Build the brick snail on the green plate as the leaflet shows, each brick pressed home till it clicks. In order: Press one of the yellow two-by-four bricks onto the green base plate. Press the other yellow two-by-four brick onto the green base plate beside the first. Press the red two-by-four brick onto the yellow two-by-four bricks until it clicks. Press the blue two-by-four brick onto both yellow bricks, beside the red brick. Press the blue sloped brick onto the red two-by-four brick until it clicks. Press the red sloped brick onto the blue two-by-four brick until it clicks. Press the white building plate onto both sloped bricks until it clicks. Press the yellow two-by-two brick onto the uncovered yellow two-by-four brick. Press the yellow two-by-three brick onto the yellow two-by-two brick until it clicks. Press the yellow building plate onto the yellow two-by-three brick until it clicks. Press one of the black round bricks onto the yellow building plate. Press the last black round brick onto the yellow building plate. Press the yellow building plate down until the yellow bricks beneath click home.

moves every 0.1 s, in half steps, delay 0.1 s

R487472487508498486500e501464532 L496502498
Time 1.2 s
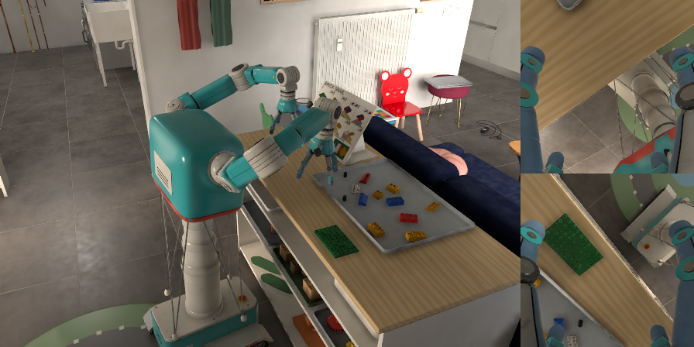C530 R546685571486599492455501589126t500427623i572500623m500572623r428500623e499644516 L527689669500600501549501413126t500573623i573500623m500427623r427500623e477651716

R484438493e457418545 L500496493
R477440493e482430539 L489480497e503502510
R488442488e494428536 L499470494e501488509
R494428487e492416540 L502460492e501476506
R486414492e492412545 L495446496e500470504
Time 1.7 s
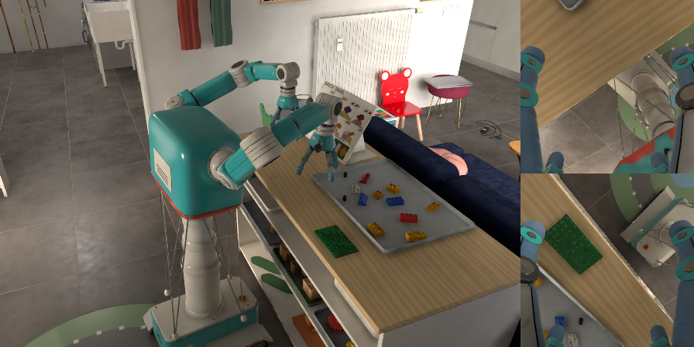C530 R547678572490599494453501588126t500427623i572500623m500572623r428500623e496637518 L528684668500600501549501413126t500573623i573500623m500427623r427500623e476648716

R485416495e496414544 L495450496e501474506
R490424495e501418544 L498458492e502476508
R491430494e503420543 L499464494e502478508
R488428496508496486500e504420545 L497462495e502478508
R487428494e505420546 L497460495e504480507
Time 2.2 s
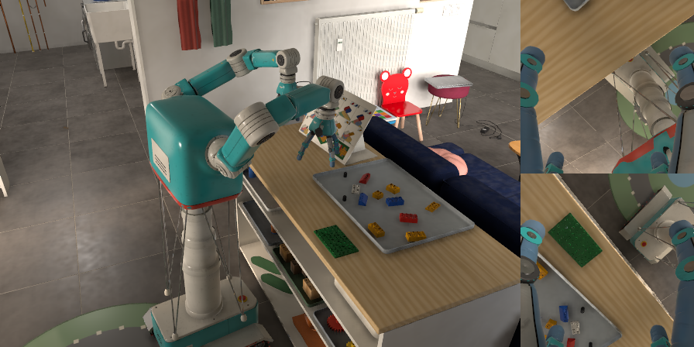C530 R546665572490599494453500588126t500427623i572500623m500572623r428500623e492621520 L527671668500600501549501413126t500573623i573500623m500427623r427500623e475635714

R490432495e507422547 L499462494e505480509
R491434494e509422549 L500464496e505480509
R491440494e510422550 L498470497e505482511
R490454492504498488500e514432550 L497482495e506492513
Re517452548
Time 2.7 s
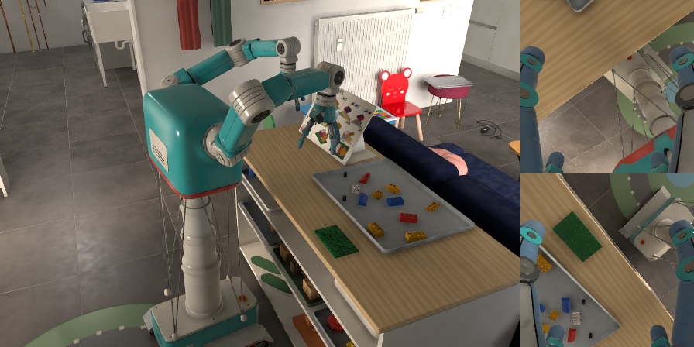C530 R547655572491599495453500588126t500427623i572500623m500572623r428500623e490607522 L527661669500600501549501413126t500573623i573500623m500427623r427500623e474625714

R491474494505498490500
hold
hold
hold
B500500499
B500500494
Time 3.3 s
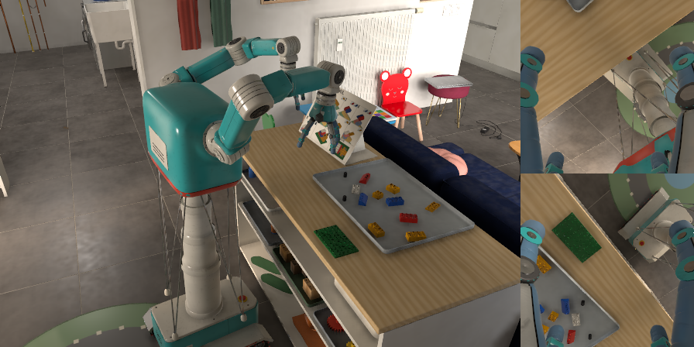C530 R546655572490599494452501588126t500427623i572500623m500572623r428500623e489604523 L527661669500600501549501413126t500573623i573500623m500427623r427500623e474623714

B499500486
B498500475
R488472491 L495500491 B498499465
B498498457
R489470493 B499497450
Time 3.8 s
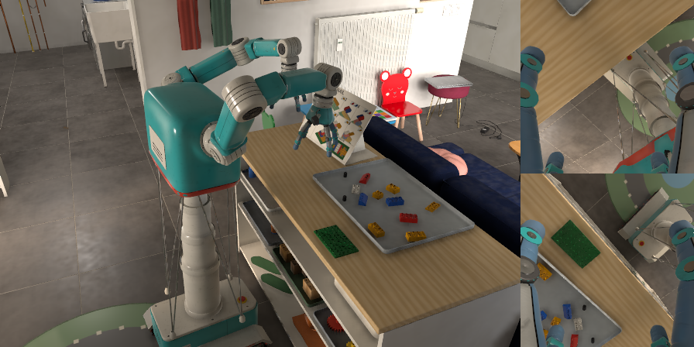C530 R542655567490599494457501590126t500427623i572500623m500572623r428500623e483604521 L528661664500600501545501411126t500573623i573500623m500427623r427500623e477623712

B500496443
R489470493505498485500 L496500493 B500494438
B499491435
B499489432
L500502496 B497486426
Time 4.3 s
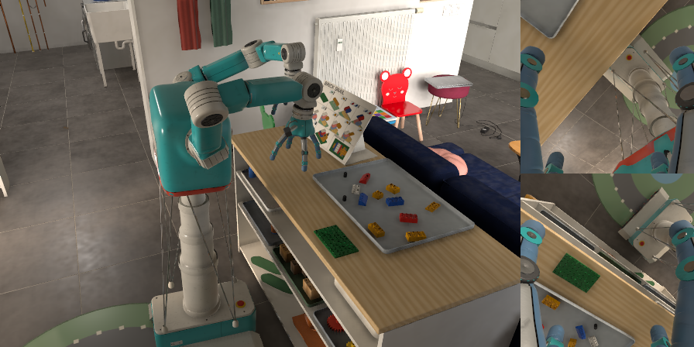C530 R525655547489599497476501597126t500427623i572500623m500572623r428500623e457604514 L530661645500600501526501403126t500573623i573500623m500427623r427500623e490623703

R502482499 B495486418
R495490499500500496500 B495484411
R484494493499502498500 B499482405
R488502488 B502479407
R497504490500500500500 B501477419
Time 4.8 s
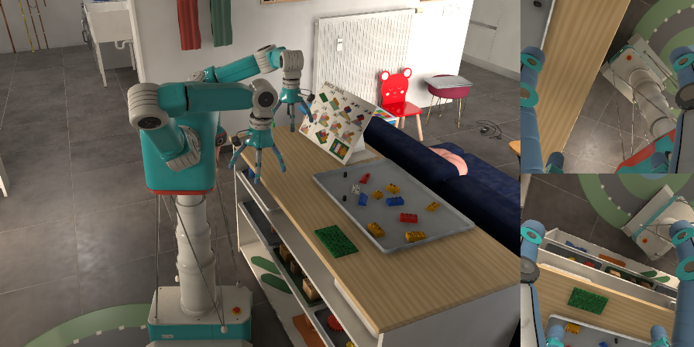C530 R493652526492600499504501600126t500427623i572500623m500572623r428500623e420603513 L527661618501600501498501400126t500573623i573500623m500427623r427500623e506624684

R511512487501502506500 B499470444
R527528486503504512500e544490504 L535514493 B497469422
R501516490501502506500e527496502 B499468399
R488508488e517496501 L487496489501502497500 B500462426
R512508493e514492503 B500458442
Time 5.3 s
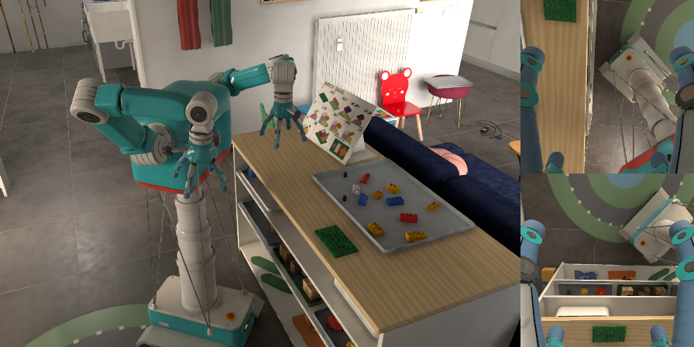C530 R454654514490599503538501593126t500427623i572500623m500572623r428500623e388604523 L516661590501600501465501406126t500573623i573500623m500427623r427500623e517626657

L516506495 B500459435
R497500502 B500459434
B500455453
R501502497 B499453456
B498453454
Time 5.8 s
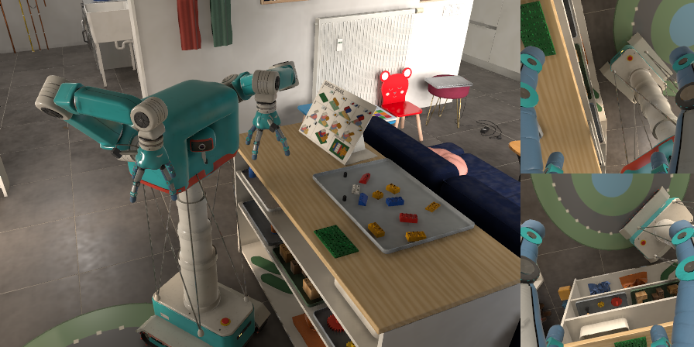C530 R427655511491599506558501582126t500427623i572500623m500572623r428500623e365604534 L504661571501600500444501417126t500573623i573500623m500427623r427500623e521625636

B499451463
B498450465
B499448477
R500504496502498499500 B498447487
R501502497 B498447493
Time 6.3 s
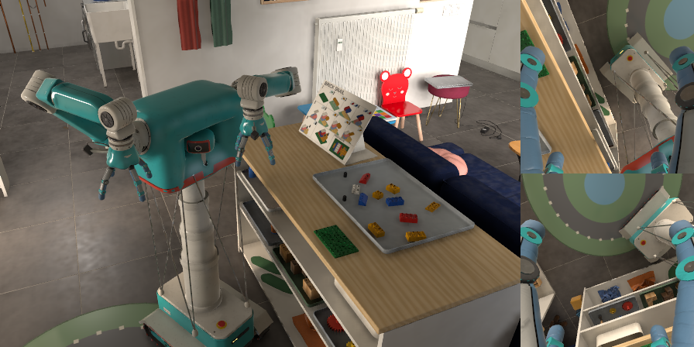C530 R409655512491599507570501571126t500427623i572500623m500572623r428500623e351604546 L495661560501600500432501427126t500573623i573500623m500427623r427500623e521625622

L499498498500498500500
hold
hold
hold
R497502499 L498500497 B501500499
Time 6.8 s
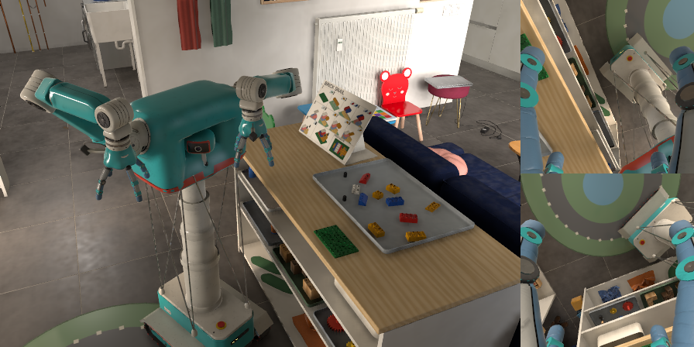C530 R409655512492599508570500571126t500427623i572500623m500572623r428500623e351604546 L495661559501600500432501427126t500573623i573500623m500427623r427500623e521626621

R496502500 B506500492
B515500472
L498504489 B524499455
R491504494 B534497462
B540497456
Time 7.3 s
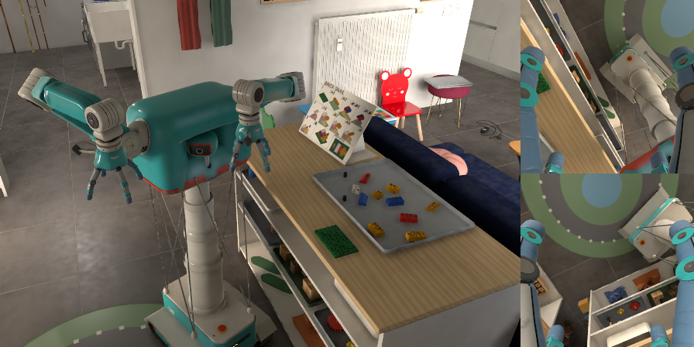C530 R402655510493599508576500565126t500427623i572500623m500572623r428500623e348604549 L492661549501600500425501433126t500573623i573500623m500427623r427500623e524626608

B544497447
R495502499 L495500496 B546495442
B545493449
B540492460
B532491473
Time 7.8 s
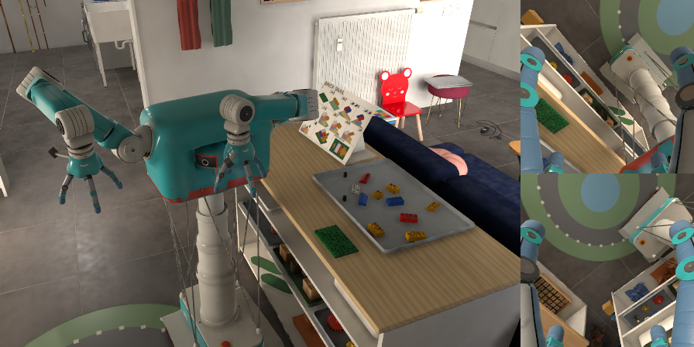C530 R388655503495599510590500544126t500427623i572500623m500572623r428500623e345604554 L485661519501600500412501453126t500573623i573500623m500427623r427500623e530626568

B521490489
R496500505 L495498503 B510488507
L496496505
hold
hold
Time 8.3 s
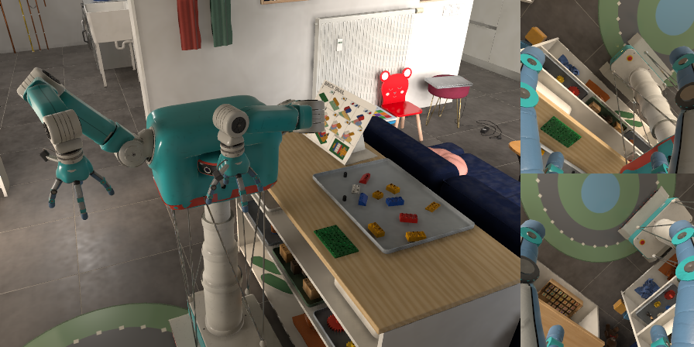C530 R386655498496599510593500538126t500427623i572500623m500572623r428500623e346604552 L484661507501600500408501460126t500573623i573500623m500427623r427500623e532625553

hold
hold
hold
hold
hold
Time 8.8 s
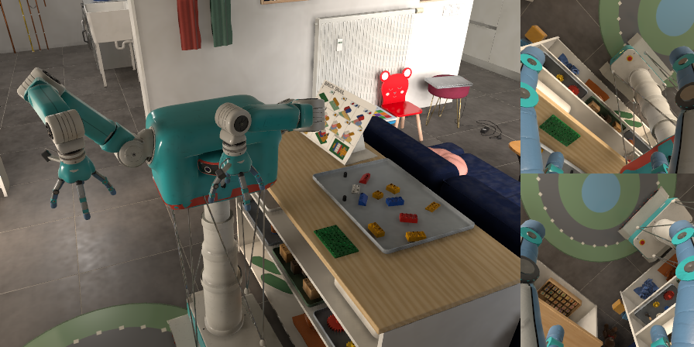C530 R387655498495599510592500539126t500427623i572500623m500572623r428500623e346604552 L484661508501600500409501459126t500573623i573500623m500427623r427500623e532625554

B500500500
R497502502 Li505500498r495500498
Li512500494r488500494
Li516500491r484500491
hold
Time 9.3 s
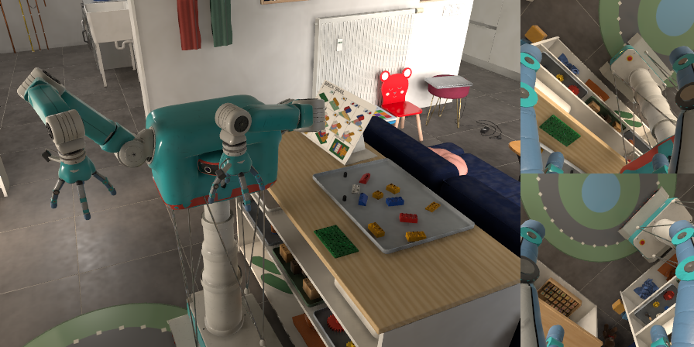C530 R387655498495599510592500539126t500427623i572500623m500572623r428500623e346604552 L484661507501600500409501459126t500573623i577500621m500427623r423500621e532625554

Li511500492r489500492
Li509500493r490500493
Li507500494
hold
L502502503500498500500t500494500m500506500
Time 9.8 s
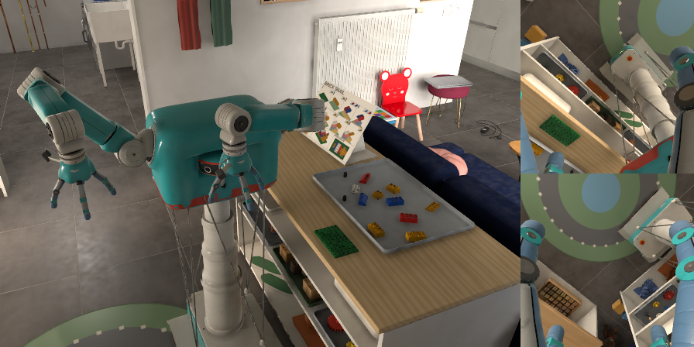C530 R387655498495599510592500539126t500427623i572500623m500572623r428500623e346604552 L484661508501600500409501459126t500573623i594500610m500427623r404500609e532625554

L521512515500492500500t500488500m500512500
L543524528500484500500t500488500m500512500
L565534542500478500500t500490500m500511500
L578540551500474500500t500494500m500511500
L583542555502472499500t500495500m500511500
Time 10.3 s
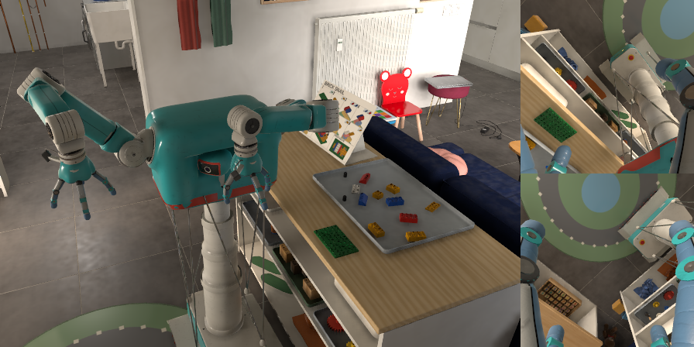C530 R387655498496599510592500539126t500427623i572500623m500572623r428500623e346604552 L493666513501600499413500450105t500559624i596500608m500441623r405500610e546627556

L582544558502470499500t500495500m500511500
L582544558502470499500t500494500m500504500
L582542558502472499500t500493500m500504500
L584542557502472499500t500497500m500502500
L583544555500472500500t500492499i499500501m500519497r500500499
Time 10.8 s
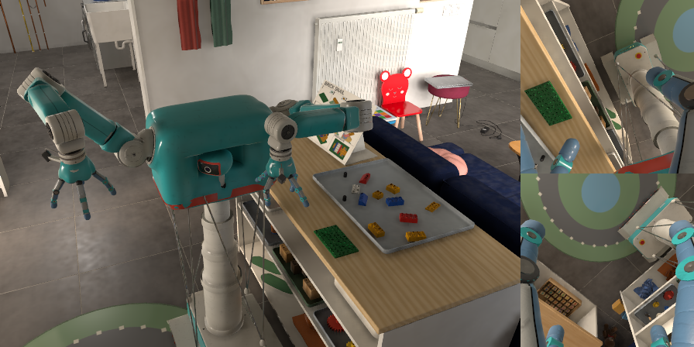C530 R387655498496599510592500539126t500427623i572500623m500572623r428500623e346604552 L517677529501600500430501428084t500550624i596500608m500452624r405500610e572633569

L581544556500472500500t500499500i501500500m500502500r499500499
L582542558501472502500t500498500m500498500
L581542556502472499500
L581542556502472499500r497500497
L581542556500472500500i499500501r497500497e548510625
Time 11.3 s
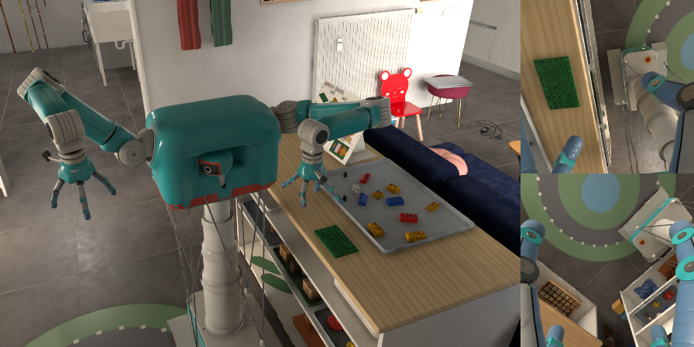C530 R387655498496599510592500539126t500427623i572500623m500572623r428500623e346604552 L540689544501600500452500412076t500546623i597500608m500457623r406500611e591639591

L583542555500472500500
L583542555500470500500
L583542555500470500500
L581542556500472500500
L583540555502472499500
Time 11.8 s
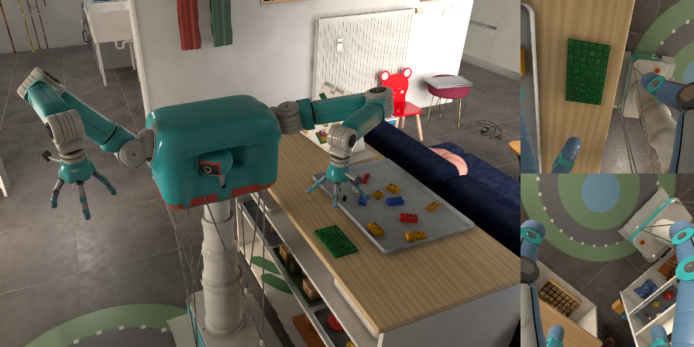C530 R387655498495599511592500539126t500427623i572500623m500572623r428500623e346604552 L564701559500600500478500403077t500546623i596500609m500455623r406500611e600641620

L583540555502472499500
L583542555500472500500
L583544555499472498500
L580546554499470498500
L574556549500470500500
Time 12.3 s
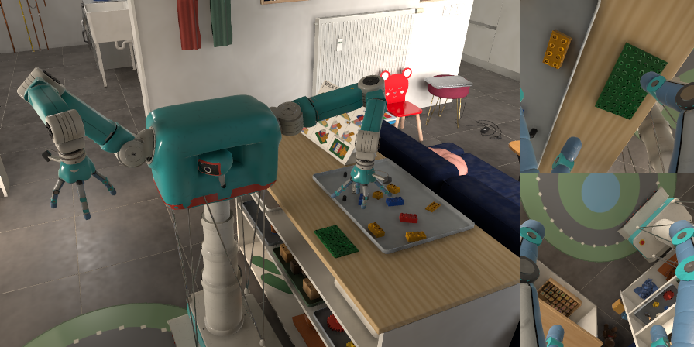C530 R387655498495599510592500539126t500427623i572500623m500572623r428500623e346604552 L587712574500600500504500400077t500546623i596500609m500455623r406500611e598640643

L563566541500472500500
L544572530500476500500
L525568518500480500500
L509556506499486498500
L501538502499490498500
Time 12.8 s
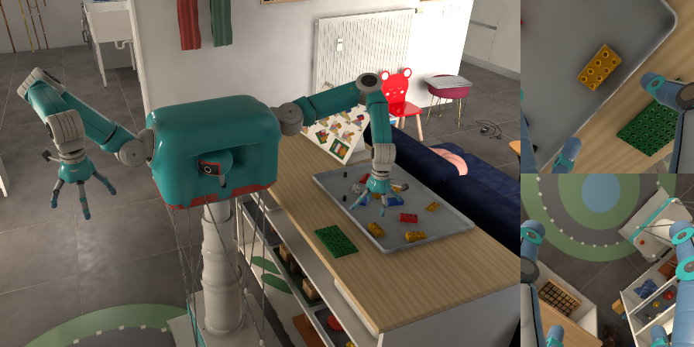C530 R387655498495599510592500539126t500427623i572500623m500572623r428500623e346604552 L603730585499600500528500404077t500546623i596500609m500455623r406500611e596641648

L497518499
L496504498500498500500
hold
hold
hold
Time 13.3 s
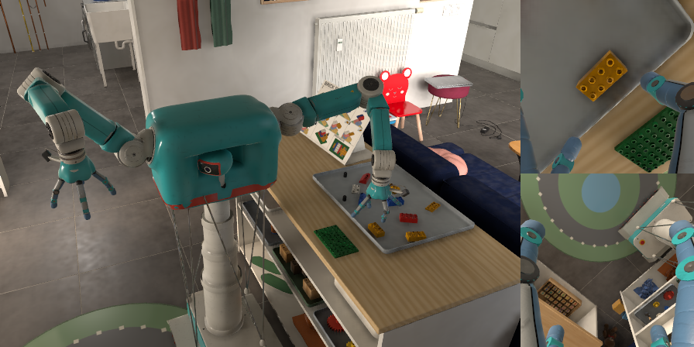C530 R387655498495599510592500539126t500427623i572500623m500572623r428500623e346604552 L603735585500600500532500405077t500546623i596500609m500455623r406500611e597643647

hold
L495500499
L493500500
hold
hold
L503524501
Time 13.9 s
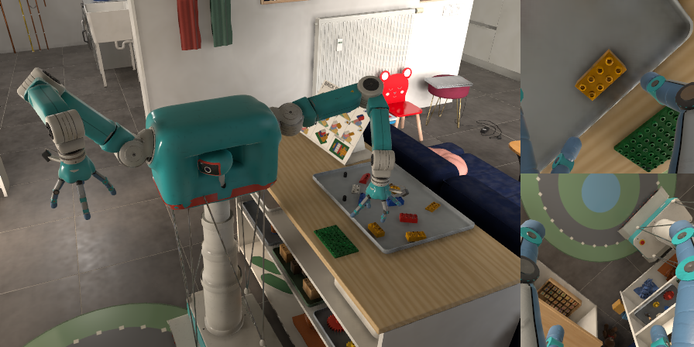C530 R387655498495599510592500539126t500427623i572500623m500572623r428500623e346604552 L603735585500600500532500405077t500546623i596500609m500455623r406500611e597643647

L508548502
L511564503
L509568504502500499500e511528472
L504558502e510528478
L502540499e507524484
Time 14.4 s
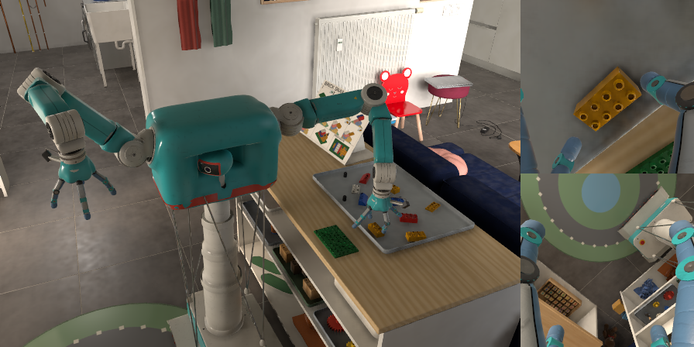C530 R387655498495599510592500539126t500427623i572500623m500572623r428500623e346604552 L606749586500600501532500405077t500546623i596500609m500455623r406500611e599649642

L498524504
hold
hold
hold
Lt500496500m500504500r498500498
Lt500488500m500512500
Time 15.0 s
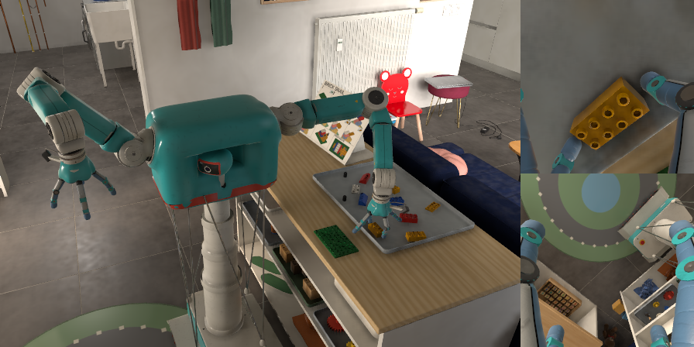C530 R387655498495599510592500539126t500427623i572500623m500572623r428500623e346604552 L606753586500600500532500405077t500546623i596500609m500455623r406500611e600651640

Lt500488500
Lt500495499m500507499
Lt500484495i498500502m500524492r499500499
Lt500471487i496500504m500541479r502500501
Lt500465482i494500505m500547471r504500503
Lt500466483i494500505m500545473r505500503
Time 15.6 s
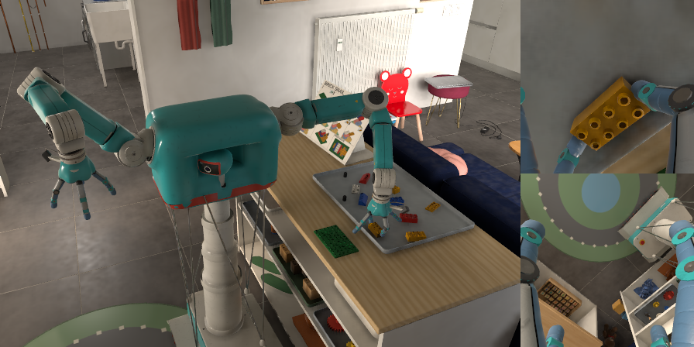C530 R387655498495599510592500539126t500427623i572500623m500572623r428500623e346604552 L606753586500600500532500405057t500536623i595500610m500465623r408500612e600651640

Li495500504m500546473r503500502
Lt500467484i495500504m500545473r501500501
Li495500503m500545474
L495496499
L493478500t500468485i498500501r499500500
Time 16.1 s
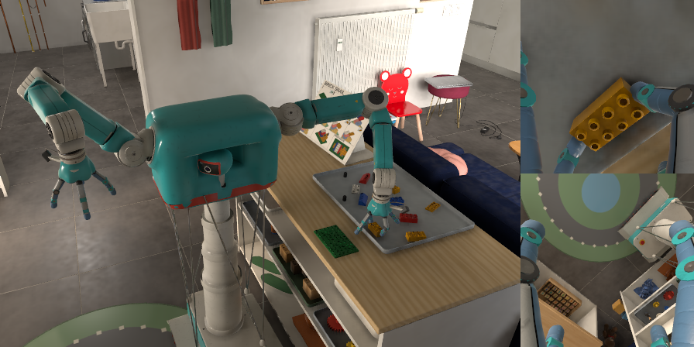C530 R387655498495599510592500539126t500427623i572500623m500572623r428500623e346604552 L606753586500600500532500405057t500535622i586500617m500465622r416500618e600651640

L486460499i496500502
L456458496i495500503
L425468492500498500500i495500503r502500501
L408482491
L403494491501498502500i497500501r503500502
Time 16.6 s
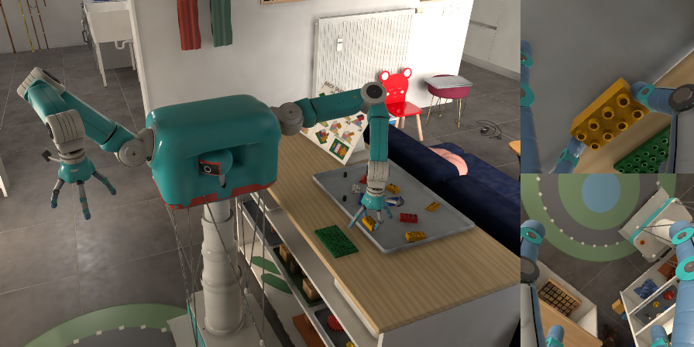C530 R387655498495599510592500539126t500427623i572500623m500572623r428500623e346604552 L598745585501600500533500406057t500535622i580500620m500465622r416500618e599647643

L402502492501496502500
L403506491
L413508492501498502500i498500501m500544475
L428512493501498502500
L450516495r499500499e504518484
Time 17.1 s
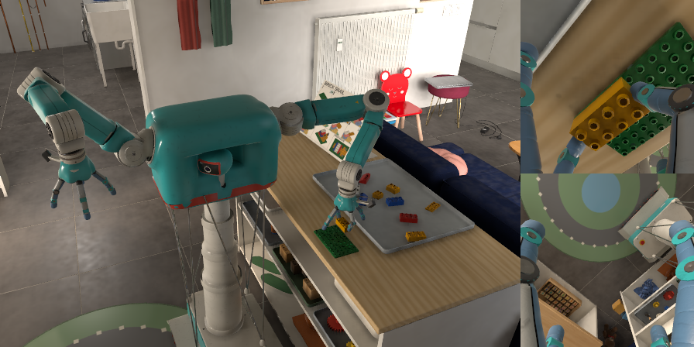C530 R387655498495599510592500539126t500427623i572500623m500572623r428500623e346604552 L573745583500600500535500406057t500535622i577500621m500465622r419500620e601653636

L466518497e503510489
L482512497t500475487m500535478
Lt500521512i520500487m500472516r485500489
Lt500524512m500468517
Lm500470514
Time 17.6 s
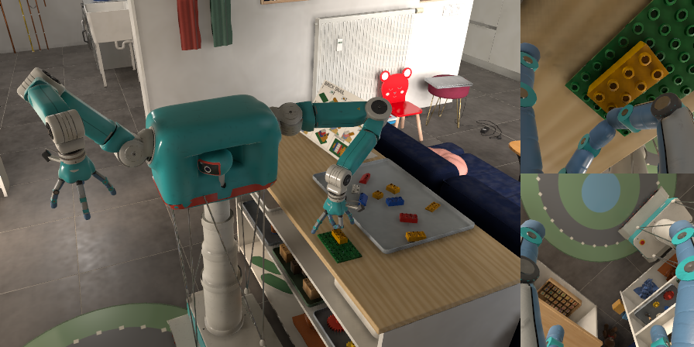C530 R387655498495599510592500539126t500427623i572500623m500572623r428500623e346604552 L566748582499600500536500407000t500511614i580500620m500497610r415500617e602657630

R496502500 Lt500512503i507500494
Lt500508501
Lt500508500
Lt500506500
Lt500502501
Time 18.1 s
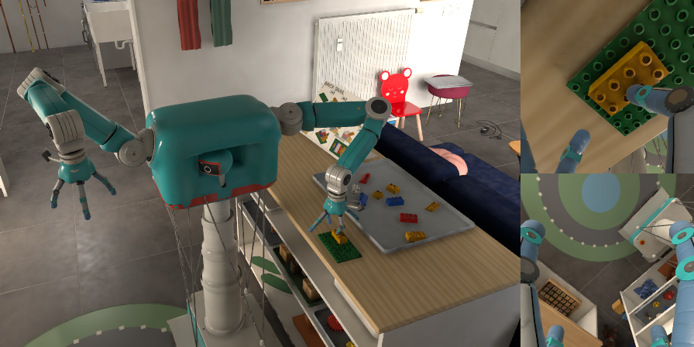C530 R387655498495599510592500539126t500427623i572500623m500572623r428500623e346604552 L566748582499600500536500407050t500532622i596500609m500468623r404500609e602657631

hold
hold
L497494499t500502501m500497500
L496486500t500512501m500489500
L496482500t500513500m500488500
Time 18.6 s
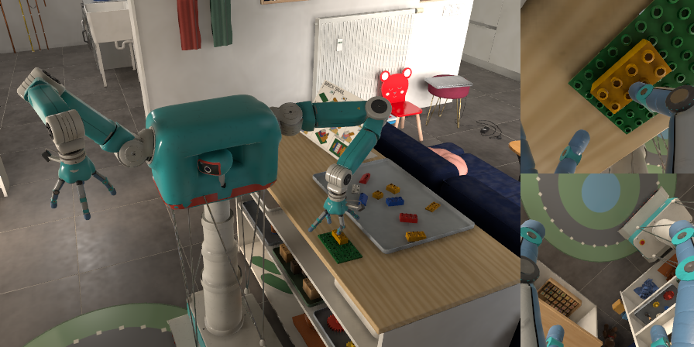C530 R387655498495599510592500539126t500427623i572500623m500572623r428500623e346604552 L566747582499600500536500407055t500535623i596500608m500466623r404500609e602657631

L496480500t500509500
L496484498
L496490498
hold
L496498500t500499500m500499500
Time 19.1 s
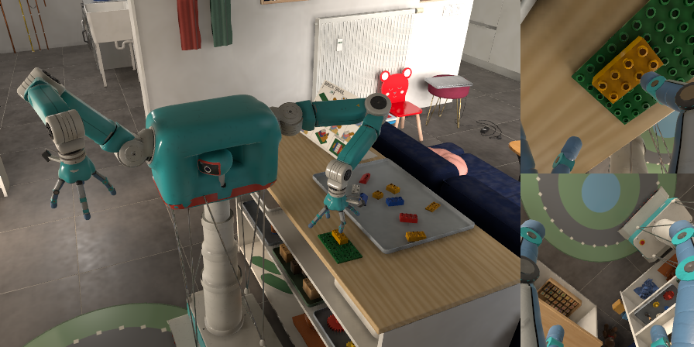C530 R387655498495599510592500539126t500427623i572500623m500572623r428500623e346604552 L566743582499600500536500407077t500546624i596500608m500456623r404500609e602654632

hold
L497500499
L500500496
L509490480500502500500
L519484463499506498500
L519488463499506498500
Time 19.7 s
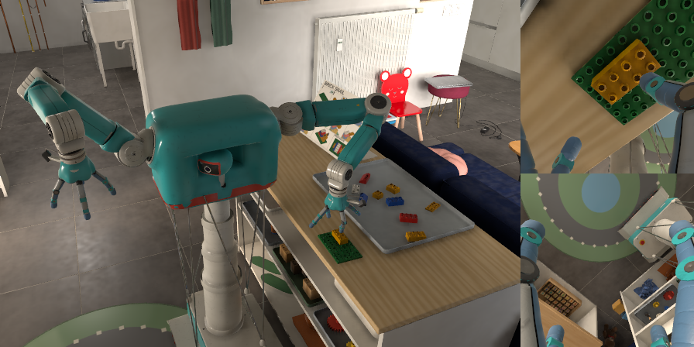C530 R387655498495599510592500539126t500427623i572500623m500572623r428500623e346604552 L567742580499600500535500406076t500545624i596500608m500455623r404500609e602654632

L514498473
L505500485500502500500
hold
hold
hold
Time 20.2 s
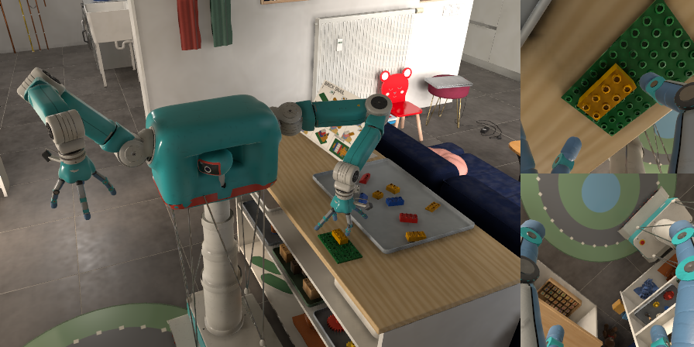C530 R387655498495599510592500539126t500427623i572500623m500572623r428500623e346604552 L571741574500600500532500405076t500545624i596500608m500455623r404500609e602654629

hold
hold
L497502502
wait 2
L497502499
hold
L497506499
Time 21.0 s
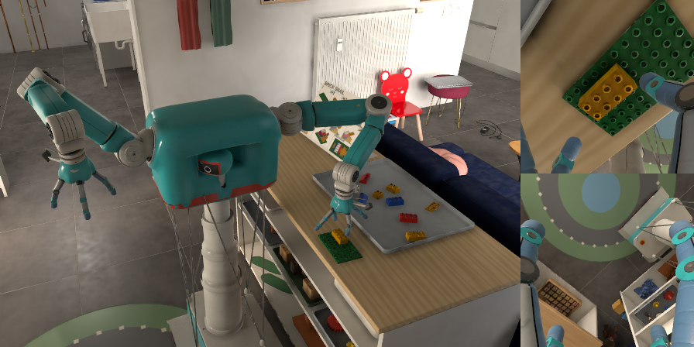C530 R387655498495599510592500539126t500427623i572500623m500572623r428500623e346604552 L571741574500600500532500405076t500545624i596500608m500455623r404500609e602654629

L496528500
L496550500
L498550501502500499500
L497536499
L496518500
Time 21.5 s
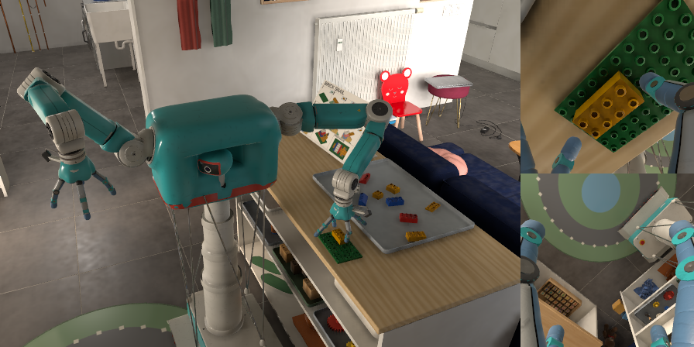C530 R387655498495599510592500539126t500427623i572500623m500572623r428500623e346604552 L571749575500600500532500405076t500545624i596500608m500455623r404500609e602659627

L496506500
hold
hold
Lt500496500m500504500
Lt500488500m500512500
Lt500491500m500509500
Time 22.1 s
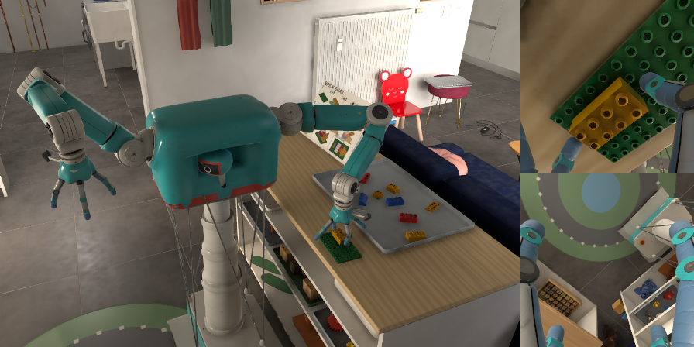C530 R387655498495599510592500539126t500427623i572500623m500572623r428500623e346604552 L570752575500600500532500405075t500544624i596500608m500456623r404500609e602661626

Lt500490498i498500502m500515497r501500501
Lt500477492i497500503m500533487r503500503
Lt500466483i495500504m500546473r506500505
Lt500466483i495500504m500545473r507500505
Lt500467484i495500504m500544475r506500504
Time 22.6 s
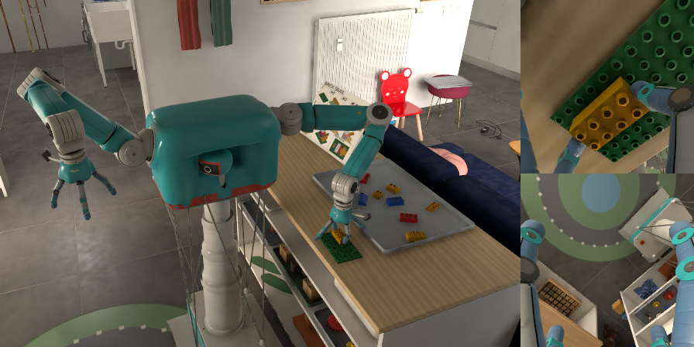C530 R387655498495599510592500539126t500427623i572500623m500572623r428500623e346604552 L570752575500600500532500405057t500535623i594500611m500465623r406500611e602661626

Lt500469486i495500504m500543477r505500504
Lt500470487i494500504m500542478r506500504
Li494500504
L497498499t500471487i494500504m500541479
L496480500i494500503r505500503
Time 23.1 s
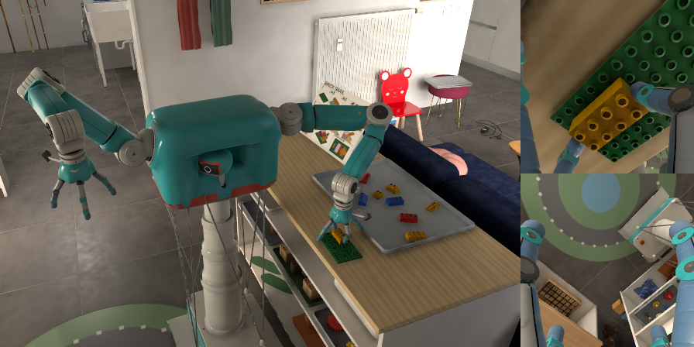C530 R387655498495599510592500539126t500427623i572500623m500572623r428500623e346604552 L570752575500600500532500405057t500534623i586500617m500464623r416500618e602661626

L493464500t500471488i495500503r505500503
L483466499i496500502r504500502
L475480497i496500502
L477504497m500540480e501500502
L486520497i497500501r502500501e502506499
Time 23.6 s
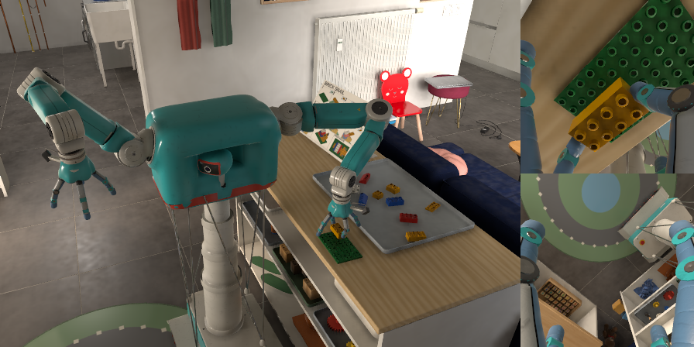C530 R387655498495599510592500539126t500427623i572500623m500572623r428500623e346604552 L568745574500600500532500405057t500534623i579500621m500464623r422500621e602658627

L493516500e500502507
hold
hold
hold
L497508499
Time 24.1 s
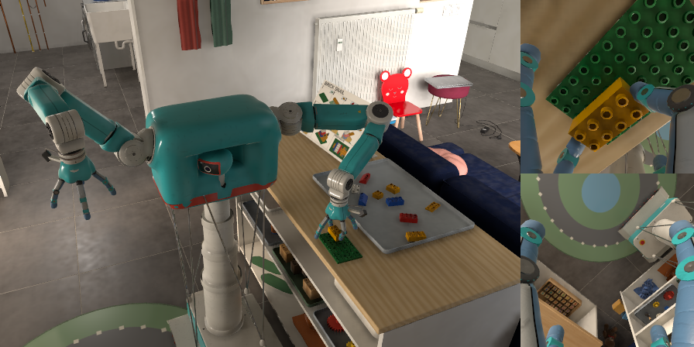C530 R387655498495599510592500539126t500427623i572500623m500572623r428500623e346604552 L567748574500600500532500405057t500534623i576500622m500464623r424500622e602659625

L496516498
L495518499
L496516500
L498514501498498501500
L497510499
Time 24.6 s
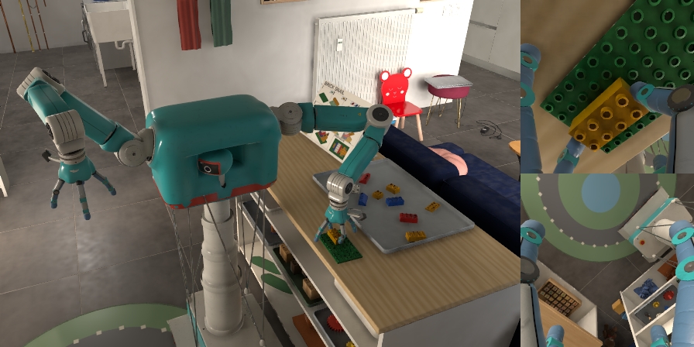C530 R387655498495599510592500539126t500427623i572500623m500572623r428500623e346604552 L566752574500600500532500405057t500534623i576500622m500464623r424500622e602661624

L497506499500500500500
hold
hold
L497500499
hold
hold
hold
L497500499
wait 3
Lt500479493m500530489
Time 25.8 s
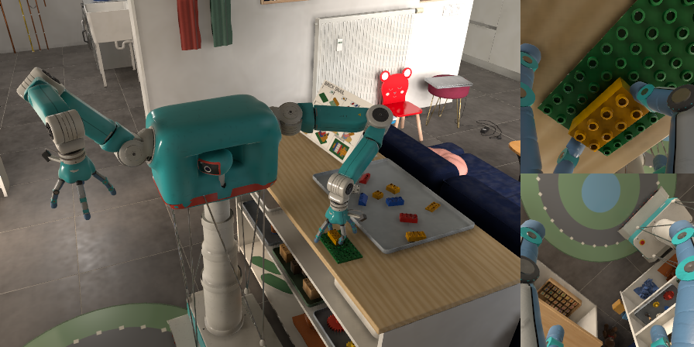C530 R387655498495599510592500539126t500427623i572500623m500572623r428500623e346604552 L567752574500600500532500405059t500536623i576500622m500463623r424500622e602662624

Lt500494498m500510498
Lt500501500m500499500
Lt500502500m500498500
Lt500503500m500497500
Lt500504500i501500499m500497500r499500499
Lt500504500i510500495m500497500r490500494
Li512500493r488500493
L496498500i515500491r489500493
L496488500i512500492r490500493
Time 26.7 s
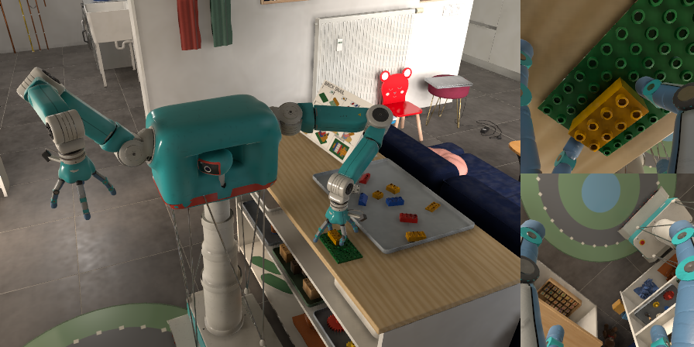C530 R387655498495599510592500539126t500427623i572500623m500572623r428500623e346604552 L567752574500600500532500405068t500541623i583500618m500459623r417500618e602662624

L496478500i509500494r491500494
L496472500
L496474500i502500498r496500497
L496486500502500499500i502500498
L496496500
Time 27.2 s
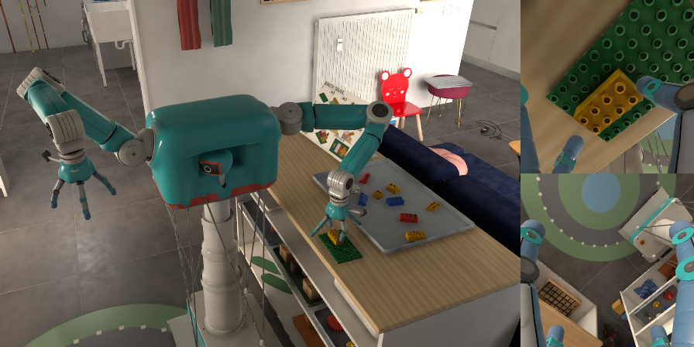C530 R387655498495599510592500539126t500427623i572500623m500572623r428500623e346604552 L566747574500600500532500405069t500541623i594500610m500459623r405500610e602659625

hold
hold
Lt500489500m500512500
Lt500485504m500508503
Lt500485504m500509503
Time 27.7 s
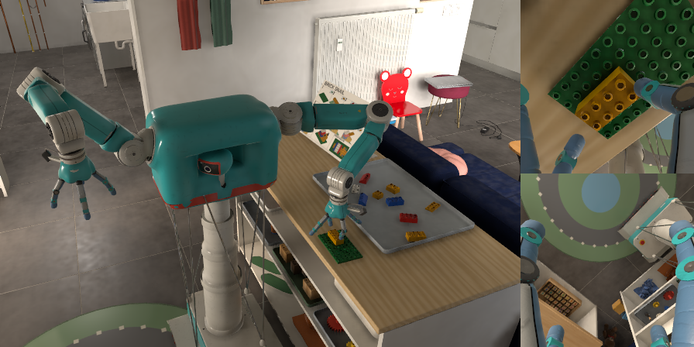C530 R387655498495599510592500539126t500427623i572500623m500572623r428500623e346604552 L566746574500600500532500405059t500536623i594500610m500463623r404500609e602659625

Lt500483500m500509502
Lt500482497m500511501
Lm500512500
Lm500513498
Lm500514497
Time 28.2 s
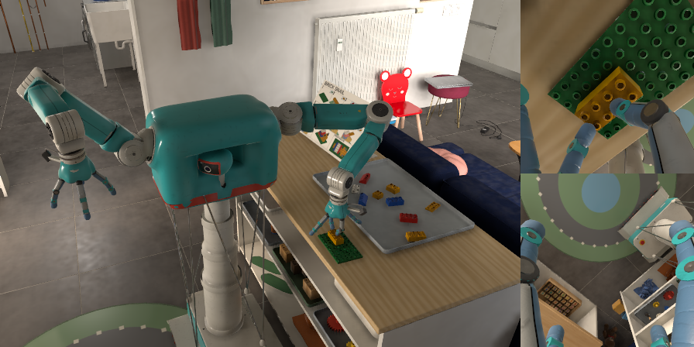C530 R387655498495599510592500539126t500427623i572500623m500572623r428500623e346604552 L566746574500600500532500405021t500512623i594500610m500477626r404500609e602659625

L497500499t500499500m500511497
hold
hold
hold
L497502499
L497514499
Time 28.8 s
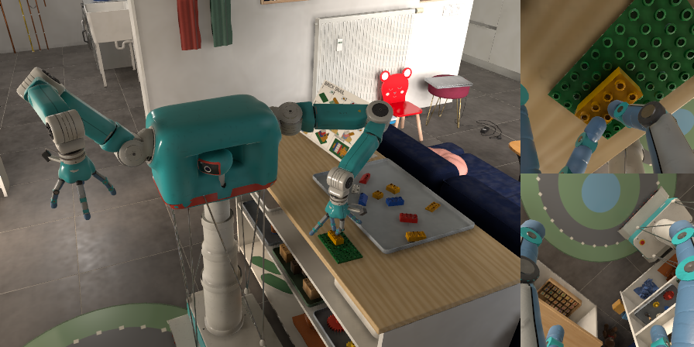C530 R387655498495599510592500539126t500427623i572500623m500572623r428500623e346604552 L566746574500600500532500405007t500510623i595500610m500489623r404500609e602659625

L498526501
L500528500
L500528500m500500502
L499526498t500498499
L501526497t500496498m500503502
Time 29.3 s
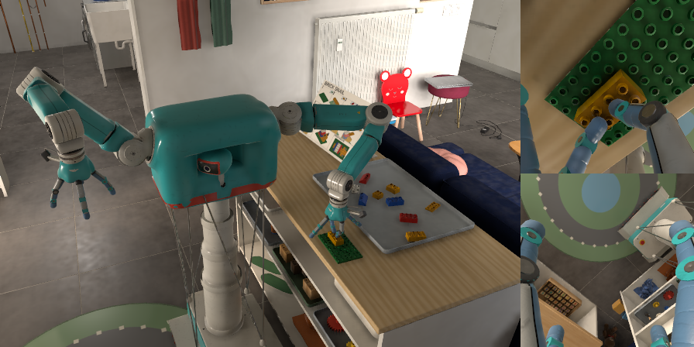C530 R386655499496599510592500539126t500427623i572500623m500572623r428500623e346604552 L566749575500600500532500405007t500511624i595500610m500491621r404500609e602660625

L501528497t500495498m500504501
Lt500494497m500506500
L501530497t500492497m500508500
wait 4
L500508493t500499499i501500499m500499501
L501488490t500500499i501500500m500501500
L505472490498500501500t500502500m500498500
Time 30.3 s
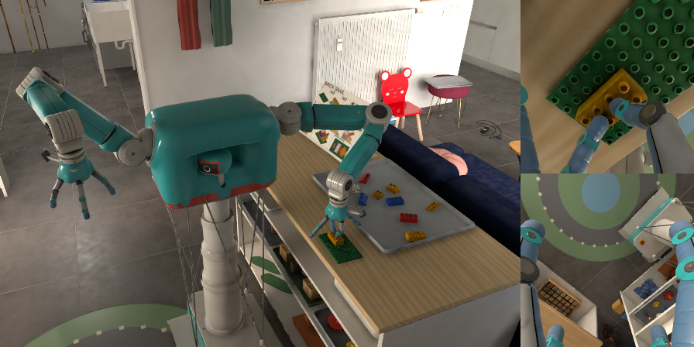C530 R386656499496599510592500539126t500427623i572500623m500572623r428500623e346604552 L566749575500600501532500405007t500512624i595500610m500492622r404500609e602660625

L515462498498502501500t500507500m500493500
L552468501498506501500t500514500i501500499m500484501
L589480500498510504500t500515499i501500499m500481501
L605490499499510505500i501500499m500485501
L608496500498510504500
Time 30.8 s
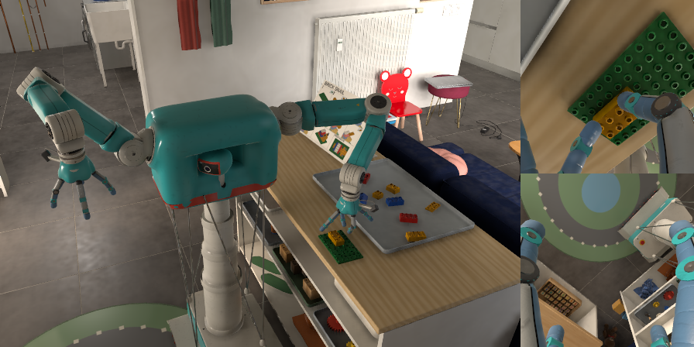C530 R387655498495599510592500539126t500427623i572500623m500572623r428500623e346604552 L578742573498600499528500404030t500524624i595500609m500480623r404500609e602653632

L608496500499512503500
L608496500499512503500m500498500
L606496501498512504500
L606496501498512504500
L608496500499512503500
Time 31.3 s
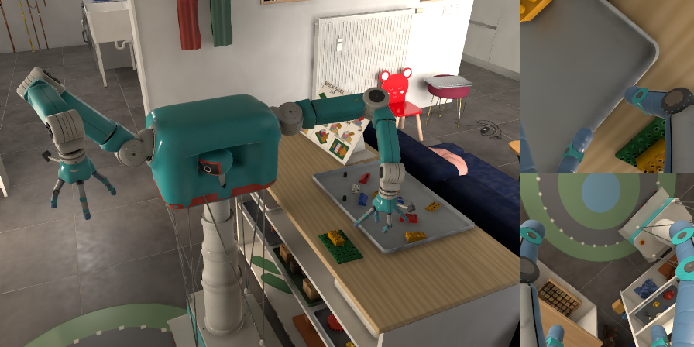C530 R387655498495599510592500539126t500427623i572500623m500572623r428500623e346604552 L608741574494600499519500402044t500529623i596500609m500471623r404500609e601651637

L603498500500512504500e505524469
L592500501499512503500e507530461
L576502498498510501500e505534462
L554506500500506500500
L536508502500504500500
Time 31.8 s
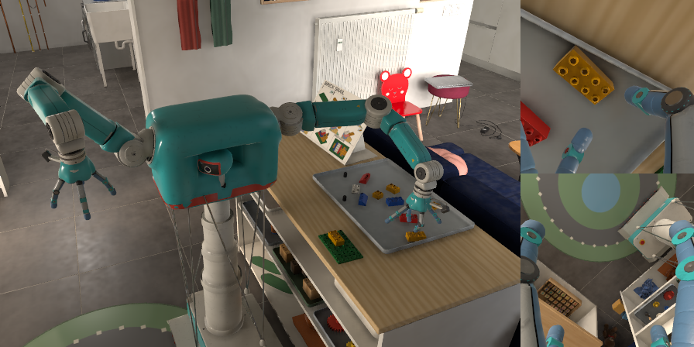C530 R387655498496599510592500539126t500427623i572500623m500572623r428500623e346604552 L635741573490600499509500400045t500529623i596500609m500471623r404500609e602656629

L516506500
L502502499500502500500
hold
hold
hold
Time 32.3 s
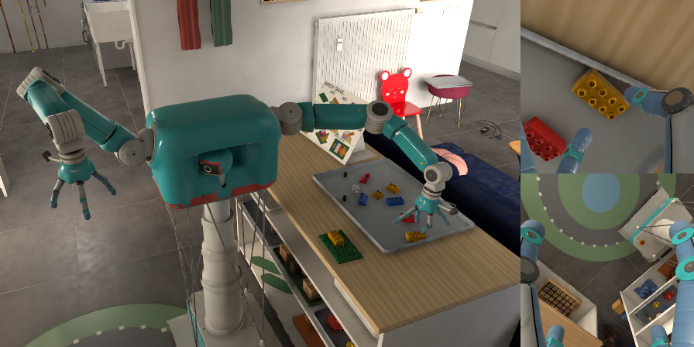C530 R387655498495599510592500539126t500427623i572500623m500572623r428500623e346604552 L641742573489599499506500400045t500529623i596500609m500471623r404500609e602659626

hold
L497498502
L497496502
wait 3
L489518528502502492500
L483536553502504485500
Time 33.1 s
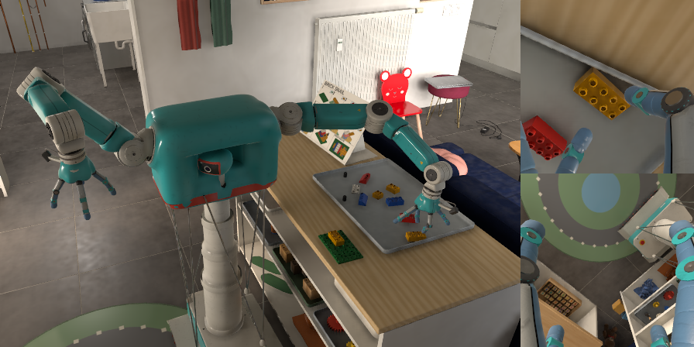C530 R387655498495599510592500539126t500427623i572500623m500572623r428500623e346604552 L641742574489599499506500400045t500529623i596500609m500471623r404500609e602659626

L482538548501504486500
L488532526500502488500
L492524510
L493514504
L496504512
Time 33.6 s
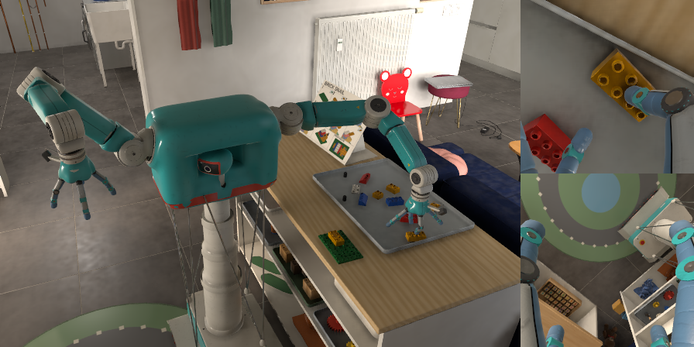C530 R387655498495599510592500539126t500427623i572500623m500572623r428500623e346604552 L639751583500600500504500400045t500529623i596500609m500471623r404500609e602657634

L496504524
L494504529
L493504527
L494504518
L496500505
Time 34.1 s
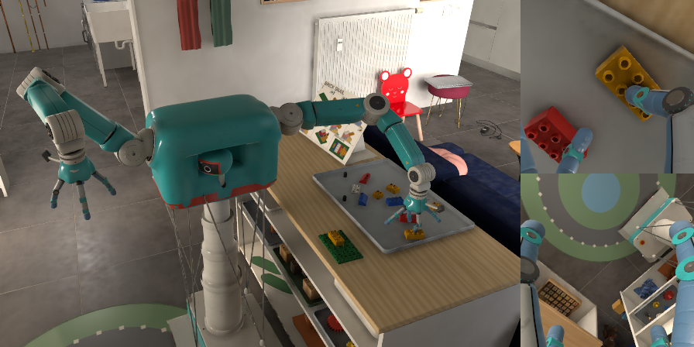C530 R387655498496599510592500539126t500427623i572500623m500572623r428500623e346604552 L638751587500600499504499400045t500530623i596500609m500471623r404500609e601655637

L497484488501502506500
L498466471501502513500t500498500
L499468463499500514500t500499500
L498482471500500512500
L497492483500500507500
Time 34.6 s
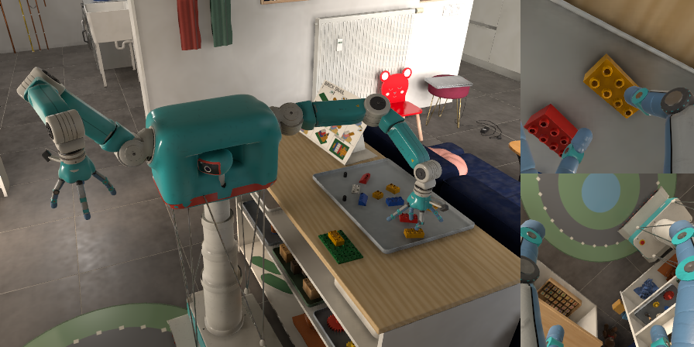C530 R387655498495599510592500539126t500427623i572500623m500572623r428500623e346604552 L639746583493600500503500400044t500529623i596500609m500471623r404500609e602656634

hold
hold
hold
L496524498500502500500
L495544496
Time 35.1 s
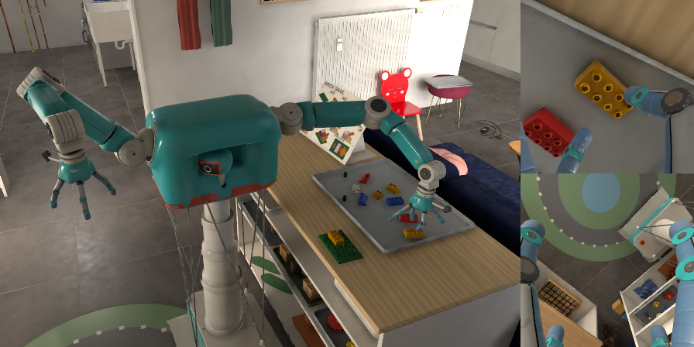C530 R387655498496599510592500539126t500427623i572500623m500572623r428500623e346604552 L639745581490599499503500400044t500529623i596500609m500471623r404500609e602657632

L495542496502502499500
L496528498
L496514500500502500500
hold
hold
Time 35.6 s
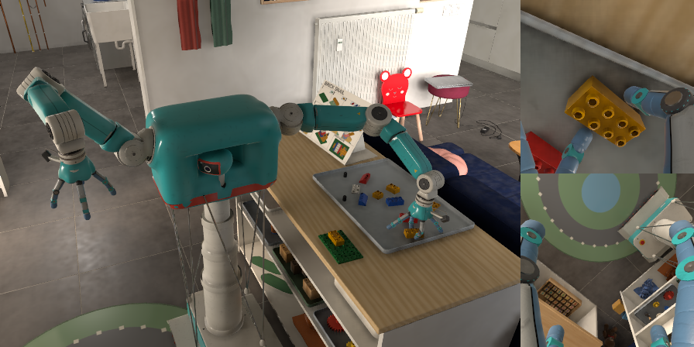C530 R387655498495599510592500539126t500427623i572500623m500572623r428500623e346604552 L639754580489599500501500400044t500529623i596500609m500471623r404500609e602663629

Lt500496500m500504500
Lt500488500m500512500
Lt500492500m500507500
Lt500491496i498500502m500515494r501500501
Lt500480488i497500503m500530481r503500503
Lt500470478i495500504m500541466r505500505
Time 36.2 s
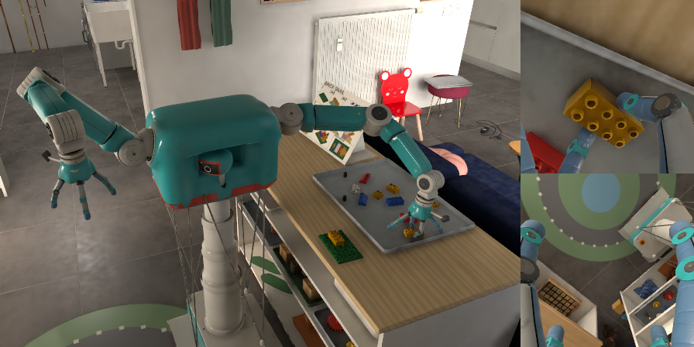C530 R387655498495599510592500539126t500427623i572500623m500572623r428500623e346604552 L639754580489599500501500400028t500520623i596500609m500479623r404500609e602663629

Lt500469477i495500504m500541465r506500505
Li495500504r507500505
Lt500470478i495500504r505500504
Li494500504r504500502
Li494500504
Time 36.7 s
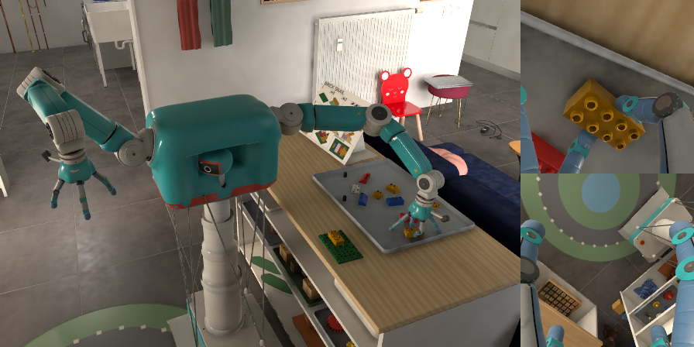C530 R387655498495599510592500539126t500427623i572500623m500572623r428500623e346604552 L639754580489599500501500400025t500518621i589500614m500481621r414500617e602663629

L496494500i494500504
L493476500i494500503
L485456498500506500500
L463456490500518500500
L443466483500530500500t500470479i496500502
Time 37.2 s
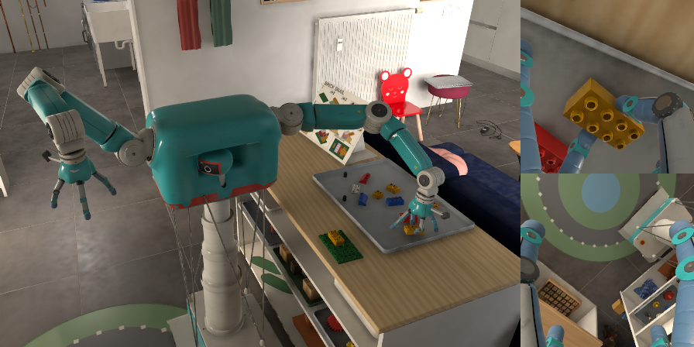C530 R387655498495599510592500539126t500427623i572500623m500572623r428500623e346604552 L638749580489599500499500400024t500518621i580500620m500481621r419500620e602660631

L431480479500536500500
L427490476500536500500
L427494476500536500500e500496493
L428496478503536501500e500494488
L427498476501536502500e501502490
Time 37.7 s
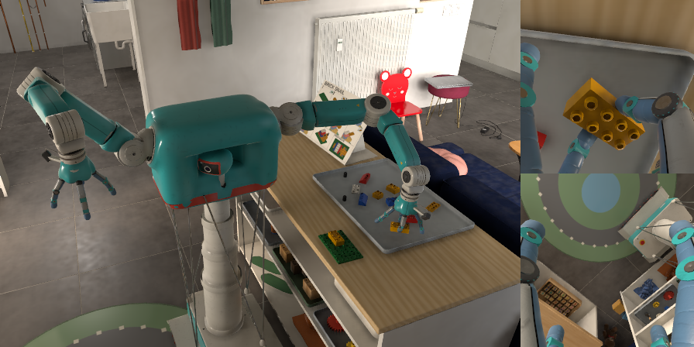C530 R387655498495599510592500539126t500427623i572500623m500572623r428500623e346604552 L621744575490599503469500405024t500518621i576500622m500481621r419500620e602655633

L427500476501536502500
L426500479500536500500
L428498478500536500500
L427498476500536500500
L427498476501536502500
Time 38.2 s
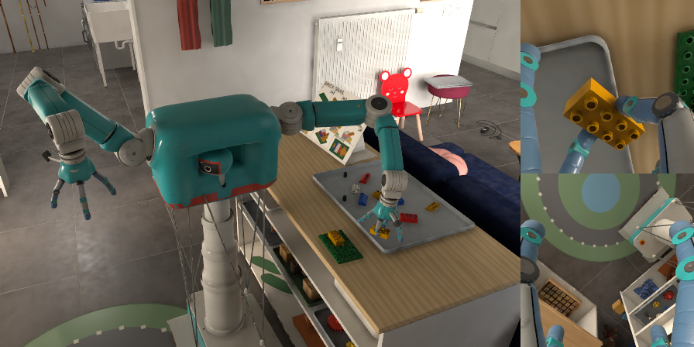C530 R387655498495599510592500539126t500427623i572500623m500572623r428500623e346604552 L602744569492599507438500421024t500518621i576500622m500481621r419500620e602655629

L428498478501536502500
L428500478500534500500
L428502478500536500500
L428502478500536500500e499508468
L436506480500532500500
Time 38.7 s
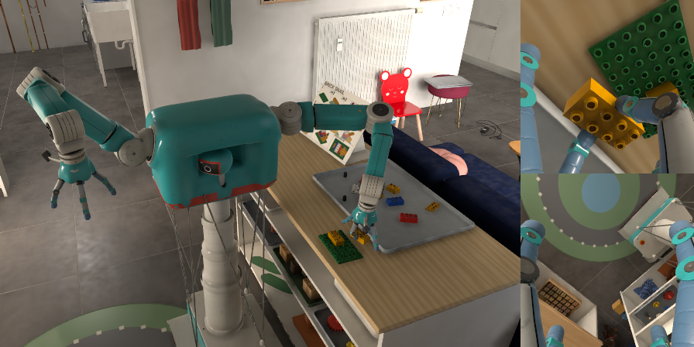C530 R387655498495599510592500539126t500427623i572500623m500572623r428500623e346604552 L584743563494599509416500446024t500518621i576500622m500481621r419500620e602658620

L447508483500526500500
L463512490501518502500
L478514495501514502500
L489510497500508500500
L495504499
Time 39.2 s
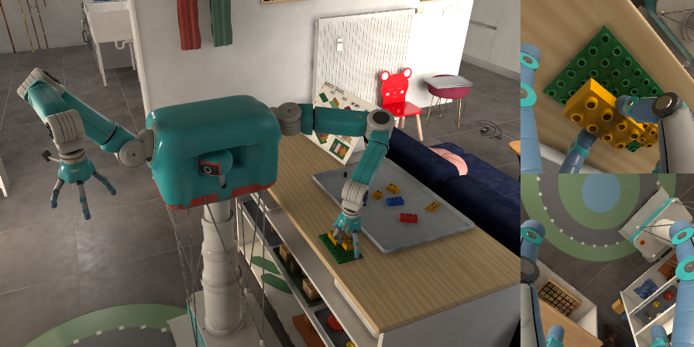C530 R387655498495599510592500539126t500427623i572500623m500572623r428500623e346604552 L572746559496599511406500467024t500518621i576500622m500481621r419500620e601662612

hold
hold
Li507500496r492500495
Li517500489
Li518500488r492500495
Li516500488r493500494
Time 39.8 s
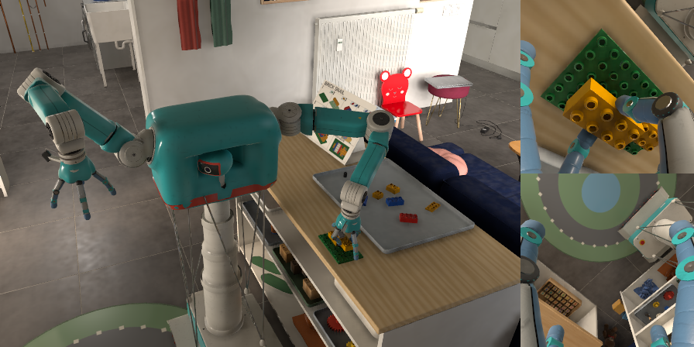C530 R387655498495599510592500539126t500427623i572500623m500572623r428500623e346604552 L572746559496599510405500468024t500518621i582500618m500481621r415500618e601662611

Lr493500494
Lr491500492
Lr492500493
hold
hold
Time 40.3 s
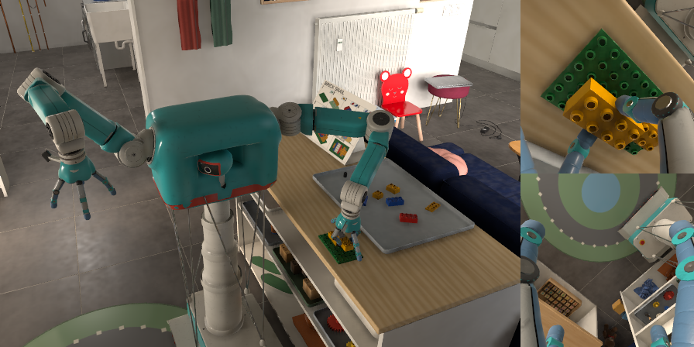C530 R387655498495599510592500539126t500427623i572500623m500572623r428500623e346604552 L572746559496599510405500468024t500518621i598500607m500481621r404500609e601662611

L497504499
L500510500497500499500
L500520500
L498526501
L496522500
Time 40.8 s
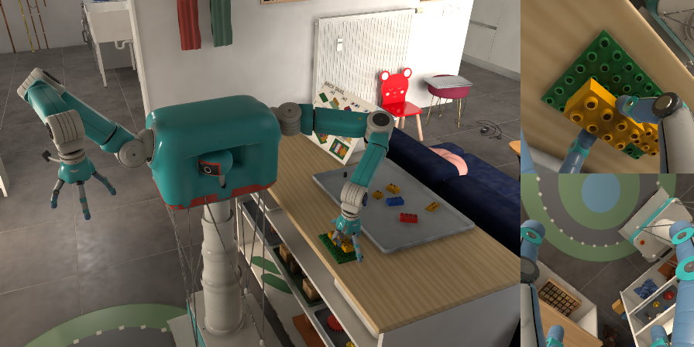C530 R387655498495599510592500539126t500427623i572500623m500572623r428500623e346604552 L572749559497600509405500468024t500518621i598500607m500481621r402500606e601663612

L496516500
L498512501
L498508501
L497504499
hold
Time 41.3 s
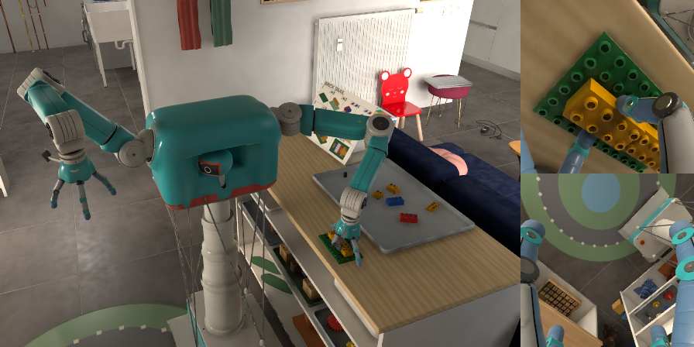C530 R387655498495599510592500539126t500427623i572500623m500572623r428500623e346604552 L572753559497600509405500468024t500518621i598500607m500481621r402500606e600665611

hold
L497506502
L497512502
L498516504
L499520505
L499526505
L500528507
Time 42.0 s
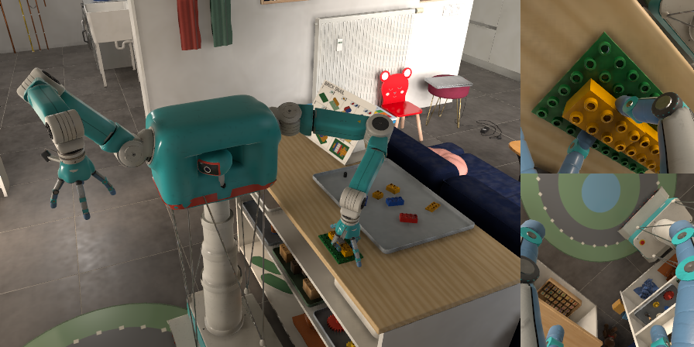C530 R386655498496599510592500539126t500427623i572500623m500572623r428500623e346604552 L572754559497600509405500468024t500518621i598500607m500481621r402500606e600666611

L498528508
L498530508
L499532510
L499534510
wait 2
L500520507t500484492m500525487
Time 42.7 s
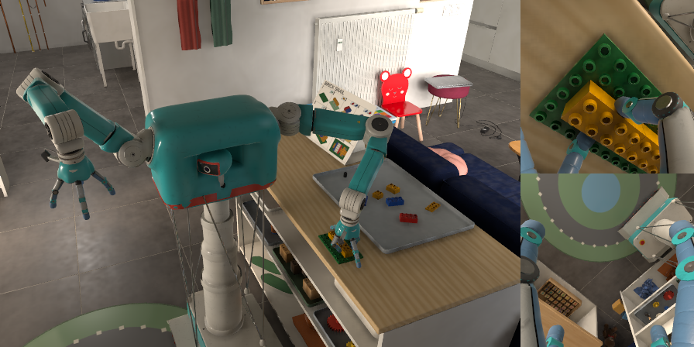C530 R386656498496599510592500539126t500427623i572500623m500572623r428500623e346604552 L572755559497600508405499468024t500517620i598500607m500480620r402500606e600667611

L499508505t500501500m500501501
L499508505t500501500m500499501
Lt500502500m500498500
Lt500503500m500497500
L498504504t500509501i500500501m500491501r500500501
L501484506502502499500t500522502i499500501m500478502r501500501
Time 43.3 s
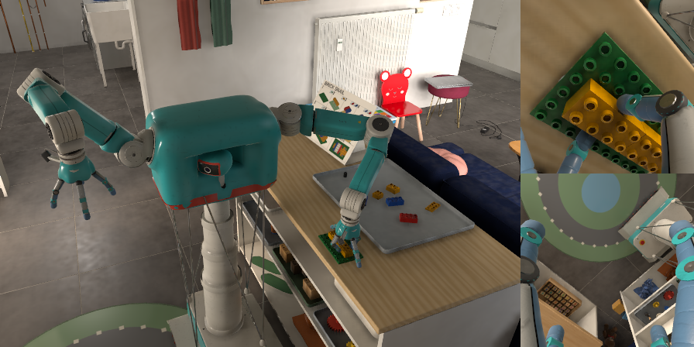C530 R386655498496599510592500539126t500427623i572500623m500572623r428500623e346604552 L572754559497600509405500468028t500520620i598500607m500479621r402500606e600666611

L509462511t500530502i498500502m500470502r502500502
L534452526497508499500t500518501i499500501m500479501
L562458544497516499500t500506501m500492500r499500499
L580474554497520499500t500498501m500501500
L585488556497520499500i501500499
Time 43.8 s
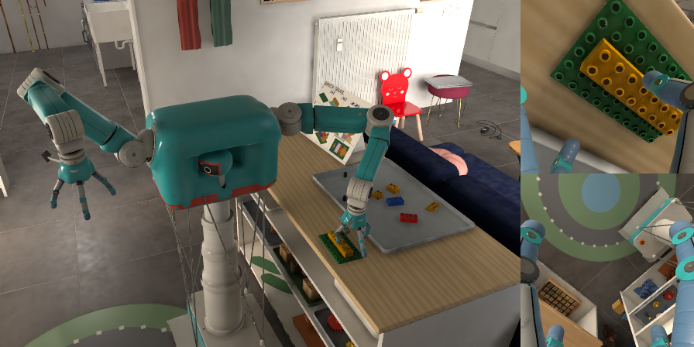C530 R387655498495599510592500539126t500427623i572500623m500572623r428500623e346604552 L580746565498600508404500474081t500547623i596500609m500452623r404500609e602659621

L585494559497518499500
L586494560497518499500r499500499
L587494559496518500500
L586494557495520499500
L586494557496520498500
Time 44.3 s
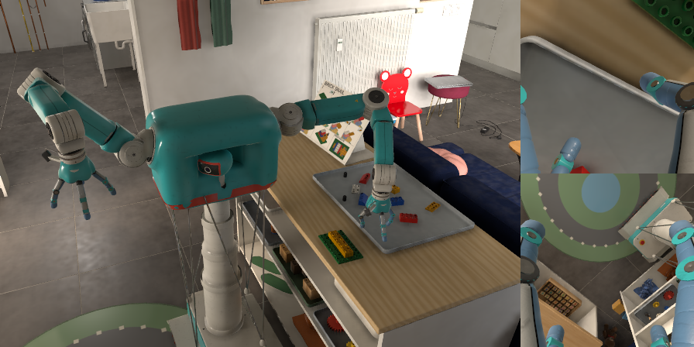C530 R387655498495599510592500539126t500427623i572500623m500572623r428500623e346604552 L605743580499600505400499491077t500545623i596500609m500455623r405500609e600650639

L586494557497518499500
L586496557497518499500
L584496557497520499500
L574496549497518499500
L562500540497514499500e502506496
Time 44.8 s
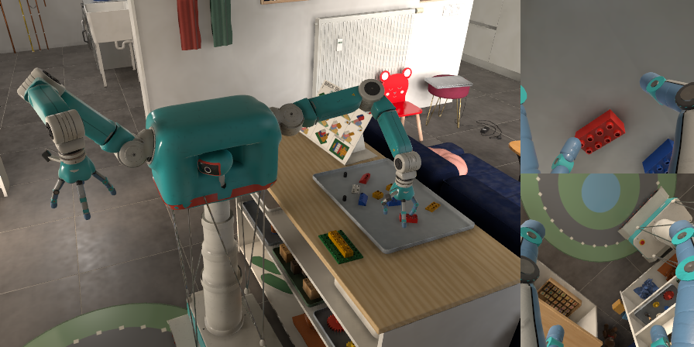C530 R387655498495599510592500539126t500427623i572500623m500572623r428500623e346604552 L629742596500600502400500509077t500545623i596500609m500455623r405500610e598646647

L545506531497510499500
L529508520497508499500
L511506510
L501502502
L496500500502500499500
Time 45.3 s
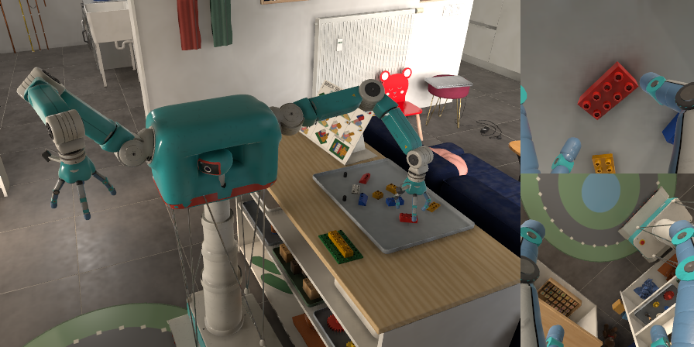C530 R387655498495599510592500539126t500427623i572500623m500572623r428500623e346604552 L641743604500600500402500518077t500545623i596500609m500455623r405500610e598646648

hold
hold
L493526497
L492550495
L493550497
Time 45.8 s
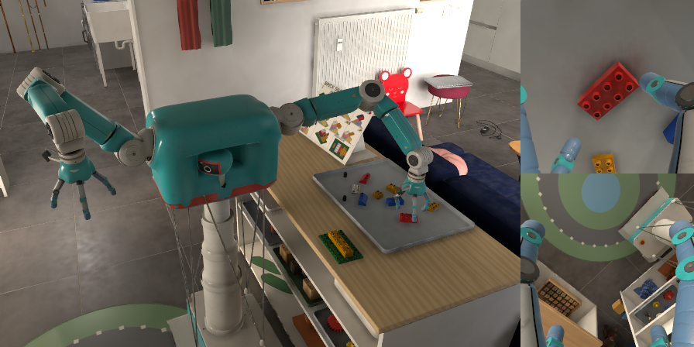C530 R387655498496599510592500539126t500427623i572500623m500572623r428500623e346604552 L641746603500600500402500518077t500545623i596500609m500455623r405500610e598648647

L496534498
L496518500
hold
hold
hold
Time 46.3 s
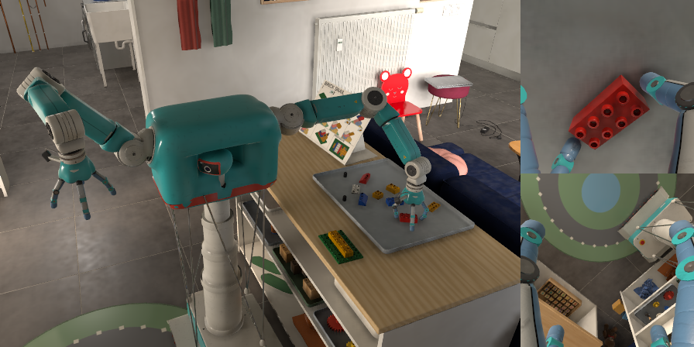C530 R387655498495599510592500539126t500427623i572500623m500572623r428500623e346604552 L641754603500600500402500518077t500545623i596500609m500455623r405500610e600652644

hold
Lt500496500i501500499m500504500r499500499
Lt500488500m500512500
Lt500488500m500512500
Lt500490498i500500499m500514498r499500499
Lt500479492i498500502m500531488r501500501
Lt500467484i496500503m500546474r504500503
Lt500466483i495500504m500546472r506500505
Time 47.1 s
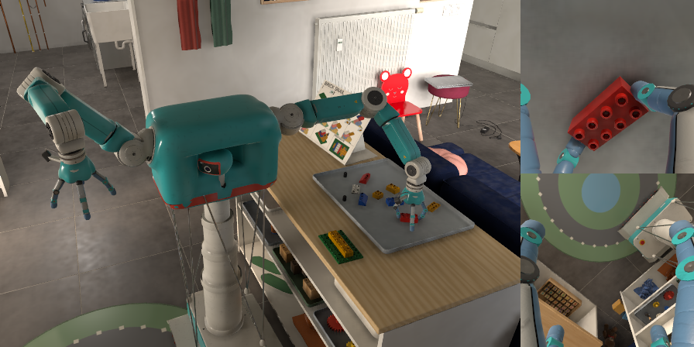C530 R387655498495599510592500539126t500427623i572500623m500572623r428500623e346604552 L641754603500600500402500518058t500535623i593500612m500464623r406500611e600652644

Lt500466483i494500504m500547472r506500504
Lt500468484i495500504m500545474r505500504
Lt500468485i494500504m500545475r505500504
Lt500469486i494500504m500544476r506500504
L495494499i497500502r503500502
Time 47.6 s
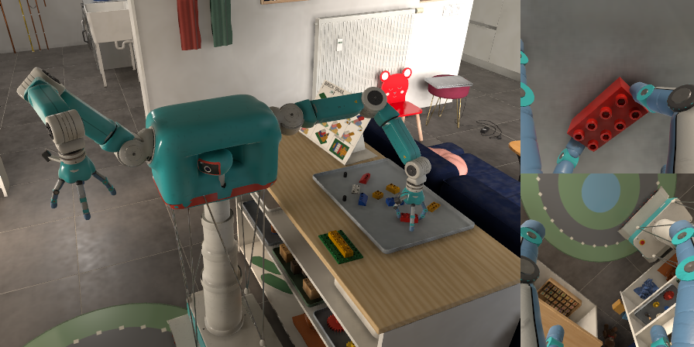C530 R387655498495599510592500539126t500427623i572500623m500572623r428500623e346604552 L641754603500600500402500518057t500534622i585500617m500464622r414500617e600652644

L492476498i497500501
L482456494500498500500t500470486r501500500
L452452482500492500500
L419462470500484500500i496500502r501500501
L403478463500482500500i494500503r504500502
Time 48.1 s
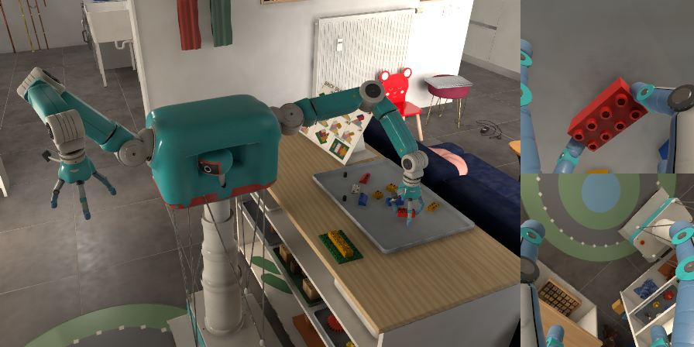C530 R387655498495599510592500539126t500427623i572500623m500572623r428500623e346604552 L634746601500600500401500514057t500534622i581500619m500464622r418500619e598647647

L399490461500482500500
L399496461500480500500r501500500
L399498461501480502500r501500500
L399498461501480502500r502500501
L399498461500480500500
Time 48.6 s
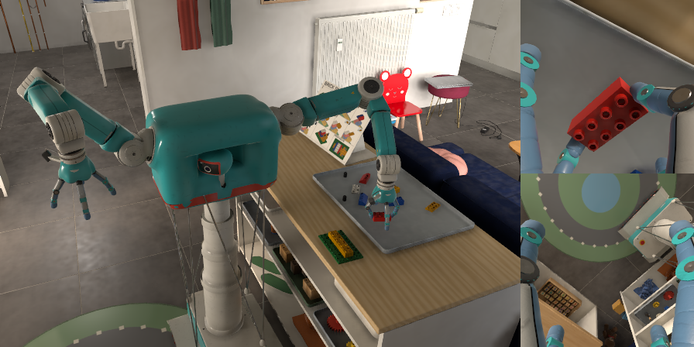C530 R387655498495599510592500539126t500427623i572500623m500572623r428500623e346604552 L608743590501600500400501496057t500534622i575500622m500464622r421500620e597645648

L399498461500480500500r503500501e510514470
L399498461501480502500
L399498461500480500500
L400500462500480500500
L411502465500482500500
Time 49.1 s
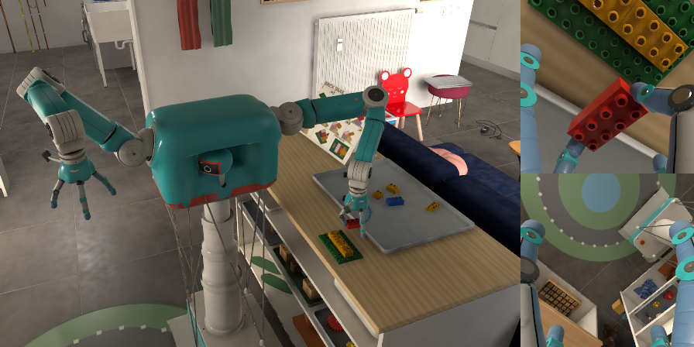C530 R387655498495599510592500539126t500427623i572500623m500572623r428500623e346604552 L581742580501600500403501478057t500534622i575500622m500464622r424500622e600650639

L426506470500486500500
L445514479500490500500
L467518487500492500500
L482512494
hold
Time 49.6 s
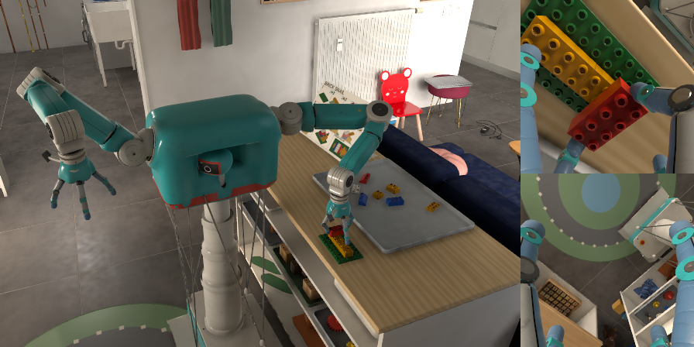C530 R387655498495599510592500539126t500427623i572500623m500572623r428500623e346604552 L567745574501600500405501467057t500534622i575500622m500464622r424500622e602659626

hold
hold
L498506501
L498512501498500501500
L497514499
L497510499
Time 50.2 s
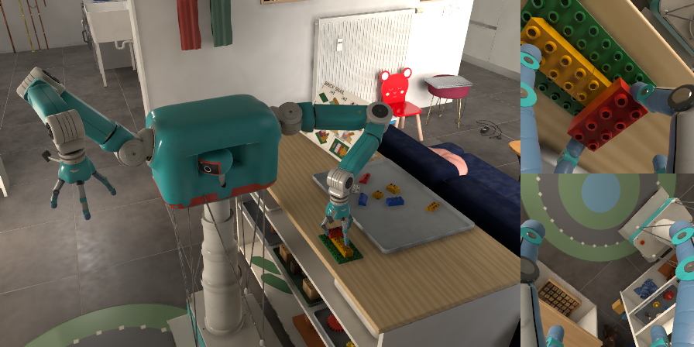C530 R387655498495599510592500539126t500427623i572500623m500572623r428500623e346604552 L567747574501600499405501467057t500534622i575500622m500464622r424500622e602660626

L497506499
hold
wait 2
L498508501
L497514502
L498514504
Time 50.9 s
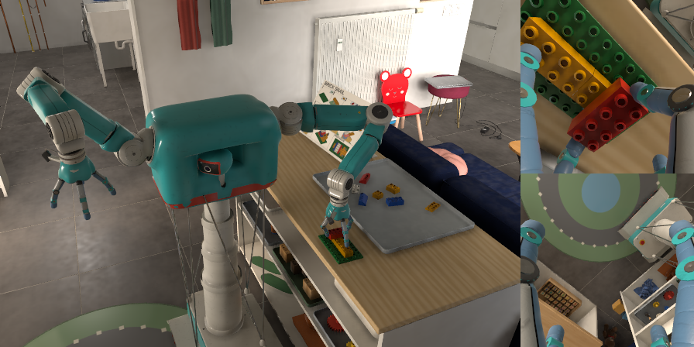C530 R387655498496599510592500539126t500427623i572500623m500572623r428500623e346604552 L567748574501600499405500467057t500534622i575500622m500464622r424500622e602661626

L499514503
L499514503
L498516504
L499518505t500469486m500544475
L499518505
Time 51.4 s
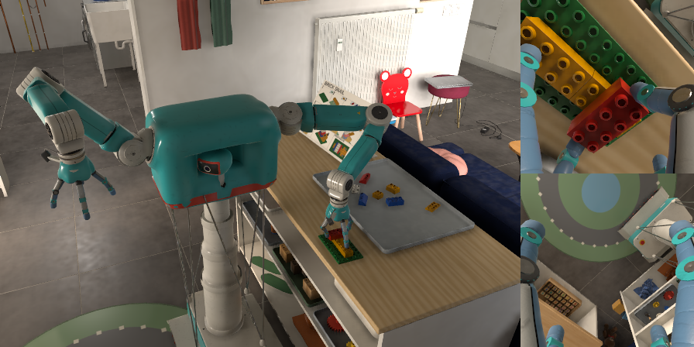C530 R386655498496599510592500539126t500427623i572500623m500572623r428500623e346604552 L567749574501600499405501467056t500534622i575500622m500464622r424500622e602661626

Lt500467484m500545474
Lt500466483m500546473
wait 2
L498510504t500481494m500527491
L498504504t500501500m500501500
L497504502t500501500m500499500
L497504502t500502500m500498500
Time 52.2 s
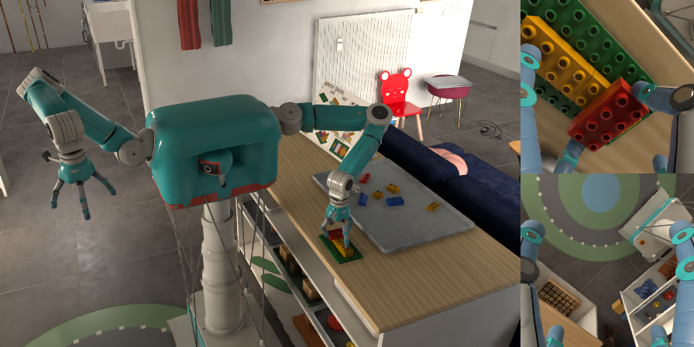C530 R387655498495599510592500539126t500427623i572500623m500572623r428500623e346604552 L567749574501600499405500467060t500537622i575500622m500464622r424500622e602661626

Lt500502500m500497500
L497498502t500507500i506500497m500493500r494500497
L499478503t500508501i512500494m500493501r487500493
L506458506t500506501i514500492r486500492
L530456526500502500500i513500491r487500491
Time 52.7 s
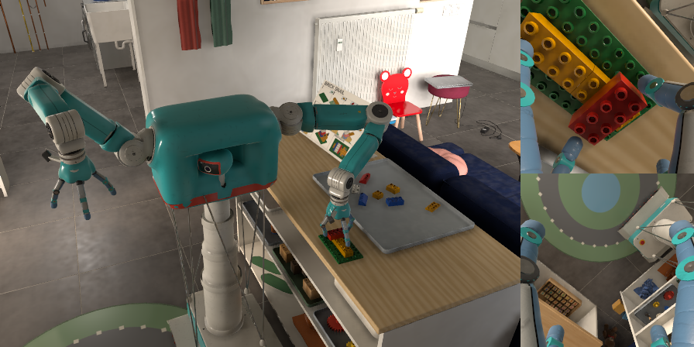C530 R387655498495599510592500539126t500427623i572500623m500572623r428500623e346604552 L567746575501600499405500467074t500544623i584500618m500456623r416500618e602660627

L553464549500506500500i508500493r491500493
L569480563500506500500i508500494r494500495
L573494566500506500500r496500497
L574500565500506500500
L574502565502506499500
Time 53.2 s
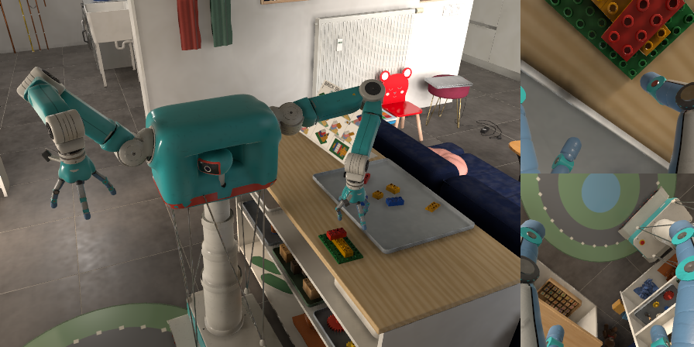C530 R387655498495599510592500539126t500427623i572500623m500572623r428500623e346604552 L584740589501600499404500472077t500546623i594500610m500455623r404500609e599646645

L574502565502506499500
L574502565500506500500
L574502565500506500500
L574502565500508500500
L573502563500508500500
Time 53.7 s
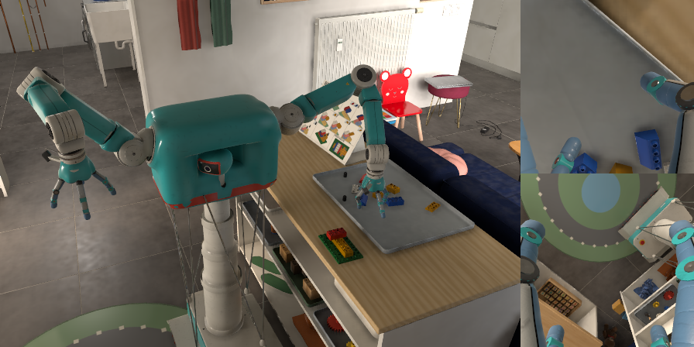C530 R387655498495599510592500539126t500427623i572500623m500572623r428500623e346604552 L606740607500600499403500478077t500546623i596500609m500455623r404500609e591636657

L573502563500506500500
L576502564500506500500
L573504563500506500500
L564504555502506499500
L551506546502506499500
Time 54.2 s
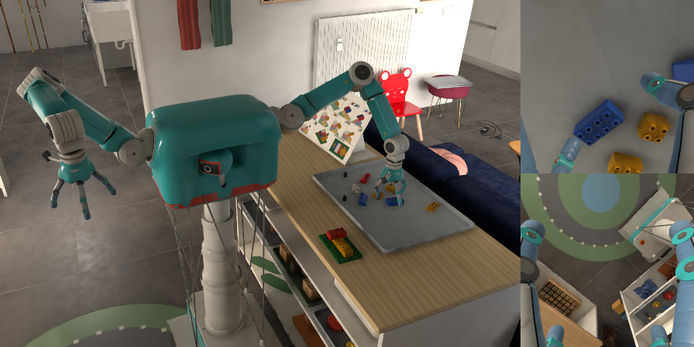C530 R387655498496599510592500539126t500427623i572500623m500572623r428500623e346604552 L627741625500600499401500483077t500546623i596500609m500455623r404500609e589633660

L534508533
L522510521500504500500
L511508510
L501502502
hold
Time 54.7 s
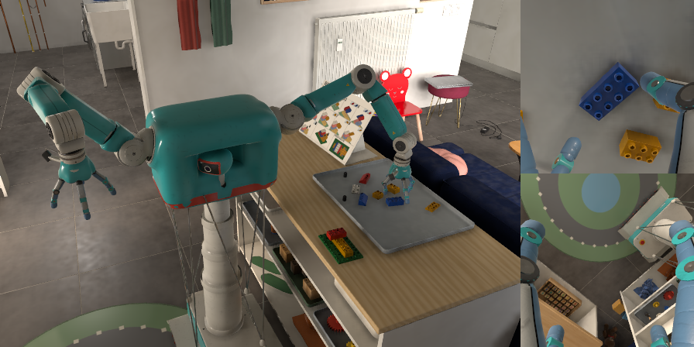C530 R387655498495599510592500539126t500427623i572500623m500572623r428500623e346604552 L635743632500600500401500486077t500546623i596500609m500455623r404500609e590635659

hold
hold
hold
L495500496
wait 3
L495526499500498500500
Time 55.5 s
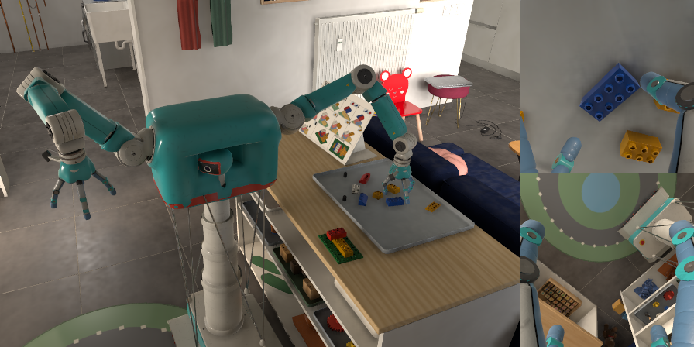C530 R387655498495599510592500539126t500427623i572500623m500572623r428500623e346604552 L635743631500600500401500486077t500546623i596500609m500455623r404500609e590635659

L493552500
L494550501
L496534500502498499500
L495516499
hold
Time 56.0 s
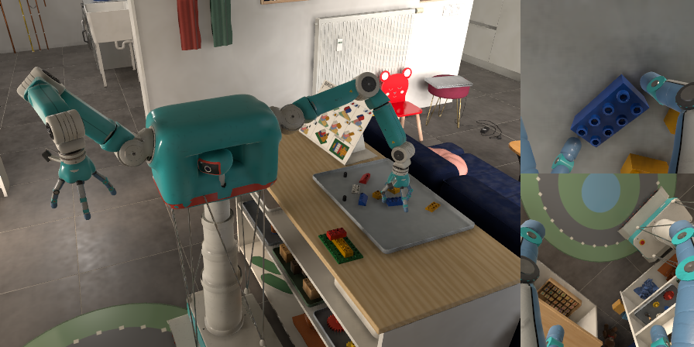C530 R387655498495599510592500539126t500427623i572500623m500572623r428500623e346604552 L635754632500600500401500485077t500546623i596500609m500455623r404500609e594641656

hold
Lt500496500m500504500
Lt500488500m500512500
Lt500488500
Lt500495499m500508499
Lt500484495i496500503m500525492r502500502
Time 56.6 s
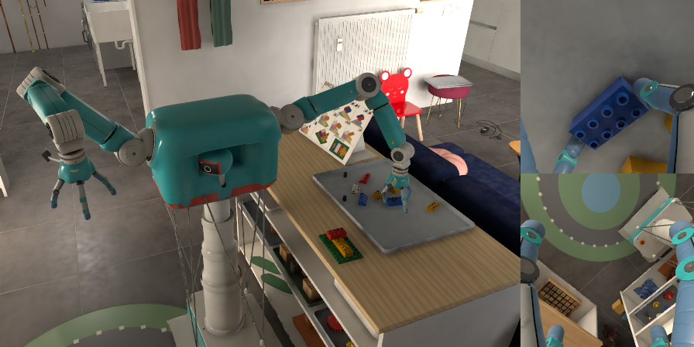C530 R387655498495599510592500539126t500427623i572500623m500572623r428500623e346604552 L635754632500600500401500485061t500537624i596500609m500463623r404500609e594641656

Lt500471487i495500504m500541479r504500504
Lt500464482i495500504m500547471r506500505
Lt500465483i495500504m500545473r506500505
Li495500504r505500504
Lt500467484i494500504m500545474r505500504
Lt500467485i494500504m500544475r505500503
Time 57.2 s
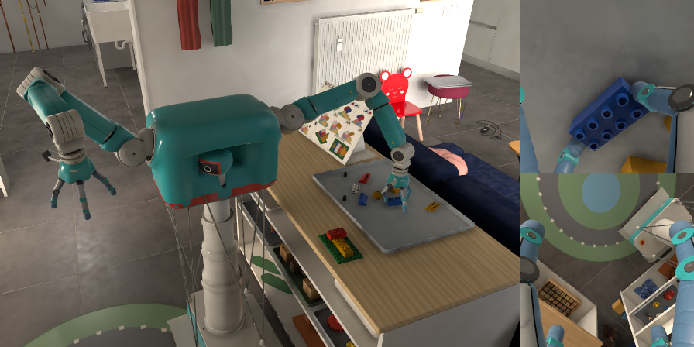C530 R387655498495599510592500539126t500427623i572500623m500572623r428500623e346604552 L635754632500600500401500485057t500535622i589500614m500465622r410500614e594641656

L495496499t500468485i494500504
L492476495i494500503r502500501
L486454488i494500503m500543476r504500502
L460450466499498498500i495500503r505500503
R496502500 L436460441500494500500i495500502r505500503
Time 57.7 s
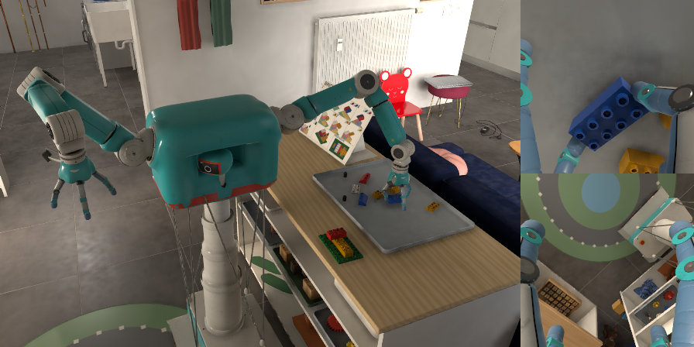C530 R387655498495599510592500539126t500427623i572500623m500572623r428500623e346604552 L634749631500600500401500485057t500535622i580500620m500465622r416500618e592638658

L426474428500494500500
L424486425500494500500
L421492424501494502500
L420494422501494502500
L420494422498494501500
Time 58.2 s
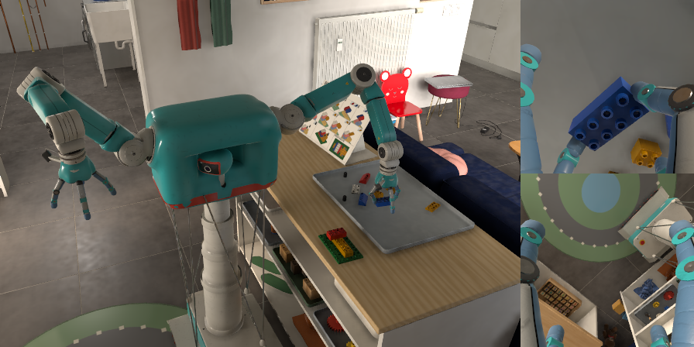C530 R387655498495599510592500539126t500427623i572500623m500572623r428500623e346604552 L616742613501600500402501480057t500535622i575500622m500465622r421500621e591635658

L421494424498494501500
L419494425500494500500
L421494424501492502500e524534455
L421494424501492502500
L423492423500494500500
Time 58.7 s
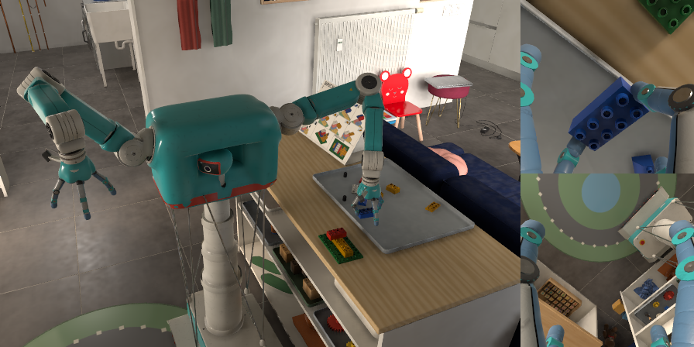C530 R387655498495599510592500539126t500427623i572500623m500572623r428500623e346604552 L595740592500600500403500474057t500535622i575500622m500465622r421500621e596643650

L422494426500494500500
L422494426500494500500
L431500432500494500500
L442504444
L460510461500498500500
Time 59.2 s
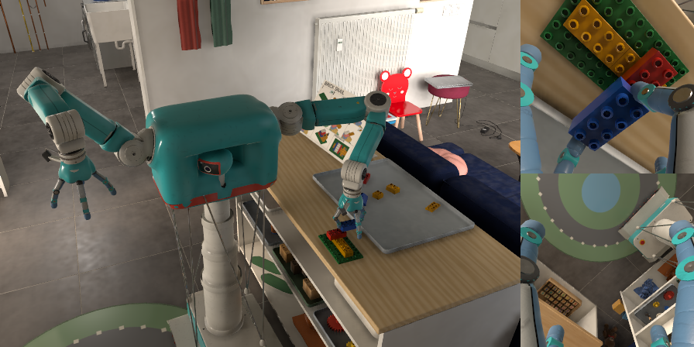C530 R387655498495599510592500539126t500427623i572500623m500572623r428500623e346604552 L575739572501600500405501469057t500535622i575500622m500465622r421500621e602653630

L473514474
L484512489498498501500
hold
hold
L497500499
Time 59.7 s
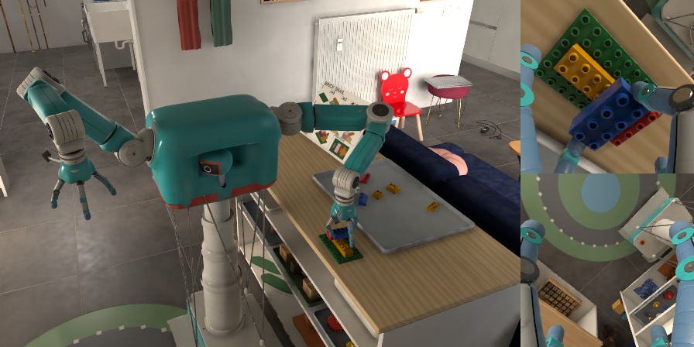C530 R387655498495599510592500539126t500427623i572500623m500572623r428500623e346604552 L569741566500600499406500467057t500535622i575500622m500465622r421500621e602659622

hold
L497502499501500497500
L498508501
L497518502
L497526502
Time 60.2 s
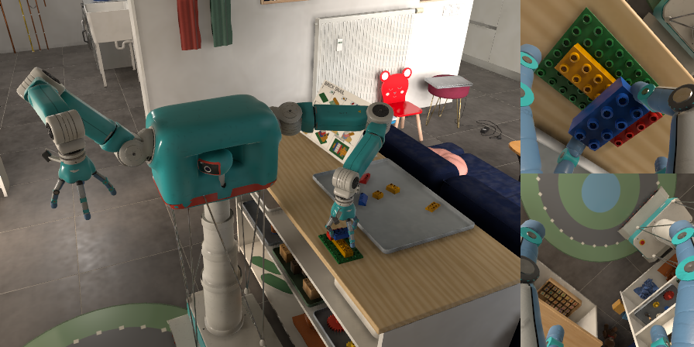C530 R387655498495599510592500539126t500427623i572500623m500572623r428500623e346604552 L570742566501600500406501467057t500535622i575500622m500465622r421500621e602659622

L498524501
L498516501e500500507
L496512500
L495508499
hold
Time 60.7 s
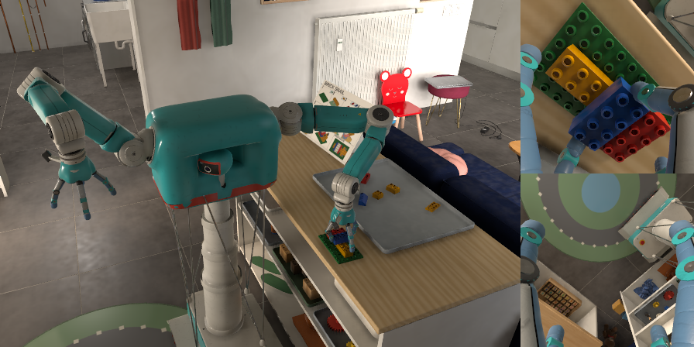C530 R387655498495599510592500539126t500427623i572500623m500572623r428500623e346604552 L570747566501600500406501467057t500535622i575500622m500465622r421500621e602661621

hold
L497502502m500544475r501500500
L496502505502500499500
hold
L495500503r502500501
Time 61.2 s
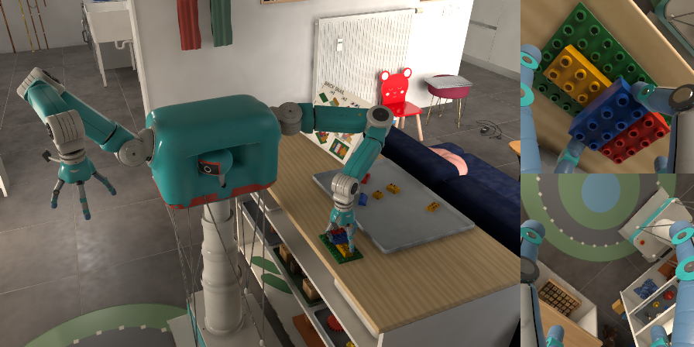C530 R387655498495599510592500539126t500427623i572500623m500572623r428500623e346604552 L569748566502600500406502467057t500535622i575500622m500465622r422500621e602661621

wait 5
L498502501
hold
hold
hold
L497504502
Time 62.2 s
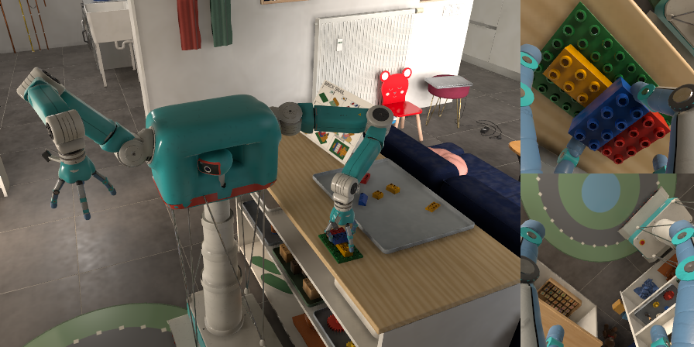C530 R387655498495599510592500539126t500427623i572500623m500572623r428500623e346604552 L569748567502600500406502467057t500535622i575500622m500465622r424500622e602661621

L497510502
L498514504
L498516504
L498514504
L498516504
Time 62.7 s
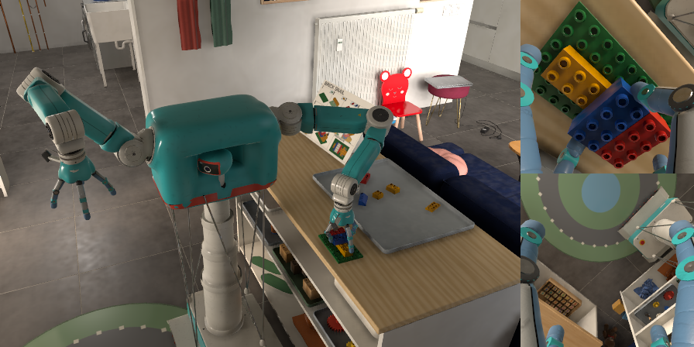C530 R386655498496599510592500539126t500427623i572500623m500572623r428500623e346604552 L569749567502600499406501467056t500535622i575500622m500465622r424500622e602662621

L498518504
L498518504
Lt500468485m500545474r501500500
L499518505
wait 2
L498510504t500482494m500526491
L498504504t500500501m500501500
L498504504t500501500m500499500
Lt500502500m500498500
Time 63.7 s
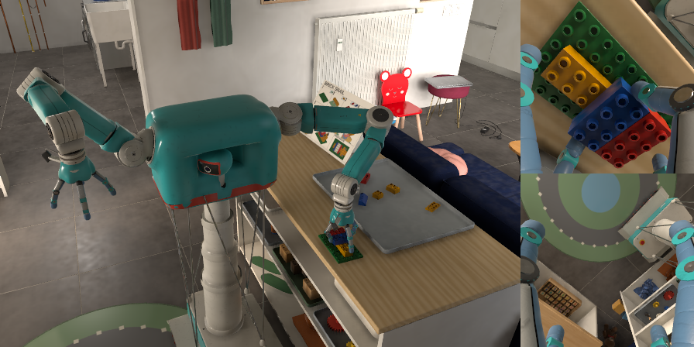C530 R387656498495599510592500539126t500427623i572500623m500572623r428500623e346604552 L569749567502600500406501467060t500536623i575500622m500463623r425500622e602662621

Lt500503499m500497500
L497498499t500507500i506500497m500493500r494500497
L498478501t500508500i513500493m500493500r488500494
L503458510500496500500t500505501i513500493r488500494
L520456537501484502500i514500491r489500493
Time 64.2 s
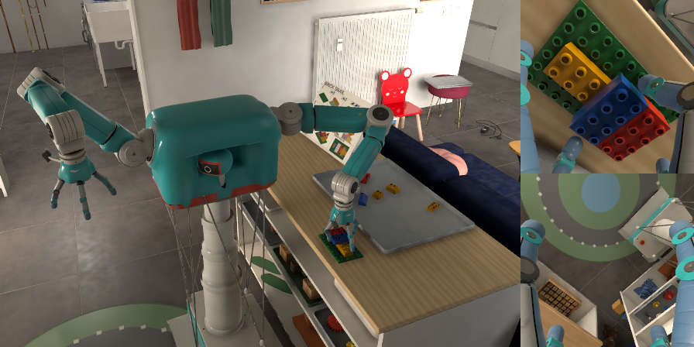C530 R387655498495599510592500539126t500427623i572500623m500572623r428500623e346604552 L570746568502600500406502467074t500544622i583500618m500457623r417500618e602661622

L537464564503472501500i510500493r491500493
L549482580504466502500r492500494
L551496584504466502500i504500497r494500495
L552502585504466502500r496500497
L550502586504466502500m500500501
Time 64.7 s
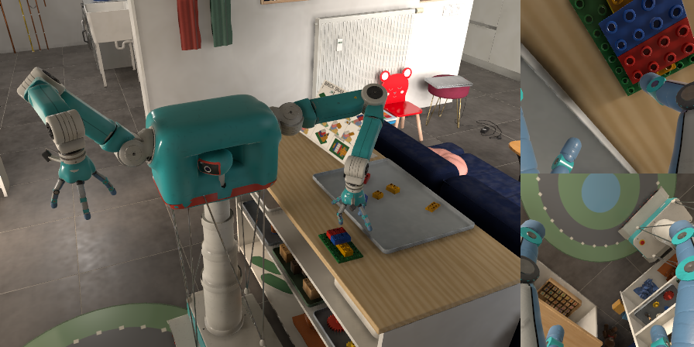C530 R387655498495599510592500539126t500427623i572500623m500572623r428500623e346604552 L582740587500600503418501443077t500545623i596500609m500455623r405500610e600649641

L549502588502466503500
L542502589502466503500
L537504592502466503500
L536504593502466503500
L534504594502466503500
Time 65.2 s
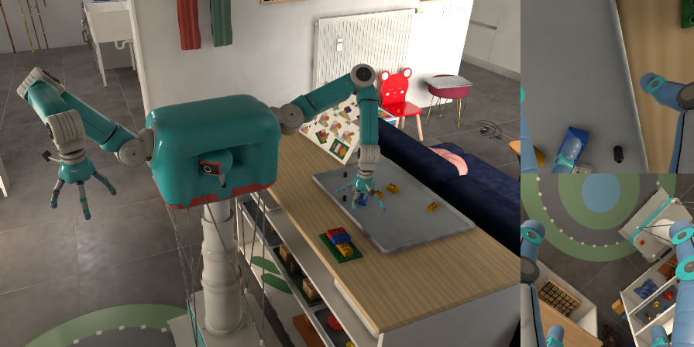C530 R387655498495599510592500539126t500427623i572500623m500572623r428500623e346604552 L595741611495600504440500420077t500545623i596500609m500455623r404500608e591635658

L532504591502466503500
L527506582502470503500
L521508569501474502500e490498515
L514510550501482502500
L508512533501488502500
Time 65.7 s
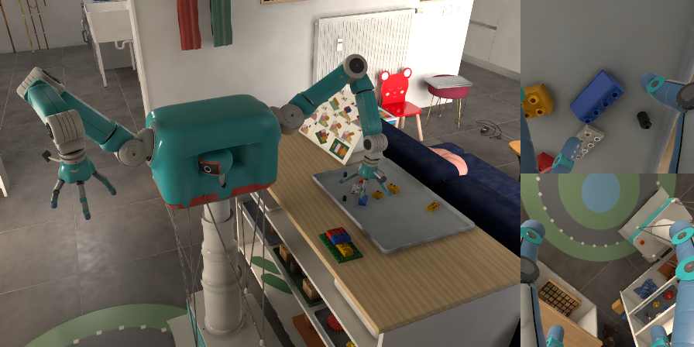C530 R387655498495599510592500539126t500427623i572500623m500572623r428500623e346604552 L603742634491600503465500406077t500545623i596500609m500455623r404500608e583627666

L503508517501492502500
hold
hold
hold
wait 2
L492500495
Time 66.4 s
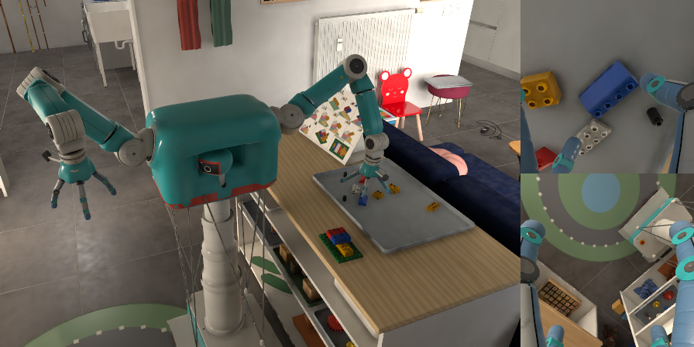C530 R387655498495599510592500539126t500427623i572500623m500572623r428500623e346604552 L605744637490599503469500405077t500545623i596500609m500455623r404500608e583628666

hold
hold
hold
L495528499500502500500
L493552497
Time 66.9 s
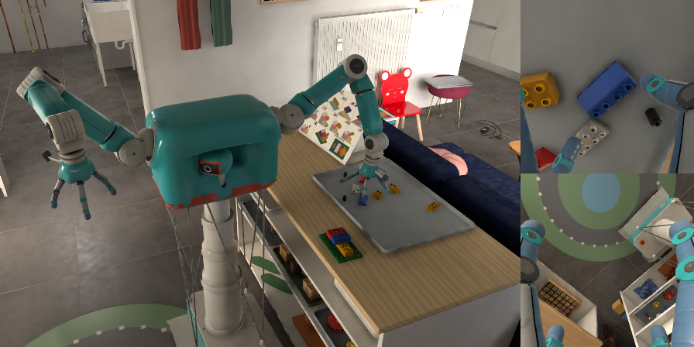C530 R387655498496599510592500539126t500427623i572500623m500572623r428500623e346604552 L604744637490599503469500405077t500545623i596500609m500455623r404500608e583628666

L493552497
L495534499
L495516499
hold
hold
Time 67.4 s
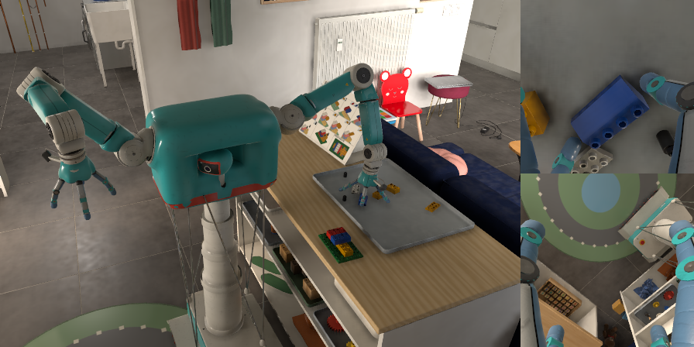C530 R387655498496599510592500539126t500427623i572500623m500572623r428500623e346604552 L604754637490599503468500405077t500545623i596500609m500455623r404500608e589634662

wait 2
Lt500496500m500504500
Lt500488500m500512500
hold
Lt500490498i499500501m500514497r501500501
Lt500478492i497500502m500532487r503500503
Lt500467484i495500504m500546473r505500505
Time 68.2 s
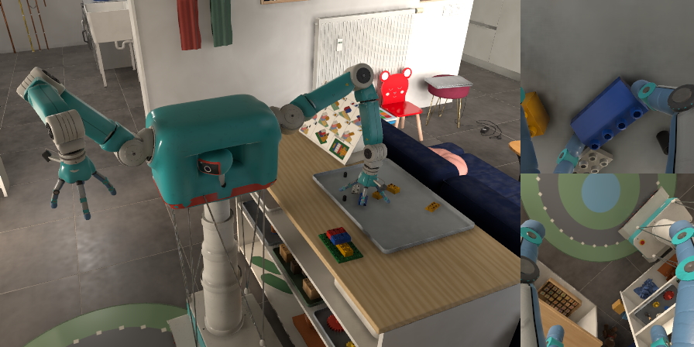C530 R387655498495599510592500539126t500427623i572500623m500572623r428500623e346604552 L604754636490599503468500405060t500536623i596500609m500463624r404500609e589634662

Lt500466483i495500504m500546472r507500505
Lt500466483i495500504m500546472r507500505
Lt500467484i495500504m500546473r505500504
Li494500504
Li494500504m500545474
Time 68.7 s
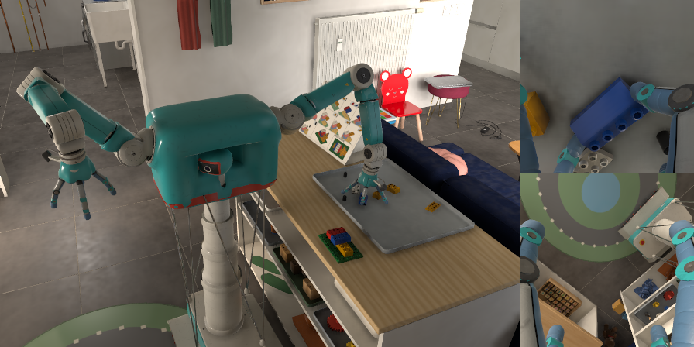C530 R387655498495599510592500539126t500427623i572500623m500572623r428500623e346604552 L604754636490599503468500405057t500534622i589500614m500464623r415500617e589634662

L495498499t500468485i494500504r500500499
L492478495i494500503
L492458491500496500500
L487458482500482500500
L484470470500470500500i496500502m500545475r497500498
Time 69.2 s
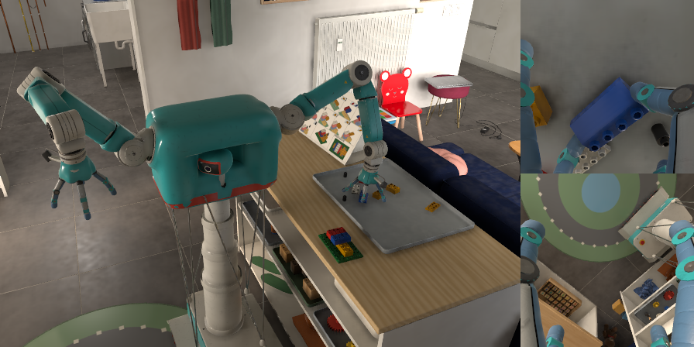C530 R387655498495599510592500539126t500427623i572500623m500572623r428500623e346604552 L604749636490599503469500405057t500534622i580500620m500464623r418500619e586631663

L483482464500464500500
L483486461501464502500
L482490459501464502500
L480492459500464500500
L480494459500464500500
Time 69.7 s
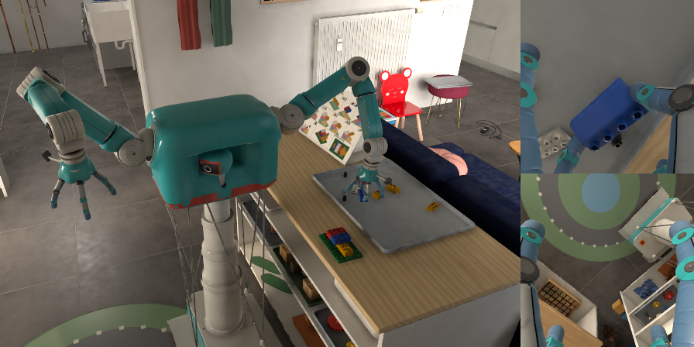C530 R387655498495599510592500539126t500427623i572500623m500572623r428500623e346604552 L601744627489599500500500400057t500534622i576500622m500464623r418500619e585629664

L482494459500462500500
L481496458498462501500
L481496458498464501500
L481496458500464500500
L481498460500464500500
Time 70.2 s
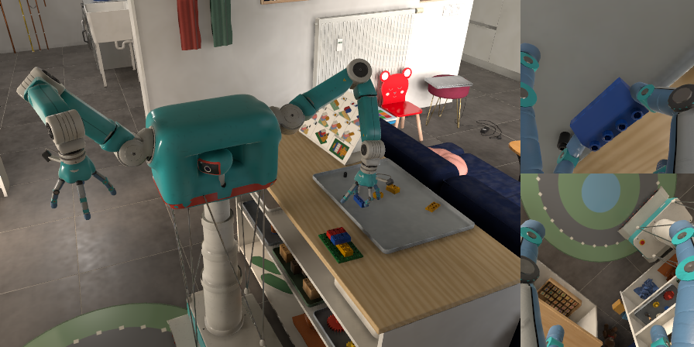C530 R387655498495599510592500539126t500427623i572500623m500572623r428500623e346604552 L597742615490599495534499406057t500534622i576500622m500464623r418500619e587631662

L480498459500464500500
L480496459500462500500
L480496459498462501500i499500500m500544475
L479496461498464501500
L477496462500464500500
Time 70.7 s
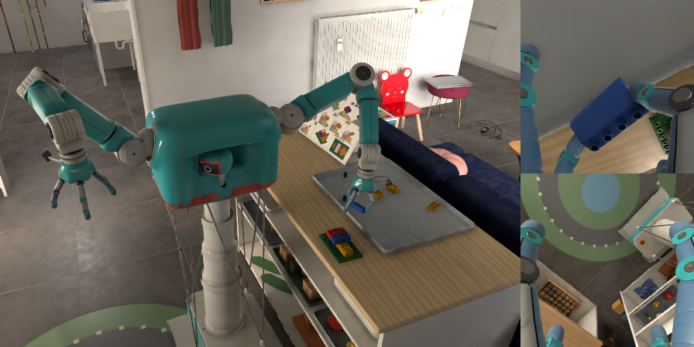C530 R387655498495599510592500539126t500427623i572500623m500572623r428500623e346604552 L593741604492599492564499423057t500534622i576500622m500464623r418500619e590635659

L476498461500462500500
L476498461500462500500
L473496463500464500500
L471496464500464500500
L472496466500462500500
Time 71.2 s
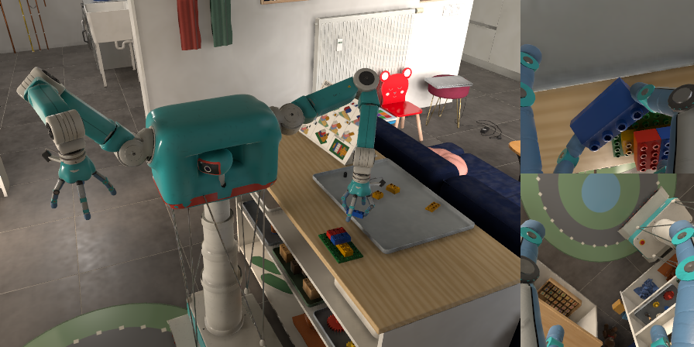C530 R387655498495599510592500539126t500427623i572500623m500572623r428500623e346604552 L587740594495599489586499449057t500534622i575500622m500464623r417500619e594639654

L469496465500464500500
L468498466500464500500
L465498470500462500500
L465498470498462501500
L465498472500464500500e510512478
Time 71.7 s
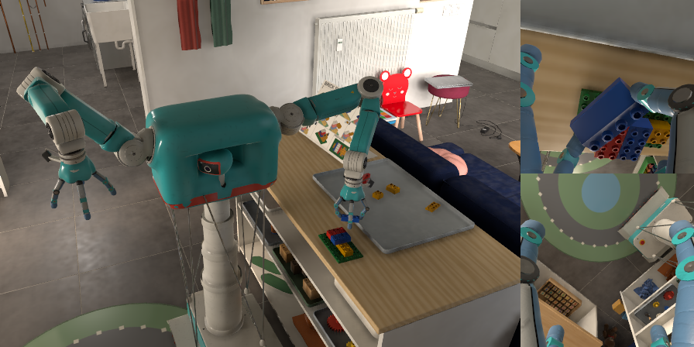C530 R387655498495599510592500539126t500427623i572500623m500572623r428500623e346604552 L580739585499599488598499482057t500534622i575500622m500464623r417500619e597645648

L462498472500464500500
L462500472500464500500
L462504476500464500500
L466506479500468500500
L471508483500472500500
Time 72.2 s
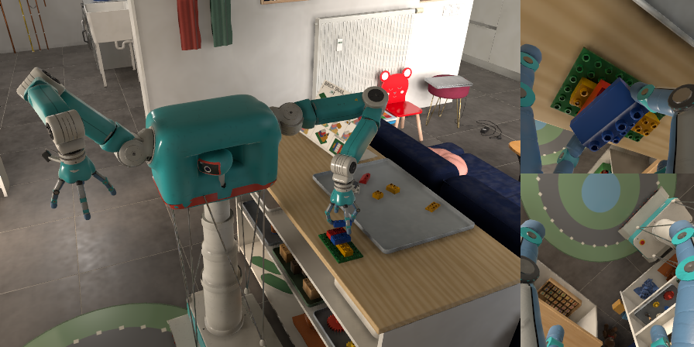C530 R387655498495599510592500539126t500427623i572500623m500572623r428500623e346604552 L571739578503599488599498516057t500534622i575500622m500464623r417500619e601651638

L479510489500478500500
L487510494500486500500
L491506496
L495502499500498500500
hold
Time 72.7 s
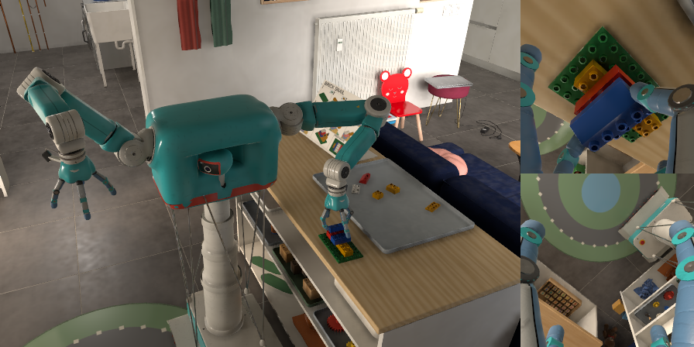C530 R387655498495599510592500539126t500427623i572500623m500572623r428500623e346604552 L567741575505599489595499532057t500534622i575500622m500464623r417500619e602657632

hold
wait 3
L498502501
hold
hold
hold
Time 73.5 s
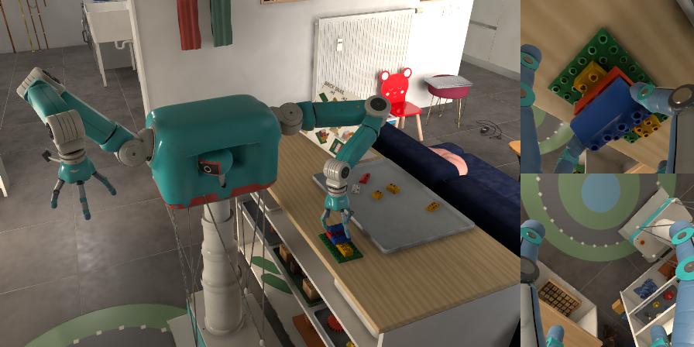C530 R387655498495599510592500539126t500427623i572500623m500572623r428500623e346604552 L567741575505599489595499533057t500534622i575500622m500464623r417500619e602657633

L496504498
L498508497503500501500
L498510497
L496508498501500502500
L495506499
hold
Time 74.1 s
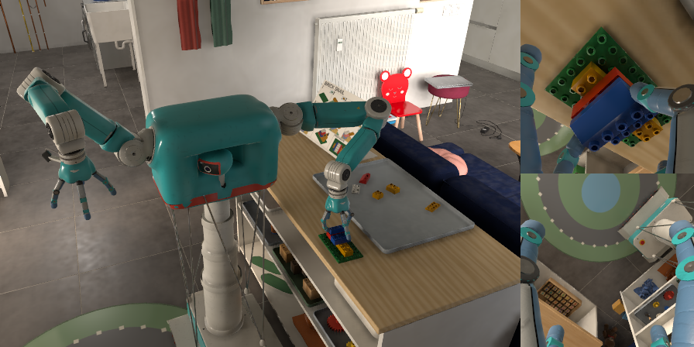C530 R387655498495599510592500539126t500427623i572500623m500572623r428500623e346604552 L567743575505599490594499533057t500534622i575500622m500464623r417500619e602658632

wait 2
L496506500
L497510502
L497516502
L497520502
L497524502
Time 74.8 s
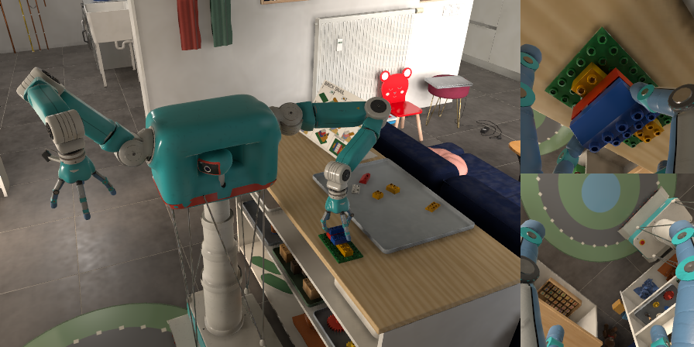C530 R386655498496599510592500539126t500427623i572500623m500572623r428500623e346604552 L567743575505599489595499533056t500534622i575500622m500464622r417500619e602658632

L497526502t500467484m500546474
L497524502
L498524504t500466483m500546473
L498526504
L498528504
hold
Lt500465483m500547472
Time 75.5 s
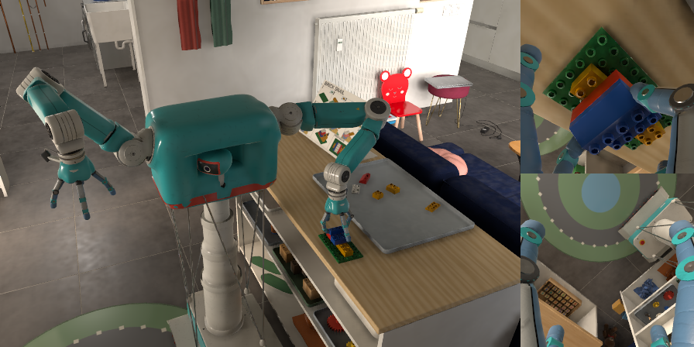C530 R386656498496599510592500539126t500427623i572500623m500572623r428500623e346604552 L567745575505599488595499532056t500534622i575500622m500465621r417500619e602659632

hold
Lt500465482
hold
L498520504t500481494m500528491r499500499
L497508502t500500501m500501501r499500500
L497502502t500501500m500499500
Lt500502500m500498500r499500499
Lt500503500m500498500
Lt500507500i506500497m500494500r496500497
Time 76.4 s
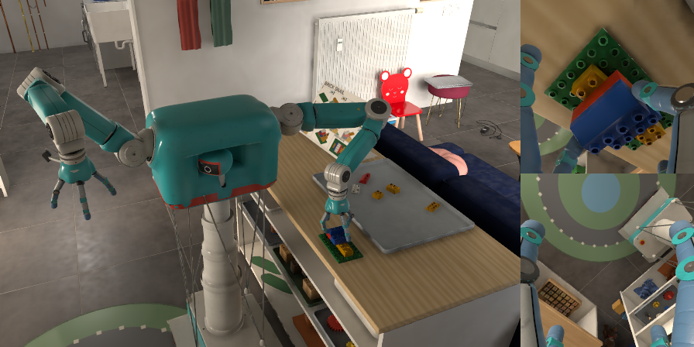C530 R387655498495599510592500539126t500427623i572500623m500572623r428500623e346604552 L567745575504599490595499533062t500537622i575500622m500462622r417500619e602659632

L497488499t500507501i513500493m500493501r491500494
L501466502500502500500i514500492r490500493
L512454509500512500500i511500493m500497501r491500493
L525462522500526500500i509500494
L538478531497534499500i507500495r497500497
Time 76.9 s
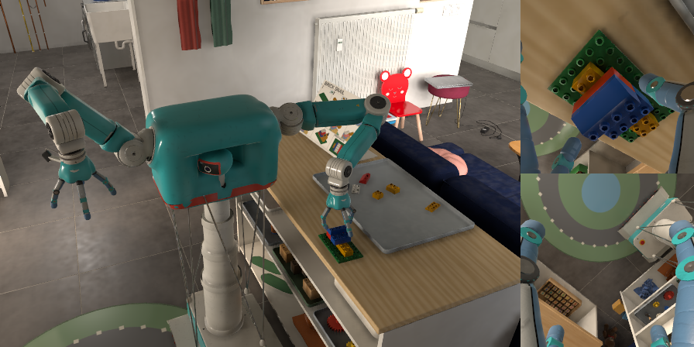C530 R387655498495599510592500539126t500427623i572500623m500572623r428500623e346604552 L569739576504599490596499529076t500544623i588500615m500455623r407500612e601654635

L543490537497536499500i505500496r497500497
L544496541498536501500r497500497
L540500543498538501500i501500499r498500498
L537504545500538500500i502500498
L534504547500538500500
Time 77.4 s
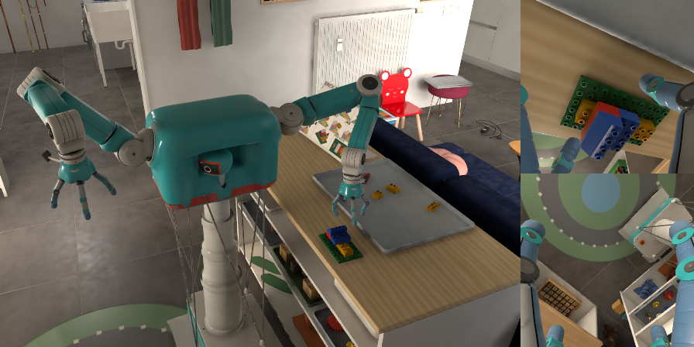C530 R387655498495599510592500539126t500427623i572500623m500572623r428500623e346604552 L581736586500599487600500496077t500545623i595500610m500454623r407500611e596642651

L530504550498538501500r498500498
L528504551497538499500
L525504553499536498500r496500496
L522504555500536500500
L522504555498538501500
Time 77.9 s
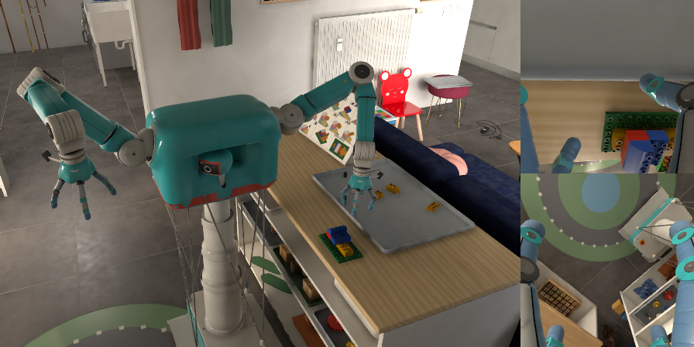C530 R387655498495599510592500539126t500427623i572500623m500572623r428500623e346604552 L590737600495599487593499462077t500545623i595500610m500454623r408500613e589633660

L517504555498538501500
L515504556500538500500
L515504556500538500500
L514504557498538501500e489500516
L514504557498538501500
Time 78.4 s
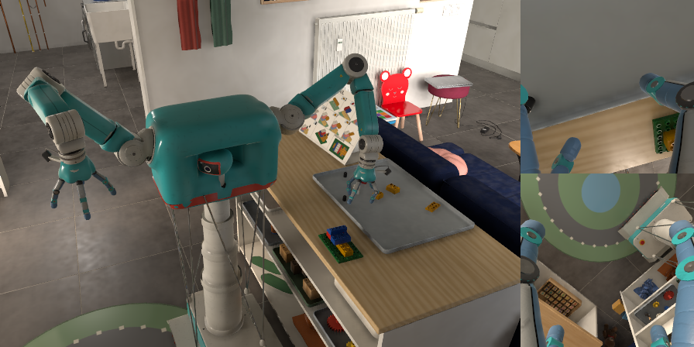C530 R387655498495599510592500539126t500427623i572500623m500572623r428500623e346604552 L596738616490599489574500433077t500545623i595500610m500454623r408500612e583627665

L513504555500538500500
L514504557500538500500
L514504557500538500500
L512504558500538500500
L511504557500538500500
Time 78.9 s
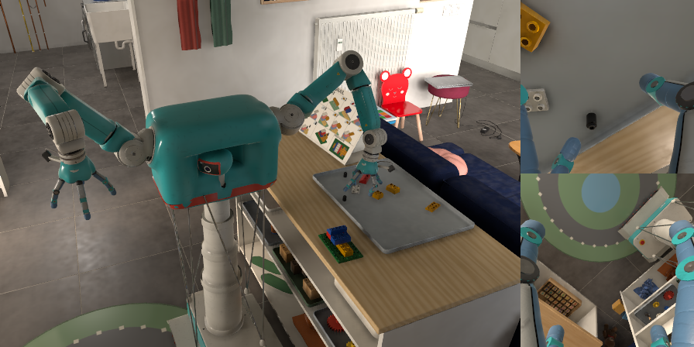C530 R387655498495599510592500539126t500427623i572500623m500572623r428500623e346604552 L601739632486599492546500411077t500545623i595500610m500454623r408500612e579625669

L513502555498538501500
L514502557500538500500
L514504557500538500500
L514504557501538502500
L514502557501538502500
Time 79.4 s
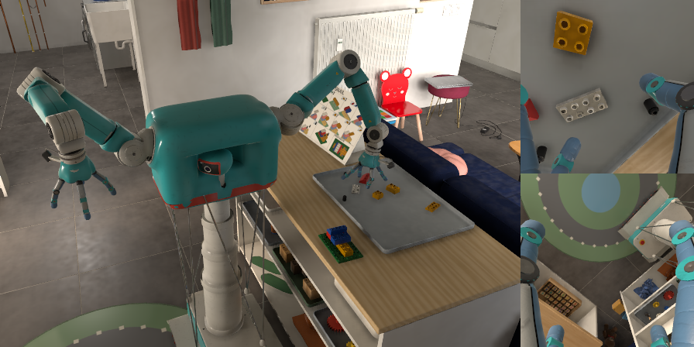C530 R387655498495599510592500539126t500427623i572500623m500572623r428500623e346604552 L605740649483599497513499401077t500545623i595500610m500454623r408500612e577625672

L513502555500538500500
L513504555500536500500
L514504557500536500500
L514504557500538500500
L511504552502536499500
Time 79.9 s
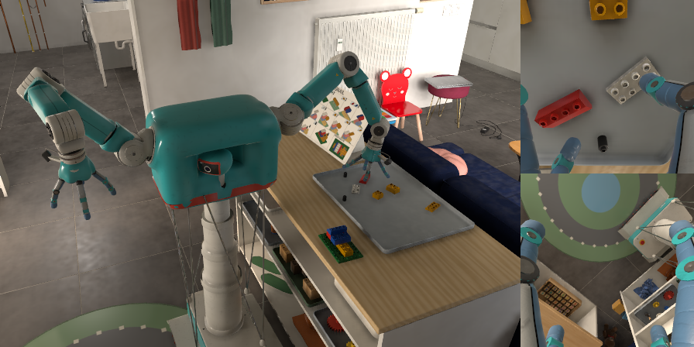C530 R387655498496599510592500539126t500427623i572500623m500572623r428500623e346604552 L610741665482598503478499402077t500545623i595500610m500454623r408500612e577627674

L508506544502530499500
L505508535501524502500
L502508522501518502500
L499506510500510500500
L496502505
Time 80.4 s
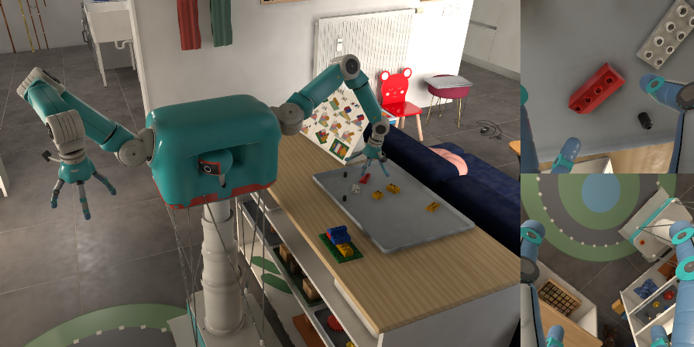C530 R387655498495599510592500539126t500427623i572500623m500572623r428500623e346604552 L614743676483598508453499412077t500545623i595500610m500454623r408500612e578629674

hold
L493498497502500499500
hold
hold
hold
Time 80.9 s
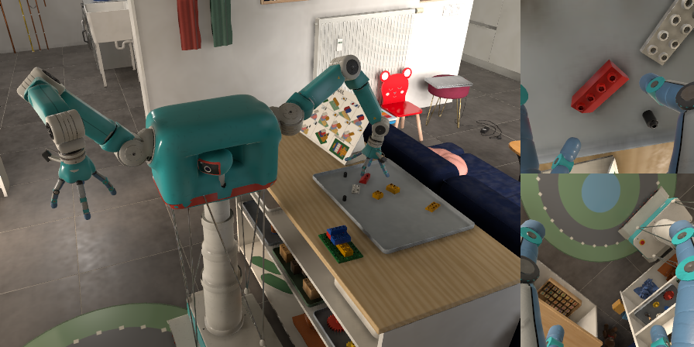C530 R387655498495599510592500539126t500427623i572500623m500572623r428500623e346604552 L614743677483598509452500412077t500545623i595500610m500454623r408500612e578629674

L496522500e540526466
L496544500500498500500e557538451
L497546499e555544452
L498530497500498500500e541538463
L493514497
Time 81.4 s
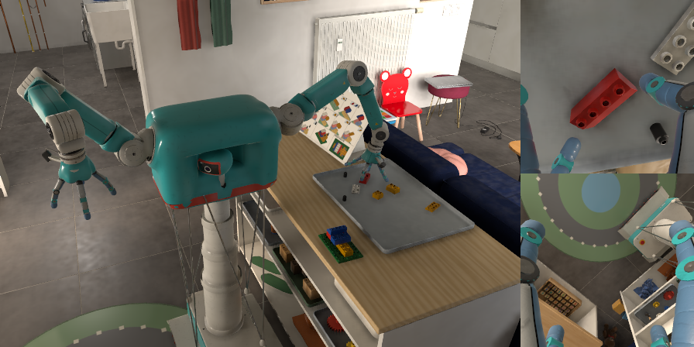C530 R387655498495599510592500539126t500427623i572500623m500572623r428500623e346604552 L614751678483598509452500412077t500545623i595500610m500454623r408500612e585633667

hold
hold
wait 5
Lt500492500i501500499m500508500
Lt500488500m500512500
Lt500492500m500508500
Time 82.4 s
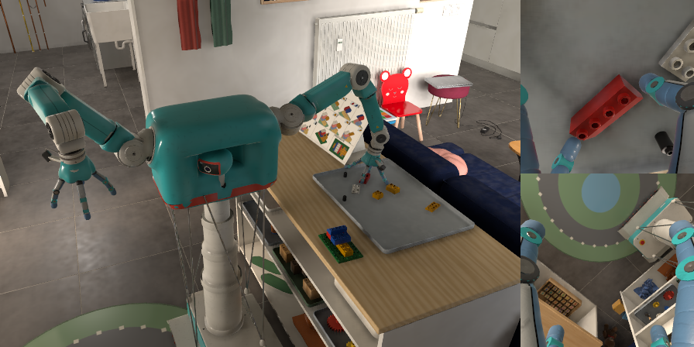C530 R387655498495599510592500539126t500427623i572500623m500572623r428500623e346604552 L614753678483598509453500412074t500543623i595500610m500456623r408500612e586634666

L495496496t500490498i501500499m500515497r497500497
Lt500477492i499500501m500533487r499500499
Lt500466483i497500503m500547472r501500501
Lt500465482i495500504m500547471r503500503
Lt500465482i494500505m500546472r504500503
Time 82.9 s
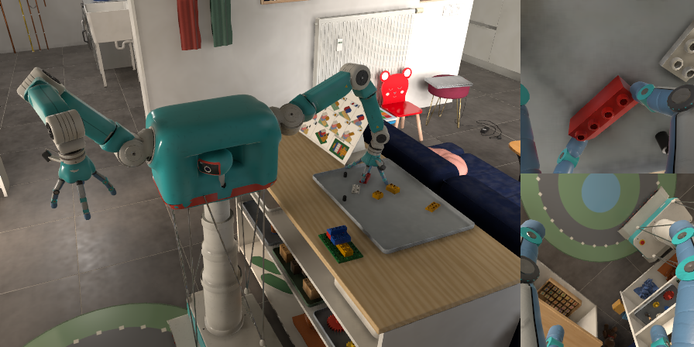C530 R387655498495599510592500539126t500427623i572500623m500572623r428500623e346604552 L614753678483598509453500412057t500534623i592500612m500464623r410500614e586634666

Lt500467484i495500504m500545474r504500503
Lt500468485i496500503m500545475r504500502
Li497500502m500544476
L492484495t500469485r502500501
L492462491500498500500t500469486m500543477r505500503
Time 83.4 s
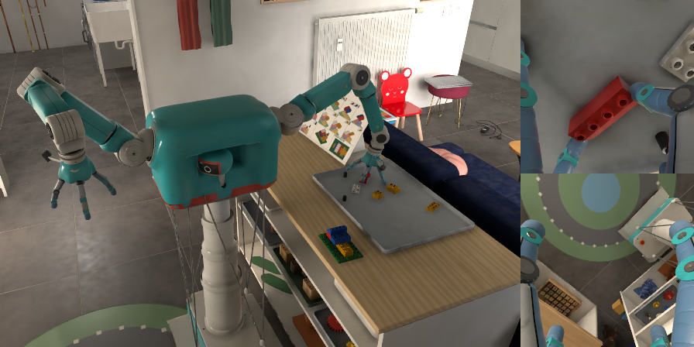C530 R387655498495599510592500539126t500427623i572500623m500572623r428500623e346604552 L614753677483598509453500412057t500534622i586500617m500464623r416500617e586634666

L490450480500488500500i499500501r506500503
L486456462500474500500
L481468446500466500500
L479480438500464500500r504500502
L478486436500464500500
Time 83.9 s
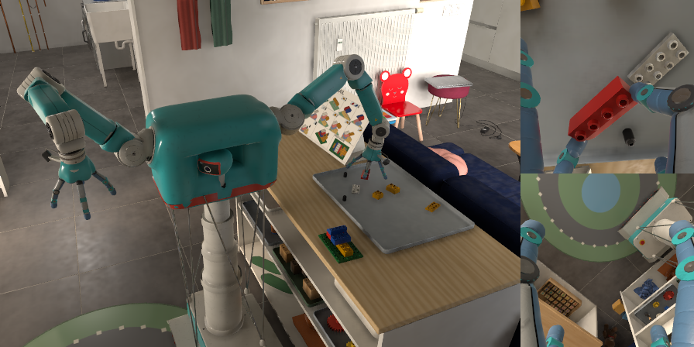C530 R387655498495599510592500539126t500427623i572500623m500572623r428500623e346604552 L612743669482598505471500404057t500534622i584500618m500464623r422500620e580627669

L478488436500462500500
L479490435500462500500
L479492435498462501500
L478492436498462501500
L478492436500464500500
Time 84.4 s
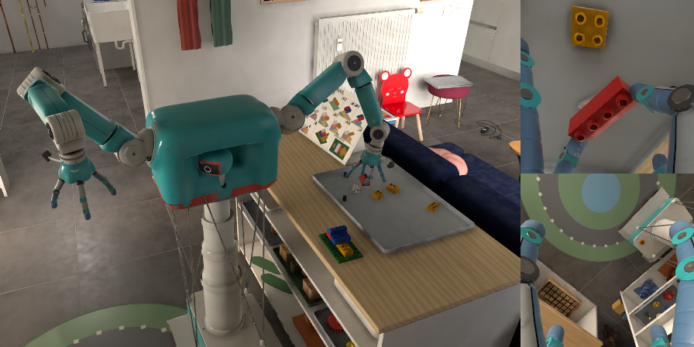C530 R387655498495599510592500539126t500427623i572500623m500572623r428500623e346604552 L607741651481598498506499400057t500534622i584500618m500464623r425500622e579624667

L478492436500464500500
L478494436500462500500
L478494436500462500500
L479492435500462500500
L477492435500462500500
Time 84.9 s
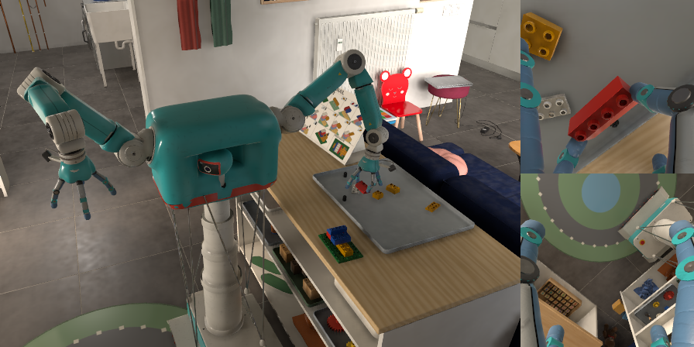C530 R387655498495599510592500539126t500427623i572500623m500572623r428500623e346604552 L602739634483598492539499408057t500534622i584500618m500464623r425500622e580622665

L477494435500462500500
L478494436500464500500
L478492436500464500500
L477492435500462500500
L475494436500462500500
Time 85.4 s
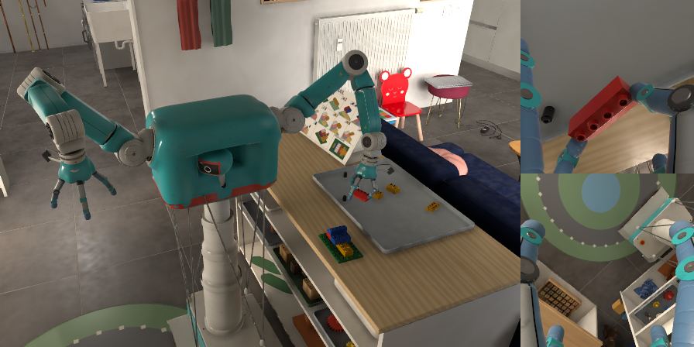C530 R387655498495599510592500539126t500427623i572500623m500572623r428500623e346604552 L597737617487598487568499427057t500534622i584500618m500464623r425500622e583622661

L473496437502462499500
L472494438502462499500
L469494437500462500500
L467494438500462500500
L465494442500462500500
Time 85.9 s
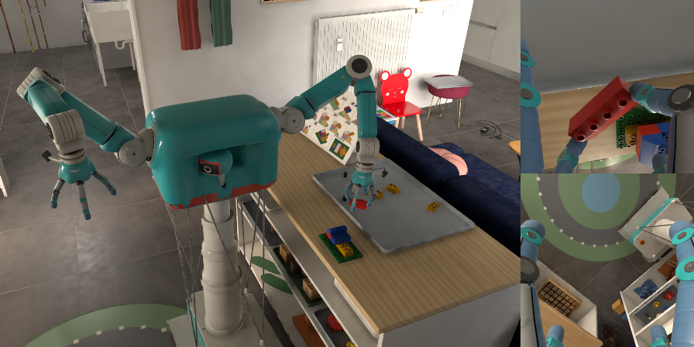C530 R387655498495599510592500539126t500427623i572500623m500572623r428500623e346604552 L591735600493598484589499454057t500534622i584500618m500464623r425500622e587627658

L463494443500462500500
L461496444500462500500
L459496443500462500500
L461496444501462502500
L461496444501462502500e525556468
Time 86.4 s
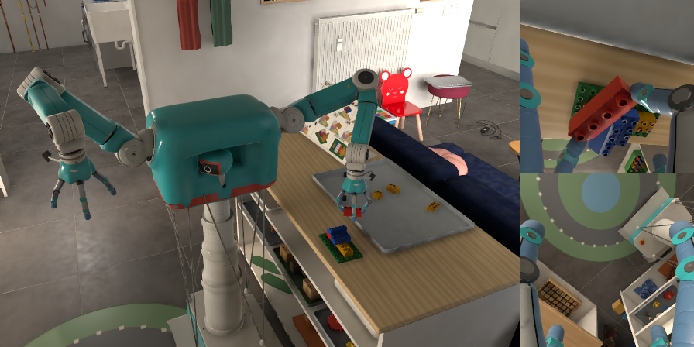C530 R387655498495599510592500539126t500427623i572500623m500572623r428500623e346604552 L582733585499598483599499488057t500534622i584500618m500464623r425500622e594639654

L460496445500462500500
L459498443500462500500
L463504447500466500500
L470512455500470500500
L476516468500476500500
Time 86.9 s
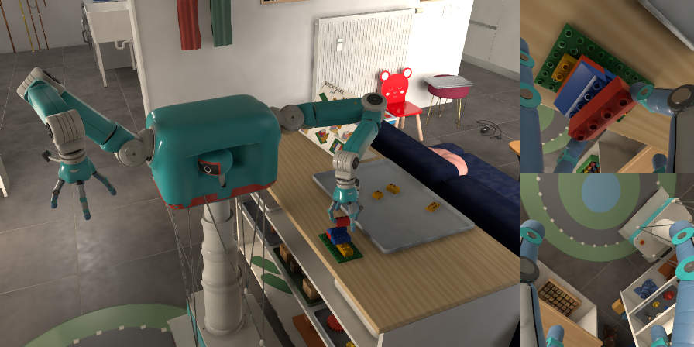C530 R387655498496599510592500539126t500427623i572500623m500572623r428500623e346604552 L572733570504599483598499521057t500534622i584500618m500464623r425500622e601657641

L484518482500482500500
L490516492500488500500
hold
hold
hold
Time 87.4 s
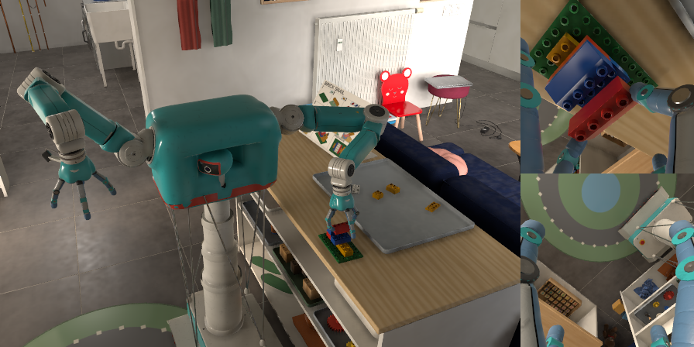C530 R387655498495599510592500539126t500427623i572500623m500572623r428500623e346604552 L570736567506599484594499533057t500534622i584500618m500464623r425500622e602666634

hold
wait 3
L495506499502500499500
L495510499503498501500
L497520499
L496526500500500500500
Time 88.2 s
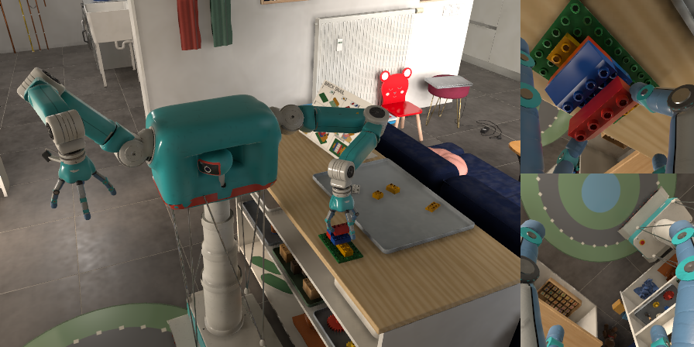C530 R387655498495599510592500539126t500427623i572500623m500572623r428500623e346604552 L570737567506599485594499534057t500534622i584500618m500464623r425500622e602667634

L496524500
L496516500
L497512502
L496508500
L497506499
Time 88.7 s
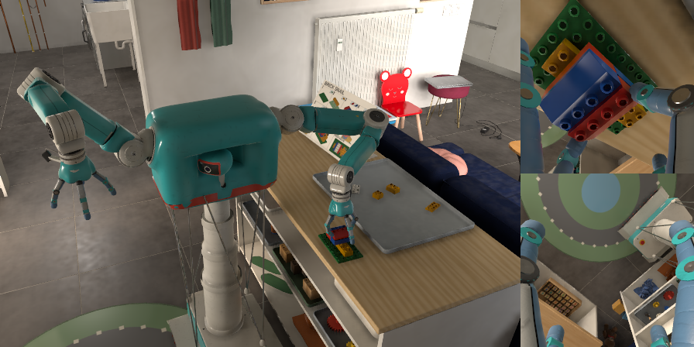C530 R387655498495599510592500539126t500427623i572500623m500572623r428500623e346604552 L570742567506599485594499533057t500534622i584500618m500464622r425500622e601670634

hold
hold
L497500499
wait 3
Lt500474489m500538483
Lt500488497m500518496
Lt500501500m500500501
Lt500502500m500499500
Lt500503500m500498500
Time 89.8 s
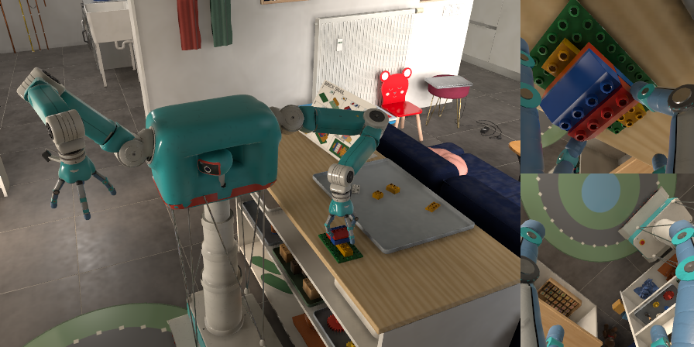C530 R387655498495599510592500539126t500427623i572500623m500572623r428500623e346604552 L570742567506599485594499533060t500536623i584500618m500462623r425500622e601670634

Lt500503500m500497500
Lt500503500m500497500
hold
Lt500502500i505500496r491500495
Li508500494r488500494
Li506500496r488500493
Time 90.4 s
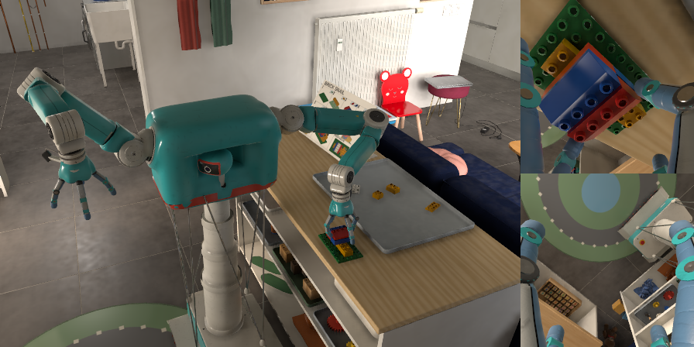C530 R387655498495599510592500539126t500427623i572500623m500572623r428500623e346604552 L570742567506599485594499533068t500540623i584500618m500459623r423500621e601670634

L496490498503500501500t500501501i510500492r489500492
L496480498508500502500r494500495
L497476495518500506500t500501500i506500495r494500495
L496480493525500510500
L496486493520500509500i502500498
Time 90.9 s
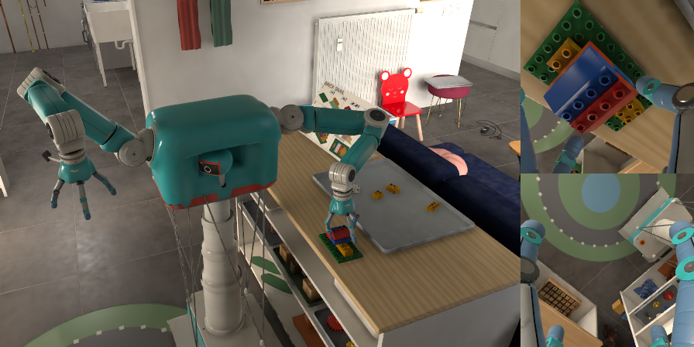C530 R387655498495599510592500539126t500427623i572500623m500572623r428500623e346604552 L570739567504600492594499533069t500541623i594500610m500459623r411500615e602669631

Lr496500497
hold
Li502500498
Lt500496500m500505500r495500496
Lt500480501m500511502
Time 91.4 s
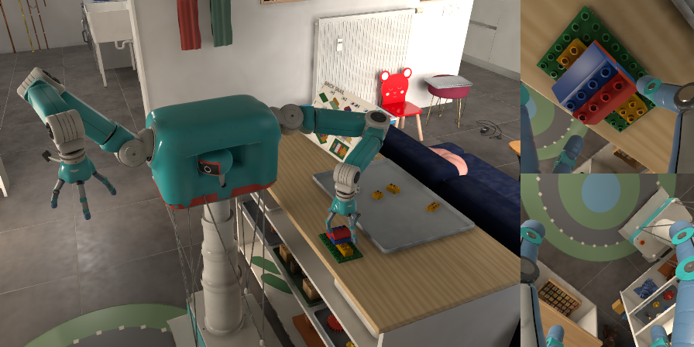C530 R387655498495599510592500539126t500427623i572500623m500572623r428500623e346604552 L570737567500600500594500533070t500542623i594500610m500458623r408500612e602669628

Lt500481502
Lt500481500m500511502
Lt500488499m500513500
Lm500514499
Lm500513497
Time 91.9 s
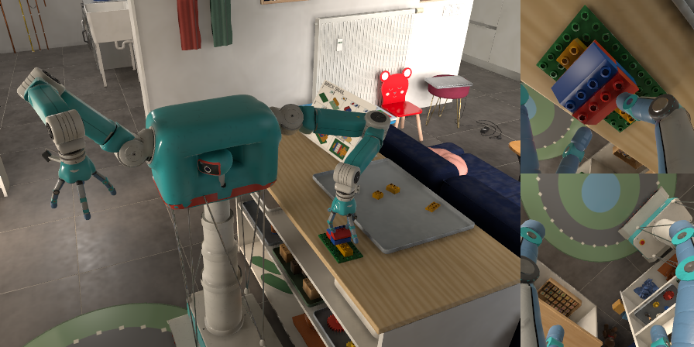C530 R387655498495599510592500539126t500427623i572500623m500572623r428500623e346604552 L570737566500600500594500533033t500518624i595500610m500472626r405500610e602669628

Lm500509498
hold
hold
hold
hold
L497512499
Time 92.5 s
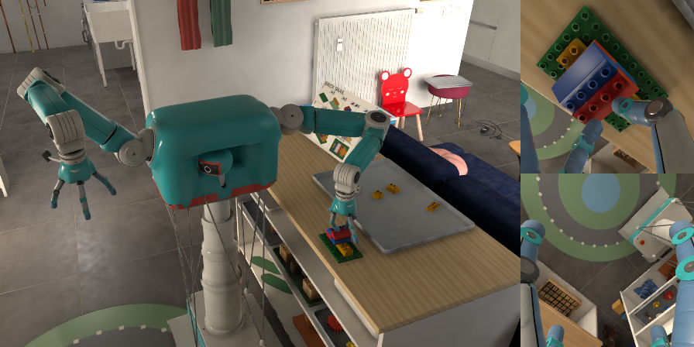C530 R387655498495599510592500539126t500427623i572500623m500572623r428500623e346604552 L570737566500600500594500533016t500515623i595500610m500485623r405500610e602669628

L497524502
L497528502
L497528502
L497530502m500498501
L497526502t500502502m500495503
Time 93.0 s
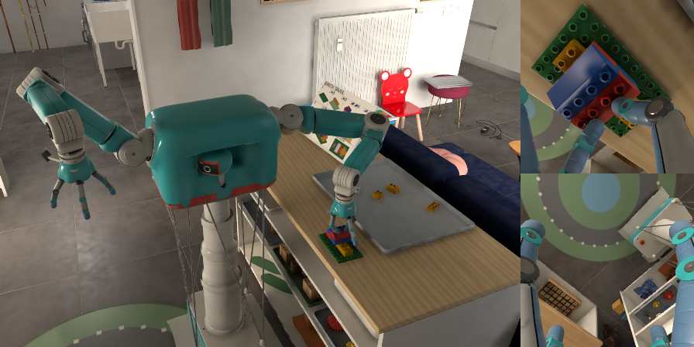C530 R386655498496599510592500539126t500427623i572500623m500572623r428500623e346604552 L570740567501600500594499533013t500514622i595500610m500487622r405500610e601671628

L495528503t500504503m500493504
L495530503t500506504
L495532503t500508505
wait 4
L494512501t500501501i501500499m500499501r499500499
L495494499t500501500i501500500m500500501r499500500
L495480499m500499500
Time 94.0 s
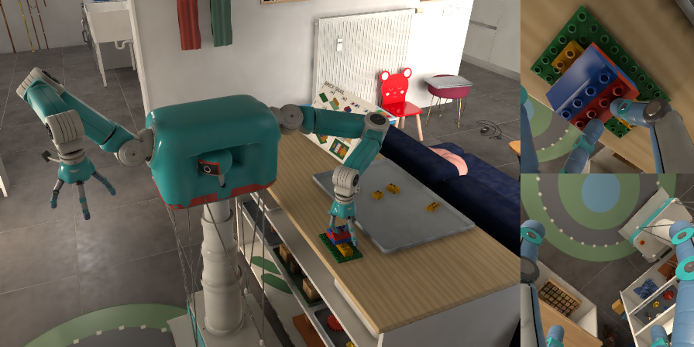C530 R387656498496599510592500539126t500427623i572500623m500572623r428500623e346604552 L570740567501600500594499533013t500513623i595500610m500487622r405500610e601671628

L495466499t500505500m500496500
L494458501t500507500m500493500r499500499
L497458499t500507500i501500499r499500499
L497472499t500504500
L495490499502500499500m500497501
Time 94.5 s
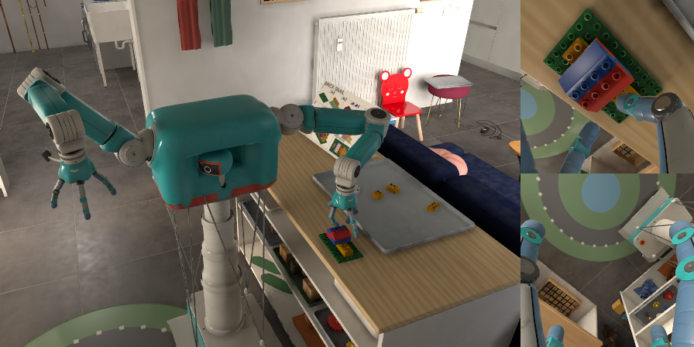C530 R387655498495599510592500539126t500427623i572500623m500572623r428500623e346604552 L570731567500600500594500533027t500520623i596500609m500481623r405500609e602666628

hold
hold
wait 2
Lt500503502m500497501
Lt500515505m500485504
Lt500530505m500467504
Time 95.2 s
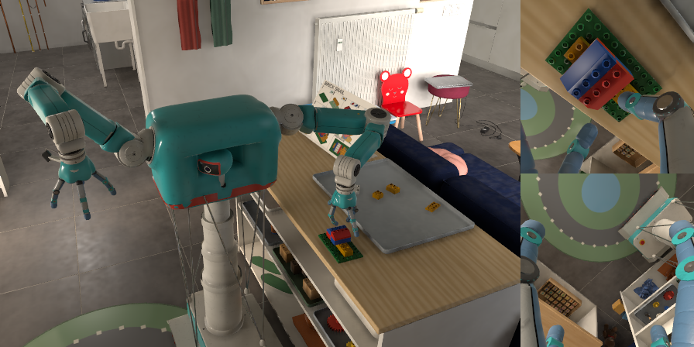C530 R387655498495599510592500539126t500427623i572500623m500572623r428500623e346604552 L569730567501600501594499533033t500523624i596500608m500477624r404500609e602666628

Lt500541500m500457500
Lt500536496m500463496
Lt500523495
Lt500510497
Lm500496498
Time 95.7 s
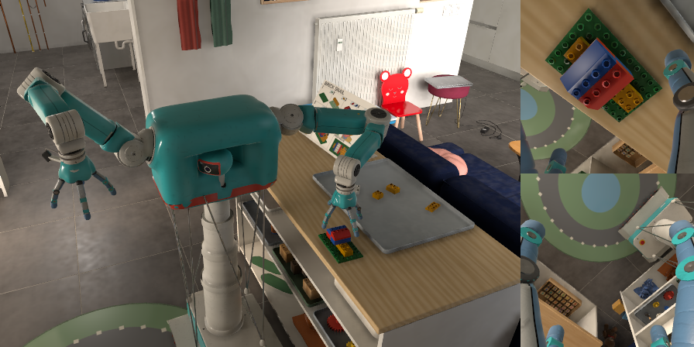C530 R387655498495599510592500539126t500427623i572500623m500572623r428500623e346604552 L569730567501600501594499533126t500571624i596500608m500430624r404500609e602666628

hold
L505502511500502500500t500491500m500507500
L516504530500506500500t500488500m500512500
L532508553500510500500t500489499
L545512573500516500500t500492499m500510499
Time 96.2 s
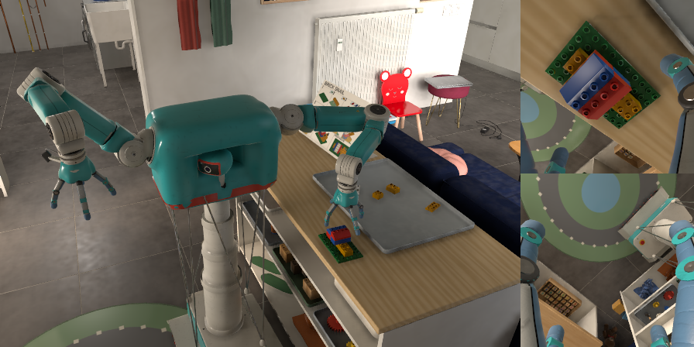C530 R387655498495599510592500539126t500427623i572500623m500572623r428500623e346604552 L572731571501600501595499530112t500563624i596500608m500437624r404500609e602664632

L552514585500518500500t500494499m500510499
L553514587500518500500t500495500m500511500
L551512588500518500500t500495500m500512500
L550512589500518500500t500494500m500512497
L544514592500518500500t500492500m500512495
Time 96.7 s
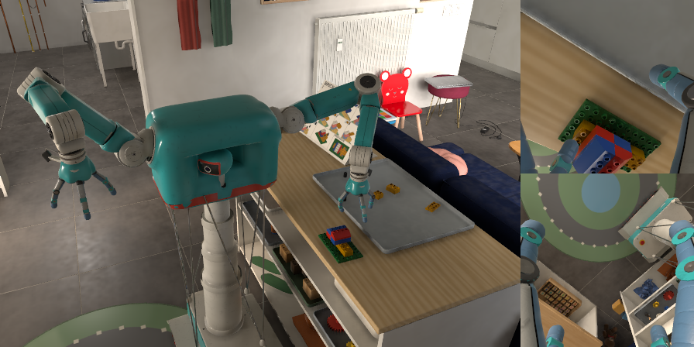C530 R387655498495599510592500539126t500427623i572500623m500572623r428500623e346604552 L587735594500600500599500514087t500553623i596500608m500453623r404500609e596643652

L539514595500518500500t500492500m500512491
L531514598500520500500t500492499m500513490
L524514600500520500500t500493497m500504495
L516514600500518500500t500491494m500504497
L510516601500518500500t500489491
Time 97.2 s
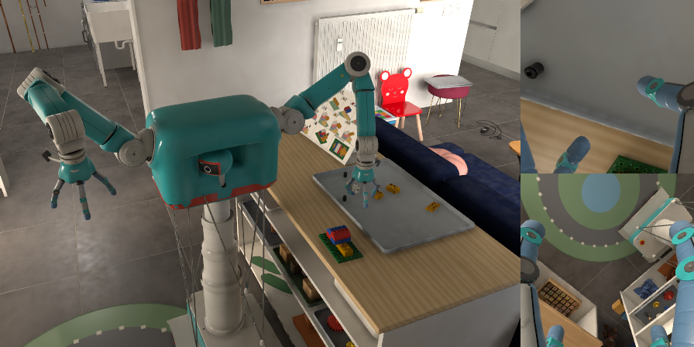C530 R387655498495599510592500539126t500427623i572500623m500572623r428500623e346604552 L597739622500600500600500496059t500541621i596500608m500469613r404500609e585623658

L506518602500518500500t500488494m500504498
L503518601500518500500t500487497i497500502m500515492r502500502
L501516593500518500500t500502501i501500500m500501500r499500500
L502516581501516497500t500503497
L500518561501512497500t500503497
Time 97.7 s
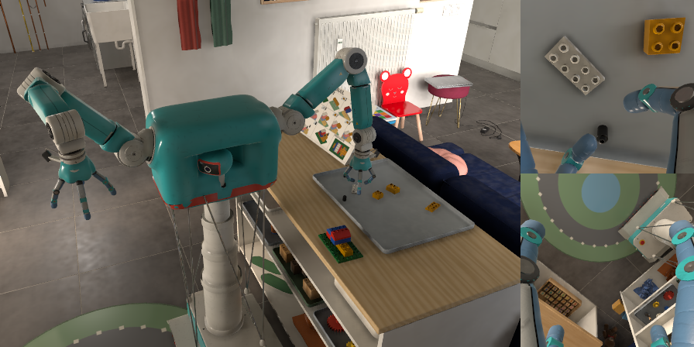C530 R387655498495599510592500539126t500427623i572500623m500572623r428500623e346604552 L600743649499600499598500480039t500529615i596500609m500477609r404500609e580617659

L497518542500510500500t500497497m500501499
L497514523t500491497i496500504m500514492r502500501
L494508506t500501500i499500500m500498500r499500499
Lt500502500r497500498
Lr498500498
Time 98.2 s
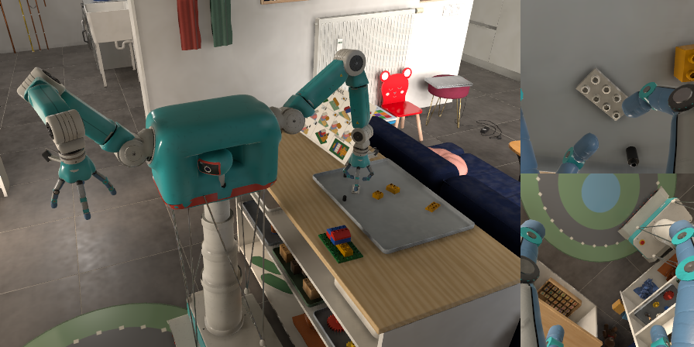C530 R387655498495599510592500539126t500427623i572500623m500572623r428500623e346604552 L601746658500600499597500474035t500527611i594500610m500478608r407500611e580620663

Li502500499r498500498
Li500500501
Li500500501
hold
hold
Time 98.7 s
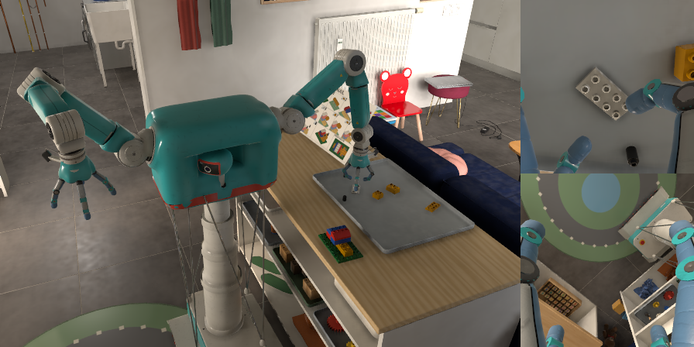C530 R387655498495599510592500539126t500427623i572500623m500572623r428500623e346604552 L601746658500600499597500474044t500529611i596500609m500471611r404500609e580620663

L493536492i501500499
L490568492502500499500
L488568491
L486548492500500500500
L486526492
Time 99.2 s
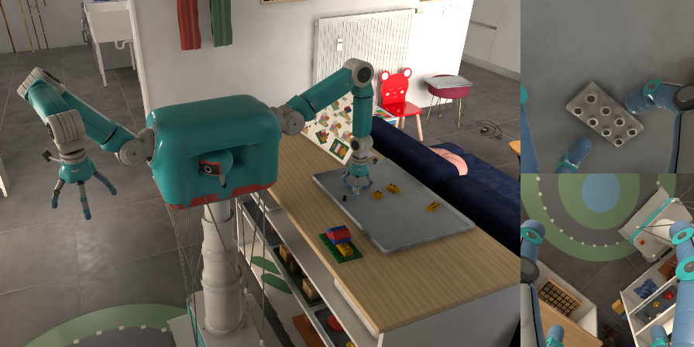C530 R387655498495599510592500539126t500427623i572500623m500572623r428500623e346604552 L600757658499600500597501474044t500529611i595500609m500471611r404500609e587628659

hold
L488504491502500499500
L486504492t500501501i501500499m500502500
Lt500497499i499500500m500508497r502500502
Lt500493497i497500503m500514494r505500504
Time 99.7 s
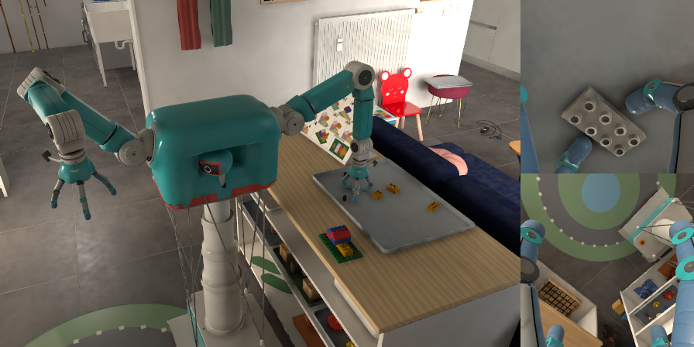C530 R387655498495599510592500539126t500427623i572500623m500572623r428500623e346604552 L600758658499600500597501474044t500529611i595500610m500472611r404500609e588631659

Lt500490495i495500504m500513493
L486506492t500502501i503500497m500494503r498500498
Lt500506503m500489505
Li505500496m500488505
Li503500498m500495502
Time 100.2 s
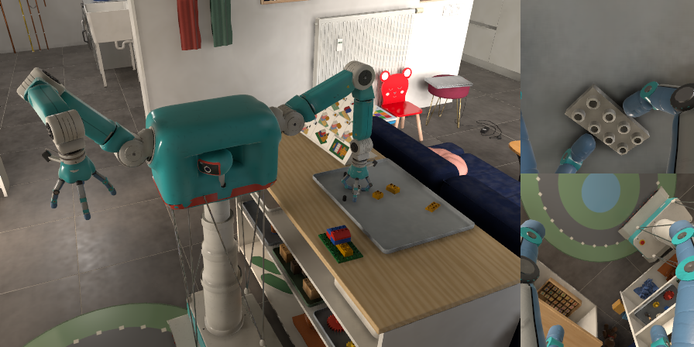C530 R387655498495599510592500539126t500427623i572500623m500572623r428500623e346604552 L600759658499600500597501474040t500527611i595500610m500474611r405500609e588631659

L485506490i501500499m500498500
hold
hold
L486506492
Lt500495500m500504500
Lt500494500
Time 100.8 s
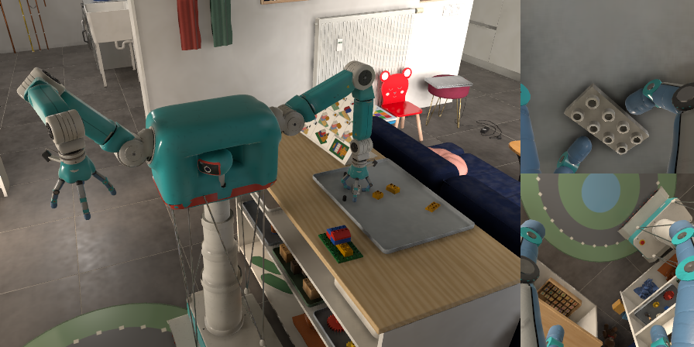C530 R387655498495599510592500539126t500427623i572500623m500572623r428500623e346604552 L600759658499600500597501474044t500529611i594500611m500471611r404500609e588631659

L486508492m500505500
Lt500496500m500505500
hold
L486506492t500498501m500504501
Lt500497501m500504501
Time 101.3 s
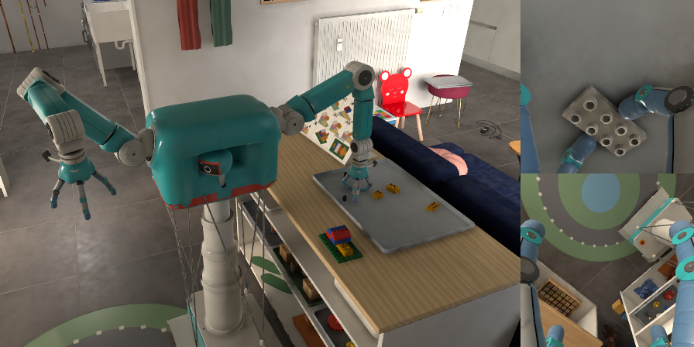C530 R387655498495599510592500539126t500427623i572500623m500572623r428500623e346604552 L601759658499600500597501474030t500521611i594500611m500478611r404500609e589631659

Lt500501500m500501500
Lt500499498i501500500m500504497r503500503
Li498500502m500505497r505500504
Lt500496498i496500503m500505497r505500504
Li495500504m500505498r505500504
Li495500504r505500504
Lt500497499i495500504r505500504
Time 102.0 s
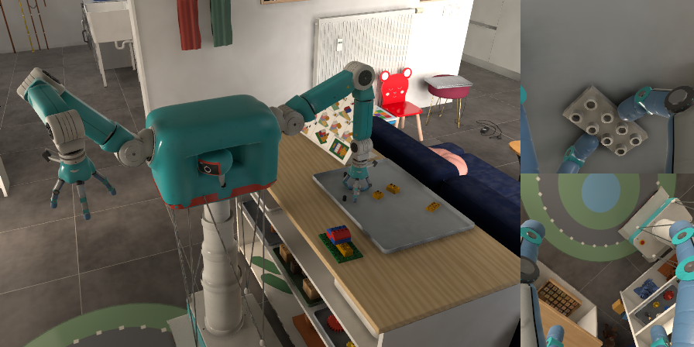C530 R387655498496599510592500539126t500427623i572500623m500572623r428500623e346604552 L601759658499600500597501474027t500521610i593500612m500480610r408500612e589631659

Li495500504r505500504
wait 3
L486498492t500492496m500512494r503500502
L486486492t500485490i496500503m500522485
L489470490t500484489m500523482r503500502
L487456482501502497500t500482487i498500501m500525480r504500503
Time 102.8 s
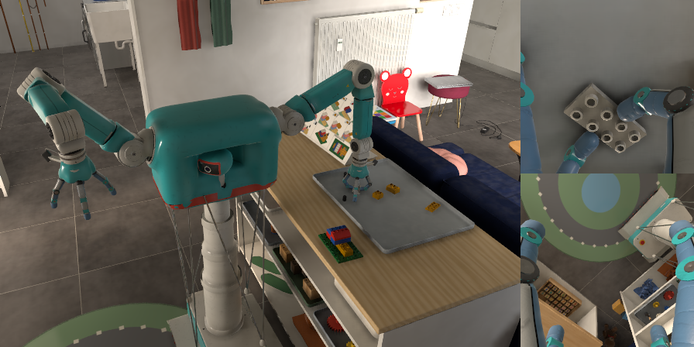C530 R387655498495599510592500539126t500427623i572500623m500572623r428500623e346604552 L601757658499600500597501474026t500520611i589500615m500480610r412500615e588629659

L485452453502512499500i498500501m500526480r505500503
L482458424503524501500t500481486i497500502m500527479e494480483
L484470404500528500500t500481485i495500503m500527477r502500501
L484480400500528500500t500480484m500528476r503500502
L485486399500528500500
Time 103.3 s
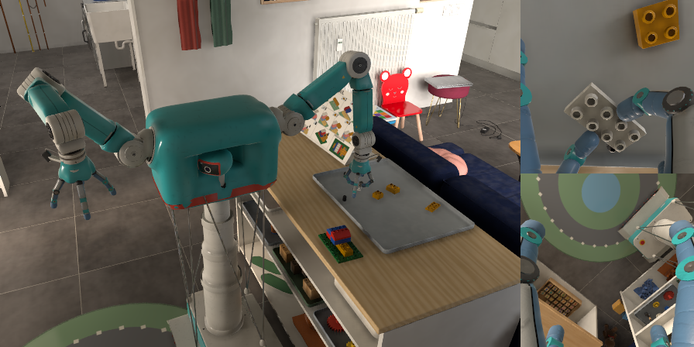C530 R387656498495599510592500539126t500427623i572500623m500572623r428500623e346604552 L599745644499600501592501460026t500520611i585500617m500480611r417500618e583619655

L485488399500528500500t500480483i497500502m500529474r503500502
L483486398500528500500
L477486401500528500500t500479482i497500501m500530472
L471488403500528500500
L466488406498530501500
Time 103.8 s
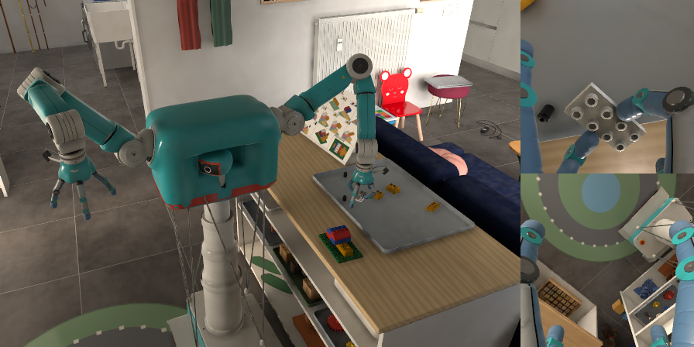C530 R387655498495599510592500539126t500427623i572500623m500572623r428500623e346604552 L596741617500600501578501438026t500520611i580500620m500480611r420500620e587625655

L458486408498530501500i497500501
L453486411500528500500
L447488413501528502500
L442488416501528502500
L436488422500528500500e526588454
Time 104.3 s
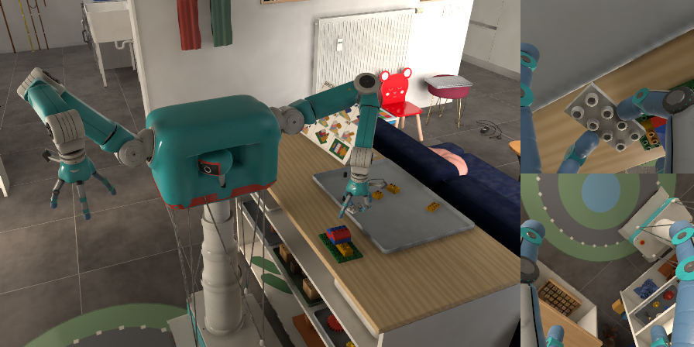C530 R387655498496599510592500539126t500427623i572500623m500572623r428500623e346604552 L585737592499600500559500419026t500520612i576500621m500481611r420500620e596645652

L434492426500528500500e522578440
L439502434500524500500
L451514446500520500500
L468524466500516500500
L480528482500510500500
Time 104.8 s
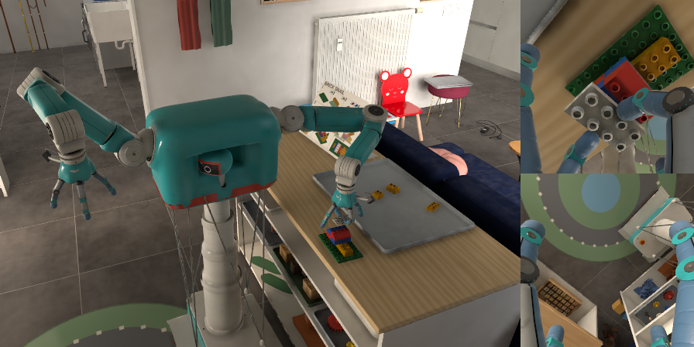C530 R387655498496599510592500539126t500427623i572500623m500572623r428500623e346604552 L570736573500600500538501407026t500520612i576500621m500481611r420500620e601668635

L490518495500506500500
L495506499
hold
hold
hold
L497506499497498499500
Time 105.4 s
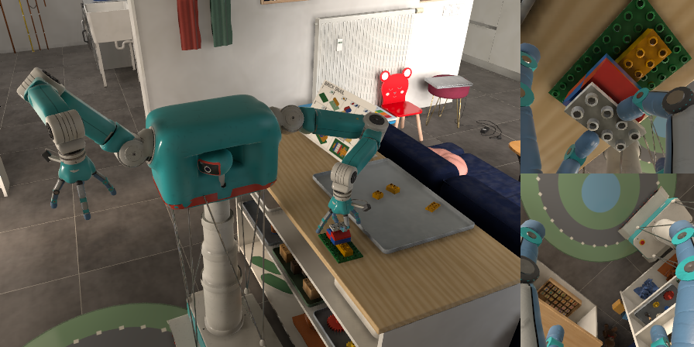C530 R387655498495599510592500539126t500427623i572500623m500572623r428500623e346604552 L568739571500600500532500405026t500520612i576500621m500481611r420500620e601673632

L496510500495498499500
L497510502495498499500
L497510499
hold
hold
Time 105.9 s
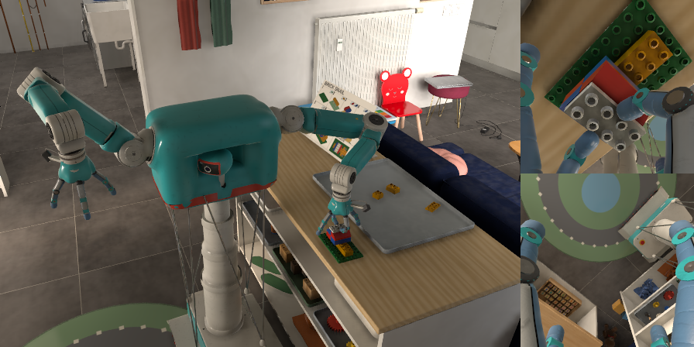C530 R387655498495599510592500539126t500427623i572500623m500572623r428500623e346604552 L568741571500600497534497406026t500520612i576500621m500480611r420500620e601674634

hold
Lt500488491m500518488
Lt500501500m500501500
Lt500502500m500499500
Lt500503500m500497500
Lt500504500m500495500
L496502500t500506500i506500497m500493501r495500497
Lt500504499i513500493m500495500r491500494
Lt500502500i514500492m500498500r491500494
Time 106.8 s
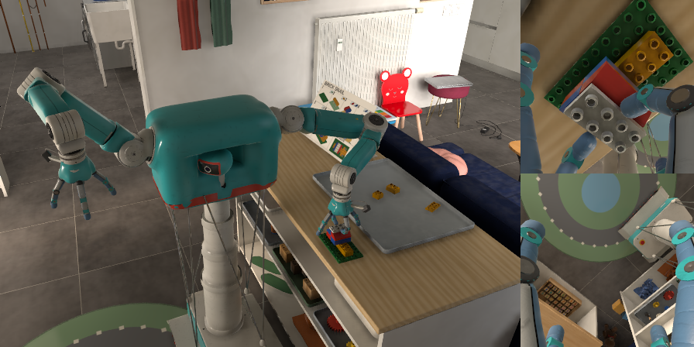C530 R387655498495599510592500539126t500427623i572500623m500572623r428500623e346604552 L568742571500600497534497406035t500525612i577500621m500476611r419500620e601674634

Li513500491r492500494
Lt500499500i509500493r492500493
L497494499r493500494
L497482499
L496472498502500499500i502500498
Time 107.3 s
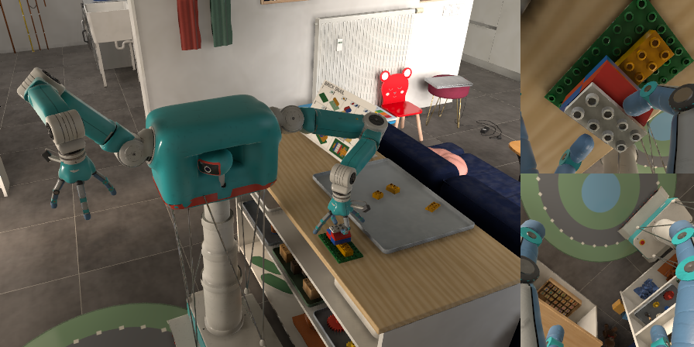C530 R387655498495599510592500539126t500427623i572500623m500572623r428500623e346604552 L568741571500600497534497406038t500526611i594500610m500474611r407500611e601674634

L496470498506500499500
L496476498
L496488498503500501500
hold
hold
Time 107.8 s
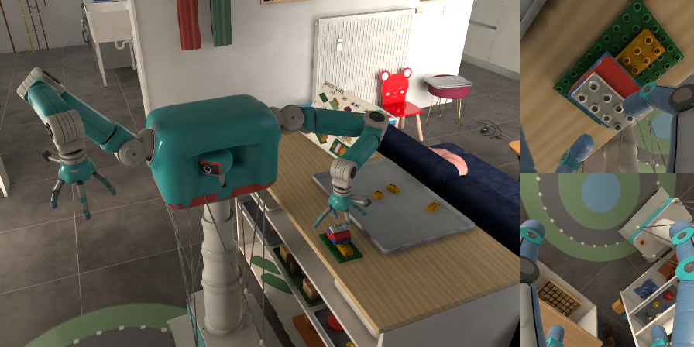C530 R387655498495599510592500539126t500427623i572500623m500572623r428500623e346604552 L568735571501600500534500406038t500526611i596500608m500474611r404500609e601671632

hold
hold
hold
L496502500
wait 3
Lt500486503m500508503
Lt500487507
Lt500486504m500508502
Lt500487501m500509502
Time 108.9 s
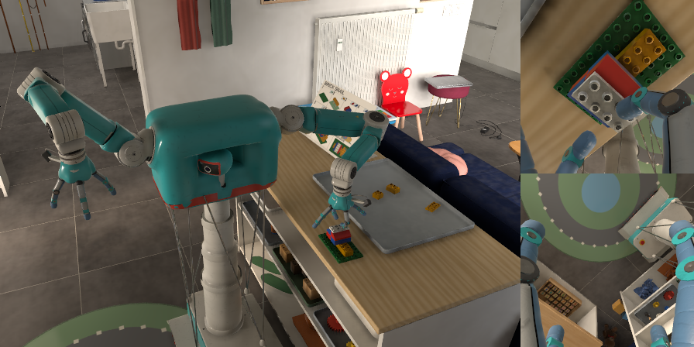C530 R387655498495599510592500539126t500427623i572500623m500572623r428500623e346604552 L568735571500600500534500406024t500516615i596500608m500479614r404500609e601671632

Lt500491500m500509501
Lt500495501m500509501
Lt500500502m500509501
Lt500501502m500509500
Lt500502502m500505501
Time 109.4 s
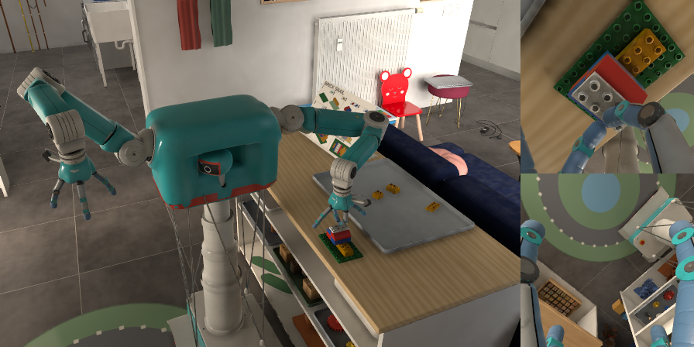C530 R387655498495599510592500539126t500427623i572500623m500572623r428500623e346604552 L568735571500600500534500406001t500505618i596500608m500490616r404500609e601671632

Lt500502502m500501503
Lt500502503m500499504
Lt500503503m500497504
L495502499m500497504
L497514499
L497524499
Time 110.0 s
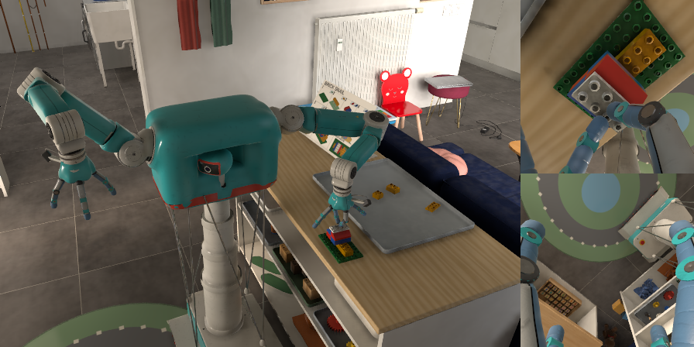C530 R387655498495599510592500539126t500427623i572500623m500572623r428500623e346604552 L568735571500600500534500406004t500509623i596500608m500491622r404500609e601671632

L498526501
L497532502501500502500t500502501m500498501
L499530503t500503503m500494503
L497528507t500507505m500490504
L495528510t500512508m500487506
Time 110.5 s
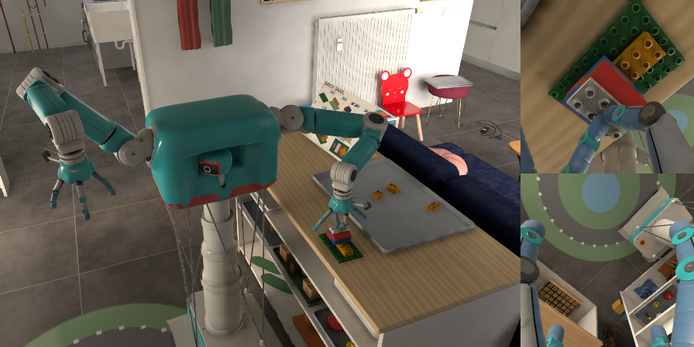C530 R386656498496599510592500539126t500427623i572500623m500572623r428500623e346604552 L568738570500600498534498406000t500505620i596500608m500493621r404500609e601673632

L495530510t500517509m500484506
L495532510t500522510m500483506
hold
L494534513
hold
hold
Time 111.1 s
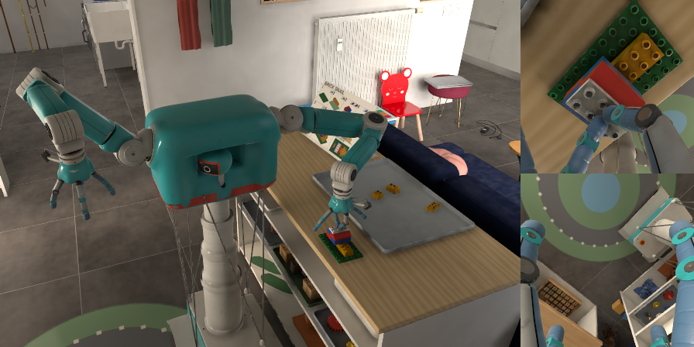C530 R386656498496599510592500539126t500427623i572500623m500572623r428500623e346604552 L568738570501600497533497406000t500505621i596500608m500492622r404500609e601672633

L495514510t500503501m500499500
L492494510t500500499m500501500
L493484504t500499498m500499500
L495470499t500500498m500498497
L495460499t500508495m500493493
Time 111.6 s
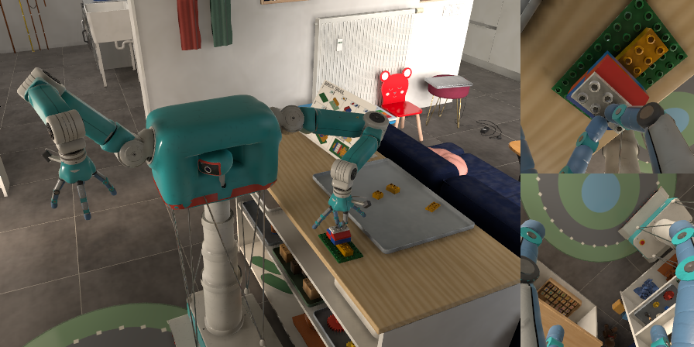C530 R387655498495599510592500539126t500427623i572500623m500572623r428500623e346604552 L568736571500600500534500406001t500506621i596500608m500491622r404500609e601671633

L497456499t500515495m500487492
L497472499t500515494m500487493
Lt500509495m500491496
L495500499t500503497m500496498
Lt500501499
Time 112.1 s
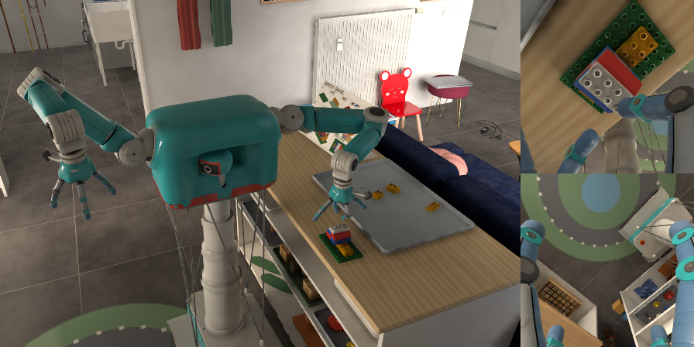C530 R387655498495599510592500539126t500427623i572500623m500572623r428500623e346604552 L568728571500600500534500406029t500521614i596500608m500479612r404500609e602667633

hold
hold
Lt500499499
Lt500500499
Lt500505504m500494505
Lt500519511m500479512
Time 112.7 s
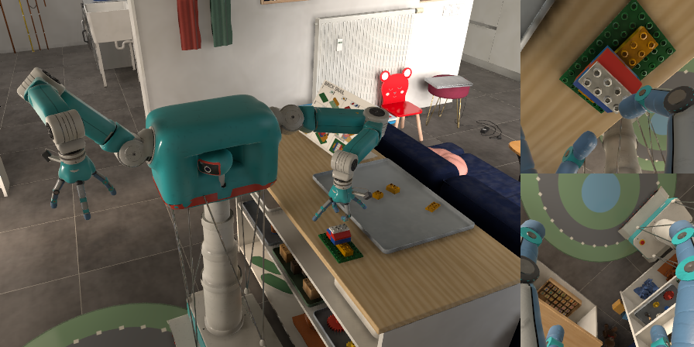C530 R387655498495599510592500539126t500427623i572500623m500572623r428500623e346604552 L568728571500600500534500406030t500522612i596500608m500478612r404500609e602667633

Lt500535513m500465513
Lt500540507m500460507
Lt500532500m500468500
hold
hold
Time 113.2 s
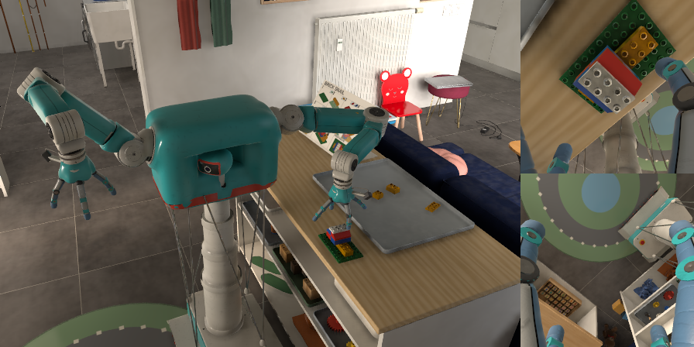C530 R387655498495599510592500539126t500427623i572500623m500572623r428500623e346604552 L568728571500600500534500406116t500565625i596500608m500436625r404500609e602667633

Lm500497499
L499500503t500496500m500503499
L515502517501498497500t500485500m500511500
L531506535501494497500t500487500m500511500
L549512557501492495500t500490500m500511500
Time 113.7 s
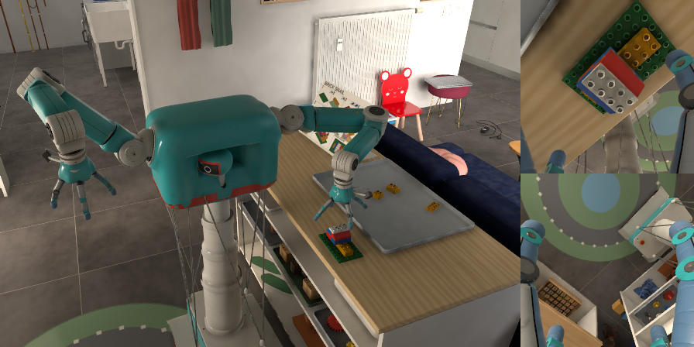C530 R387655498495599510592500539126t500427623i572500623m500572623r428500623e346604552 L570728573501600500534500406120t500566624i596500608m500433624r404500609e602665635

L562514572501490495500t500495500m500511500
L565514580503490493500t500496500m500511500
L562514582503490493500t500496500m500511500
L556514585503490493500t500494500m500511500
L556514588503488493500t500493500m500511500
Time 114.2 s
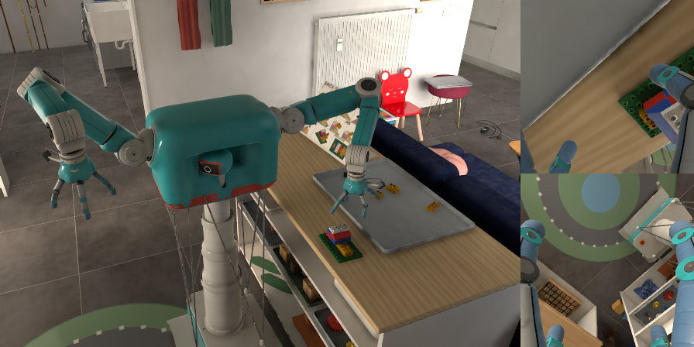C530 R387655498495599510592500539126t500427623i572500623m500572623r428500623e346604552 L586732592505600502542500409091t500554624i596500608m500450624r404500609e596643652

L557514590503488493500t500492500m500511500
L557514590503488493500t500492500m500512500
L556514588503490493500t500493500m500511500
L556516588504490495500t500491499m500506499
L556516588504488495500t500488499m500505499
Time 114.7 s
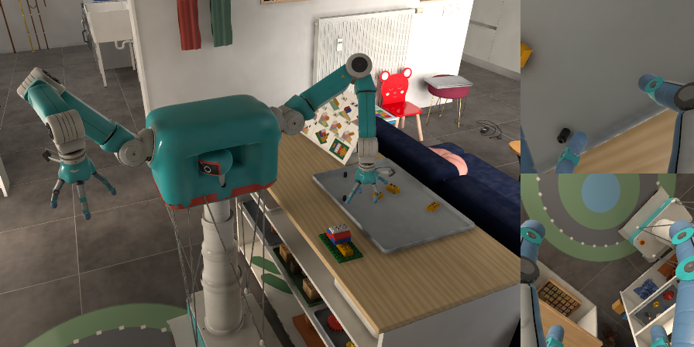C530 R387655498495599510592500539126t500427623i572500623m500572623r428500623e346604552 L603736617511599506551500414063t500543624i596500608m500466624r404500609e586623655

L555516586503488493500t500496499
L547516577503490493500t500492498i499500501m500516495r502500502
L538516563504492495500t500497500i501500500m500501500r499500500
L528518546502494496500t500497501
L516516530501496497500t500499501i500500501m500499501
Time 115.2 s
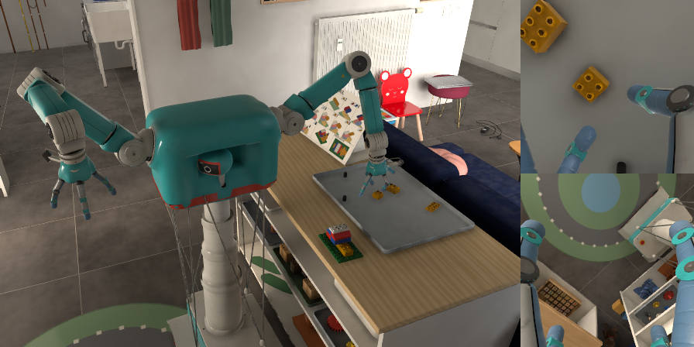C530 R387655498496599510592500539126t500427623i572500623m500572623r428500623e346604552 L617740639514598510559500420040t500531622i596500608m500477621r404500609e584620655

L505510516502498499500t500487496i496500504m500518493r502500502
Lt500499500i499500501m500497501r499500499
Lm500493502
hold
Lt500502501i501500499
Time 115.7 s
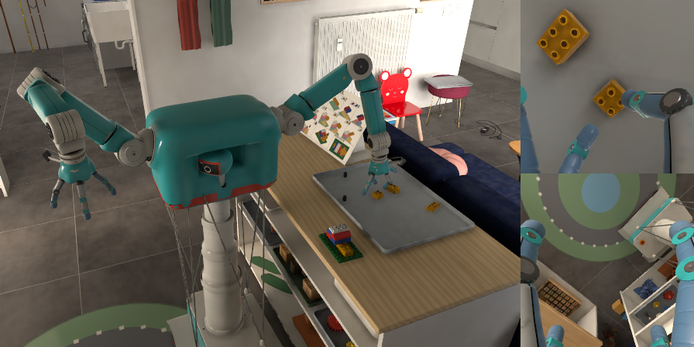C530 R387655498496599510592500539126t500427623i572500623m500572623r428500623e346604552 L620742644515598511561500421037t500527622i595500610m500476622r405500610e585622655

hold
L495518499
L493546500i501500499
L493556500500498500500
L495546499
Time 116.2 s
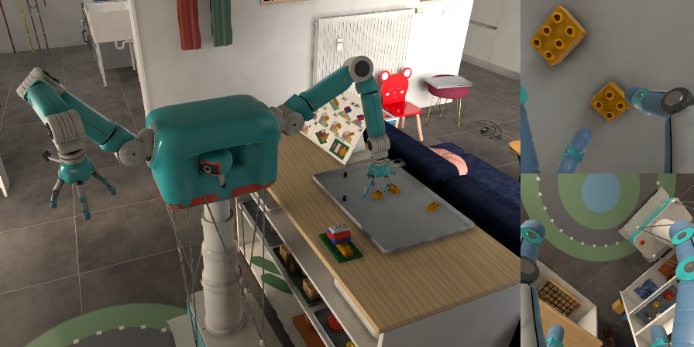C530 R387655498496599510592500539126t500427623i572500623m500572623r428500623e346604552 L620747644515598511561500421044t500529623i595500610m500471623r405500610e587626656

L495528499
L493512500501500497500
hold
hold
hold
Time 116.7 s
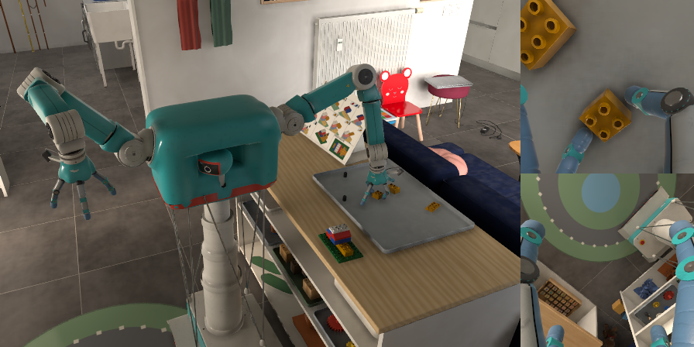C530 R387655498495599510592500539126t500427623i572500623m500572623r428500623e346604552 L620754644515598512561500421044t500529623i595500610m500471623r405500610e590632657

hold
L496500500t500496500m500504500
Lt500488500m500512500
Lt500491497i500500499m500513496r500500499
Lt500498500i501500499m500502500r499500499
Lt500494498m500508497
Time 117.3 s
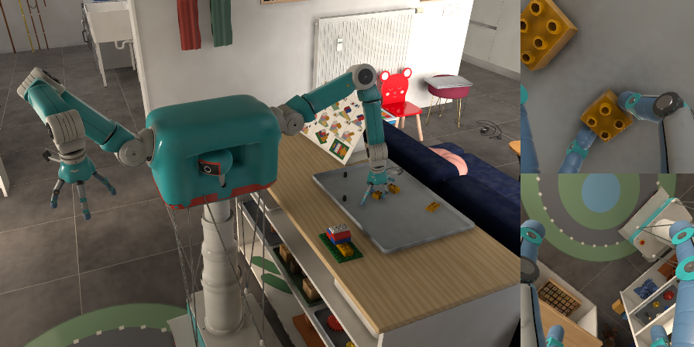C530 R387655498495599510592500539126t500427623i572500623m500572623r428500623e346604552 L620754644515598512561500421029t500521623i595500610m500479623r405500610e590632657

Lt500480490i500500499m500525486r500500499
Lt500469480i498500502m500539470r502500502
Lt500468476i495500504m500542463r505500504
Lt500469477i495500504r505500504
Lt500470478i495500503r505500503
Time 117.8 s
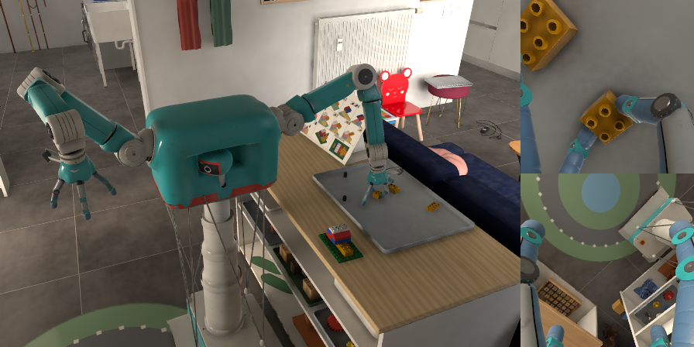C530 R387655498495599510592500539126t500427623i572500623m500572623r428500623e346604552 L620754644515598512561500421025t500518622i591500613m500480622r409500613e590632657

Li496500503r504500503
Li497500502r504500503
Li496500503r506500504
L495496499i498500501r504500502
L492476495500498500500
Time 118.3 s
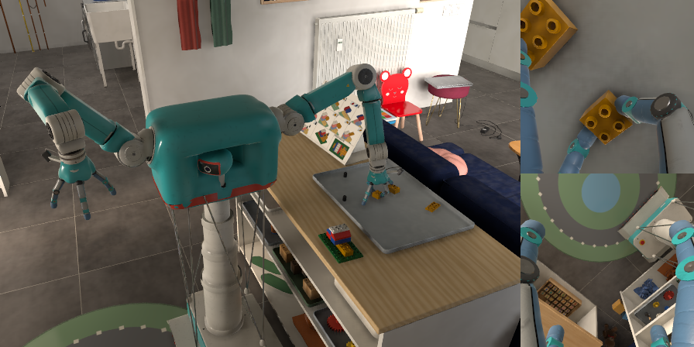C530 R387655498495599510592500539126t500427623i572500623m500572623r428500623e346604552 L620754644515598511562500421024t500518622i584500618m500480622r413500616e590632657

L488456488500494500500i501500500r503500502
L473450460502484499500r506500503
L459456429502472499500
L450468411500464500500
L448478407498464501500i498500501r503500502
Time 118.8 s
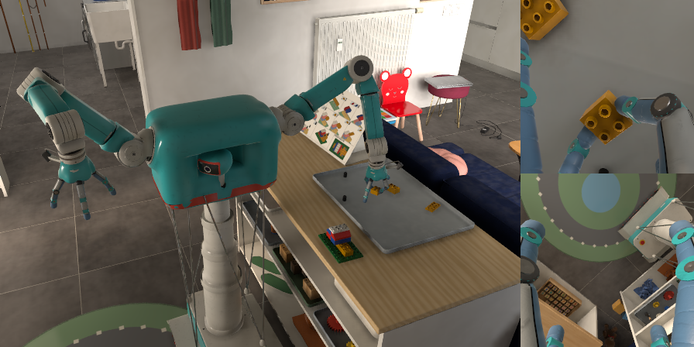C530 R387655498495599510592500539126t500427623i572500623m500572623r428500623e346604552 L615742633514598514573500432024t500518621i584500618m500480622r421500620e587625655

L447484406498464501500r503500501
L447486406500464500500
L447486406500464500500i497500501r501500500
L448486407501464502500
L448486407501464502500i497500501r501500500
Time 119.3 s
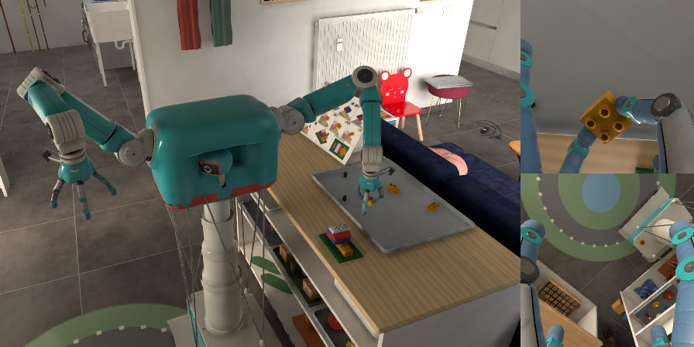C530 R387655498495599510592500539126t500427623i572500623m500572623r428500623e346604552 L601738608508598517592499460024t500518621i580500620m500480622r424500622e592636655

L450486406500464500500i496500502r501500500e531586462
L450486406500462500500e526580451
L450484406500462500500e521574438
L448486407500464500500
L448486407500464500500
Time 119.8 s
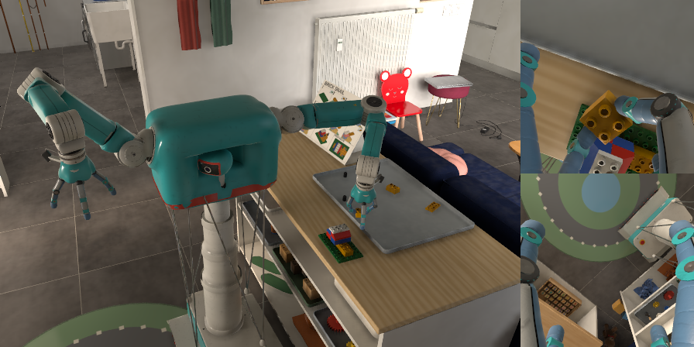C530 R387655498496599510592500539126t500427623i572500623m500572623r428500623e346604552 L588733582501598519600500494024t500518621i576500622m500480622r425500622e601660642

L450490406498464501500
L451498408498464501500
L458514423500468500500
L467530443500474500500
L479538466498480501500
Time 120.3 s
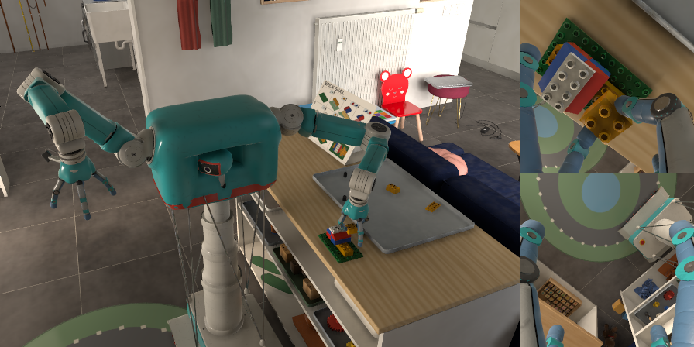C530 R387655498495599510592500539126t500427623i572500623m500572623r428500623e346604552 L576734559495598519597500525024t500518621i576500622m500480622r425500622e600676618

L491534485497486499500
L496522498499492498500
hold
L497500499
hold
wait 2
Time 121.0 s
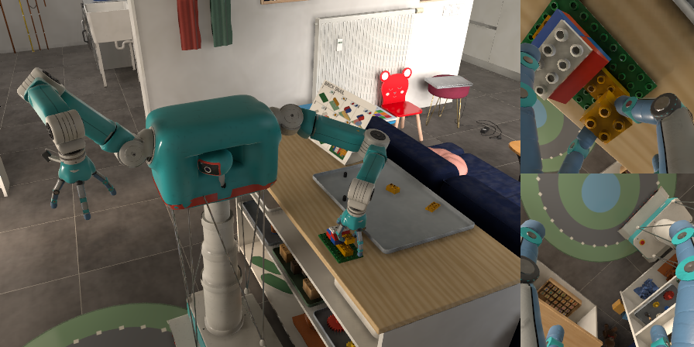C530 R387655498495599510592500539126t500427623i572500623m500572623r428500623e346604552 L574740556494598517594500534024t500518621i576500622m500480622r425500622e598681614

hold
L498498501
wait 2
L496500500
hold
Lt500471479i513500492m500542463r488500494
Li518500489r481500488
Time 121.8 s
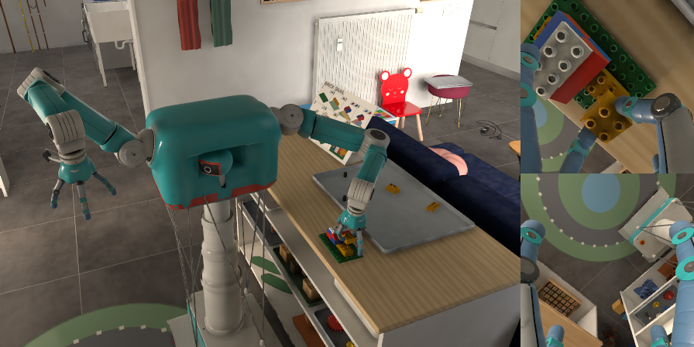C530 R387655498495599510592500539126t500427623i572500623m500572623r428500623e346604552 L574739556494598517594500534024t500518621i576500622m500480622r425500622e599681615

Li517500488r481500487
Li513500490r486500489
hold
Li506500494
Li503500497
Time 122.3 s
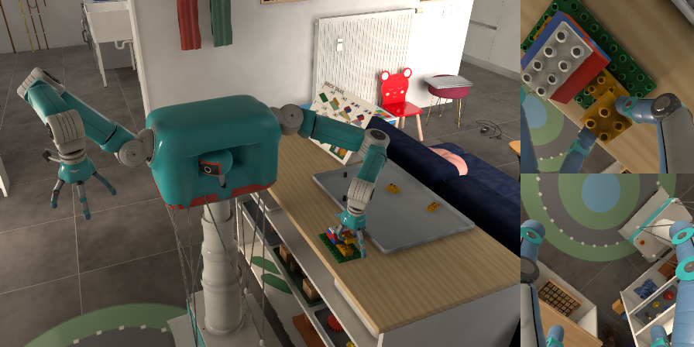C530 R387655498495599510592500539126t500427623i572500623m500572623r428500623e346604552 L574739556494598517594500533024t500518622i597500608m500480622r404500608e599681615

hold
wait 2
L497514499501500502500
L496528498504500502500
L497536499504500502500
L496534500
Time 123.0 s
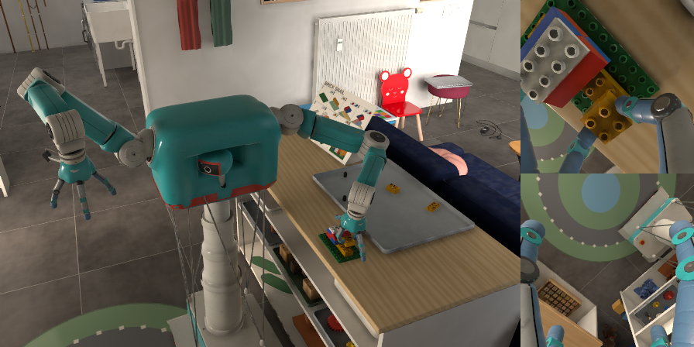C530 R387655498495599510592500539126t500427623i572500623m500572623r428500623e346604552 L574743556493598519594501533024t500518622i598500607m500480622r404500608e598682614

L496524500
L497514499
hold
hold
hold
L498508501
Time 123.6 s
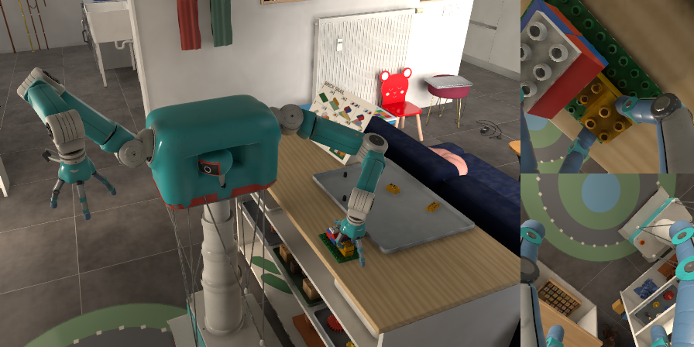C530 R387655498495599510592500539126t500427623i572500623m500572623r428500623e346604552 L574748556492598519594501533024t500518621i598500607m500480622r404500608e597685614

L498512501
L498516501
L498516501
L498514501
L498516501
L498518501
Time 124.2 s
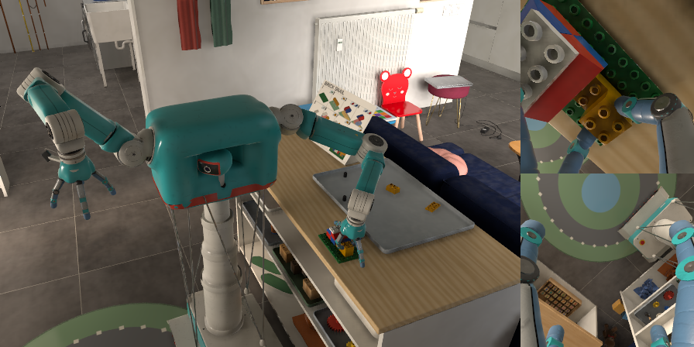C530 R386655498496599510592500539126t500427623i572500623m500572623r428500623e346604552 L574749556492598519594501533024t500517621i598500607m500480622r404500608e597686614

L498520501
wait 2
L498510501t500484492i501500499m500526486r499500499
L497502499t500500501i501500500m500501500r500500501
Lt500501500m500499500r499500500
Lt500502500m500498500r501500500
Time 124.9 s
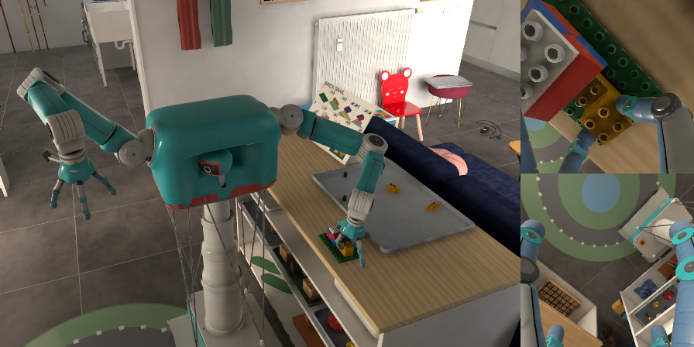C530 R387656498495599510592500539126t500427623i572500623m500572623r428500623e346604552 L574749556492598519594501533027t500519622i597500607m500478622r403500607e597685614

Lt500503499m500498500
L498496501t500506500i500500501m500495500
L498476501t500507501i499500502m500494501r499500500
L500452504t500506501
L509434523497496499500t500504501
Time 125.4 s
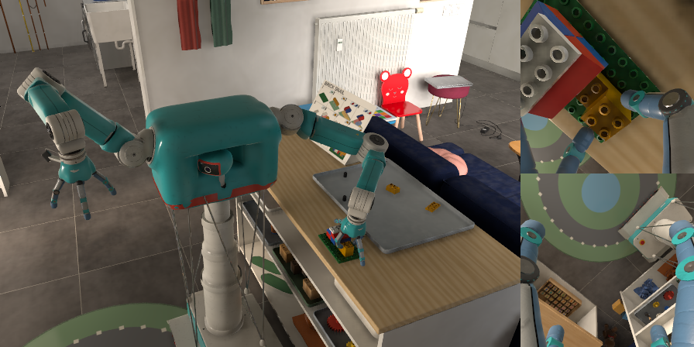C530 R387655498495599510592500539126t500427623i572500623m500572623r428500623e346604552 L574746556492598519594501533040t500526622i598500607m500473623r403500608e597685614

L523430545496494498500m500499500
L539452568496494498500i501500499
L547478581496494498500
L550496586496494498500
L550504586496494498500
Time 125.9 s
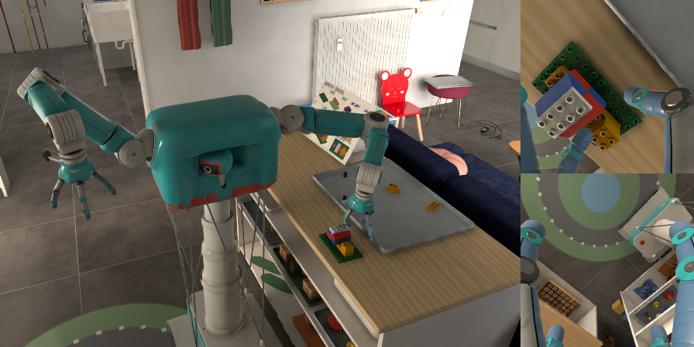C530 R387655498495599510592500539126t500427623i572500623m500572623r428500623e346604552 L584734572493599515592501538044t500529623i595500610m500471623r404500608e601671630

L550506586496494498500
L552506585496494498500
L551508584496494498500
L552508585496494498500
L552508585496492498500
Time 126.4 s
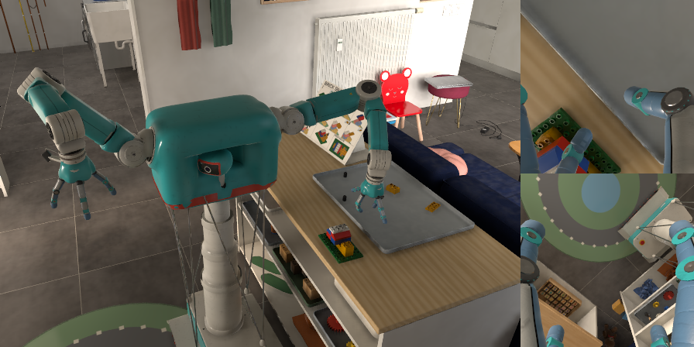C530 R387655498495599510592500539126t500427623i572500623m500572623r428500623e346604552 L599736596494599510590501544044t500529623i595500610m500471623r404500608e597649651

L552506585496492498500
L552506585496494498500
L554508584495494496500
L554508584495492496500
L553508587496492498500
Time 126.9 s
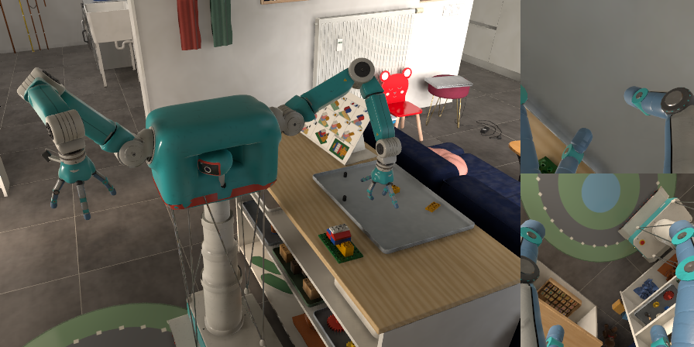C530 R387655498495599510592500539126t500427623i572500623m500572623r428500623e346604552 L614738619496600506587501549044t500529623i595500610m500471623r404500608e589628655

L553508587496494498500
L552508585495494496500
L552506585497494495500
L551506584498494497500
L545510573496494498500
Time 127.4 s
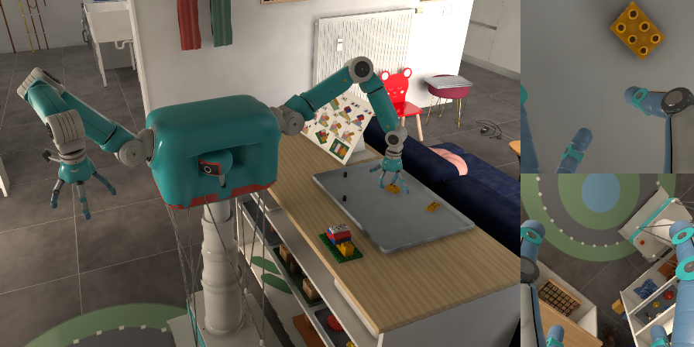C530 R387655498496599510592500539126t500427623i572500623m500572623r428500623e346604552 L629740643498600502583500555044t500529623i595500610m500471623r404500608e587625656

L536512560496496498500
L525512545498498497500
L516512530499498498500
L507508515
L499502503
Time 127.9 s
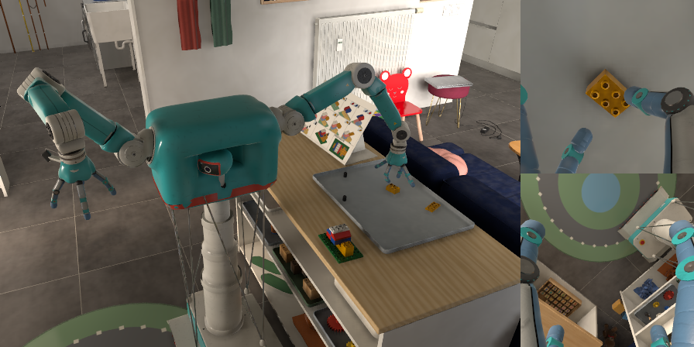C530 R387655498496599510592500539126t500427623i572500623m500572623r428500623e346604552 L638743657500600500582500558044t500529623i595500610m500471623r404500608e589631658

hold
hold
hold
hold
hold
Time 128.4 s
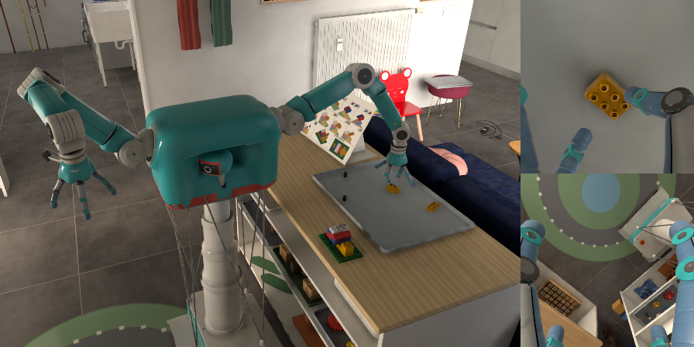C530 R387655498495599510592500539126t500427623i572500623m500572623r428500623e346604552 L638743657500600500582500558044t500529623i595500610m500471623r404500608e589631658

hold
hold
L493526500
L491552501
L493552500502498499500
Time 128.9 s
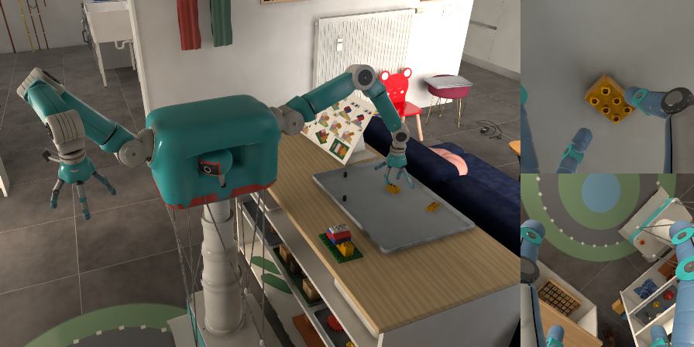C530 R387655498496599510592500539126t500427623i572500623m500572623r428500623e346604552 L637747657500600500582500558044t500529623i595500610m500471623r404500608e589633658

L496534500
L496516498
hold
hold
hold
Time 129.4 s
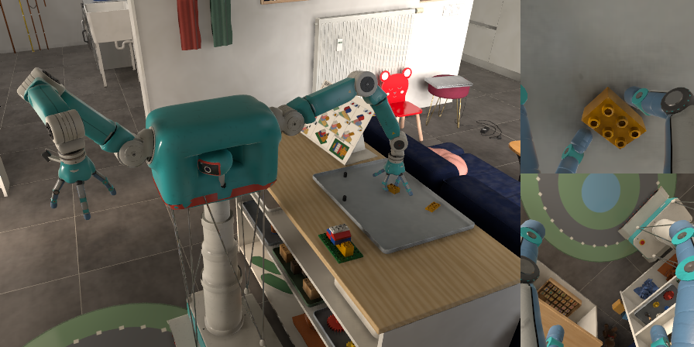C530 R387655498495599510592500539126t500427623i572500623m500572623r428500623e346604552 L637754657500600500581500559044t500529623i595500610m500471623r404500608e592639658

hold
Lt500497500i501500499m500504500
Lt500489500m500512500
Lt500489500
Lt500492497i501500499m500513495r501500501
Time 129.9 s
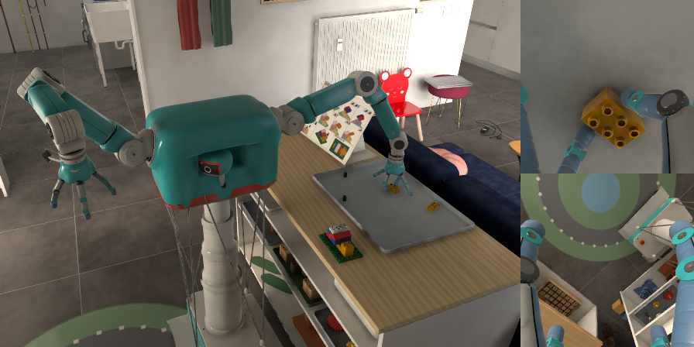C530 R387655498495599510592500539126t500427623i572500623m500572623r428500623e346604552 L637754657500600500581500558032t500522623i595500610m500477623r404500608e592639658

Lt500481489i499500501m500528483r503500503
Lt500471479i496500503m500540467r505500505
Lt500468477i494500505m500540465r507500505
Li494500504m500540465r507500505
Li495500504r505500504
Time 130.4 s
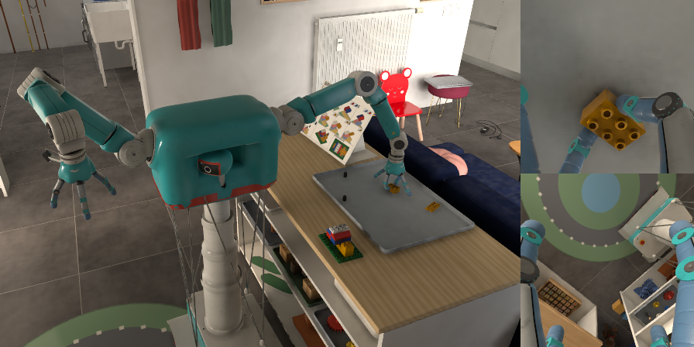C530 R387655498495599510592500539126t500427623i572500623m500572623r428500623e346604552 L637754657500600500581500558025t500519621i590500614m500481622r411500615e592639658

Lt500470478i495500504
Li494500504
L495496499i497500502r500500499
L492476495
L489454486
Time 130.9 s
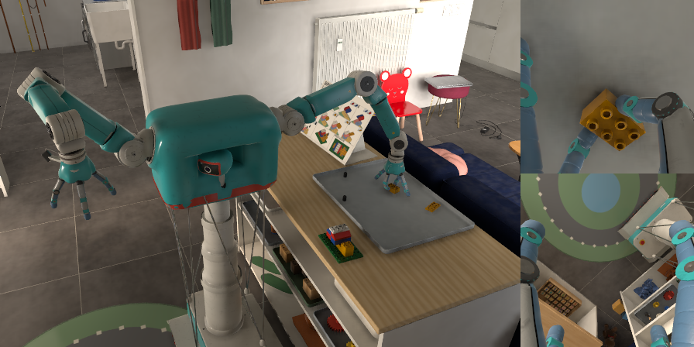C530 R387655498495599510592500539126t500427623i572500623m500572623r428500623e346604552 L637753657500600500581500558025t500519621i583500618m500481622r416500618e592639658

L470448458500504500500
L451456427500506500500
L440470410500508500500
L438482406500508500500
L437488405500508500500
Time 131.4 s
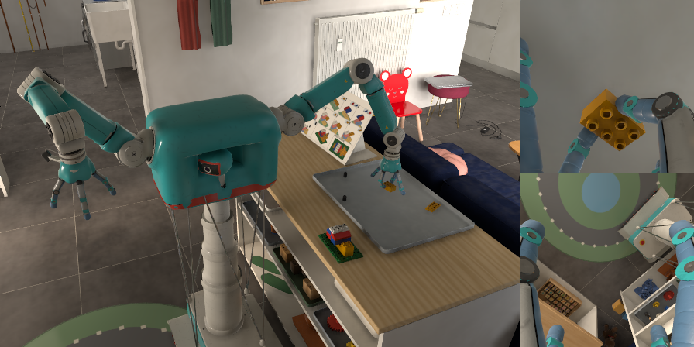C530 R387655498495599510592500539126t500427623i572500623m500572623r428500623e346604552 L627742641500600500584499554024t500519621i584500618m500481622r419500620e587627657

L436488406500506500500
L436488406500506500500e511516498
L438488406500508500500e515528505
L438490406498508501500
L437490407498508501500
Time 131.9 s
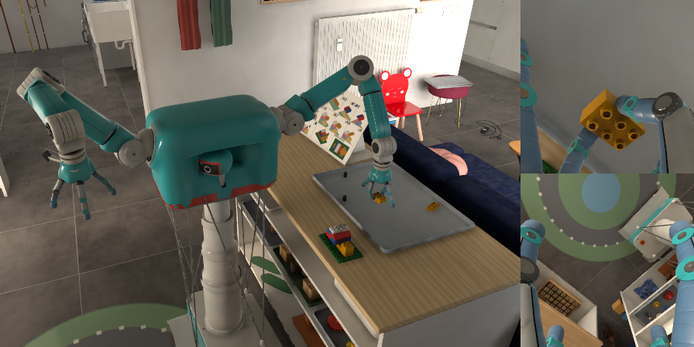C530 R387655498495599510592500539126t500427623i572500623m500572623r428500623e346604552 L611739616501600500588499548024t500519621i584500618m500481622r419500620e587625654

L436490406500508500500
L437488405500506500500
L438488406498506501500
L438490406498508501500
L438490406500508500500
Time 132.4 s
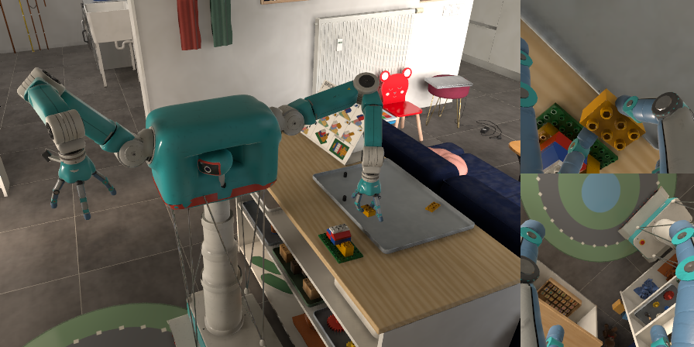C530 R387655498495599510592500539126t500427623i572500623m500572623r428500623e346604552 L595735590501600499591500542024t500519621i584500618m500481622r419500620e595642654

L437490407500508500500e526602439
L437492407500508500500
L439492408500508500500
L446498418500506500500
L454506432500506500500
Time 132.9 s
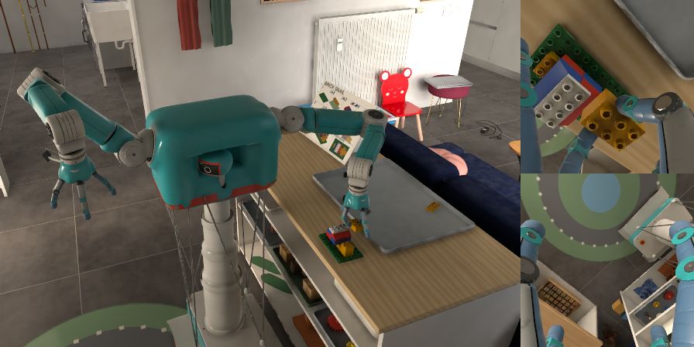C530 R387655498496599510592500539126t500427623i572500623m500572623r428500623e346604552 L579732565501600499594500535024t500519621i584500618m500481622r419500620e601670635

L467518454
L479522473499502498500
L490516487
L495506496
hold
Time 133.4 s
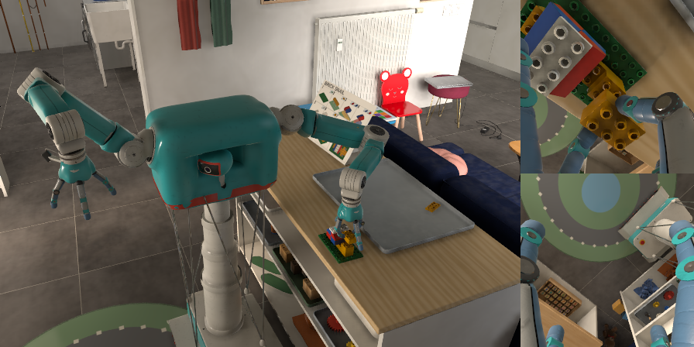C530 R387655498495599510592500539126t500427623i572500623m500572623r428500623e346604552 L573736556502600499594499533024t500519621i584500618m500481622r419500620e600680622

hold
hold
hold
L498500501
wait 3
Li509500493r492500495
Li510500492
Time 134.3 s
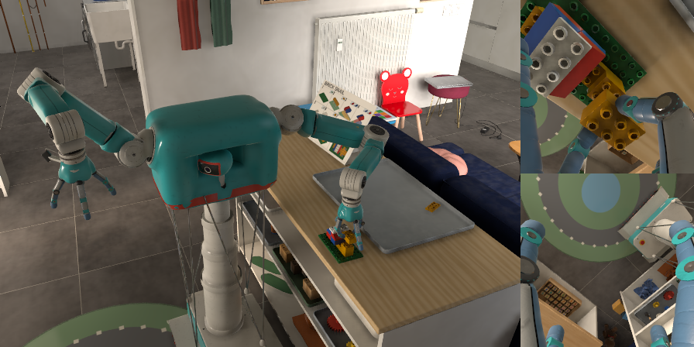C530 R387655498495599510592500539126t500427623i572500623m500572623r428500623e346604552 L574736556502600499594499533024t500519621i584500618m500481622r419500620e600680622

Li510500492r492500495
Li509500492r493500494
Lr493500494
Lr491500492
Lr492500493
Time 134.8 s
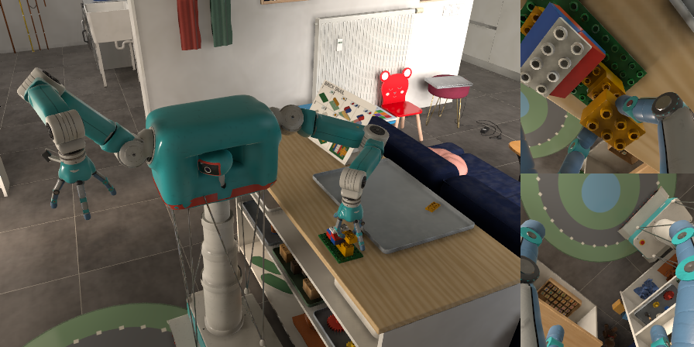C530 R387655498495599510592500539126t500427623i572500623m500572623r428500623e346604552 L574736556502600499594499533024t500519621i597500607m500481622r408500612e600680622

hold
hold
L497510499501500502500
L497522499502502503500
L497528499
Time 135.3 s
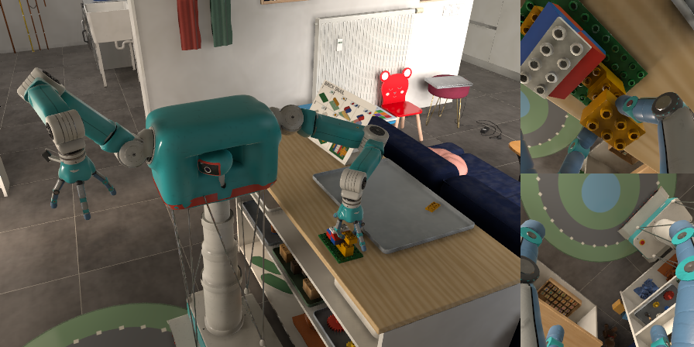C530 R387655498495599510592500539126t500427623i572500623m500572623r428500623e346604552 L573738556501600499595500533024t500519621i598500606m500481622r402500606e600680622

L497526499500500500500
L497520499
L497512499
L497506499
hold
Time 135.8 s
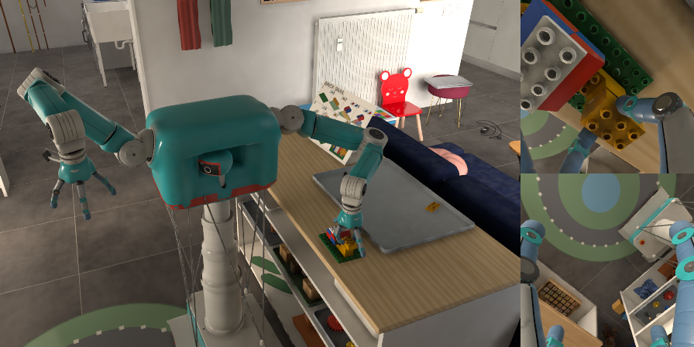C530 R387655498495599510592500539126t500427623i572500623m500572623r428500623e346604552 L574743556500600499595500532024t500519621i598500606m500481622r402500606e599683622

hold
L496506500
L497510502
L497514502
L497518502
L497518502
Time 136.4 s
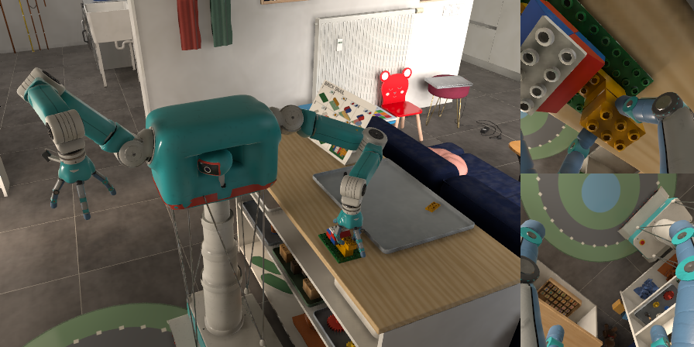C530 R387655498496599510592500539126t500427623i572500623m500572623r428500623e346604552 L574744556500600499595500532024t500518621i598500606m500481622r402500606e599684622

L497516502
L498518504
L498520504
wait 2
L497512502t500484491m500525486
L497506502t500501500m500501500
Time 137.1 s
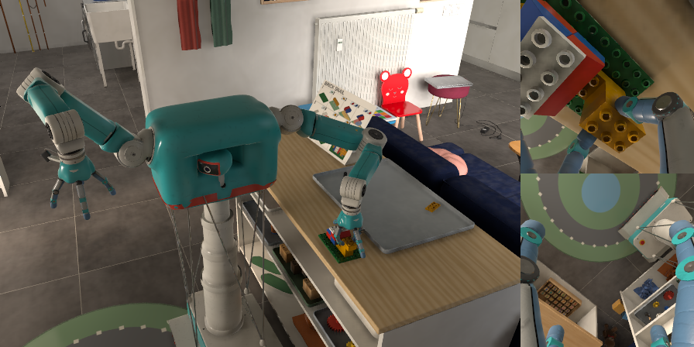C530 R386656498496599510592500539126t500427623i572500623m500572623r428500623e346604552 L574744556500600498595500532024t500518621i598500606m500480621r402500606e599684623

L497504502t500501500m500499500
Lt500502500m500498500
Lt500503500m500498500
L496498500m500498500
L497470499
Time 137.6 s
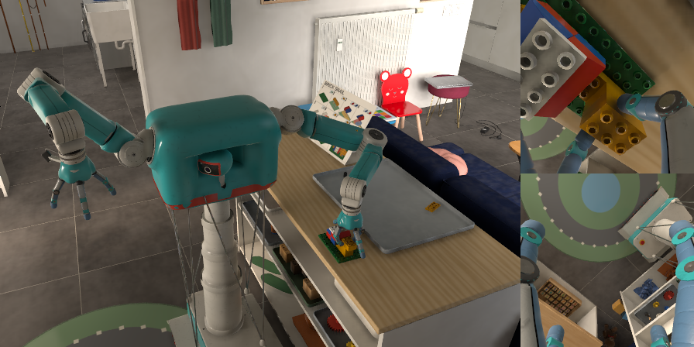C530 R387655498495599510592500539126t500427623i572500623m500572623r428500623e346604552 L574745556500600499595500532031t500521621i598500606m500477622r402500606e599684623

L497440499m500498500
L496422500t500503501i499500501m500497500r501500501
L495420499t500504502i499500502m500497501
L496450498t500504502r502500502
L497482499m500498501
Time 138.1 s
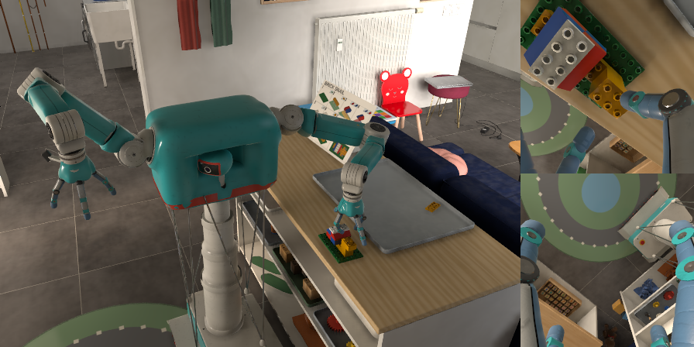C530 R387655498495599510592500539126t500427623i572500623m500572623r428500623e346604552 L573729556500600499595500532038t500525622i598500607m500474622r402500607e600677622

Lt500502500
Lt500501500
B501500500
B510500500
B523500500
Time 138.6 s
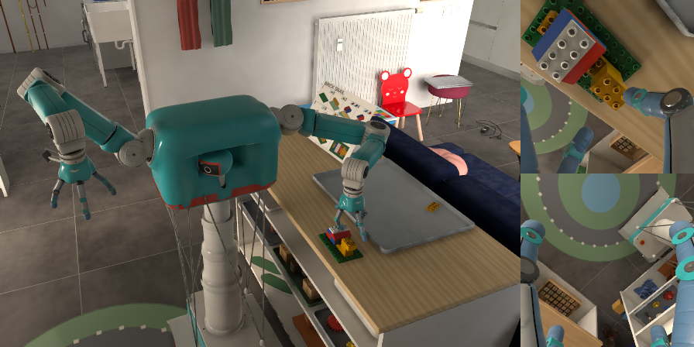C530 R387655498495599510592500539126t500427623i572500623m500572623r428500623e346604551 L574727556500600499595500532042t500528623i595500609m500472623r404500608e601676622

B530500500
B528500500
B516500500
hold
hold
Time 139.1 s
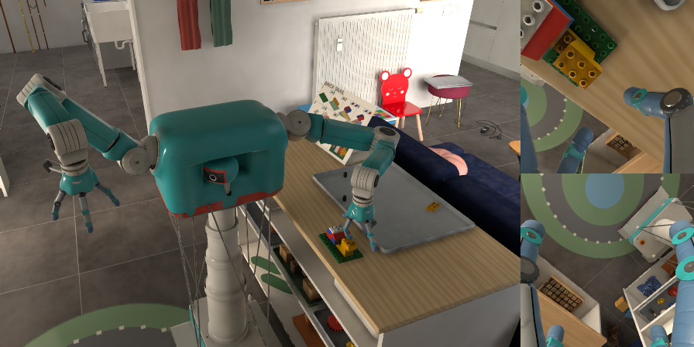C530 R392656486495599511592500539126t500427623i572500623m500572623r428500623e351604540 L579728544500600500595500532042t500528623i595500609m500472623r404500608e605676611

hold
hold
hold
hold
hold
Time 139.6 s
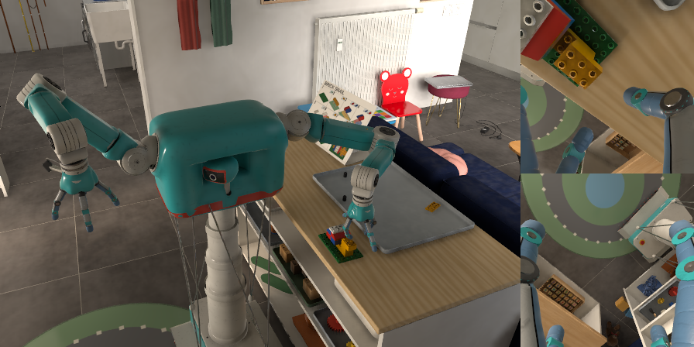C530 R392656486495599511592500539126t500427623i572500623m500572623r428500623e351604540 L579727545500600499595500532042t500528623i595500609m500472623r404500608e606676610

hold
hold
Lt500505502m500495502
Lt500518504m500482504
R496502500 Lt500532503m500467503
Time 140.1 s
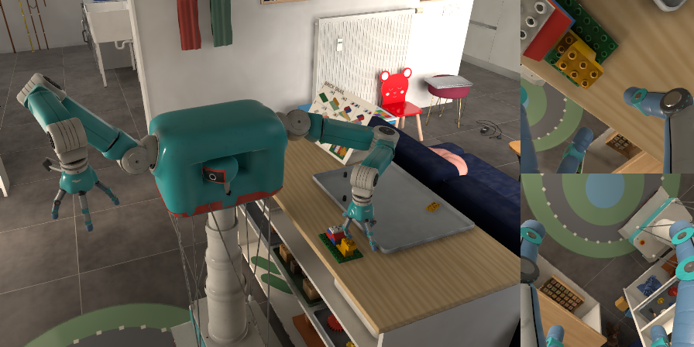C530 R392655487495599510592500539126t500427623i572500623m500572623r428500623e351604540 L579727545500600499595500532044t500529623i595500609m500471624r404500608e605676611

L497500499t500536499m500462499
Lm500471496
Lt500515496
hold
Lt500503499
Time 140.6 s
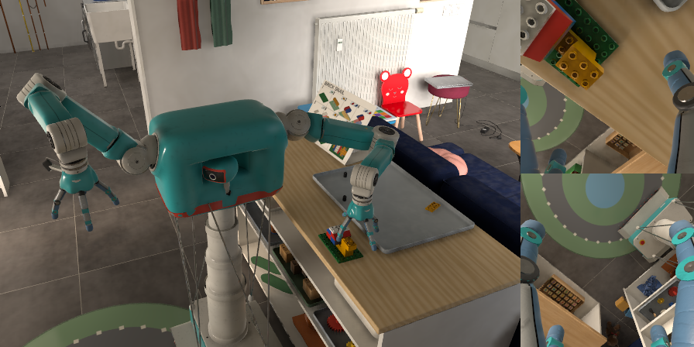C530 R392656487495599510592500539126t500427623i572500623m500572623r428500623e351604540 L579727545500600499595500532126t500570624i595500609m500429624r404500608e606676611

L498500501t500498500i501500499m500502499
L512502512500506500500t500487500m500511500
L530506526500512500500m500511500
L551510546500520500500t500490499m500511499
L568512562500526500500t500493499m500510499
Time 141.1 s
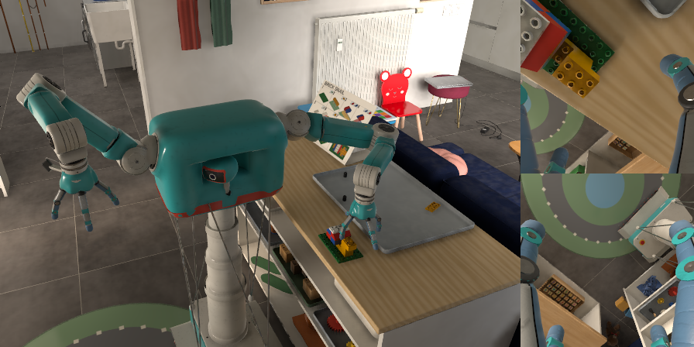C530 R392656487495599510592500539126t500427623i572500623m500572623r428500623e351604540 L582728548500600499596500528112t500562624i595500610m500437624r404500608e606674615

L574512567500528500500t500495500m500511500
L575514566502528499500t500495500m500512500
L577514565502530499500t500495500m500512499
L577514565500530500500t500493500m500512496
L575514566500528500500t500492500m500512492
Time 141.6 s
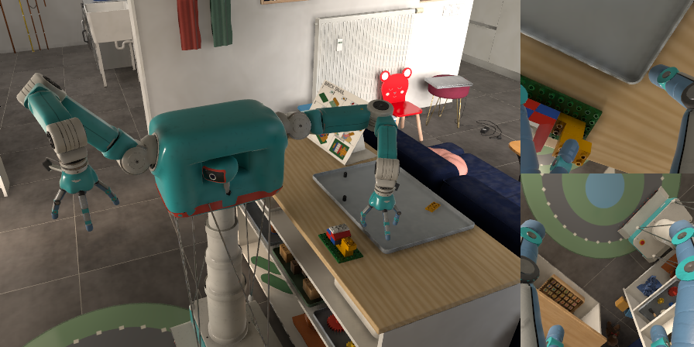C530 R392656487495599510592500539126t500427623i572500623m500572623r428500623e351604540 L603732565500600500600500503086t500553623i595500610m500453623r404500608e605659635

L575514566499528498500t500492500m500514489
L577514565499530498500t500492498m500510492
L577514565502530499500t500492495m500504495
L577514565502528499500t500490492m500502499
L578514567500530500500t500488490
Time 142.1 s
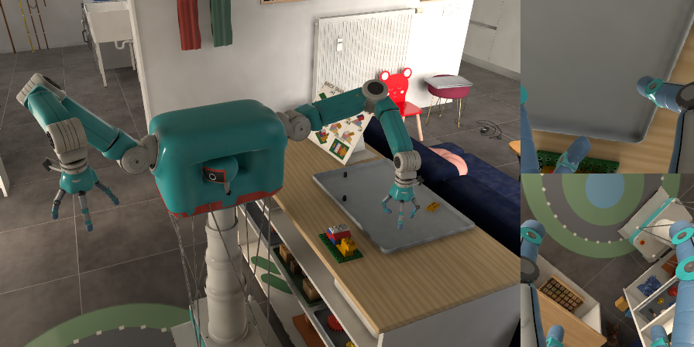C530 R392656487495599510592500539126t500427623i572500623m500572623r428500623e351604540 L625736584500600500597500476057t500540621i595500610m500470612r404500608e600645642

L578514567500530500500t500489495i501500499m500508497r501500501
L575514566501530497500t500503503m500501500r499500500
L575514566501530497500t500503501
L577512568500530500500t500500497
L577512568500530500500t500494495m500504498r501500501
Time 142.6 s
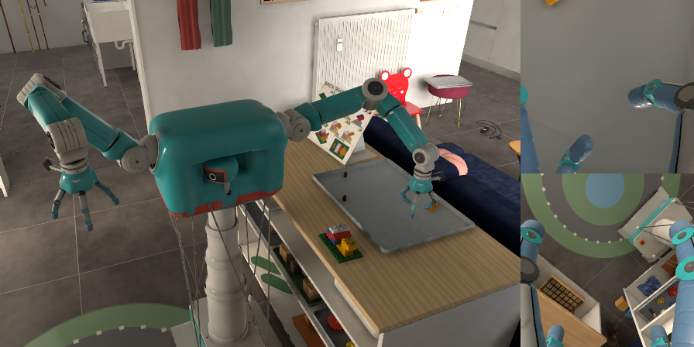C530 R392656487496599510592500539126t500427623i572500623m500572623r428500623e351604540 L647740602500600500587500451046t500533616i594500610m500473611r403500608e600645644

L575512566501530497500t500489494i499500500m500515492r502500502
L567512560501526497500t500500499i502500498m500499500r499500499
L554512551502522499500t500502500i503500497
L538514540500518500500i502500498m500491504
L522514529499514498500i502500498
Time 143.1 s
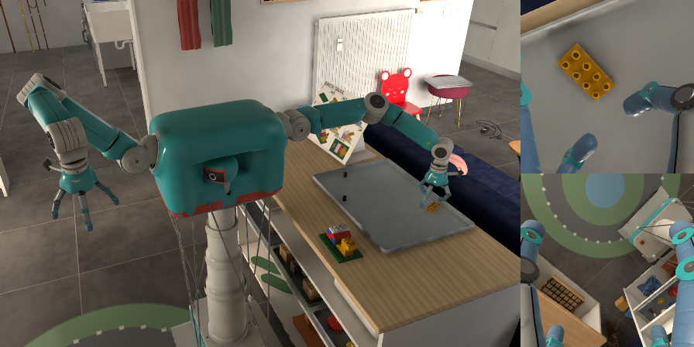C530 R392656487496599510592500539126t500427623i572500623m500572623r428500623e351604540 L667744619500600500572500431038t500527611i593500611m500476609r405500610e602659643

L507508515
L498500504i502500498
L494498501502500499500i504500496
hold
hold
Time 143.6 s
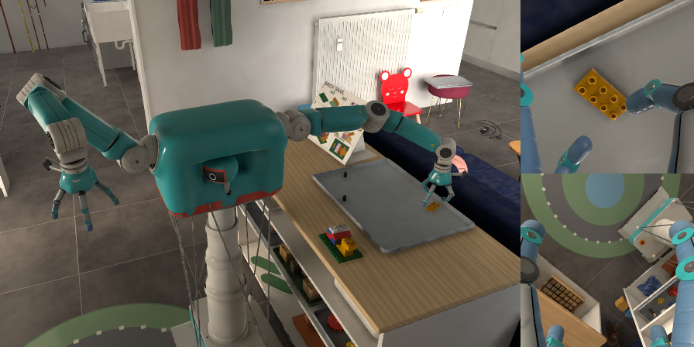C530 R392656487496599510592500539126t500427623i572500623m500572623r428500623e351604540 L671746623499600500568500426043t500529611i592500613m500472611r405500610e603665641

hold
hold
L493496500
hold
hold
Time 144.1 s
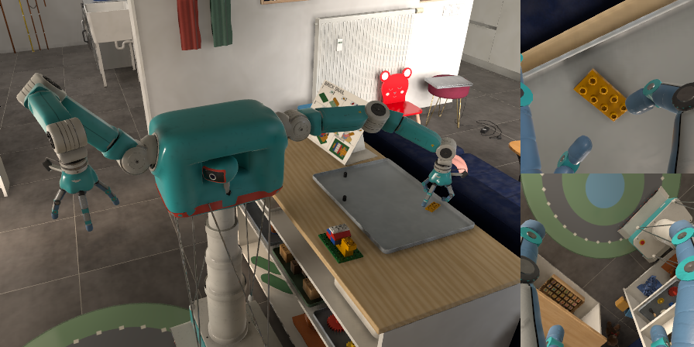C530 R392656487495599510592500539126t500427623i572500623m500572623r428500623e351604540 L671746623500600500568500426043t500529611i592500612m500472611r405500610e603665641

L488530503
L485560507
L487562506499498498500
L490542503
L489518502
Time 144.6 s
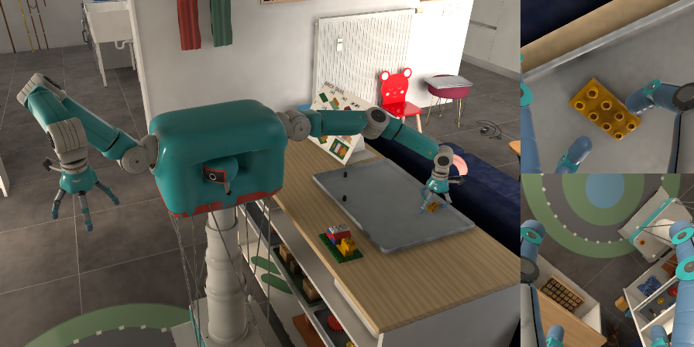C530 R392656487495599510592500539126t500427623i572500623m500572623r428500623e351604540 L670756624500600500568500427043t500529611i592500612m500472611r405500610e603672640

L488502500
hold
L491496501
hold
hold
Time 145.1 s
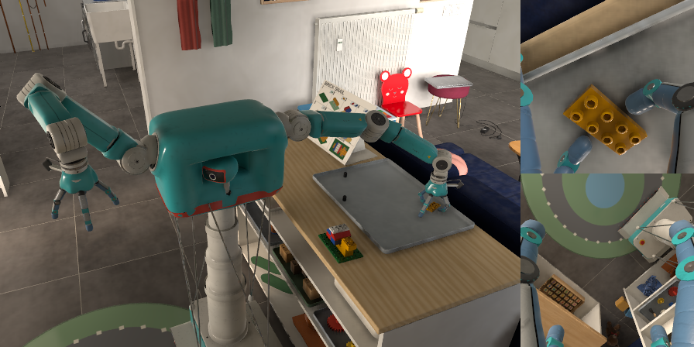C530 R392656487495599510592500539126t500427623i572500623m500572623r428500623e351604540 L670759624500600500568500427043t500529611i592500612m500472611r405500610e603674639

L491498501
L491500501
hold
hold
Lt500495500m500503501
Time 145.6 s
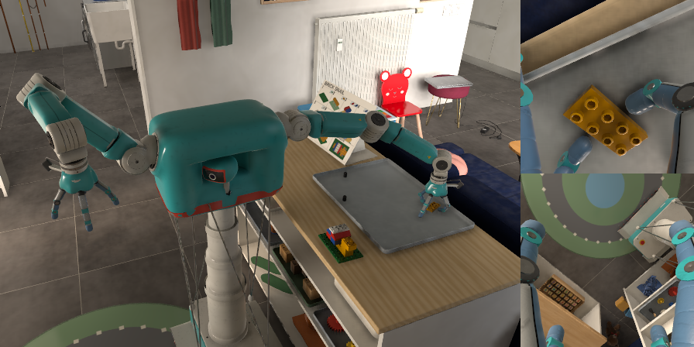C530 R392656487496599510592500539126t500427623i572500623m500572623r428500623e351604540 L670759624500600500568500427043t500529611i592500612m500472610r405500610e603674639

Lt500494500m500504501
Lm500504501
Lt500496500m500504500
Lm500504500
Lt500497501m500504501
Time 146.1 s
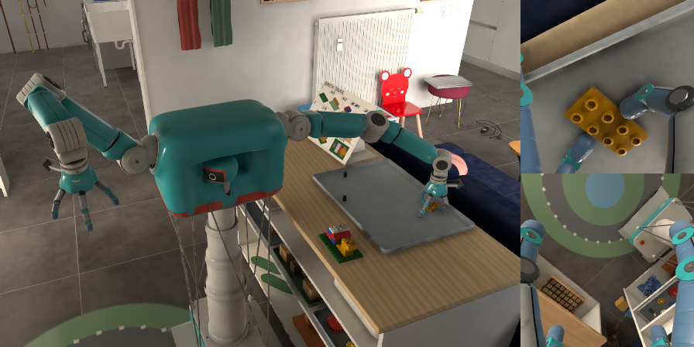C530 R392656487496599510592500539126t500427623i572500623m500572623r428500623e351604540 L670759624500600500568500427033t500523611i592500612m500476610r405500610e603674639

Lt500497500m500504501
Lt500501500m500501500r499500499
Lt500499498i502500498m500504498r501500501
Li499500501m500504497r504500503
Lt500496498i497500502m500505498r505500504
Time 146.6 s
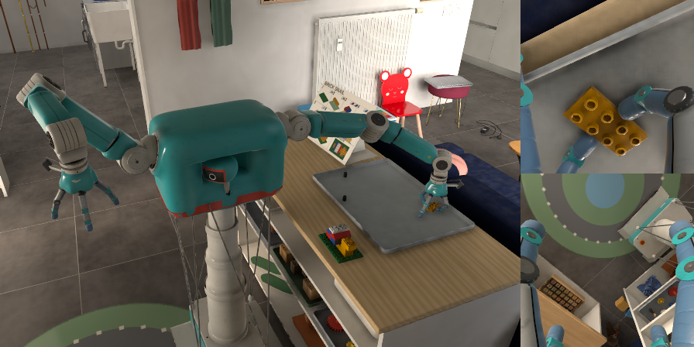C530 R392656487495599510592500539126t500427623i572500623m500572623r428500623e351604540 L670759624500600500568500427029t500521611i592500612m500479611r405500610e603674639

Li497500502r506500504
L491498501t500497499
Li495500503r505500504
Li494500504r505500504
hold
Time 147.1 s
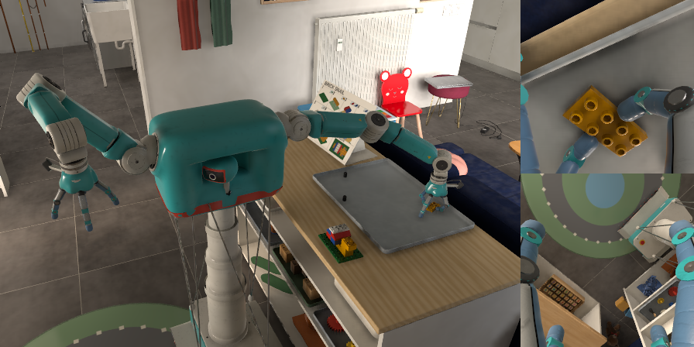C530 R392656487496599510592500539126t500427623i572500623m500572623r428500623e351604540 L670759624500600499568500427028t500521610i588500615m500480610r408500612e603674639

hold
hold
L491490501t500492496i497500502m500513493r505500504
L490478499t500485490m500522484
L487458498t500480484i497500502m500528475r505500504
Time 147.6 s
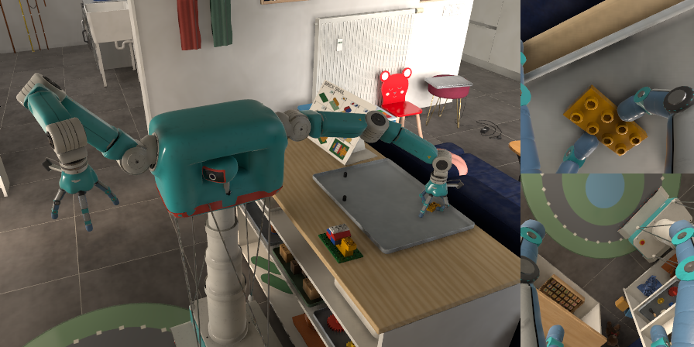C530 R392656487495599510592500539126t500427623i572500623m500572623r428500623e351604540 L670759624500600500568500427027t500520610i586500617m500480610r409500613e603674639

L481444493501502497500i497500502
L461446474501506497500t500478483i497500502m500529475
L436456457500508500500
L420468446501510502500t500478481r501500501
L410478440501510502500
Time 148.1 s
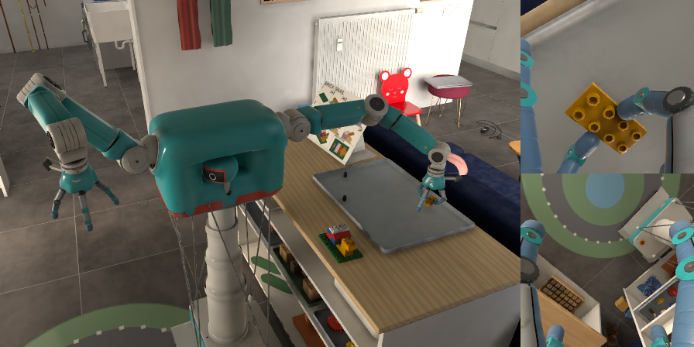C530 R392655487495599510592500539126t500427623i572500623m500572623r428500623e351604540 L663748619501600500566499425026t500520612i582500619m500481610r414500617e601657645

L406484438500510500500
L405484436498510501500
L406486438499510503500
L406486438501510502500
L406486438500510500500
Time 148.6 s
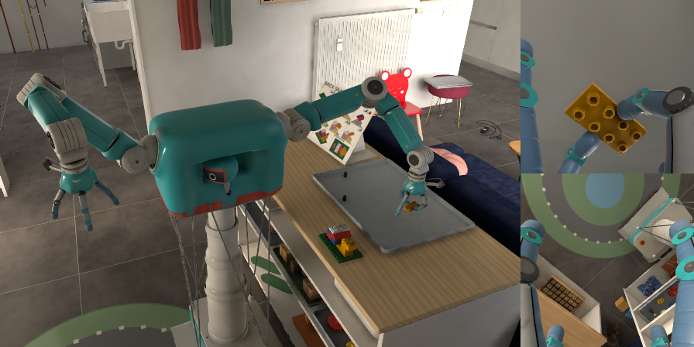C530 R392656487495599510592500539126t500427623i572500623m500572623r428500623e351604540 L639743602500600500558500419026t500520612i581500620m500481610r415500618e599642644

L408486437500512500500
L408486437501512502500
L406488438499510503500
L406488438499510503500
L408488437501510502500
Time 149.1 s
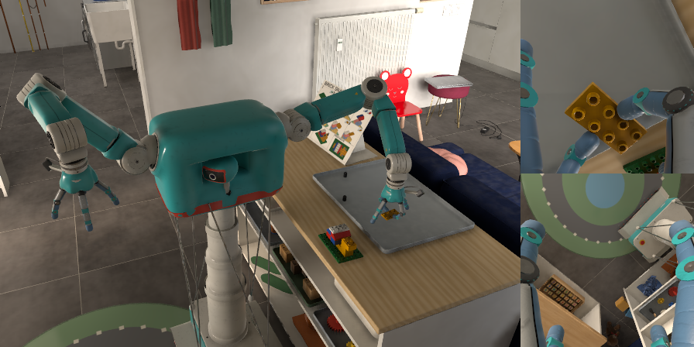C530 R392656487495599510592500539126t500427623i572500623m500572623r428500623e351604540 L614739585500600500549500413026t500520612i581500620m500481610r415500618e600644643

L408488437500510500500t500478479m500528476
L407488435500510500500
L407488435501512502500
L408490437501512502500
L416500443501510502500
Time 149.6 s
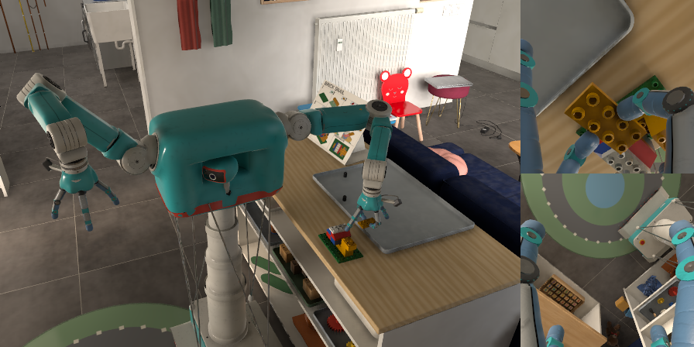C530 R392656487496599510592500539126t500427623i572500623m500572623r428500623e351604540 L590735567500600500540500409026t500520612i581500620m500481611r415500618e605664635

L429510452500508500500
L449520466500506500500
L469528479500504500500
L485524490t500479481m500529474
hold
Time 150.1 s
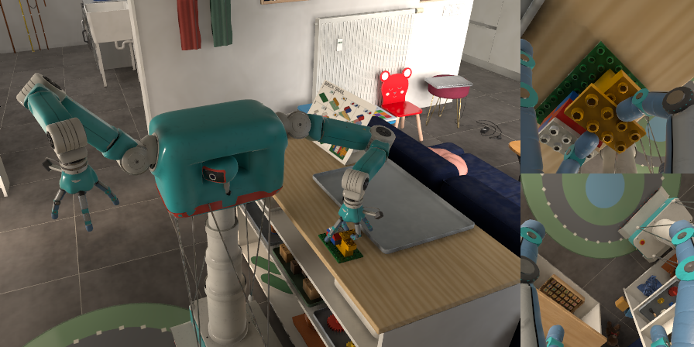C530 R392656487496599510592500539126t500427623i572500623m500572623r428500623e351604540 L574738556500600501534501406026t500519611i581500620m500480611r415500618e604681619

L496502500
hold
hold
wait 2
L497502499
hold
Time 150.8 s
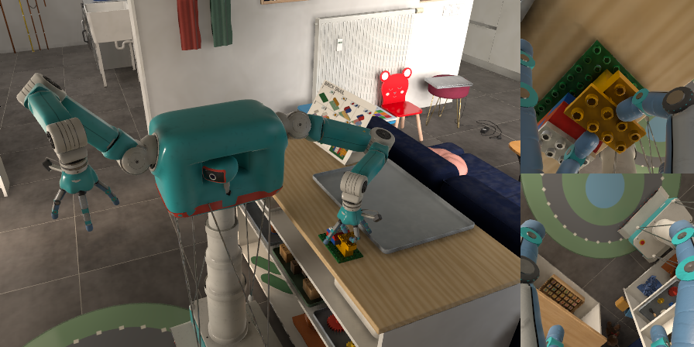C530 R392656487495599510592500539126t500427623i572500623m500572623r428500623e351604540 L573739556500600500534500406026t500519611i581500620m500480611r415500618e604682619

hold
L496506500493502497500
L495510503488502496500
L497512502489500497500
L497510499
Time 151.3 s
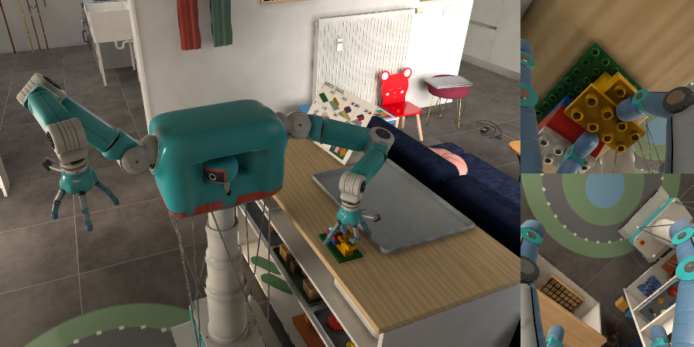C530 R392656487495599510592500539126t500427623i572500623m500572623r428500623e351604540 L573741556501600496533496406026t500519611i581500620m500480611r415500618e604682621

L496506498500500500500
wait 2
L497500499500500500500
hold
Lm500530473
hold
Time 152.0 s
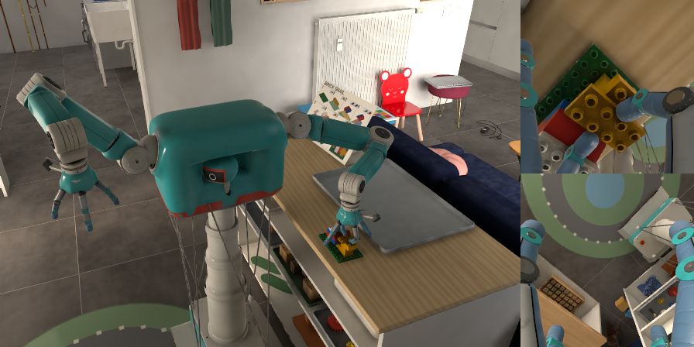C530 R392656487495599510592500539126t500427623i572500623m500572623r428500623e351604540 L573742556501600494533494406026t500519611i581500620m500480611r415500618e604682622

Lt500486490m500521486
Lt500497498m500504498
Lt500501500m500499500
Lt500503500m500497500
Lt500504500m500496500
Lt500507500i503500498m500493500r498500499
Lt500504500i508500494m500496500r494500496
Li511500492
Li510500493
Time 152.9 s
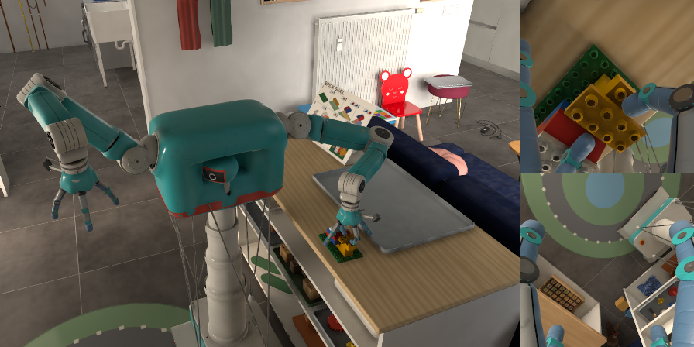C530 R392656487495599510592500539126t500427623i572500623m500572623r428500623e351604540 L574742556501600494533494406038t500526611i584500618m500475611r414500617e604682622

Li508500494r493500494
L497496499i505500496
L497486499r494500495
L496476498503500501500r494500495
L495470499511500503500i501500499
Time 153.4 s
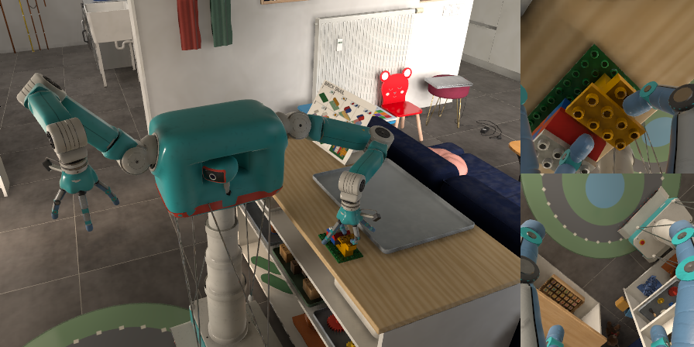C530 R392656487495599510592500539126t500427623i572500623m500572623r428500623e351604540 L574740556501600494533494406038t500526611i595500610m500474611r408500612e604681622

L495472499514500503500
Lr499500499
hold
Li502500498
L497500499
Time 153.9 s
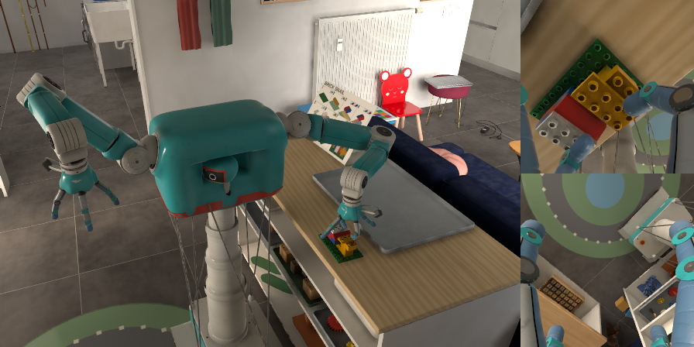C530 R392656487495599510592500539126t500427623i572500623m500572623r428500623e351604540 L573735556500600500533500406038t500526611i595500610m500474611r404500609e605680619

Lt500489503m500508503
Lt500487507
Lt500486505m500508502
Lt500485501m500509502
Lt500490500m500509502
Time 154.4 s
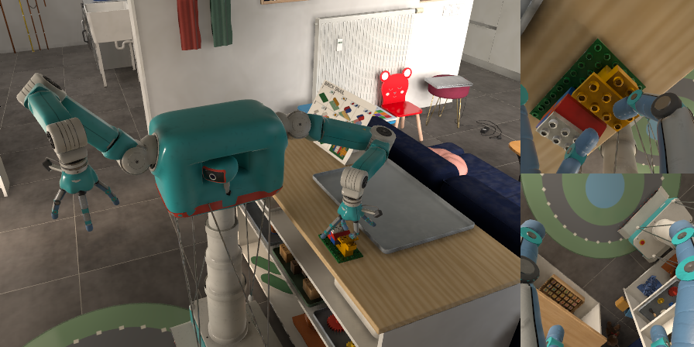C530 R392656487495599510592500539126t500427623i572500623m500572623r428500623e351604540 L573735556500600500533500406020t500514617i595500610m500481614r404500608e605680619

Lm500509501
Lt500499502m500509501
Lt500501502m500508500
Lt500502503m500505502
Lt500503503m500501503
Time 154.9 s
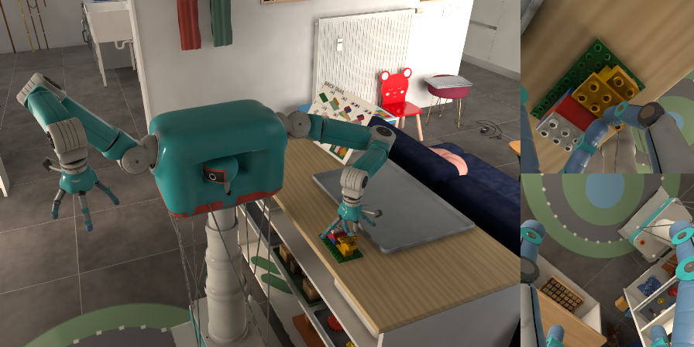C530 R392656487495599510592500539126t500427623i572500623m500572623r428500623e351604540 L573735556500600500533500406000t500505619i595500610m500493617r404500608e605680619

Lt500503503m500498504
Lt500503502m500496504
hold
L496506500
L496518500
L498528501499498498500
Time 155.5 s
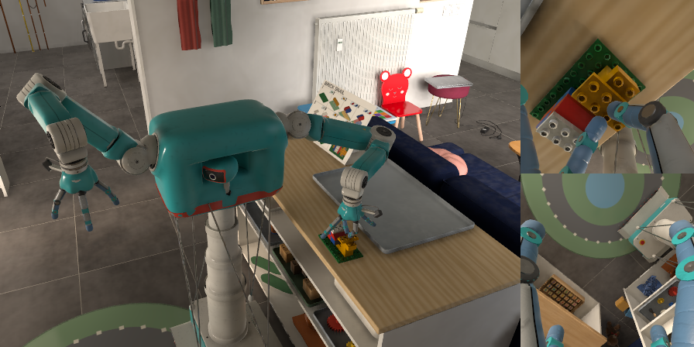C530 R392656487495599510592500539126t500427623i572500623m500572623r428500623e351604540 L573735556500600500533500406006t500510623i595500610m500490623r404500608e605680619

L498526501t500500501
L498524501t500501501m500499502
Lm500494504
L496518505503500501500t500503502m500492505
L496520505t500505503m500488506
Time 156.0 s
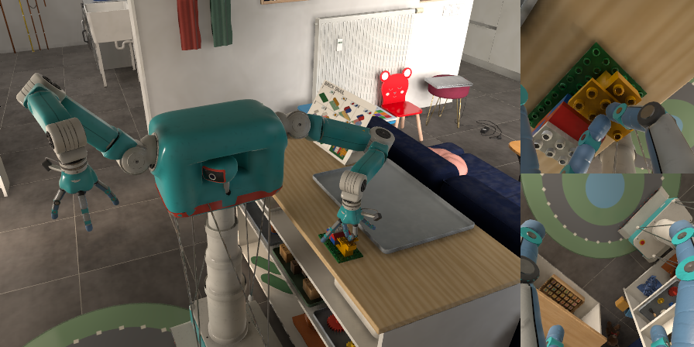C530 R391656487496599510592500539126t500427623i572500623m500572623r428500623e351604540 L574739556501600499533498406000t500508622i595500610m500495620r404500608e604682619

Lt500506504m500485507
L496522505t500508504m500482507
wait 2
L494506506t500502501i501500499m500497502
L493492504t500501500i501500500m500500501
L494478501m500499500
L496468500
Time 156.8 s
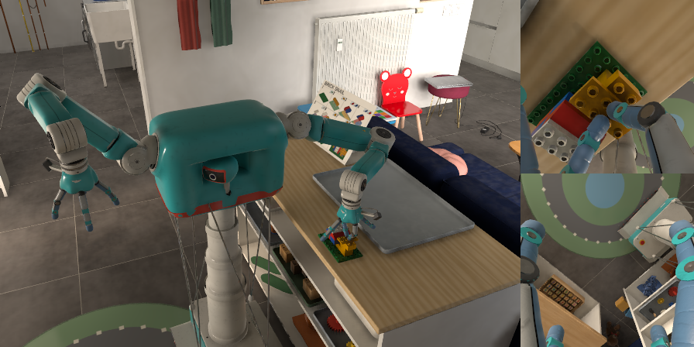C530 R392656487495599510592500539126t500427623i572500623m500572623r428500623e351605540 L573738556500600500533500406002t500509623i595500610m500493622r404500608e604681619

L497460499t500511501m500497495
L496458498t500520500m500490493
L496470498t500521497i501500499m500483493
Lt500515494m500486495
Lt500506492
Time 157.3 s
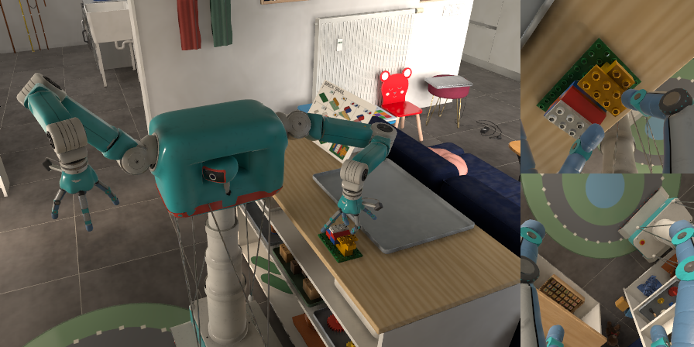C530 R392655487495599510592500539126t500427623i572500623m500572623r428500623e351604540 L573729556501600500534500406031t500528621i596500609m500484613r404500608e605676619

Lt500501493
Lt500498495
Lt500496497
Lt500495499
L495502499t500494500
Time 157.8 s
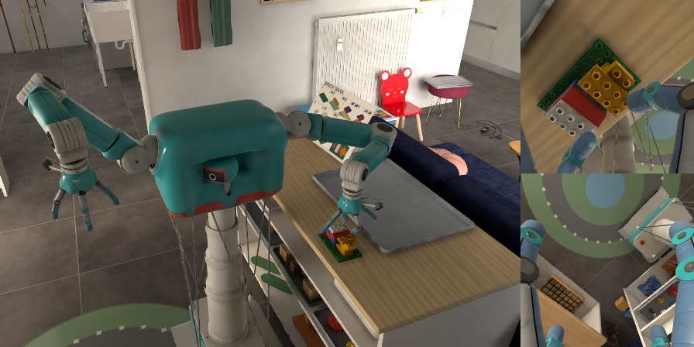C530 R392656487495599510592500539126t500427623i572500623m500572623r428500623e351604540 L573729556500600500533500406037t500529612i596500608m500478612r404500608e606676619

Lt500494499
hold
hold
Lt500501502m500498502
Lt500512509m500488509
Lt500529514m500469514
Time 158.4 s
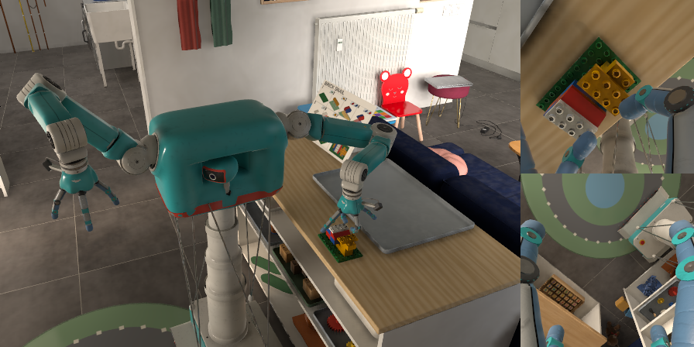C530 R392656487495599510592500539126t500427623i572500623m500572623r428500623e351604540 L573729556500600500533500406031t500522612i596500608m500478612r404500608e605677618

Lt500541510m500459510
Lt500535503m500463502
Lt500524498m500476498
Lt500511498
hold
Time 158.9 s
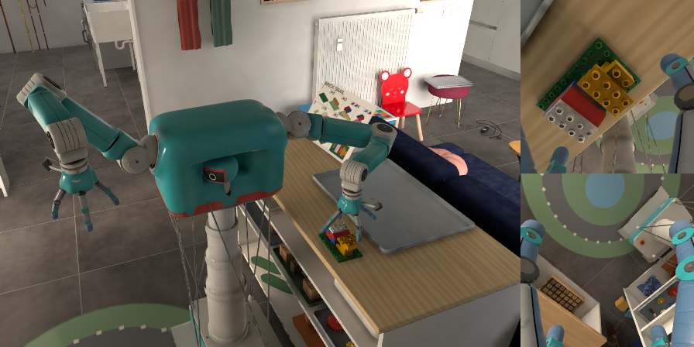C530 R392656487495599510592500539126t500427623i572500623m500572623r428500623e351604540 L573729556500600500533500406123t500568624i596500608m500432624r404500608e605677618

hold
L504504521500496500500t500491500m500509500
L514508546500492500500t500488500m500512500
L523510573500488500500t500489499m500510499
L526512589500486500500t500492499m500509499
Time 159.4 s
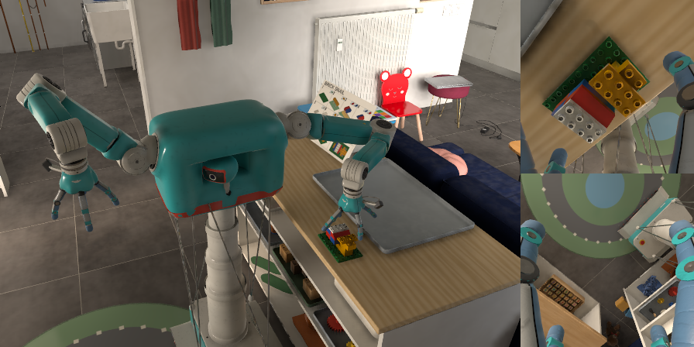C530 R392656487495599511592500539126t500427623i572500623m500572623r428500623e351604540 L575730561500600500536500407116t500565624i596500608m500435624r404500608e606673624

L528514596500484500500t500494499m500510499
R496502500 L528516593501484502500t500495500m500511500
L528516593501484502500t500495500m500511500
L528516593500484500500t500494500m500512500
L528514596500484500500t500492500m500512500
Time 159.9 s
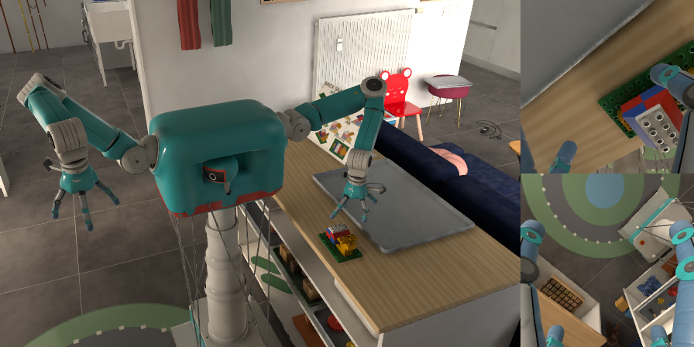C530 R392656487495599510592500539126t500427623i572500623m500572623r428500623e351604540 L584734587500600500549500413091t500554623i596500608m500450623r404500608e598637642

L523512599500482500500t500492500m500512500
L515514601500482500500t500492500m500512500
L503516601500484500500t500493500m500512500
L494518602500484500500t500489500m500512500
L486518600499484498500t500488500m500511500
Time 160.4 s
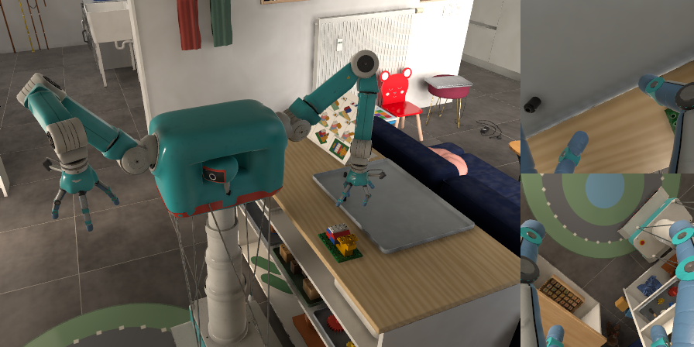C530 R392656487495599510592500539126t500427623i572500623m500572623r428500623e351604540 L590737614499600500562500422062t500543623i596500608m500467623r404500608e586614636

L480518590499484498500t500488500m500506500
L473518575502486499500t500488500m500505500
L476518557503490501500t500495500m500503499
L481518537503494501500t500492497i498500502m500516494r502500502
L488514519t500497500i500500501m500501500r501500500
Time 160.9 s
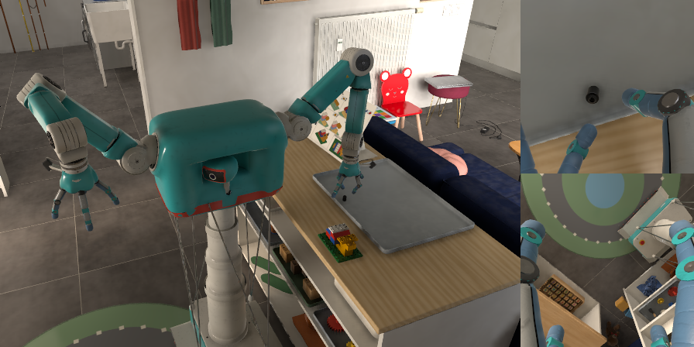C530 R392656487495599510592500539126t500427623i572500623m500572623r428500623e351604540 L586742636500600499571500430034t500526623i596500608m500478623r404500608e583615647

L492506507t500493498i499500501m500509497r501500501
L495502503500500500500t500484493i495500504m500518489r503500502
Lt500499500i500500499m500499500r498500498
Lt500505503m500489504
Li507500494
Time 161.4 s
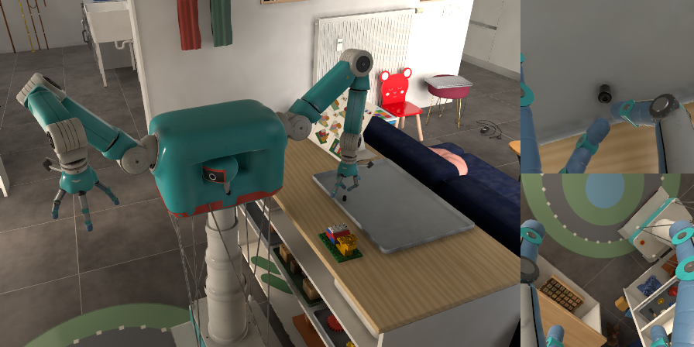C530 R392656487495599510592500539126t500427623i572500623m500572623r428500623e351604540 L585743638500600500572500431005t500513618i591500613m500494616r407500611e583616649

hold
Li503500497
L495500503i501500499
hold
L496502500
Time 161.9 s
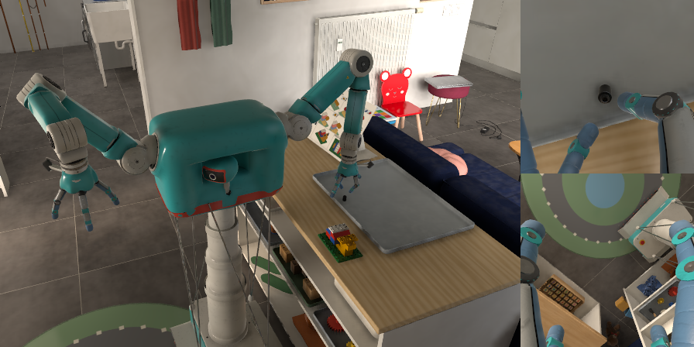C530 R392656487495599510592500539126t500427623i572500623m500572623r428500623e351604540 L586743638499600500572500431029t500521623i596500609m500479623r404500609e583616649

hold
hold
L494530501
L492556502
L492554502501498497500
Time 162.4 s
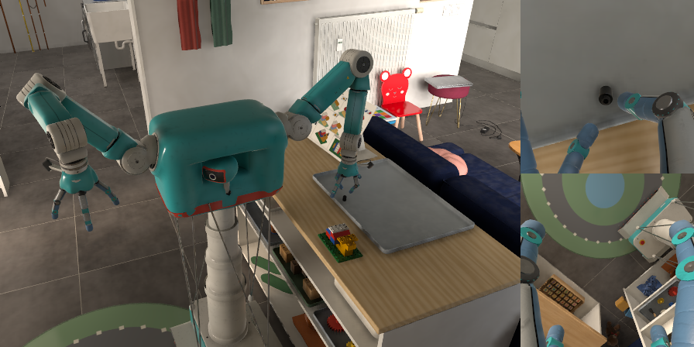C530 R391656487496599510592500539126t500427623i572500623m500572623r428500623e351604540 L585745638500600500572500431029t500521623i596500609m500479623r404500609e584619651

L494538501
L493520500
hold
hold
hold
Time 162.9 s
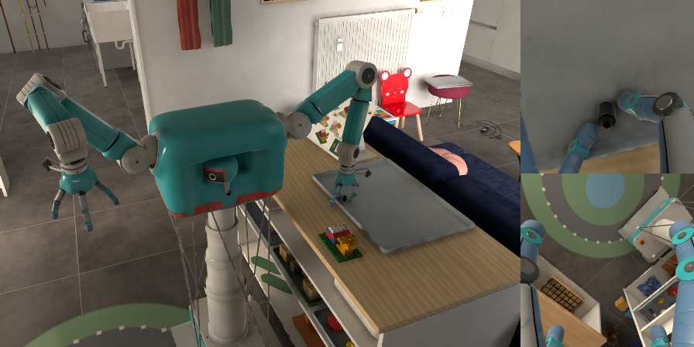C530 R392656487495599510592500539126t500427623i572500623m500572623r428500623e351604540 L585754639501600500573500431029t500521623i596500609m500479623r404500609e589628653

Lt500496500m500503500
Lt500495500m500504500
Lt500495500
Lt500495500m500504500
Lt500495500m500504500
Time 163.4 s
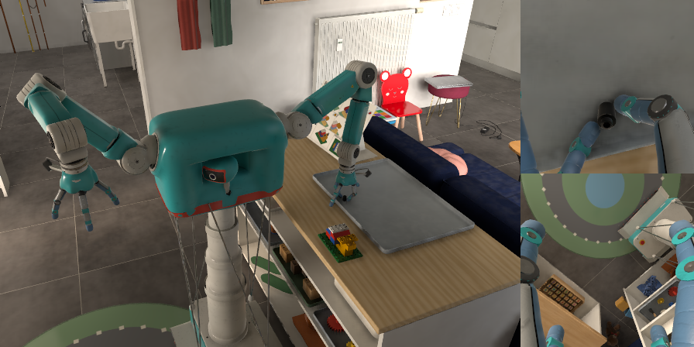C530 R392656487495599510592500539126t500427623i572500623m500572623r428500623e351604540 L585754639501600500573499431021t500517623i596500609m500482623r404500609e589628653

Lt500495500m500504500
Lt500495500m500504500
Lt500499500
Lt500488492i498500502m500518489r502500502
Lt500476482i495500504m500533473r505500504
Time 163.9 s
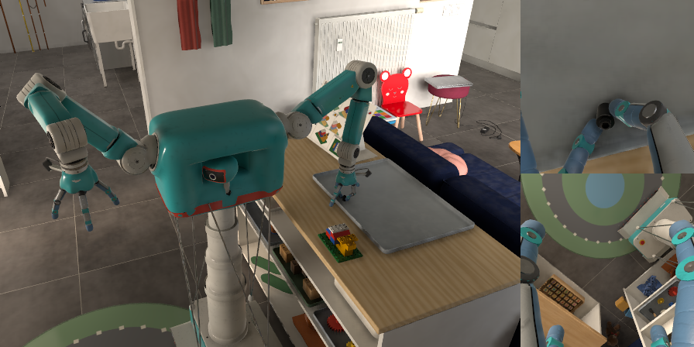C530 R392656487495599510592500539126t500427623i572500623m500572623r428500623e351604540 L585754638501600500573499431013t500512624i596500609m500485624r404500609e589628653

Lt500470474i495500504m500539461
Li495500504m500539461r505500504
Li495500504r505500504
Lt500471475i495500504m500539461r505500504
Li494500504r506500504
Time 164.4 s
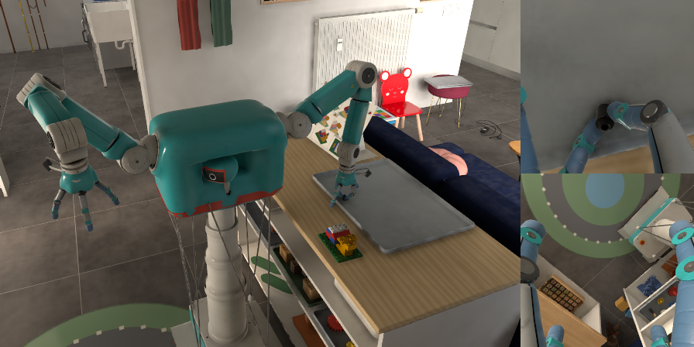C530 R392656487495599510592500539126t500427623i572500623m500572623r428500623e351604540 L585754639501600500573499431008t500509621i590500614m500488622r410500613e589628653

L497496499i495500503r506500504
L496476498r506500504
L498452492i496500503r506500503
L505440466501496502500i495500503r504500502
L513442436501492502500i497500502
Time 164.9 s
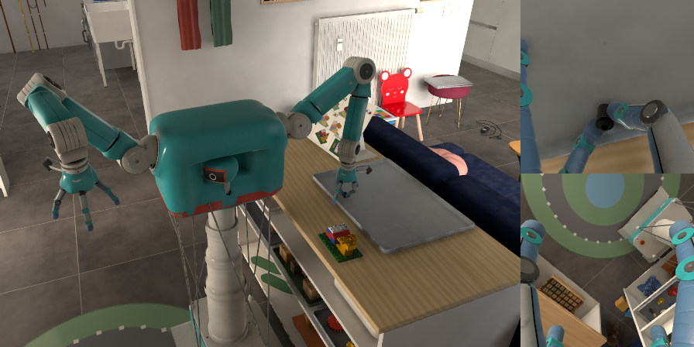C530 R392656487495599510592500539126t500427623i572500623m500572623r428500623e351604540 L585748638501600500573500431008t500509621i583500618m500488622r418500619e586622653

L513458410501492502500i501500500r503500501e507476449
L510472398498490501500i501500499e519502465
L500480392498490501500i502500499r503500501e525524487
L492484390500490500500i502500498r502500501
L480486390500490500500
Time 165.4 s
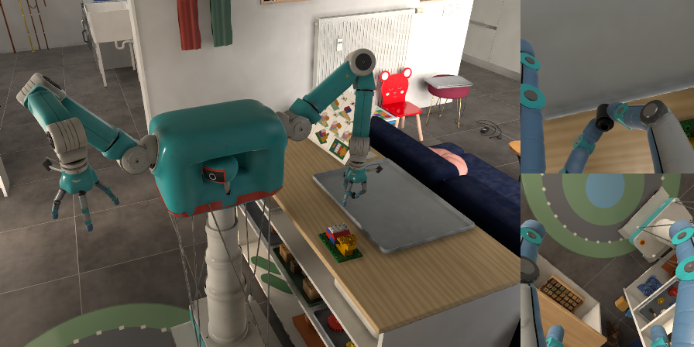C530 R392656487496599510592500539126t500427623i572500623m500572623r428500623e351604540 L590737615500600500578500438008t500509621i580500620m500488622r423500621e585616644

L474486392498490501500
L466486394498490501500
L460486396500490500500
L457486398500490500500
L457486398501490502500
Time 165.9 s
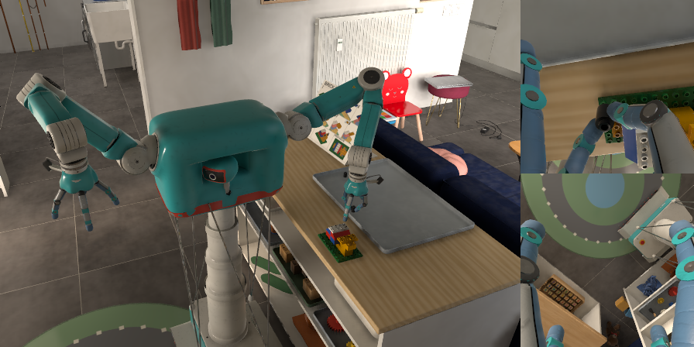C530 R392656487496599510592500539126t500427623i572500623m500572623r428500623e351604540 L583733586499600500584501446008t500509621i580500620m500488622r425500622e598638643

L456486396501490502500
L455490399500490500500e521596415
L459500410500492500500
L466510425500492500500
L476522449500494500500
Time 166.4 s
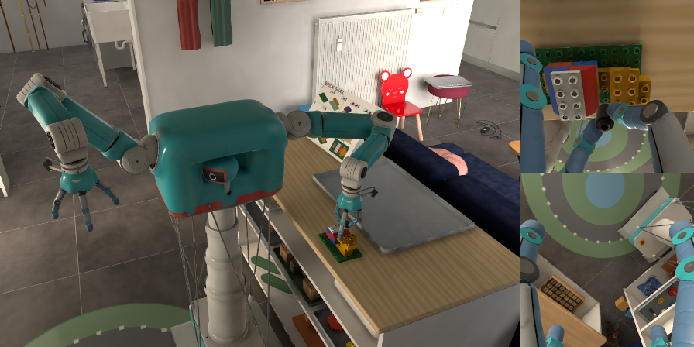C530 R392656487496599510592500539126t500427623i572500623m500572623r428500623e351604540 L572729559499600500589502454008t500509621i580500620m500488622r425500622e606669620

L485528472498496501500
L492520491
L495508499
hold
hold
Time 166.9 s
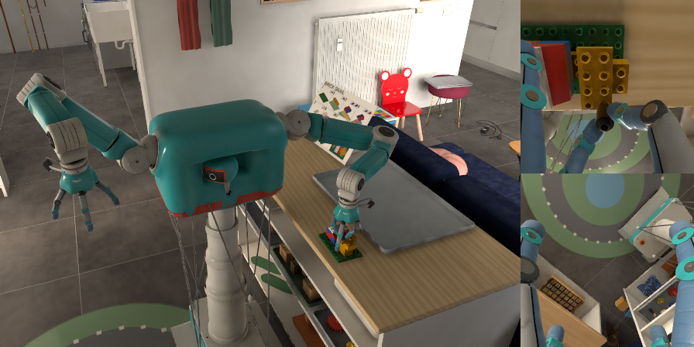C530 R392656487495599510592500539126t500427623i572500623m500572623r428500623e351604540 L569734552498600500590502457008t500509621i580500620m500488622r425500622e605677613

hold
hold
hold
hold
L496506498502500499500
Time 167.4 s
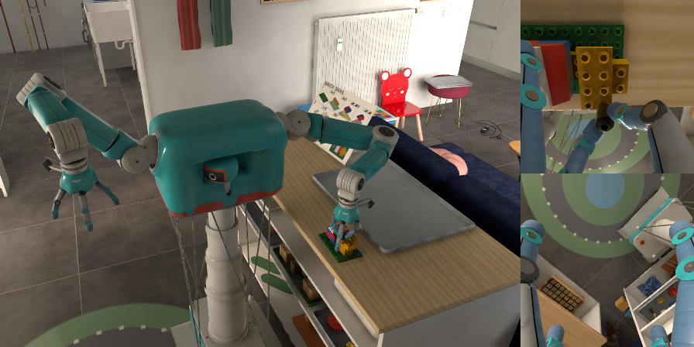C530 R392656487495599510592500539126t500427623i572500623m500572623r428500623e351604540 L569734552498600500590502457008t500509621i580500620m500488622r425500622e605677613

L495512499503500498500
L496514500
L496512500
hold
Lt500472476m500540460
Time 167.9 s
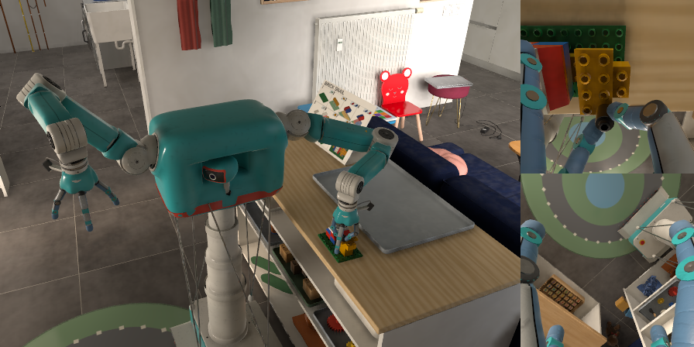C530 R392656487495599510592500539126t500427623i572500623m500572623r428500623e351604540 L569737552499600501590502457008t500509621i580500620m500488622r425500622e605678612

hold
hold
L494502501
hold
L495502503
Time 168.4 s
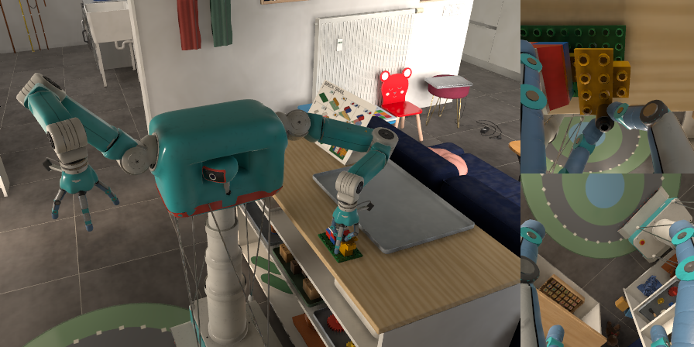C530 R392656487495599510592500539126t500427623i572500623m500572623r428500623e351604540 L568737552499600501590502457008t500509621i580500620m500488622r425500622e605679612

L495500503
hold
hold
hold
hold
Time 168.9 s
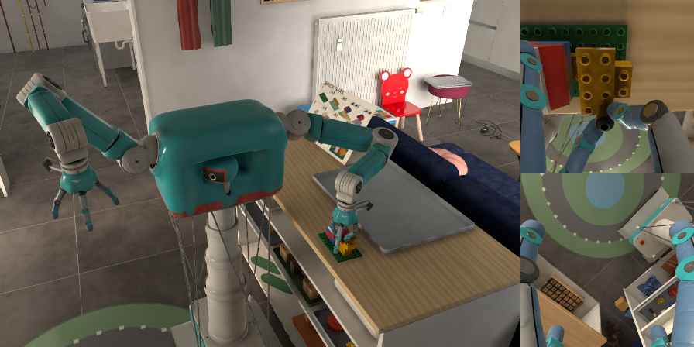C530 R392656487495599510592500539126t500427623i572500623m500572623r428500623e351604540 L568737553499600501590502457008t500509621i580500620m500488622r425500622e605679612

L497504499
L497508499
L497510499
hold
hold
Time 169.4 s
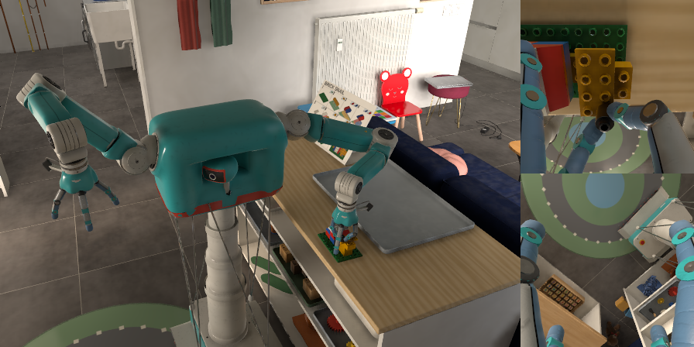C530 R392656487495599510592500539126t500427623i572500623m500572623r428500623e351604540 L568738553499600501590502457008t500509621i580500620m500488622r425500622e605679612

L497506499
hold
hold
hold
L497504499t500485490i502500499m500525483
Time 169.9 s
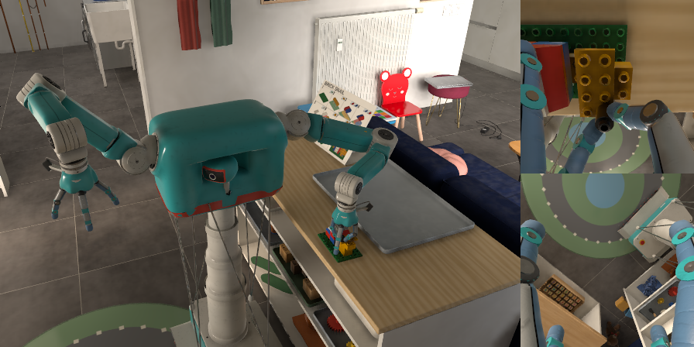C530 R392656487496599510592500539126t500427623i572500623m500572623r428500623e351604540 L568738552499600501590502457008t500509621i580500620m500488622r425500622e605679612

L497502499t500501500i501500500m500501500
Lt500501500m500499500
Lt500502500m500498500
Lt500503500i499500500m500497500
L498498501t500507500i504500497m500495500r494500497
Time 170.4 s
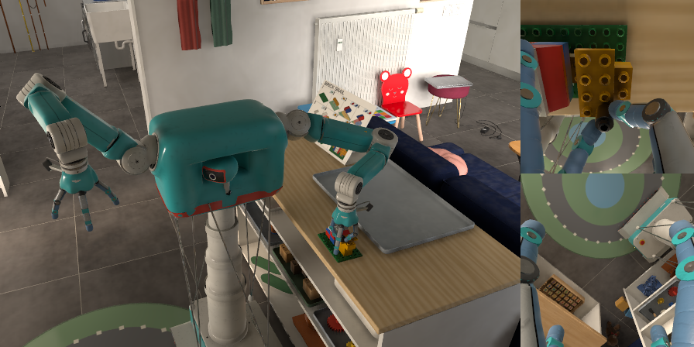C530 R392656487495599510592500539126t500427623i572500623m500572623r428500623e351604540 L568738552499600501590502457013t500512622i581500620m500485622r425500622e605679612

L499476503t500508501i510500493m500493500r487500493
L505456511500502500500i511500493m500496501r486500492
L526458538499508498500i511500492r488500492
L549472566499516498500i508500494r491500493
L562490582500518500500t500501500r493500495
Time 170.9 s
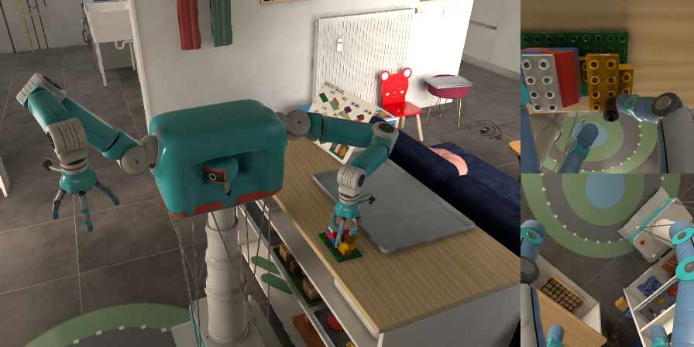C530 R392656487495599511592500539126t500427623i572500623m500572623r428500623e351604540 L571731556499600501589501454028t500520623i591500613m500479623r411500614e606672617

L563502584500518500500
L562508582500518500500i502500498r498500498
L558510584500518500500r499500499
L556510588500518500500
L552508593500518500500r497500497
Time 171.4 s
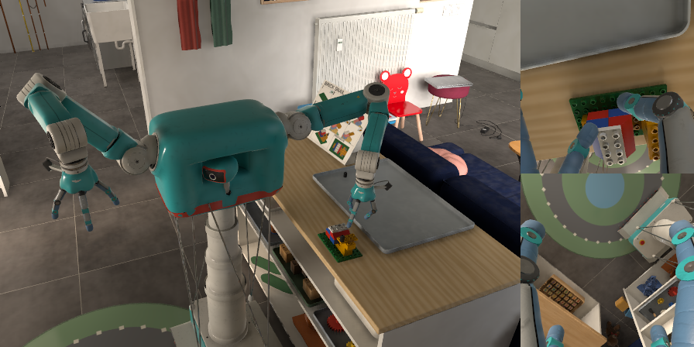C530 R392656487495599510592500539126t500427623i572500623m500572623r428500623e351604540 L589731579499600500580501440029t500521623i596500609m500479623r406500611e600644641

L544508595500518500500
L534508599500518500500
L526510601499518498500
L518510603499518498500r497500497
L508512605500518500500
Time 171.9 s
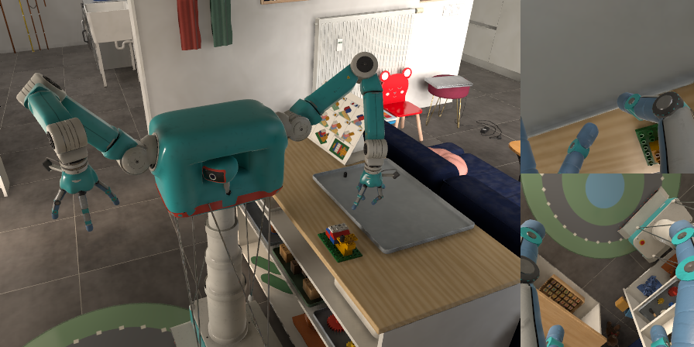C530 R392656487495599510592500539126t500427623i572500623m500572623r428500623e351604540 L601734606499600500568501427029t500521623i596500608m500479623r406500610e587618643

L498512604500518500500
L491512604499518498500
L486512604499518498500
L482512605499520498500
L479512604502520499500
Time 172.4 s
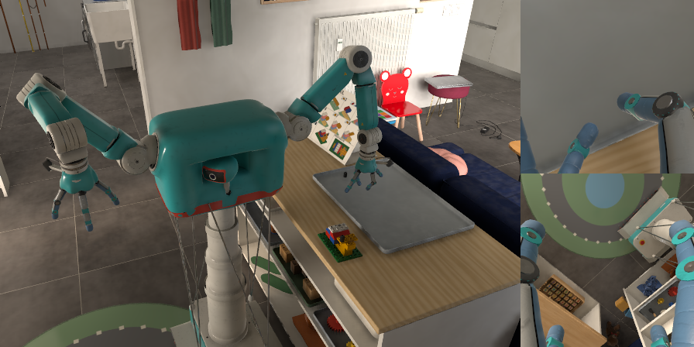C530 R392656487495599510592500539126t500427623i572500623m500572623r428500623e351604540 L601737636500600500556500417029t500521623i596500608m500479623r406500610e580612646

L477512605502518499500
L477512605500518500500
L477514605500520500500
L476514603501520502500e464540568
L476512592501516502500e475538551
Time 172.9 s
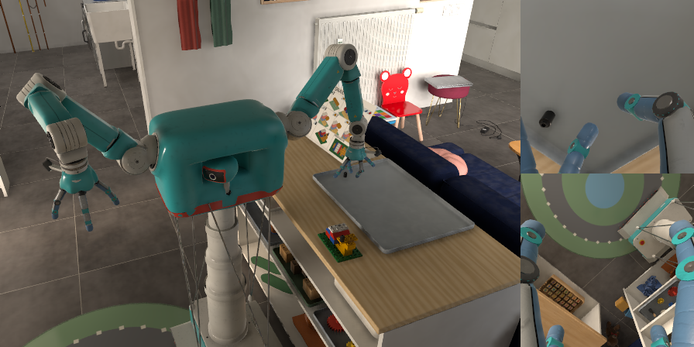C530 R392656487495599511592500539126t500427623i572500623m500572623r428500623e351604540 L597739665501600499540499408029t500521623i596500608m500479623r406500610e570616664

L480512575500514500500e482534539
L486510550502510499500e495534526
L492508526500506500500e512526512
L494506513500504500500e538518489
L496506512e551516476
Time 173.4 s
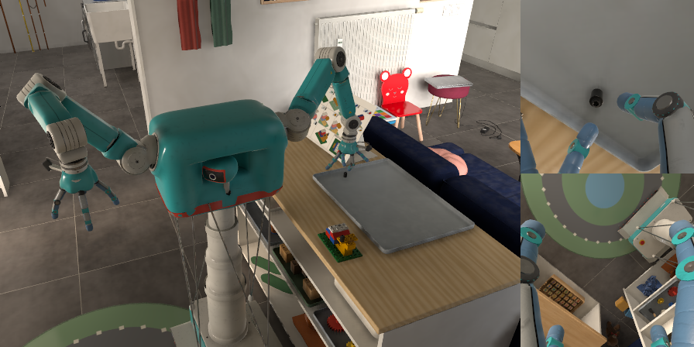C530 R392656487496599510592500539126t500427623i572500623m500572623r428500623e351604540 L594743683500600499530499405029t500521623i596500608m500479623r406500610e564620672

L497502511502502499500e539516483
Le520516495
hold
hold
L498500497
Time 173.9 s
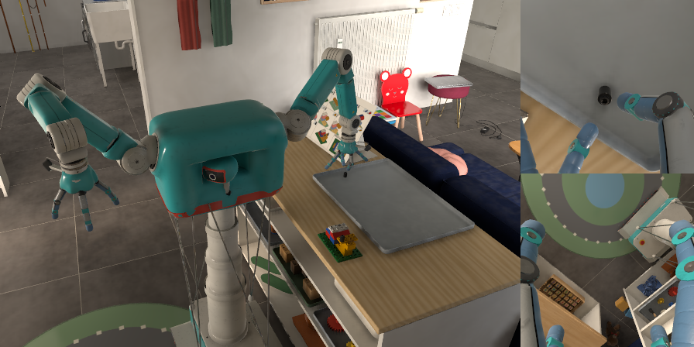C530 R392656487496599510592500539126t500427623i572500623m500572623r428500623e351605540 L594743685500600499528499404029t500521623i596500608m500479623r406500610e569620669

L498500497
L497502495e530518491
L495508496e551524476
L497514502e562528467
L499516503e560536468
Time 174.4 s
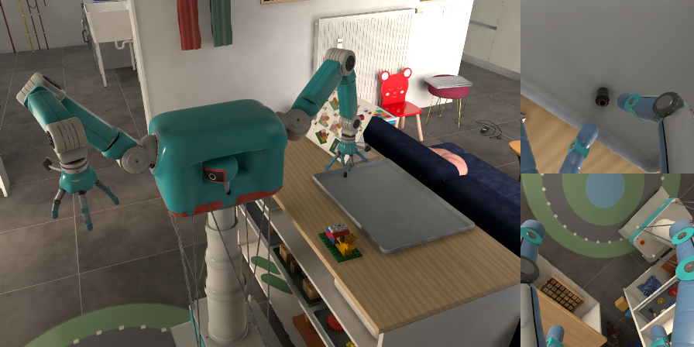C530 R392655487496599510592500539126t500427623i572500623m500572623r428500623e351604540 L593744684500600499528499404029t500521623i596500608m500479623r406500610e573621666

L498514501502500499500e554534470
L498514501e549536473
L497514499e544536476
L498516501e542538477
L497520502e545544475
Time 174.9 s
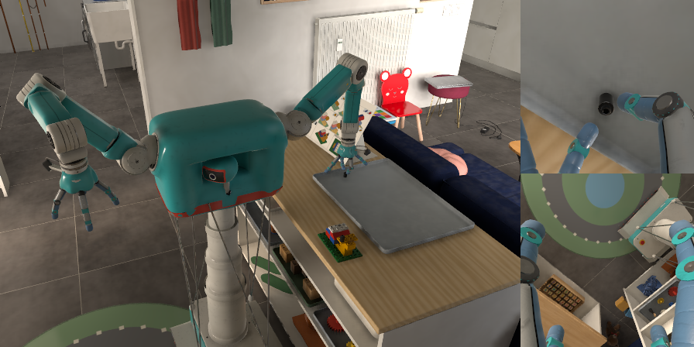C530 R392656487496599510592500539126t500427623i572500623m500572623r428500623e351604540 L594749685500600500528500404029t500521623i596500608m500479623r406500610e582626660

L497524502502500499500e549550473
L497520499e541544475
hold
hold
hold
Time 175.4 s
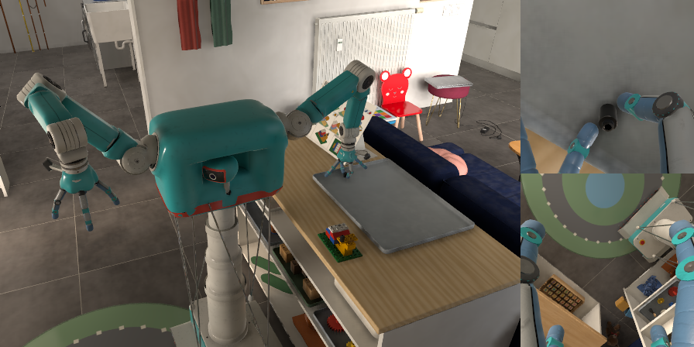C530 R392656487495599510592500539126t500427623i572500623m500572623r428500623e351604540 L594754685500600500529500404029t500521623i596500608m500479623r406500610e588631657

hold
hold
L495500499
L493498500500502500500
hold
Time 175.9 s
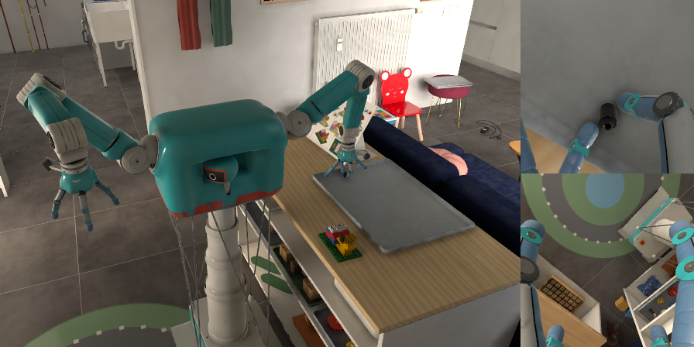C530 R392656487495599510592500539126t500427623i572500623m500572623r428500623e351604540 L594754685500600500529500404029t500521623i596500608m500479623r406500610e588631657

L495500499
hold
hold
Lt500497501m500505500r498500498
Lt500496501
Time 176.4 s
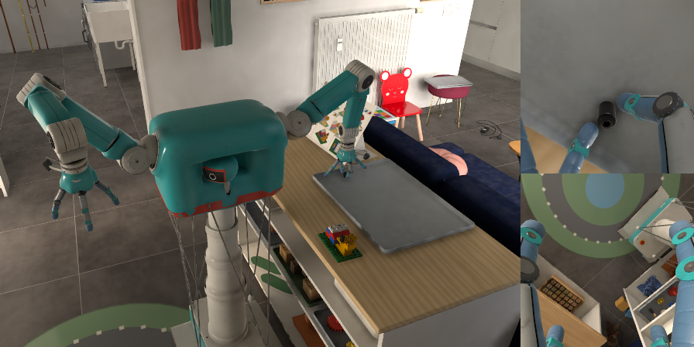C530 R392656487495599510592500539126t500427623i572500623m500572623r428500623e351604540 L593754685500600500529500404029t500521623i596500608m500479623r406500610e588631657

Lt500496500m500506500
Lt500494500m500506500
Lt500494500m500506500
Lt500495500m500506500
Lm500502499
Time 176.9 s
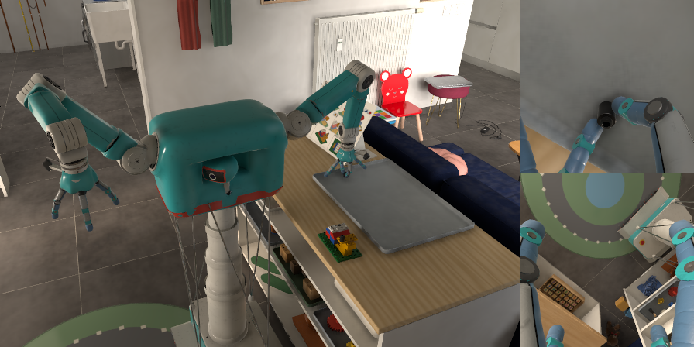C530 R392656487495599510592500539126t500427623i572500623m500572623r428500623e351604540 L593754685500600500529500404014t500514624i596500608m500486624r406500611e588631657

Lt500487492i497500502m500520487r499500499
Lt500476483i495500504m500533473r501500501
Lt500474479i495500504m500536468r504500503
Lt500474479i495500504m500536467r505500504
Lt500473478i495500504m500538463r505500504
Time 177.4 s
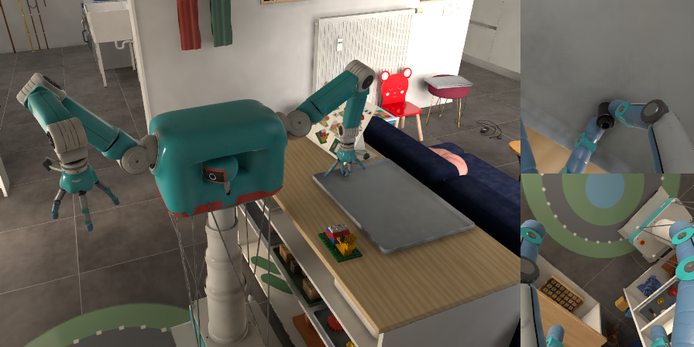C530 R392656487495599510592500539126t500427623i572500623m500572623r428500623e351604540 L593754685500600500529500404009t500511622i592500611m500489623r408500613e588631657

Lt500478484i495500504m500534471r506500504
L497496499t500484490i494500504m500528480
L497476495t500488493i494500504m500523485
L498456485500504500500t500487492i494500503r504500502
L504450456500506500500i494500503r504500502
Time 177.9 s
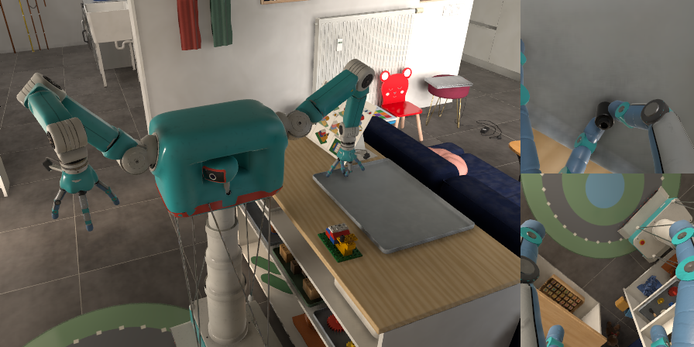C530 R392656487495599510592500539126t500427623i572500623m500572623r428500623e351604540 L593752685500600500527500404009t500511622i585500617m500489623r416500618e587629657

L510458424501512502500i494500503r504500502
L515470405503516501500i494500503r504500502
L515482397502516499500
L516488395500516500500r503500502
L515490397500516500500
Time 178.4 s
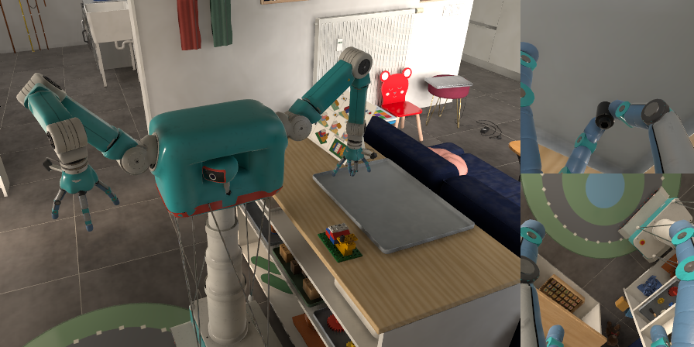C530 R392656487495599510592500539126t500427623i572500623m500572623r428500623e351604540 L597742665500600501517501401009t500511622i576500621m500489623r421500621e583616649

L515490397500516500500
L513490394500516500500r500500499
L513490394500518500500
L510492393500518500500
L506492394500516500500r501500501
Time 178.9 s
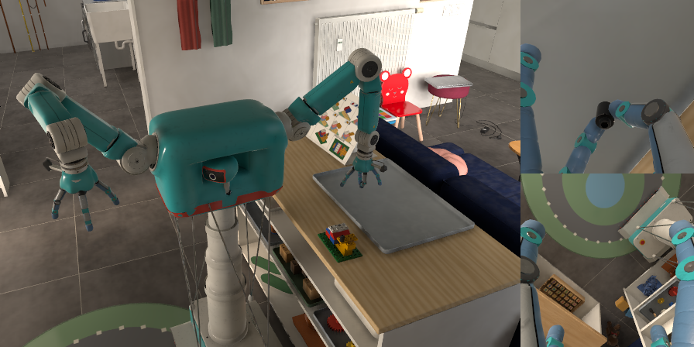C530 R392656487496599510592500539126t500427623i572500623m500572623r428500623e351604540 L601739638500600502502502400009t500511622i575500622m500489623r423500621e587612629

L500492400501516502500
L496492420500512500500
L493494446498508501500
L491496459498506501500
L493494462500508500500r499500499
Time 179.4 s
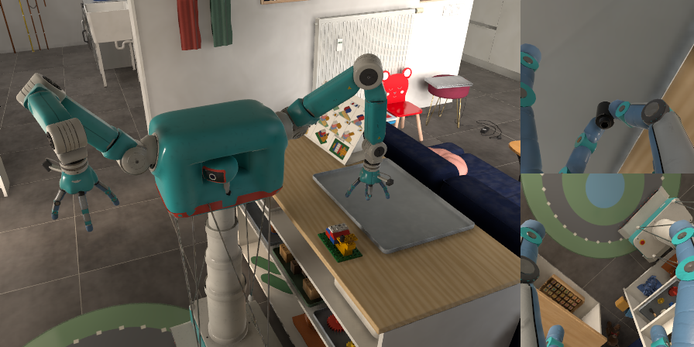C530 R392656487496599510592500539126t500427623i572500623m500572623r428500623e351604540 L602737615499600503490503400009t500511622i575500622m500489623r424500622e584611608

L497490460501508497500
L494490455501508497500
L489490448503510498500r501500500
L488488442502512496500
L487486436502512496500
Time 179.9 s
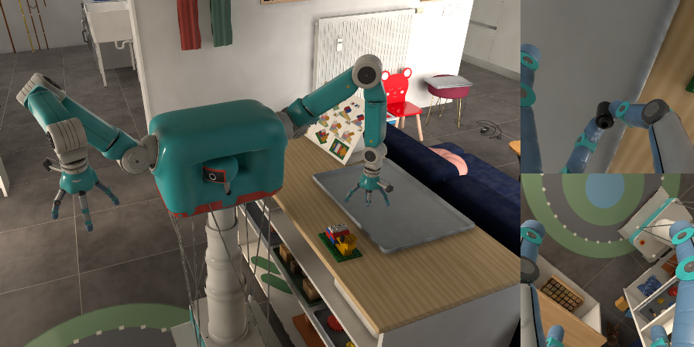C530 R392656487495599510592500539126t500427623i572500623m500572623r428500623e351604540 L599737604498600502484502401009t500511622i575500622m500489623r424500621e584611608

L476484421504516495500
L465484411504518495500
L457486407502518496500
L455486406502520496500
L450486406502520496500
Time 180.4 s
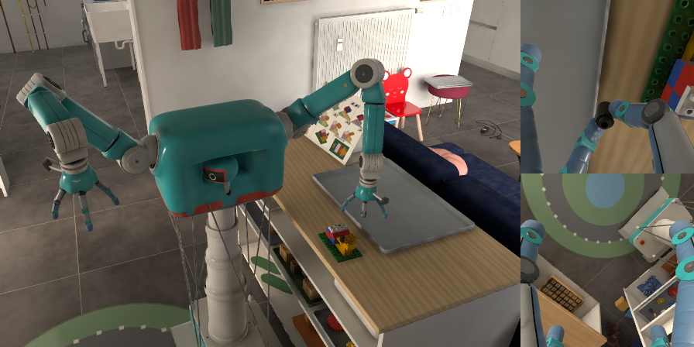C530 R392656487495599510592500539126t500427623i572500623m500572623r428500623e351604540 L591734582499600503473502404009t500511622i575500622m500489623r425500622e584612604

L449490412503520498500
L454496420503518498500
L461504435502514499500
L469512453500510500500
L478514471500508500500
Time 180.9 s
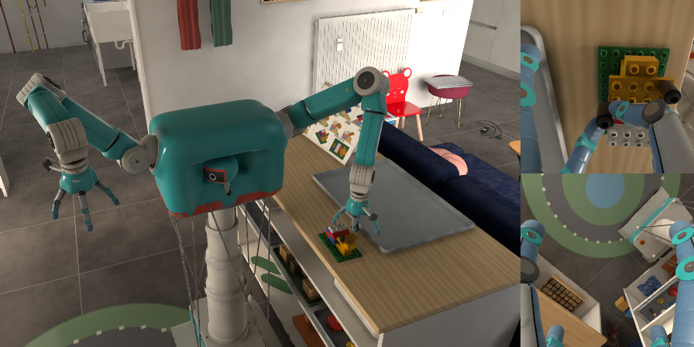C530 R392656487495599510592500539126t500427623i572500623m500572623r428500623e351604540 L581732560501600505459505409009t500511622i575500622m500489623r425500622e586619597

L487510487
hold
hold
hold
hold
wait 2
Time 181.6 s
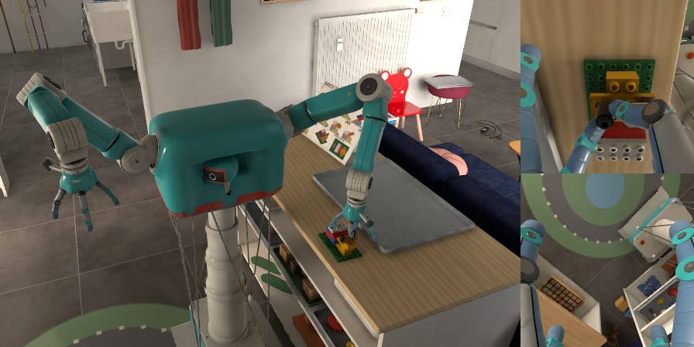C530 R392656487495599510592500539126t500427623i572500623m500572623r428500623e351604540 L579734557501600505457504410009t500511622i575500622m500489623r425500622e588623595

hold
L500502504495500496500e514510522
L507504508492500495500
L507504508
L502504503497500499500
L498508501
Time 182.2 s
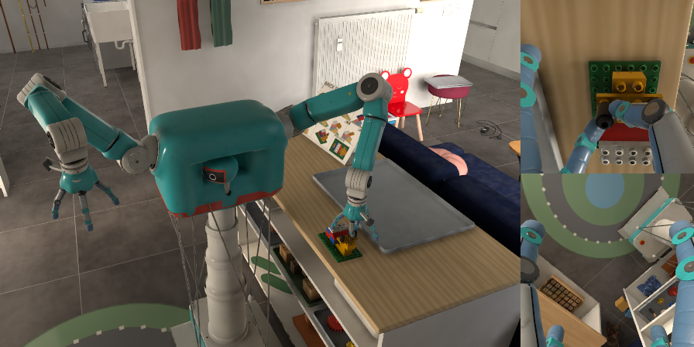C530 R392656487495599510592500539126t500427623i572500623m500572623r428500623e351605540 L580735558503600501456502410009t500511622i575500622m500489623r425500622e589623597

L497508499
L497506499
Lt500484490m500525482
Lt500481488m500529478
Lt500478484m500532473
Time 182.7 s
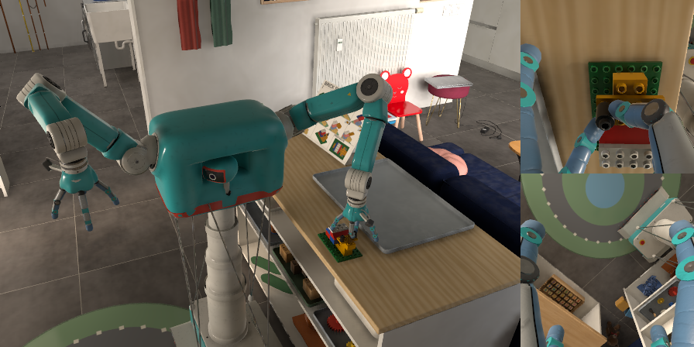C530 R392656487495599510592500539126t500427623i572500623m500572623r428500623e351605540 L580736558503600501456502410009t500511622i575500622m500489622r425500622e589624596

Lt500474480m500537466
L499502498t500472477m500539461
L501500497t500471475m500540458
L501498497t500473478m500538462
Lt500478485i497500501m500533472r502500501
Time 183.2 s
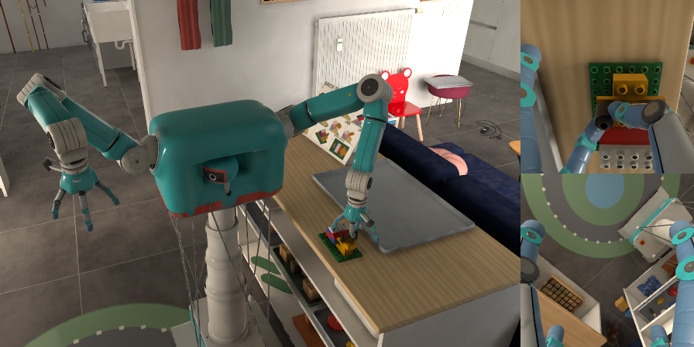C530 R392656487495599510592500539126t500427623i572500623m500572623r428500623e351605540 L580736557503600501456502410008t500510621i575500622m500489622r425500622e589624596

Lt500484490i495500502m500527480r504500502
L498500501t500487493i497500501m500522485r503500501
Li501500500r501500500
Lt500486492r498500499
hold
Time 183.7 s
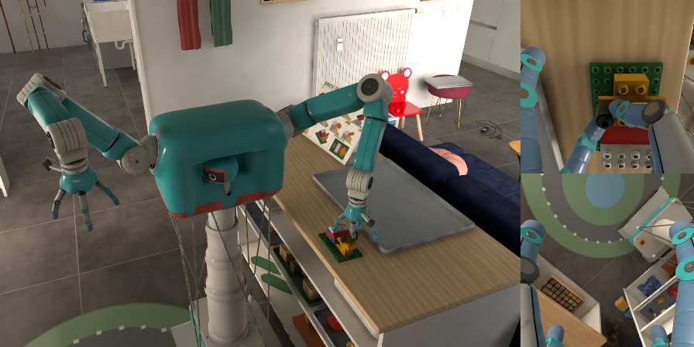C530 R392656487495599510592500539126t500427623i572500623m500572623r428500623e351605540 L581736557503600501456502410009t500512623i573500623m500489622r428500623e589624597

hold
L495502503
hold
L495502503t500483490i501500499m500524484r499500500
Lt500485491m500521486
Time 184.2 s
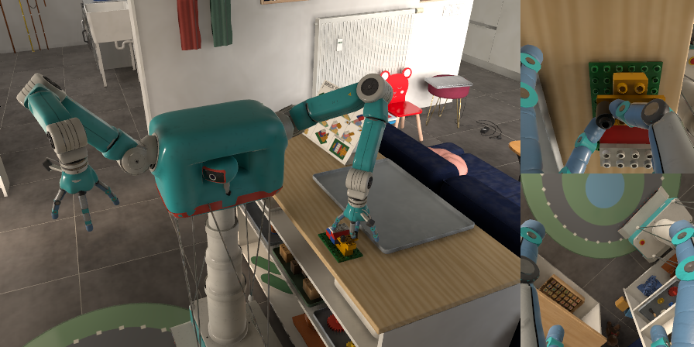C530 R392656487495599510592500539126t500427623i572500623m500572623r428500623e351605540 L581736558503600501456502410009t500512623i574500623m500490622r426500622e589624597

hold
hold
L497502499
L497504499
L497506499
L498506501t500482488m500526482
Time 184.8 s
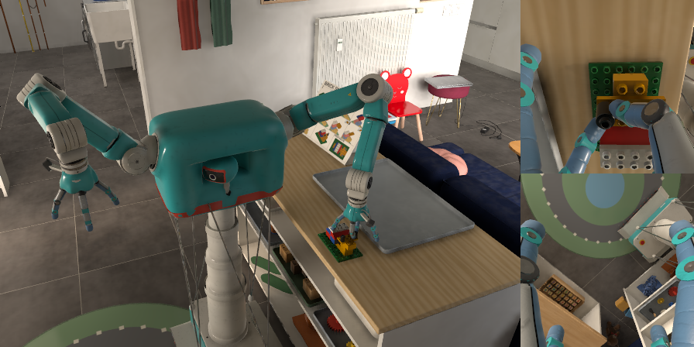C530 R392656487495599510592500539126t500427623i572500623m500572623r428500623e351605540 L580736558503600501456502410009t500512623i575500622m500489622r425500622e589624596

Lt500479485m500529477
L496504500t500476482m500533472
L496506500t500474479m500536467
Lt500472477m500538462
L498504501t500472476m500540459
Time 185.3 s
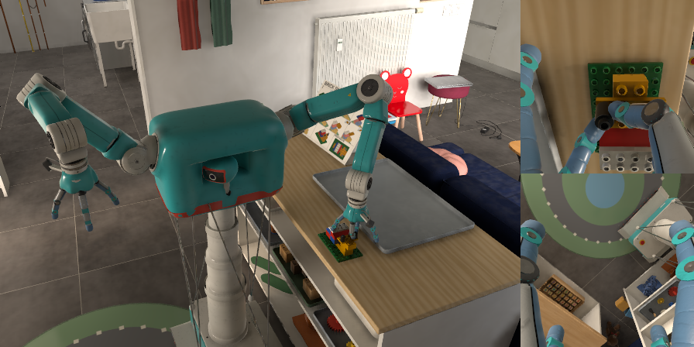C530 R392656487495599510592500539126t500427623i572500623m500572623r428500623e351605540 L580737558503600501456502410008t500510621i575500622m500489622r425500622e589624596

hold
hold
L498506501
L500506500
L500508500
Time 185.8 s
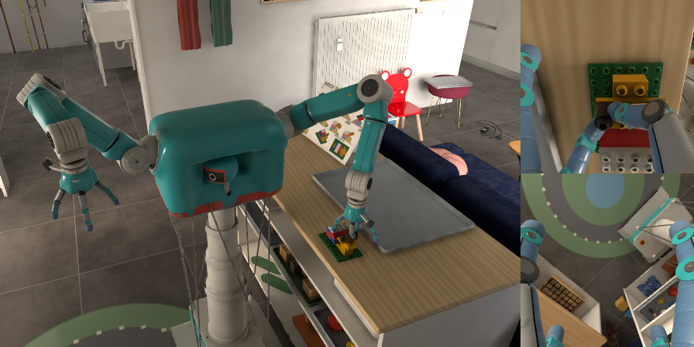C530 R392656487496599510592500539126t500427623i572500623m500572623r428500623e351605540 L580737558503600501456502410007t500510621i575500622m500489622r425500622e589624596

L500508500
hold
L501508502
hold
hold
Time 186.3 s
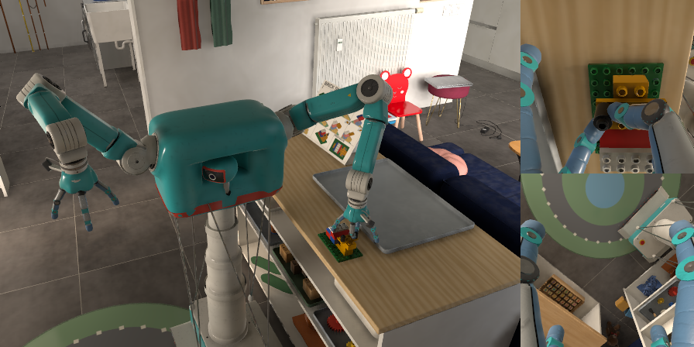C530 R391656487496599510592500539126t500427623i572500623m500572623r428500623e351605540 L581737558503600500456502410007t500509621i575500622m500489622r425500622e589624596

L500510500
Lt500473478
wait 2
L500504500t500485491m500525483
L500500500t500501500m500501500
Lt500501500m500499500
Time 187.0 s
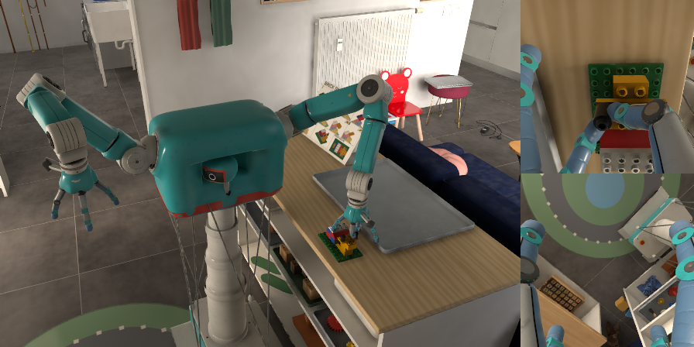C530 R391656487496599510592500539126t500427623i572500623m500572623r428500623e351605540 L581737558503600501456502410007t500510621i575500622m500489622r425500622e589624596

L497498499t500502500m500498500
L497490499t500501499m500498499
L497478499t500501499i501500499m500498499r499500499
L500466500498500504500
L502462499499500505500i503500499r497500499
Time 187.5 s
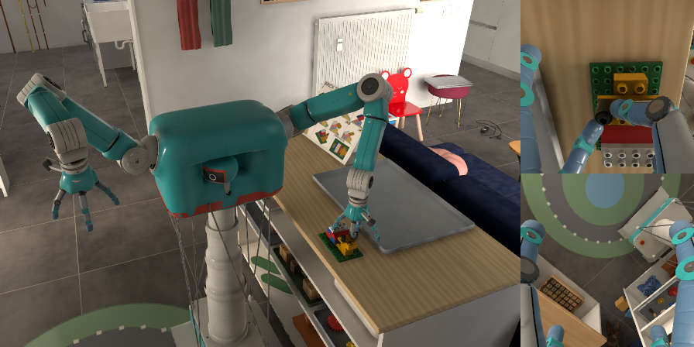C530 R392656487495599510592500539126t500427623i572500623m500572623r428500623e351605540 L581735558503600501456502410014t500513621i575500621m500485622r425500622e589623598

L500476500t500502502i508500496m500498501r490500495
L497492499t500503502i514500493r488500493
L497500499500500500500t500503502i512500493m500498501r487500491
L497500499t500502501i512500492r489500492
Lt500494501m500507501
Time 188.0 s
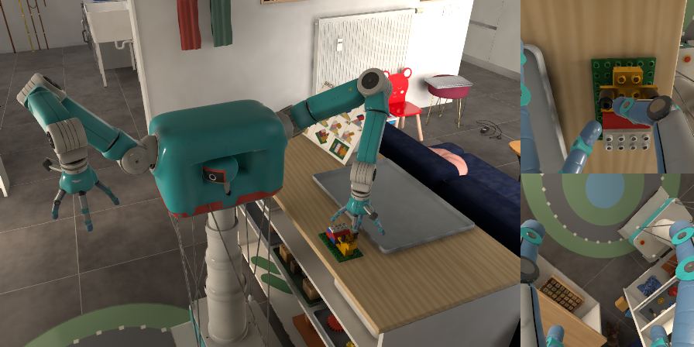C530 R392656487495599510592500539126t500427623i572500623m500572623r428500623e351605540 L582729558500600500456500410019t500516623i589500615m500483623r413500616e590622603

Lm500507500
hold
hold
hold
hold
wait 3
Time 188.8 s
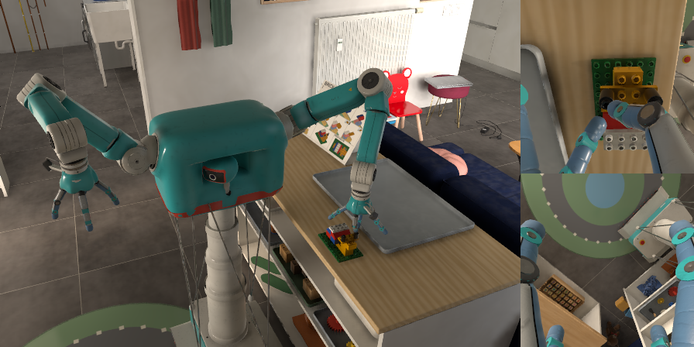C530 R392656487495599510592500539126t500427623i572500623m500572623r428500623e351605540 L582729558500600500456500410007t500510624i594500610m500490623r406500610e590622603

hold
hold
hold
L497500499
L499500498
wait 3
L497508502
L495520503
L495526503
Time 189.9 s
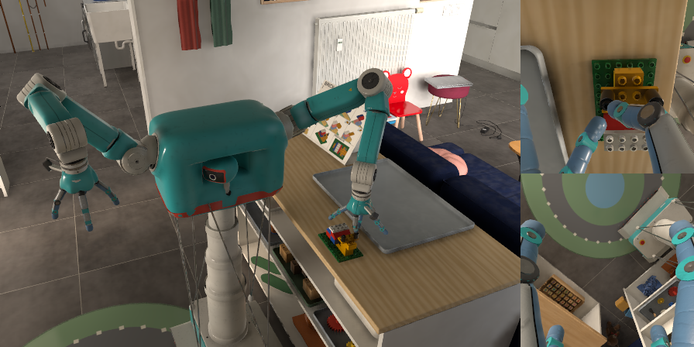C530 R392656487495599510592500539126t500427623i572500623m500572623r428500623e351605540 L582730558500600500456500410007t500510624i594500610m500490623r406500610e590622603

L496524500
L497520499
L498516501t500501500
L499514503501500502500t500503501
L498512504t500504501m500502501
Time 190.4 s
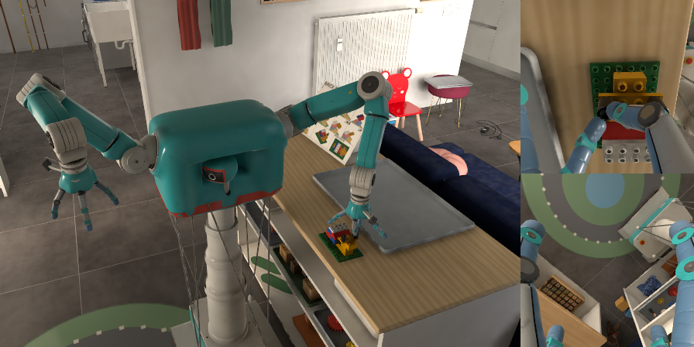C530 R391656487496599510592500539126t500427623i572500623m500572623r428500623e351604540 L582734558501600499456500410006t500509622i594500610m500489623r406500610e590623600

L497510502t500505502m500503501
Lt500505503m500504501
Lt500503503m500503501
hold
hold
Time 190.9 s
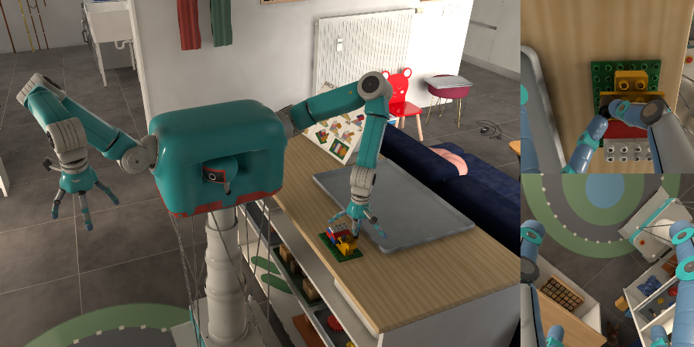C530 R391656487496599510592500539126t500427623i572500623m500572623r428500623e351605540 L582734558500600500456500410006t500511624i594500610m500492623r406500610e590623600

hold
L495502499t500499499m500499499
L493488497t500500499m500499500
L493472497t500501500
L493456500t500503500m500497500
L487432501t500511500i501500499m500489500r499500499
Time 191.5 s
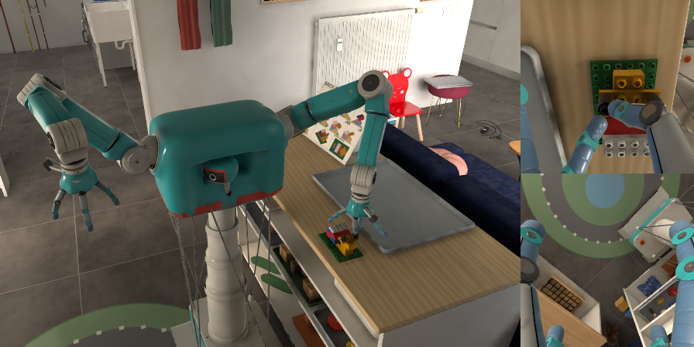C530 R392656487495599511592500539126t500427623i572500623m500572623r428500623e351605540 L582731558500600500456500410007t500511623i594500610m500491623r406500610e590622602

L479414501t500518500m500481500r498500499
L471418502t500523500i502500498m500475500
L465434500t500516500m500481500r499500499
L467454499502500499500
L474470499i503500497
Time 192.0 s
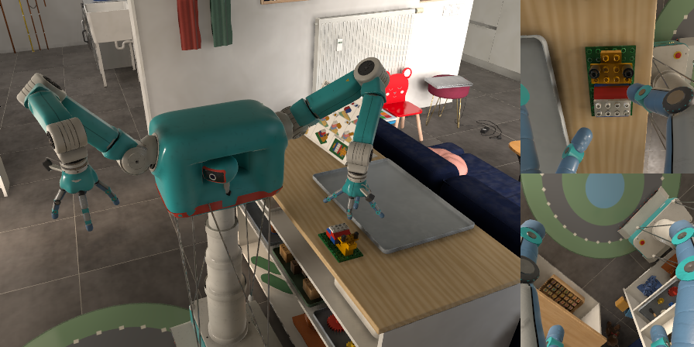C530 R392656487495599510592500539126t500427623i572500623m500572623r428500623e351605540 L576711558499600500456499410053t500534624i594500611m500468624r404500609e589616614

L486486499r499500499
L493496500
Li502500498
hold
Lt500491500i503500497m500508500
Lt500484502m500509502
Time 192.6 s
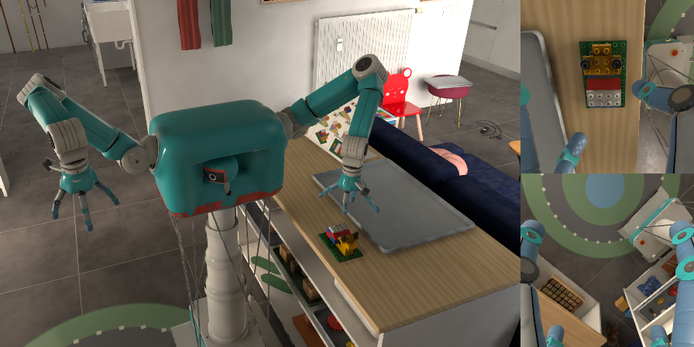C530 R392656487495599510592500539126t500427623i572500623m500572623r428500623e351605540 L573707558500600500456500410060t500537624i594500611m500464623r404500608e588614614

Lt500484502m500509503
Lt500481499m500509502
Lm500511500
Lm500513498
Lm500514497
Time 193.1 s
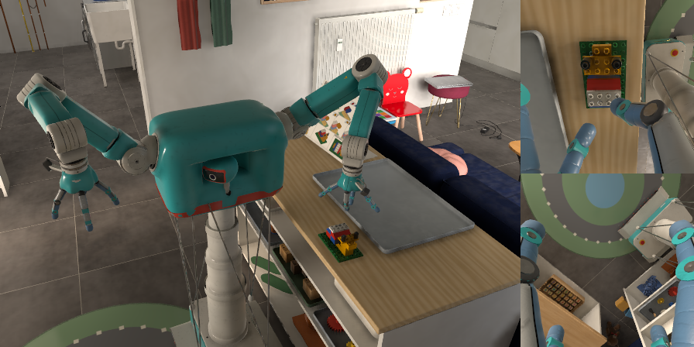C530 R392656487495599510592500539126t500427623i572500623m500572623r428500623e351605540 L573707558500600500456500410021t500512624i594500611m500478626r404500608e588614614

hold
hold
hold
hold
L499510498499492498500
L501522497499482498500
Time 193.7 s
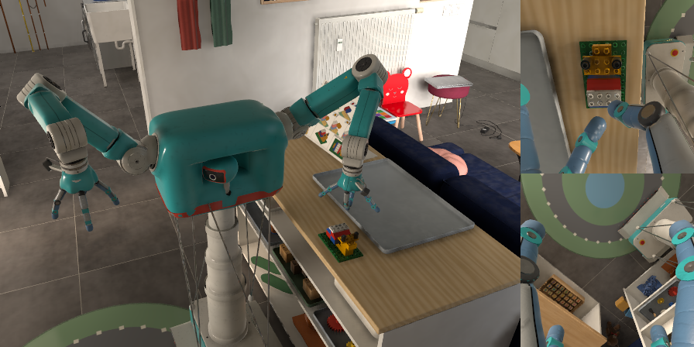C530 R392656487495599510592500539126t500427623i572500623m500572623r428500623e351605540 L573707558500600500456500410007t500510623i594500611m500489623r404500608e588614614

L502532496500472500500
L501540495500464500500e519526493
L501544495500462500500e524534493
L504544495497462499500e515526491
L502544496499462498500e508520483
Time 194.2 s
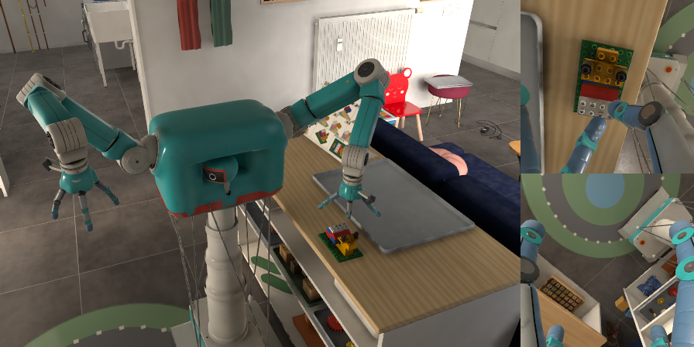C530 R392656487495599510592500539126t500427623i572500623m500572623r428500623e351604540 L574716557500600500482500402007t500510623i594500611m500490623r404500608e589617609

L500544496500462500500e506516480
L500544496500462500500e505518478
L501544497499462498500e512526486
L499540498499466498500e518532496
L497532499500472500500
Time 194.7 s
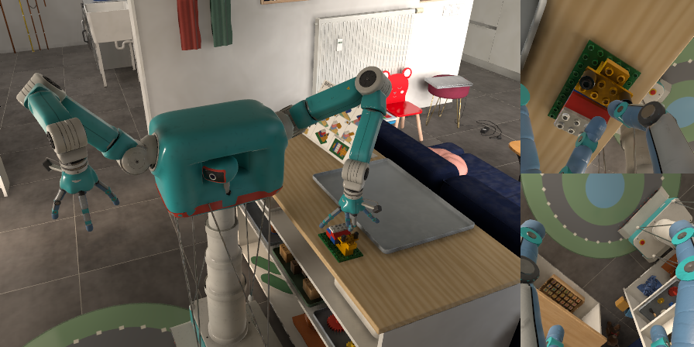C530 R392656487495599510592500539126t500427623i572500623m500572623r428500623e351604540 L575728556500600500518500402007t500510623i594500611m500490623r404500608e588620600

L497524499500478500500
L497518499500484500500
hold
hold
hold
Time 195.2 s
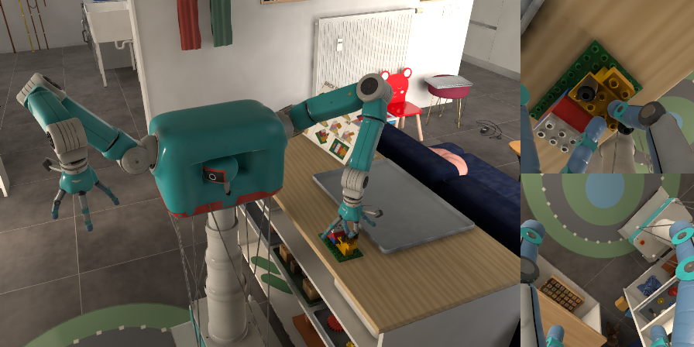C530 R392656487495599510592500539126t500427623i572500623m500572623r428500623e351604540 L575734556500600500535500406007t500510623i594500611m500490623r404500608e589623596

L496510505
L496526509
L496532509
L499528505
L499526503t500498499m500496504
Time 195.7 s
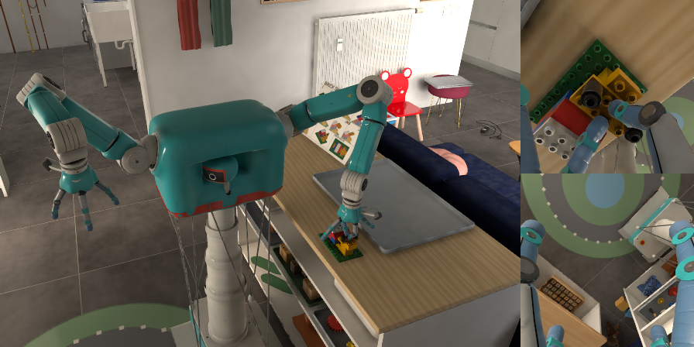C530 R391656487496599510592500539126t500427623i572500623m500572623r428500623e351604540 L575737557500600500535500406005t500511624i594500611m500493620r404500608e589625595

L497520507m500494505
Lt500503503m500491506
L497520511t500507505m500486507
Lt500510506m500482507
L497522511t500514507m500480507
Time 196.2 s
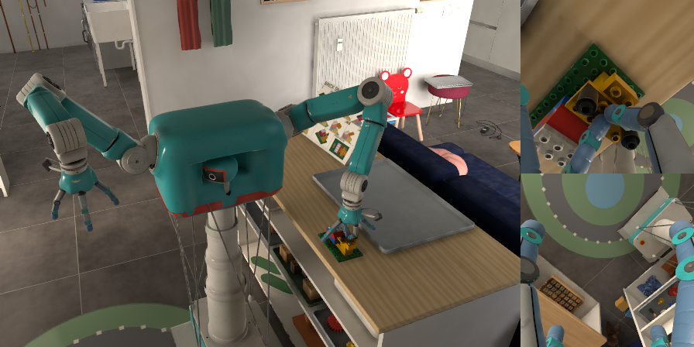C530 R391656487496599510592500539126t500427623i572500623m500572623r428500623e351604540 L576738556501600498535498406000t500506621i594500610m500495621r404500608e590626595

hold
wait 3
L495508510t500502501i501500499m500498501
L494490509t500501500i501500500m500501500
L493474504t500501500m500499500
L496454500500500500500t500504500m500496500e515492552
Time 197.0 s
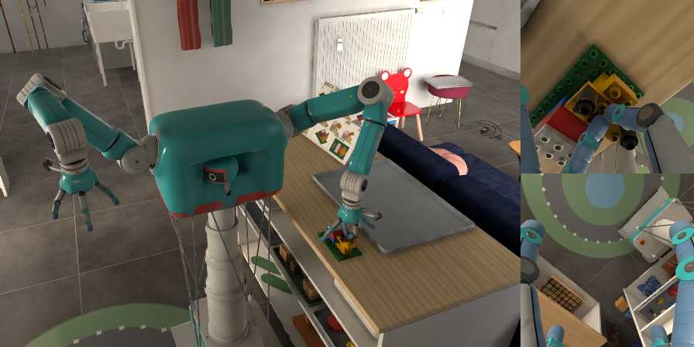C530 R392656487495599510592500539126t500427623i572500623m500572623r428500623e351605540 L575738557500600500535500406001t500507622i594500611m500493622r404500608e590626596

L501432509t500514501i502500499m500485501
L508414516499500498500t500522501m500477501
L512418523t500525501i501500499m500475501
L512434528
L510454524i502500498m500489500
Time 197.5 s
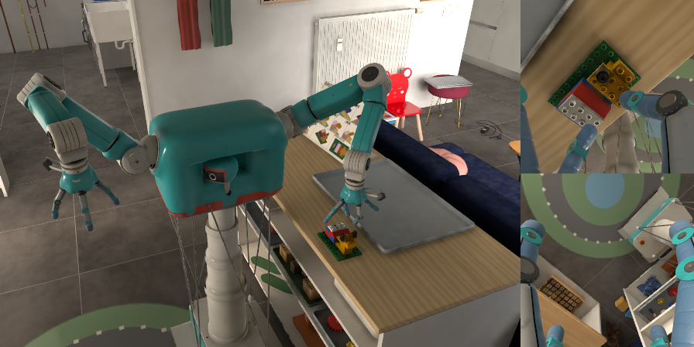C530 R392655487495599510592500539126t500427623i572500623m500572623r428500623e351604540 L577719561501600499535498406040t500528623i595500610m500474623r404500608e592620614

L509470518m500495500
L505486511
Li503500497
hold
hold
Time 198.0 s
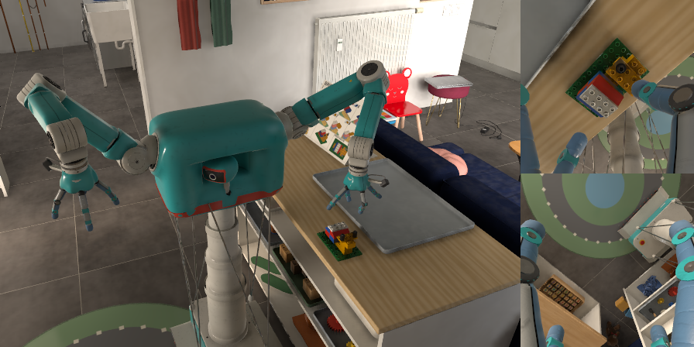C530 R392656487495599510592500539126t500427623i572500623m500572623r428500623e351604540 L579712565500600499535499406059t500537623i594500610m500464623r404500608e594622625

Li502500498
hold
hold
hold
Li502500498
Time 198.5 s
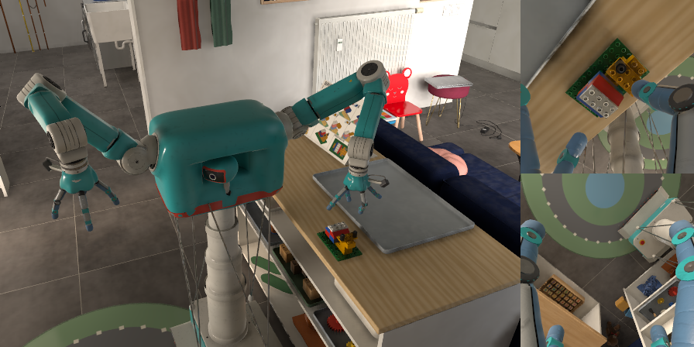C530 R392656487495599510592500539126t500427623i572500623m500572623r428500623e351604540 L579712565501600499535499406060t500537623i594500611m500464623r404500608e594622624

hold
hold
Li502500498
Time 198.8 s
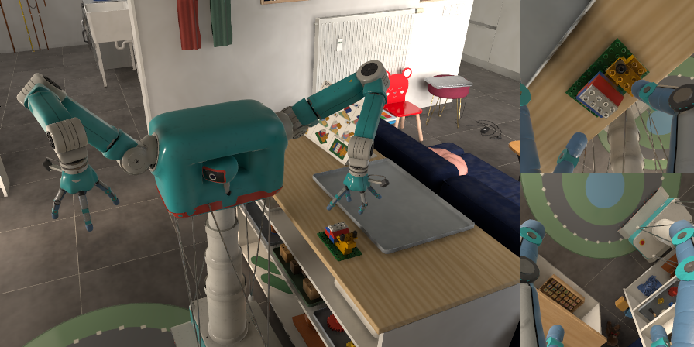C530 R392656487495599510592500539126t500427623i572500623m500572623r428500623e351604540 L579712565501600499535499406060t500537623i593500611m500464623r404500608e594622624

hold
hold
Li502500498
hold
Li504500496
done
